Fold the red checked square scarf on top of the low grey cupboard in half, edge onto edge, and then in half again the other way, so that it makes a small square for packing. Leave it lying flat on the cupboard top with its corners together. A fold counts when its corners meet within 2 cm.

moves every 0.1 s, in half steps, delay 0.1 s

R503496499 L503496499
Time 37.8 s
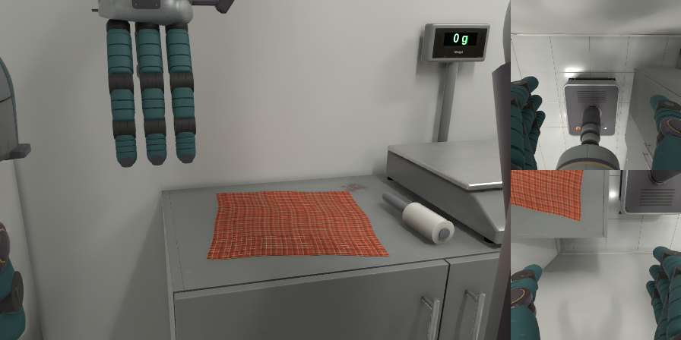C518 R459538414501600500524500403202t500381732i537616735m500616735r463616735e529362411 L455556295501600499477501597202t500620732i537383734m500383734r463383734e517375286

R504492498 L501492498
R504480498e492486502 L501480498e496486502
R504462498e492468502 L502462497e494468501
R501444498e494454501 L503444499e497454501
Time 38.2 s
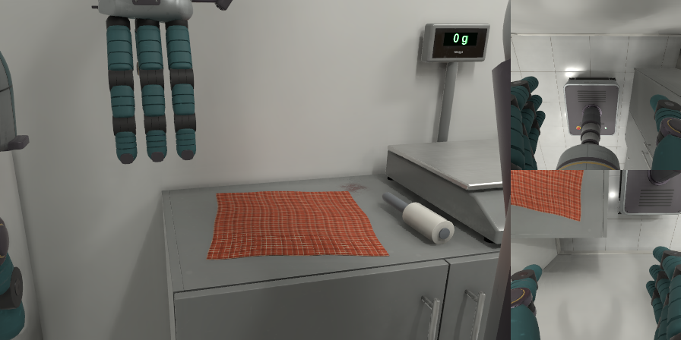C518 R459534414501600500524499403202t500381732i537616735m500616735r463616735e530359411 L455552295501600499477501597202t500620732i537383734m500383734r463383734e517372286

R504440498e500454500 L504440498e500452500
R504444498e497456501 L503446499e499456502
R503448499e494458501 L504450498e496458502
R501452498e492460502 L503454499e495460504
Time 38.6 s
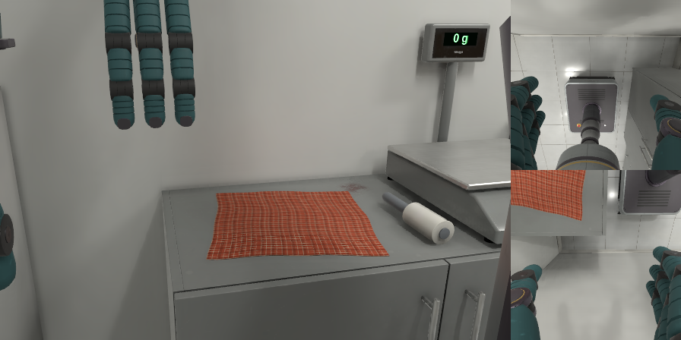C518 R460524414501600500523499403202t500381732i537616735m500616735r463616735e531349411 L455542295501600499477501597202t500620732i537383734m500383734r463383734e518362286

R501452498e492460502 L501452498e496460502
R504460498e486462503 L501460498e491464503
R503476499e482474502 L502476497e486478503
Re483490503 L504492498
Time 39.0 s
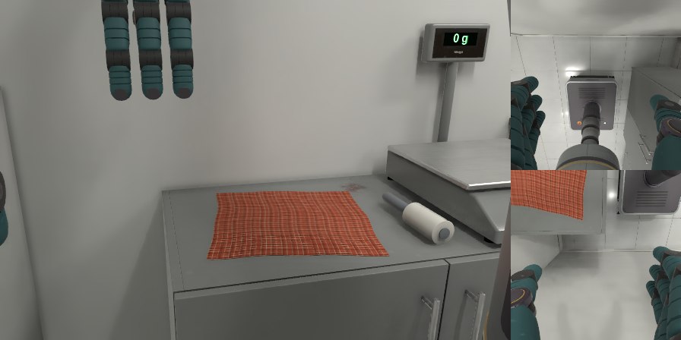C518 R459516414501600500523499403202t500381732i537616735m500616735r463616735e530341411 L455534295501600499477501597202t500620732i537383734m500383734r463383734e517354286

R502498497
hold
R504492498
hold
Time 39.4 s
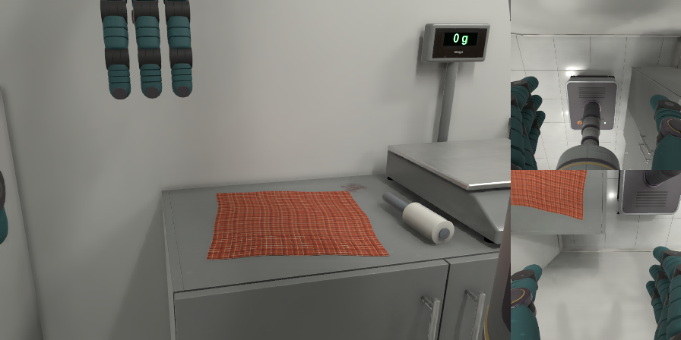C518 R459517414501600500524499403202t500381732i537616735m500616735r463616735e529341411 L455535295501600499477501597202t500620732i537383734m500383734r463383734e517354286

Li500499500r500499500
Li500490496r500490496
Li500473487r500473487
Li500468483r500468483
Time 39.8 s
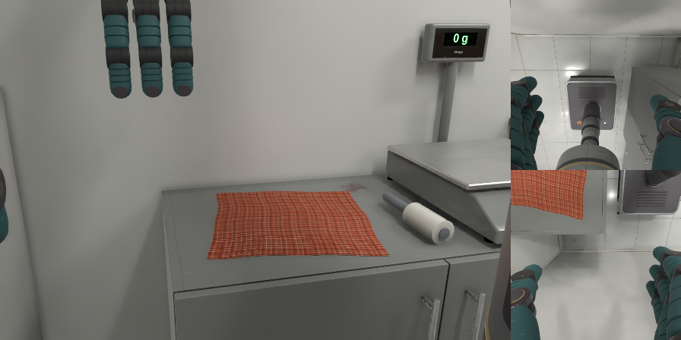C518 R459517414501600500523499403202t500381732i537616735m500616735r463616735e529341411 L455535295501600499477501597202t500620732i537372730m500383734r463372730e517354286

Li500471482r500471482
Li500479485r500479485
Li500485488r500485488
hold
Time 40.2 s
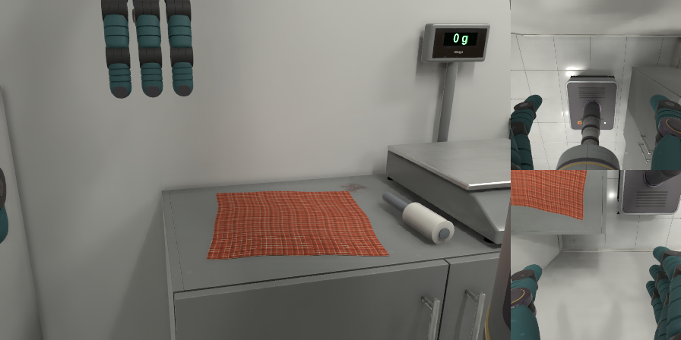C518 R459516414501600500523499403202t500381732i537616735m500616735r463616735e529341411 L455535295501600499477501597202t500620732i537340710m500383734r463340710e517354286

hold
Ri500501499r500501499
Ri500511496r500511496
Ri500522489r500522489
Ri500532484r500532484
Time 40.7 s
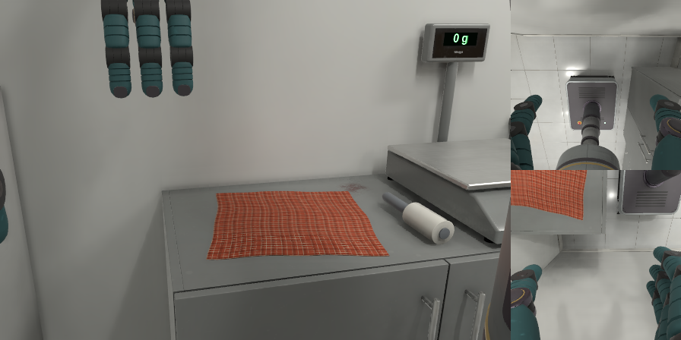C518 R459516414501600500523499403202t500381732i537622733m500616735r463622733e529341411 L455535295501600499477501597202t500619732i537337707m500383734r463337707e517354286

Ri500532481r500532481
Ri500526482r500526482
Ri500515488r500515488
Ri500508493r500508493
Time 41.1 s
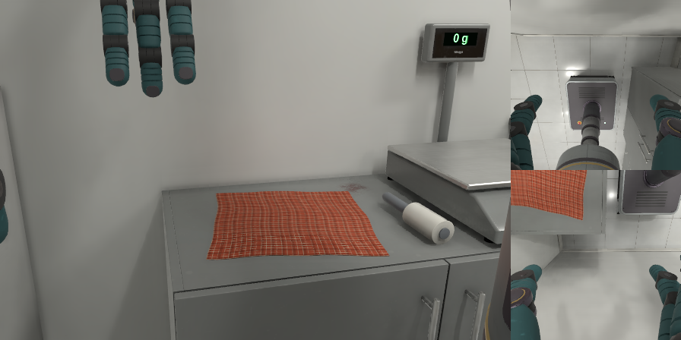C518 R459516414501600499523499403202t500381732i537659711m500616735r463659711e529341411 L455535295501600499477501597202t500619732i537337707m500383734r463337707e517354286

hold
R504496501t500504500m500496500 L504496501t500496500m500504500
R508496506500504500500t500509500m500491500 L509496508500504500500t500491500m500510500
R517496514502508501500t500512500m500489500 L517496521502508501500t500488500m500512500
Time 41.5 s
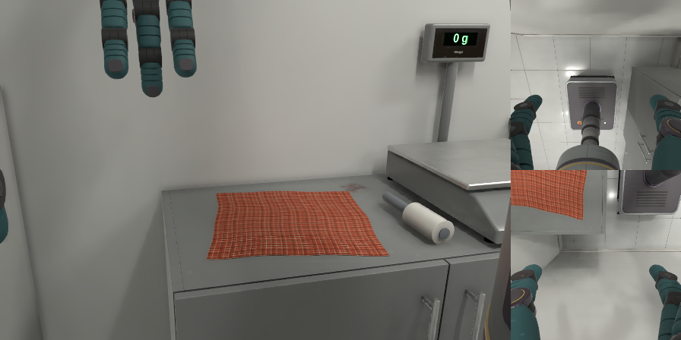C518 R460516414501600500523499403202t500383732i537664707m500614735r463664707e530341411 L455535296501600499477501597202t500617732i537337707m500386735r463337707e517354286

R530498530502516501500t500510500m500489500 L529498539502516501500t500490500m500511500
R543498544501522503500t500508499m500489499 L541498560501522503500t500492500m500511500
R553498561501530503500t500506499m500489499 L554498581499530502500t500494500m500511500
R561498574501534503500t500506500m500489500 L561498595501534503500t500494500m500511500
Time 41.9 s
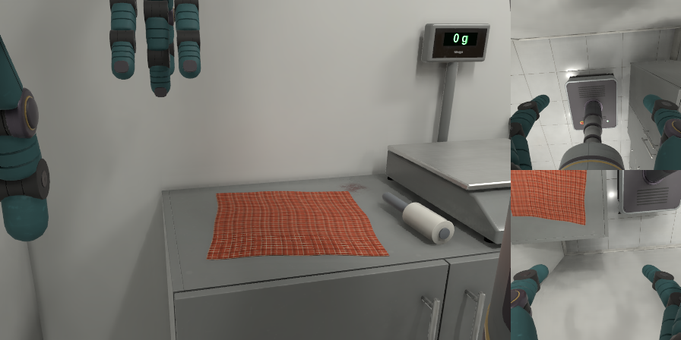C518 R465517421500600500511500401175t500395732i537664707m500598735r463664707e535340412 L460535305500600500489500599175t500605733i537336707m500401735r463337707e520352292

R564502576501536503500t500507500m500488500 L564500600502536501500t500494499m500511500
R563502578502536501500t500508500m500487500 L564500600502536501500t500493499m500511500
R563506575504538501500t500508500m500488500 L563500599502538501500t500492499m500511500
R561508576504538501500t500508500m500488500 L563502599502538501500t500491500m500511500
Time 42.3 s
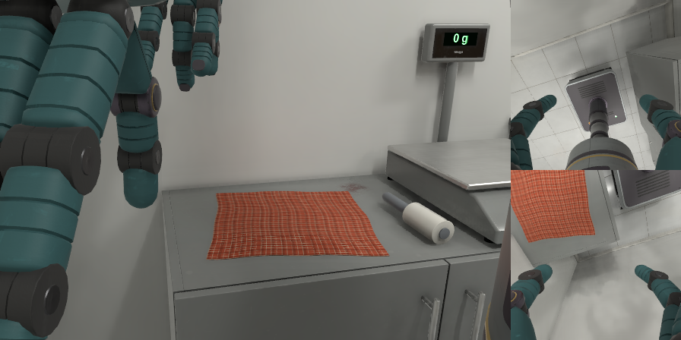C518 R477518437498600500486500401152t500404732i537664707m500584734r463664707e541338414 L473535325498600500514500599154t500597732i537336707m500415735r463336707e526351302

R563510578503538502500t500508499m500487500 L563506602503538499500t500491500m500512500
R560510578503536502500t500509500m500488500 L563506602504536501500t500491500m500512500
R560514578503536499500t500510500m500488500 L562506604504536501500t500491500m500512500
R559518577503536499500t500510500m500488500 L562506604504538501500t500490500m500512500
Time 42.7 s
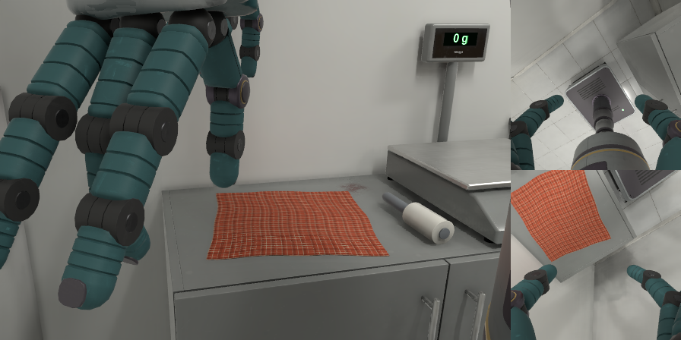C518 R489521453496600502460501409128t500413732i537664707m500569734r463664707e543339417 L484537346497600501540500592130t500587732i537336707m500429735r463336707e532352314

R556522580504536501500t500511500m500488500 L559510604504538501500t500490500m500512500e511518547
R554524581504536501500t500511500m500488500 L558510603503536502500t500490500m500512500e510520546
R553528578504538501500t500511500m500488500 L558514603503536502500t500490500m500512500e509524550
R551532577503538502500t500510500m500488500 L557514605504538501500t500490500m500512500e510528553
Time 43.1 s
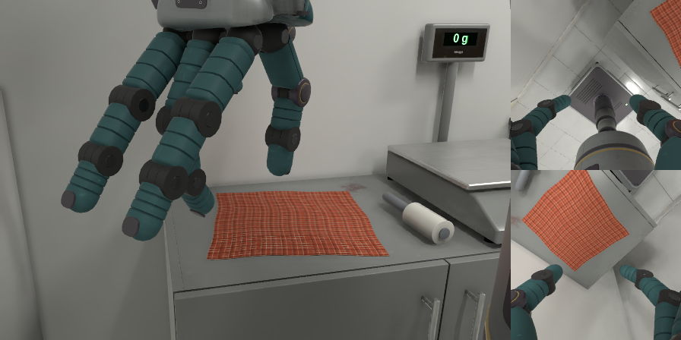C518 R499526469497600504437501422102t500425732i537664707m500555734r463664707e540343423 L496539367497600503563500578105t500576732i537336707m500443735r463336707e536355325

R549538577503536502500t500511500m500488500 L556520602504538501500t500490500m500512500e509534555
R546542578503536502500t500512500m500490500 L552520604504536501500t500488500m500512500
R541546574504536501500t500512500m500495500 L551524603504536501500t500488500m500505500
R537552574506538502500t500512500m500497500 L548528603504536501500t500488500m500505500
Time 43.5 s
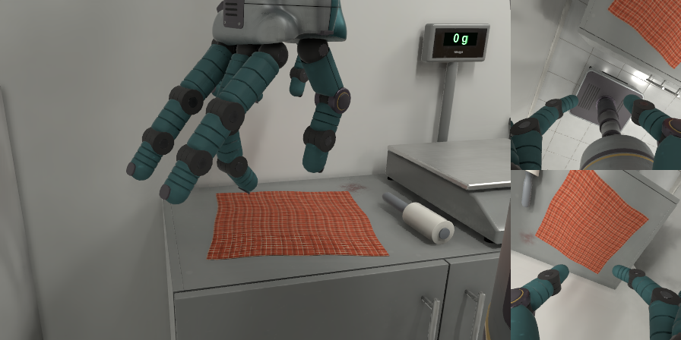C518 R508535485497600505419500442076t500437732i537664707m500541734r463664707e537351432 L506544389497600504581500559078t500564732i537336707m500458735r463336707e539361336

R530558569506536502500t500512500 L546534602504538501500t500488500
R528564565505536503500t500512500 L542540602506538502500t500488500
R520568562505536503500t500512500 L537546601506538502500t500488500
R515570556503536502500t500504499i500498501m500493499r500498501 L532552595505536503500t500499499m500503499
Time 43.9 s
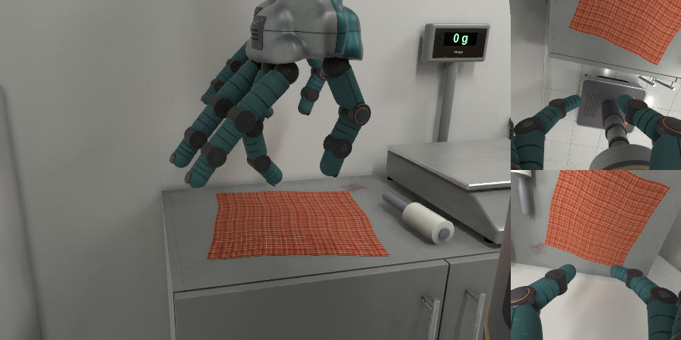C518 R514547500497600507406500465061t500451732i537664707m500540734r463664707e532363444 L515552410498600506594500535062t500551732i537336707m500461735r463336707e540372348

R507568546503532502500t500501500i500501500m500500501r500501500 L521556585503532502500t500493498i500505504m500513496r500505504
R503562538505528503500t500501500m500499500 L514556571506528502500t500496500i500499500m500499500r500499500
R501550527506522502500t500510498i500496503m500490497r500496503 L505550549506522502500m500496501
R497536518504516501500t500504500i500501500m500502500r500501500 L501538534506518502500t500497501
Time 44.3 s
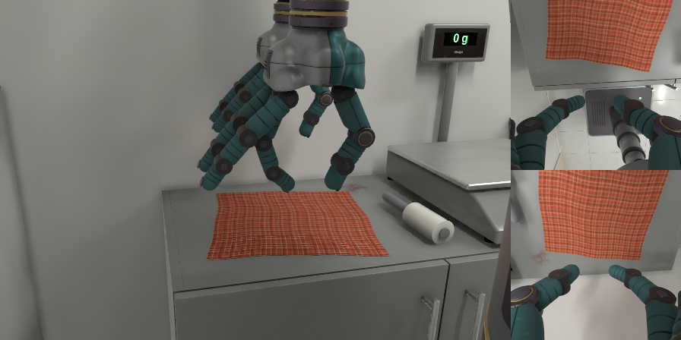C518 R516562510498600509401499487055t500454732i537664706m500537735r463664706e528375452 L519564426499600506599501513050t500544731i537336707m500466733r463336707e539386358

R496522509503510502500 L498526520504512501500
R498512506503506502500i500503498 L498514511504506501500
R502504501
L500498500
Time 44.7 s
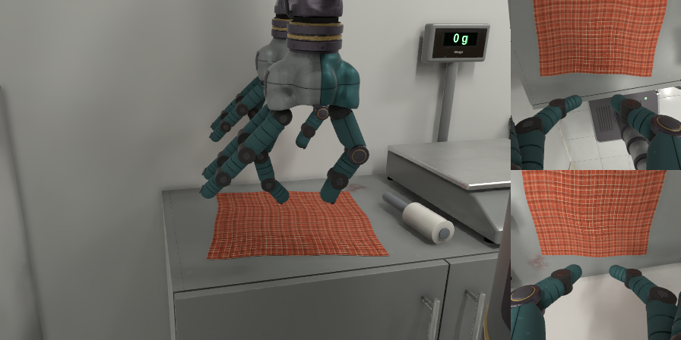C518 R515567512499599510400499495052t500458732i537665706m500539735r463665706e526378454 L518569431499600508600501505053t500542732i537337708m500461734r463337708e537391359

hold
L502498497
R501496498
hold
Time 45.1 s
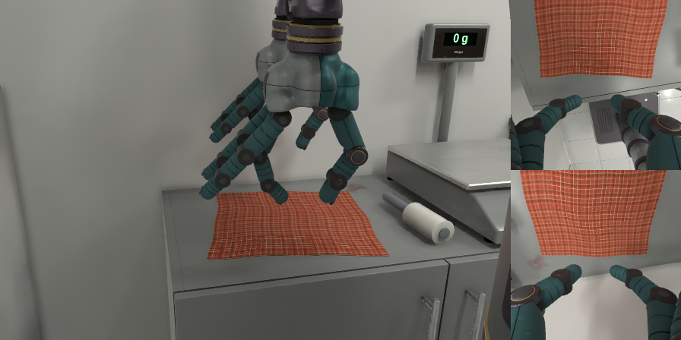C518 R515567512498599511400499494053t500458732i537665706m500539735r463665706e526378454 L518569431499600509600501505053t500542732i537337708m500461734r463337708e537391359

hold
R502492497 L502494497
hold
L504494498
L504496498
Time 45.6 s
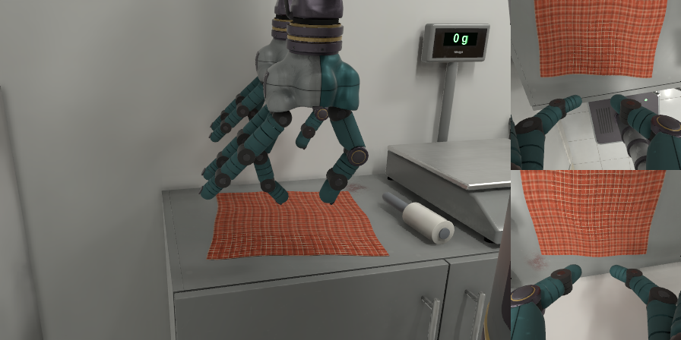C518 R515566512498599511400499494053t500458732i537665706m500539735r463665706e526378454 L518569431499600509600501505053t500542732i537337708m500461734r463337708e537390359

hold
hold
R504516505498500499500 L500510517
R505538513497500501500 L499526536
R505572521496502499500 L499556558e496584538
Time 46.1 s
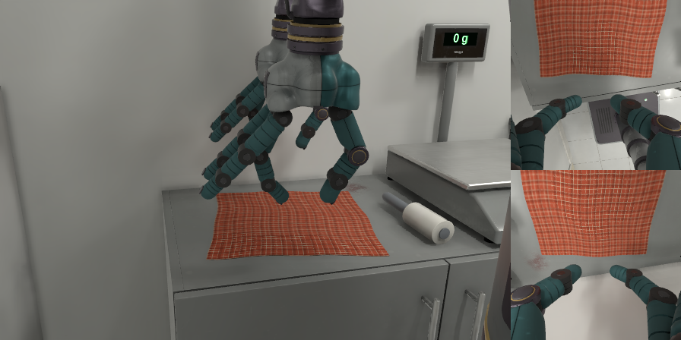C518 R515568512499599510400499494053t500458732i537665706m500539735r463665706e526382456 L518570433499600509600501506053t500542732i537337708m500461734r463337708e537394361

R506592523494502501500 L499576565e497602544
R504598515494500501500 L499590550e494610540
R505590506496500502500 L500590529e493596527
R503570499499500502500r500499500 L502578508e486578513
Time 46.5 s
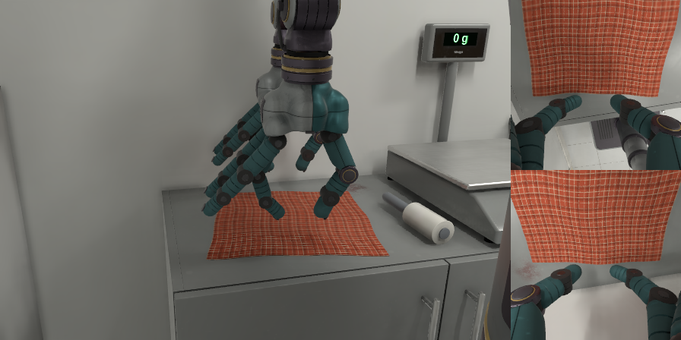C518 R516587516499600505400500495053t500458732i537665706m500539735r463665706e524399465 L517586444500600506600500506053t500542732i537337708m500461734r463337708e535414368

R502554497499500502500 L503560499e484562506
R501534498 L502538497e488544504
R503522499 L501524498e496528502
R503508499r500501500 Le501516503
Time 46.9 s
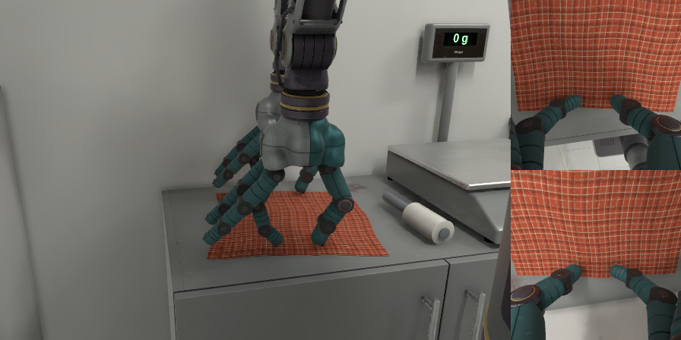C518 R516598516500600503400500495053t500458732i537665706m500539735r463663706e524407468 L517598444499600508600500505053t500542732i537337708m500461734r463337708e533422369

L501504498
hold
hold
R499502497499500502500t500502501m500497500 L501502498t500497500m500503500
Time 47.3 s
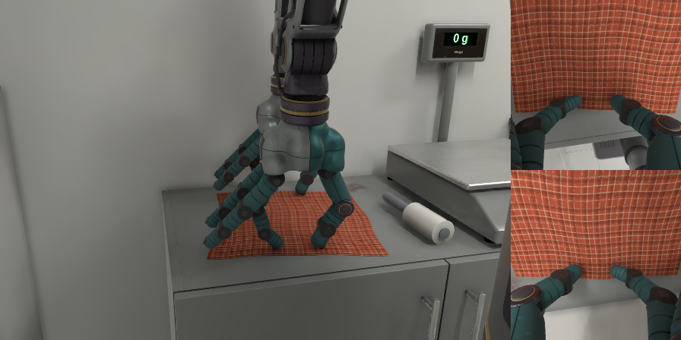C518 R516598516500600504400500495053t500459731i537665706m500539735r463665706e524408468 L517598444500600509600500505053t500542732i537337708m500461734r463337708e532423369

Rt500504500m500495500 Lt500496500m500505500
hold
Rt500505500m500495500 Lt500495500m500505500
Rm500495500 L501502498m500505500
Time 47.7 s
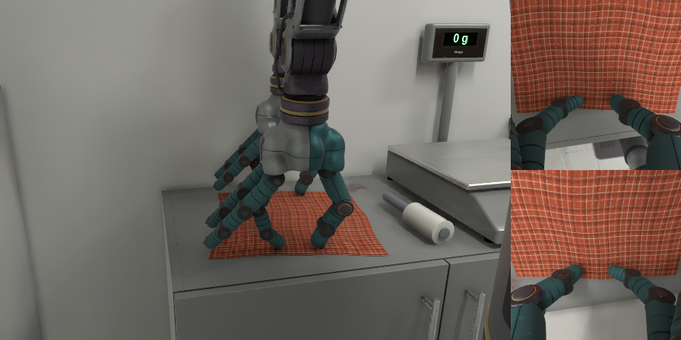C518 R516598516500600503400501496046t500461732i537665706m500535735r463664707e523408468 L518598444500600509600500505047t500540732i537337708m500465734r463337708e532423369

Rt500504500m500495500 Lt500495500
Rt500504500m500495500 Lm500505500
Rt500504500m500495500 L498504499t500495500m500505500
Rm500495500
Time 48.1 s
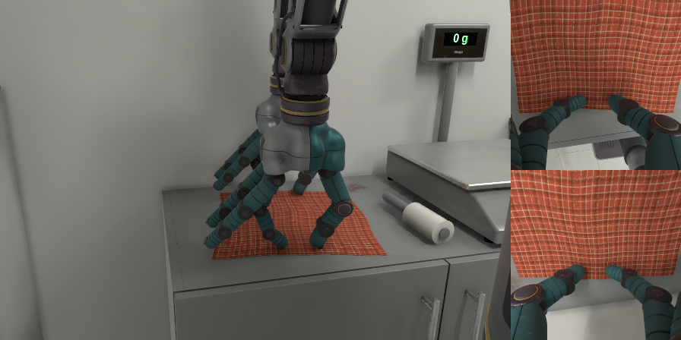C518 R516598516500600503400500495037t500465731i537665706m500530735r463664707e523408468 L518598445500600509600500505039t500537732i537337708m500470734r463337708e532423369

Rt500504501m500495500 Lt500495500m500505500
R501504496m500495500 Lt500495500m500505500
Rt500504501m500495500
Rt500499500m500495500 Lt500495500m500505500
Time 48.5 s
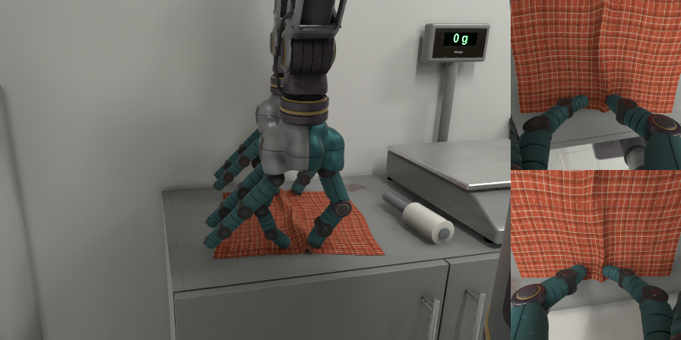C518 R516598516500600504400500496027t500468732i537665706m500524735r463664707e523408468 L517598445500600509600499506030t500534732i537337708m500476734r463337708e532423369

Rm500495500 Lt500495500m500505500
Rm500495500 L499506497t500495500m500505500
R501504496499500502500m500495500 Lt500495500m500505500
R501504496m500495500 Lt500495500m500505500
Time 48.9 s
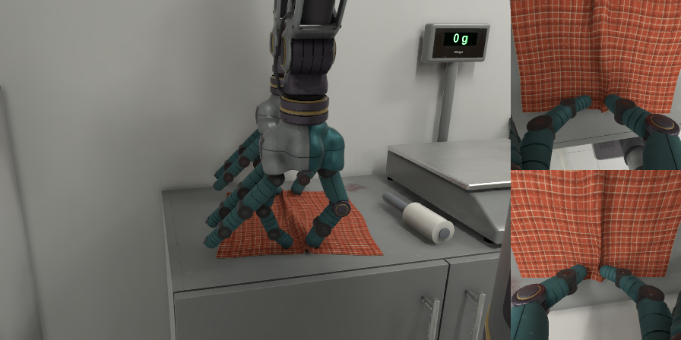C518 R516598516500600504400500495022t500468731i537665706m500518735r463664707e523408468 L518598445500600509600499506022t500531732i537337708m500481735r463337708e532423368

Rm500495500 L499506497t500495500m500505500
Rt500499501m500495500 Lt500495500m500505500
Rm500495500 Lt500494500m500505500
Rm500495500 Lm500505500
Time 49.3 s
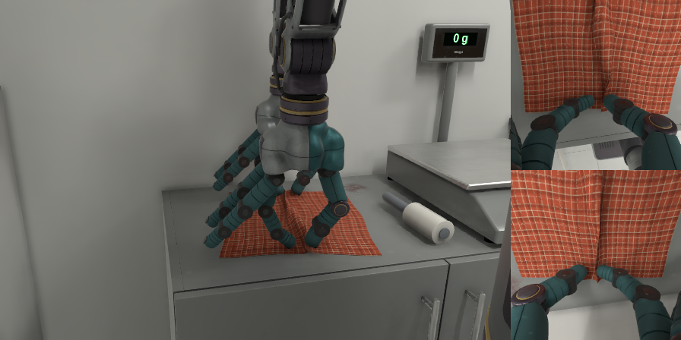C518 R516599516500600504400501496017t500468731i537665706m500513734r463664707e523408468 L518598445500600509600499506014t500528732i537337708m500486735r463337708e532423369

Rm500495500 Lt500494500m500506500
Rm500495500 Lt500494500m500506500
Rt500502500i500499500m500496498 L501504496t500494500m500505500
Rt500509498i500495504m500487494r500496504 Lt500494499
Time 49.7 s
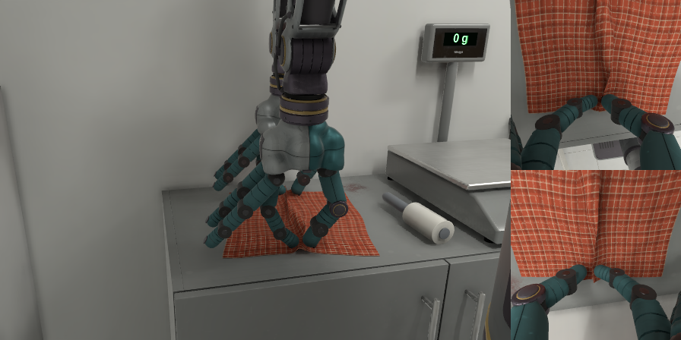C518 R516598516501600504400501496012t500468731i537665706m500508735r463664707e523408468 L518598445500600509600499506004t500524732i537337708m500492735r463337708e532423369

Rt500516495i500491508m500479489r500491508 Lt500494499
R501502496t500516494i500490508m500478488r500488510 Lt500494499
Rt500513496i500490508m500484492r500489509 Lm500502499
Ri500490508r500489508 Lt500496498i500499499m500506497r500499499
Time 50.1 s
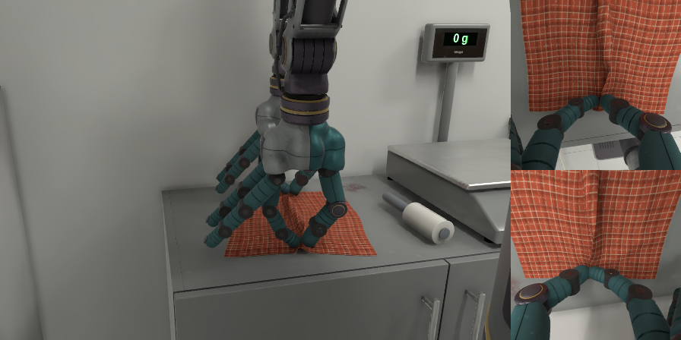C518 R516599516500600503400501496000t500475729i537654715m500497729r463655715e523408468 L518598445500600509600500506000t500521732i537337708m500493736r463337708e533423369

Ri500489507r500490507 Lt500490496i500503502m500516493r500503502
Ri500489507m500484492r500491506 Lt500484493i500508506m500525487r500508506
Rt500512496i500492505r500491506 Lt500481492i500511509m500528485r500511509
Ri500489506r500492505 Li500509507r500509507
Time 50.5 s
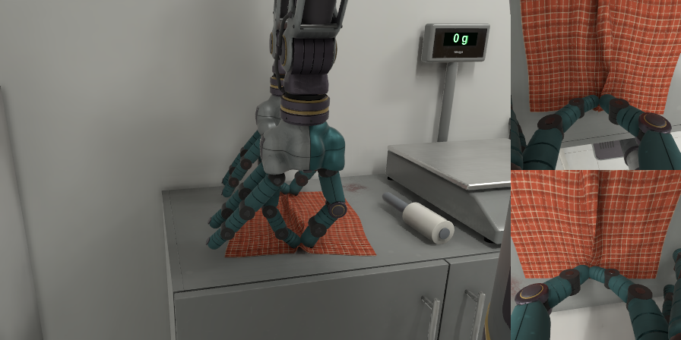C518 R516599516500600503400500496000t500475730i537641724m500498730r463643723e523408468 L518598445500600509600500506000t500521732i537348717m500494735r463348717e533423369

L501504496t500482493i500502501m500526486r500502501
Rt500506498i500500499m500496497r500504497 Lt500490495i500496497m500514491r500496497
Rt500495501i500520487m500520503r500515489 Lt500505499i500493494m500489498r500493494
Rt500488502i500530479m500529504r500523483 Lt500516500i500481485m500473500r500481485
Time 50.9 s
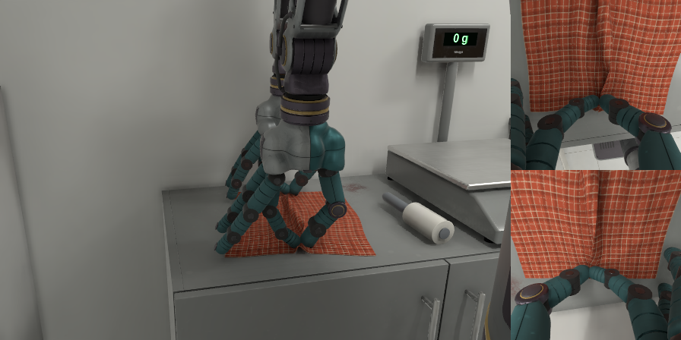C518 R516599516500600503400500496000t500475730i537635727m500498730r463639725e523408468 L517598445499600509600500506000t500521731i537355722m500494734r463355722e533423369

Rt500486502m500534504r500522483 Lt500519501m500470501
Rt500485503i500513489m500526503 Lt500520502
Rt500487503i500505496m500520502 Lt500516502i500494494m500490501r500494494
Rt500489502m500507500 Lt500513502i500497497m500496501r500497497
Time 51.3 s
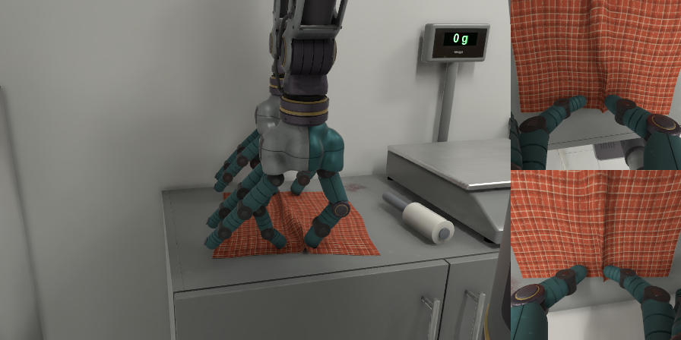C518 R516599516500600503400500496040t500465731i537663707m500533734r463663707e523408468 L517598445499600509600500506042t500535731i537338709m500465734r463338709e533423369

Rt500491502m500502500 Li500497497r500497497
Rt500497501 Lt500499500i500496497m500505499r500496497
Rt500507498i500496503m500488497r500495505 Lt500489498i500501500m500515496r500501500
Rt500515496i500492507m500479494r500490508 Lt500482496i500507505m500524492r500507505
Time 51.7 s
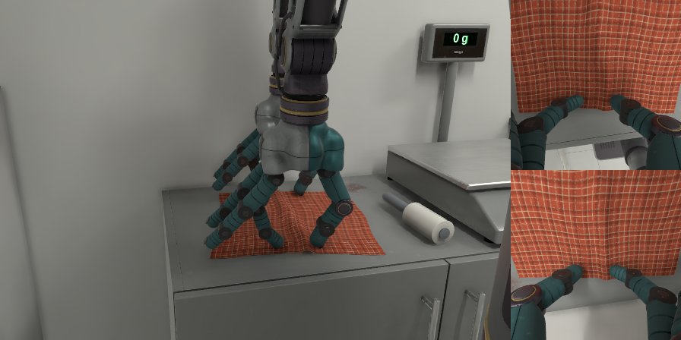C518 R516598516500600503400501496049t500460732i537664707m500538734r463664707e523408468 L517598445499600509600500506047t500541731i537338709m500466734r463338709e533423369

R502502497t500518495i500490508m500475492r500490508 Lt500482495i500510508m500522492r500510508
Rt500514497i500490508m500484495r500490508 Lt500504502i500494495m500488504r500494495
Rt500506500i500490508m500496500r500490507 Lt500512504
Rt500501502i500490507m500504504r500490507 Lt500515505
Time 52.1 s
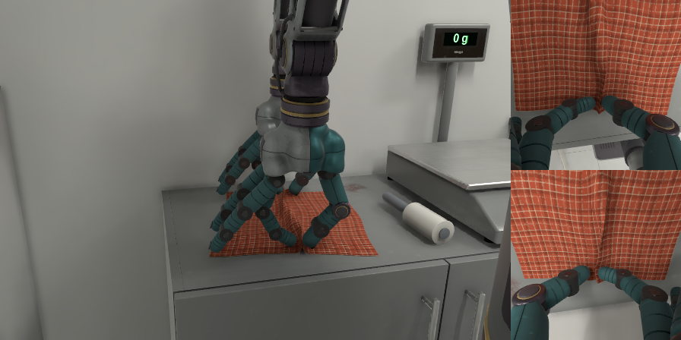C518 R516599516500600503400500496008t500477727i537653716m500513727r463652716e523408468 L517599445499600509600500506021t500527728i537342712m500478731r463342712e533423369

R501494498t500498503i500489507m500507505r500489507 L505498496t500513504
Ri500489507m500506503r500489507 Lt500510503m500495501
Ri500490506m500504502r500489506 Lt500509502
Rt500499502i500494503m500504502r500495503 L504502498t500508502m500499500
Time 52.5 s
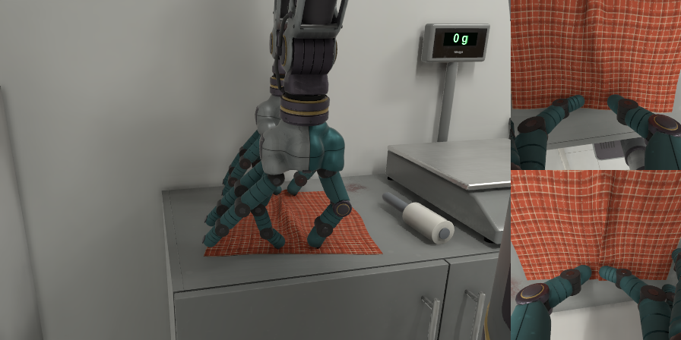C518 R516599516500600503400500495015t500477730i537640725m500520732r463639725e524408468 L517598445499600509600500506044t500537732i537336707m500465735r463336707e533422369

Rt500498502i500502498r500504498
Ri500509494m500503502r500510494
Ri500513492r500512492
Ri500512492r500512492 Lt500505502
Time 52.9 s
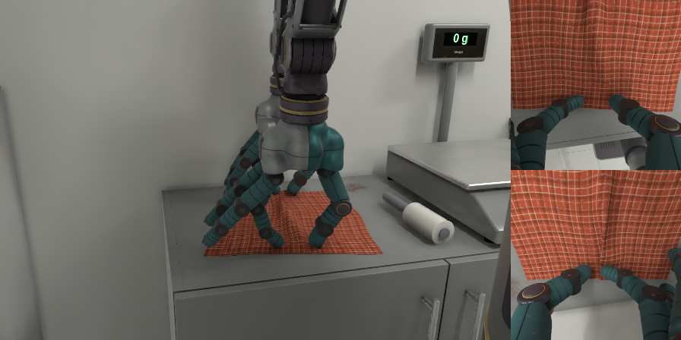C518 R516599516500600503400500495017t500477731i537642723m500522733r463642723e524408468 L517598445499600509600500505047t500540732i537336707m500465735r463336707e533423369

Ri500510493r500510493
Ri500508494r500508494 Lt500504501
R504498498t500497501i500506496m500504501r500506496
R504492498t500490501i500507495m500510501r500507495 Lt500503501
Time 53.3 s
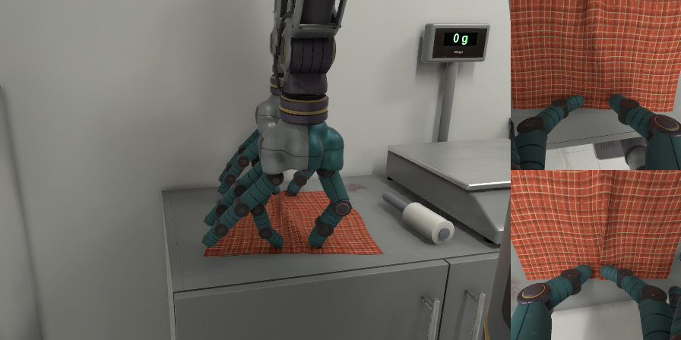C518 R516598516500600503400500495017t500477731i537654715m500522733r463654715e524407468 L517598445499600509600500505047t500539732i537336707m500465735r463336707e533423369

R503486499t500482501i500508494m500517501r500508494
R501482498t500482501i500507494m500517501r500506494 Lt500503501
R499482497
R498486496r500505495
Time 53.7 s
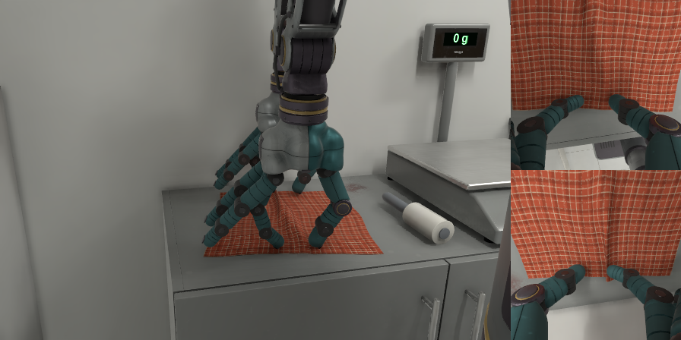C518 R516596516500600503400500496050t500460732i537663708m500538735r463660711e524405467 L517598445500600509600500505046t500539732i537336707m500465735r463336707e533423369

R496492499i500503497r500504496 Lt500502501
R497498501r500504496
R497504501r500504496
R498508499r500504496
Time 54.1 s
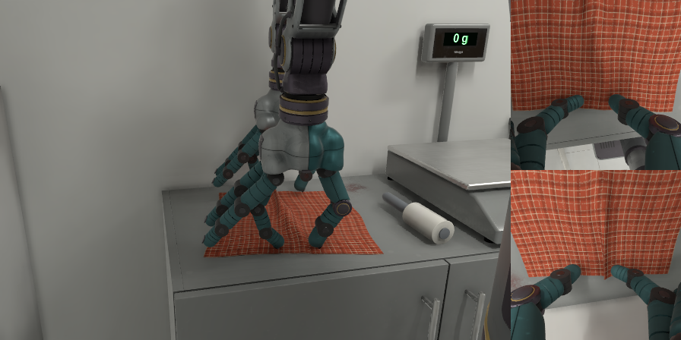C518 R515596516500600503400500496057t500456732i537661709m500541735r463657713e523406467 L517598445500600509600500505046t500539732i537336707m500465735r463336707e533423369

R499510497r500504496
R501510498r500504496 Lt500502500
R501506498r500509492
Lt500501500
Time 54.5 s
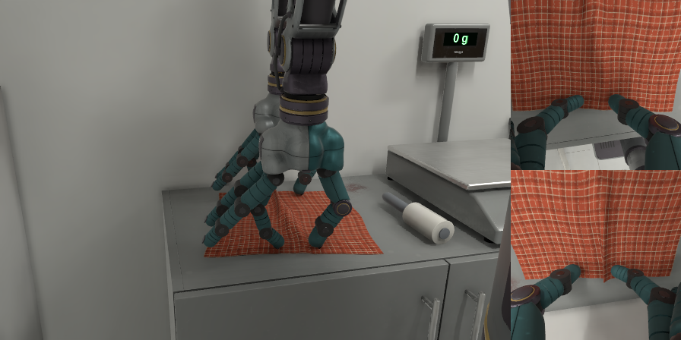C518 R515598516500600503400500496057t500457732i537661709m500541735r463654715e523408468 L517598445500600509600500505046t500539732i537336707m500465735r463336707e533423369

R501500498t500499500
hold
Rr500506494
Rt500499500
hold
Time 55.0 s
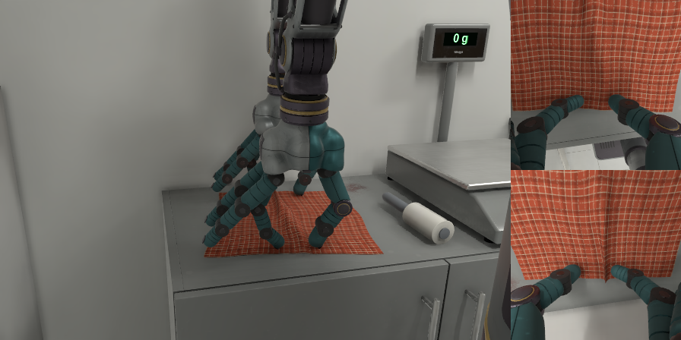C518 R514598516500600503400500496057t500456732i537661709m500541735r463660710e522408467 L517598445499600509600500506046t500539732i537336707m500465735r463336707e533423369

Rt500493500m500506500r500504496
Rt500485500m500511500 Lt500500501m500501500
Rt500482500m500514500r500504496
Rt500483500m500513500r500504496
Rt500488500m500510500 L502502497
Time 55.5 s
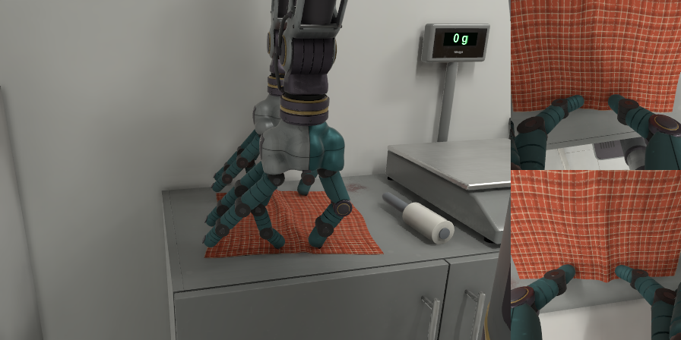C518 R514599516500600503400500495084t500441732i537661709m500553734r463659712e523408468 L517598445499600509600500505044t500538732i537336707m500465735r463336707e533423369

Rm500507500r500504496
Rt500497500i500503497m500501500r500506495
Rt500506500i500499500m500492499r500503497
Rt500512499i500495504m500483498r500499501 Lm500499500
Rt500517498i500492507m500477496r500492506
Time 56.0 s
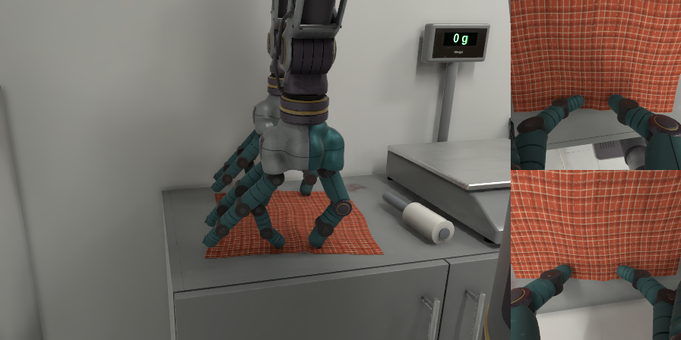C518 R515599516500600503400500496081t500440732i537658712m500549734r463659712e523408468 L517598445500600509600500506044t500538732i537336707m500465735r463336707e532423369

Ri500492506m500484497r500490508
Rt500498501i500512490m500514502r500508493 Lt500501500
Rt500490502m500522504r500512490
Ri500512490r500512490
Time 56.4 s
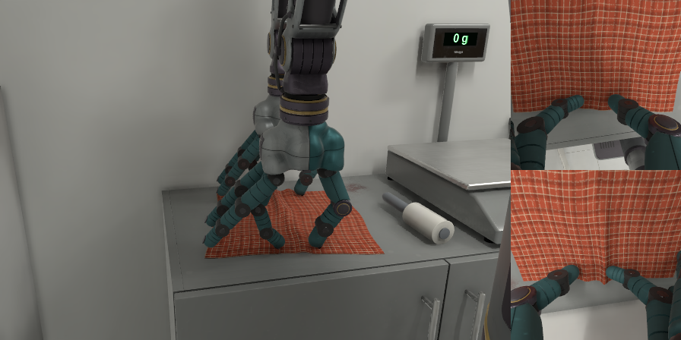C518 R514599516500600503400500495060t500452730i537656714m500540733r463656714e523408468 L517598445500600509600500506045t500538732i537336707m500465735r463336707e532423369

Rt500491501i500505495
Rt500494500m500505500
Ri500501499
Rt500496500m500504500r500502498
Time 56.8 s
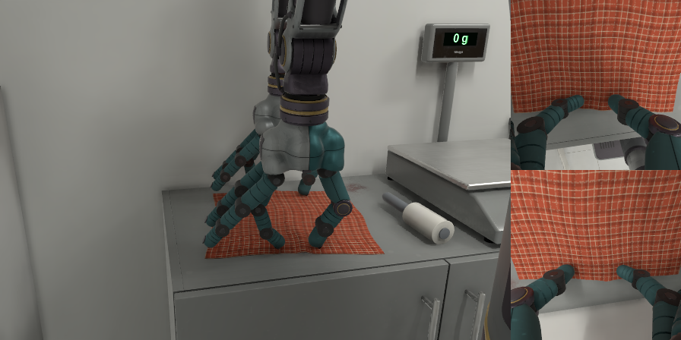C518 R514599516500600503400500495082t500443732i537664707m500553734r463662708e523408468 L517598445500600509600500506045t500538732i537336707m500465735r463336707e533423369

Rm500504501
R503496499t500502501m500498501 L502500497t500497500m500503500
R501488498t500509500m500491500 L502490497t500496499i500501501m500506498r500501501
R501480498t500512500m500488500 L502482497t500489497i500508507m500516495r500508507
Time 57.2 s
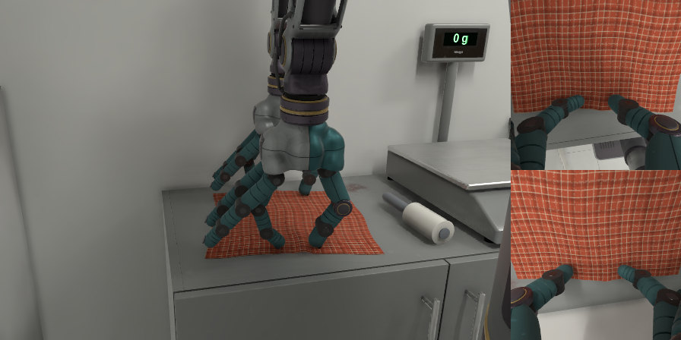C518 R514598516500600503400500496080t500444732i537664707m500552735r463662709e523407468 L517598445499600509600500506041t500537732i537336707m500467734r463336707e533422369

R501476498t500512500m500488500 L501476498t500483495i500510508m500525492r500510508
R502478497t500512500m500488500 L501478498t500484495i500510508m500522493r500510508
R502482497t500512500m500488500 L501484498t500505502i500493494m500488504r500493494
R501486498t500501500m500499500 L501488498t500511504m500480507
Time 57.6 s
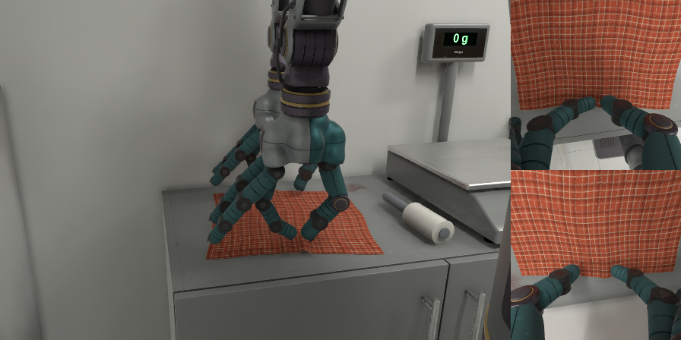C518 R514594515500600503400500496050t500458732i537664707m500537735r463662709e523404467 L517595445499600509600501506007t500522728i537345714m500488728r463345714e533419368

Rt500507498i500496504m500489497r500500499
Rt500502500i500500499m500498500r500503497
Rt500504500i500501499m500497500
Rt500503501
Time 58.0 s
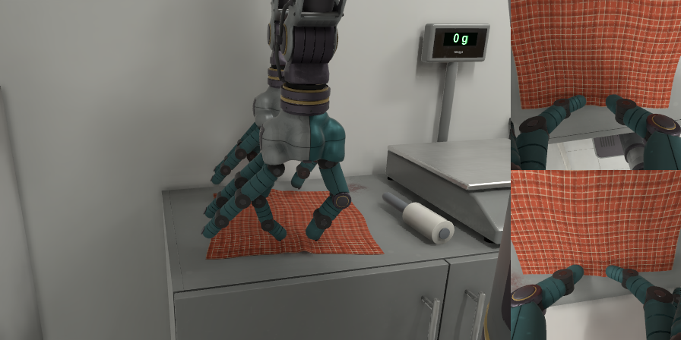C518 R514594516500600503400500495041t500462731i537663708m500532734r463659711e523404466 L517594445499600509600501506037t500534732i537336707m500469734r463336707e533419368

Rt500503500i500501500m500495499r500504496
Rt500501500i500500501m500500501r500504496 L501498498
R501502498502498501500t500503499i500498502m500495499r500503497 L501504498
R501508498t500501500i500499500m500502501r500506494 L499508497
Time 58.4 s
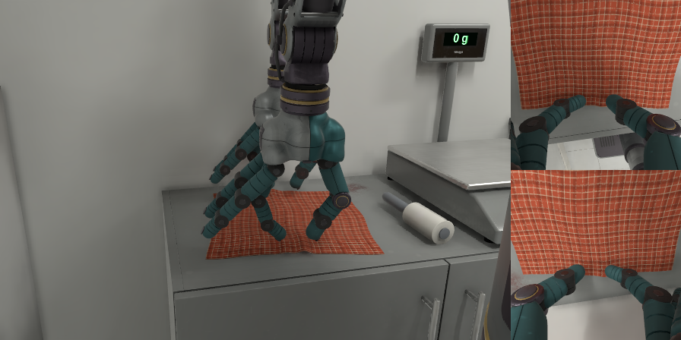C518 R514594516499600503400500495037t500465732i537664707m500530734r463659712e523404467 L517594445499600509600501506037t500534732i537336707m500468734r463336707e533419368

R499514497 L499512497
R500514500i500501499r500504496 L498514499
R501512498i500504496 L499514497
R504508498i500504496r500504496 L501510498
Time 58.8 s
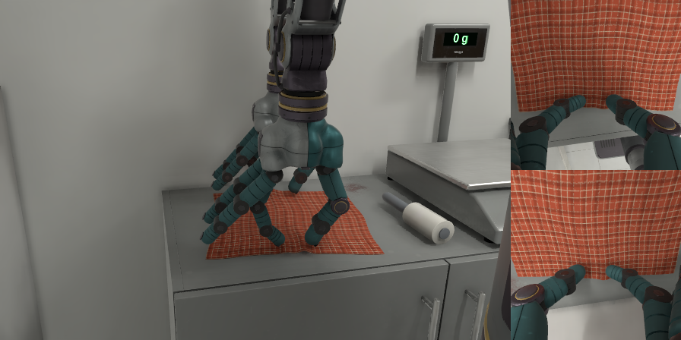C518 R514598516499600503400500495038t500465732i537660711m500531735r463657713e523407467 L516598445499600508600500505037t500534732i537336707m500468734r463336707e533422369

R502504497i500506495r500504496 L501504498
R503502499i500504496r500504496 L501504498
R501502498i500506494r500504496
Ri500505495r500504497
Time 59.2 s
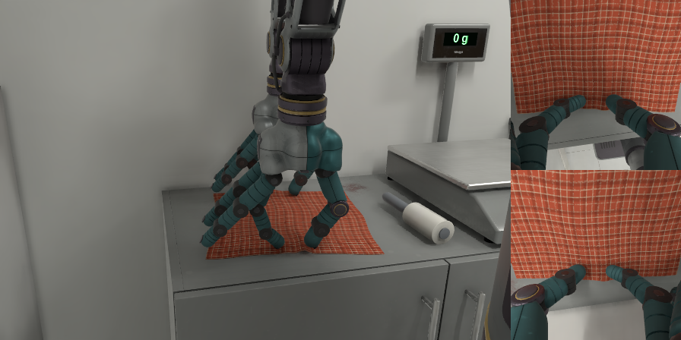C518 R514598515500600504400500495037t500466731i537659711m500531735r463654715e523408468 L516598445499600509600500505037t500534732i537336707m500468734r463336707e532423369

Rt500499501i500504496r500505496
Ri500504496 Lt500501501
Rt500501501i500505495m500498500r500508492 Lt500499500m500502500
Rt500504501m500495500 Lt500496500m500505500
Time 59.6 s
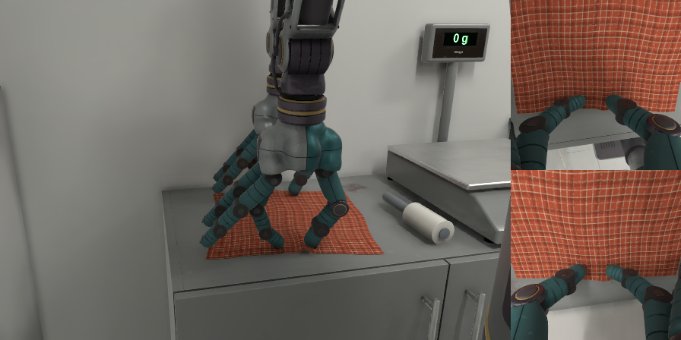C518 R514598515500600504400500495037t500466732i537657713m500531735r463658712e522408467 L516598445500600509600500505037t500534732i537336707m500469734r463336707e532423368

Rt500504500
R499502497t500505500m500495500 Lt500496500m500505500
Rt500502499m500496499r500507494 L501504498t500496500m500504500
Rt500509497i500503497m500487495r500503497 Lt500501501m500501500
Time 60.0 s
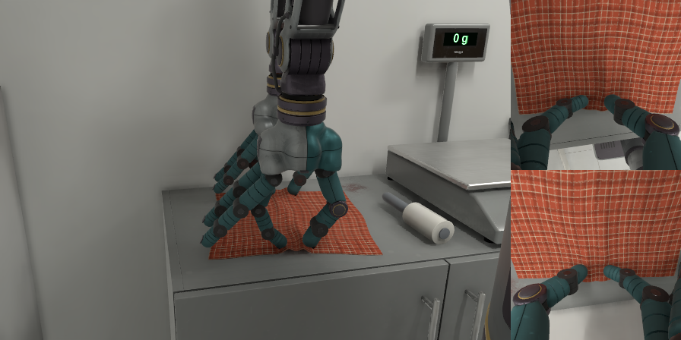C518 R514598516500600504400500495027t500470731i537657713m500526734r463658713e522408467 L516598445500600509600500506027t500530731i537336707m500474734r463336707e532423369

Rt500515495i500498501m500478491r500498502 Lt500496499i500503503m500509497r500503503
Rt500516495i500494505m500477491r500491507 Lt500489496i500508507m500518493r500508507
R501498498500500500500i500493505r500490507 Lt500484495i500510508m500525490r500510508
Rt500505499i500494504m500496500r500490507 Li500511509r500511509
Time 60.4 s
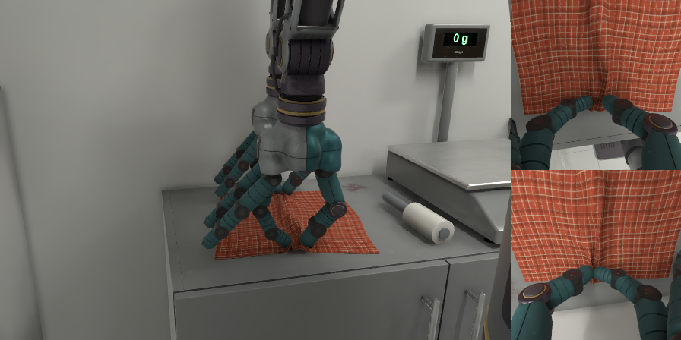C518 R514599515500600504400500495000t500483727i537649720m500506727r463651718e522408468 L516599445499600509600500506002t500521728i537343713m500491728r463343713e532424369

Rt500501501i500494504m500502503r500489507 Li500510508m500507498r500510508
Rt500499502i500492505m500505504r500489507 Lt500498501i500510507m500500502r500510507
Rt500498502i500492505m500505503r500489507 L504498498500500500500t500500501i500511507m500497503r500511507
Rt500497501i500497502m500505502r500496502 Lt500502502i500505503m500495503r500505503
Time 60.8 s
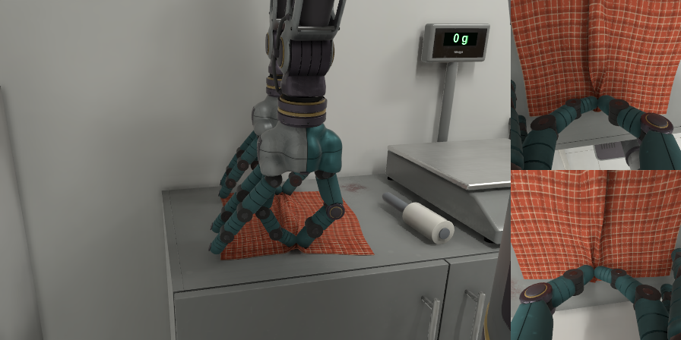C518 R514599515500600504400500495000t500482729i537640725m500511731r463638726e522408467 L516599445499600509600500506000t500518729i537356722m500492730r463356722e532423369

Rt500493502i500510493m500510502r500511493 Lt500508502i500492494m500488503r500492494
R501498498501500503500t500488502i500522484m500515503r500524483 L501498498t500515503i500481486m500480504r500481486
Rt500487503i500521484m500515503r500526481 Lt500517503i500482486m500480503r500482486
R506498499t500487503i500514488r500516487 L504498498t500516503i500487489r500487489
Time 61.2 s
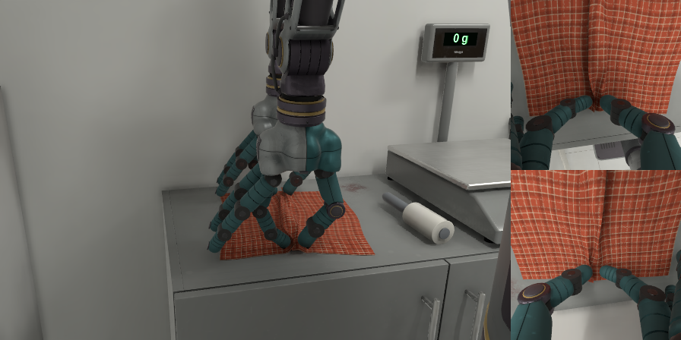C518 R513599515499600504400499495021t500475730i537657713m500524734r463657713e523407468 L516599445499600509600500506025t500527730i537342712m500474734r463342712e532423369

R506498499t500489502i500507493r500508493 Lt500513502m500493501
Rt500490502i500504496 Lt500510502m500496501
R504500498 Lt500508501m500499500
Rt500494501 Lt500506501
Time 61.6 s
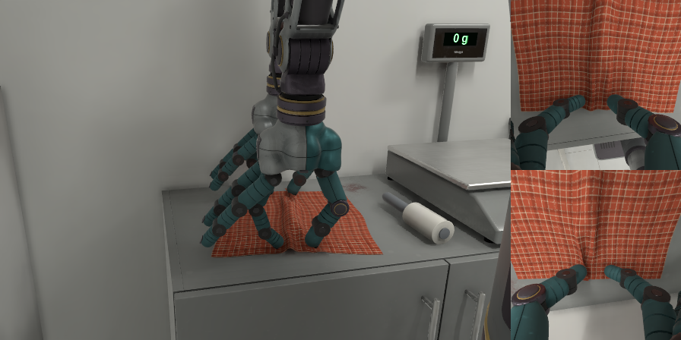C518 R513598515499600504400499495034t500467732i537664706m500529735r463664707e523407468 L516598445500600509600500506042t500537732i537336707m500467735r463336707e532423369

Lt500503501m500501500
Rt500497501 L502502497501500503500t500495499i500504503m500507498r500504503
Lt500489497i500509508m500516495r500509508
Rt500499501 Lt500483495i500510508m500523492r500510508
L501500498t500500501i500496497m500493502r500496497
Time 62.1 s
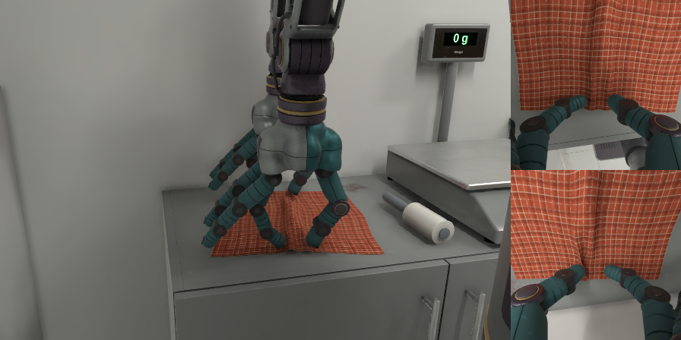C518 R513598515499600504400500495036t500465732i537664706m500529735r463664706e523407468 L516599445499600509600500506027t500533730i537341711m500478731r463341711e532423369

R504498498t500500501 L503494499t500506503
R504492498 L503488499t500511504
R504488498t500501501 L504486498t500509503
R506484499 L502484497t500506502
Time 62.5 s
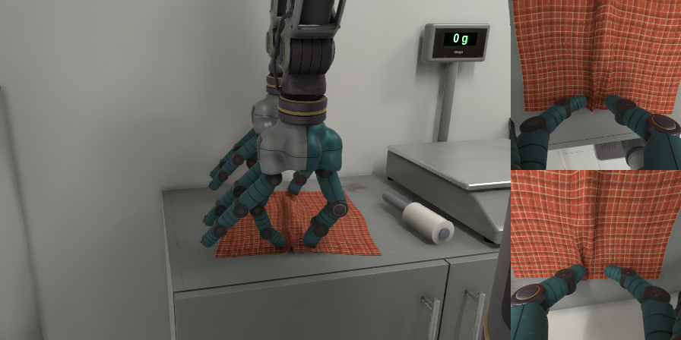C518 R513598515499600504400500495035t500465733i537664706m500529735r463664706e523406467 L516598445499600509600501506039t500535732i537336707m500468734r463336707e533422369

R504484498t500502500 L504484498t500501500
Rt500502499 Lt500498499
L503494499t500497499
hold
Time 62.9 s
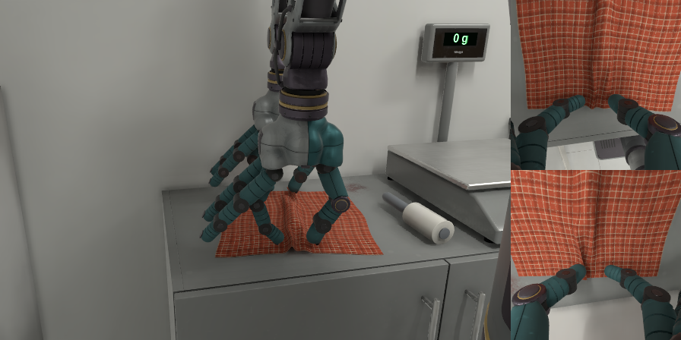C518 R514596515499600504400499495034t500467732i537664706m500529735r463664706e524405467 L516596445499600509600501506042t500537732i537336707m500467734r463336707e533420369

hold
R513496499t500498500m500503500 L506502499t500502500m500497500
R523496499t500492500m500508500 L508506498t500508500m500491500
R529498500t500487500m500513500 L509510497t500514500m500486500
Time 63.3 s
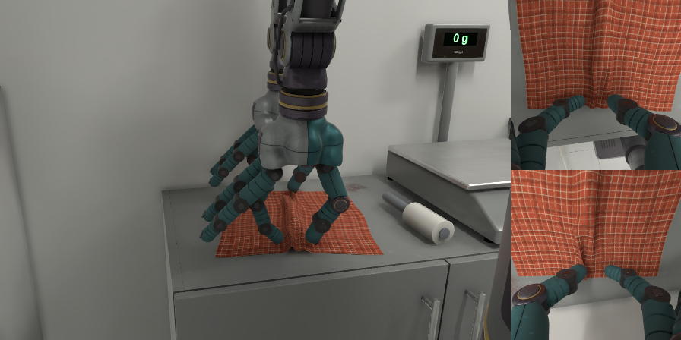C518 R515596515499600504400500495035t500467732i537664706m500530735r463664706e525405468 L516597445499600509600501506043t500537732i537336707m500466734r463336707e533421369

R526502501t500483500m500517500 L507510500t500514500m500486500e493524500
R520508499t500482500m500518500
R514512497t500485500m500515500 L501502498t500507500
R506510499 Lt500506500
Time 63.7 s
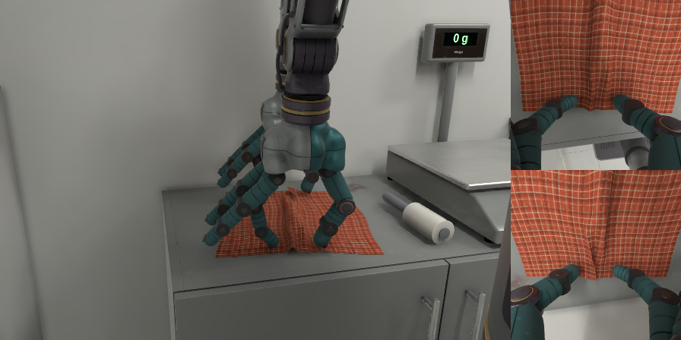C518 R519598515499600504400499495072t500449732i537664706m500549735r463664706e528406469 L517598445499600509600501505070t500549732i537336707m500451735r463336707e532423369

hold
Rt500496500 L505502496t500505500
Rt500496500
hold
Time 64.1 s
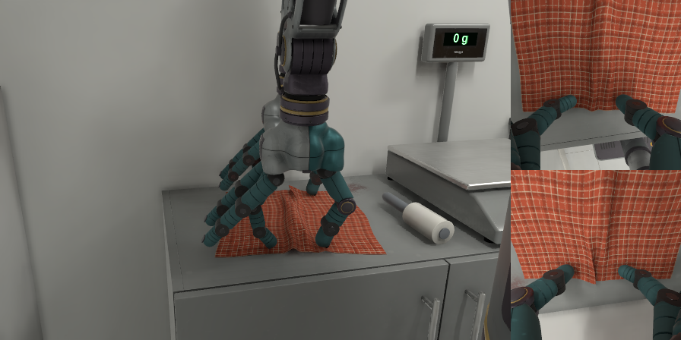C518 R520598516499600504400500495084t500443732i537664706m500555735r463664706e527407469 L517598445499600509600500505074t500553731i537336707m500450734r463336707e532423368

Rt500497500
Lt500499500i500501501m500504499r500501501
Lt500494500i500505505m500509499r500505505
Lt500490499i500510508m500515497r500510508
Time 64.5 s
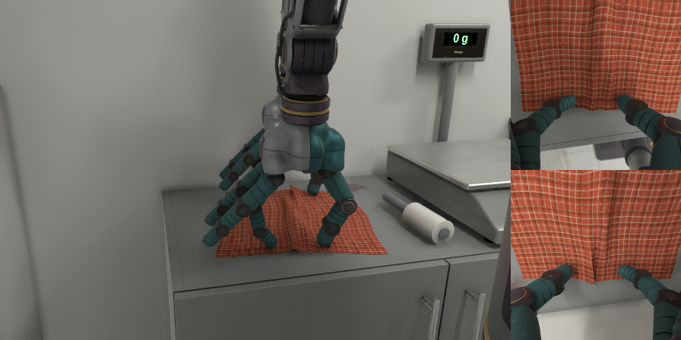C518 R520598516499600504400500495087t500441732i537664706m500556735r463664706e527407469 L517598445499600509600501505074t500554731i537336707m500452734r463336707e532423368

Lt500490499i500511509r500511509
L501500498499500502500t500502501i500494494m500492502r500494494
L501500498t500506502i500491493m500487503r500491493
Rt500500501 Lt500508501
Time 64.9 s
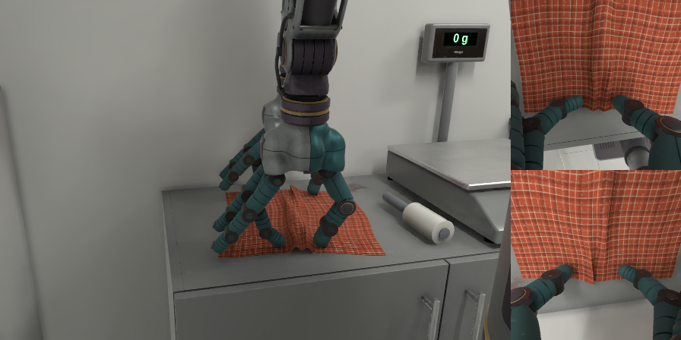C518 R520598516499600504400500495087t500441732i537664706m500556735r463664706e527407469 L517598445499600509600500505061t500547731i537347716m500458734r463347716e532423368

Lt500507501i500494494r500494494
R501494498 L505496496t500506501i500494495m500497500r500494495
R499490497 L503490495t500505501
R499484497 L502486497
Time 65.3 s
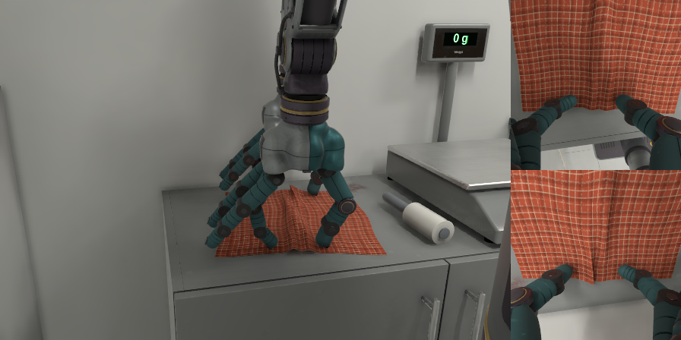C518 R519598516499600504400500495087t500441732i537664706m500556735r463664706e527406469 L517598445499600509600500505075t500554732i537338708m500450735r463338708e532422368

R499482497t500501500 L501482498t500499500m500500499
R501484498 L503486499t500497500m500501500
Rt500501499 Lt500497499
hold
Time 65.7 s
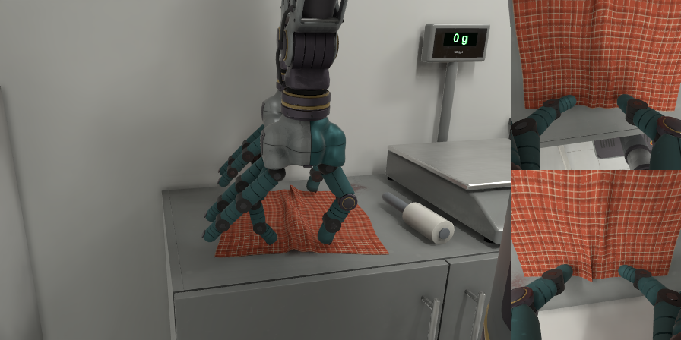C518 R519596516499600504400499495087t500441733i537664706m500556735r463664706e528404469 L517596445499600509600501505076t500554732i537336706m500450734r463336706e533421368

R501498498
hold
R501500498 L501500498
R503506499 L501506498
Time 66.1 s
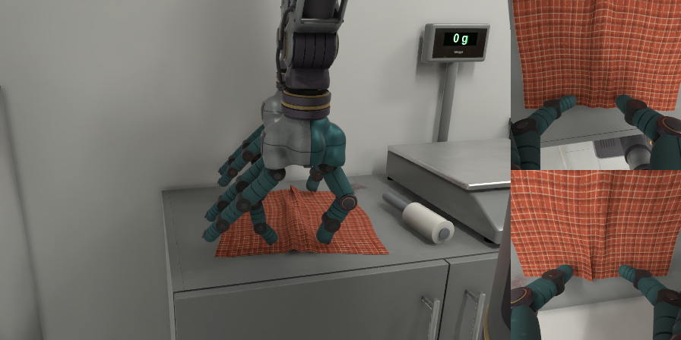C518 R519596516499600504400499495086t500442732i537664706m500556735r463664706e528404469 L517596445499600509600501505074t500553732i537336706m500450735r463336706e533421368

R503510499 L501510498
R503510499500500500500 L503510499
R501506498 L503506499
hold
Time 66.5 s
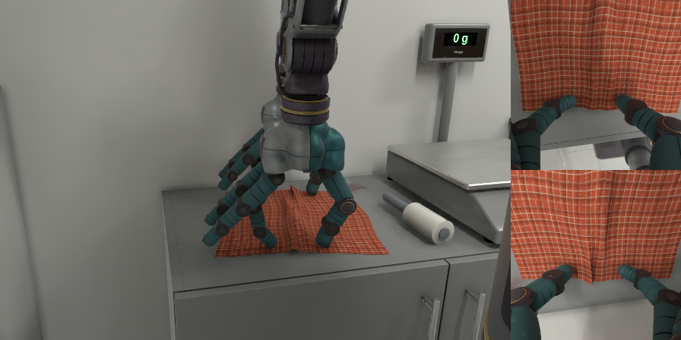C518 R519598516499600503400500495086t500442732i537664706m500556735r463664706e527407469 L517598445499600508600501505074t500553731i537336706m500450735r463336706e533423369

R501502498 L502502497
hold
Rt500500501 Lt500500501
hold
Lm500499500
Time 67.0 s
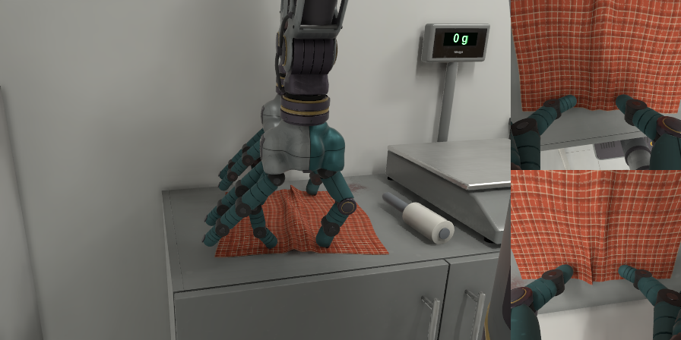C518 R519598516500600504400500495086t500442732i537664706m500556735r463664706e527407469 L517598445499600509600501505074t500552732i537336706m500450735r463336706e532423369

Rt500496501m500503500 Lt500503501m500496500
Rt500489500m500510500 Lt500507500m500492500
Rt500484500m500516500 Lt500508500m500492500
Rt500483499m500515499 L505504496t500509500m500493500
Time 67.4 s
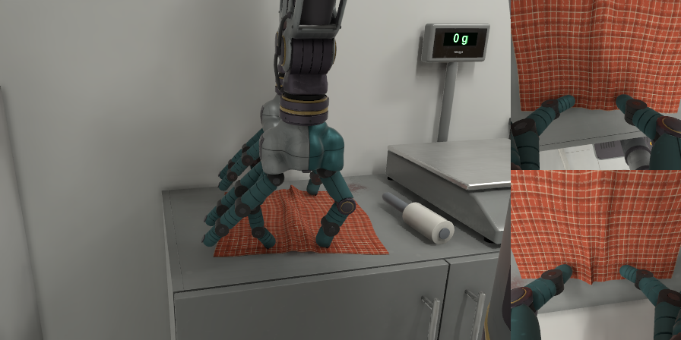C518 R519598516500600504400500495100t500435732i537664706m500563734r463664706e526407469 L517598445499600509600500505082t500555732i537336706m500445734r463336706e532423368

Rt500487499m500512499 Lt500507500
Rt500491500m500508500 Lt500506500
Rm500504500
Rt500505500i500498503m500491500r500497502
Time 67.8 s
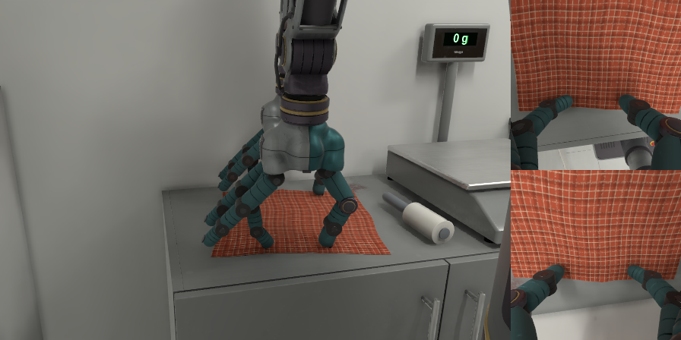C518 R519599516500600504400500495122t500423732i537664706m500573734r463664706e527407469 L517598445499600509600500505087t500559731i537336706m500443734r463336706e532423369

Rt500516499i500493506m500478499r500492506 Lt500502500m500499500
Rt500523498i500490508m500468497r500490508 Lt500497500i500504503m500506500r500504503
Rt500522499i500490508m500473497r500490508 Lt500493500i500509508m500511499r500509508
Rt500499501i500506495m500510502r500507495 Lt500491499i500510508m500514498r500510508
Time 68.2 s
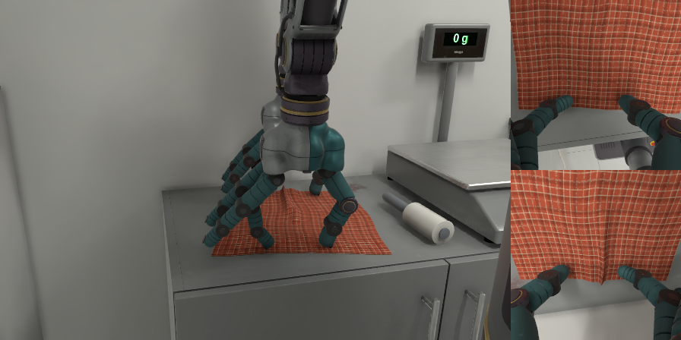C518 R519599516500600504400500495075t500441730i537655714m500544732r463655714e527407469 L517598445499600509600500505082t500558731i537339710m500448734r463339710e532423369

Rt500487502m500524503 L502502497i500510508m500509499r500510508
Rt500482502 Lt500493500i500510508r500510508
Rt500484501m500513501 Lt500506501i500490491m500488502r500490491
R504498498t500489500m500507500 L502500497t500508502
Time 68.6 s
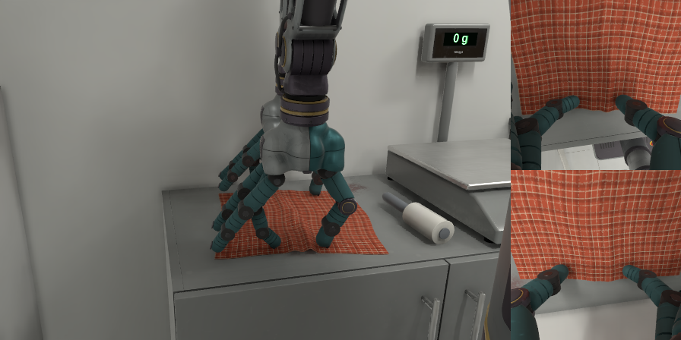C518 R519599516500600504400500495107t500430732i537664707m500565734r463663708e527407469 L517599445500600509600500506069t500552731i537348717m500455733r463348717e532423368

R504496498m500507500 L502498497t500510501
R504492498 L505494496t500508501
R504486498t500497499 L505488496t500507501m500497500
R502482497t500503500m500499500 L502484497i500499500r500499500
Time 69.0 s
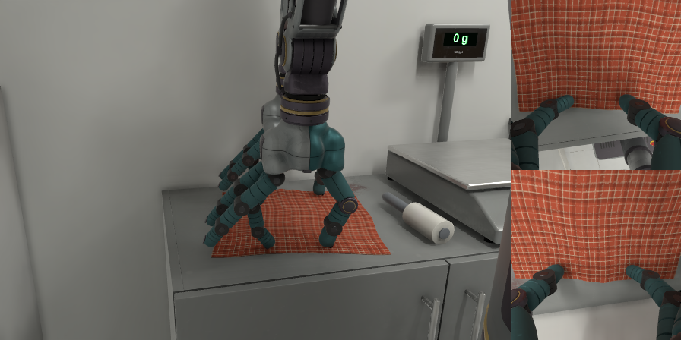C518 R519598516499600504400499495120t500423732i537664707m500571734r463663708e527406469 L518598445499600508600500505088t500561732i537336706m500445734r463336706e533422369

R502482497t500506500m500497500 L501482498t500499500m500499500
R501488498 L501488498t500497499
Rt500504500 Lt500496499m500501500
hold
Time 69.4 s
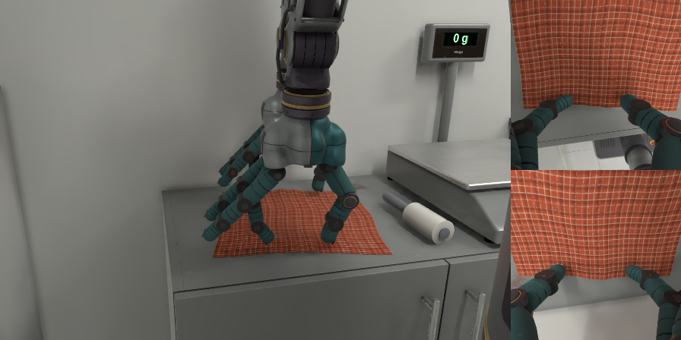C518 R519596515499600504400499495113t500428732i537664707m500569735r463663708e528404469 L517596445499600509600501505088t500560732i537335706m500444734r463335706e533420368

Rm500499500
hold
Rt500505500m500494500 Lt500495500m500505500
R503494499t500510500m500489500 Lt500489500m500511500
R503492499t500512500m500488500 L503494499t500488500m500512500
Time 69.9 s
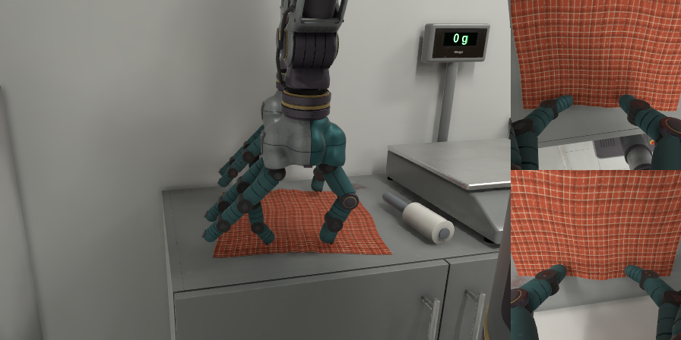C518 R519596515499600504400499495107t500431732i537664707m500566735r463663708e528404469 L517596445499600509600501505082t500557732i537336707m500446734r463336707e533421368

Rt500512500m500488500 L503492499t500488500m500512500
R502492497t500512500m500488500 L504490498t500488500m500512500
Rt500512500m500488500 Lt500488500m500512500
R502492497t500512500m500488500 L504494498t500488500m500512500
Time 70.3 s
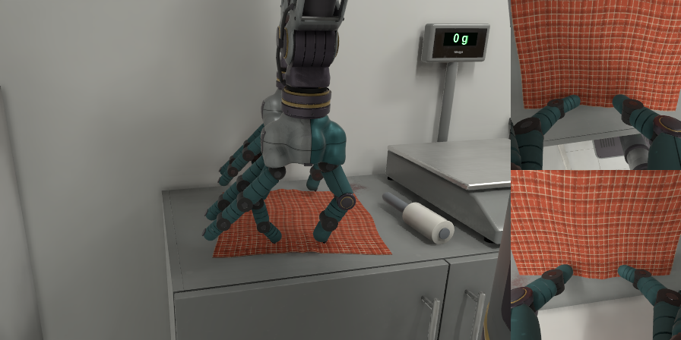C518 R519595515499600504400499495078t500445732i537664707m500551735r463663708e528404468 L518595445499600509600501505053t500543732i537336707m500461735r463336707e533420368

Rt500512500m500488500 L506494499t500488500m500511500
R503494499t500512500m500488500 Lt500498499m500503499
Rt500513500m500488500 L506496499t500493498i500504503m500511496r500504503
Rt500513500m500488500 Lt500497500i500500499m500503500r500500499
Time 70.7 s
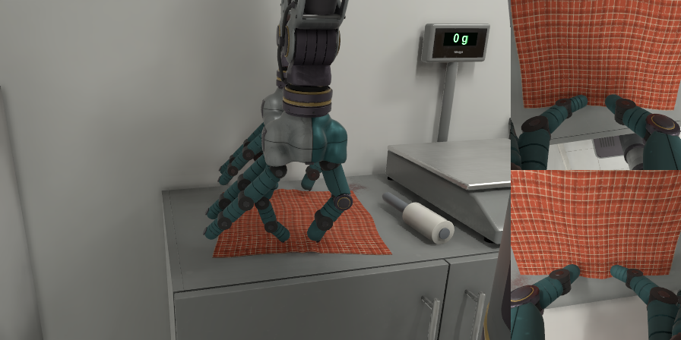C518 R519595515499600504400499495050t500458732i537664707m500536735r463663708e528403468 L518595445499600509600501505032t500533731i537336707m500472734r463336707e533419368

R504496498t500512500m500495500 L506496499t500496499i500501500m500506499r500501500
Rt500506500m500495500 L506496499t500491498i500507506m500512497r500507506
Rt500501500m500498500 L507496497t500499501i500498499m500498501r500498499
Rt500504498i500497503m500491497r500499500 Lt500497500i500500501m500503500r500500501
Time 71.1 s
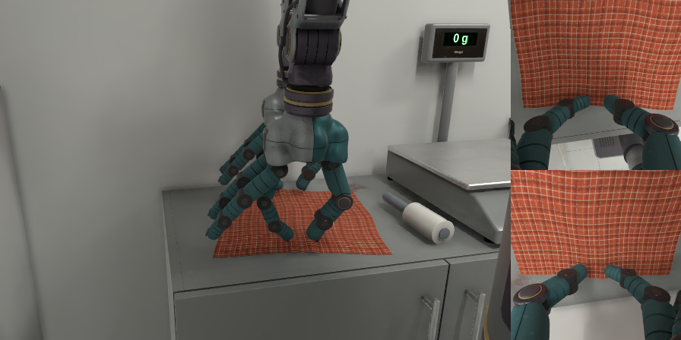C518 R519595515499600504400499495030t500470732i537664707m500528735r463663708e528403468 L519595445499600509600501505015t500526730i537341710m500483731r463341710e534419369

Rt500502500i500501500m500498500r500501499 L504498498t500503502i500495496m500492503r500495496
Rt500505498i500498502m500494498r500501499
R503498499t500509497i500494505m500489496r500499501 L506498499
Rt500500501i500500499m500502501r500505495 L506498499
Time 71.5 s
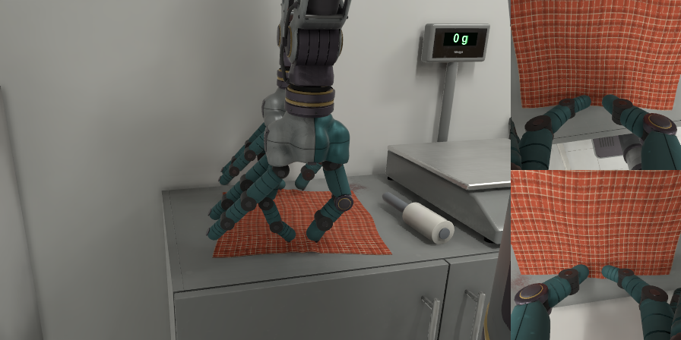C518 R519595515499600504400499495021t500473731i537662709m500522733r463660711e528403468 L519595445499600508600501505023t500527732i537337707m500476734r463337707e534419369

R504500498i500506495
Rt500495502i500508493 L504500498
R504500498i500504496r500506494 Le491516499
Ri500504496r500504496 L504500498
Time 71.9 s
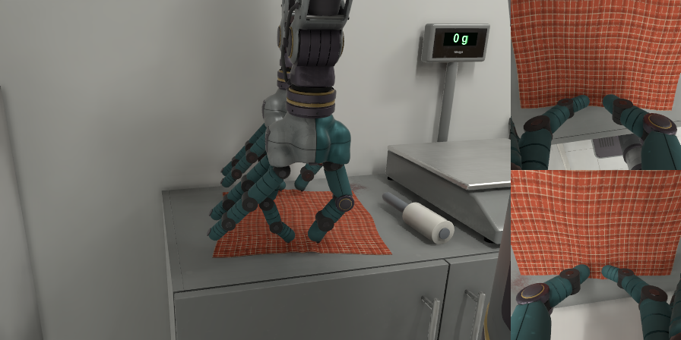C518 R520595515499600504400499495023t500473732i537661710m500525734r463659711e528404469 L520595445499600508600501505024t500528732i537337707m500475734r463337707e534420369

R503498499i500505495
R501498498i500504496 L504500498
Ri500504496r500504496
R501500498i500504496r500504496 L501500498
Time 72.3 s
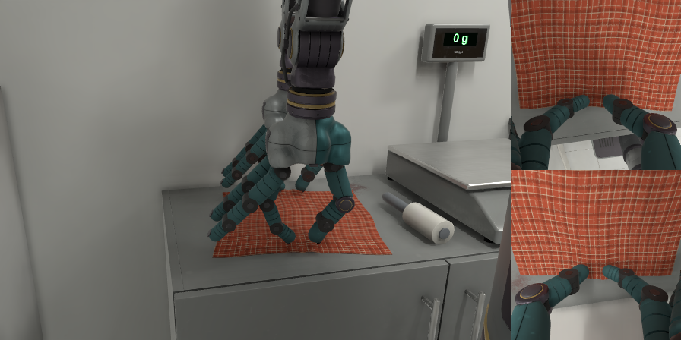C518 R520596515499600504400499495025t500472732i537658712m500525735r463658712e528404469 L520596445499600508600501505024t500528732i537337708m500475734r463337708e533420369

R501500498i500504496r500504496 L501500498
R501502498i500504496r500504496 L501502498
R503500499i500504496r500504496 L504502498
R503500499i500508493r500504496 L501502498
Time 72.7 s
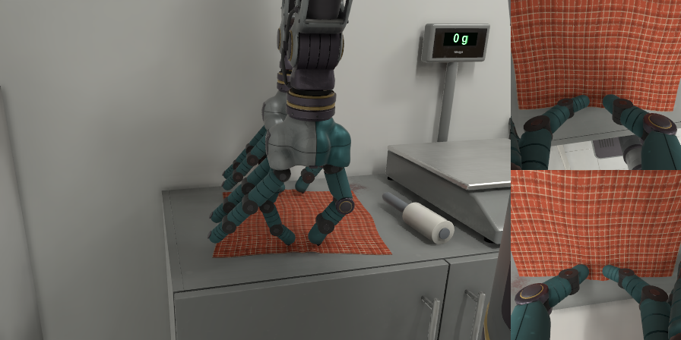C518 R519597515499600503400499495025t500472732i537656714m500525735r463655714e528405469 L520597445499600508600501505024t500528732i537337708m500475734r463337708e533421369

R503502499i500509492r500504496 L503502499
R501504498r500506495 L501504498
R503504499i500506494 L503504499
R503502499i500506494 L501504498
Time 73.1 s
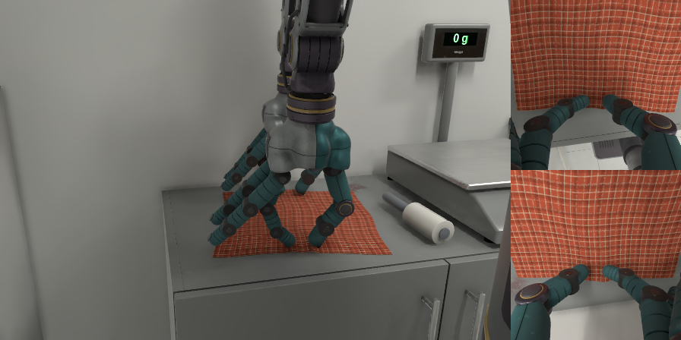C518 R519598515499600503400499495025t500472732i537660711m500525735r463653716e528406469 L520598445499600508600501505024t500528732i537337708m500475734r463337708e533422369

R504502498i500506494r500506494 Le492516497
Ri500504496r500506494 L501502498
hold
Rr500509492
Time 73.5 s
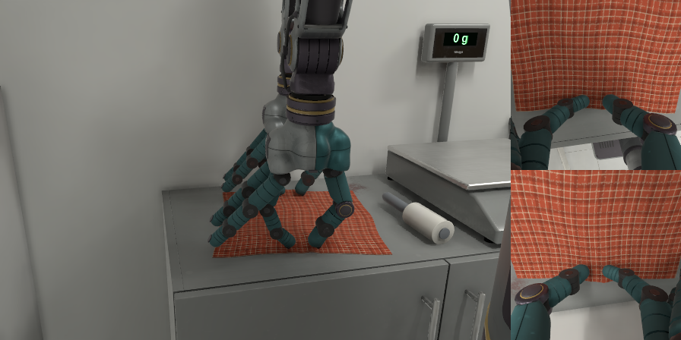C518 R520598516499600504400500495024t500473731i537659712m500525735r463655715e528407469 L520598445499600508600501505024t500527731i537337708m500475734r463337708e532423368

Ri500504496
Ri500504496r500509492 Lt500501501
Rt500501501i500507494m500497500 Lt500498500m500502500
Rt500504501m500495500 Lt500496500m500504500
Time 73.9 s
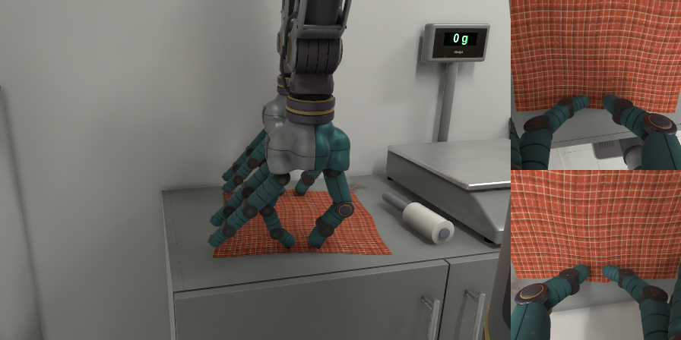C518 R520598516500600504400500495024t500473731i537656714m500525735r463659711e527407469 L520598445499600508600500505024t500528732i537337708m500475734r463337708e532423368

R501502498500500500500
R499502497t500505500m500495500 L501504498500500500500t500496500m500504500
Rt500505500m500495500 Lt500496500m500504500
Rt500505500m500495500 Lt500496500m500504500
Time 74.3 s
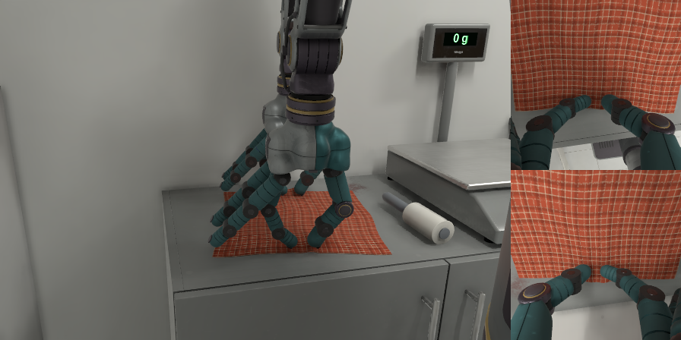C518 R520598516500600504400500495014t500478732i537664707m500519735r463660711e527407469 L520598445500600508600500505017t500525731i537337708m500480734r463337708e531424368

R499502497t500504500m500495500 Lt500496500m500504500
Rt500504500m500495500 Lt500496500m500504500
Rt500504501m500495500 Lt500496500m500504500
Rm500495500 Lt500496500m500505500
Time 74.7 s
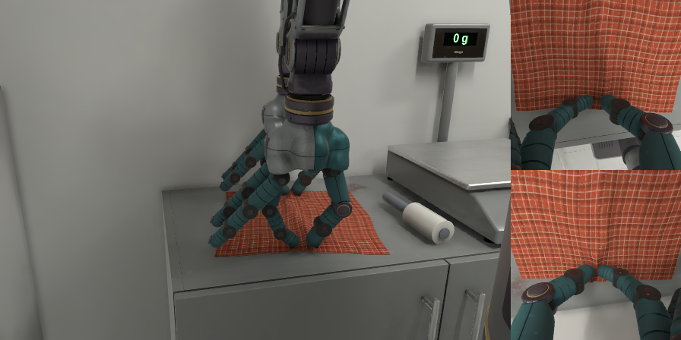C518 R520598516500600504400500495003t500483731i537664707m500514735r463660711e527407469 L520598445500600508600499505010t500522732i537337708m500484734r463337708e531424368

Rt500504501m500494500 Lt500495500m500505500
Rt500505500m500494500 Lt500495500m500505500
Rt500500499m500493499 L501506496t500495500m500506500
Rt500504498i500499501m500493497r500503497 Lt500495500m500506500
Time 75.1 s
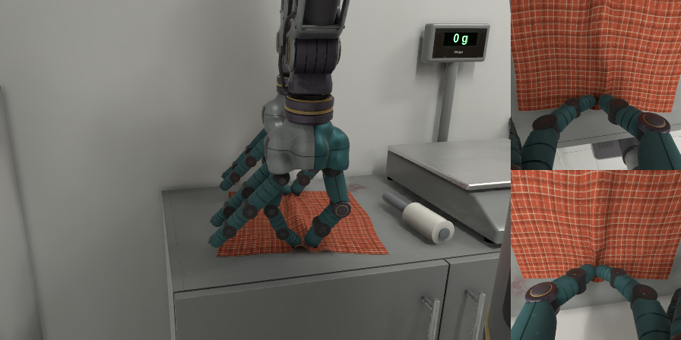C518 R520598516500600504400500495000t500485733i537664707m500511736r463660711e527407469 L520598445500600509600499506003t500519732i537337708m500488735r463337708e531424368

R499506497t500508497i500495505m500489495r500499501 Lt500494499m500507499
Rt500510497i500488510m500488495r500493506 Lt500494500
Ri500488510m500488495r500490508 Lm500502499
Ri500490508r500489509 Lt500497499m500506498
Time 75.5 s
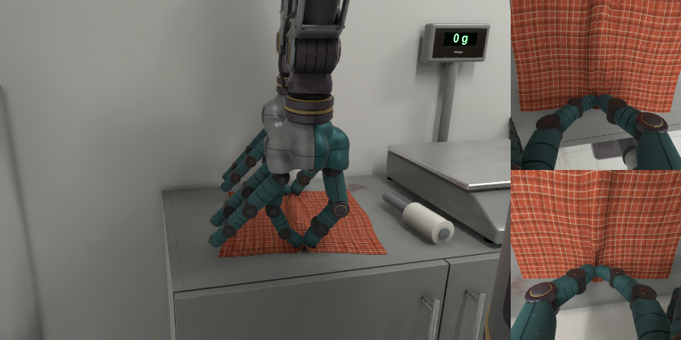C518 R520598516500600504400500495000t500485732i537656713m500510736r463656714e527407469 L520598445500600509600499505000t500517733i537337708m500491736r463337708e531423368

Ri500490507r500490507 Lt500494497i500503503m500511496r500503503
Ri500490507r500493505 Lt500492496i500510508m500514494r500510508
R501498496t500506497i500495504m500491495r500500499 L501500496t500494497i500509507m500510495r500509507
R501486496t500494499i500507495m500505498r500507495 L501488496t500505499i500501501m500495498r500501501
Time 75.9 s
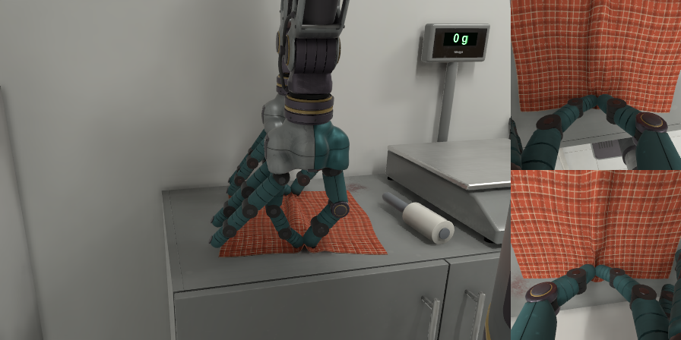C518 R520598516500600504400500495000t500485732i537644722m500510736r463641725e527407469 L520598445500600509600499505000t500517732i537343713m500492736r463343713e531423368

R502478497t500482500i500514490m500519499r500518486 L502480497t500516499i500492494m500479499r500492494
R501474498t500478500m500525500 L504476498t500520500i500491492m500474500r500491492
R504480498i500510492 L504480498m500478501
R504488498t500490500 L504488498
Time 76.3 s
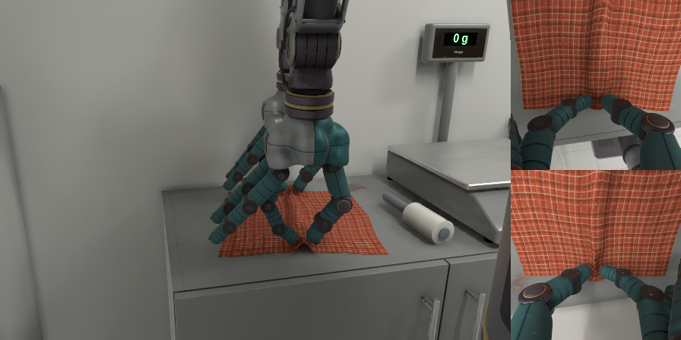C518 R519595516500600504400500495031t500469732i537655715m500529734r463652717e528403468 L519595445499600509600500505031t500531732i537339710m500472734r463339710e531420367

R504492498i500506494 L503492499i500494495r500494495
R503492499i500506494r500507495 L503492499i500496496r500496496
Ri500506494 L504490498i500494494r500494494
R503496499i500507494r500506494 Li500496496r500496496
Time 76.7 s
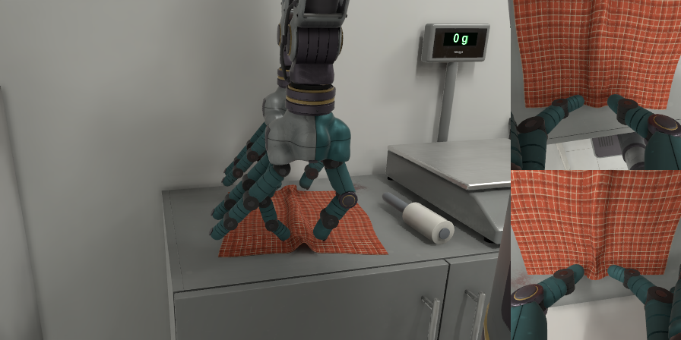C518 R520594516500600504400500495044t500463732i537657713m500535735r463656714e528402468 L520594445499600508600500505044t500537732i537339710m500465735r463339710e532419367

R503500499r500506494 Li500496496r500496496
R503502499i500506494r500506494
R503504499i500503497r500504496 L502496501
R503506499i500502498r500508493 Li500496496r500496496
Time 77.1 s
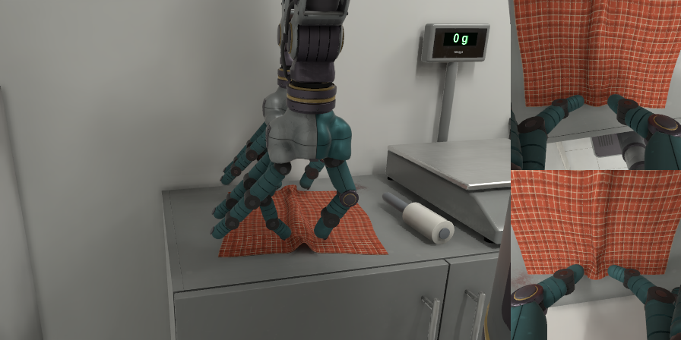C518 R520594516500600504400500495044t500463732i537662709m500535735r463657713e528403468 L520593445499600508600500505044t500537732i537341711m500465735r463341711e532419367

R504510498i500505495r500504496 Li500496496r500496496
R504510498i500505495r500508493
R501510498r500506494 Li500496496r500496496
R500508500i500505495r500506494 Li500496496r500496496
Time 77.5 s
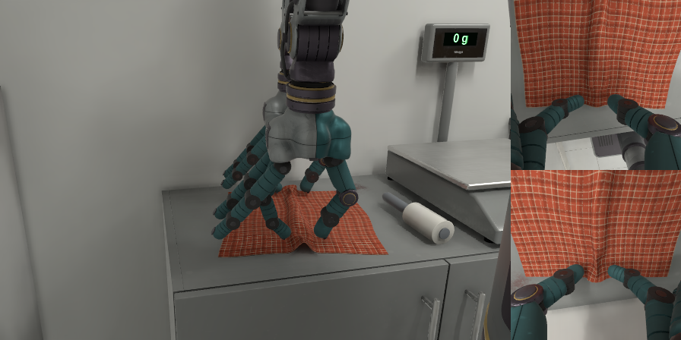C518 R520597516500600503400500495044t500463732i537661710m500535735r463658712e528406469 L520593445499600508600500505044t500537732i537343713m500465735r463343713e532419367

R501506498r500506494 Li500496496r500496496
R503502499r500504496 Li500492493r500492493
Rr500504497
hold
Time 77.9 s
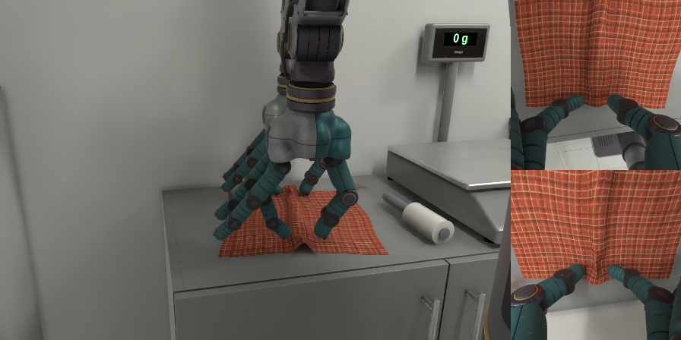C518 R520598516500600504400500495044t500463732i537660710m500535735r463658712e527407469 L520593445499600508600500505044t500537732i537343713m500465735r463343713e532419367

Rr500506494 Li500494494r500494494
Li500496496r500496496
Rt500499500 Li500496496r500496496
L502498497i500494495r500494495
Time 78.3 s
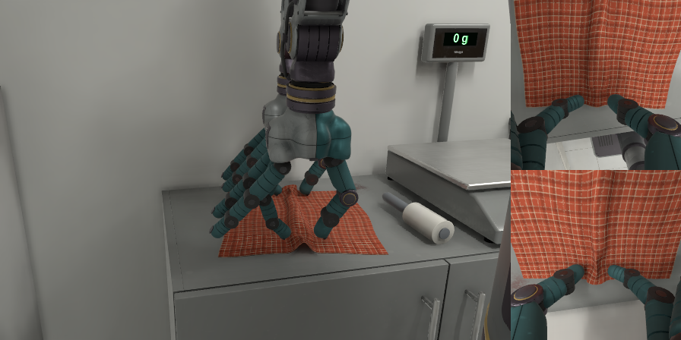C518 R520598516500600504400500495044t500463732i537660710m500535735r463663707e527407469 L520593445499600508600500505044t500537732i537340710m500465735r463340710e532419367

L504504498
L504512498i500496497r500497497
L503516499
Rt500499501 L501518498i500502501
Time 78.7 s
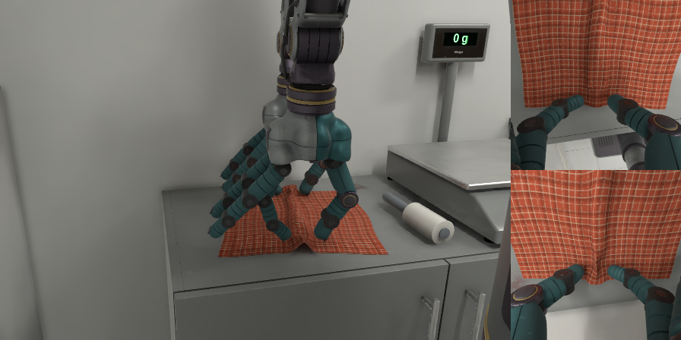C518 R520598516500600504400500495044t500463731i537660710m500535734r463664706e527407469 L520595445500600508600500505044t500537732i537335706m500465735r463335706e532421368

L501514498502500501500i500497497
L503510499i500496497
Rt500498501 L503504499i500496496
L501504498i500496496
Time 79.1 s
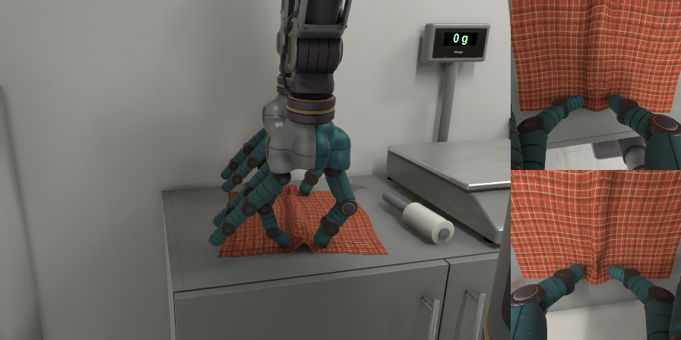C518 R520598516500600504400500495044t500463732i537660710m500535734r463664706e527407469 L520598445499600509600500505043t500537732i537338709m500465735r463336706e532423368

L501504498t500501500i500498498
hold
Lt500501500
hold
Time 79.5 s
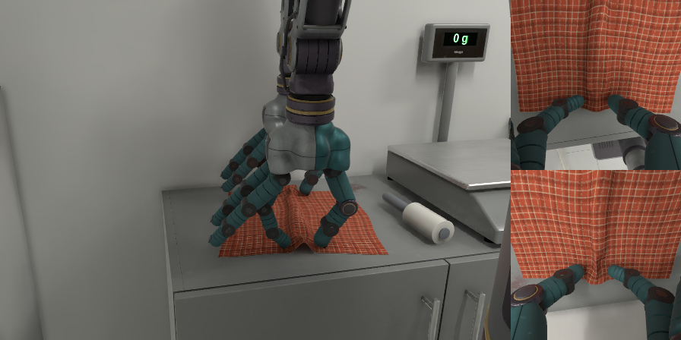C518 R520598516500600504400500495044t500463732i537660710m500535734r463664706e527407469 L520598445500600509600500505043t500537731i537335706m500465734r463336706e532423368

hold
Rt500505500i500504496m500495500 Lt500496500m500505500
R504502498
Rt500505500m500495500
Rt500505500m500495500 Lt500496500m500505500
Rt500505500m500495500 Lt500496500m500505500
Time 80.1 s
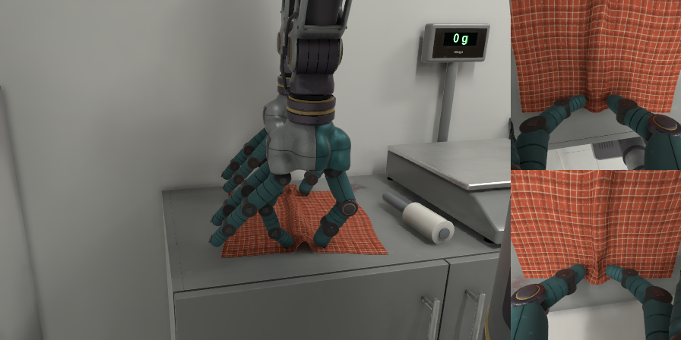C518 R521598516500600504400501495035t500467732i537659711m500530734r463664706e527407469 L520598446500600509600500505037t500535732i537335706m500470734r463336706e532423368

Rt500505500m500495500 Lt500496500
Rt500504500m500495500 Lt500496500m500505500
Rt500504500m500495500 Lt500496500m500504500
Rt500504500m500495500 Lt500495500m500504500
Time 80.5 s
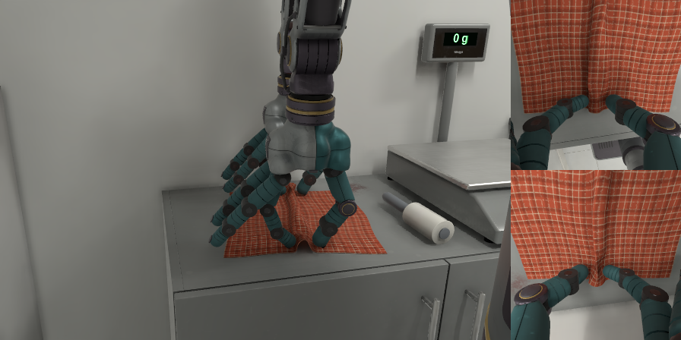C518 R521598516500600504400501495024t500472731i537659711m500524735r463664706e527407469 L520598446500600509600499505029t500533732i537335706m500475734r463336706e531423368

Rt500504500m500495500 Lm500505500
Rt500504501m500495500 Lt500495500
Rm500495500 Lt500495500m500505500
Rt500504501m500495500 Lt500495500m500505500
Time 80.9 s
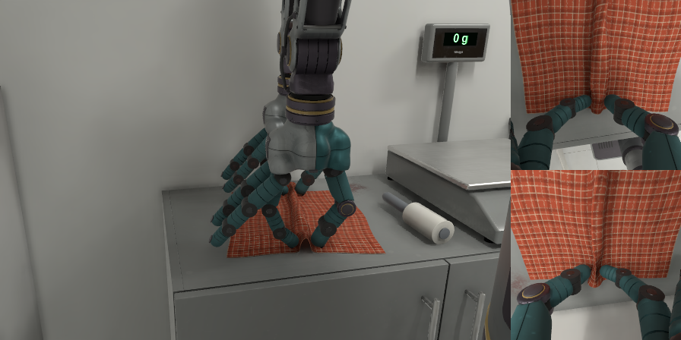C518 R521598516500600504400500495014t500477731i537659711m500519735r463664706e527407469 L520598446500600509600499505021t500530732i537335706m500480734r463336706e531423368

Rt500504500m500495500 Lt500495500m500505500
Rt500505500m500495500 Lt500495500m500505500
Rt500505500m500495500 Lt500495500m500505500
Rm500495500 Lt500494500m500505500
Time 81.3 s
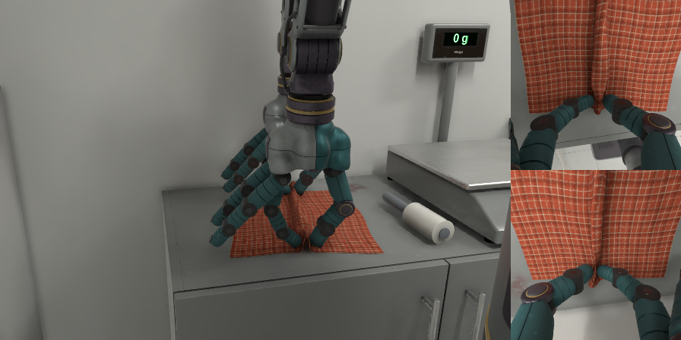C518 R521598516500600504400500495003t500482731i537659711m500513735r463664706e527407469 L520598446500600509600499505012t500526732i537335706m500486735r463336706e531423368

Rt500504501m500495500 Lt500494500m500505500
Rt500499500m500494499 Lt500494500m500505500
Rt500502499m500496498 Lt500494500m500505500
Rt500505498i500503497m500491497r500496503 Lt500494500m500504500
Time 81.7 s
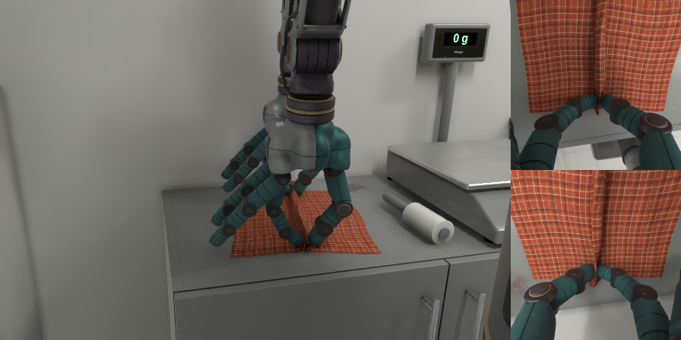C518 R520598516500600504400500495000t500482732i537659711m500511736r463664706e527407469 L520598446500600509600499505002t500522732i537335706m500491735r463336706e531423368

Rt500509497i500497503m500488495r500492507 Lt500493499
R501502496i500492507r500490508 Lt500493499
Ri500490508r500490508 Lt500497499
Ri500489508r500490507 Lt500494498i500503503m500508497r500503502
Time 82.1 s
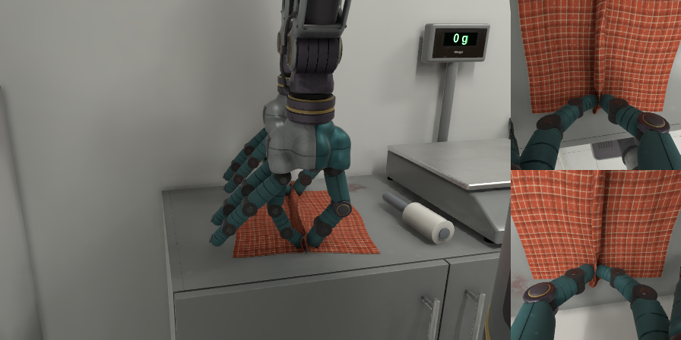C518 R520598516500600504400500495000t500483732i537654716m500511735r463655713e527407469 L520598446500600509600499505001t500520733i537335706m500491736r463336706e531423368

Ri500492505r500489507 Lt500492497i500510508m500512495r500510508
Ri500496503r500489507 Lt500491496i500510508m500513494r500510508
Rr500489507 Li500510508r500510508
Ri500503498r500490506 Li500510507r500510507
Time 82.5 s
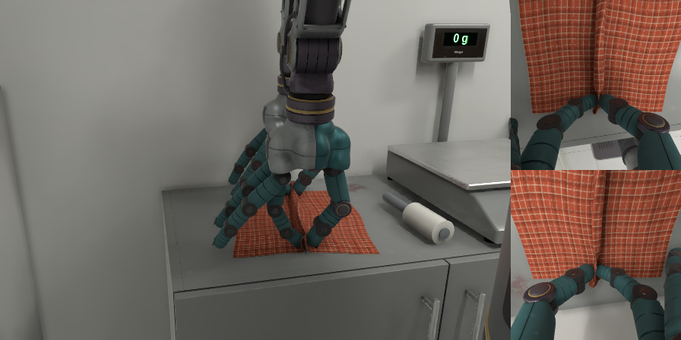C518 R520598516500600504400500495000t500483732i537639726m500511735r463643722e527407469 L520598446500600509600499505000t500520733i537345714m500492736r463345714e531423368

Rr500489506 Lt500491497i500510507r500510507
Rr500490505 Li500511507r500511507
Rr500491505 Li500511507r500511507
Rr500493504 Li500511506r500511506
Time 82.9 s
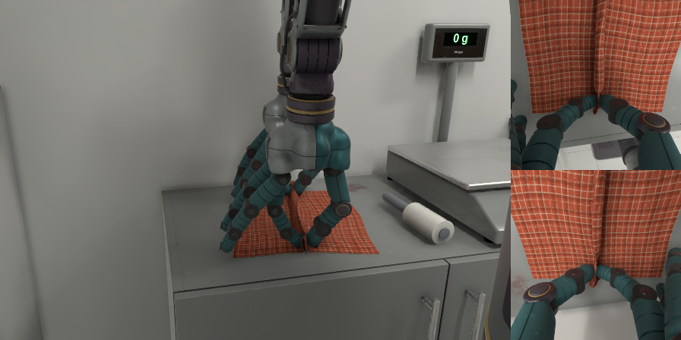C518 R520598516500600504400500495000t500483732i537638727m500511735r463630729e527407469 L520598446500600509600500505000t500520732i537357722m500492735r463357722e531423368

Li500511506r500511506
Li500511506r500511506
Li500510505r500509505
L501504498r500507504
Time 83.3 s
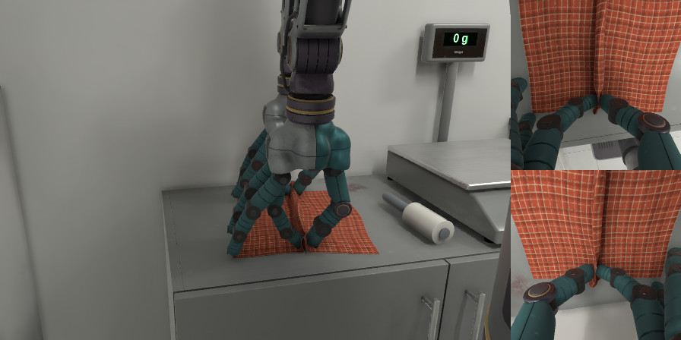C518 R520598516500600504400500495000t500483732i537638727m500511735r463625732e527407469 L520598446500600509600500505000t500520732i537370730m500492736r463370730e531423368

Li500504502
hold
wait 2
R501502496
hold
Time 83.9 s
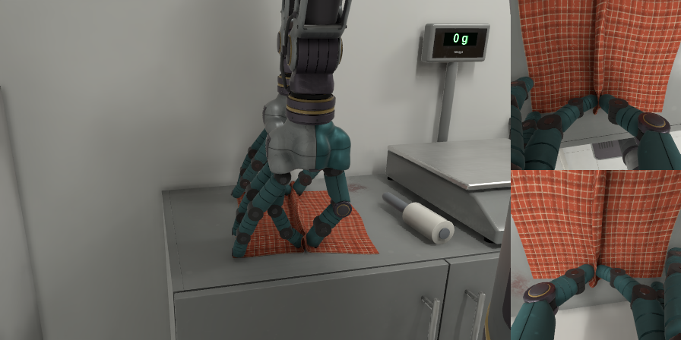C518 R520598516500600504400500495000t500483732i537638727m500511735r463625732e527407469 L520598446500600509600500505000t500520732i537375732m500492736r463375732e532423368

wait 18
R503494492t500510497i500505496m500485494r500502499 L502496497t500489496i500498499m500515493r500498499
R502484489t500515494i500507495m500477489r500505498 L503486495t500484494i500495497m500523489r500495497
R505462486t500519492i500506496m500472486r500503498 L505464489t500480492i500497498m500529485r500497498
R507438483i500506496m500471486r500500499 L506438485i500499500r500500499e500454490
R509416477499500502500r500498501 L508416478i500502501r500502501e499432480
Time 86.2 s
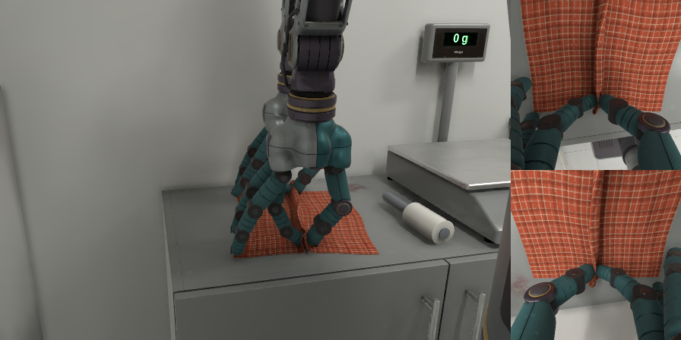C518 R520594515500600504400500495000t500483732i537639726m500511735r463628731e529400467 L520594445499600509600500505000t500520732i537372730m500492735r463372730e532416367

R509404472i500503498r500498501 L509404472i500503502r500502501e498426474
R512400472497502501500 L507400473497502501500r500502501e497424469
R514400473498504499500r500498501e498426457 L501400474497504501500i500502501
R518408478498510499500e497436459 L496408478496508499500
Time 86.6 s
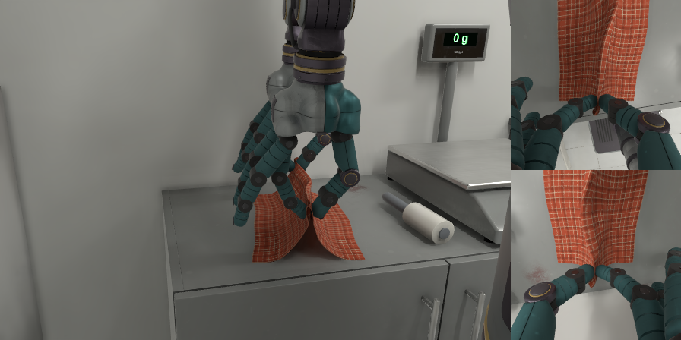C518 R522576509499600505400499495000t500483732i537638727m500511735r463625731e532382460 L521576440498599510600502504000t500520732i537375732m500492735r463375731e533398361

R520420482498514499500 L490420483497512498500
R525436488496518499500 L484436491497518498500
R530450492496522499500 L474448499497522498500
R534466497496526499500 L468464507497528498500
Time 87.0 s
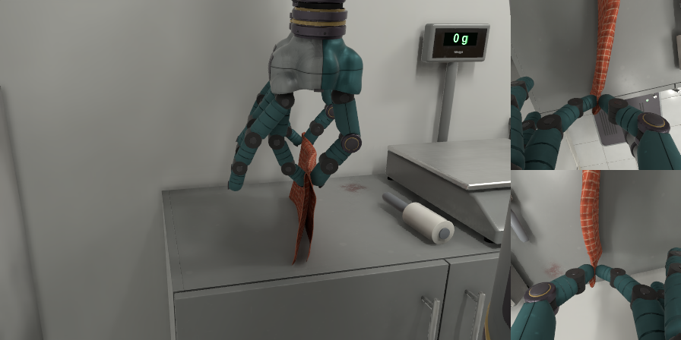C518 R526561507499600505400499505000t500483732i537639727m500511735r463624732e534371452 L519561437499599510600502495000t500520732i537376732m500492735r463375732e529390353

R536478498497530498500 L464478514498530499500
R534488499498532499500 L465490519498530499500
R535494502498532499500 L462496523498530499500
R536496501500530500500 L463496525500530500500
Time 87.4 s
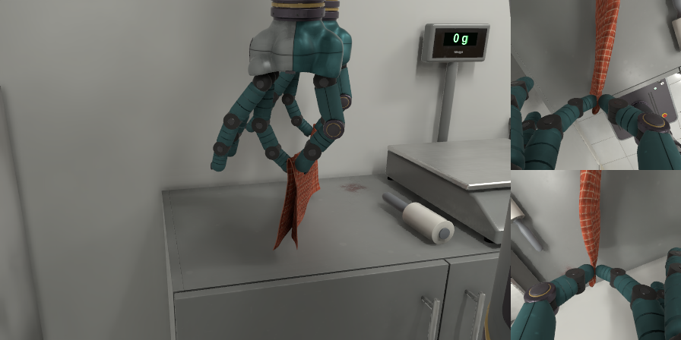C518 R532557506500600504403499526000t500483732i537639726m500511735r463624732e535369451 L511557441501600509597501474000t500520732i537376732m500492735r463375732e521395350

R534498499500530500500 L466498528502530501500
R532498496500530500500 L465498529502530501500
R531498494497530501500 L467498533502530501500
R528498495497530501500 L467498538502530501500
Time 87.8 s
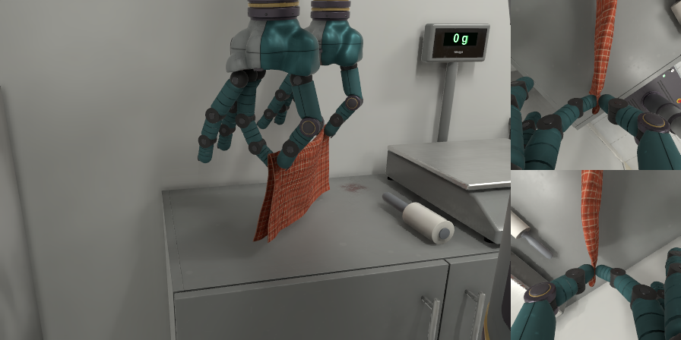C518 R539557506501600504411499546000t500483732i537639726m500511735r463624732e536369452 L504557446504600508589500454000t500520732i537376732m500492735r463375732e516405350

R528498495500530500500 L469498542502530501500
R526498494500530500500 L470498543502528501500
R526498491500530500500 L470498543502528504500
R525498493498530499500 L472498544507530507500
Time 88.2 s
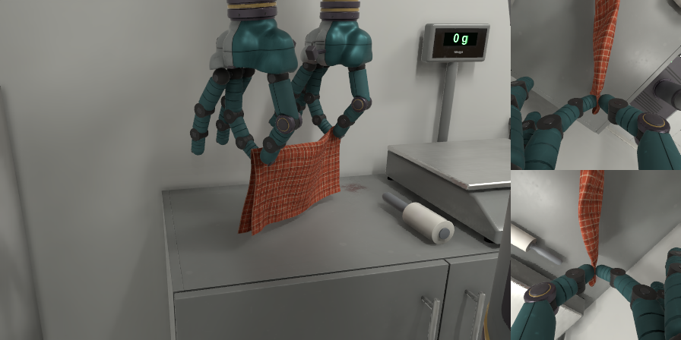C518 R544557506501600504423499564000t500483732i537639726m500511735r463624732e536369452 L497557455506600506577499436000t500520732i537376732m500492735r463375732e515417353

R521500490498530499500 L475500546513530509500
R517500493500530500500 L477500547518530512500
R517500493500530500500 L476500549521528515500
R517500493500530500500 L479500551524528519500e493516500
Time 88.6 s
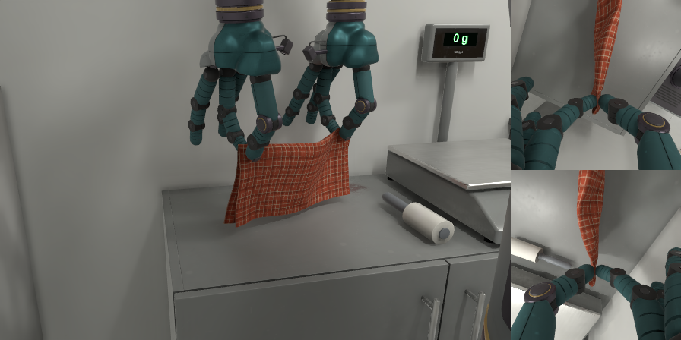C518 R547558505502600503439499579000t500483732i537639726m500511735r463624732e535370452 L491558464503599513561508421000t500520732i537376732m500492735r463375732e515422355

R515502493499530502500 L480502554524528519500e493518495
R512504494499528502500 L482502558524530519500
R511504495500528500500 L484502559522528520500
R505502496500526500500 L489502558522526520500
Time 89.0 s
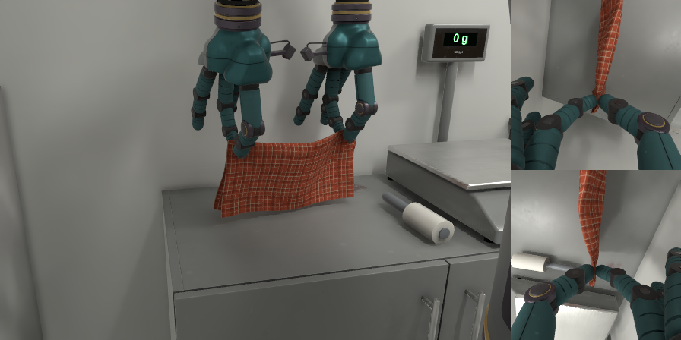C518 R550559503503600502457499590000t500483732i537639726m500511735r463624732e534371452 L486559476496596526541525413000t500520732i537376732m500492736r463375732e514426355

R502502497500524500500 L491502552522522520500
R504502498500520500500 L493502542519518518500
R504502498500516500500 L496500534516514516500
R503500499500510500500 L499498523512510511500
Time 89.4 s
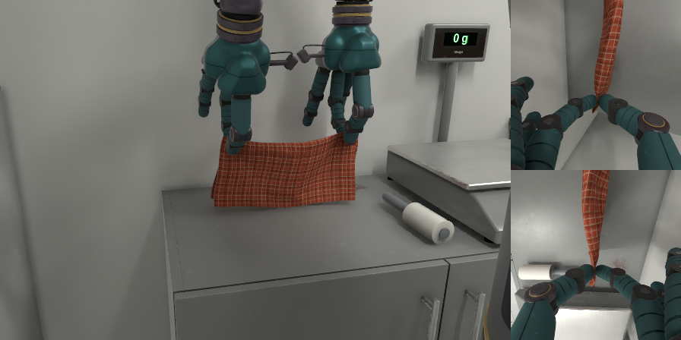C518 R550560503503600502472499596000t500483732i537639726m500511735r463624732e532372452 L483561487490592538524540411000t500519732i537376732m500492736r463375732e515427356

R503498499500506500500 L501498513508506506500
R502498497e485514504 L502496504
hold
L503494499
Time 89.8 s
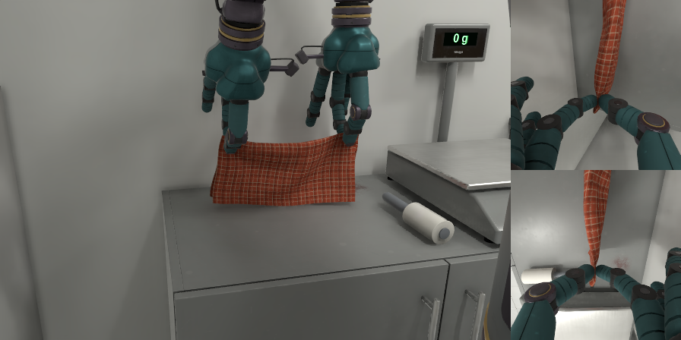C518 R550561503503600502476499597000t500483732i537639726m500511735r463624732e530373452 L483561489488590542519544412000t500519732i537376732m500492736r463375732e515428356

R503496499 L503494499502500501500
hold
L504496498
hold
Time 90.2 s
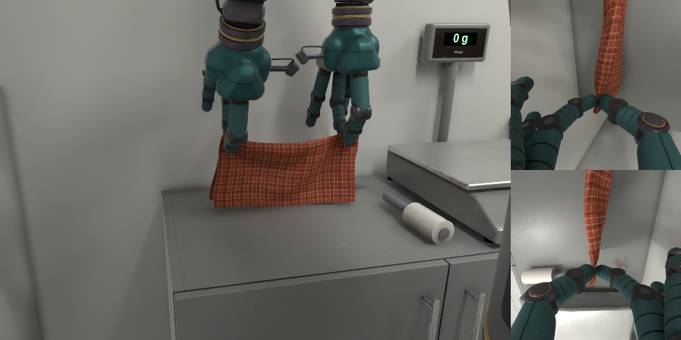C518 R550561503503600502476499597000t500483732i537639726m500511735r463624732e530373452 L483561490488589543519545413000t500519732i537376732m500492736r463375732e515427356

hold
hold
hold
hold
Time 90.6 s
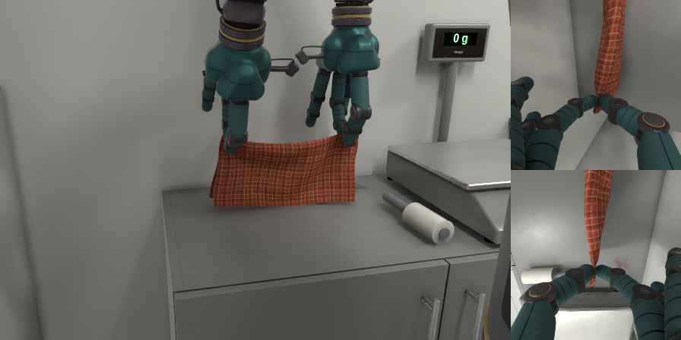C518 R550561503503600502476499597000t500483732i537639726m500511735r463624732e530373452 L483561490488589543519545413000t500519732i537376732m500492736r463375732e515427356

hold
hold
R503502492 L503500492498500499500
R504508483 L506508485494500498500
R508520467503500502500 L507518468491500496500
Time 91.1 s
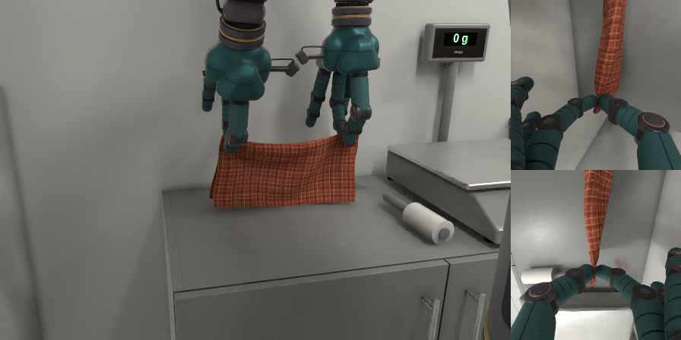C518 R550561503503600502476499597000t500483732i537639726m500511735r463624732e531373453 L483561489488590542519544412000t500519732i537376732m500492736r463375732e514428356

R511526456506500502500 L510524458489500495500
R514524451506500502500 L509524452488500492500
R511518456 L510518458488500492500
R511514459503500502500 L510514461488502492500
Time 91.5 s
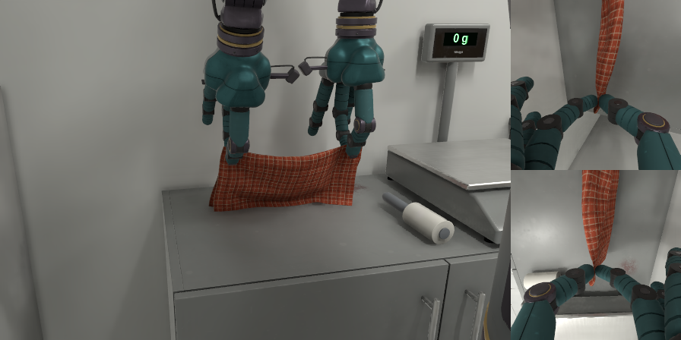C518 R552567495503600505476496597000t500483732i537639726m500511735r463624732e538373455 L484567481492593535521536409000t500519732i537376732m500492736r463375732e512430354

R510516461503500502500 L511516464489502495500
R513516460503500502500 L508516464489500495500
R511514464 L509514465489500495500
R509512465502500504500 L508512467492500494500
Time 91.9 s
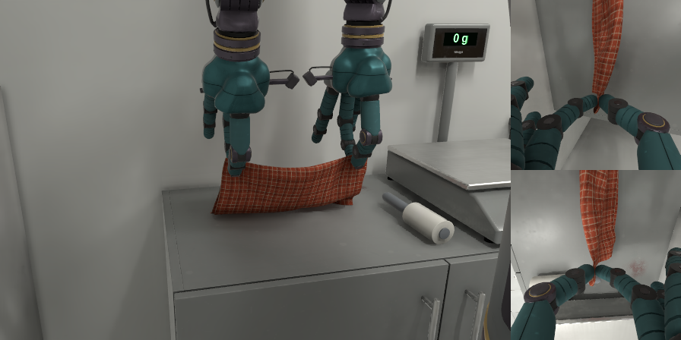C518 R553570487503600508476493597000t500483732i537639726m500511735r463624732e552373459 L486570474496596529522529407000t500520732i537376732m500492735r463375732e511431353

R508512467503500502500 L507512468492500494500
R511512466e560520522 L506510467492500494500
R511518459502500504500e550526522 L508514464490500493500
R515530443505500503500e557542530 L510526446487500491500
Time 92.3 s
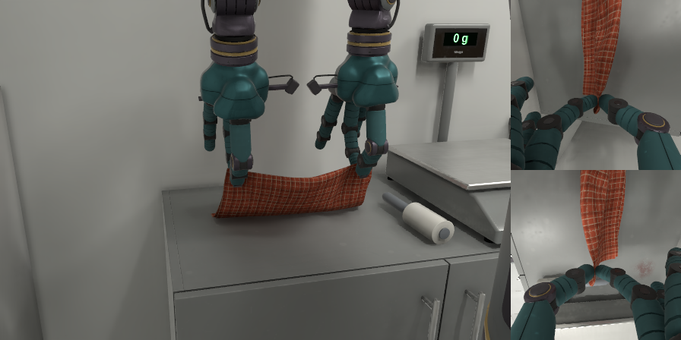C518 R554573481503599510476491597000t500483732i537639726m500511735r463624732e564375463 L487574468500597523523523405000t500520732i537376732m500492735r463375732e509433351

R518542425507500505500e570562539 L513540429485500490500
R516550416508500503500e576580548 L514550420
R517554419508500503500e566592548 L516552421499500497500e466506462
R516556424507500505500e541600546 L516554424506500499500
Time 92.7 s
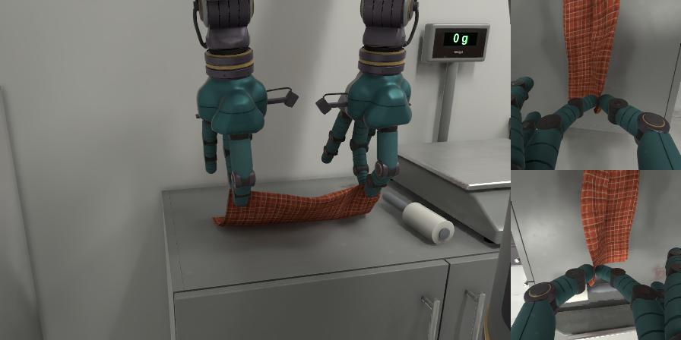C518 R557582467502599515476486596000t500483732i537639726m500511735r463624732e577389471 L489582454505598517524515404000t500520732i537376732m500492735r463375732e504434346

R515556433507500505500e523600540 L513552431507500500500
R510548446505500503500e503586534 L510546446
R511540459504500501500e489572526 L510538461503500499500
R508526474e489548516 L507524476
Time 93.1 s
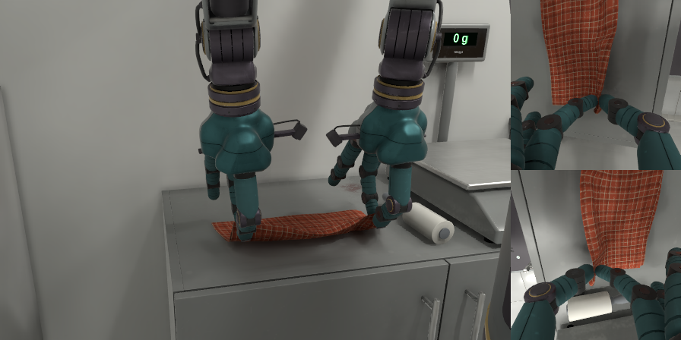C518 R559593455500598520476480595000t500483732i537639726m500511735r463624732e580407478 L492593442504598522523520405000t500520732i537376732m500492735r463375732e499433339

R507514483500500500500e494528508 L503512485500500500500
R505504493e496512502 L503502492
Re496504499 L502498497
hold
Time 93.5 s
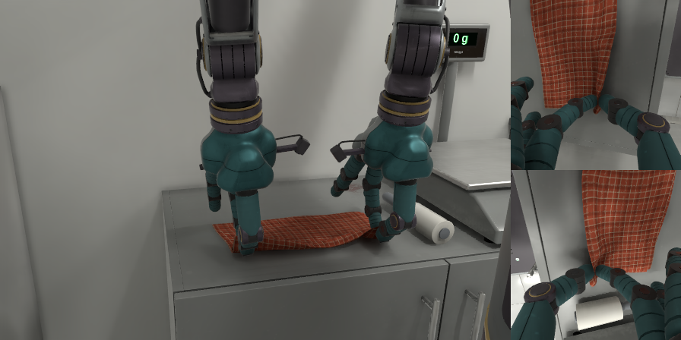C518 R560596453499598521476479595000t500483732i537639726m500511735r463624732e580410479 L492596440504597523524521405000t500520732i537376732m500492735r463375732e499433339

hold
hold
L504496498
hold
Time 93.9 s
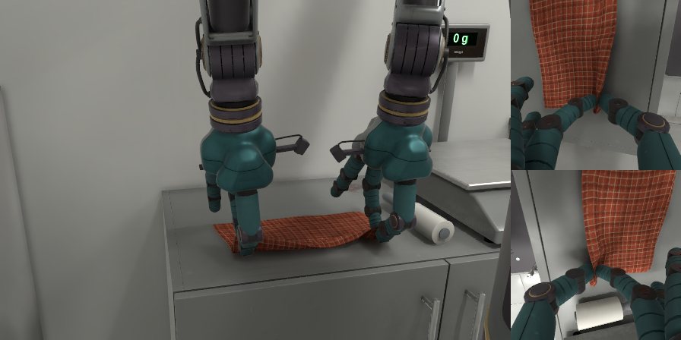C518 R560596453500598521476480595000t500483732i537639726m500511735r463624732e580410479 L492596440504597522524521405000t500520732i537376732m500492735r463375732e499434339

L504496498
hold
hold
R505498486494500498500i500504497 L505496486494500498500
R505498475487500498500t500512494i500507495m500479489r500506497 L507496476487500498500t500486494i500494497m500521489r500494498
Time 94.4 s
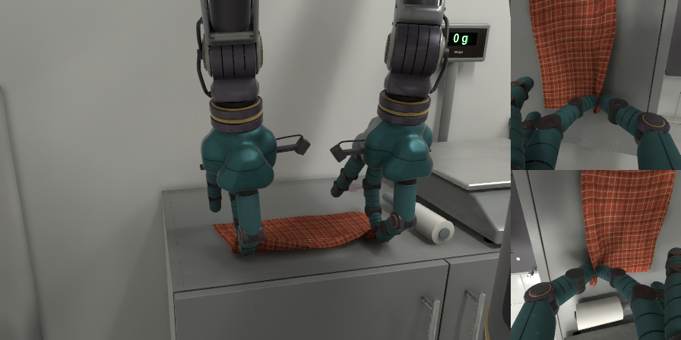C518 R560596452500598519476481595000t500483732i537639726m500511735r463624732e580410479 L492596439505598521524519405000t500520732i537376732m500492735r463375732e499434339

R507496466482500497500t500495498m500502496r500521489 L508496467482500497500t500503498i500478488m500497496r500478488
R508496464482500498500t500479500i500519486m500523499r500536478 L509498465481500496500t500518499i500478488m500474499r500472483
R510496461483500496500t500475500m500529500r500530480 L509496462482500497500t500523500i500473483m500469500r500469479
R508496460483500496500t500478501i500515489m500527502r500519485 L510494461483500496500t500521501i500479485m500471502r500479484
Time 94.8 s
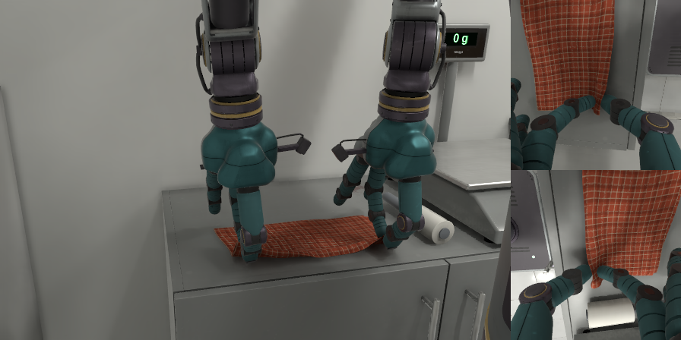C518 R561596445502600508476492597030t500469732i537649719m500527734r463656714e576406478 L494596432507599509524507403030t500532731i537352719m500473734r463347716e500434340

R510492461487500498500t500489500m500512501r500508493 L510490461487500498500t500511500i500484487m500487500
R509486465491500499500i500506495 L509486465491500499500t500504500
R508474471i500506494 L509476472
R505466479498502499500i500506494 L506466480497502501500i500495495
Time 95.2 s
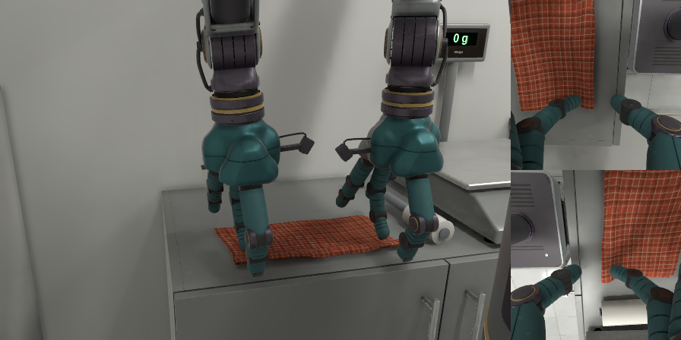C518 R563594438503600502476499597053t500458732i537656714m500540735r463664707e574404477 L495594425508600504524502403054t500542732i537340710m500460734r463336707e499430340

R502468489498506499500 L504470488497506501500i500495495
R503474499498514499500i500504497e500472490 L503476495498514499500
R501472516498524499500 L502478497500524500500i500495495
R500462529498532499500 L501468496501532503500
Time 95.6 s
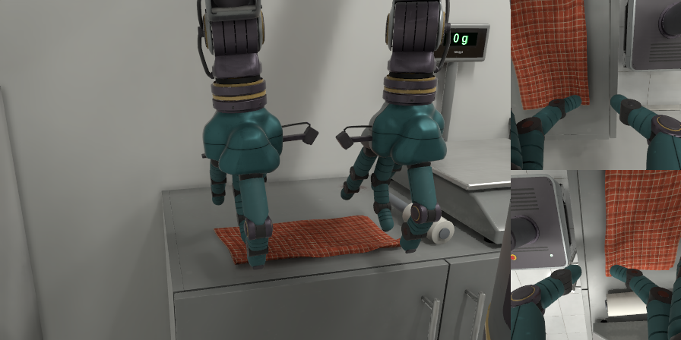C518 R563588438504600501485499599053t500458732i537656714m500539735r463664707e575397475 L496589423508600503515502401054t500542732i537340710m500460734r463336706e499426338

R498456549500536500500i500506494 L500456486502538504500
R497458568500538500500i500506494 L499448477502538504500i500494495
R494464583499540502500i500506494 L499450466502538504500
R489470590499538502500i500504496 L506456460501538503500i500496496e486472468
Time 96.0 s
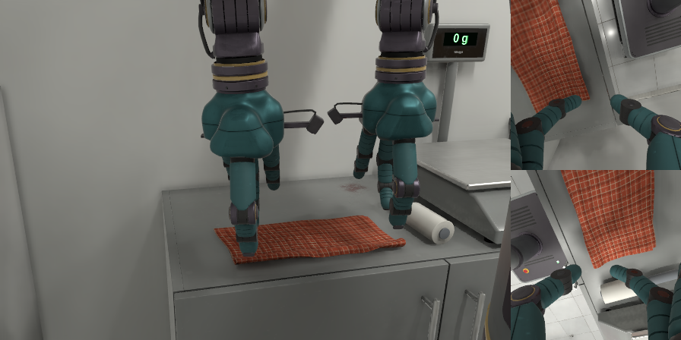C518 R562580450505600500512500599053t500458732i537657713m500539735r463664707e571384468 L495580420506600504488504401054t500542732i537336707m500460734r463336706e497418332

R488478584500534500500 L516468463499534502500i500500499e489478473
R489484575500530500500i500504496 L527478472499530502500i500501501e498484489
R488486567501528498500i500509492 L535486485499526502500e505490503
R488488563501524498500 L537492499498524503500e508500513
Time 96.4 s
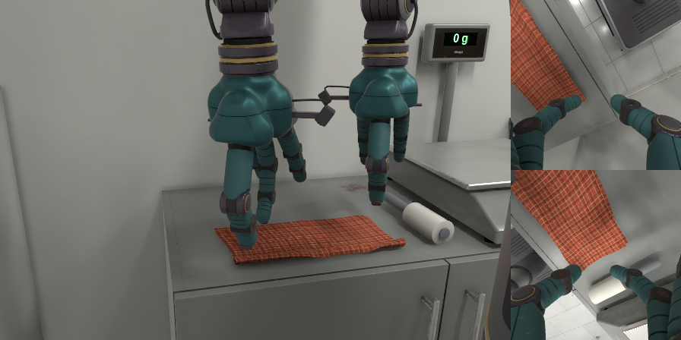C518 R559577466504600497535502594053t500458732i537655714m500539735r463664707e558378464 L499576414504600503466505406054t500542732i537335706m500460734r463336706e496412328

R487488557503522499500 L536494511501524503500e509506518
R489492555504522498500 L536498515499524502500
R483492564502526497500i500506494e411518488 L541498521501528503500
R471492574502532497500e411524487 L544496531501532503500
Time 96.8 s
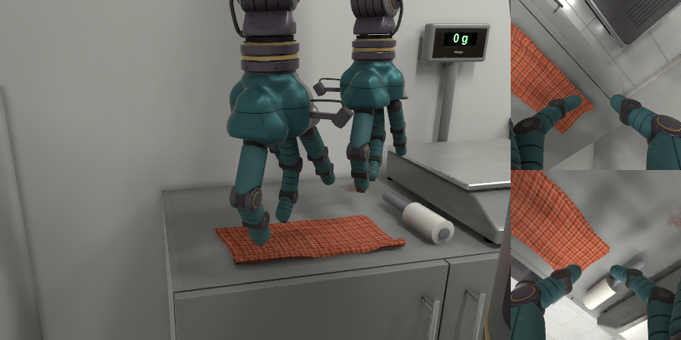C518 R556576478503600496551501586053t500458732i537660710m500539735r463664707e542379461 L506575417503600503449504414054t500542732i537336707m500460734r463336706e498412331

R461492575501536496500e410528486 L548496536502536504500
R447494566501536498500i500504496e405534483 L548498540502538504500
R430496534501536498500e407530477 L546498542502538504500
R418498499502538497500i500504496e414520470 L546496542503538502500
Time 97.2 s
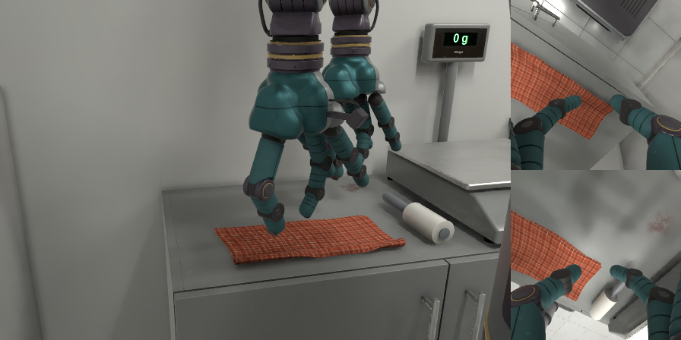C518 R545575491503600494572502569053t500458732i537659711m500539735r463664707e525383457 L515576425502600503428503430054t500542732i537336707m500460734r463336706e502415338

R417500462502538497500i500504496e426510466 L545496541505538503500
R424498441504536498500i500504496 L542496541505538503500
R439498434503536499500i500504496 L542496541504538505500
R449498440501538498500i500504496 L537496538504538505500
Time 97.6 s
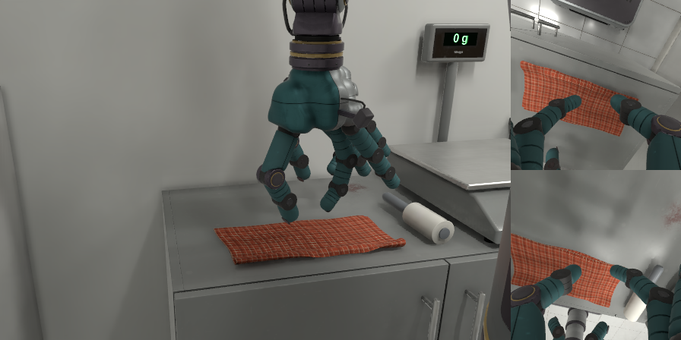C518 R530575482504600495588499547053t500458732i537657713m500539735r463664707e513382449 L523575434500600504412502453054t500542732i537336707m500460734r463336706e506418344

R462498449500538500500i500504496 L532496532505538503500
R469498457497536501500i500504496 L522496525505536503500
R480496469499528502500i500508493 L514498515503530502500
R488496479499520502500i500509492 L512498511503520502500
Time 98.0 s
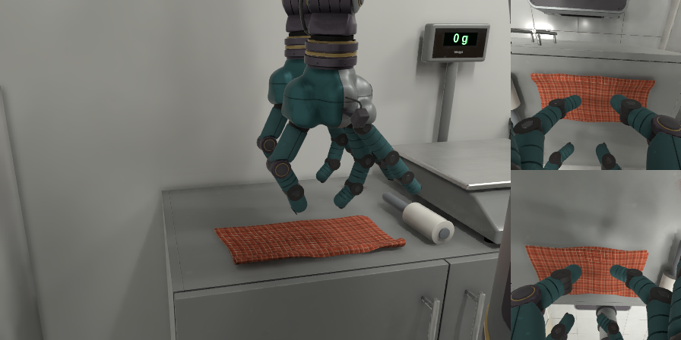C518 R522575474503600494597499523053t500458732i537655714m500539735r463664707e508381445 L527575440499600506403501477054t500542732i537336707m500460734r463336706e508420347

R497498491 L507498505503510502500
Ri500506494
Ri500506494
Ri500506494
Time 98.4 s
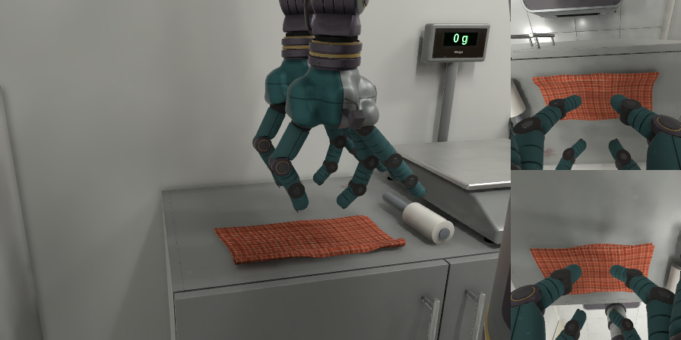C518 R522575473502600494598499519053t500458732i537659711m500539735r463664707e508381444 L528576440499600507402500481054t500542732i537336707m500460734r463336706e508420348

R502496497i500506494
hold
hold
hold
R504498498
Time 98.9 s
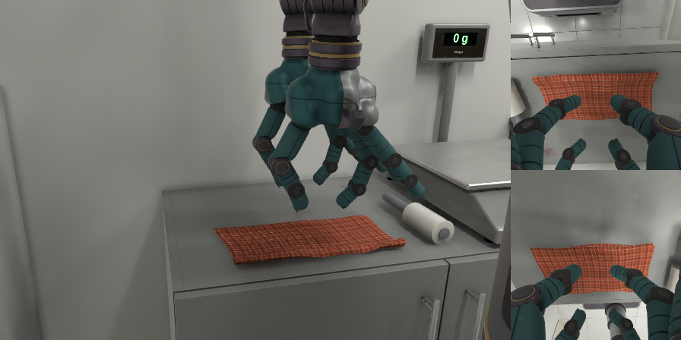C518 R522575472502600494598499519053t500458732i537658712m500539735r463664707e508381445 L528575440499600507402500481054t500542732i537336707m500460734r463336706e508420347

hold
hold
hold
R501502496t500504500i500506495m500495500 L504504498t500496500m500504500
R500512493t500510500m500489500 L504514498t500490500m500509500
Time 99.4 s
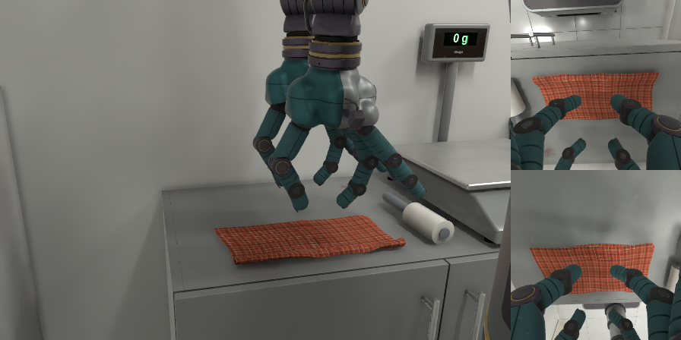C518 R522576472502600494598499519052t500458732i537659711m500539735r463664707e508381445 L528576440499600507402500481053t500542732i537336707m500461734r463336706e508420348

R500528490t500512500m500487500 L504530498500498500500t500488500m500511500
R500542490t500503500m500498499 L503540499t500489500m500511500
R498548492500498500500t500503499i500500499m500494498r500497503 L501548498500498500500t500498499i500501501m500503499r500501502e503548514
R500550493499498502500t500502500i500501498m500497500r500500499 L502550497t500499500i500500499m500501500r500499500e500550510
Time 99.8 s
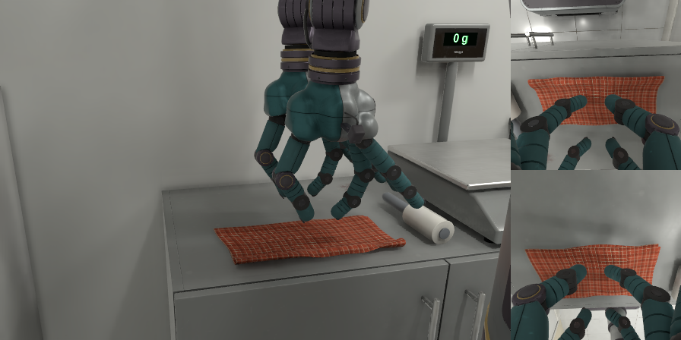C518 R521584471503600493598499520035t500467732i537662709m500529734r463664707e507388449 L528584440499600506402501480030t500530732i537336707m500472734r463336706e509426350

R498546496501498503500t500505500i500502498 L501548498502498501500
R504542498r500501499 L504544498502498501500t500497500i500501501m500504500r500503502
R504534498t500501500m500498500 L503536499502498501500t500499500i500496496m500501500r500501501
R503530499t500503499i500502498m500493498r500503497 L501530498
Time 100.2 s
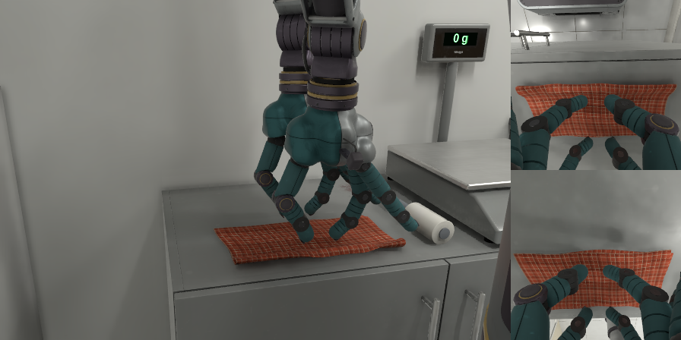C518 R521594470502600493598499521027t500471732i537660710m500526735r463660710e509396455 L528594440499600506402501479028t500530731i537340710m500474734r463340711e510433352

R501524498501498503500t500501500i500504496m500498499r500504496 L501522498t500497499i500498498m500504499r500498498
R501518498i500506495m500501500r500505496 L502518497t500501500i500496496m500500501r500497497
R503510499i500506494 L502512497t500498499i500497497m500504499r500501500
R503504499i500505495r500505495 L501506498t500495499i500502501m500506498r500507506
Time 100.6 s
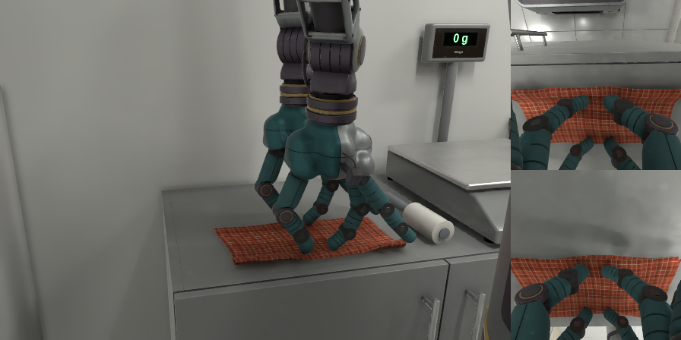C518 R521598470502600493598500522023t500472731i537663708m500524734r463663708e511400458 L528598440499600507402501479026t500529731i537342712m500475734r463338708e510436353

R503502499i500501499m500502501r500501499 L501500498500498500500i500507506m500508498r500510508
R503502499 L503500499i500509507r500510508
Rt500500501m500503501 Lt500496499i500507505m500504499r500510508
Rt500499501 Lt500497500i500506504m500501500r500511507
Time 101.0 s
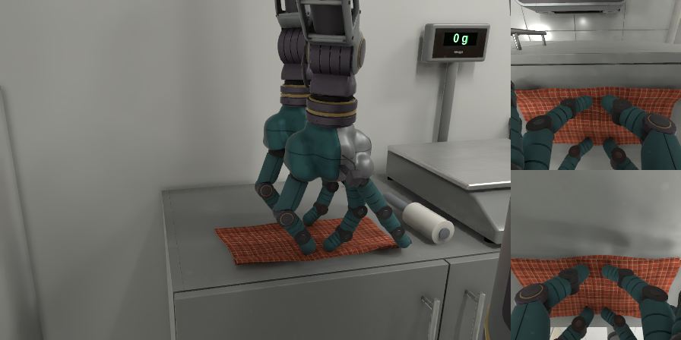C518 R521598470501600493598500522023t500472731i537664706m500524734r463664707e512400459 L528598440499600506403500478014t500524730i537353720m500482732r463349717e510436353

Rm500504502 Lt500499501m500499501r500511507
Rt500499501 Lt500501501m500497501
Rt500504501m500497501 Lt500498500i500502501m500502500r500509505
Lt500497500i500504502m500504499r500510506
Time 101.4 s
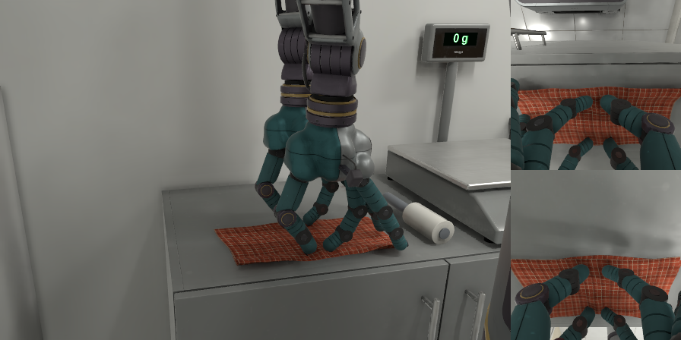C518 R521598470501600493598501522022t500473732i537664707m500524734r463664707e513400459 L528598440499600507402500478013t500523730i537356723m500481733r463360724e510436353

Rt500505500m500496500 Li500505503r500511506
Rt500506500m500495500 Lt500497500i500507504m500504499r500509504
Rt500505500 Lt500497500i500508504r500506503
Rt500505500m500496500 Lm500503500r500505502
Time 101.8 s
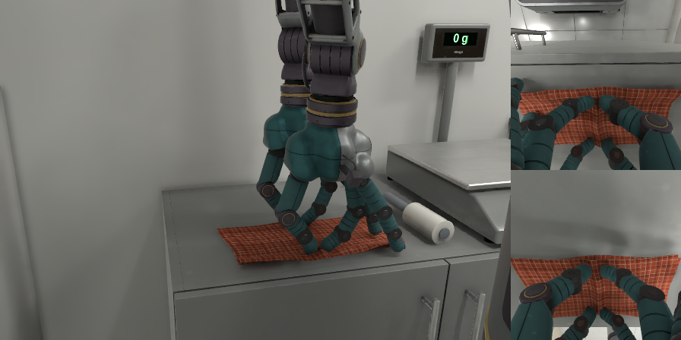C518 R521598470501600493598501522012t500479732i537664707m500519734r463664707e513400459 L528598440499600507402500478005t500519730i537364727m500486731r463372731e510436353

Rt500499500m500496500 Lt500498500i500506503
Rt500499500m500496500 Lt500498500i500506503m500502500
Rm500496500 Lt500497500i500506503m500503500
Rm500496500
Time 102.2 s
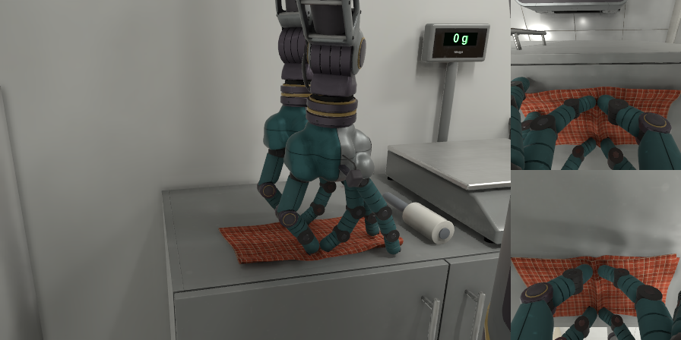C518 R521598470501600493598501522009t500479732i537664707m500516734r463664707e513400459 L528598440499600507402500478001t500518730i537372731m500488732r463375732e510436353

Rm500495500 Li500503501
Lt500497499i500503501m500503499
Rm500495500
Rm500495500 L504500498
Rt500502499m500498499
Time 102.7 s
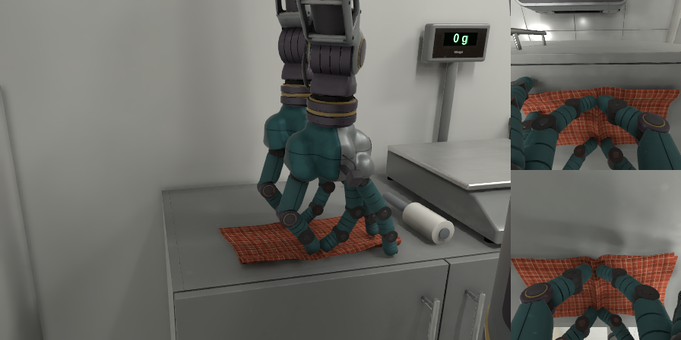C518 R521598470501600493598501522005t500478732i537664707m500512735r463664707e513400459 L528598440499600507402500478000t500516730i537376732m500490732r463375732e510436353

Rt500505499i500496504m500495498r500496504
Rt500507498i500490508m500491496r500490508
Ri500490508r500490508
Ri500490508r500490508
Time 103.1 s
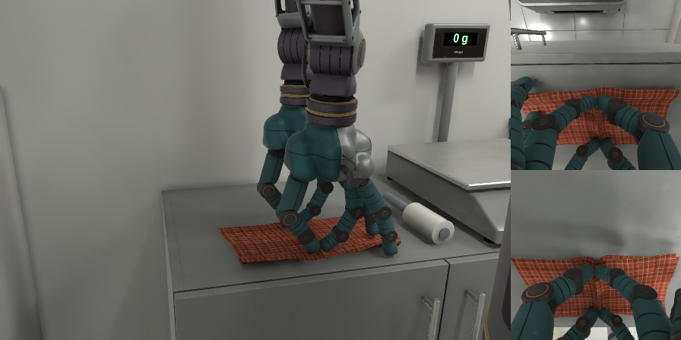C518 R521598470501600493598501522000t500482731i537656714m500508733r463655714e513400459 L528598440499600507403500478000t500516730i537376732m500490732r463375732e510436353

Rt500505499i500490507r500490507
Ri500490507r500490507
Ri500489507r500489507
Ri500489507r500489507
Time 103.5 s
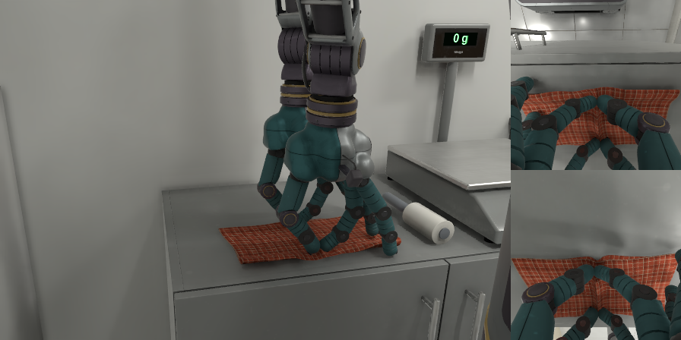C518 R521598470501600493598501522000t500482731i537644722m500508733r463644722e513400459 L528598440499600507402500478000t500516730i537376732m500490732r463375732e510436353

Ri500489506r500489506
Ri500489506r500489506
Ri500491505r500491505 L504500498
Ri500491504r500491504
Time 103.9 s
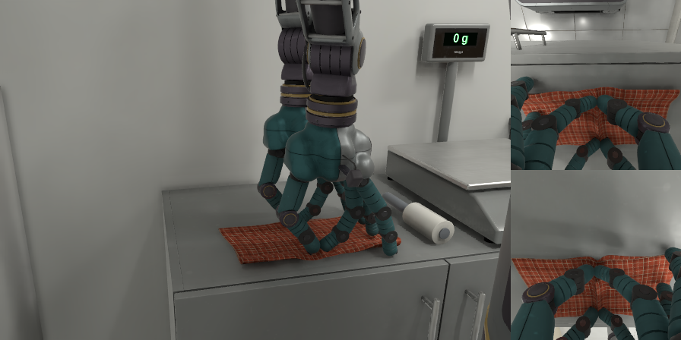C518 R521598470501600493598501522000t500482731i537631729m500508733r463631729e513400459 L528598440499600507402500478000t500516730i537376732m500490732r463375732e510436353

hold
hold
R506490499 L504488498t500498500i500499499
R506480499t500497499i500511495m500503499r500512494 L504476498t500504501i500488494m500495501r500488494
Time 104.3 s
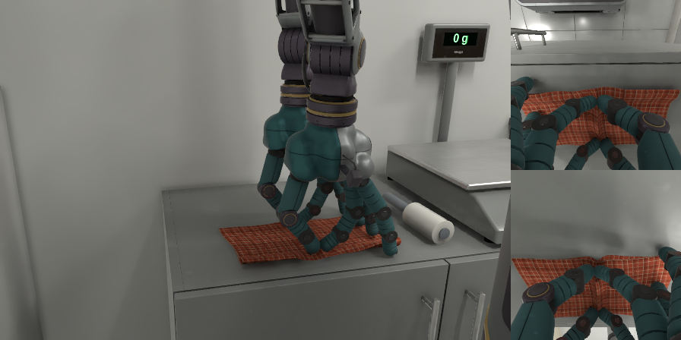C518 R521598470501600493598501522000t500483731i537625732m500508733r463625732e513400459 L528598440499600506402500478000t500516730i537376732m500490732r463375732e510436353

R504476498t500487500i500522488m500518501r500522488 L504472498t500515502i500478488m500483503r500478488
R503480495t500480501i500529482m500527502r500530482 L504478498t500521502i500470482m500476503r500470482
R503486495m500524502 L504488498t500518501i500472480m500480502
R504490498t500489501i500518487r500518486 L503490499i500481486r500482486
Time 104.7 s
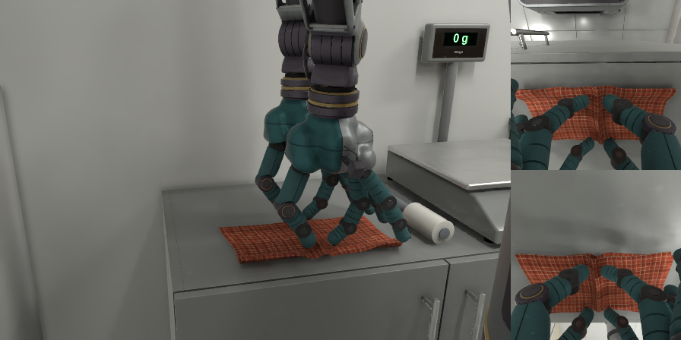C518 R521594470501600493598500522035t500467732i537652716m500530735r463653716e512396457 L529594440499600507403501478036t500533732i537346715m500469735r463347716e510433352

R503492499i500512491r500511491 L503492499i500490491r500489491
L504492498
Ri500502498
R504498498 L503498499
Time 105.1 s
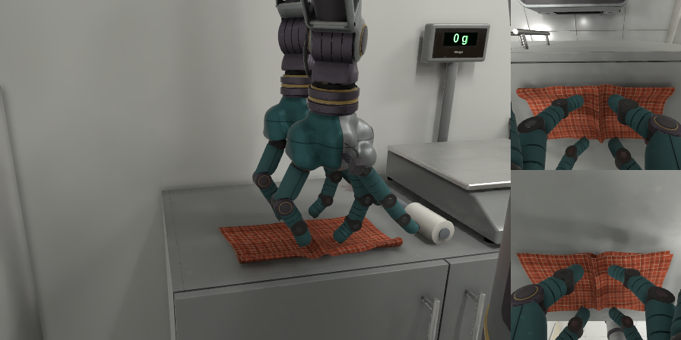C518 R521593470501600493598500522045t500462732i537664707m500535735r463664706e511396456 L529593440499600507403501478045t500538732i537342712m500465735r463336707e510432352

R504502498 L503502499i500496497
R504504498i500503497 L503504499i500496497
R504506498 L504506498i500496496
R502508497 L502508497i500494495
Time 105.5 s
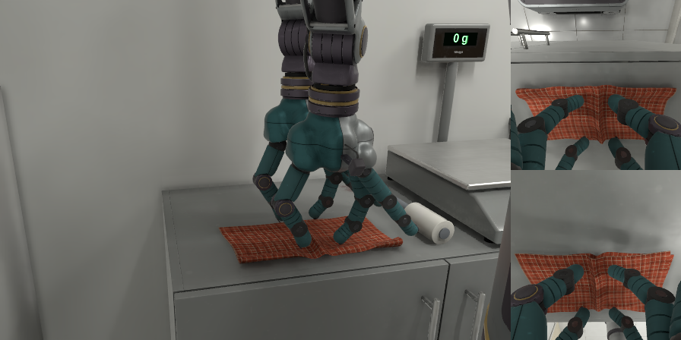C518 R521595470501600493598500522045t500462732i537661710m500535735r463664706e512397457 L529595441499600506403501478045t500538732i537340711m500465735r463336707e510433353

R502510497i500505495 L502510497
R502512497 L503512499
R504510498 L503512499
R503508499 L503510499
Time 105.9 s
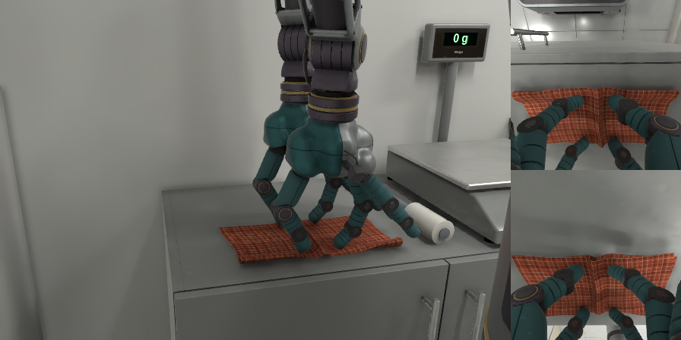C518 R521597470502600493598500522045t500462732i537661710m500535735r463664706e512399458 L529598440499600506403501478045t500538732i537336707m500465735r463336707e511435353

R503504499
L501500498
R501502498 L501502498
hold
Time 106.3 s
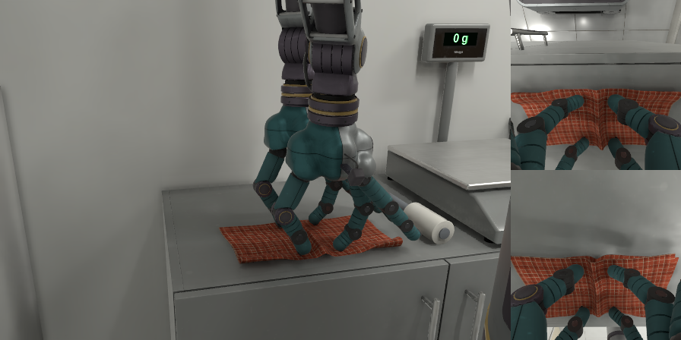C518 R521598470501600493598500522045t500462732i537661710m500535734r463664706e513400459 L529598440499600506403501478044t500537732i537336707m500465735r463336707e511436353

hold
R501494498 L503494499
R503488499m500501501 L501486498
R503486499 L501484498
R507486497 L498486496
R509492497m500499500 L498494496
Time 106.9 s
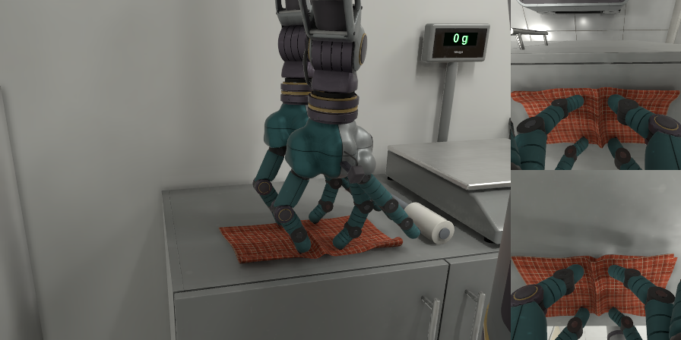C518 R521596470501600493598500522046t500462732i537661710m500536735r463664706e512398458 L529596441499600507403501478045t500537732i537336707m500464735r463336707e510434353

R508500498 L497500498
R506508499 L499506497
R504510498 L501508498e501520503
R504508498 L501508498e498520499
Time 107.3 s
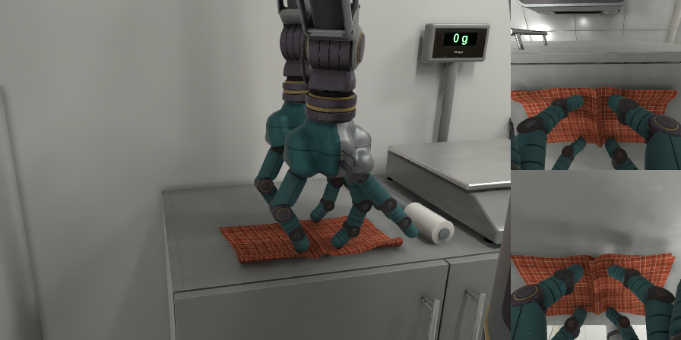C518 R522597470501600493598500522045t500462732i537661710m500535735r463664706e513399459 L528597440499600506403501478045t500537732i537336707m500464735r463336707e510435353

R503504499 L503504499
Rm500501500
R501502498
hold
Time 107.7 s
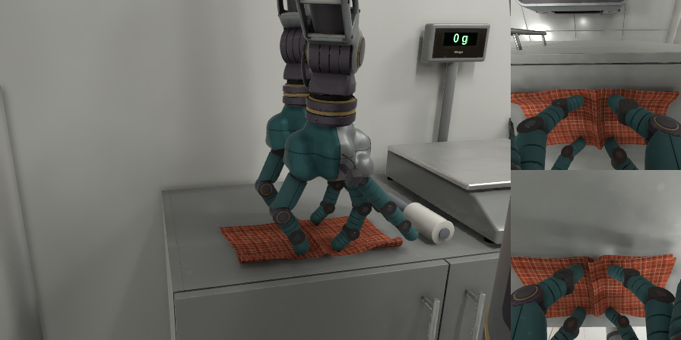C518 R522598470502600493598500522044t500462732i537661710m500535734r463664706e513400459 L528598440499600506402500478044t500537732i537336707m500465735r463336707e510436353

R501502498
Lt500501501
Rt500505500i500504497m500496501 Lt500496500m500505500
hold
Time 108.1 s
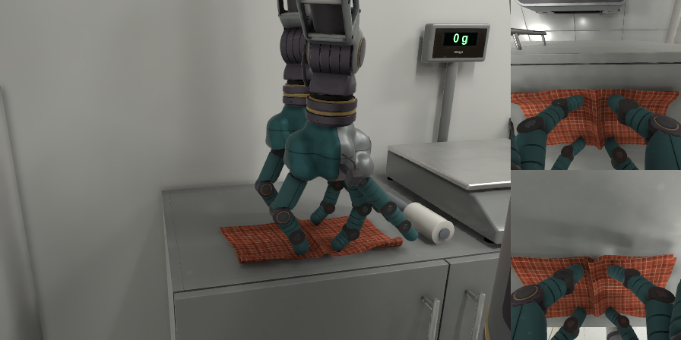C518 R522598470501600493598500522044t500463732i537661709m500535734r463664706e513400459 L528598440499600506403500478044t500537732i537336707m500465735r463336707e510436353

Rt500505500 L501502498t500495500m500505500
Rt500505500m500495500 Lt500496500m500505500
Rt500505500m500495500 Lt500496500m500505500
Rt500505500 Lt500496500m500505500
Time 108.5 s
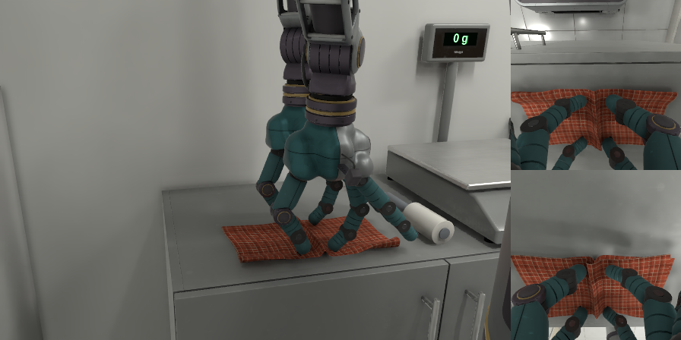C518 R522598470502600493598500522032t500469732i537664707m500528734r463664706e513400459 L528598440499600506402500478032t500532731i537336707m500472735r463336707e510436353

Rt500505500m500496500 Lt500496500m500505500
Rt500505500m500496500 Lt500496500m500505500
Rt500505500 Lt500496501m500505500
Rt500505500m500497501 Lm500505500
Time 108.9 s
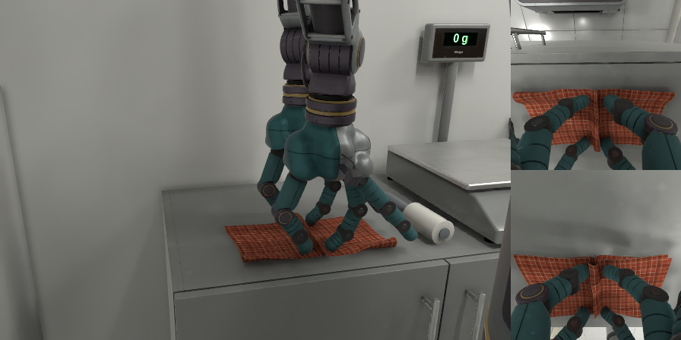C518 R522598470501600493598500522022t500474732i537664706m500524734r463664706e514400460 L528598441499600507402500478022t500528731i537336707m500477734r463336707e510436353

Rt500504500m500497501 Lt500496500m500505500
Rt500504500m500496500 Lt500495500m500505500
Rt500504500m500496500 Lm500505500
Rt500504500m500496500 Lt500496500m500505500
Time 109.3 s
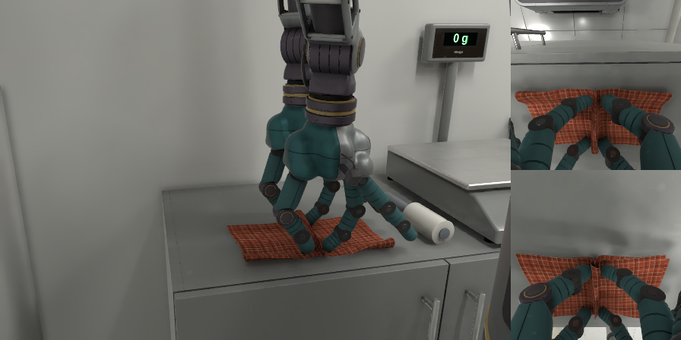C518 R522598470501600493598500522013t500479731i537664706m500520734r463664706e514400460 L528598440499600506402500478013t500523732i537336707m500482735r463336707e510436353

Rt500504501m500496501 Lt500496500m500505500
Rt500504501m500496501 Lt500496500m500506499
Rt500504500m500496500 Lt500495500m500506499
Rt500500499m500499500 Lt500501500m500506499
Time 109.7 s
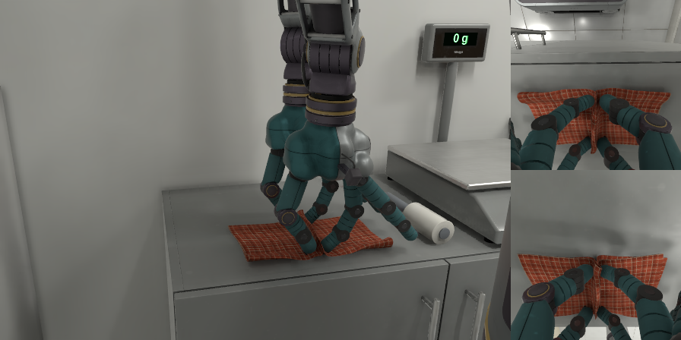C518 R522598470501600493598500522008t500481732i537664706m500517735r463664706e514400460 L528598441499600507402500478006t500521732i537336707m500487735r463336707e510436353

Rt500504498i500498502m500495498r500499501 Lt500501500m500506500
Rt500506498i500491508m500491497r500494505
Rt500508497i500490508m500489496r500490509 Lm500507499
Rt500507498i500490508r500490508 Lt500497499i500501501m500505498r500501501
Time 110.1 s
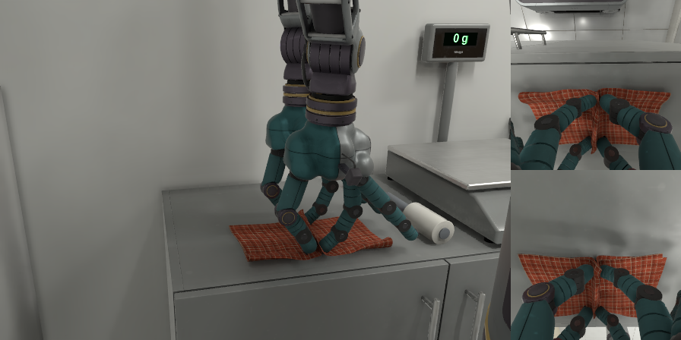C518 R522598470501600493598500522005t500482732i537657713m500516734r463659711e513400460 L528598441499600507402500478004t500522732i537336707m500490736r463336707e510436353

Ri500490508r500490508 Lt500494498i500504504m500508496r500506505
Ri500490507r500490508 Lt500492498i500510509m500511495r500510508
Ri500489507r500490507 Li500511509r500510508
Ri500489507r500489507 Li500511509r500510508
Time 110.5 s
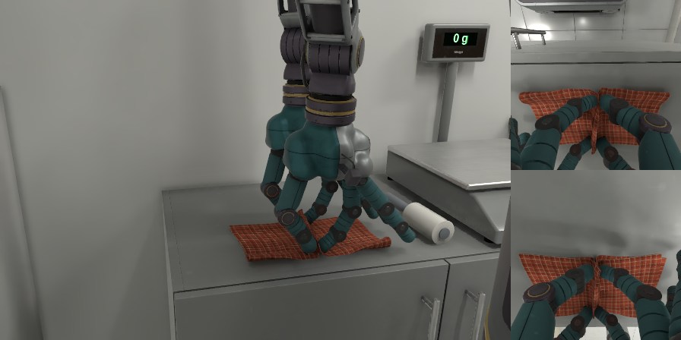C518 R522598470501600493598500522004t500483732i537644722m500515734r463647721e514400460 L527598441499600507402500478001t500520732i537344714m500491735r463344714e510436353

Ri500489506r500493504 Li500510508r500510507
Ri500489506r500492505 Lt500494498i500510507r500511507
Ri500491505r500492505 Lr500511507
Ri500491504 Li500506504r500511507
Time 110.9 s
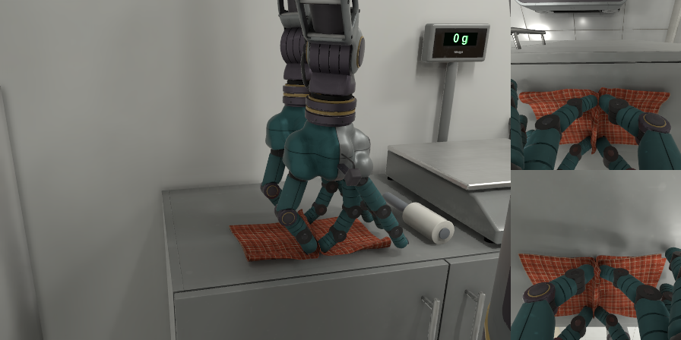C518 R522598470501600493598501522004t500483732i537632729m500515734r463636727e514400460 L527598441499600507402500478001t500520732i537356723m500491735r463357722e510436353

Ri500493503r500496502 Li500507504r500511506
Rr500499500 Li500507504r500511506
Ri500498501r500499500 Lr500509505
R504502498r500498501 Li500505503r500509504
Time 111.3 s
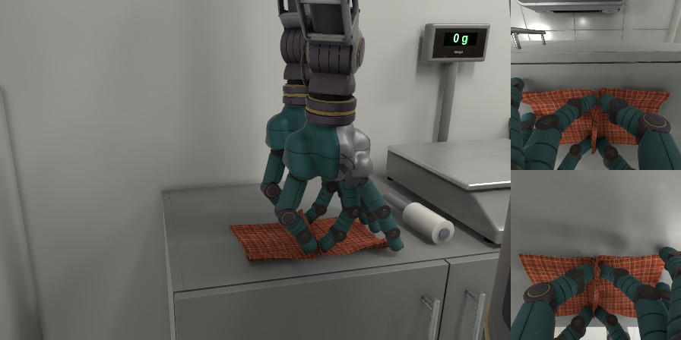C518 R522598470501600493598501522004t500483732i537625732m500515734r463632729e514400460 L528598441499600507402500478001t500520732i537363727m500491735r463370730e510436353

Rr500496501 Li500505502
Ri500499500
Rr500497501 Li500503501
Rr500496502 Li500505502
Li500506502
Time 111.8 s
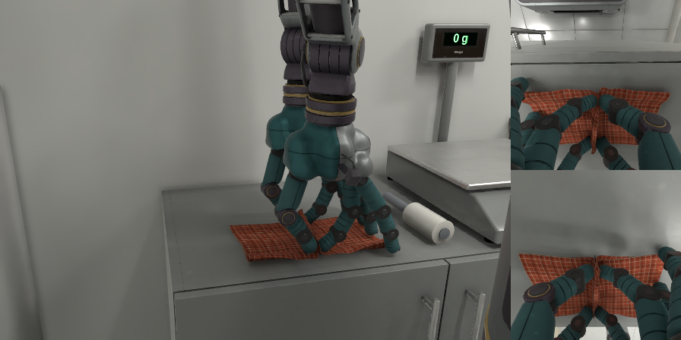C518 R522598470501600493598501522004t500483732i537624732m500515734r463628731e514400460 L528598441499600507402500478001t500520732i537369729m500491735r463376732e510436353

Li500506502
hold
Li500501501
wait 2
R504494498t500510496i500505498m500484494r500504498 L504494498t500490496i500496498m500516492r500495498
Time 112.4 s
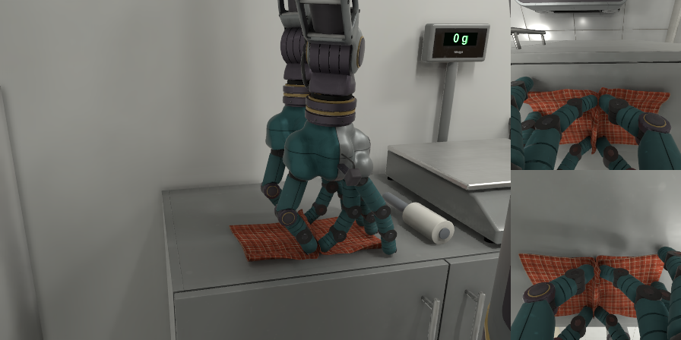C518 R522598470501600493598501522004t500483732i537624732m500515734r463625732e514400460 L528598441499600507402500478001t500520732i537375732m500491735r463376732e510436353

R504486498t500516493m500476489 L504486498t500484494m500525488
R503468499t500517493i500503499m500475489r500502499 L502468497t500483493i500498499m500526487r500497499
R502448497i500499501m500476489r500499500 L501448496i500501500r500501500
R502426497i500497501r500498501 L502426497i500503501r500503501
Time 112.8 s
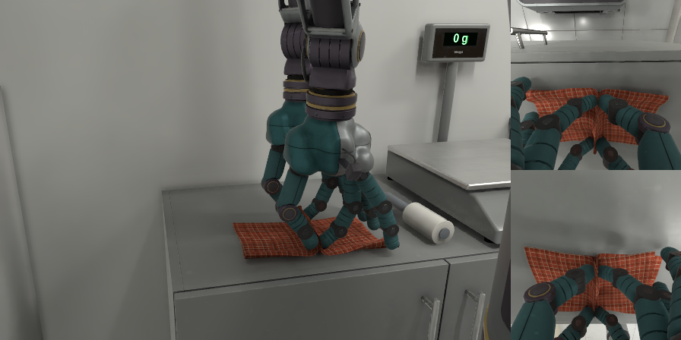C518 R522593470501600493598500522001t500484731i537628731m500514734r463627731e513395457 L528593441499600507403500478000t500519731i537373731m500491734r463373731e509432352

R503412495i500497501r500498501 L505412496
R508398498r500498501 L507396497e494444481
R511390498 L510388500r500501501e495442479
R522388503 L522388503i500501501e503442485
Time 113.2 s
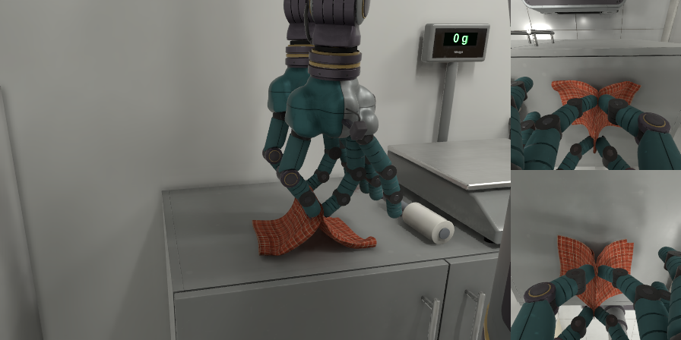C518 R523573470501600494598501522001t500484731i537625732m500514734r463625732e512378446 L528574440499600508403500478000t500519731i537375731m500491734r463375732e508418347

R540398506 L542396507e514450497
R570426512 L569424513
R591456516 L591454519
R597484518 L598482519
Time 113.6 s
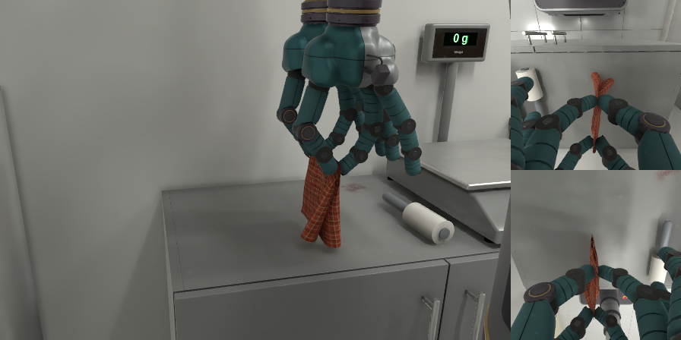C518 R534558472501600494598501522001t500484731i537625732m500514734r463625732e519366439 L539558443499600507403501478000t500519731i537376732m500491734r463375732e513408348

R587496519 L590496518
R570500512 L570502512
R555498509i500499500 L553500507
R537498503 L537498503
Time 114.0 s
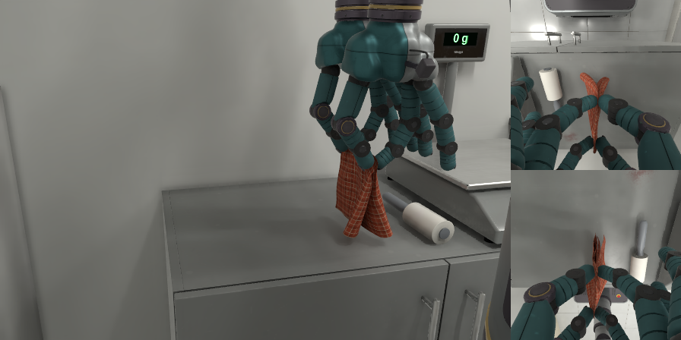C518 R549558476501600493598501522001t500484731i537624732m500514734r463625732e526367444 L554558446498600506403500477000t500519731i537376732m500491734r463375732e521406355

R523498501 L523498501e505514511
R512498501 L512500501e498518506
hold
hold
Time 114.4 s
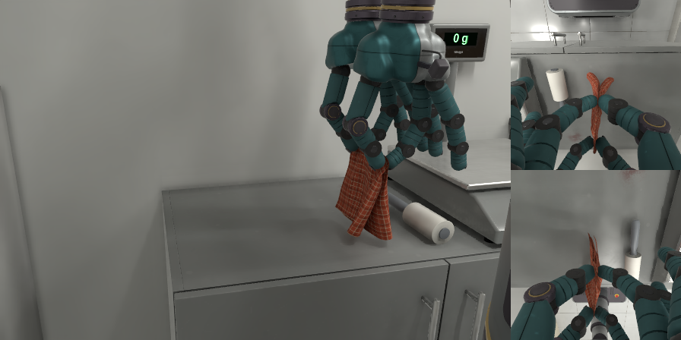C518 R552558476501600493598501522001t500484731i537624732m500514734r463625732e527367446 L557558447499600506403500478000t500519731i537376732m500491734r463375732e522407356

R502498497501500498500 L502496497
L502496497
hold
R501496498
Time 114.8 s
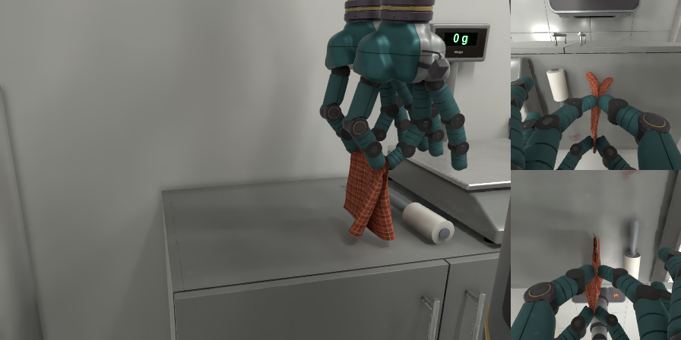C518 R552558476502600493598500522001t500484731i537624732m500514734r463625732e527367445 L557558447499600506403501478000t500519731i537376732m500491734r463375732e521407356

hold
hold
R502498501 L501496498
hold
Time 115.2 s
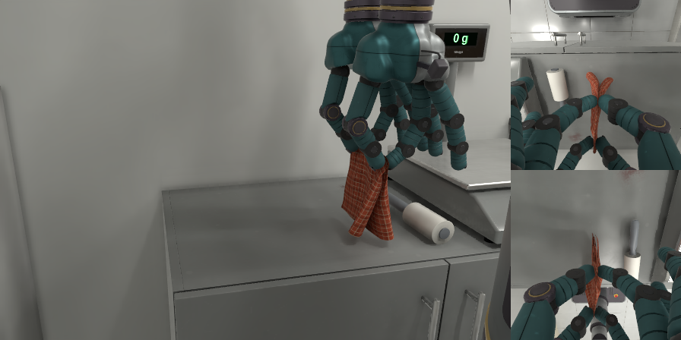C518 R551558476502600493598500522001t500484731i537624732m500514734r463625732e527367445 L557558447499600506403501478000t500519731i537376732m500491734r463375732e521407356

L501498498
R501496498
hold
hold
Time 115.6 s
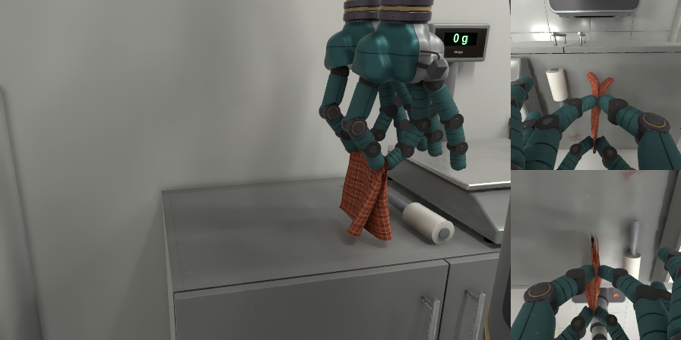C518 R551558476502600493598500522001t500484731i537624732m500514734r463625732e527367445 L557558447499600506403501478000t500519731i537376732m500491734r463375732e521407356

hold
hold
hold
hold
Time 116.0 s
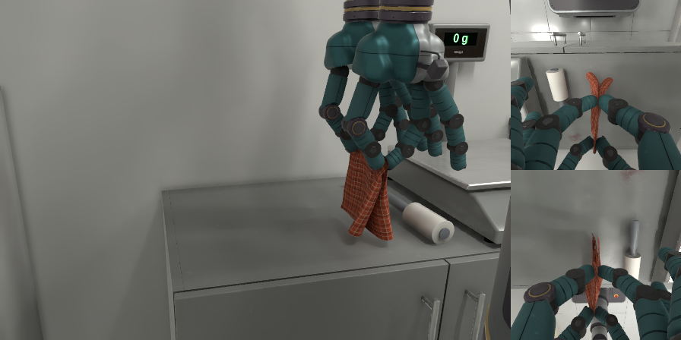C518 R551558476502600493598500522001t500484731i537624732m500514734r463625732e527367445 L557558447499600506403501478000t500519731i537376732m500491734r463375732e521407356

hold
hold
hold
hold
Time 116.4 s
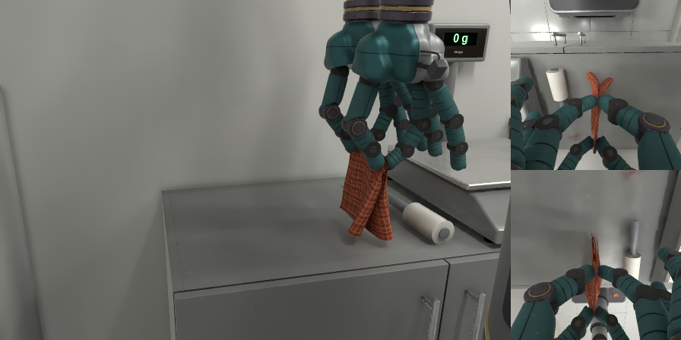C518 R551558476502600493598500522001t500484731i537624732m500514734r463625732e527367445 L557558447499600506403501478000t500519731i537376732m500491734r463375732e521407356

hold
hold
hold
hold
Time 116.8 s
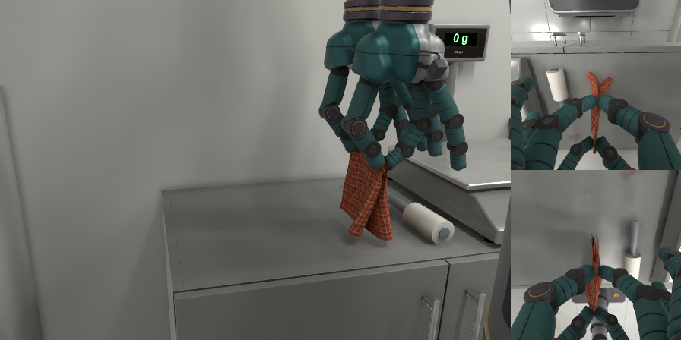C518 R551558476502600493598500522001t500484731i537624732m500514734r463625732e527367445 L557558447499600506403501478000t500519731i537376732m500491734r463375732e521407356

hold
hold
R499502497 L498502496
R493506495 L492506497
R480512494501500498500 L480514494501500498500
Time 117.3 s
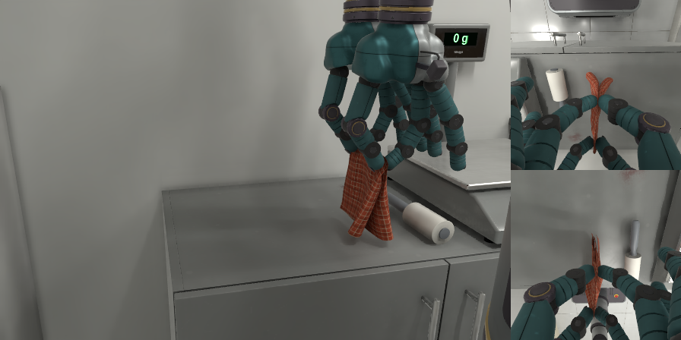C518 R551559476502600493598500521001t500484731i537624732m500514734r463625732e526368446 L556559447499600506403500478000t500519731i537376732m500491734r463375732e521408356

R465516491 L467516492
R446518487501500496500 L447518485501500496500
R433516485502500494500 L431518484502500494500
R419516480502500494500 L416518481502500494500
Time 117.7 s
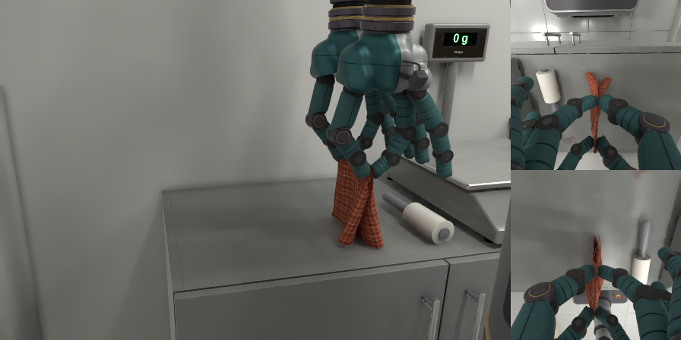C518 R541563474504600493598497521001t500485731i537624732m500514734r463625732e518371443 L546563445502600507403503478000t500519731i537376732m500491734r463375732e515411351

R413516479502498494500 L412518480502500494500e443542456
R411518478502498494500 L413516479502500494500e444546454
R410520479502500494500 L413520479502500494500
R413524479502500494500 L412524480503500495500
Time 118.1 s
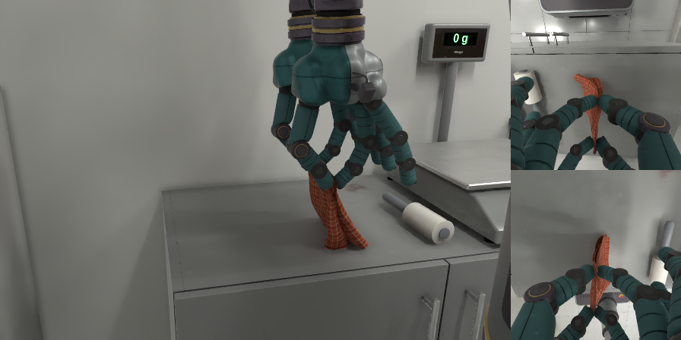C518 R523567470509599494597493521001t500485731i537624732m500514734r463624732e501376434 L529567441507599507403508479000t500519731i537376732m500491734r463375732e503419342

R415526483502500494500 L413526481503498495500
R416530481502498494500 L416530481503498495500
R416534481503498495500 L418534482502498497500
R419540480503498495500 L419540483502500497500
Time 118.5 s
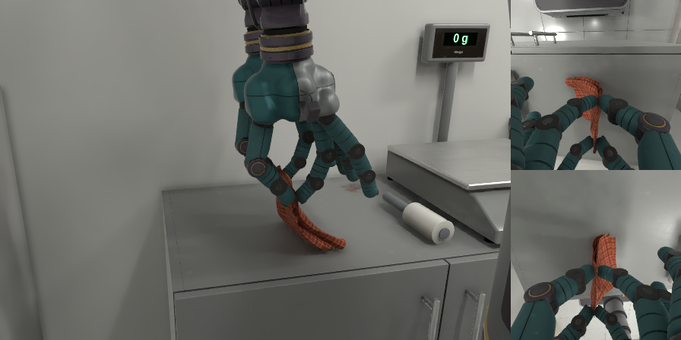C518 R506574467514599495597488521001t500485731i537624732m500514734r463625732e484386423 L511574437511599509403513478000t500519731i537376732m500491734r463375732e496428334

R425546482503500495500 L424546484501500496500e478572475
R431552484503500495500 L428552484502498497500
R435554485502498497500 L435556485502498497500
R446552487502498497500 L447554488504498498500
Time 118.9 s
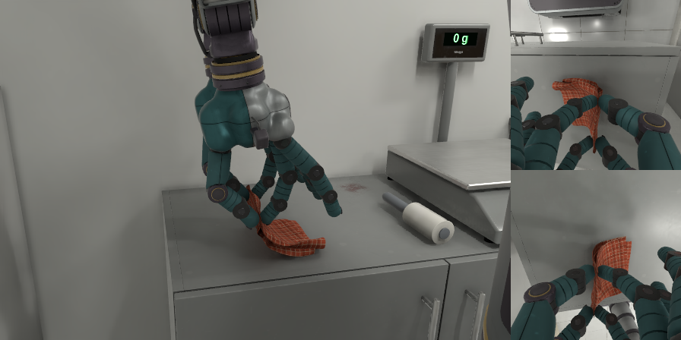C518 R491584464519598496596483521001t500485731i537624732m500514734r463624732e471400412 L496584434516598509404518479000t500519731i537376732m500491734r463375732e492442329

R458548490 L458548490503500499500
R468540493503500499500 L468540493503500499500
R477530494503500499500 L477532494
R486520495 L488522496502498501500
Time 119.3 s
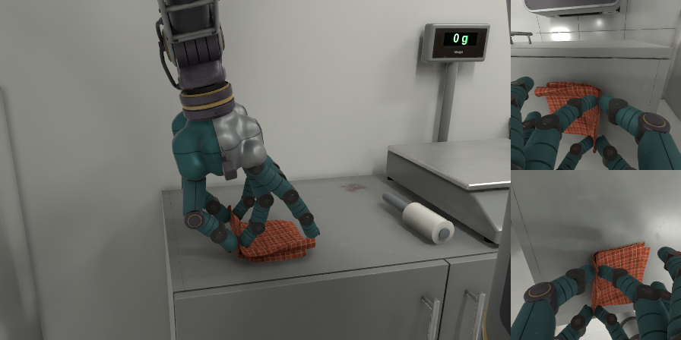C518 R484594462522598496596480521001t500485731i537624732m500514734r463624732e465411407 L489594433519598510405521479000t500519731i537376732m500491734r463375732e491452328

R492510497 L494510498
R501502498 L499502497
hold
hold
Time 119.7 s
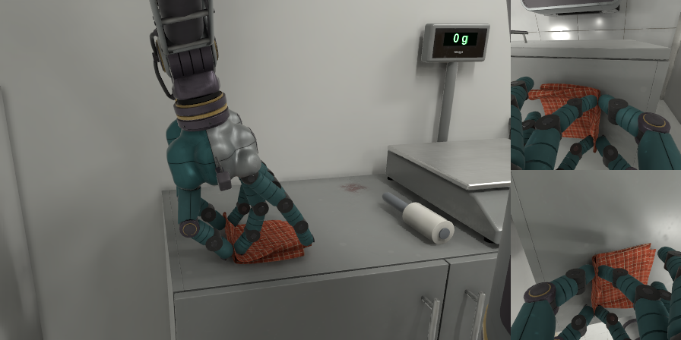C518 R483596462521598497596480521001t500485731i537624732m500514734r463625732e464413407 L488596432519598511405521478000t500519731i537376732m500491734r463375732e491454328

R501496498
hold
Ri500501500 L501496498
R492496497499500504500t500508495i500508497m500484492r500507496 L492496497498500506500t500490495i500492496m500517491r500493496
R482496495499500512500t500491499i500520490m500504498r500522488 L482496495496500512500t500507499i500478488m500493497r500478488
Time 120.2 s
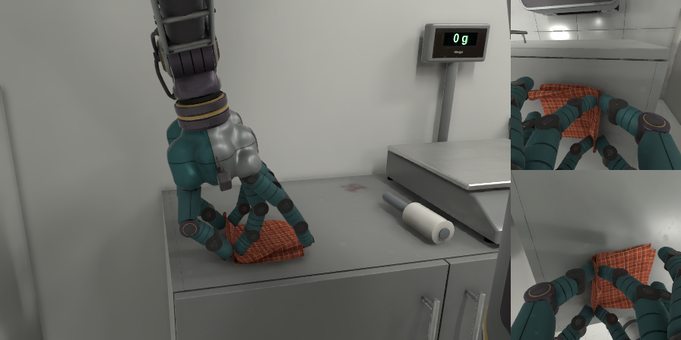C518 R482596462520598497596481521001t500485731i537626731m500514734r463626732e465412408 L487596432517598510404519478000t500519731i537375732m500491734r463374732e491453328

R473496493498500518500t500476501i500529483m500522501r500532481 L475496495498500518500t500520500i500468480m500473500r500471482
R470496494495500521500t500474502i500527482m500527502r500526483 L471498492496500519500t500523501i500473482m500469501r500474483
R466494493496500519500t500479501i500520485m500523502r500520485 L466496489496500519500t500519501i500481486m500474502r500481486
R464492492496500517500t500490500i500513490m500510500 L464492492496500517500t500509501i500489491m500489501r500488491e509492511
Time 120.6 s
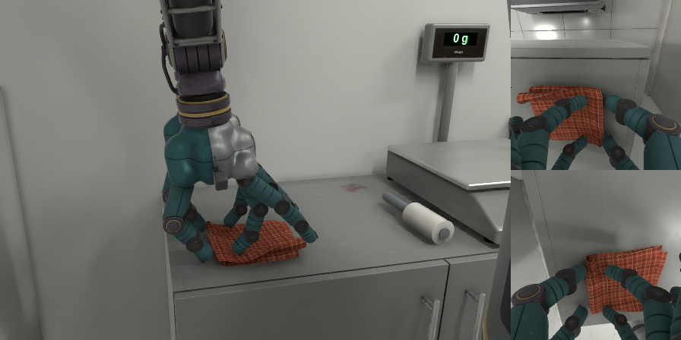C518 R475596461509599495597493522048t500461732i537657712m500537735r463658712e471407417 L480596431506600508403507478047t500539732i537342711m500463734r463343712e493447331

R464488489495500514500t500497500m500502500 L465490491498500513500m500497500r500493494e504498505
R467484492498500511500 L466486489499500509500e502498504
R476476493 L474478492
R482466495 L482464495
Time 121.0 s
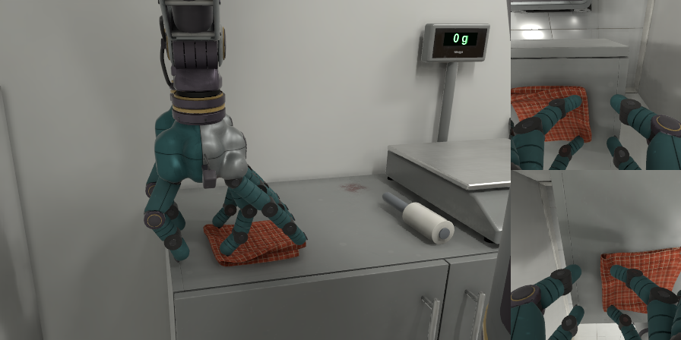C518 R468594459502600493598499522054t500458732i537665706m500540735r463663708e473403420 L473594429499600507402501478054t500542732i537336706m500460734r463336707e493445331

R492462497 L491460496
R501466498 L499462497
R509460501499500502500 L503450495
R517446504 L506428495
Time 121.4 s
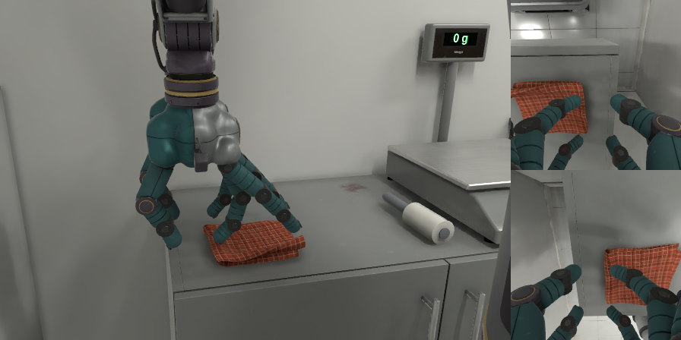C518 R467587459502600493598500522054t500458732i537665706m500539735r463663708e475397418 L472587429499600507402501478054t500542732i537336706m500460734r463336706e492439329

R530438506 L507410490
R542440510 L509404487e494448481
R553452515 L512406479e493448475
R561466520 L515410474e494448474
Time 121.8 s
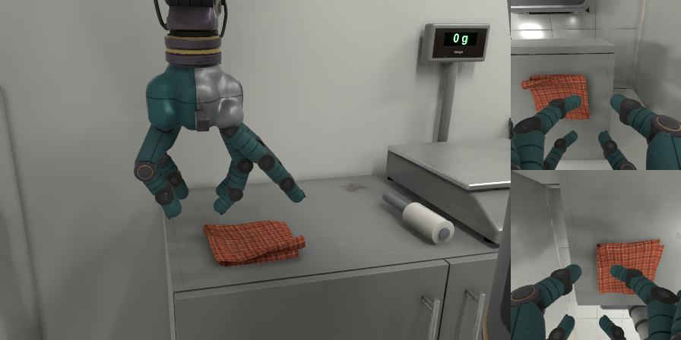C518 R474576461501600494598500522054t500458732i537664706m500539735r463663708e481387419 L473569427498600508402500478054t500542732i537336706m500460734r463336706e490425323

R564480520 L517418468e495450472
R565490518 L519428465e496454468
R548496511 L518446466e495468475
R534498507 L514466473497500498500e497486486
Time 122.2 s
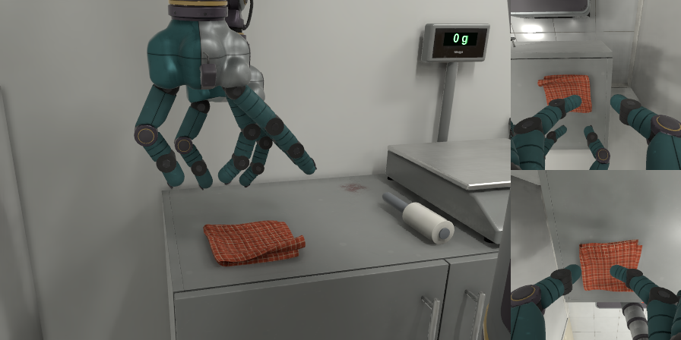C518 R486574465501600493598500522054t500458732i537665706m500540735r463663708e487384425 L476555420498600508402500478054t500542732i537336706m500460734r463336706e489413315

R515498503 L507484486
hold
hold
L504496498
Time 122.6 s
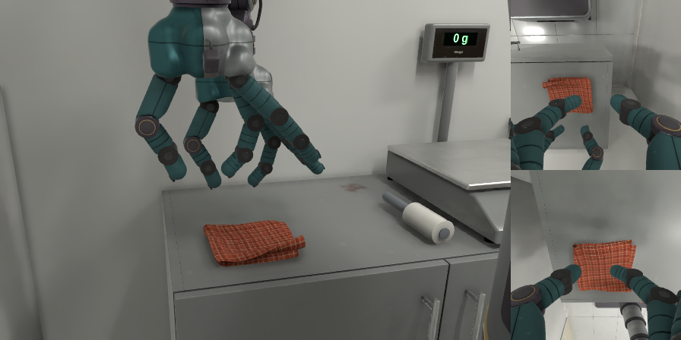C518 R487574466501600493598500522053t500458732i537665706m500539735r463663708e488384426 L477553419499600507402500478054t500542732i537336706m500460734r463336706e489412314

hold
hold
R509502504t500498500m500502500
R515508513t500493500m500507500 L501496498
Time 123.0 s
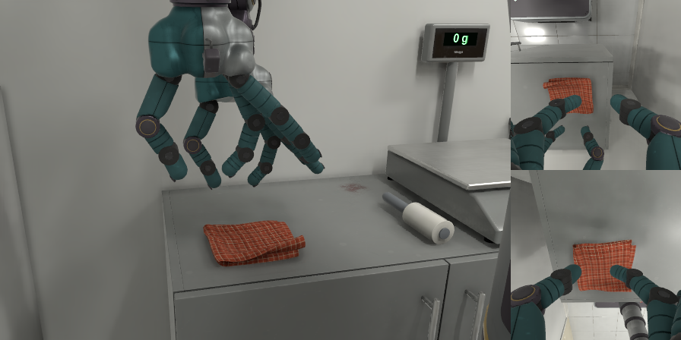C518 R487574466502600493598500522054t500458732i537665706m500540735r463663708e488384426 L477553419499600507402500478054t500542732i537336706m500460734r463336706e489412315

R525518524500498500500t500488500m500512500
R527528531
R527540528502498501500
R521546522502498501500
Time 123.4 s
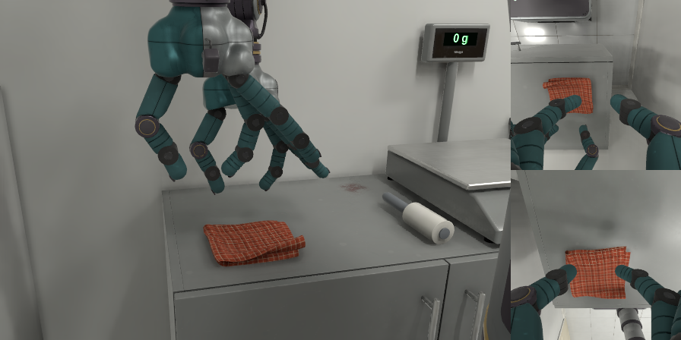C518 R492580471502600493597500523076t500447732i537665706m500551735r463663708e488390432 L477553419499600507402500478054t500542732i537336706m500460734r463336706e489412314

R515546510502496501500
R508544506
R504536501
R503528499
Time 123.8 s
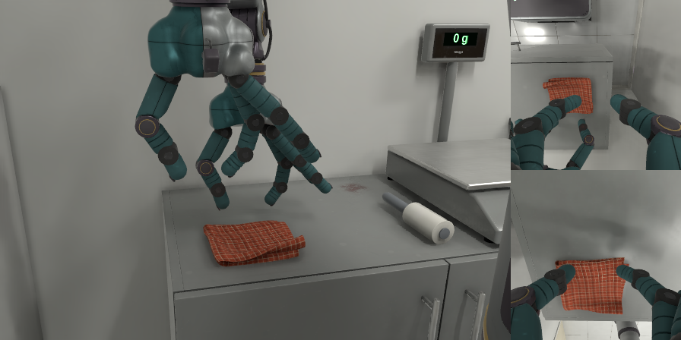C518 R494590473502600492597500525077t500446732i537665706m500551735r463663708e488399438 L477553419499600507402500478054t500542732i537336706m500460734r463336706e489412314

R502516501503498499500
R501510498
R499502497502500501500
hold
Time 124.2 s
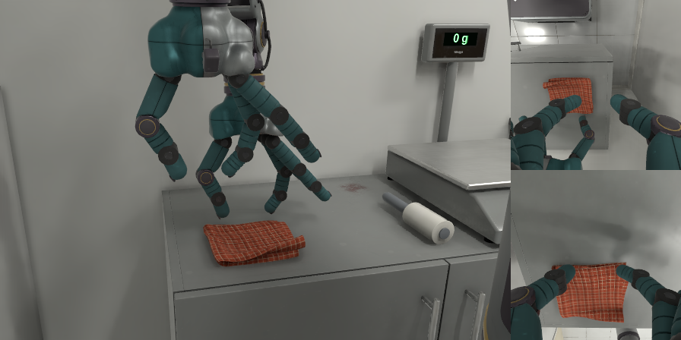C518 R493594473503600493597499526077t500446732i537665706m500551735r463663708e488401438 L477553419499600507402500478054t500542732i537336706m500460734r463336706e489412315

hold
R504496498
hold
R504500498
R502506497
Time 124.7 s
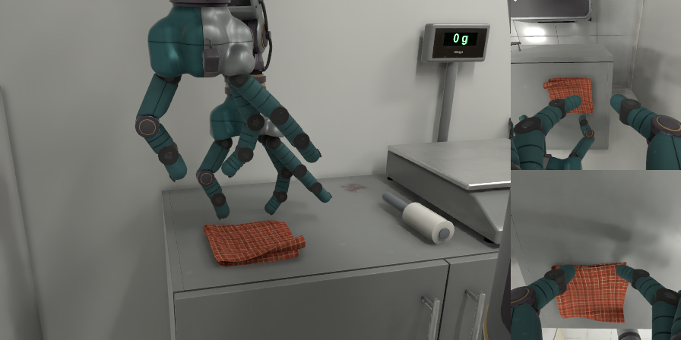C518 R494594473502600494597499525077t500446732i537665706m500551735r463663708e488401439 L477553419499600507402500478054t500542732i537336706m500460734r463336706e489412314

R502512497
R503514495500502500500
R505512496
R504510498
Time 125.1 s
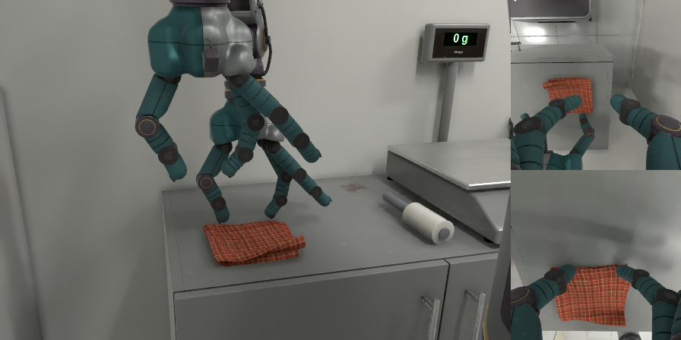C518 R494597473503600493597499525077t500446732i537665706m500551735r463663708e488404440 L477553419499600507402500478054t500542732i537336706m500460734r463336706e489412314

R503506499
R501502498
R501502498
R501502498
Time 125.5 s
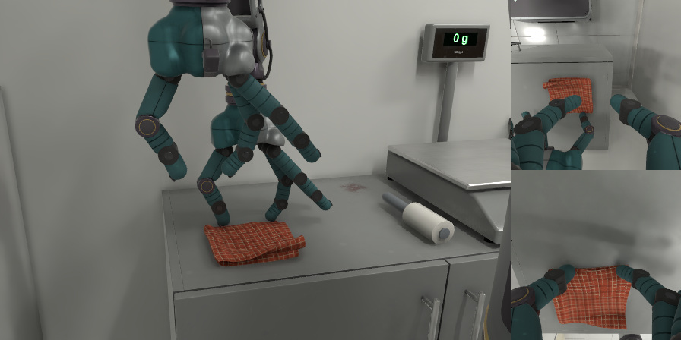C518 R494598473502600493597499524077t500446732i537665706m500552734r463663708e488405441 L477553419499600507402500478054t500542732i537336706m500460734r463336706e489412315

Rt500499500
hold
Rm500501500
Rt500496500m500504500
R499502497t500492500m500508500
R497502498t500491500m500509501
R494502498t500492500
R494502498t500493500m500508501
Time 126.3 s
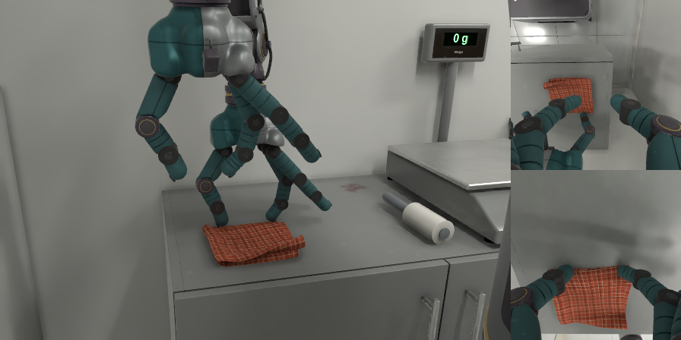C518 R493598473502600493597500524085t500442731i537665706m500555734r463663708e488405440 L477553419499600507402500478054t500542732i537336706m500460734r463336706e489412315

R497502498m500507501
R497502498t500496501m500506501
Rt500498501m500502501
R501498498t500505500i500497502m500493500r500499501
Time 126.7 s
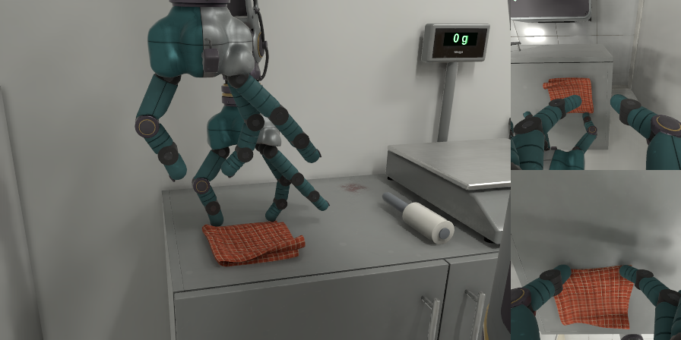C518 R492598472503600493597499524093t500437732i537665706m500559734r463663708e486405439 L477553419499600507402500478054t500542732i537336706m500460734r463336706e489412315

R502486497t500511499i500493506m500484498r500494505
R502470497t500517498i500490508m500476496r500490509
R500446493i500490508m500482497r500488509
R502428487t500497501i500506495m500510502r500506494
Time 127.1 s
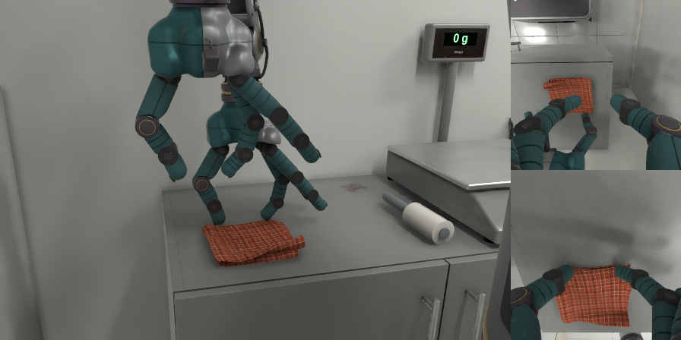C518 R492595472502600494597499524063t500449731i537656713m500540732r463656714e488400438 L477553419499600507402500478054t500542732i537336706m500460734r463336706e489412315

R503424478t500489501m500520503r500507494
R501428474
R501444477m500508501r500506495
R501462481r500506494
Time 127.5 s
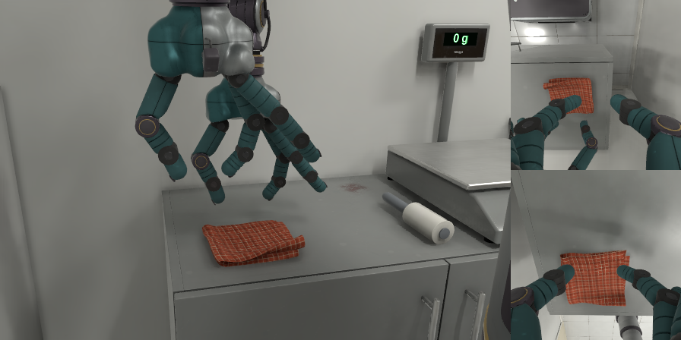C518 R492581469501600494597500524086t500442731i537664707m500556734r463656714e490387431 L477553419499600506402501478054t500542732i537336706m500460734r463336706e489412315

R504482488r500506494
hold
Rr500507494
Rr500507494
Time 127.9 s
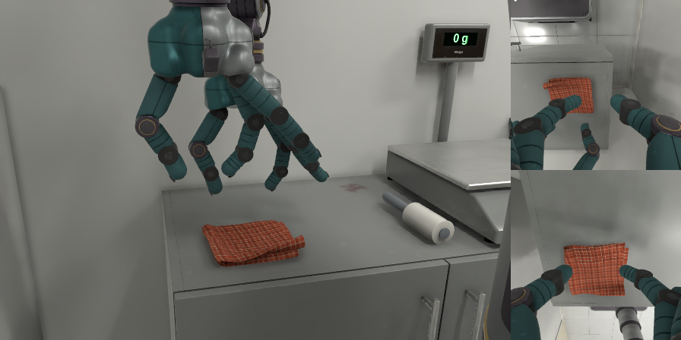C518 R492578467502600494597500524089t500441731i537664707m500557735r463655715e489386430 L477553419499600507402500478054t500542732i537336706m500460734r463336706e489412315

hold
Rr500506494
Rr500506494
hold
Rr500507494
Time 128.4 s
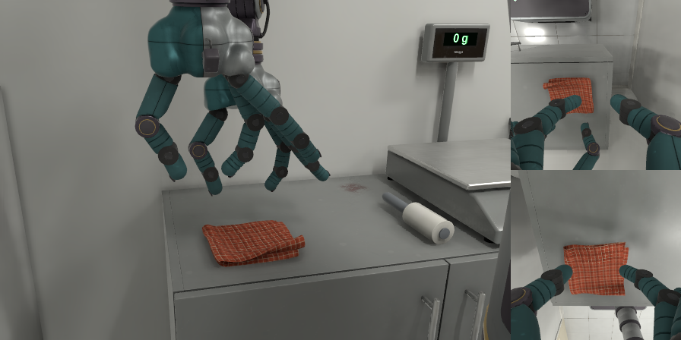C518 R492578467502600494597499524089t500441731i537664707m500557735r463657713e489386429 L477553419499600507402500478054t500542732i537336706m500460734r463336706e489412315

hold
hold
R505500503t500505501m500495500
R508508510
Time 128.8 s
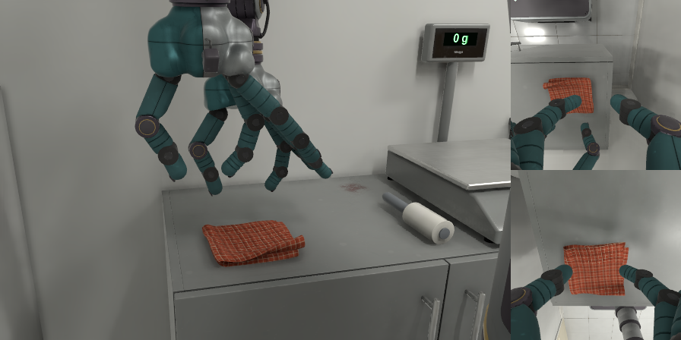C518 R492578467502600494597499524087t500441731i537664707m500557735r463664707e489386430 L477553419499600507402500478054t500542732i537336706m500460734r463336706e489412315

R509520518m500495500
R509530523t500505500m500495500
R509540523t500501500m500498500
R507544517t500506499i500498502m500492499r500498501
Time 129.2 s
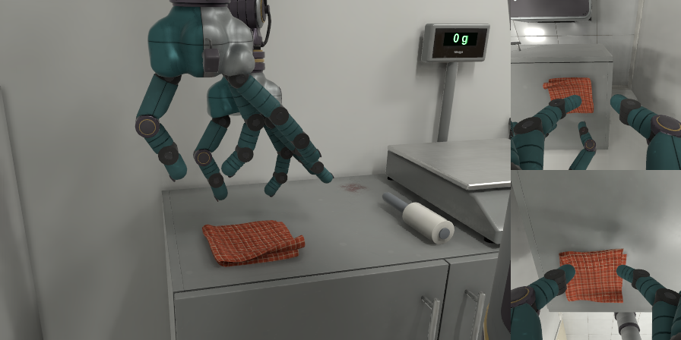C518 R493584471503600493597499525076t500447732i537664707m500551735r463664707e488393434 L477553419499600507402500478054t500542732i537336706m500460734r463336706e489412314

R506542509t500503500i500500499m500497500r500500499
R504538505t500506499i500499501m500492499r500499500e497544525
R503534499t500501500i500501498m500501500r500502498e496538519
R502528501t500499500i500505495e497534518
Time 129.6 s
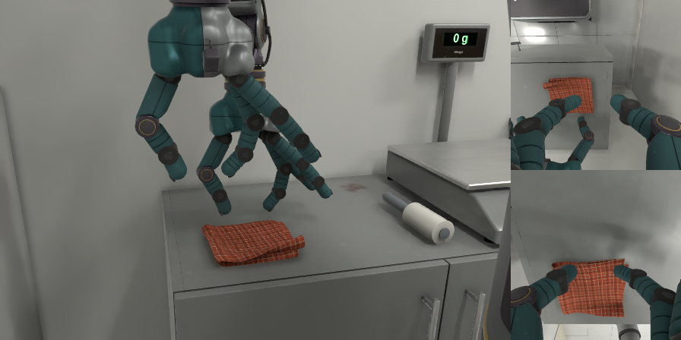C518 R494593473503600493597499525066t500451732i537661710m500545734r463663707e487401438 L477553419499600507402500478054t500542732i537336706m500460734r463336706e489412314

R503522499i500504496e500528514
R503516499501500503500i500504496e499524512
R503510499
hold
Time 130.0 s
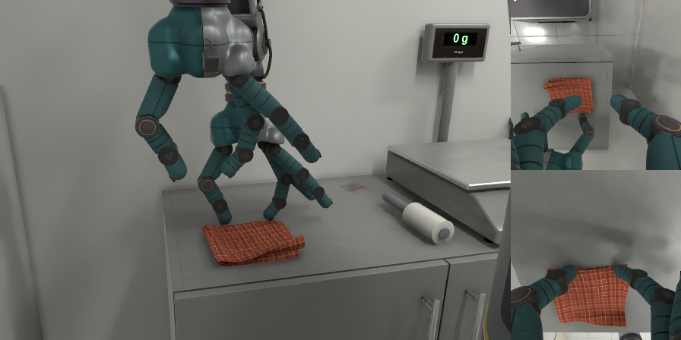C518 R494598473502600493597500525070t500450732i537659711m500548734r463664706e488405440 L477553419499600507402500478054t500542732i537336706m500460734r463336706e489412315

R501500498i500504496
Ri500504496
Ri500504496
Ri500504496m500501501
Ri500504496
Rt500495501i500508493m500505501
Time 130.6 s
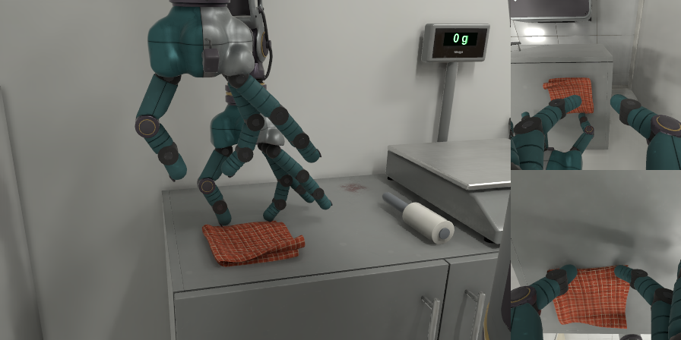C518 R494598473502600493597500524070t500449732i537655715m500548734r463664706e487405440 L477553419499600507402500478054t500542732i537336706m500460734r463336706e489412315

R499498497t500491501i500509492m500509501
R498498496t500490500m500511500
R495500497t500491500i500506494m500511501
R496500495t500493500i500506494
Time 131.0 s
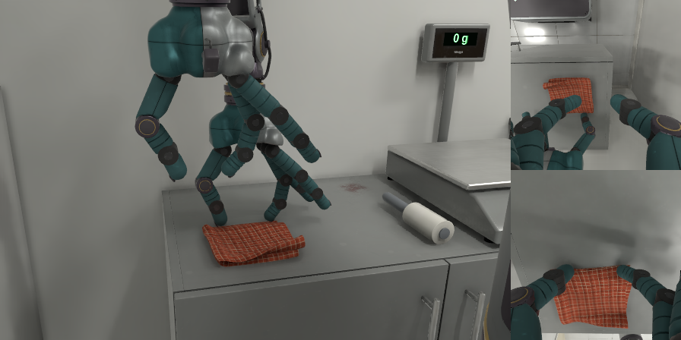C518 R493598473502600493597500524086t500441732i537659711m500555734r463664706e487405440 L477553419499600507402500478054t500542732i537336706m500460734r463336706e489412315

R496498495t500498500i500506494m500506501
R498500496t500502500i500505495m500500501
R499500497t500509499i500502498m500487498r500495504
Rt500516498i500497502m500476496r500492507
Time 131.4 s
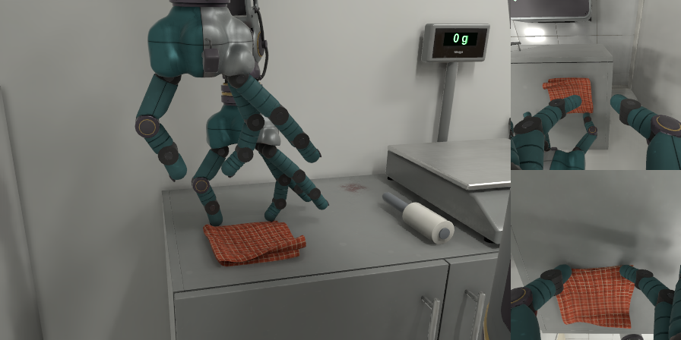C518 R492598472502600493597499524087t500441732i537658712m500556735r463663707e486405439 L477553419499600507402500478054t500542732i537336706m500460734r463336706e489412315

Rt500519497i500493505m500471494r500490508
Rt500515498i500492506m500482497r500490508
Rt500510499i500494504m500493500r500490507
Ri500498501m500500502r500490507
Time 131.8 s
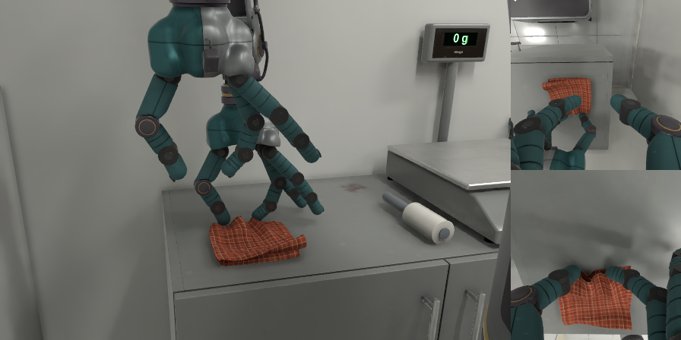C518 R492598472502600493597500525043t500459730i537643724m500530730r463651717e487405439 L477553419499600507402500478054t500542732i537336706m500460734r463336706e489412315

Rt500502501m500503503r500489507
Rr500489507
Ri500509494m500502501r500490506
Rt500500501i500512492m500502501r500496503
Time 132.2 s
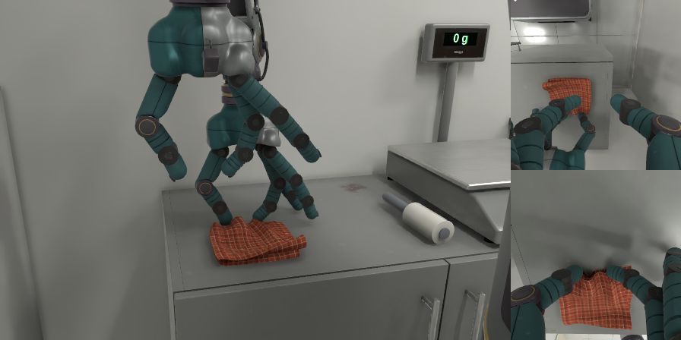C518 R492598472502600493597500525044t500460730i537637727m500533733r463638725e487405440 L477553419499600507402500478054t500542732i537336706m500460734r463336706e489412315

Ri500514490r500504498
Rt500499501i500507495m500503501r500508496
R506496499t500493501i500507495m500509501r500513492
Rt500484501i500517486m500518501r500518487
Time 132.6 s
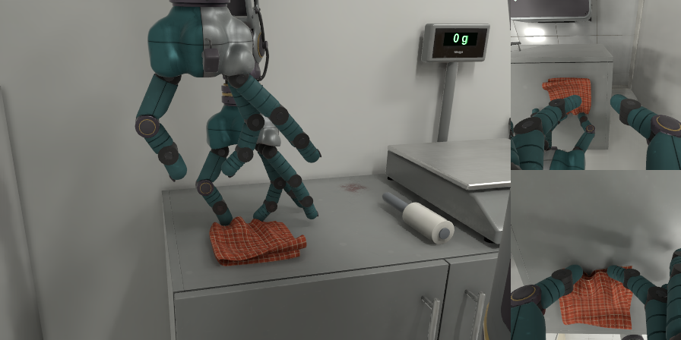C518 R492598472502600493597500525048t500459731i537645722m500536734r463645722e487405440 L477553419499600507402500478054t500542732i537336706m500460734r463336706e489412315

R507498500t500481501i500516487m500522501r500518486
R507498500t500482500m500519500r500514489
R510498500t500487499i500511490m500515500
Rt500490499i500510491m500511500
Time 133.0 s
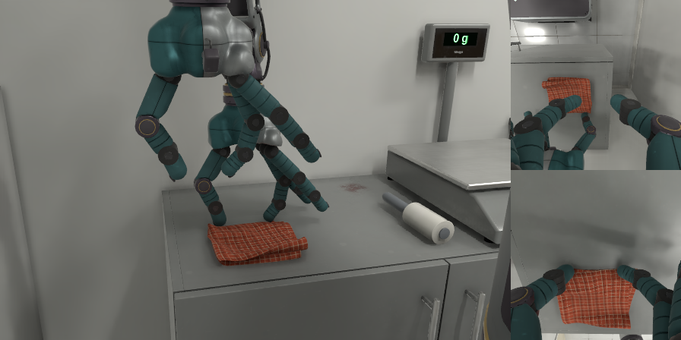C518 R493598472502600493597500525089t500440732i537657713m500557734r463664707e487405440 L477553419499600507402500478054t500542732i537336706m500460734r463336706e489412315

R507498500t500497500i500506494m500508501
Rt500502500i500505496m500499500
Rt500510500i500500499m500487499r500496503
Rt500516499i500497502m500476497r500492507
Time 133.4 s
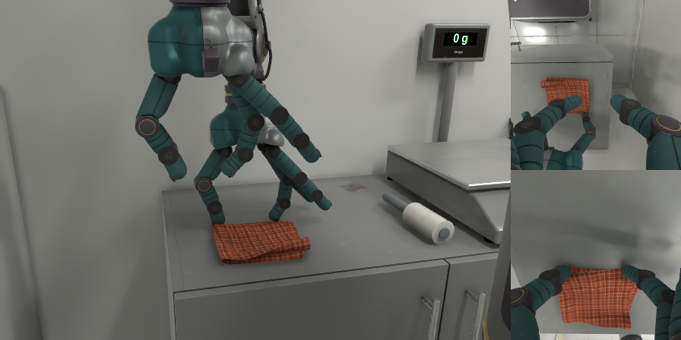C518 R494598473502600493597500524092t500439731i537659711m500559734r463663708e487405440 L477553419499600507402500478054t500542732i537336706m500460734r463336706e489412315

Rt500518497i500491507m500472495r500490508
R503496499t500515498i500491507m500481497r500490508
Rt500510499i500494504m500492500r500490508
Rt500506501i500497502m500500502r500490507
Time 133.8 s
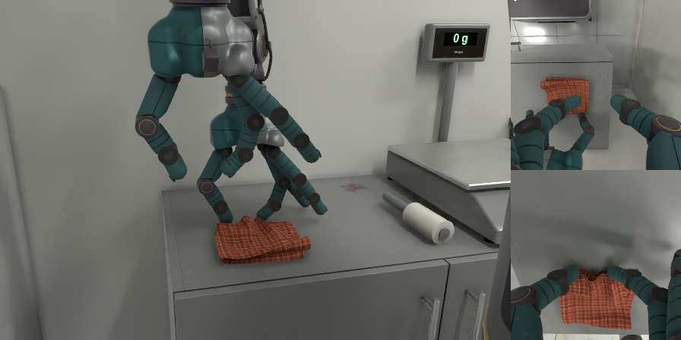C518 R494598473502600493597500524048t500456729i537644723m500533730r463651717e488405441 L477553419499600507402500478054t500542732i537336706m500460734r463336706e489412315

Ri500499501m500503502r500489507
Rt500501501i500503498m500503502r500492505
Rt500500501i500507495r500494504
Ri500508494r500497501
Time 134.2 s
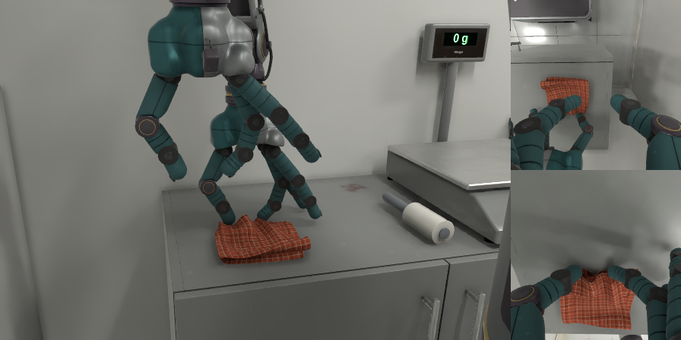C518 R494598473502600493597500524049t500459731i537643723m500536733r463641724e488405441 L477553419499600507402500478054t500542732i537336706m500460734r463336706e489412315

Ri500508494m500501501r500502498
R502494497t500499501m500502501r500506496
R502488497t500491501i500508494m500510501r500513492
R502478497t500481501i500511491m500520501r500518487
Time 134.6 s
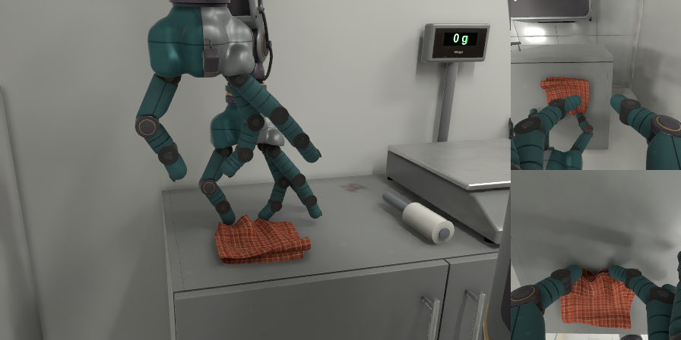C518 R494597473502600493597500525053t500457732i537652717m500539734r463645721e488404441 L477553419499600507402500478054t500542732i537336706m500460734r463336706e489412315

R503464499t500477500i500512489m500524500r500519485
R502450497m500518500
R503440492m500509500
R500436486t500496500
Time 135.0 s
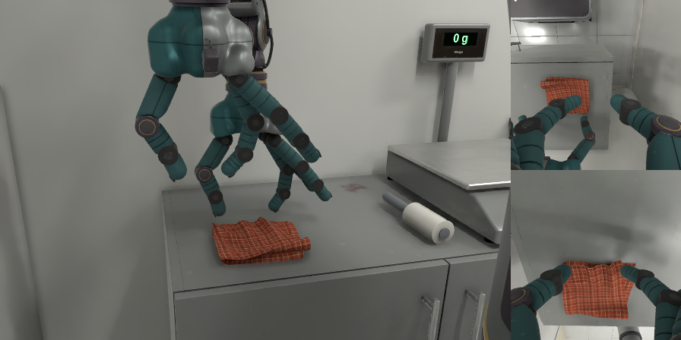C518 R493589472501600494597500525098t500436732i537663707m500562734r463663707e489396437 L477553419499600507402500478054t500542732i537336706m500460734r463336706e489412315

R500442478498502499500
R500450476i500501500
R499464477
R501476484499500497500
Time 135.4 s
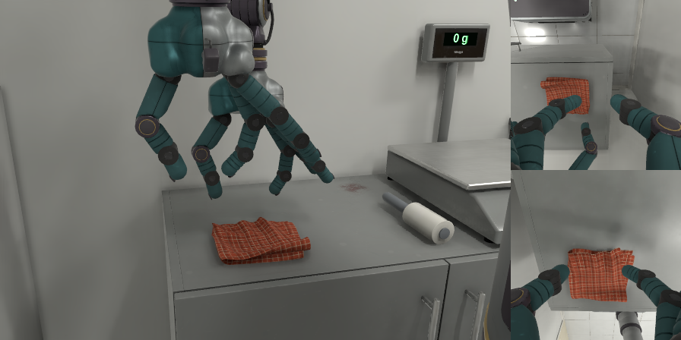C518 R493579468501600494597500524099t500435732i537665706m500562735r463664706e490387432 L477553419499600507402500478054t500542732i537336706m500460734r463336706e489412315

hold
hold
R503498499
hold
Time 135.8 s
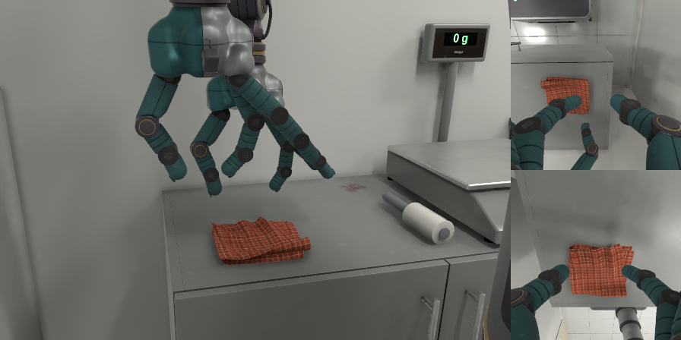C518 R493578468502600493597499524099t500435732i537665706m500562735r463664706e489387430 L477553419499600507402500478054t500542732i537336706m500460734r463336706e489412315

Rt500502500m500498500
Rt500507500m500493500
R504496501t500512500m500488500
R508498503t500512500m500488500
R513500506t500512500m500488500
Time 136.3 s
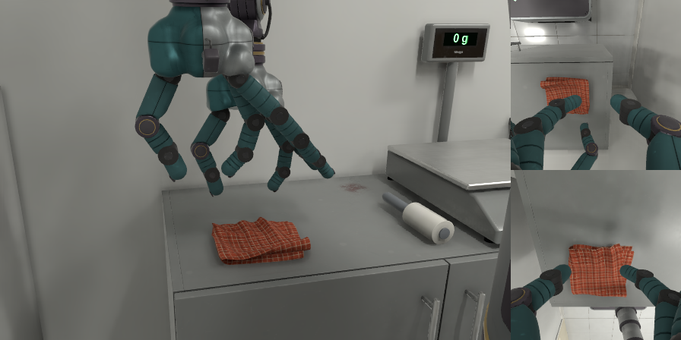C518 R493578468502600493597499524084t500442732i537665706m500554735r463664706e489387430 L477553419499600507402500478054t500542732i537336706m500460734r463336706e489412315

R516504509500498500500t500512500m500488500
R518506512t500512500m500488500
R518508512501498503500t500512500m500488500
R519510511501498503500t500512500m500488500
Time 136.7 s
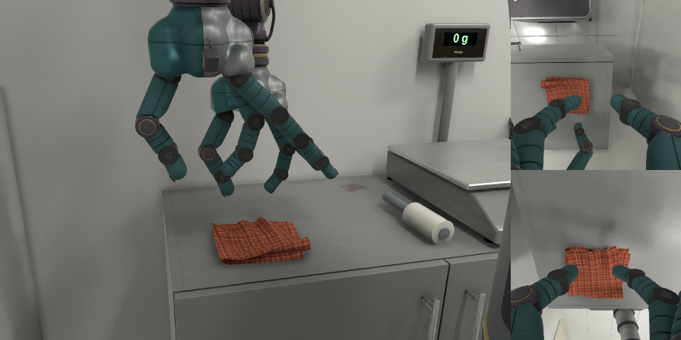C518 R496580470503600493597499525056t500456732i537665706m500540735r463664706e490389433 L477553419499600507402500478054t500542732i537336706m500460734r463336706e489412315

R519512508t500512500m500489500
R516514509500498500500t500502499i500499501m500497499r500499501
R514516507500498500500t500507498i500496504m500489497r500494505
R513516506t500503500i500499500m500497500r500501500
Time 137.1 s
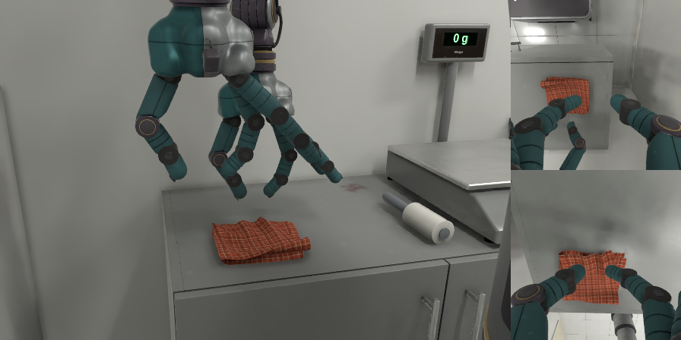C518 R499583472502600493597500526036t500466732i537664707m500530734r463664707e492392437 L477553419499600507402500478054t500542732i537336706m500460734r463336706e489412315

R511516505502498501500t500504499i500499500m500495499r500500501
R511516505502498501500t500509498i500497502m500488496r500494505
R508514503t500501501i500506495m500502501r500501499
R506512502500498500500t500503500i500506494m500496500r500500499
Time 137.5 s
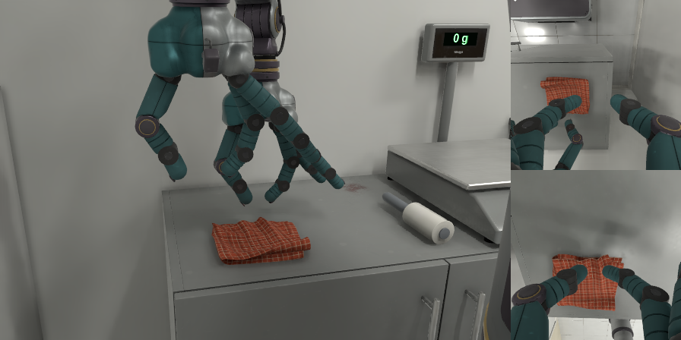C518 R500587473502600493596500528019t500472730i537655715m500519731r463658712e493395441 L477553419499600507402500478054t500542732i537336706m500460734r463336706e489412315

R503510499t500498502i500505496m500508503r500506494
R504508498i500506494r500506494
R504504498502500501500i500506494r500504497
R503500499t500499500i500506494r500504497
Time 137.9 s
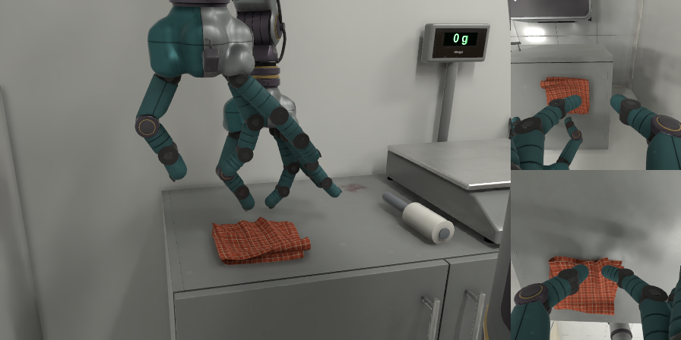C518 R501590474503600493596500528026t500471732i537659712m500525734r463656714e493397442 L477553419499600507402500478054t500542732i537336706m500460734r463336706e489412315

Ri500504496r500504496
Ri500504497r500506494
Rr500506495
Ri500506494
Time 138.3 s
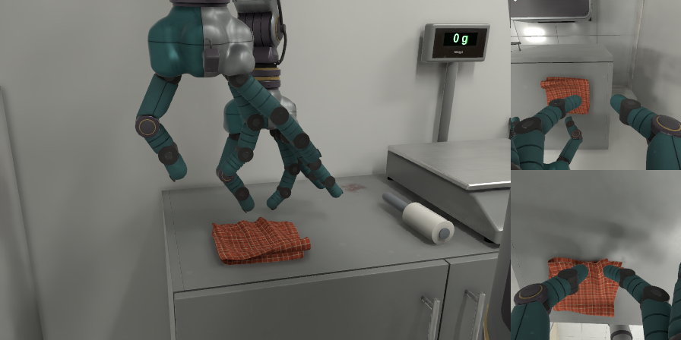C518 R501590474502600493596500529028t500471732i537659712m500526734r463661709e493397442 L477553419499600507402500478054t500542732i537336706m500460734r463336706e489412315

Ri500505496
Rt500495500m500505500
R501496498t500489500m500511500
R497496498t500485500m500516500
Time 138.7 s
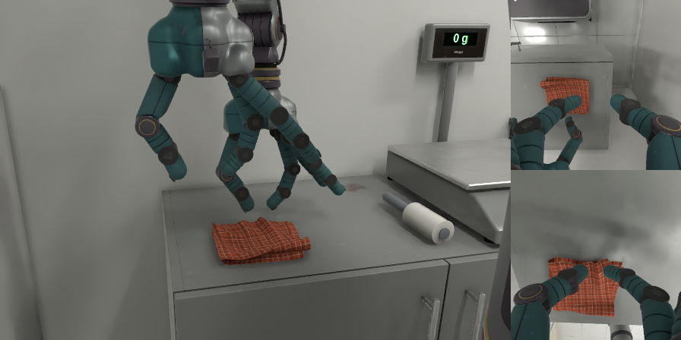C518 R501590474502600493596500529032t500468732i537664707m500529734r463664706e493397442 L477553419499600507402500478054t500542732i537336706m500460734r463336706e489412315

R489496498500502500500t500483500m500517500
R485498497500504500500t500488500
R483500496500504500500
R484500499500504500500
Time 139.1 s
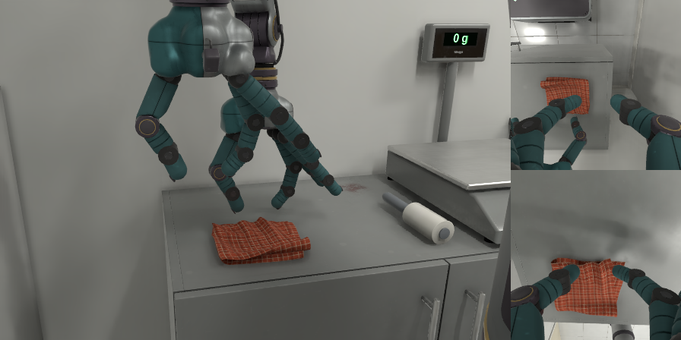C518 R498590473502600493596500527067t500452732i537664706m500546734r463664706e491398440 L477553419499600507402500478054t500542732i537336706m500460734r463336706e489412315

R484502499501504503500
R487502498501504503500
R488506496502504501500
R489506498500504500500
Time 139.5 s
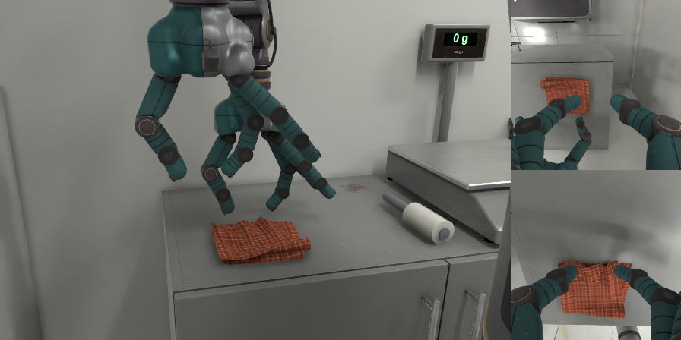C518 R495592473501600493597501524069t500450732i537664706m500547734r463664707e489399439 L477553419499600507402500478054t500542732i537336706m500460734r463336706e489412315

R492506497500504500500
R496504499
R499502497
hold
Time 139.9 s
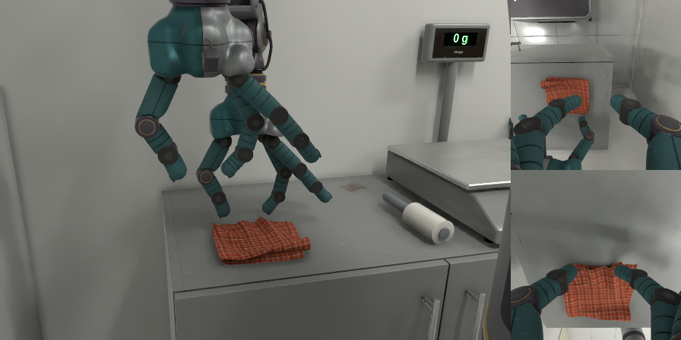C518 R493594473501600493598500522069t500450732i537664706m500547734r463664707e488401439 L477553419499600507402500478054t500542732i537336706m500460734r463336706e489412315

hold
R503496499
hold
hold
R502504497
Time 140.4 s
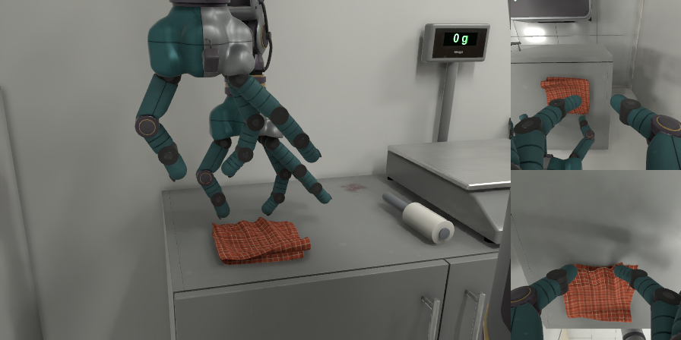C518 R493594473501600493598500522069t500450732i537664706m500548734r463664707e488401439 L477553419499600507402500478054t500542732i537336706m500460734r463336706e489412315

R502512497
R502516497
R504514498
R503510499
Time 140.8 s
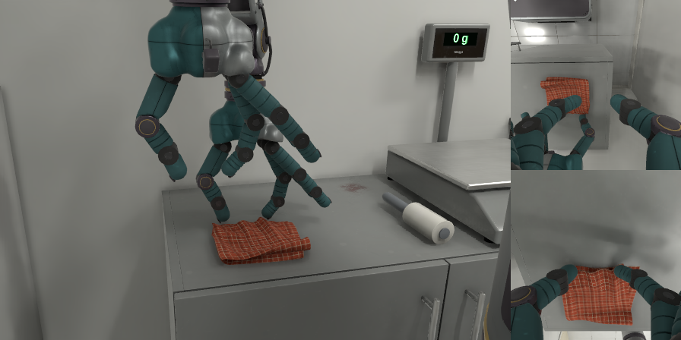C518 R493597473501600493598500522069t500450732i537664706m500548734r463664707e488404440 L477553419499600507402500478054t500542732i537336706m500460734r463336706e489412315

R503506499
hold
R501500498m500500501
hold
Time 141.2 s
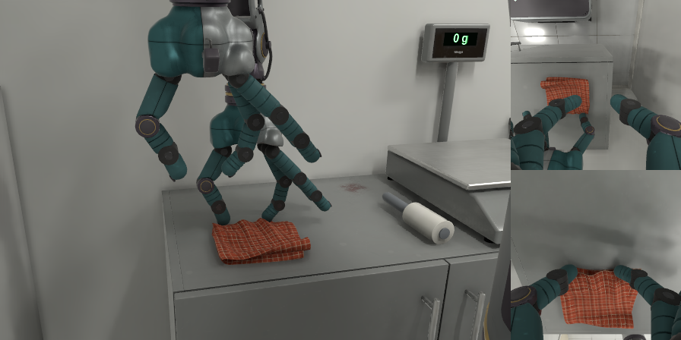C518 R493598473501600493598500522069t500450732i537664706m500547734r463664707e488405441 L477553419499600507402500478054t500542732i537336706m500460734r463336706e489412315

R501500498
hold
Rt500493500m500507501
R506500499501502503500t500486500m500514501
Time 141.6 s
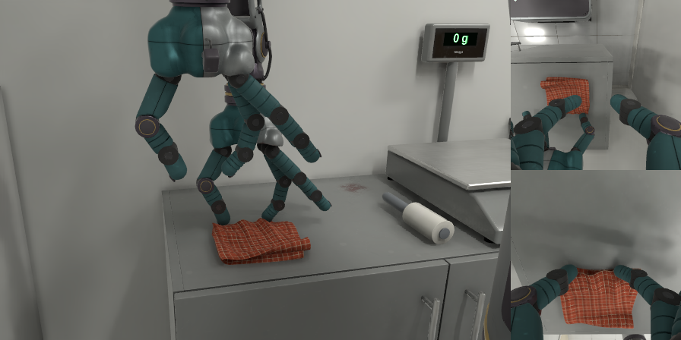C518 R493598473502600493598500522070t500449732i537664706m500547734r463664707e488405440 L477553419499600507402500478054t500542732i537336706m500460734r463336706e489412315

R508500498t500478499m500522500
R512500501500502500500t500483500m500523500
R508500498500502500500t500492500m500520500
R508500498499504502500t500500501m500513500
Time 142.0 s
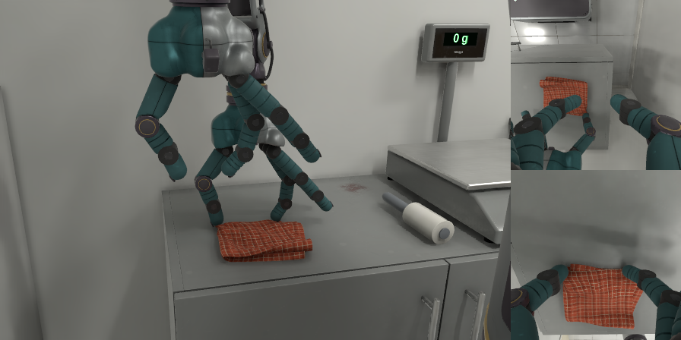C518 R494598473502600493598500520110t500430732i537664706m500569734r463664707e488405441 L477553419499600507402500478054t500542732i537336706m500460734r463336706e489412315

R509500497t500502500m500503500
R511500498501504503500t500509500i500494505m500484500r500496504
R509500497t500515499i500490508m500471498r500491508
R508500496499504502500t500518498i500490508m500467497r500489509
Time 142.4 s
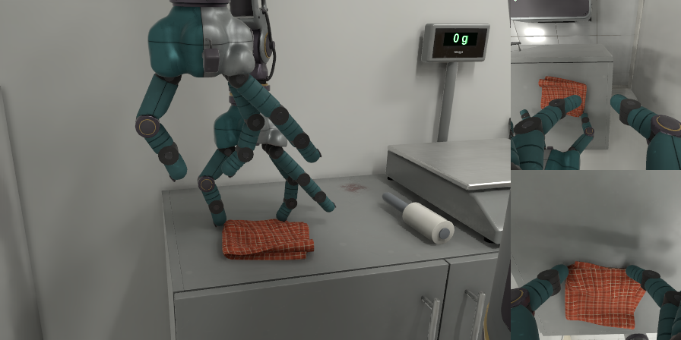C518 R496598473502600494598499518094t500438732i537659711m500560733r463661710e489405442 L477553419499600507402500478054t500542732i537336706m500460734r463336706e489412315

R506500495499504502500t500516498i500490508m500475497r500487510
R509498497499506502500t500513499i500490507m500488499r500489509
Rt500509500i500489507m500496501r500489507
Ri500489507m500500502r500489507
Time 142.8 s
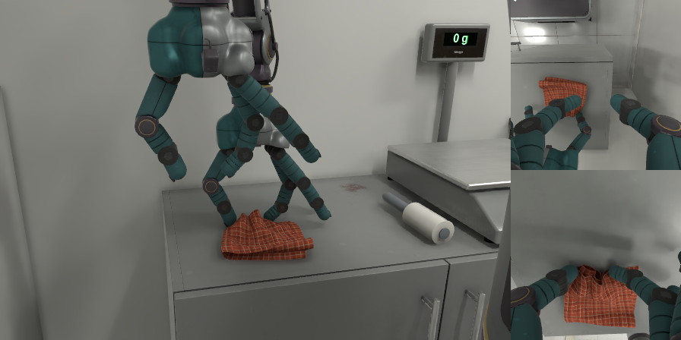C518 R497599473501600493599500515055t500454730i537647720m500537731r463646721e490405443 L477553419499600507402500478054t500542732i537336706m500460734r463336706e489412315

R502496497t500504501i500489507m500501502r500490506
Ri500490506m500502502r500493504
Ri500496502r500498501
Ri500504497r500504497
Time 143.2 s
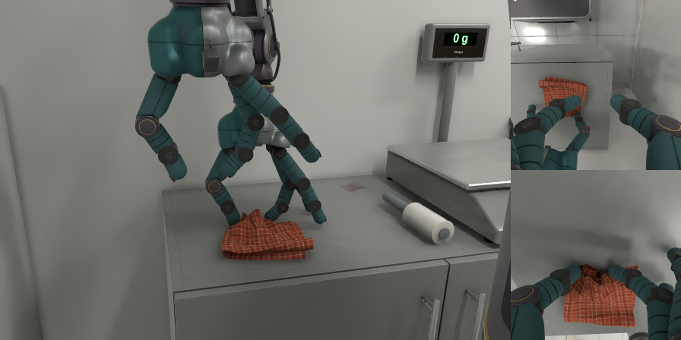C518 R497598473501600493599500515051t500457731i537635727m500537733r463636727e490404443 L477553419499600507402500478054t500542732i537336706m500460734r463336706e489412315

R503496499i500508495m500503501r500508495
R503488499t500493501i500514492m500510502r500513492
R502476497t500483501i500516489m500520502r500519486
R502460497t500478501i500518487m500523501r500520485
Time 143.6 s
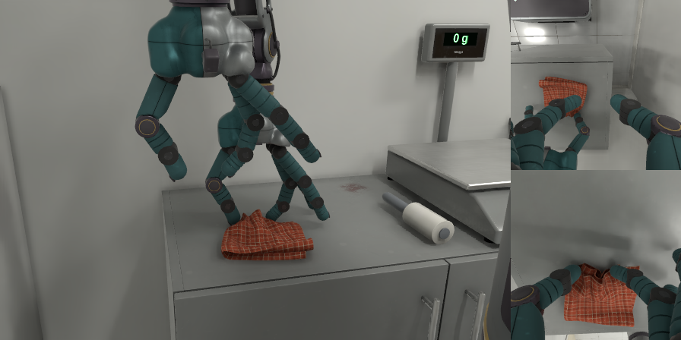C518 R497597473501600493599500515066t500452732i537649718m500546735r463650718e491403443 L477553419499600507402500478054t500542732i537336706m500460734r463336706e489412315

R502448497500498500500i500515488
R501442496500496500500r500507494
R498442489500492500500
R496448488501490498500
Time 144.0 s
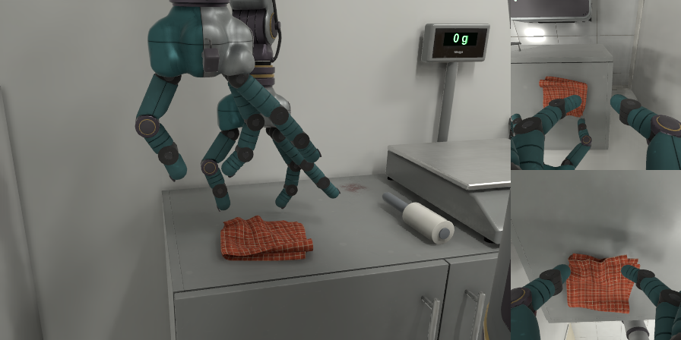C518 R496586472500600494598501518098t500436732i537664707m500562735r463661709e492393438 L477553419499600507402500478054t500542732i537336706m500460734r463336706e489412315

R496458485499490497500r500504496
R496470488499492497500
R500480490
hold
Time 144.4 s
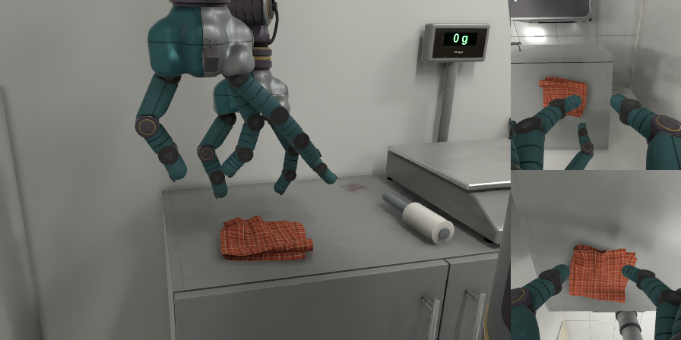C518 R495580470502600494597500523099t500435732i537664707m500562735r463660710e491388434 L477553419499600507402500478054t500542732i537336706m500460734r463336706e489412315

hold
hold
hold
R503500509499504502500
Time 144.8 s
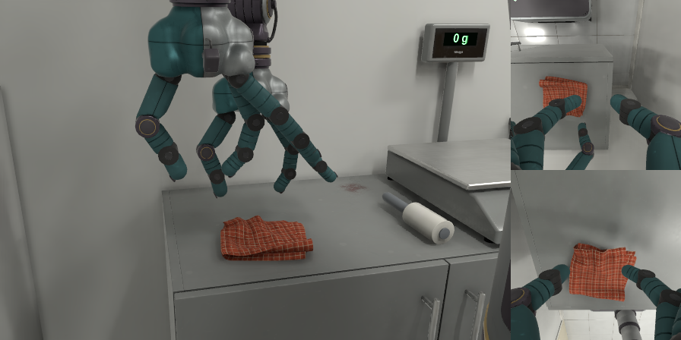C518 R495580470502600494597499523099t500435732i537664707m500562735r463660710e491388433 L477553419499600507402500478054t500542732i537336706m500460734r463336706e489412315

R506506523499510504500
R509520536499518509500
R511534537499522512500
R511546530498526513500
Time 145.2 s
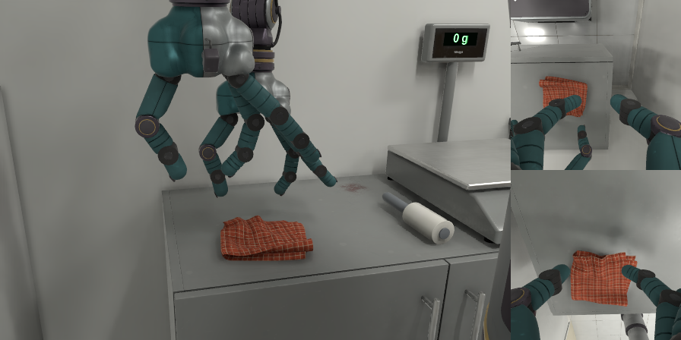C518 R496584475497600493599504513099t500435732i537664707m500562735r463661710e494392440 L477553419499600507402500478054t500542732i537336706m500460734r463336706e489412315

R507550517498524513500
R504542508499520512500
R503528502502514508500
R503518499
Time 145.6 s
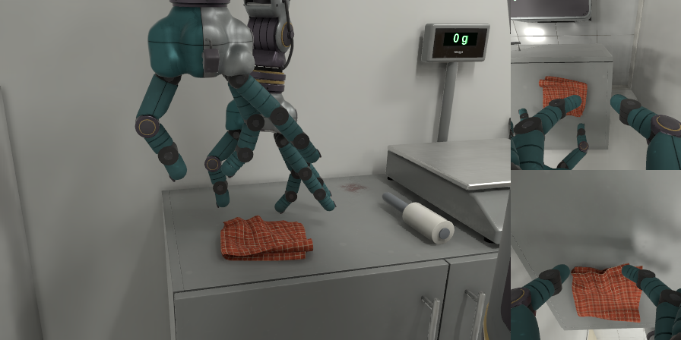C518 R497594478490599492600510499099t500435732i537664707m500562735r463661710e501399451 L477553419499600507402500478054t500542732i537336706m500460734r463336706e489412314

R502514497
R501512498
R501508498
R503502499
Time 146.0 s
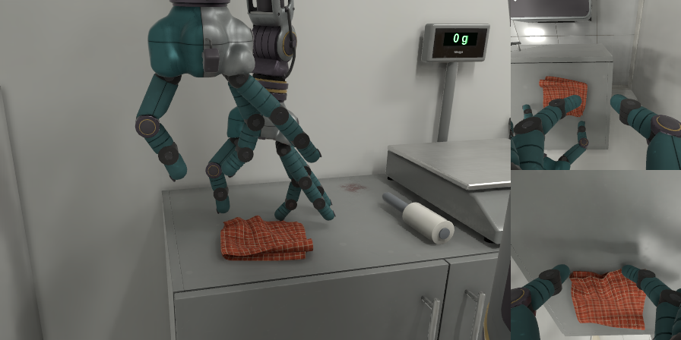C518 R497597478489599493599510498098t500435732i537664707m500562734r463661710e502402453 L477553419499600507402500478054t500542732i537336706m500460734r463336706e489412315

R501500498501500503500m500501500
hold
Rm500502500
hold
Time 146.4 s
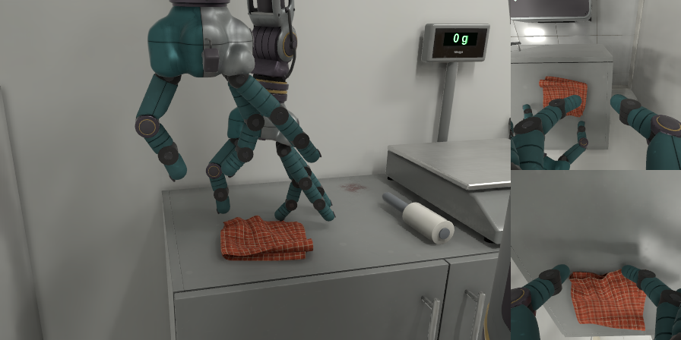C518 R497597478489599493599511497099t500435732i537664707m500562734r463661710e503402453 L477553419499600507402500478054t500542732i537336706m500460734r463336706e489412315

R503500499
R507498500m500502501
R513498502
R516498501
R519500501m500503501
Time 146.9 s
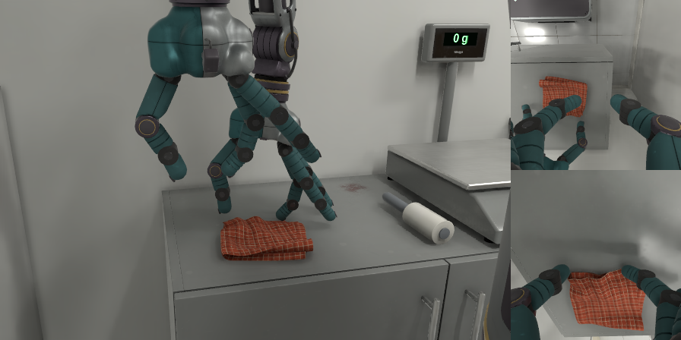C518 R498597478489599493599511498098t500435732i537664707m500561734r463661710e504402454 L477553419499600507402500478054t500542732i537336706m500460734r463336706e489412315

R519500501
R519500501m500504501
R517500500m500505501
R514500497
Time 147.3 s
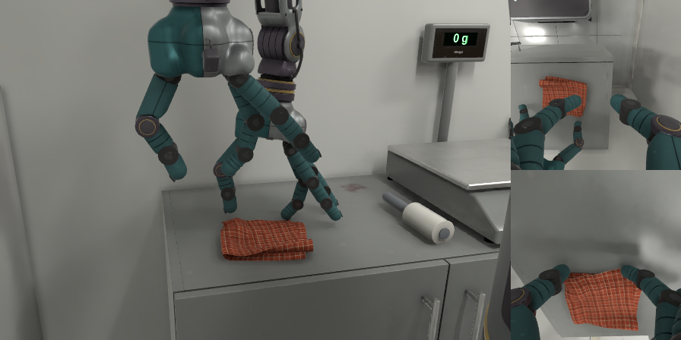C518 R501597479489599493599511498097t500435732i537664707m500561734r463661710e506401455 L477553419499600507402500478054t500542732i537336706m500460734r463336706e489412315

Rm500506501
hold
R504500498m500507501
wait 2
R504494498
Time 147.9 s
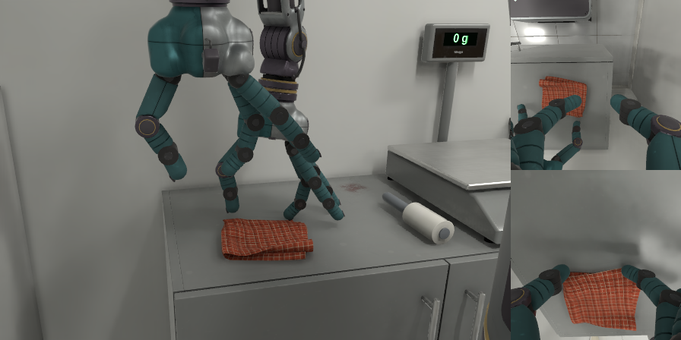C518 R502596479489599493599511497099t500435732i537664707m500562735r463661710e506401455 L477553419499600507402500478054t500542732i537336706m500460734r463336706e489412315

R501486498m500506501
R502472497
R505456493m500498500
R508446488m500496499
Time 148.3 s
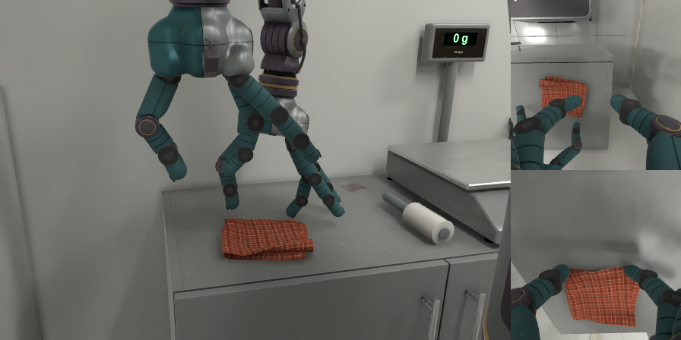C518 R502592479489599493599511498104t500435732i537664707m500567736r463661710e507397454 L477553419499600507402500478054t500542732i537336706m500460734r463336706e489412315

R507448486
R508468488m500497499
hold
R503498499m500499500
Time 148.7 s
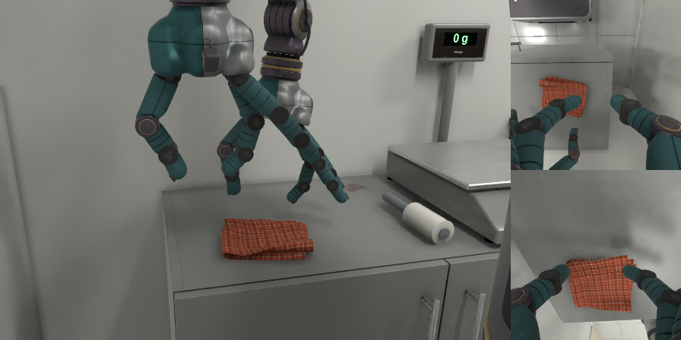C518 R503585477488599493599512497100t500435732i537664707m500563734r463661710e509391452 L477553419499600507402500478054t500542732i537336706m500460734r463336706e489412315

hold
hold
R502508504500508500500
R501522513500516500500
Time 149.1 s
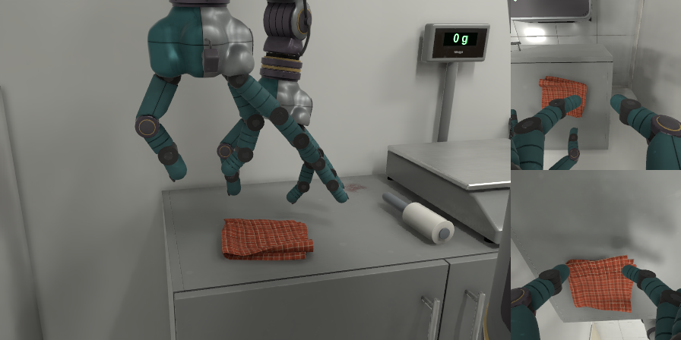C518 R503586478488599493599511496099t500435732i537664707m500563734r463661710e508391452 L477553419499600507402500478054t500542732i537336706m500460734r463336706e489412315

R503536517500520500500
R504538515500516500500
R503534509502512501500
R502524504
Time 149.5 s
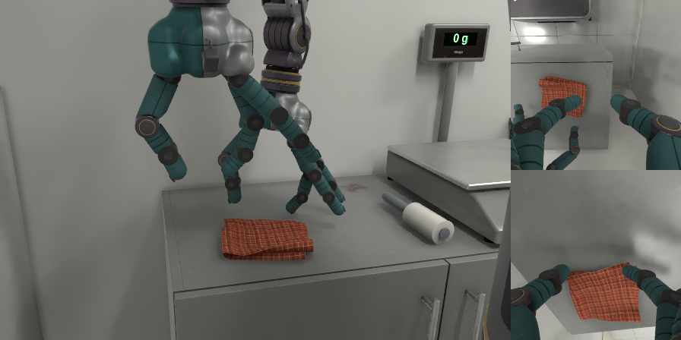C518 R503594481488599493598511484099t500435732i537664707m500563734r463661710e507399455 L477553419499600507402500478054t500542732i537336706m500460734r463336706e489412315

R502514501
R501506498
R502502497
R502500497
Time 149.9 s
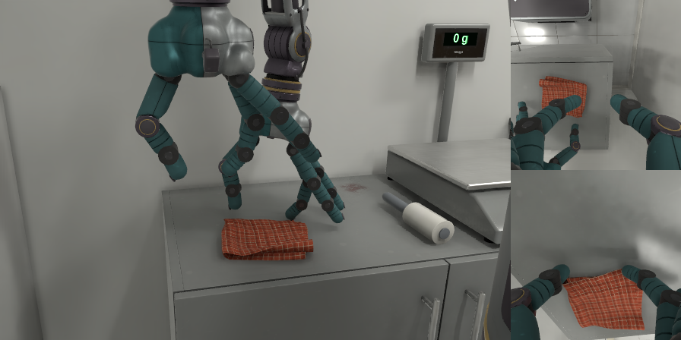C518 R503597481488599494598511484099t500435732i537664707m500562734r463661710e507401456 L477553419499600507402500478054t500542732i537336706m500460734r463336706e489412315

R507500493
R511498491
R516498487m500502501
R518498488
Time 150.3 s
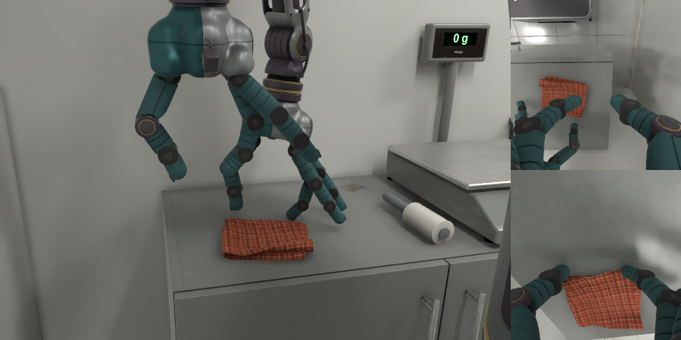C518 R504597480488599494598511484098t500435732i537664707m500561734r463661710e508401457 L477553419499600507402500478054t500542732i537336706m500460734r463336706e489412315

R519498486m500503501
R517498485
R515496486m500504501e501506503
R514496490e499508502
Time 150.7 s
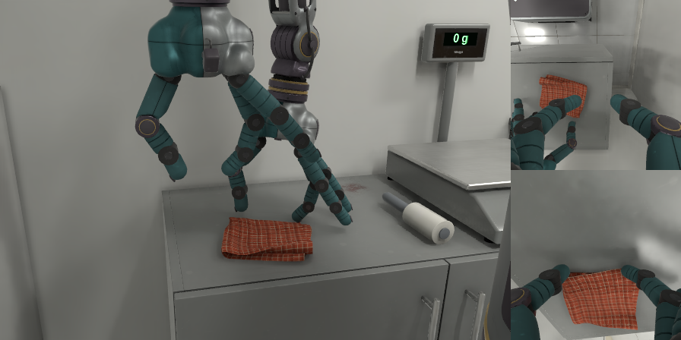C518 R507596478488599495598511484098t500435732i537664707m500562735r463661710e511400458 L477553419499600507402500478054t500542732i537336706m500460734r463336706e489412315

R510498492e499506502
Re498508503
Rm500503500
hold
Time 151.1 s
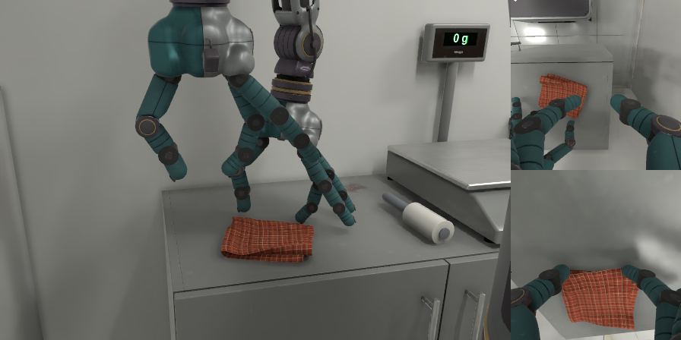C518 R508596477488599495598511484100t500435732i537664707m500563735r463661710e511400458 L477553419499600507402500478054t500542732i537336706m500460734r463336706e489412315

hold
R501492498
R502484497
R502468494499496497500m500501500
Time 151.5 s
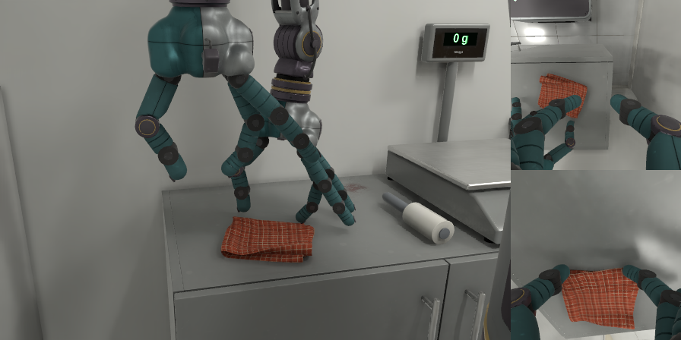C518 R508595477488599494598511484101t500435732i537664707m500565735r463661710e511399458 L477553419499600507402500478054t500542732i537336706m500460734r463336706e489412315

R502456487500490493500m500499500
R502448480500486490500m500498500
R507454476498488489500
R507470483497492493500
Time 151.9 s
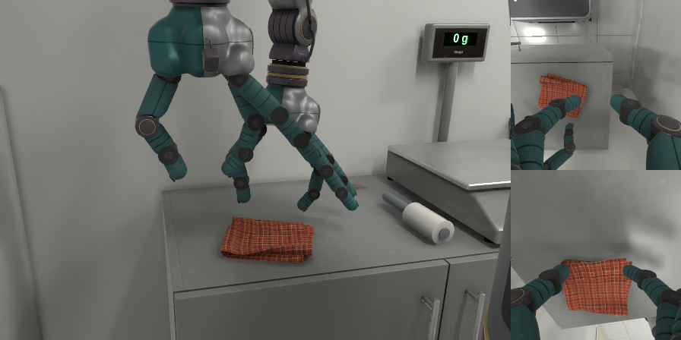C518 R508587474493600494599506491100t500435732i537664707m500564735r463661710e506391450 L477553419499600507402500478054t500542732i537336706m500460734r463336706e489412315

hold
hold
hold
hold
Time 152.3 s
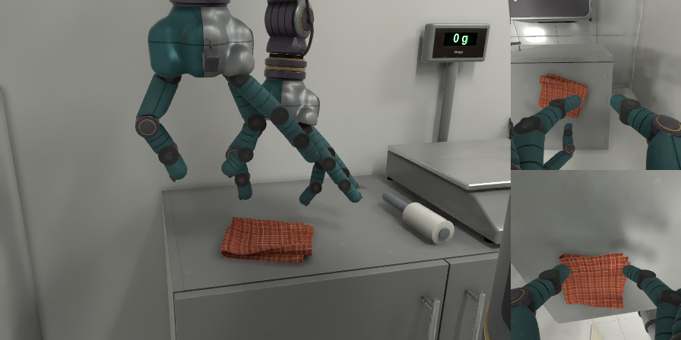C518 R509586473495600493600505493100t500435732i537664707m500563735r463661710e504391448 L477553419499600507402500478054t500542732i537336706m500460734r463336706e489412315

hold
hold
R501496496
hold
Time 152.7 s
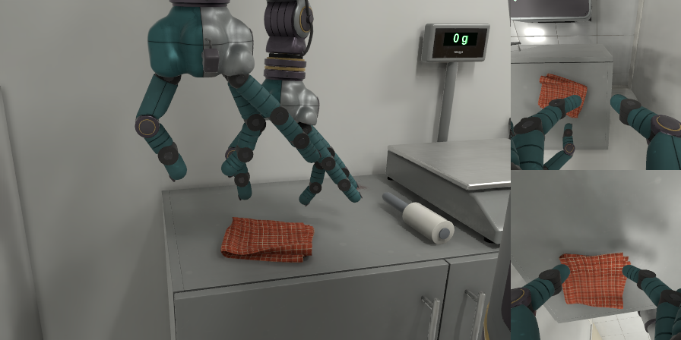C518 R509586473495600492600504493100t500435732i537664707m500563735r463661710e504391448 L477553419499600507402500478054t500542732i537336706m500460734r463336706e489412315

hold
hold
R501510503501500498500
R497522508501498496500
R495536511499498494500
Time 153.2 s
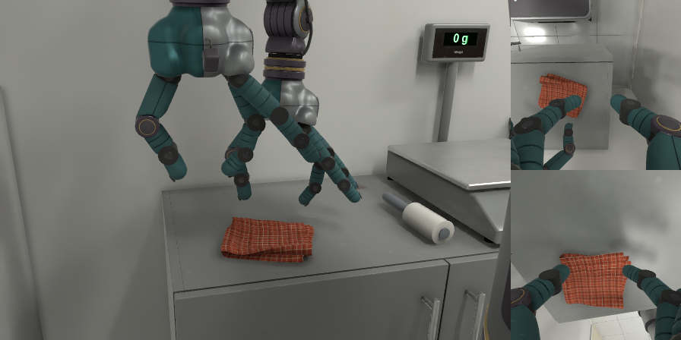C518 R508587473496600493600504492100t500435732i537664707m500563735r463661710e502393448 L477553419499600507402500478054t500542732i537336706m500460734r463336706e489412315

R495538511501498496500
R499538509
R501532503
R503522499503500499500
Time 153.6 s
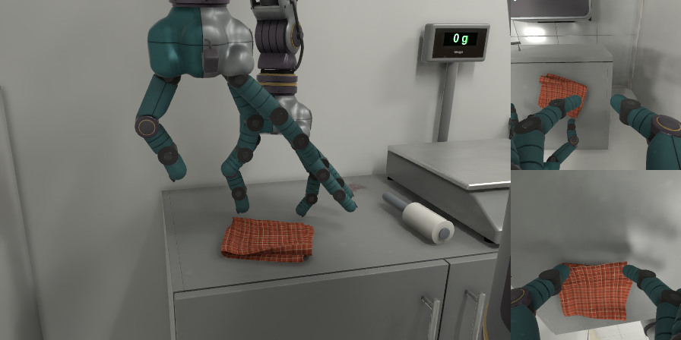C518 R507595476499600492600501494100t500435732i537664707m500563735r463661710e497402449 L477553419499600507402500478054t500542732i537336706m500460734r463336706e489412315

R501514498
R500504500
R501502498
Rm500499500
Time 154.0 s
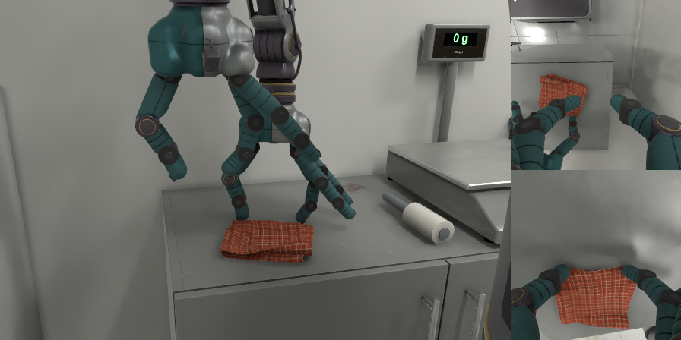C518 R507598476500600493600500494100t500435732i537664707m500564735r463661710e496404449 L477553419499600507402500478054t500542732i537336706m500460734r463336706e489412315

Rt500499499
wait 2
Rt500499500m500499500
R501502498500498500500
hold
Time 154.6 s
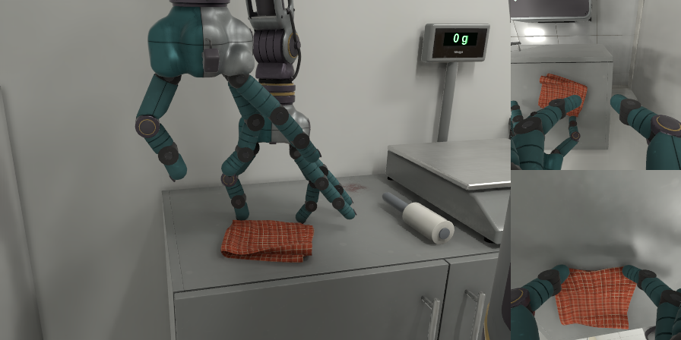C518 R507598476500600493600499494101t500434731i537664707m500563734r463661710e495404448 L477553419499600507402500478054t500542732i537336706m500460734r463336706e489412315

R501500498499500502500m500499501
hold
hold
hold
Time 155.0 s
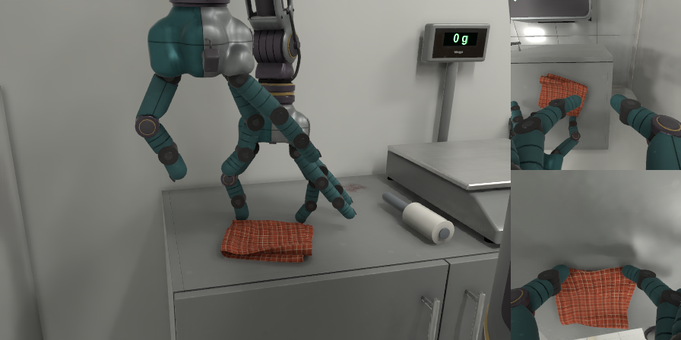C518 R507598476500600492600499494100t500434732i537664707m500562734r463661710e495404448 L477553419499600507402500478054t500542732i537336706m500460734r463336706e489412315

Rm500505500
hold
Rm500505500
Rm500505500
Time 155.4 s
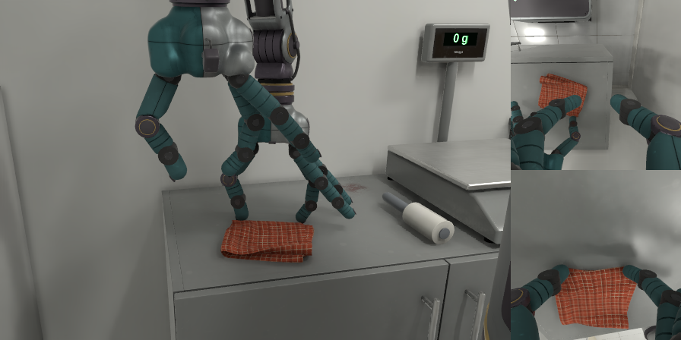C518 R507598476500600492600499494103t500434732i537664707m500565734r463661710e495404448 L477553419499600507402500478054t500542732i537336706m500460734r463336706e489412315

Rm500505500
Rm500505500
Rm500505500
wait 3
Rm500505500
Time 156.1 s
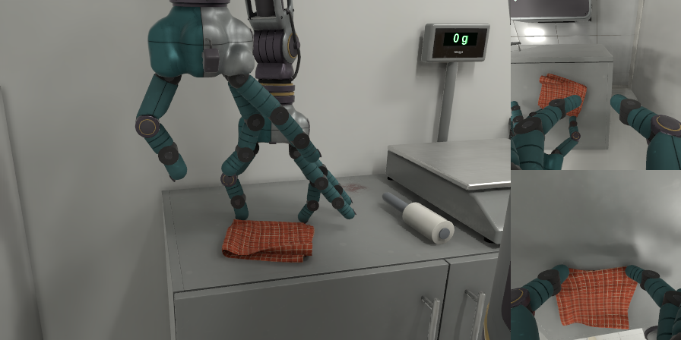C518 R507598476500600492600499494107t500434732i537664707m500570734r463661710e496404448 L477553419499600507402500478054t500542732i537336706m500460734r463336706e489412315

hold
Rm500505500
Rm500505500
Rm500505500
Rm500505500
hold
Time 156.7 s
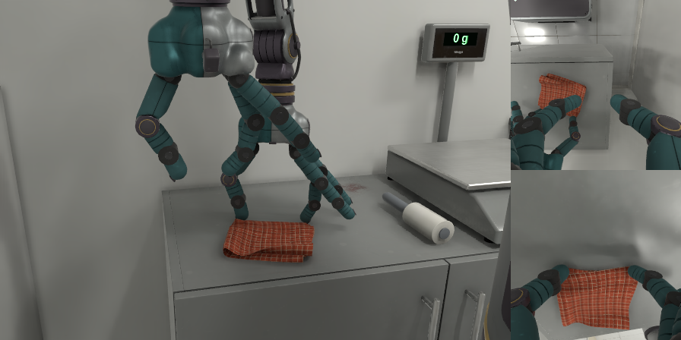C518 R507598476500600492600500494112t500434732i537664707m500575733r463661710e496404449 L477553419499600507402500478054t500542732i537336706m500460734r463336706e489412315

hold
Rm500503500
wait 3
R502500497500502500500
R503500495500504500500
R503500492500506500500
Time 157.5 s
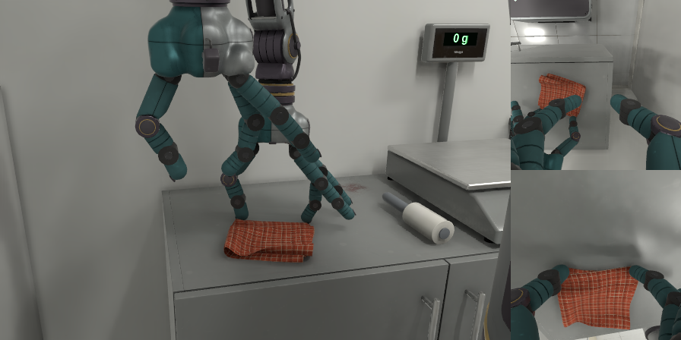C518 R507598476500600492600500493114t500434732i537664707m500577733r463661710e496404449 L477553419499600507402500478054t500542732i537336706m500460734r463336706e489412315

R503500492500506500500
R503500492500506500500
R505500493500506500500
R503500495500506500500
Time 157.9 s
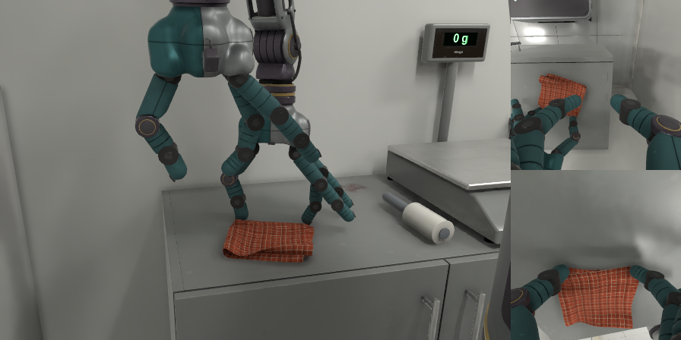C518 R507598475499600493599500489115t500434732i537664707m500577733r463661710e497404449 L477553419499600507402500478054t500542732i537336706m500460734r463336706e489412315

R503500495
R503500495500502500500
hold
R502500497
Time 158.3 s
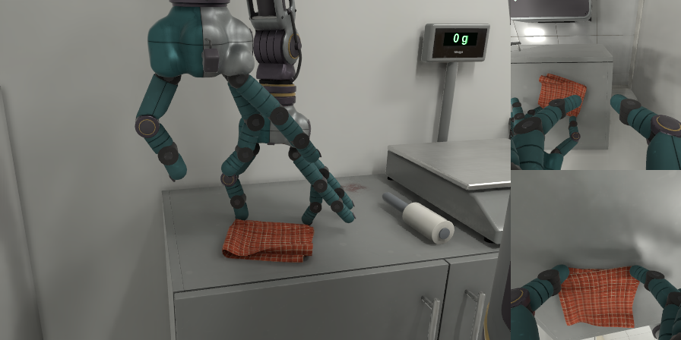C518 R507598475499600493599500487115t500434732i537664707m500578733r463661710e497404449 L477553419499600507402500478054t500542732i537336706m500460734r463336706e489412315

hold
hold
Rm500503500
hold
hold
Rm500503500
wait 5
R504496498
R504490498
R504478498
R502466497m500502500
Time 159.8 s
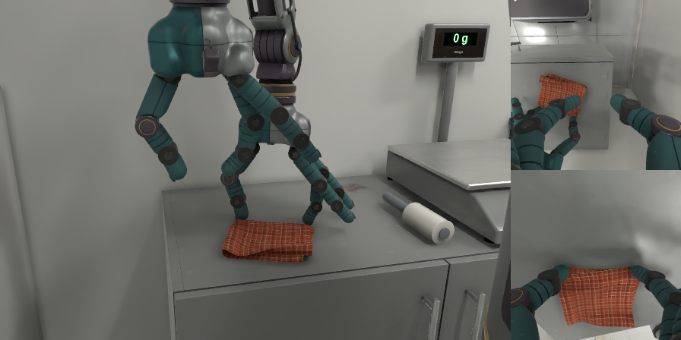C518 R507598475499600493599500487118t500434732i537664707m500580733r463661710e497402448 L477553419499600507402500478054t500542732i537336706m500460734r463336706e489412315

R504452491
R506444485m500502500
R507448483
R509458484
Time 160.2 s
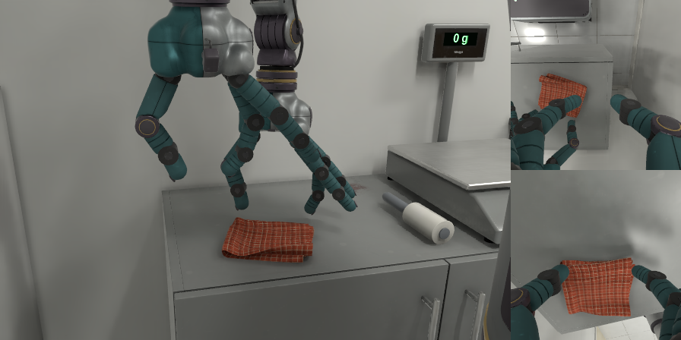C518 R507588473499600493599500487120t500434732i537664707m500582733r463661710e498393445 L477553419499600506402500478054t500542732i537336706m500460734r463336706e489412315

R505478486
R502490494498500499500
hold
hold
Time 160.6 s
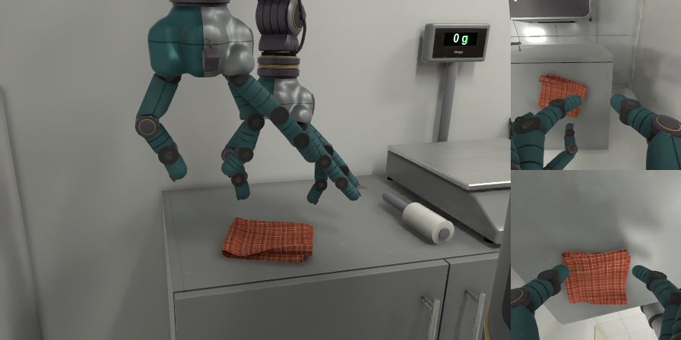C518 R508585471499600493599500487120t500434732i537664707m500582733r463661710e498391443 L477553419499600507402500478054t500542732i537336706m500460734r463336706e489412315

hold
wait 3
R503496499
hold
hold
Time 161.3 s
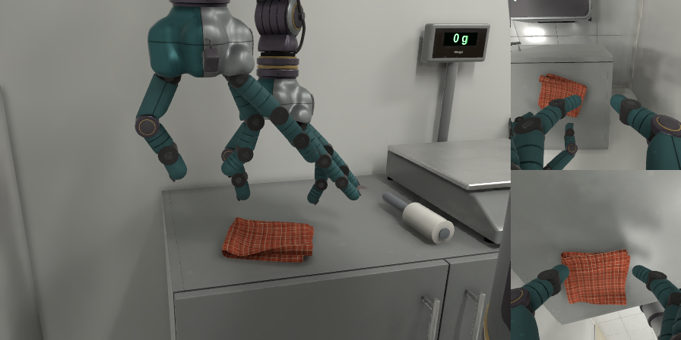C518 R508585472500600493599499487120t500434732i537664707m500582733r463661710e498391443 L477553419499600507402500478054t500542732i537336706m500460734r463336706e489412315

hold
Rm500495500
hold
Rm500495500
Rm500496500
Rm500497501
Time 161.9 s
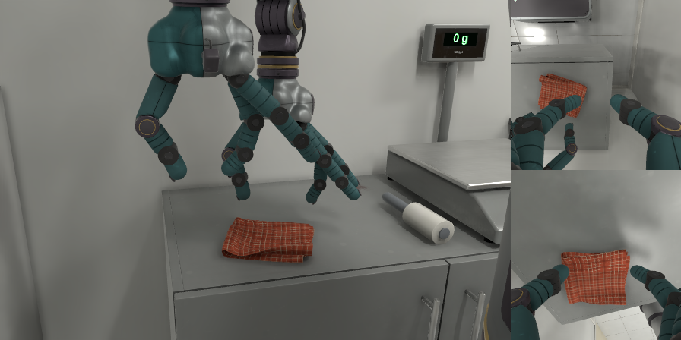C518 R508585472500600493599499487114t500434732i537664707m500576733r463661710e498391443 L477553419499600507402500478054t500542732i537336706m500460734r463336706e489412315

Rm500497501
Rm500497501
Rm500496500
Rm500496500
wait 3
R501510506500498500500
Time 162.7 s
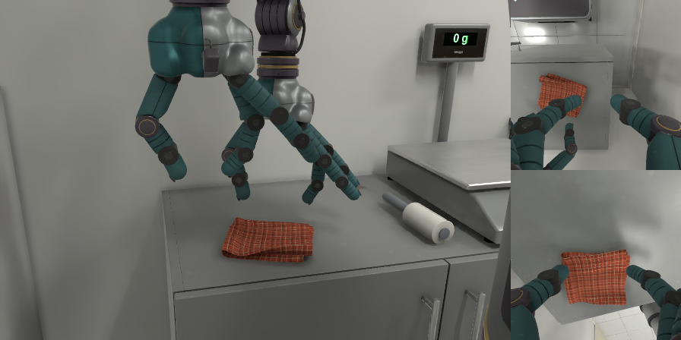C518 R508585472500600493599499487109t500434732i537664707m500571734r463661710e498391443 L477553419499600507402500478054t500542732i537336706m500460734r463336706e489412315

R501524513500494500500
R502538518500492500500
R503544517501492503500
R504540512
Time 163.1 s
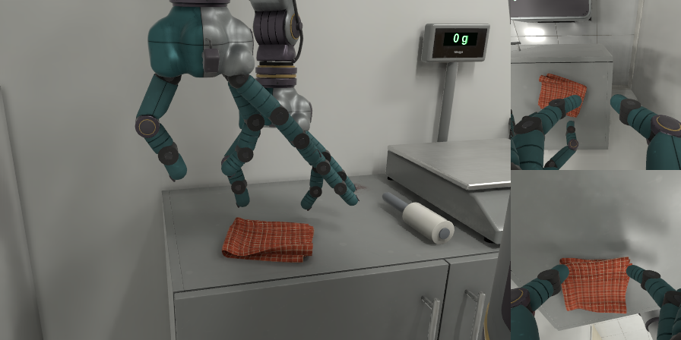C518 R508592475500600492600499492109t500434732i537664707m500571734r463661710e496399446 L477553419499600507402500478054t500542732i537336706m500460734r463336706e489412315

R504532505502498501500
R503520499
R501514496
R501508498
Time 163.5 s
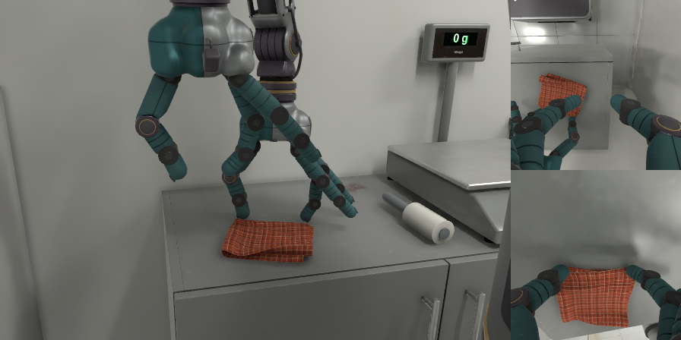C518 R508598476500600492600499493109t500434732i537664707m500571734r463661710e496404449 L477553419499600507402500478054t500542732i537336706m500460734r463336706e489411315

hold
R503500499m500499501
hold
Rm500498501
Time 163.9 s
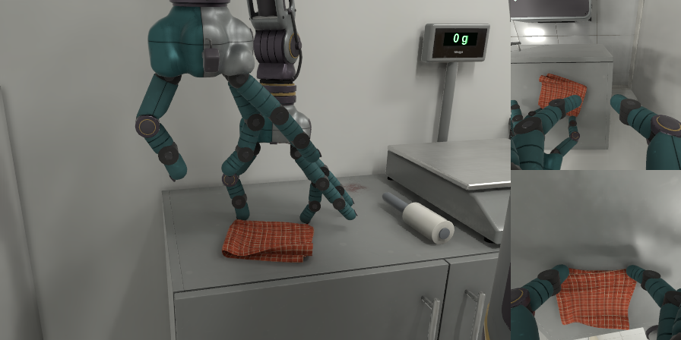C518 R508598475500600492600499492109t500434732i537664707m500571734r463661710e496404449 L477553419499600507402500478054t500542732i537336706m500460734r463336706e489412315

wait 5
Rm500505500
hold
R504500498500500500500
R504500498m500505500
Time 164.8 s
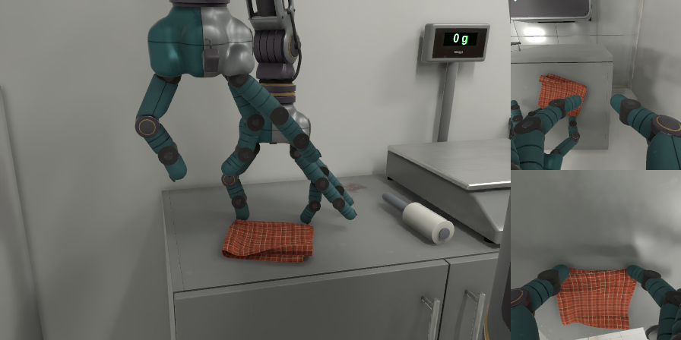C518 R508598476500600492600499492111t500434732i537664707m500573734r463661710e496404448 L477553419499600507402500478054t500542732i537336706m500460734r463336706e489412315

Rm500505500
Rm500505500
Rm500505500
Rm500505500
Rm500505500
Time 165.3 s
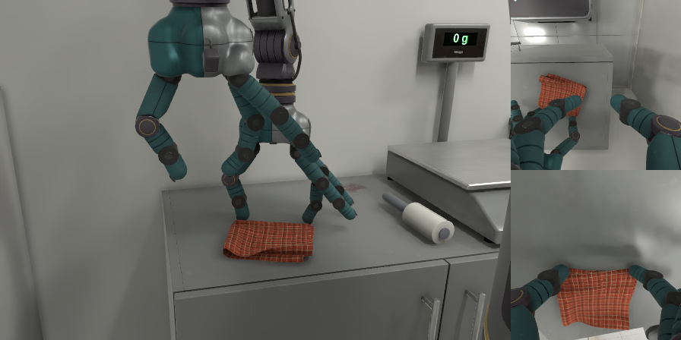C518 R508598476500600492600499493116t500434732i537664707m500579734r463661710e496404449 L477553419499600507402500478054t500542732i537336706m500460734r463336706e489412315

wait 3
R503500495500502500500m500503500
R503500495500504500500
R505500493500506500500m500504500
R503500492500508500500m500505500
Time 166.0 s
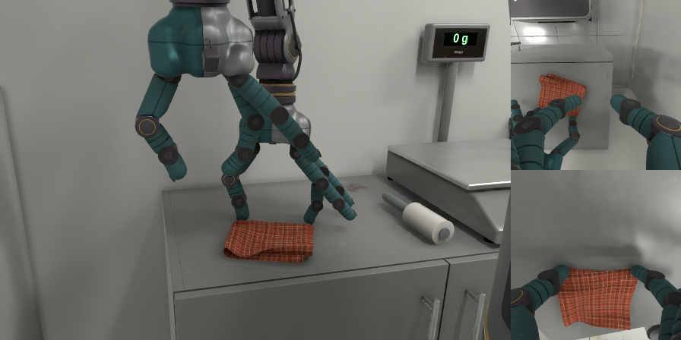C518 R508598475500600492600499490118t500434732i537664707m500580734r463661710e496404449 L477553419499600507402500478054t500542732i537336706m500460734r463336706e489412315

R503500492500508500500
R503500492500508500500
R503500492500508500500
R503500495500506500500
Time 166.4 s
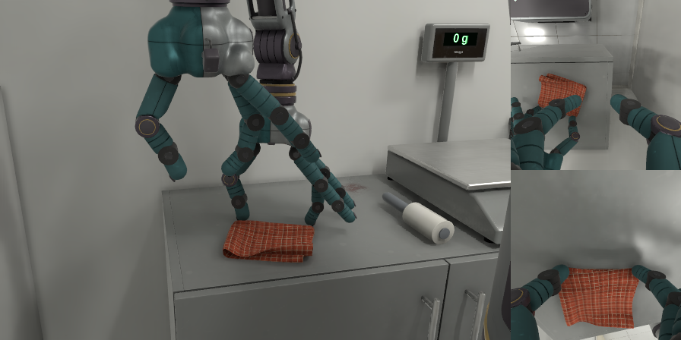C518 R508598474500600493599499485119t500434732i537664707m500582734r463661710e496404449 L477553419499600507402500478054t500542732i537336706m500460734r463336706e489412315

R503500495500504500500
hold
R502500497500502500500m500502500
R504500498
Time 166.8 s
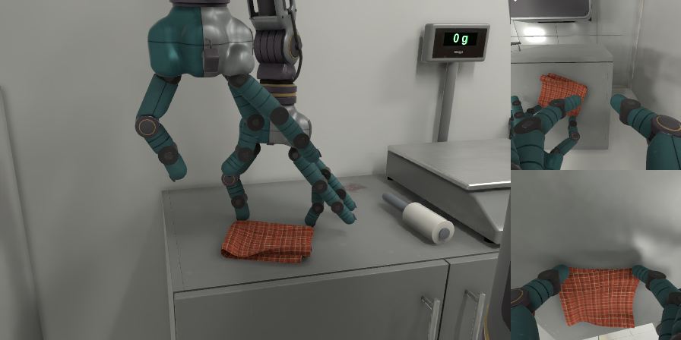C518 R507598474499600493599499483119t500435732i537664707m500582734r463661710e496404449 L477553419499600507402500478054t500542732i537336706m500460734r463336706e489412315

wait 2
R504496498
R504490498m500501501
R504480498m500501500
R504466498m500502500
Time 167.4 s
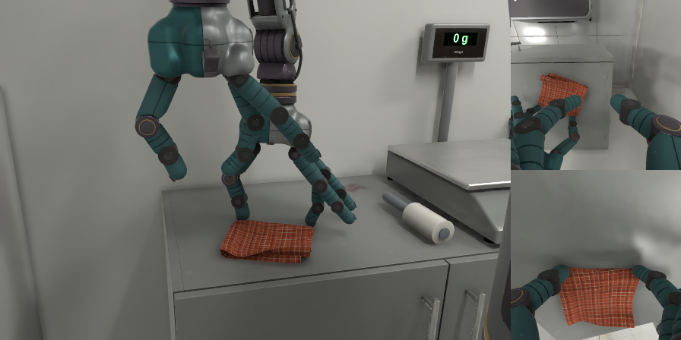C518 R508598474499600493599499483121t500434732i537664707m500583735r463661710e497402448 L477553419499600507402500478054t500542732i537336706m500460734r463336706e489412315

R504452491
R506444485
R505448482
R507458483m500501500
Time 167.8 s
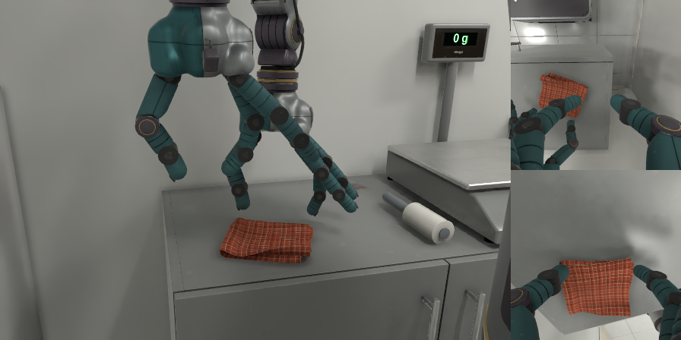C518 R508588472499600493598500483122t500434732i537664707m500585734r463661710e498393445 L477553419499600507402500478054t500542732i537336706m500460734r463336706e489412315

R504478488
R502490494
hold
R504498498
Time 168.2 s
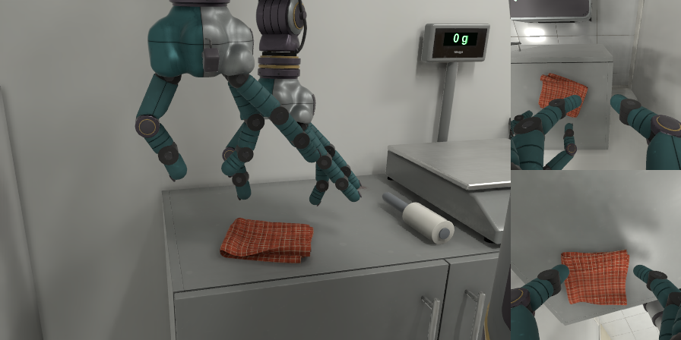C518 R508585471499600493598499483123t500434732i537664707m500585734r463661710e498391443 L477553419499600507402500478054t500542732i537336706m500460734r463336706e489412315

hold
R498504506501500503500
R490520518501500506500
R487532533502500508500
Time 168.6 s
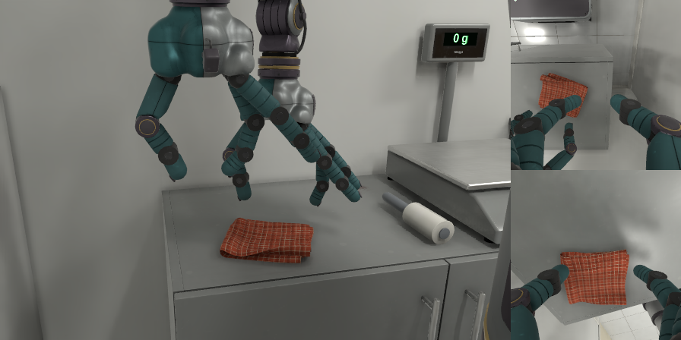C518 R508586472499600493598500483123t500434732i537664707m500585734r463661710e499392445 L477553419499600507402500478054t500542732i537336706m500460734r463336706e489412315

R488534543502498511500
R494528540502498511500
R499526523502500511500
R500522507503500507500
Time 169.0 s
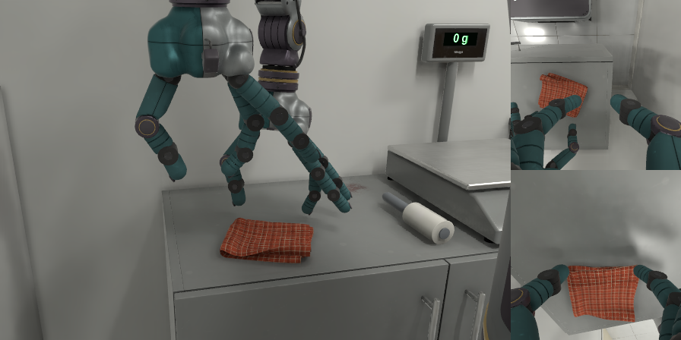C518 R505593479493599493599506484123t500434732i537664707m500585734r463661710e503399452 L477553419499600507402500478054t500542732i537336706m500460734r463336706e489412315

R502516501
R500506500
R502502497
R502498494
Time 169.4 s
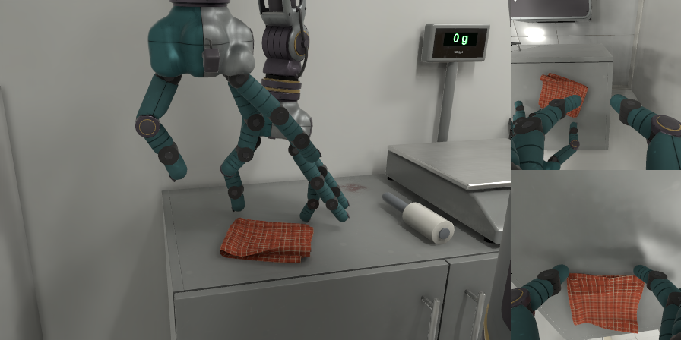C518 R505597480491599494598507484123t500434732i537664707m500585734r463661710e504402454 L477553419499600507402500478054t500542732i537336706m500460734r463336706e489412315

R502498489
R501498488m500500501
R502496487
R502496487m500499501
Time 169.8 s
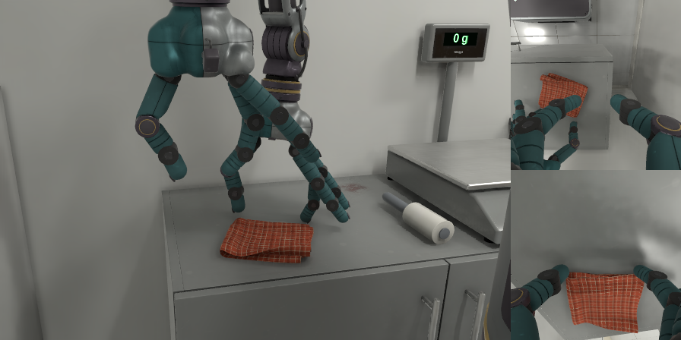C518 R505597478492599494598507484123t500434732i537664707m500585734r463661710e505401454 L477553419499600507402500478054t500542732i537336706m500460734r463336706e489412315

R504496488
R502496489
R501496491m500500499
R503496492m500501499
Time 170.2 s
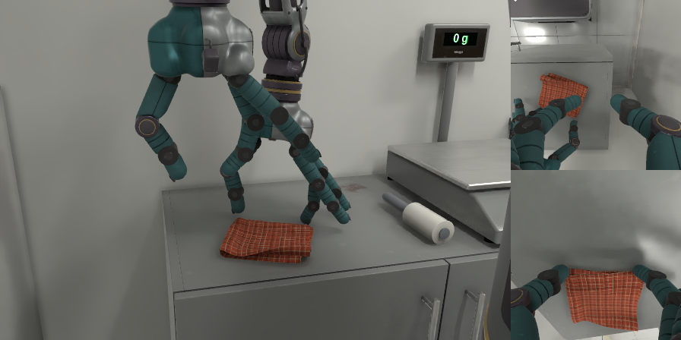C518 R505596476491599494598508484122t500434732i537664707m500585735r463661710e506400455 L477553419499600507402500478054t500542732i537336706m500460734r463336706e489412315

Rm500502499
Rm500501500
hold
hold
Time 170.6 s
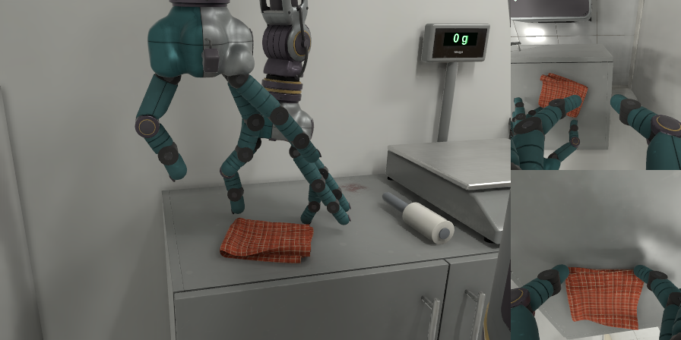C518 R505596476491599494598508484123t500434732i537664707m500586734r463661710e506400455 L477553419499600507402500478054t500542732i537336706m500460734r463336706e489412315

R502496497
R503496492
R502496489
R502496489
R501496491
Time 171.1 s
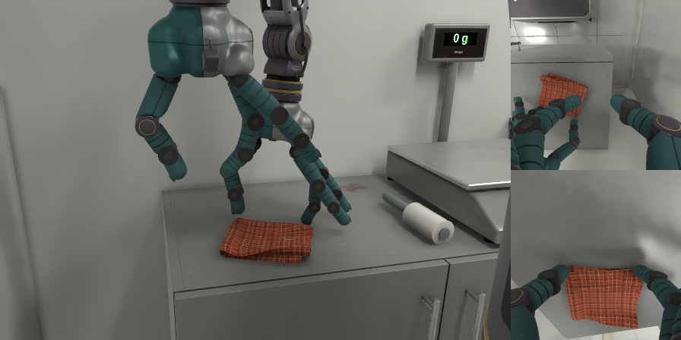C518 R505596475491599494598508484123t500434732i537664707m500586734r463661710e507399455 L477553419499600507402500478054t500542732i537336706m500460734r463336706e489412315

R501496491
hold
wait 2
R502494497
R502488497
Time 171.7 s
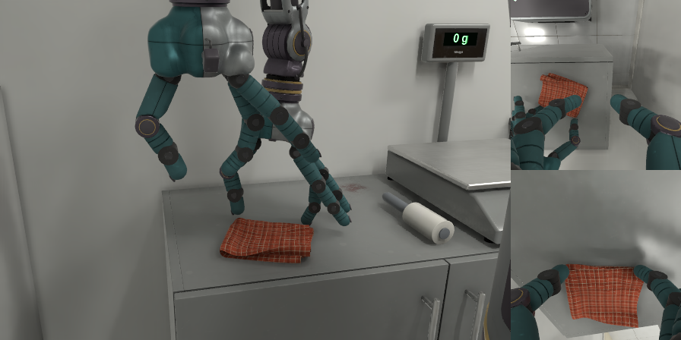C518 R505596474491599494598508484123t500434732i537664707m500586734r463661710e507399455 L477553419499600507402500478054t500542732i537336706m500460734r463336706e489412315

R502478497
R504468498
R509456494
R515452489
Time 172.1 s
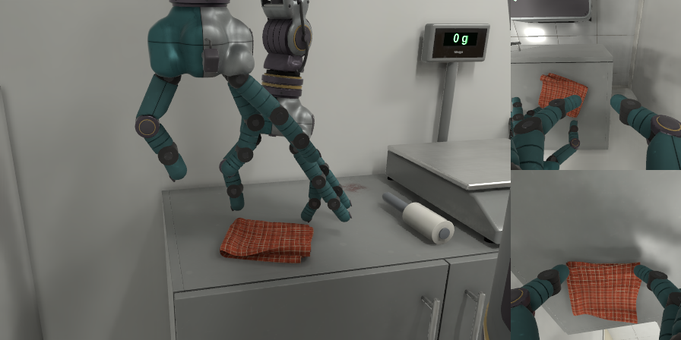C518 R505592474491599494598508484123t500434732i537664707m500586734r463661710e508394453 L477553419499600507402500478054t500542732i537336706m500460734r463336706e489412315

R519454484
R517466483
R512480486
hold
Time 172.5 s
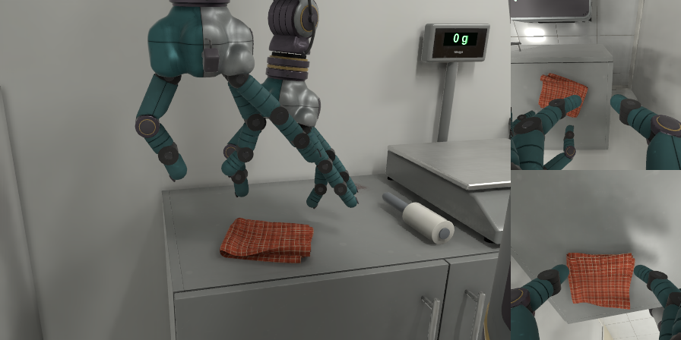C518 R508584471491599495598508484123t500434732i537664707m500586734r463661710e511387451 L477553419499600507402500478054t500542732i537336706m500460734r463336706e489412315

hold
hold
hold
hold
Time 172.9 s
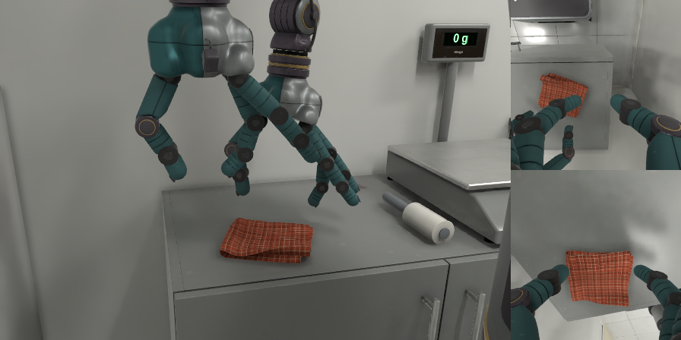C518 R508584471491599494598508484123t500434732i537664707m500586734r463661710e510387451 L477553419499600507402500478054t500542732i537336706m500460734r463336706e489412315

R498510506
R494526515
R489538524
R490538525
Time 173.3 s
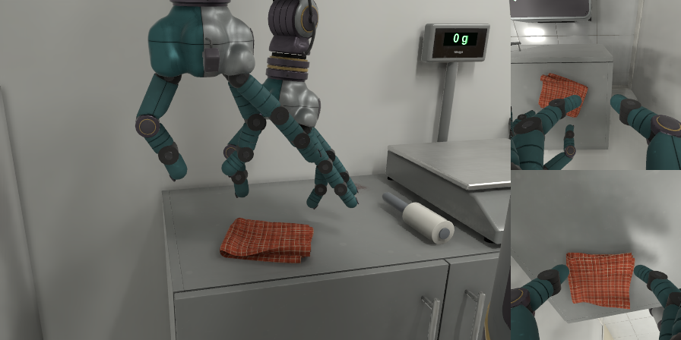C518 R507587473491599494598508484123t500434732i537664707m500586734r463661710e507393452 L477553419499600507402500478054t500542732i537336706m500460734r463336706e489412315

R493534517
R499528509
R502520501
R502512501
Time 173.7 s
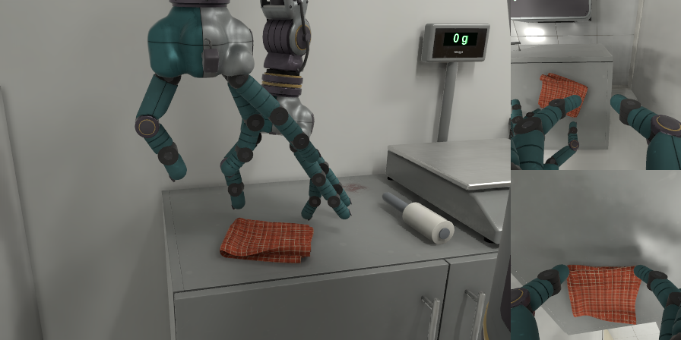C518 R505595476491599493598507484123t500434732i537664707m500586734r463661710e506399454 L477553419499600507402500478054t500542732i537336706m500460734r463336706e489411315

R501506498
R501502498
R502498497
R502498494
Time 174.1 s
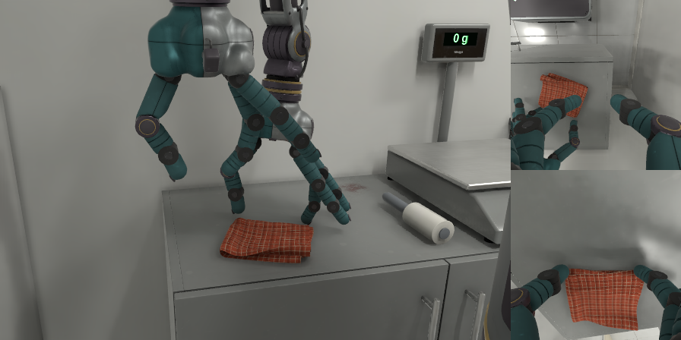C518 R505597476491599494598508484123t500434732i537664707m500586734r463661710e506400455 L477553419499600507402500478054t500542732i537336706m500460734r463336706e489412315

R502498494
R502498494
R502496494
R502494494
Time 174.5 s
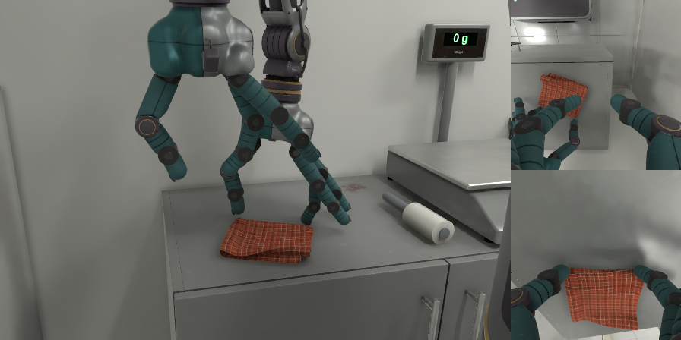C518 R505597476492599494598507484123t500434732i537664707m500586734r463661710e506400455 L477553419499600507402500478054t500542732i537336706m500460734r463336706e489412315

R503492495
R503492495
R505492493
R503492492
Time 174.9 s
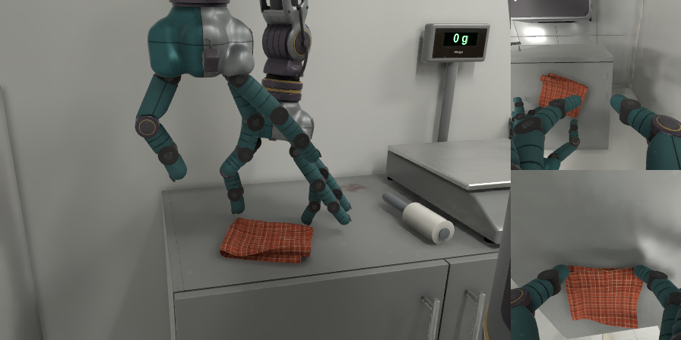C518 R505596475491599494598508484123t500434732i537664707m500586734r463661710e507399455 L477553419499600507402500478054t500542732i537336706m500460734r463336706e489412315

R503492492
R501492491
R501494491
R502494489
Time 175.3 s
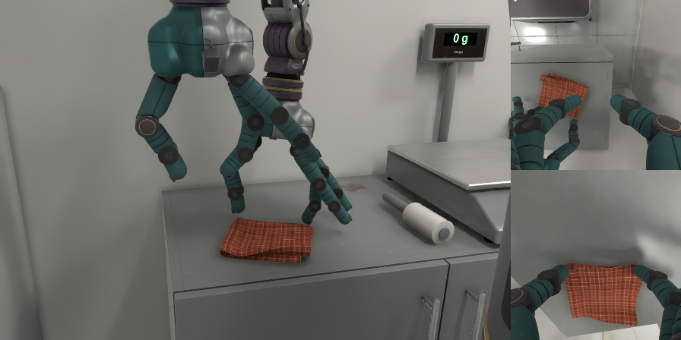C518 R505595474491599494598508484123t500434732i537664707m500586734r463661710e507398455 L477553419499600507402500478054t500542732i537336706m500460734r463336706e489412315

R502494489
R502494489
R504496491
R504498491
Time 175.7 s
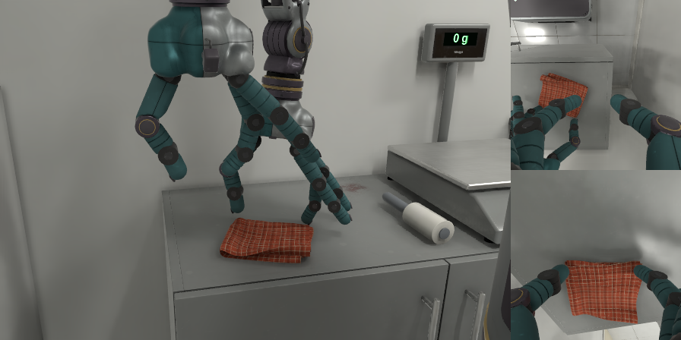C518 R505594472491599494598508484123t500434732i537664707m500586734r463661710e508397455 L477553419499600507402500478054t500542732i537336706m500460734r463336706e489412315

hold
hold
R502496497
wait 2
R502490497
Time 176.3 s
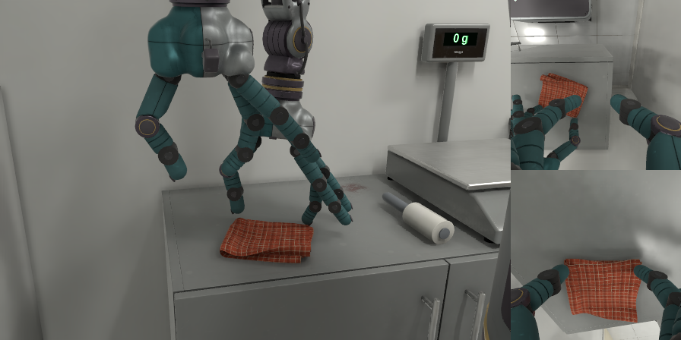C518 R505594471491599494598508484123t500434732i537664707m500586734r463661710e508397455 L477553419499600507402500478054t500542732i537336706m500460734r463336706e489412315

R504480498499500497500
R508470496499498494500
R514468497498496492500
R519474501498496489500
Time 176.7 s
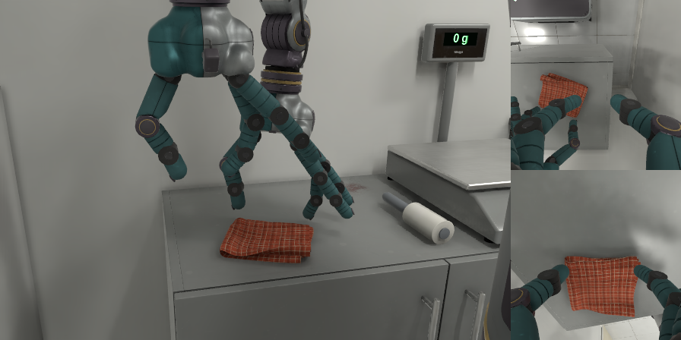C518 R506590471494600493599505485123t500434732i537664707m500586734r463661710e505394450 L477553419499600507402500478054t500542732i537336706m500460734r463336706e489412315

R523482506498496489500
R517492504498496492500
hold
R504498498
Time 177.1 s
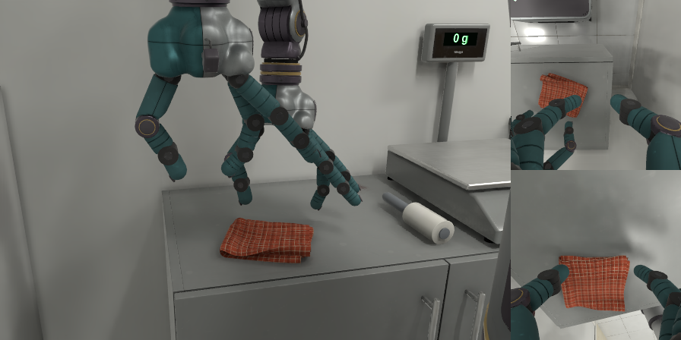C518 R509588472499600492599500487123t500434732i537664707m500586734r463661710e499394446 L477553419499600507402500478054t500542732i537336706m500460734r463336706e489412315

hold
hold
Rm500494500
hold
hold
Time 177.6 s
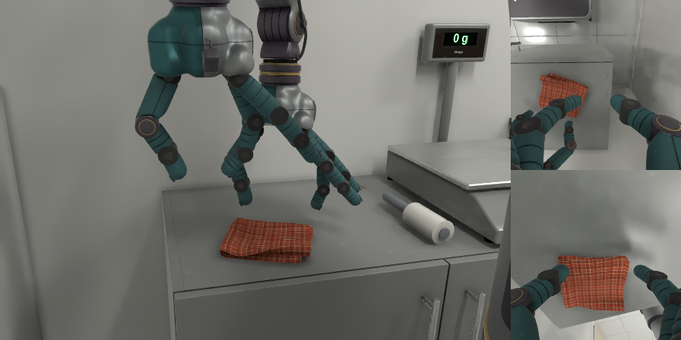C518 R509588472500600492599499487121t500434732i537664707m500583734r463661710e498394445 L477553419499600507402500478054t500542732i537336706m500460734r463336706e489412315

Rm500494500
hold
Rm500494500
Rm500495500
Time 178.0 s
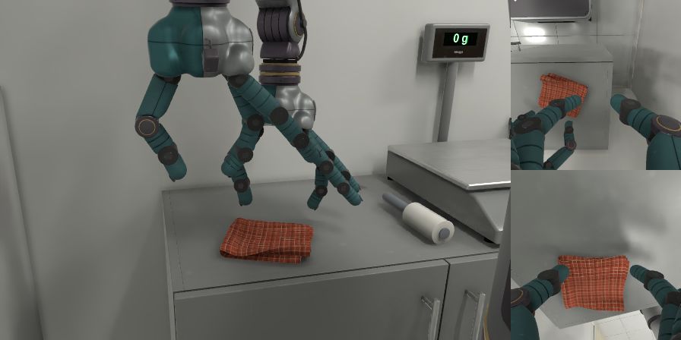C518 R509588472500600492599499487114t500434732i537664707m500577734r463661710e498394445 L477553419499600507402500478054t500542732i537336706m500460734r463336706e489412315

Rm500495500
Rm500495500
Rm500495500
Rm500495500
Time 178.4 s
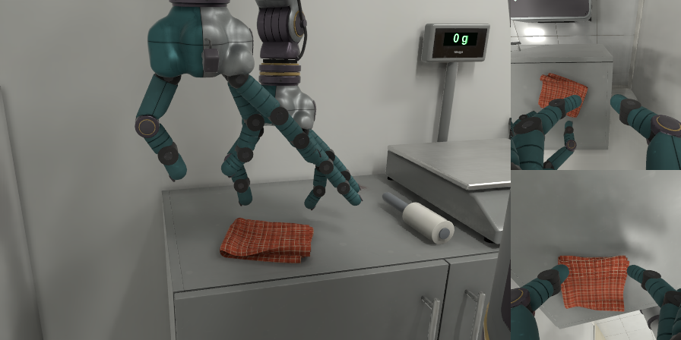C518 R509588472500600492599499487109t500434732i537664707m500571734r463661710e498394445 L477553419499600507402500478054t500542732i537336706m500460734r463336706e489412315

Rm500495500
Rm500495500
R501504503m500496500
R497514508m500496500
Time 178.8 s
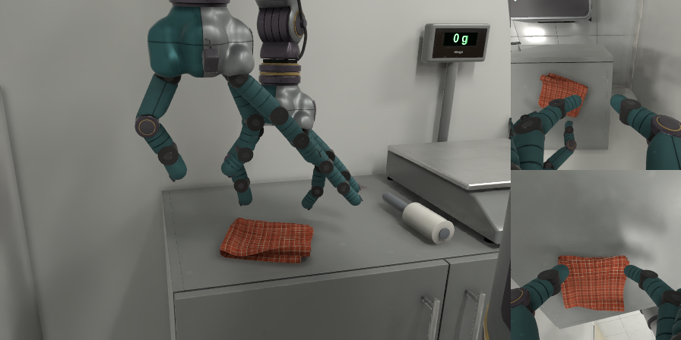C518 R509588472500600492599499487103t500434732i537664707m500565734r463661710e498394445 L477553419499600507402500478054t500542732i537336706m500460734r463336706e489412315

R496526512
R495532514
R499532509
R499524504502502501500
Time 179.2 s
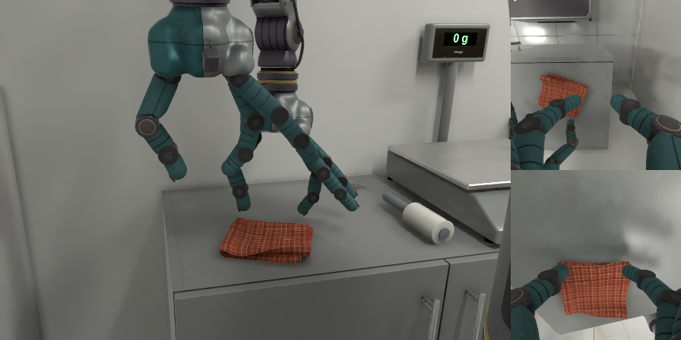C518 R508594475500600492599499487100t500434732i537664707m500562734r463661710e496401447 L477553419499600507402500478054t500542732i537336706m500460734r463336706e489412315

R501516498
R501510498
R501506498
hold
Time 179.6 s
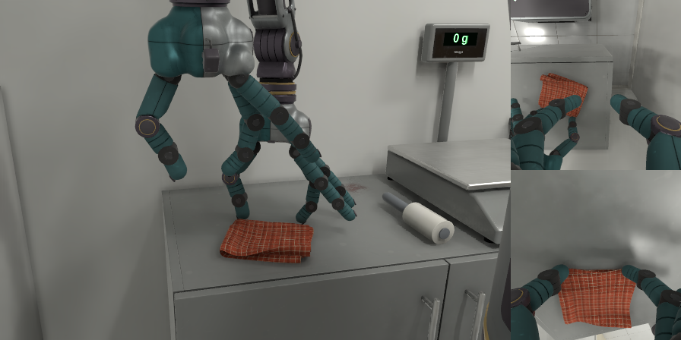C518 R508598475500600492599499486100t500434732i537664707m500562734r463661710e496404449 L477553419499600507402500478054t500542732i537336706m500460734r463336706e489411315

R501500498
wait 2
Rm500505500
hold
Rm500505500
R504500498m500505500
Rm500505500
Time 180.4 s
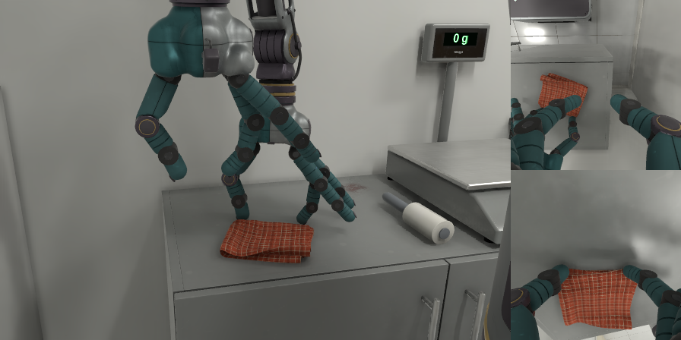C518 R507598475500600492599499486103t500434732i537664707m500565734r463661710e496404449 L477553419499600507402500478054t500542732i537336706m500460734r463336706e489412315

Rm500505500
Rm500505500
Rm500505500
Rm500505500
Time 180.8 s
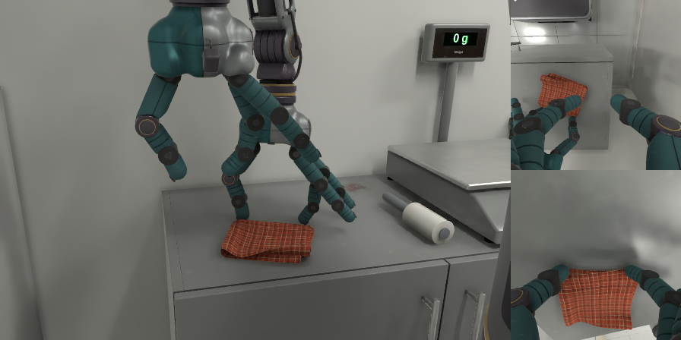C518 R508598475500600492599499486107t500434732i537664707m500570733r463661710e497404449 L477553419499600507402500478054t500542732i537336706m500460734r463336706e489412315

Rm500505500
Rm500505500
hold
Rm500504500
hold
Rm500505500
Rm500505500
Rm500505500
Rm500505500
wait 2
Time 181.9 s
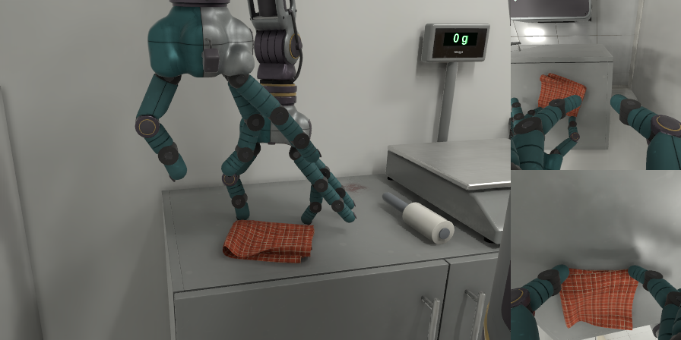C518 R508598475499600492599500486113t500434732i537664707m500576733r463661710e497404449 L477553419499600507402500478054t500542732i537336706m500460734r463336706e489412315

Rm500503500
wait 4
R503500495500502500500
R503500495500506500500
R503500492500508500500
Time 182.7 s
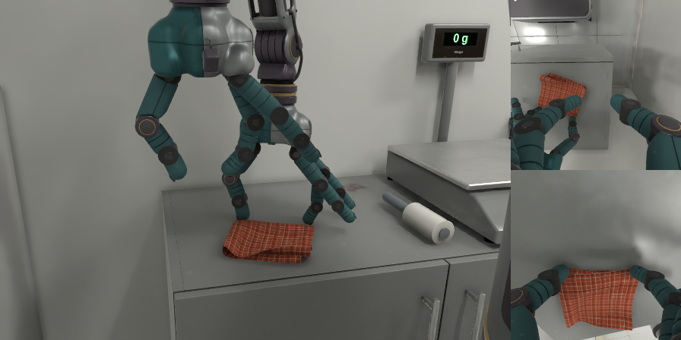C518 R508598475499600492599500485115t500434732i537664707m500578733r463661710e497404450 L477553419499600507402500478054t500542732i537336706m500460734r463336706e489412315

R502500494500508500500m500502500
R502498494500506500500
R502498494500506500500
R502498494500506500500
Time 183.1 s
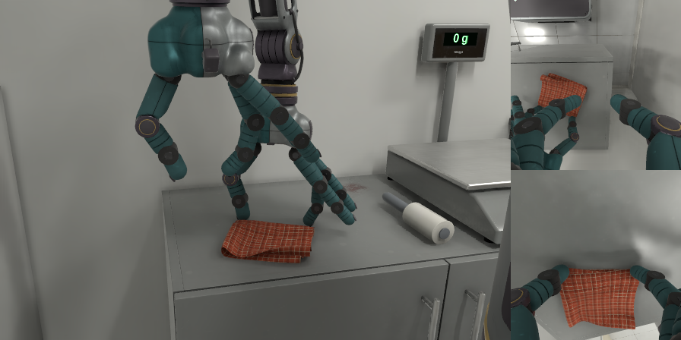C518 R508598474499600492598500481116t500434732i537664707m500578733r463661710e498404450 L477553419499600507402500478054t500542732i537336706m500460734r463336706e489412315

R502498494
R501498496501504498500
hold
hold
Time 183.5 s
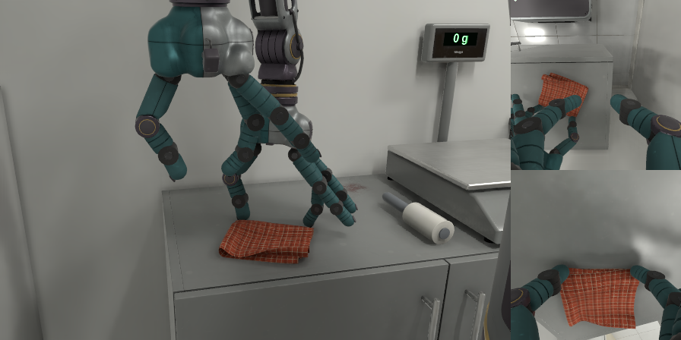C518 R507598474499600493597499477116t500434732i537664707m500579733r463661710e497403449 L477553419499600507402500478054t500542732i537336706m500460734r463336706e489412315

hold
hold
R502496497
R502490497
R502478497
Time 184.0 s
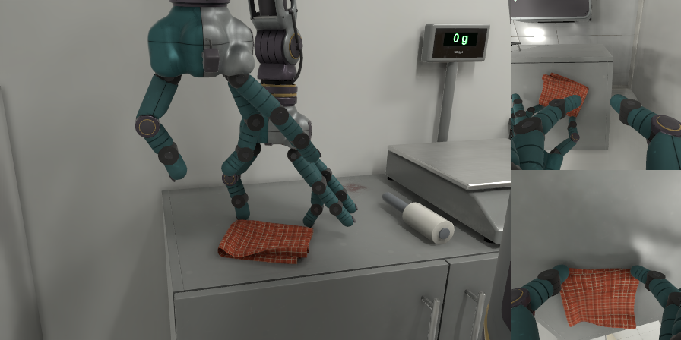C518 R507598474499600493597499477117t500434732i537664707m500579733r463661710e497403449 L477553419499600507402500478054t500542732i537336706m500460734r463336706e489412315

R505466496
R507452493
R512444489
R513448485
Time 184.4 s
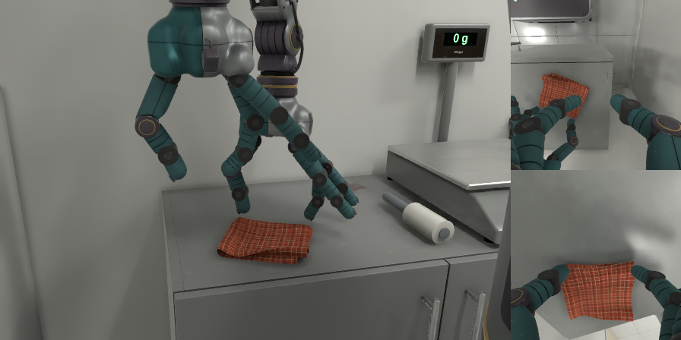C518 R508591473499600493597499477117t500434732i537664707m500579733r463661710e498395446 L477553419499600506402500478054t500542732i537336706m500460734r463336706e489412315

R514460483
R511478488
Rr500505495
R504498498
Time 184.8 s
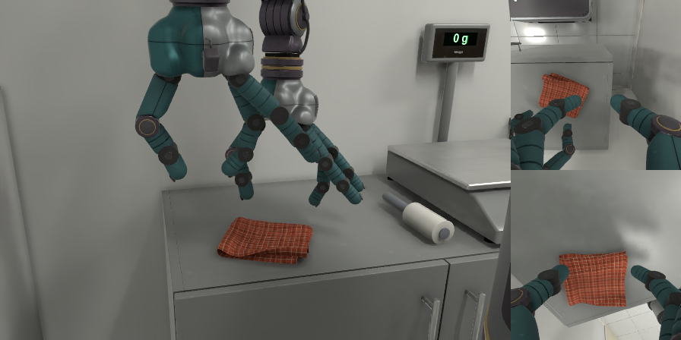C518 R510584471499600494597500477117t500434732i537664707m500579733r463661710e500390444 L477553419499600507402500478054t500542732i537336706m500460734r463336706e489412315

hold
hold
R497510505499496502500
R493526514499492502500
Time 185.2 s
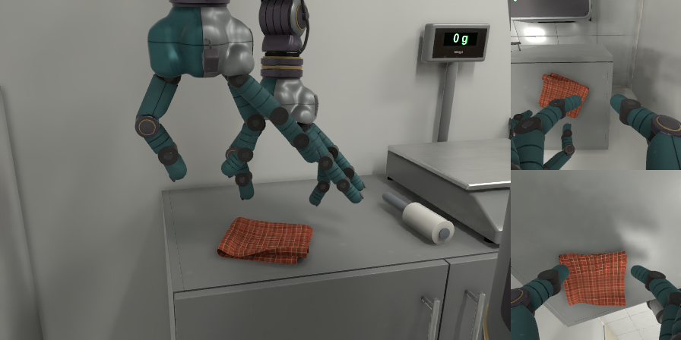C518 R510585471499600493597499477117t500434732i537664707m500579733r463660710e499391444 L477553419499600507402500478054t500542732i537336706m500460734r463336706e489412315

R489542519499490502500
R488544518502492501500
R492540512502494501500
R499530504
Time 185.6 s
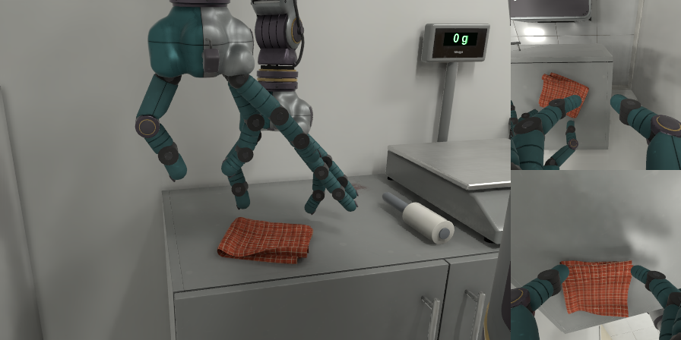C518 R507594475499600492599499483117t500434732i537664707m500579733r463660710e496401447 L477553419499600507402500478054t500542732i537336706m500460734r463336706e489412315

R504520501
R503512499503500502500
R503506499
R504502498
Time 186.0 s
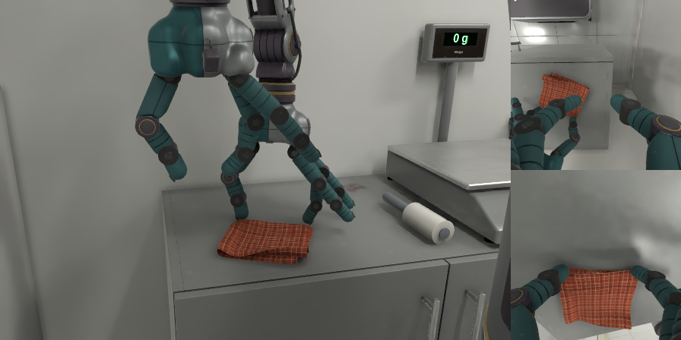C518 R507598475499600492599500485117t500434732i537664707m500579733r463660710e497404450 L477553419499600507402500478054t500542732i537336706m500460734r463336706e489411315

hold
R501500498
Rm500500501
Rm500499501
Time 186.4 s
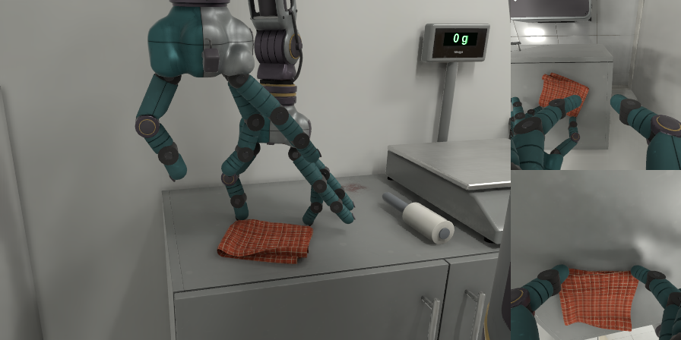C518 R507598475499600493599500484118t500434732i537664707m500580733r463660710e498404450 L477553419499600507402500478054t500542732i537336706m500460734r463336706e489412315

hold
Rm500505499
hold
hold
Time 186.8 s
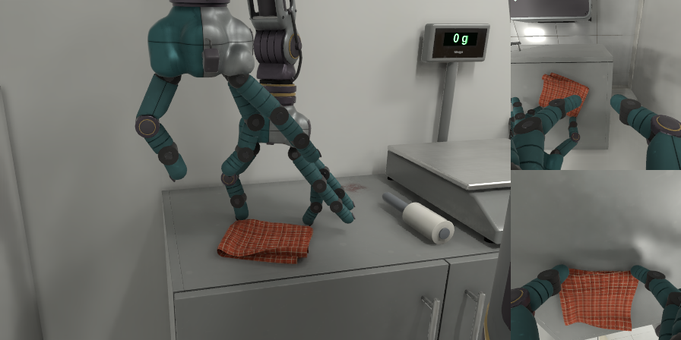C518 R507598475499600493599500484119t500434732i537664707m500581733r463660710e498404450 L477553419499600507402500478054t500542732i537336706m500460734r463336706e489412315

Rm500505499
Rm500504500
Rm500504500
hold
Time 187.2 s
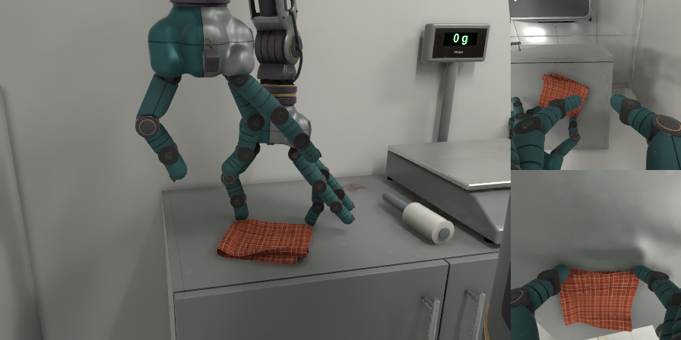C518 R507599475498600493599501484124t500434731i537664707m500587732r463660710e498404450 L477553419499600507402500478054t500542732i537336706m500460734r463336706e489412315

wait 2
Rm500500501
hold
Rm500499501
Rm500500501
Rm500502500
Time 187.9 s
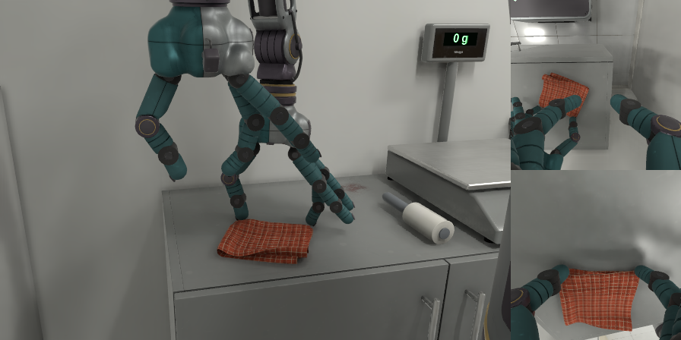C518 R507598475499600493599500484124t500434732i537664707m500587733r463660710e498404450 L477553419499600507402500478054t500542732i537336706m500460734r463336706e489412315

R501498498499500497500m500503500
R501496498498500492500m500505499
R499494497498500489500m500504500
R499494497498500489500m500501500
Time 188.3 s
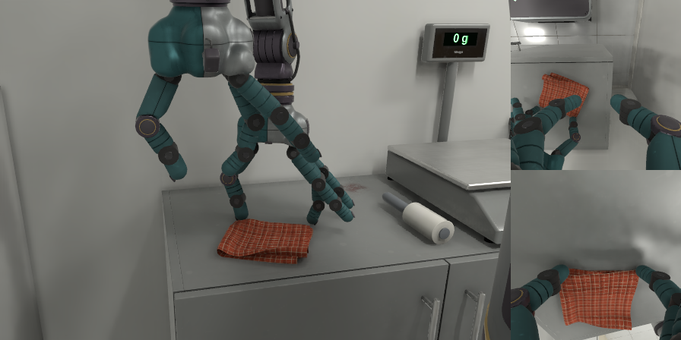C518 R507598475502600492599497484129t500434732i537664707m500591733r463660710e493405446 L477553419499600507402500478054t500542732i537336706m500460734r463336706e489412315

Rm500499501
R504498498m500499501
hold
hold
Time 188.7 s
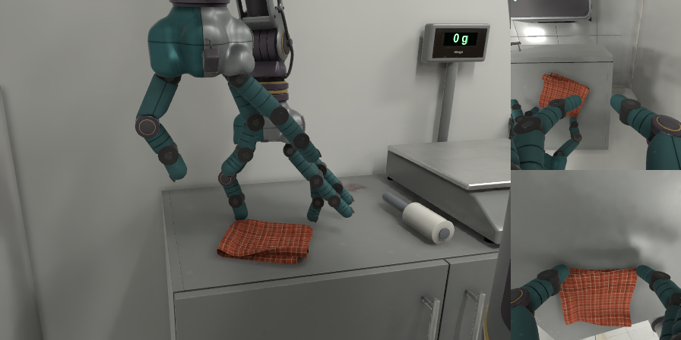C518 R507597475504600491599494485129t500434732i537664707m500591734r463660710e490406443 L477553419499600507402500478054t500542732i537336706m500460734r463336706e489412315

Rm500501500
Rm500494501
hold
hold
Rm500494500
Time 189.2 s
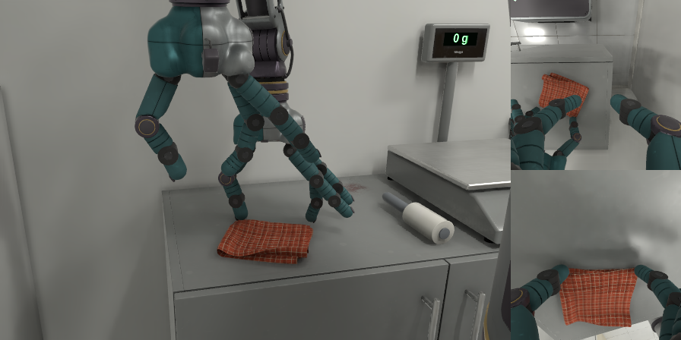C518 R507597475504600491599494484124t500434732i537664707m500586735r463660710e490406443 L477553419499600507402500478054t500542732i537336706m500460734r463336706e489412315

Rm500494500
Rm500494500
Rm500494500
Rm500495500
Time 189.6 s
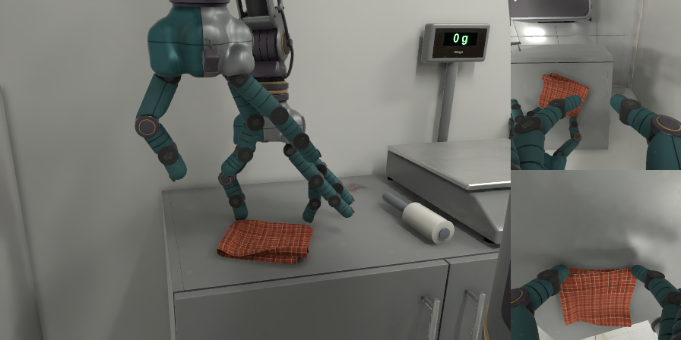C518 R507597475504600491599494484117t500434732i537664707m500579735r463660710e490406443 L477553419499600507402500478054t500542732i537336706m500460734r463336706e489412315

hold
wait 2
R502500497501502498500
R503500495500504500500
R505502496501504503500
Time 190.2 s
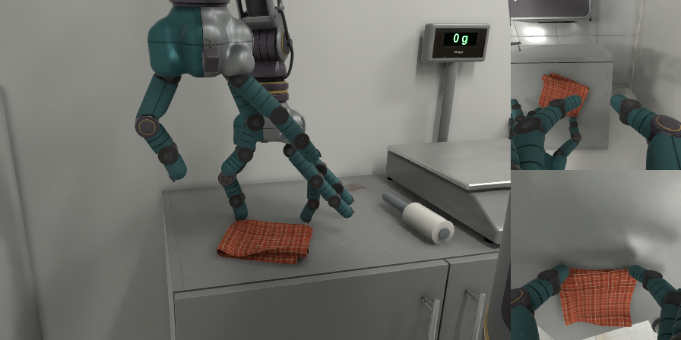C518 R506597475504600492598495483114t500434731i537664707m500576735r463660710e490405443 L477553419499600507402500478054t500542732i537336706m500460734r463336706e489412315

R507504497501502506500
R506504499501500506500
R506504499501500506500
hold
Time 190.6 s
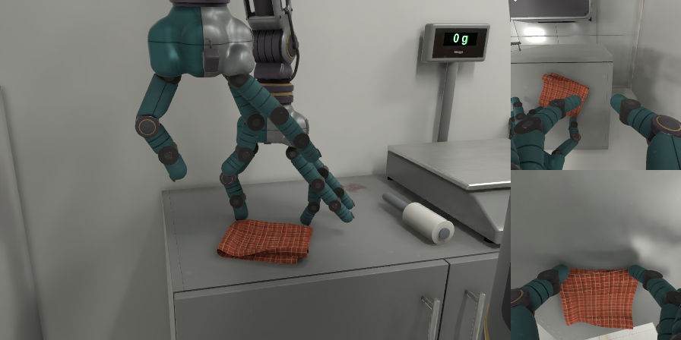C518 R507598475500600492599499483114t500434731i537664707m500576734r463660710e496404449 L477553419499600507402500478054t500542732i537336706m500460734r463336706e489412315

R505502496501502503500
R502502497
hold
hold
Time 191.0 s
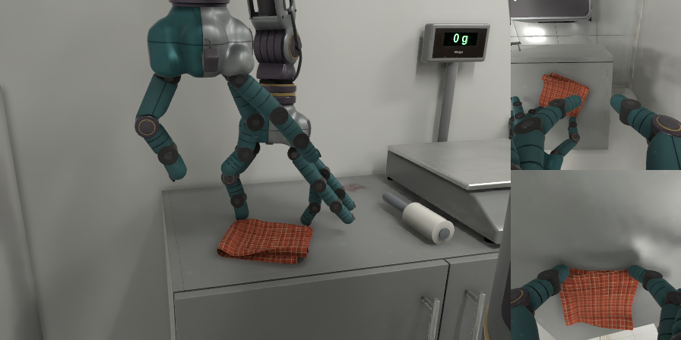C518 R507598475499600493598499482113t500434732i537664707m500575734r463660710e497404449 L477553419499600507402500478054t500542732i537336706m500460734r463336706e489412315

hold
hold
Rm500505500
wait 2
Rm500505500
Rm500505500
Rm500505500
Rm500505500
Rm500505500
Rm500505500
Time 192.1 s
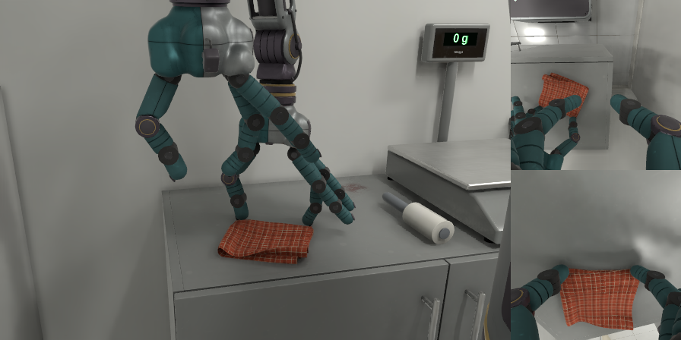C518 R507598475499600493598500482118t500434732i537664707m500580733r463660710e497404450 L477553419499600507402500478054t500542732i537336706m500460734r463336706e489412315

Rm500505499
Rm500505499
Rm500505499
Rm500505500
hold
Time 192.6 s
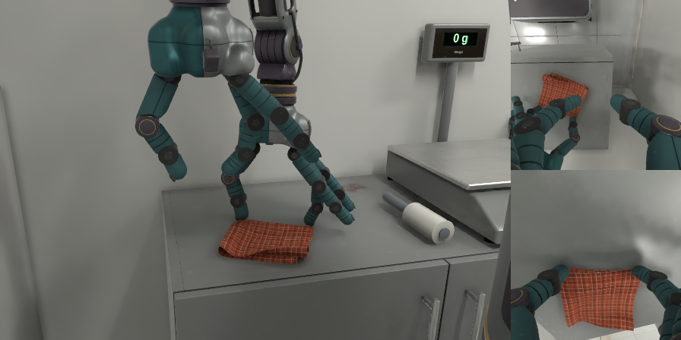C518 R507598475498600493598500482121t500434731i537664707m500583733r463660710e498404450 L477553419499600507402500478054t500542732i537336706m500460734r463336706e489412315

Rm500505499
Rm500505499
Rm500505499
Rm500502500
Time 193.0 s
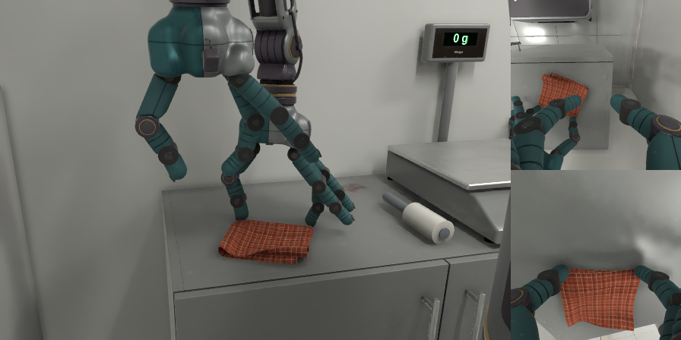C518 R507599475498600493598501482125t500434731i537664707m500588732r463660710e499403450 L477553419499600507402500478054t500542732i537336706m500460734r463336706e489412315

Rm500499501
hold
Rm500498501
Rm500498501
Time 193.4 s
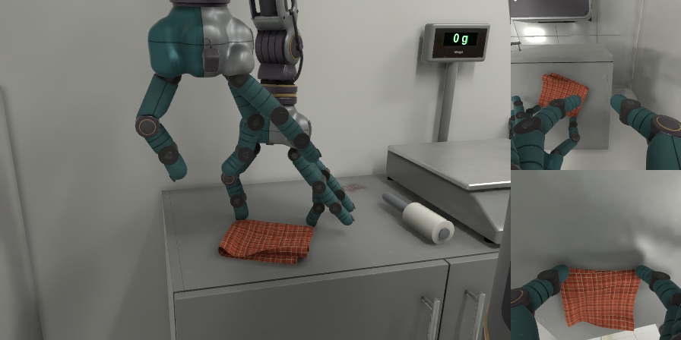C518 R507598475498600493598501482125t500434732i537664707m500588732r463660710e498404450 L477553419499600507402500478054t500542732i537336706m500460734r463336706e489412315

hold
Rm500499501
hold
Rm500500501
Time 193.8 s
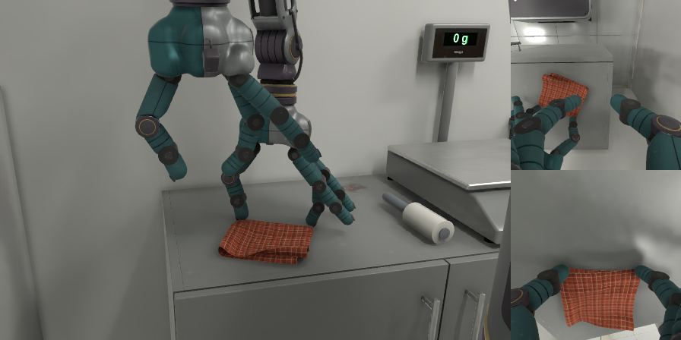C518 R507598475498600493598500482125t500434732i537664707m500587733r463660710e498404450 L477553419499600507402500478054t500542732i537336706m500460734r463336706e489412315

hold
Rm500501500
Rm500503500
R501502496502502501500m500504500
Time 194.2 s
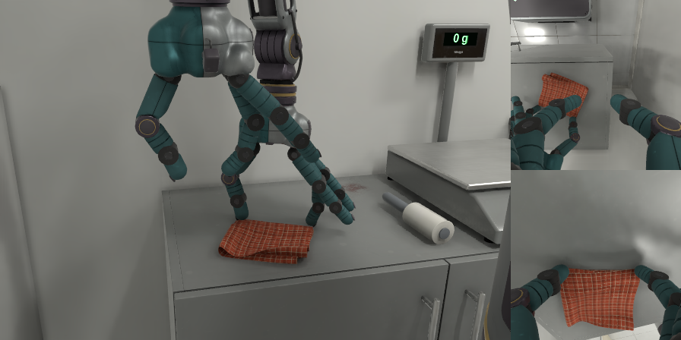C518 R507598475499600493598500482125t500434732i537664707m500587733r463660710e498404450 L477553419499600507402500478054t500542732i537336706m500460734r463336706e489412315

R502500494502504501500m500505499
R502500494500506500500
R502502494499506502500m500504500
R502500494499506502500m500501500
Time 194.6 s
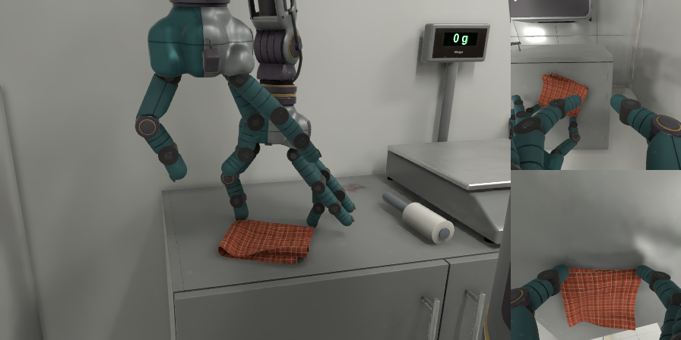C518 R507598474498600493598500479127t500435731i537664707m500590733r463660710e498403450 L477553419499600507402500478054t500542732i537336706m500460734r463336706e489412315

R503500495500506500500m500499501
Rm500498501
hold
R502500497m500499501
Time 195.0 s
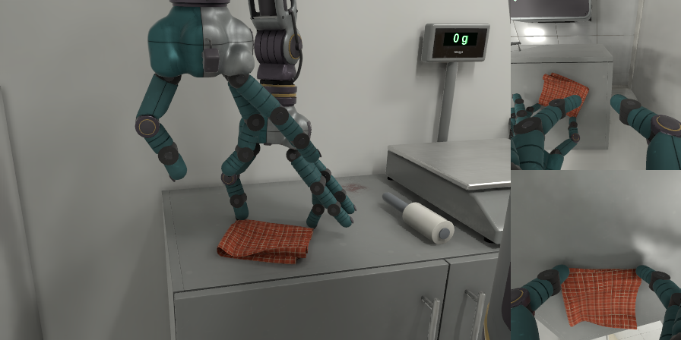C518 R507598474498600493597500477127t500434732i537664707m500589733r463660710e498403450 L477553419499600507402500478054t500542732i537336706m500460734r463336706e489412315

hold
hold
Rm500500501 L512500504500502500500
L528504509500504500500
Rm500501500 L551512521500508500500
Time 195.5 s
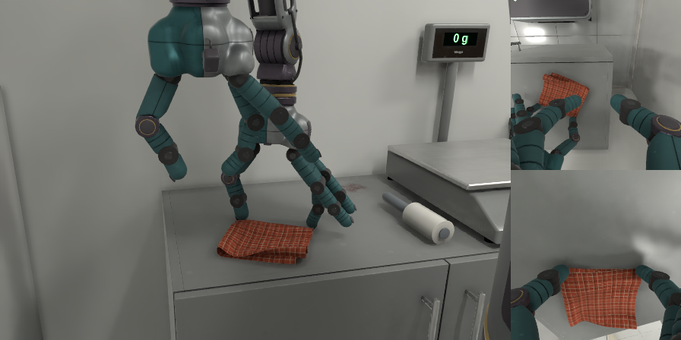C518 R507598474498600493597500477127t500434732i537664707m500589734r463660710e498403450 L478554419499600507402501479054t500542732i537336706m500460734r463336706e489412316

R502502497m500503500 L572522530500510500500
Rm500505499 L585534535500512500500e518528551
L588546534502514501500
L584558534502516501500
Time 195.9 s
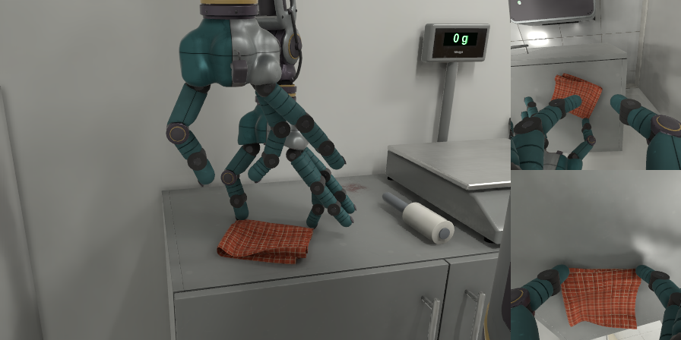C518 R507598474498600493597500477128t500434732i537664707m500590734r463660710e498403449 L492559425500600506401501486054t500542732i537336706m500460734r463336706e493415324

L574570529502516501500
L558578525503514499500
Rm500502500 L542580517503512499500
Rm500501500 L524574507503510499500e506562526
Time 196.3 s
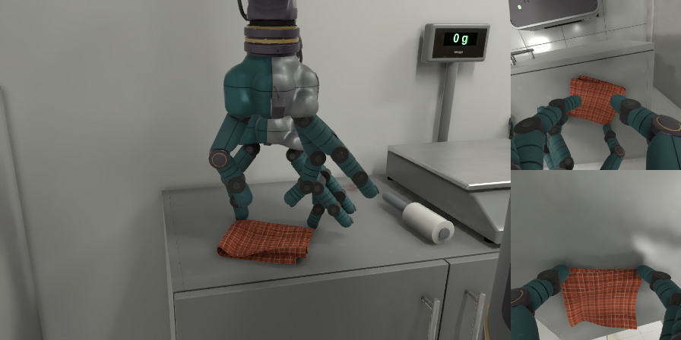C518 R507598474498600493597500476128t500435731i537664707m500591733r463660710e498403450 L505574431500600506400500496054t500542732i537336706m500460734r463336706e497424335

Rm500500501 L514560505503510499500e501556513
L504540501
Rm500499501 L501522498503504499500
Rm500500501
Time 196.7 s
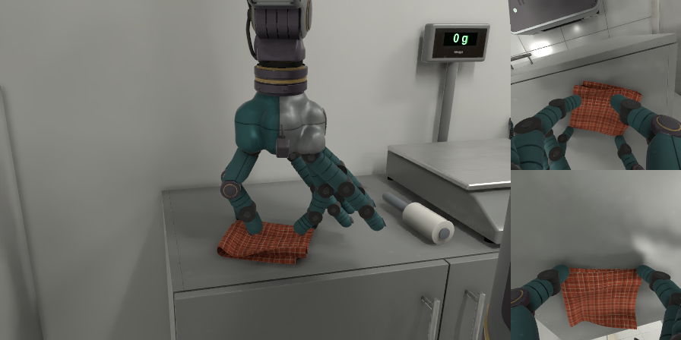C518 R507598474498600493597500476128t500435731i537664707m500590734r463660710e498403449 L507586433501600506400501502054t500542732i537336706m500460734r463336706e497432337

Rm500501500 L501500498
Rm500502500
Rm500503500
Rm500504500
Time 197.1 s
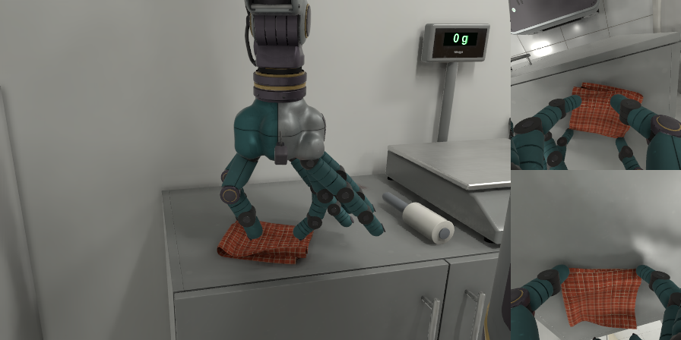C518 R507598474499600493597500476128t500434731i537664707m500591734r463660710e497403449 L507587432501600507400501502054t500542732i537336706m500460734r463336706e497432337

Rm500505499 L503500499
L503506499
L502512501
L503516502
Rm500502500 L503516499
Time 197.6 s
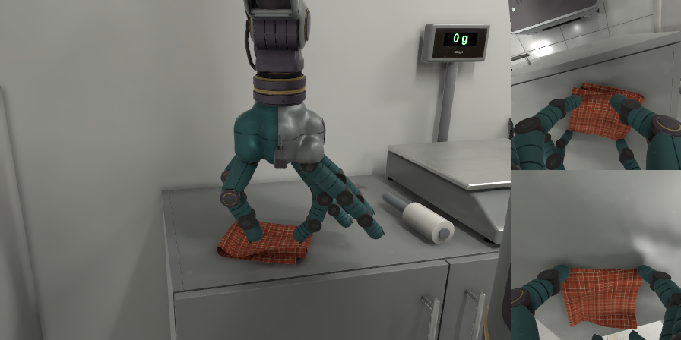C518 R507598474498600493597500476129t500435731i537664707m500592733r463660710e498403450 L507589433501600507400501502054t500542732i537336706m500460734r463336706e497434338

L504514498
Rm500501501 L501508496
Rm500500501 L501504496
Rm500499501 L500502493
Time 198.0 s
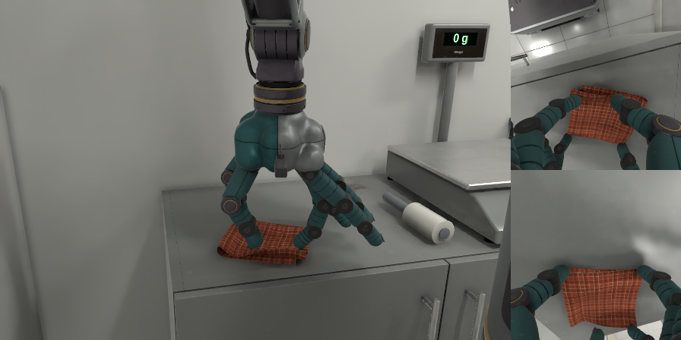C518 R507598474498600493597500476128t500435731i537664707m500591734r463660710e498403449 L507592433501600507400501502054t500542732i537336706m500460734r463336706e498436338

Rm500500501 L501500491
Rm500501500 L500500490
Rm500502500 L500498490
Rm500504499
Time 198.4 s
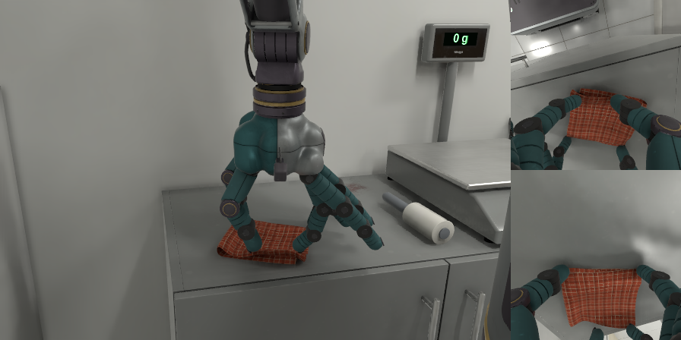C518 R507598474499600493597500476128t500435731i537664707m500591734r463660710e497403449 L507593431501600507400501502054t500542732i537336706m500460734r463336706e497436337

Rm500505499 L503496495
L504496498
hold
hold
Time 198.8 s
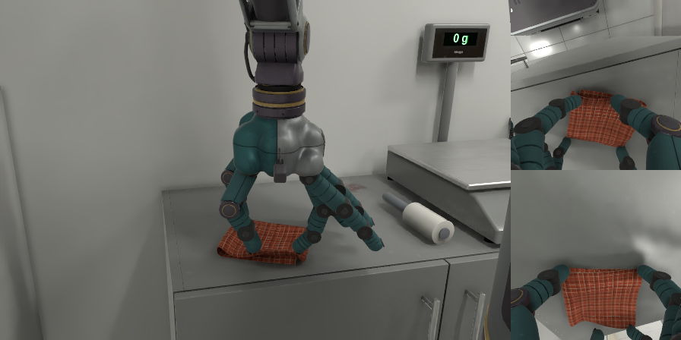C518 R507598474498600493597500476129t500435731i537664707m500592734r463660710e498403450 L507593431501600507400501502054t500542732i537336706m500460734r463336706e497435337

Rm500503500 L502498497
L500498493
Rm500502500 L500500490
L500500490
Rm500501500
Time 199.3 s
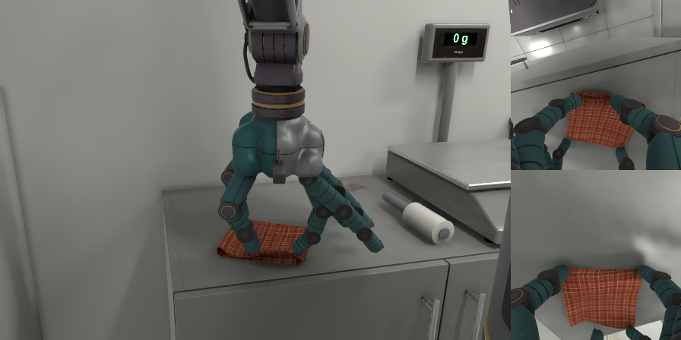C518 R507598474498600493597500476129t500435731i537664707m500592734r463660710e498403450 L507593429501600507400501502054t500542732i537336706m500460734r463336706e496435336

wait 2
R502498497m500500501
R502492497 L504496498
R502480497
R502466497m500502500
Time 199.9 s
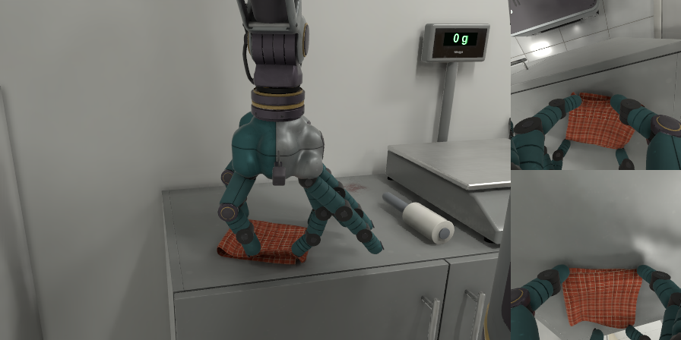C518 R507598474498600493597500476130t500434732i537664707m500592734r463660710e498402449 L507593429501600507400501502054t500542732i537336706m500460734r463336706e496435336

R507452493m500503500
R511444488
R516448484m500503500
R513458485
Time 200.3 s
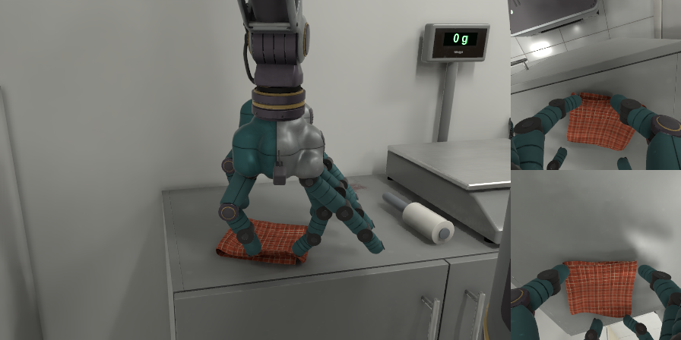C518 R508589472498600494597501476132t500434732i537664707m500595735r463660710e500392446 L507593429501600507400501502054t500542732i537336706m500460734r463336706e496435336

R511478488m500502500
Rm500502500
Rm500502500
R501498498m500502500
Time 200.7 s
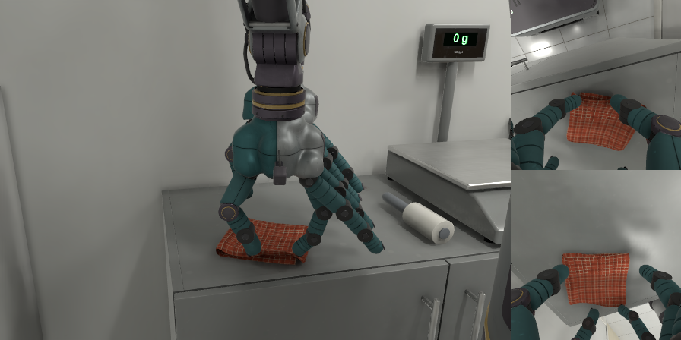C518 R509585471498600493597501476135t500434732i537664707m500597735r463660710e501390445 L507593429501600507400501502054t500542732i537336706m500460734r463336706e496435336

Rm500502500
Rm500502500 L502494497
Rm500502500 L502492494
Rm500502500 L500486493
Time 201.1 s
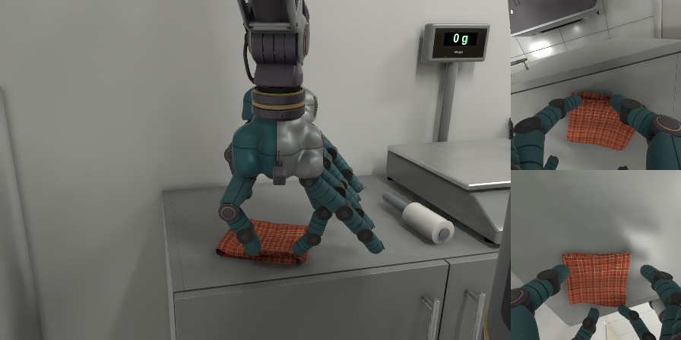C518 R509585471498600493597500476137t500434732i537664707m500599735r463660710e501390445 L507593429501600507400501502054t500542732i537336706m500460734r463336706e496435336

Rm500502500 L501478491
L500466490
L501454488e493478485
L500448490e493478485
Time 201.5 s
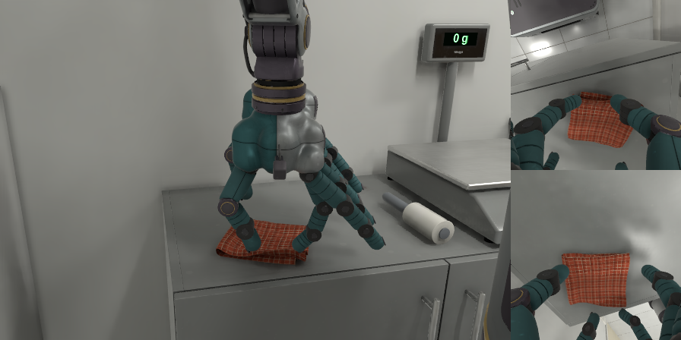C518 R509585471498600493597500476139t500434732i537664707m500601735r463660710e500390445 L506589427501600507400501502054t500542732i537336706m500460734r463336706e495430333

L501454491e495484489
L501466496e499490497
Le500502500
hold
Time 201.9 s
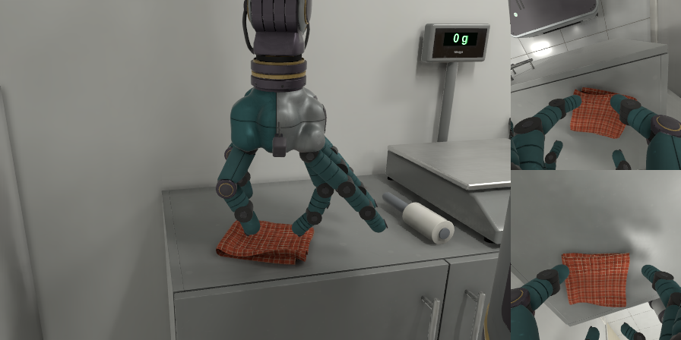C518 R509585471498600493597500476139t500434732i537664707m500601735r463660710e500390445 L506581426501600508400501502054t500542732i537336706m500460734r463336706e494425331

hold
hold
R507494500499504502500 L502492497
R513492502499508502500 L501488496
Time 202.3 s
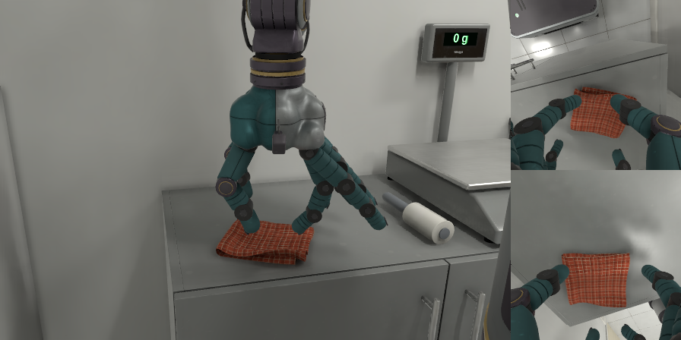C518 R509585471498600493597500476139t500434732i537664707m500601735r463660710e501390445 L506581426501600507400501502054t500542732i537336706m500460734r463336706e494426331

R523490506498514503500 L496480495
R530490506495520504500 L493474493
R540488508494528505500 L487466491
R549488510493534507500 L484462489
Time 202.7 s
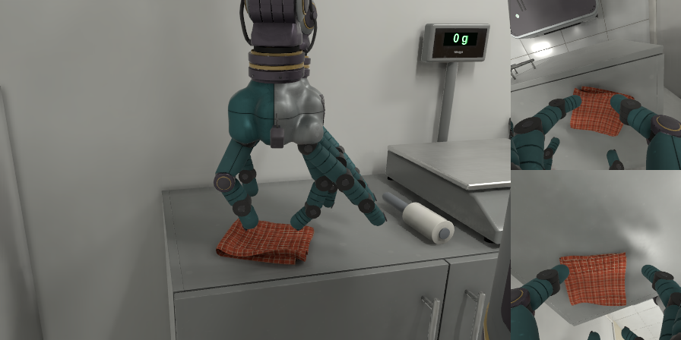C518 R513584472495599491594501465139t500434732i537664707m500601735r463660710e505390448 L505577425501600507400501502054t500542732i537336706m500460734r463336706e493422329

R555490511493538507500 L479458488
R558494511493538507500 L480458486
R558496508493538507500 L477458487
R559498506493538507500 L475458487
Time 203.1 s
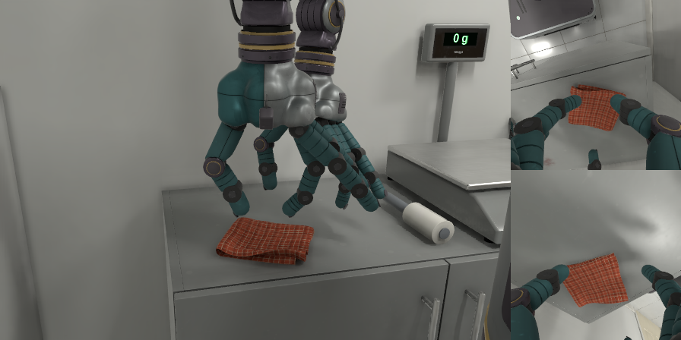C518 R523583474488599488581503442139t500434732i537664707m500601735r463660710e514390455 L500570423501600508400501502054t500542732i537336706m500460734r463336706e492417324

R559500506492538509500 L475460487e491496482
R557502505490538508500 L472460488
R557504505491538506500 L472462488
R555506504493536507500 L471464490
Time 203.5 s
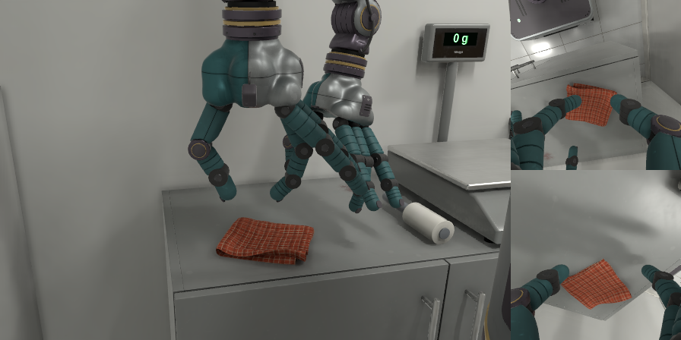C518 R534583476480597487562502421139t500434732i537664707m500601735r463660711e522394462 L495562421501600507400501502054t500542732i537336706m500460734r463336706e490414318

R552506502494532505500 L474470489
R545504502494528505500 L477474491
R533502501497524505500 L483478493
R529502500498518503500 L485482494
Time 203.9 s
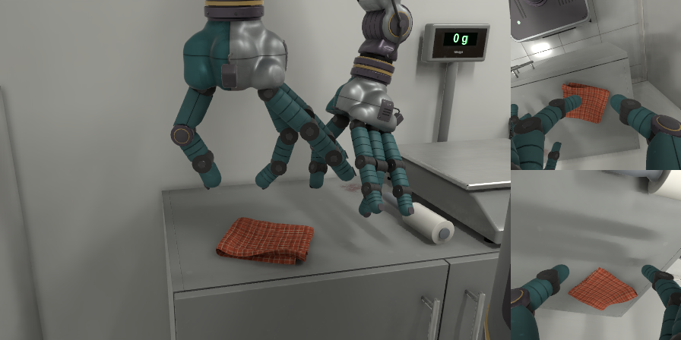C518 R543585477473596487542500409139t500434732i537664707m500601735r463660711e530398467 L489557419501600507400501502054t500542732i537336706m500460734r463336706e489412315

R520502499499512502500 L491488496
R513500499499506502500 L495492497
L499494497
R504498498500500500500
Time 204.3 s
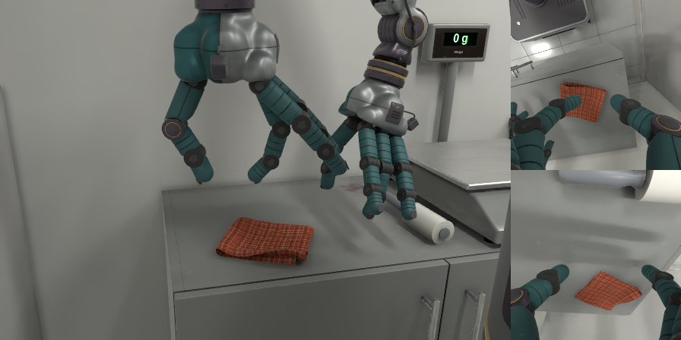C518 R546586477471595489535500406139t500434732i537664707m500601735r463660711e532399469 L487555419502600507400501502054t500542732i537336706m500460734r463336706e489412314

hold
hold
hold
R499478497499500497500
R499458497502500494500
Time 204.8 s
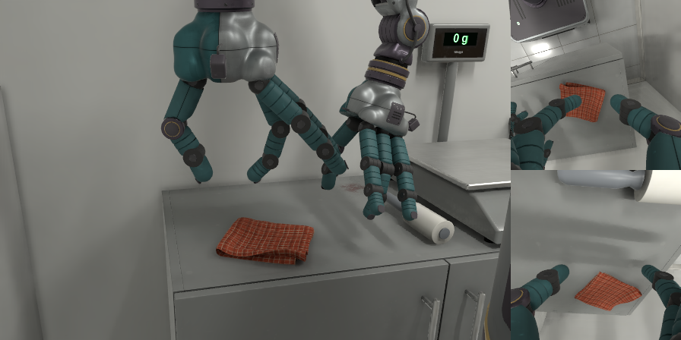C518 R546586477471595489535499406139t500434732i537664707m500601735r463660711e532398468 L487555418501600507400501502054t500542732i537336706m500460734r463336706e489412314

R497426498504500491500
R498406496504500488500
R495394497505498486500
R495400497504498488500
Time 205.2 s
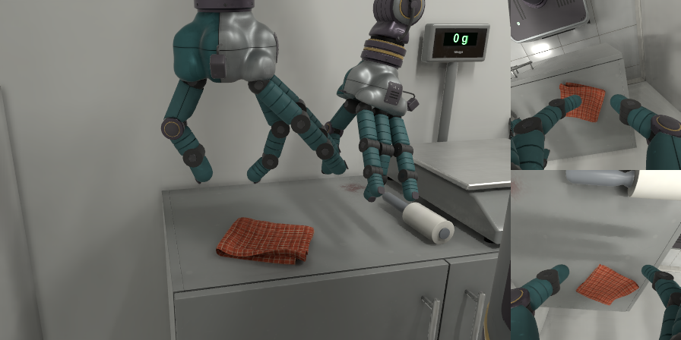C518 R545571477477597491535500406139t500434732i537664707m500601735r463660711e529380457 L487555418501600507400501502054t500542732i537336706m500460734r463336706e489412314

R495422497502500489500
R499448497500500493500
R500476500
hold
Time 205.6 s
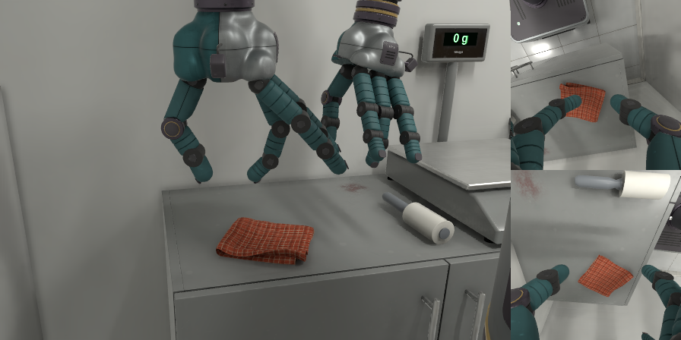C518 R545557476484599494535500406139t500434732i537664707m500601735r463660711e529368448 L487555418501600507400501502054t500542732i537336706m500460734r463336706e489412315

R503498499
hold
hold
hold
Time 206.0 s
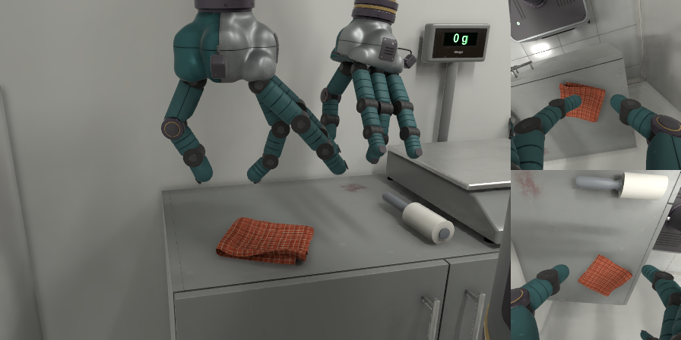C518 R545557477484598493535499406139t500434732i537664707m500601735r463660711e529368448 L487555419501600507400501502054t500542732i537336706m500460734r463336706e489412314

hold
hold
hold
hold
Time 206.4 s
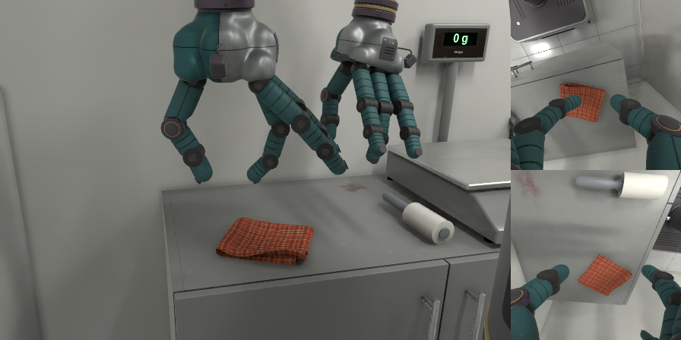C518 R545557477484598493535499406139t500434732i537664707m500601735r463660711e529368448 L487555418501600507400501502054t500542732i537336706m500460734r463336706e489412314

hold
hold
hold
hold
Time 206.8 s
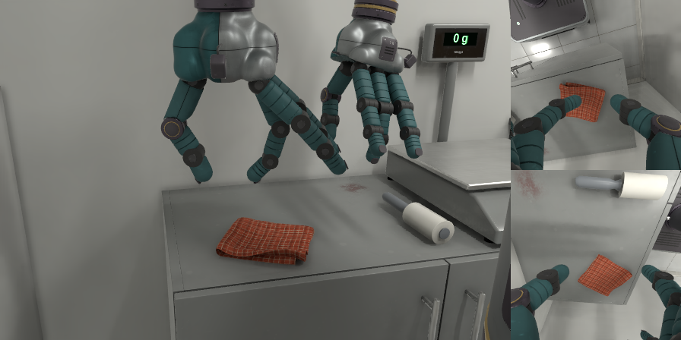C518 R545557477484598493535499406139t500434732i537664707m500601735r463660711e529368448 L487555418501600507400501502054t500542732i537336706m500460734r463336706e489412314

done
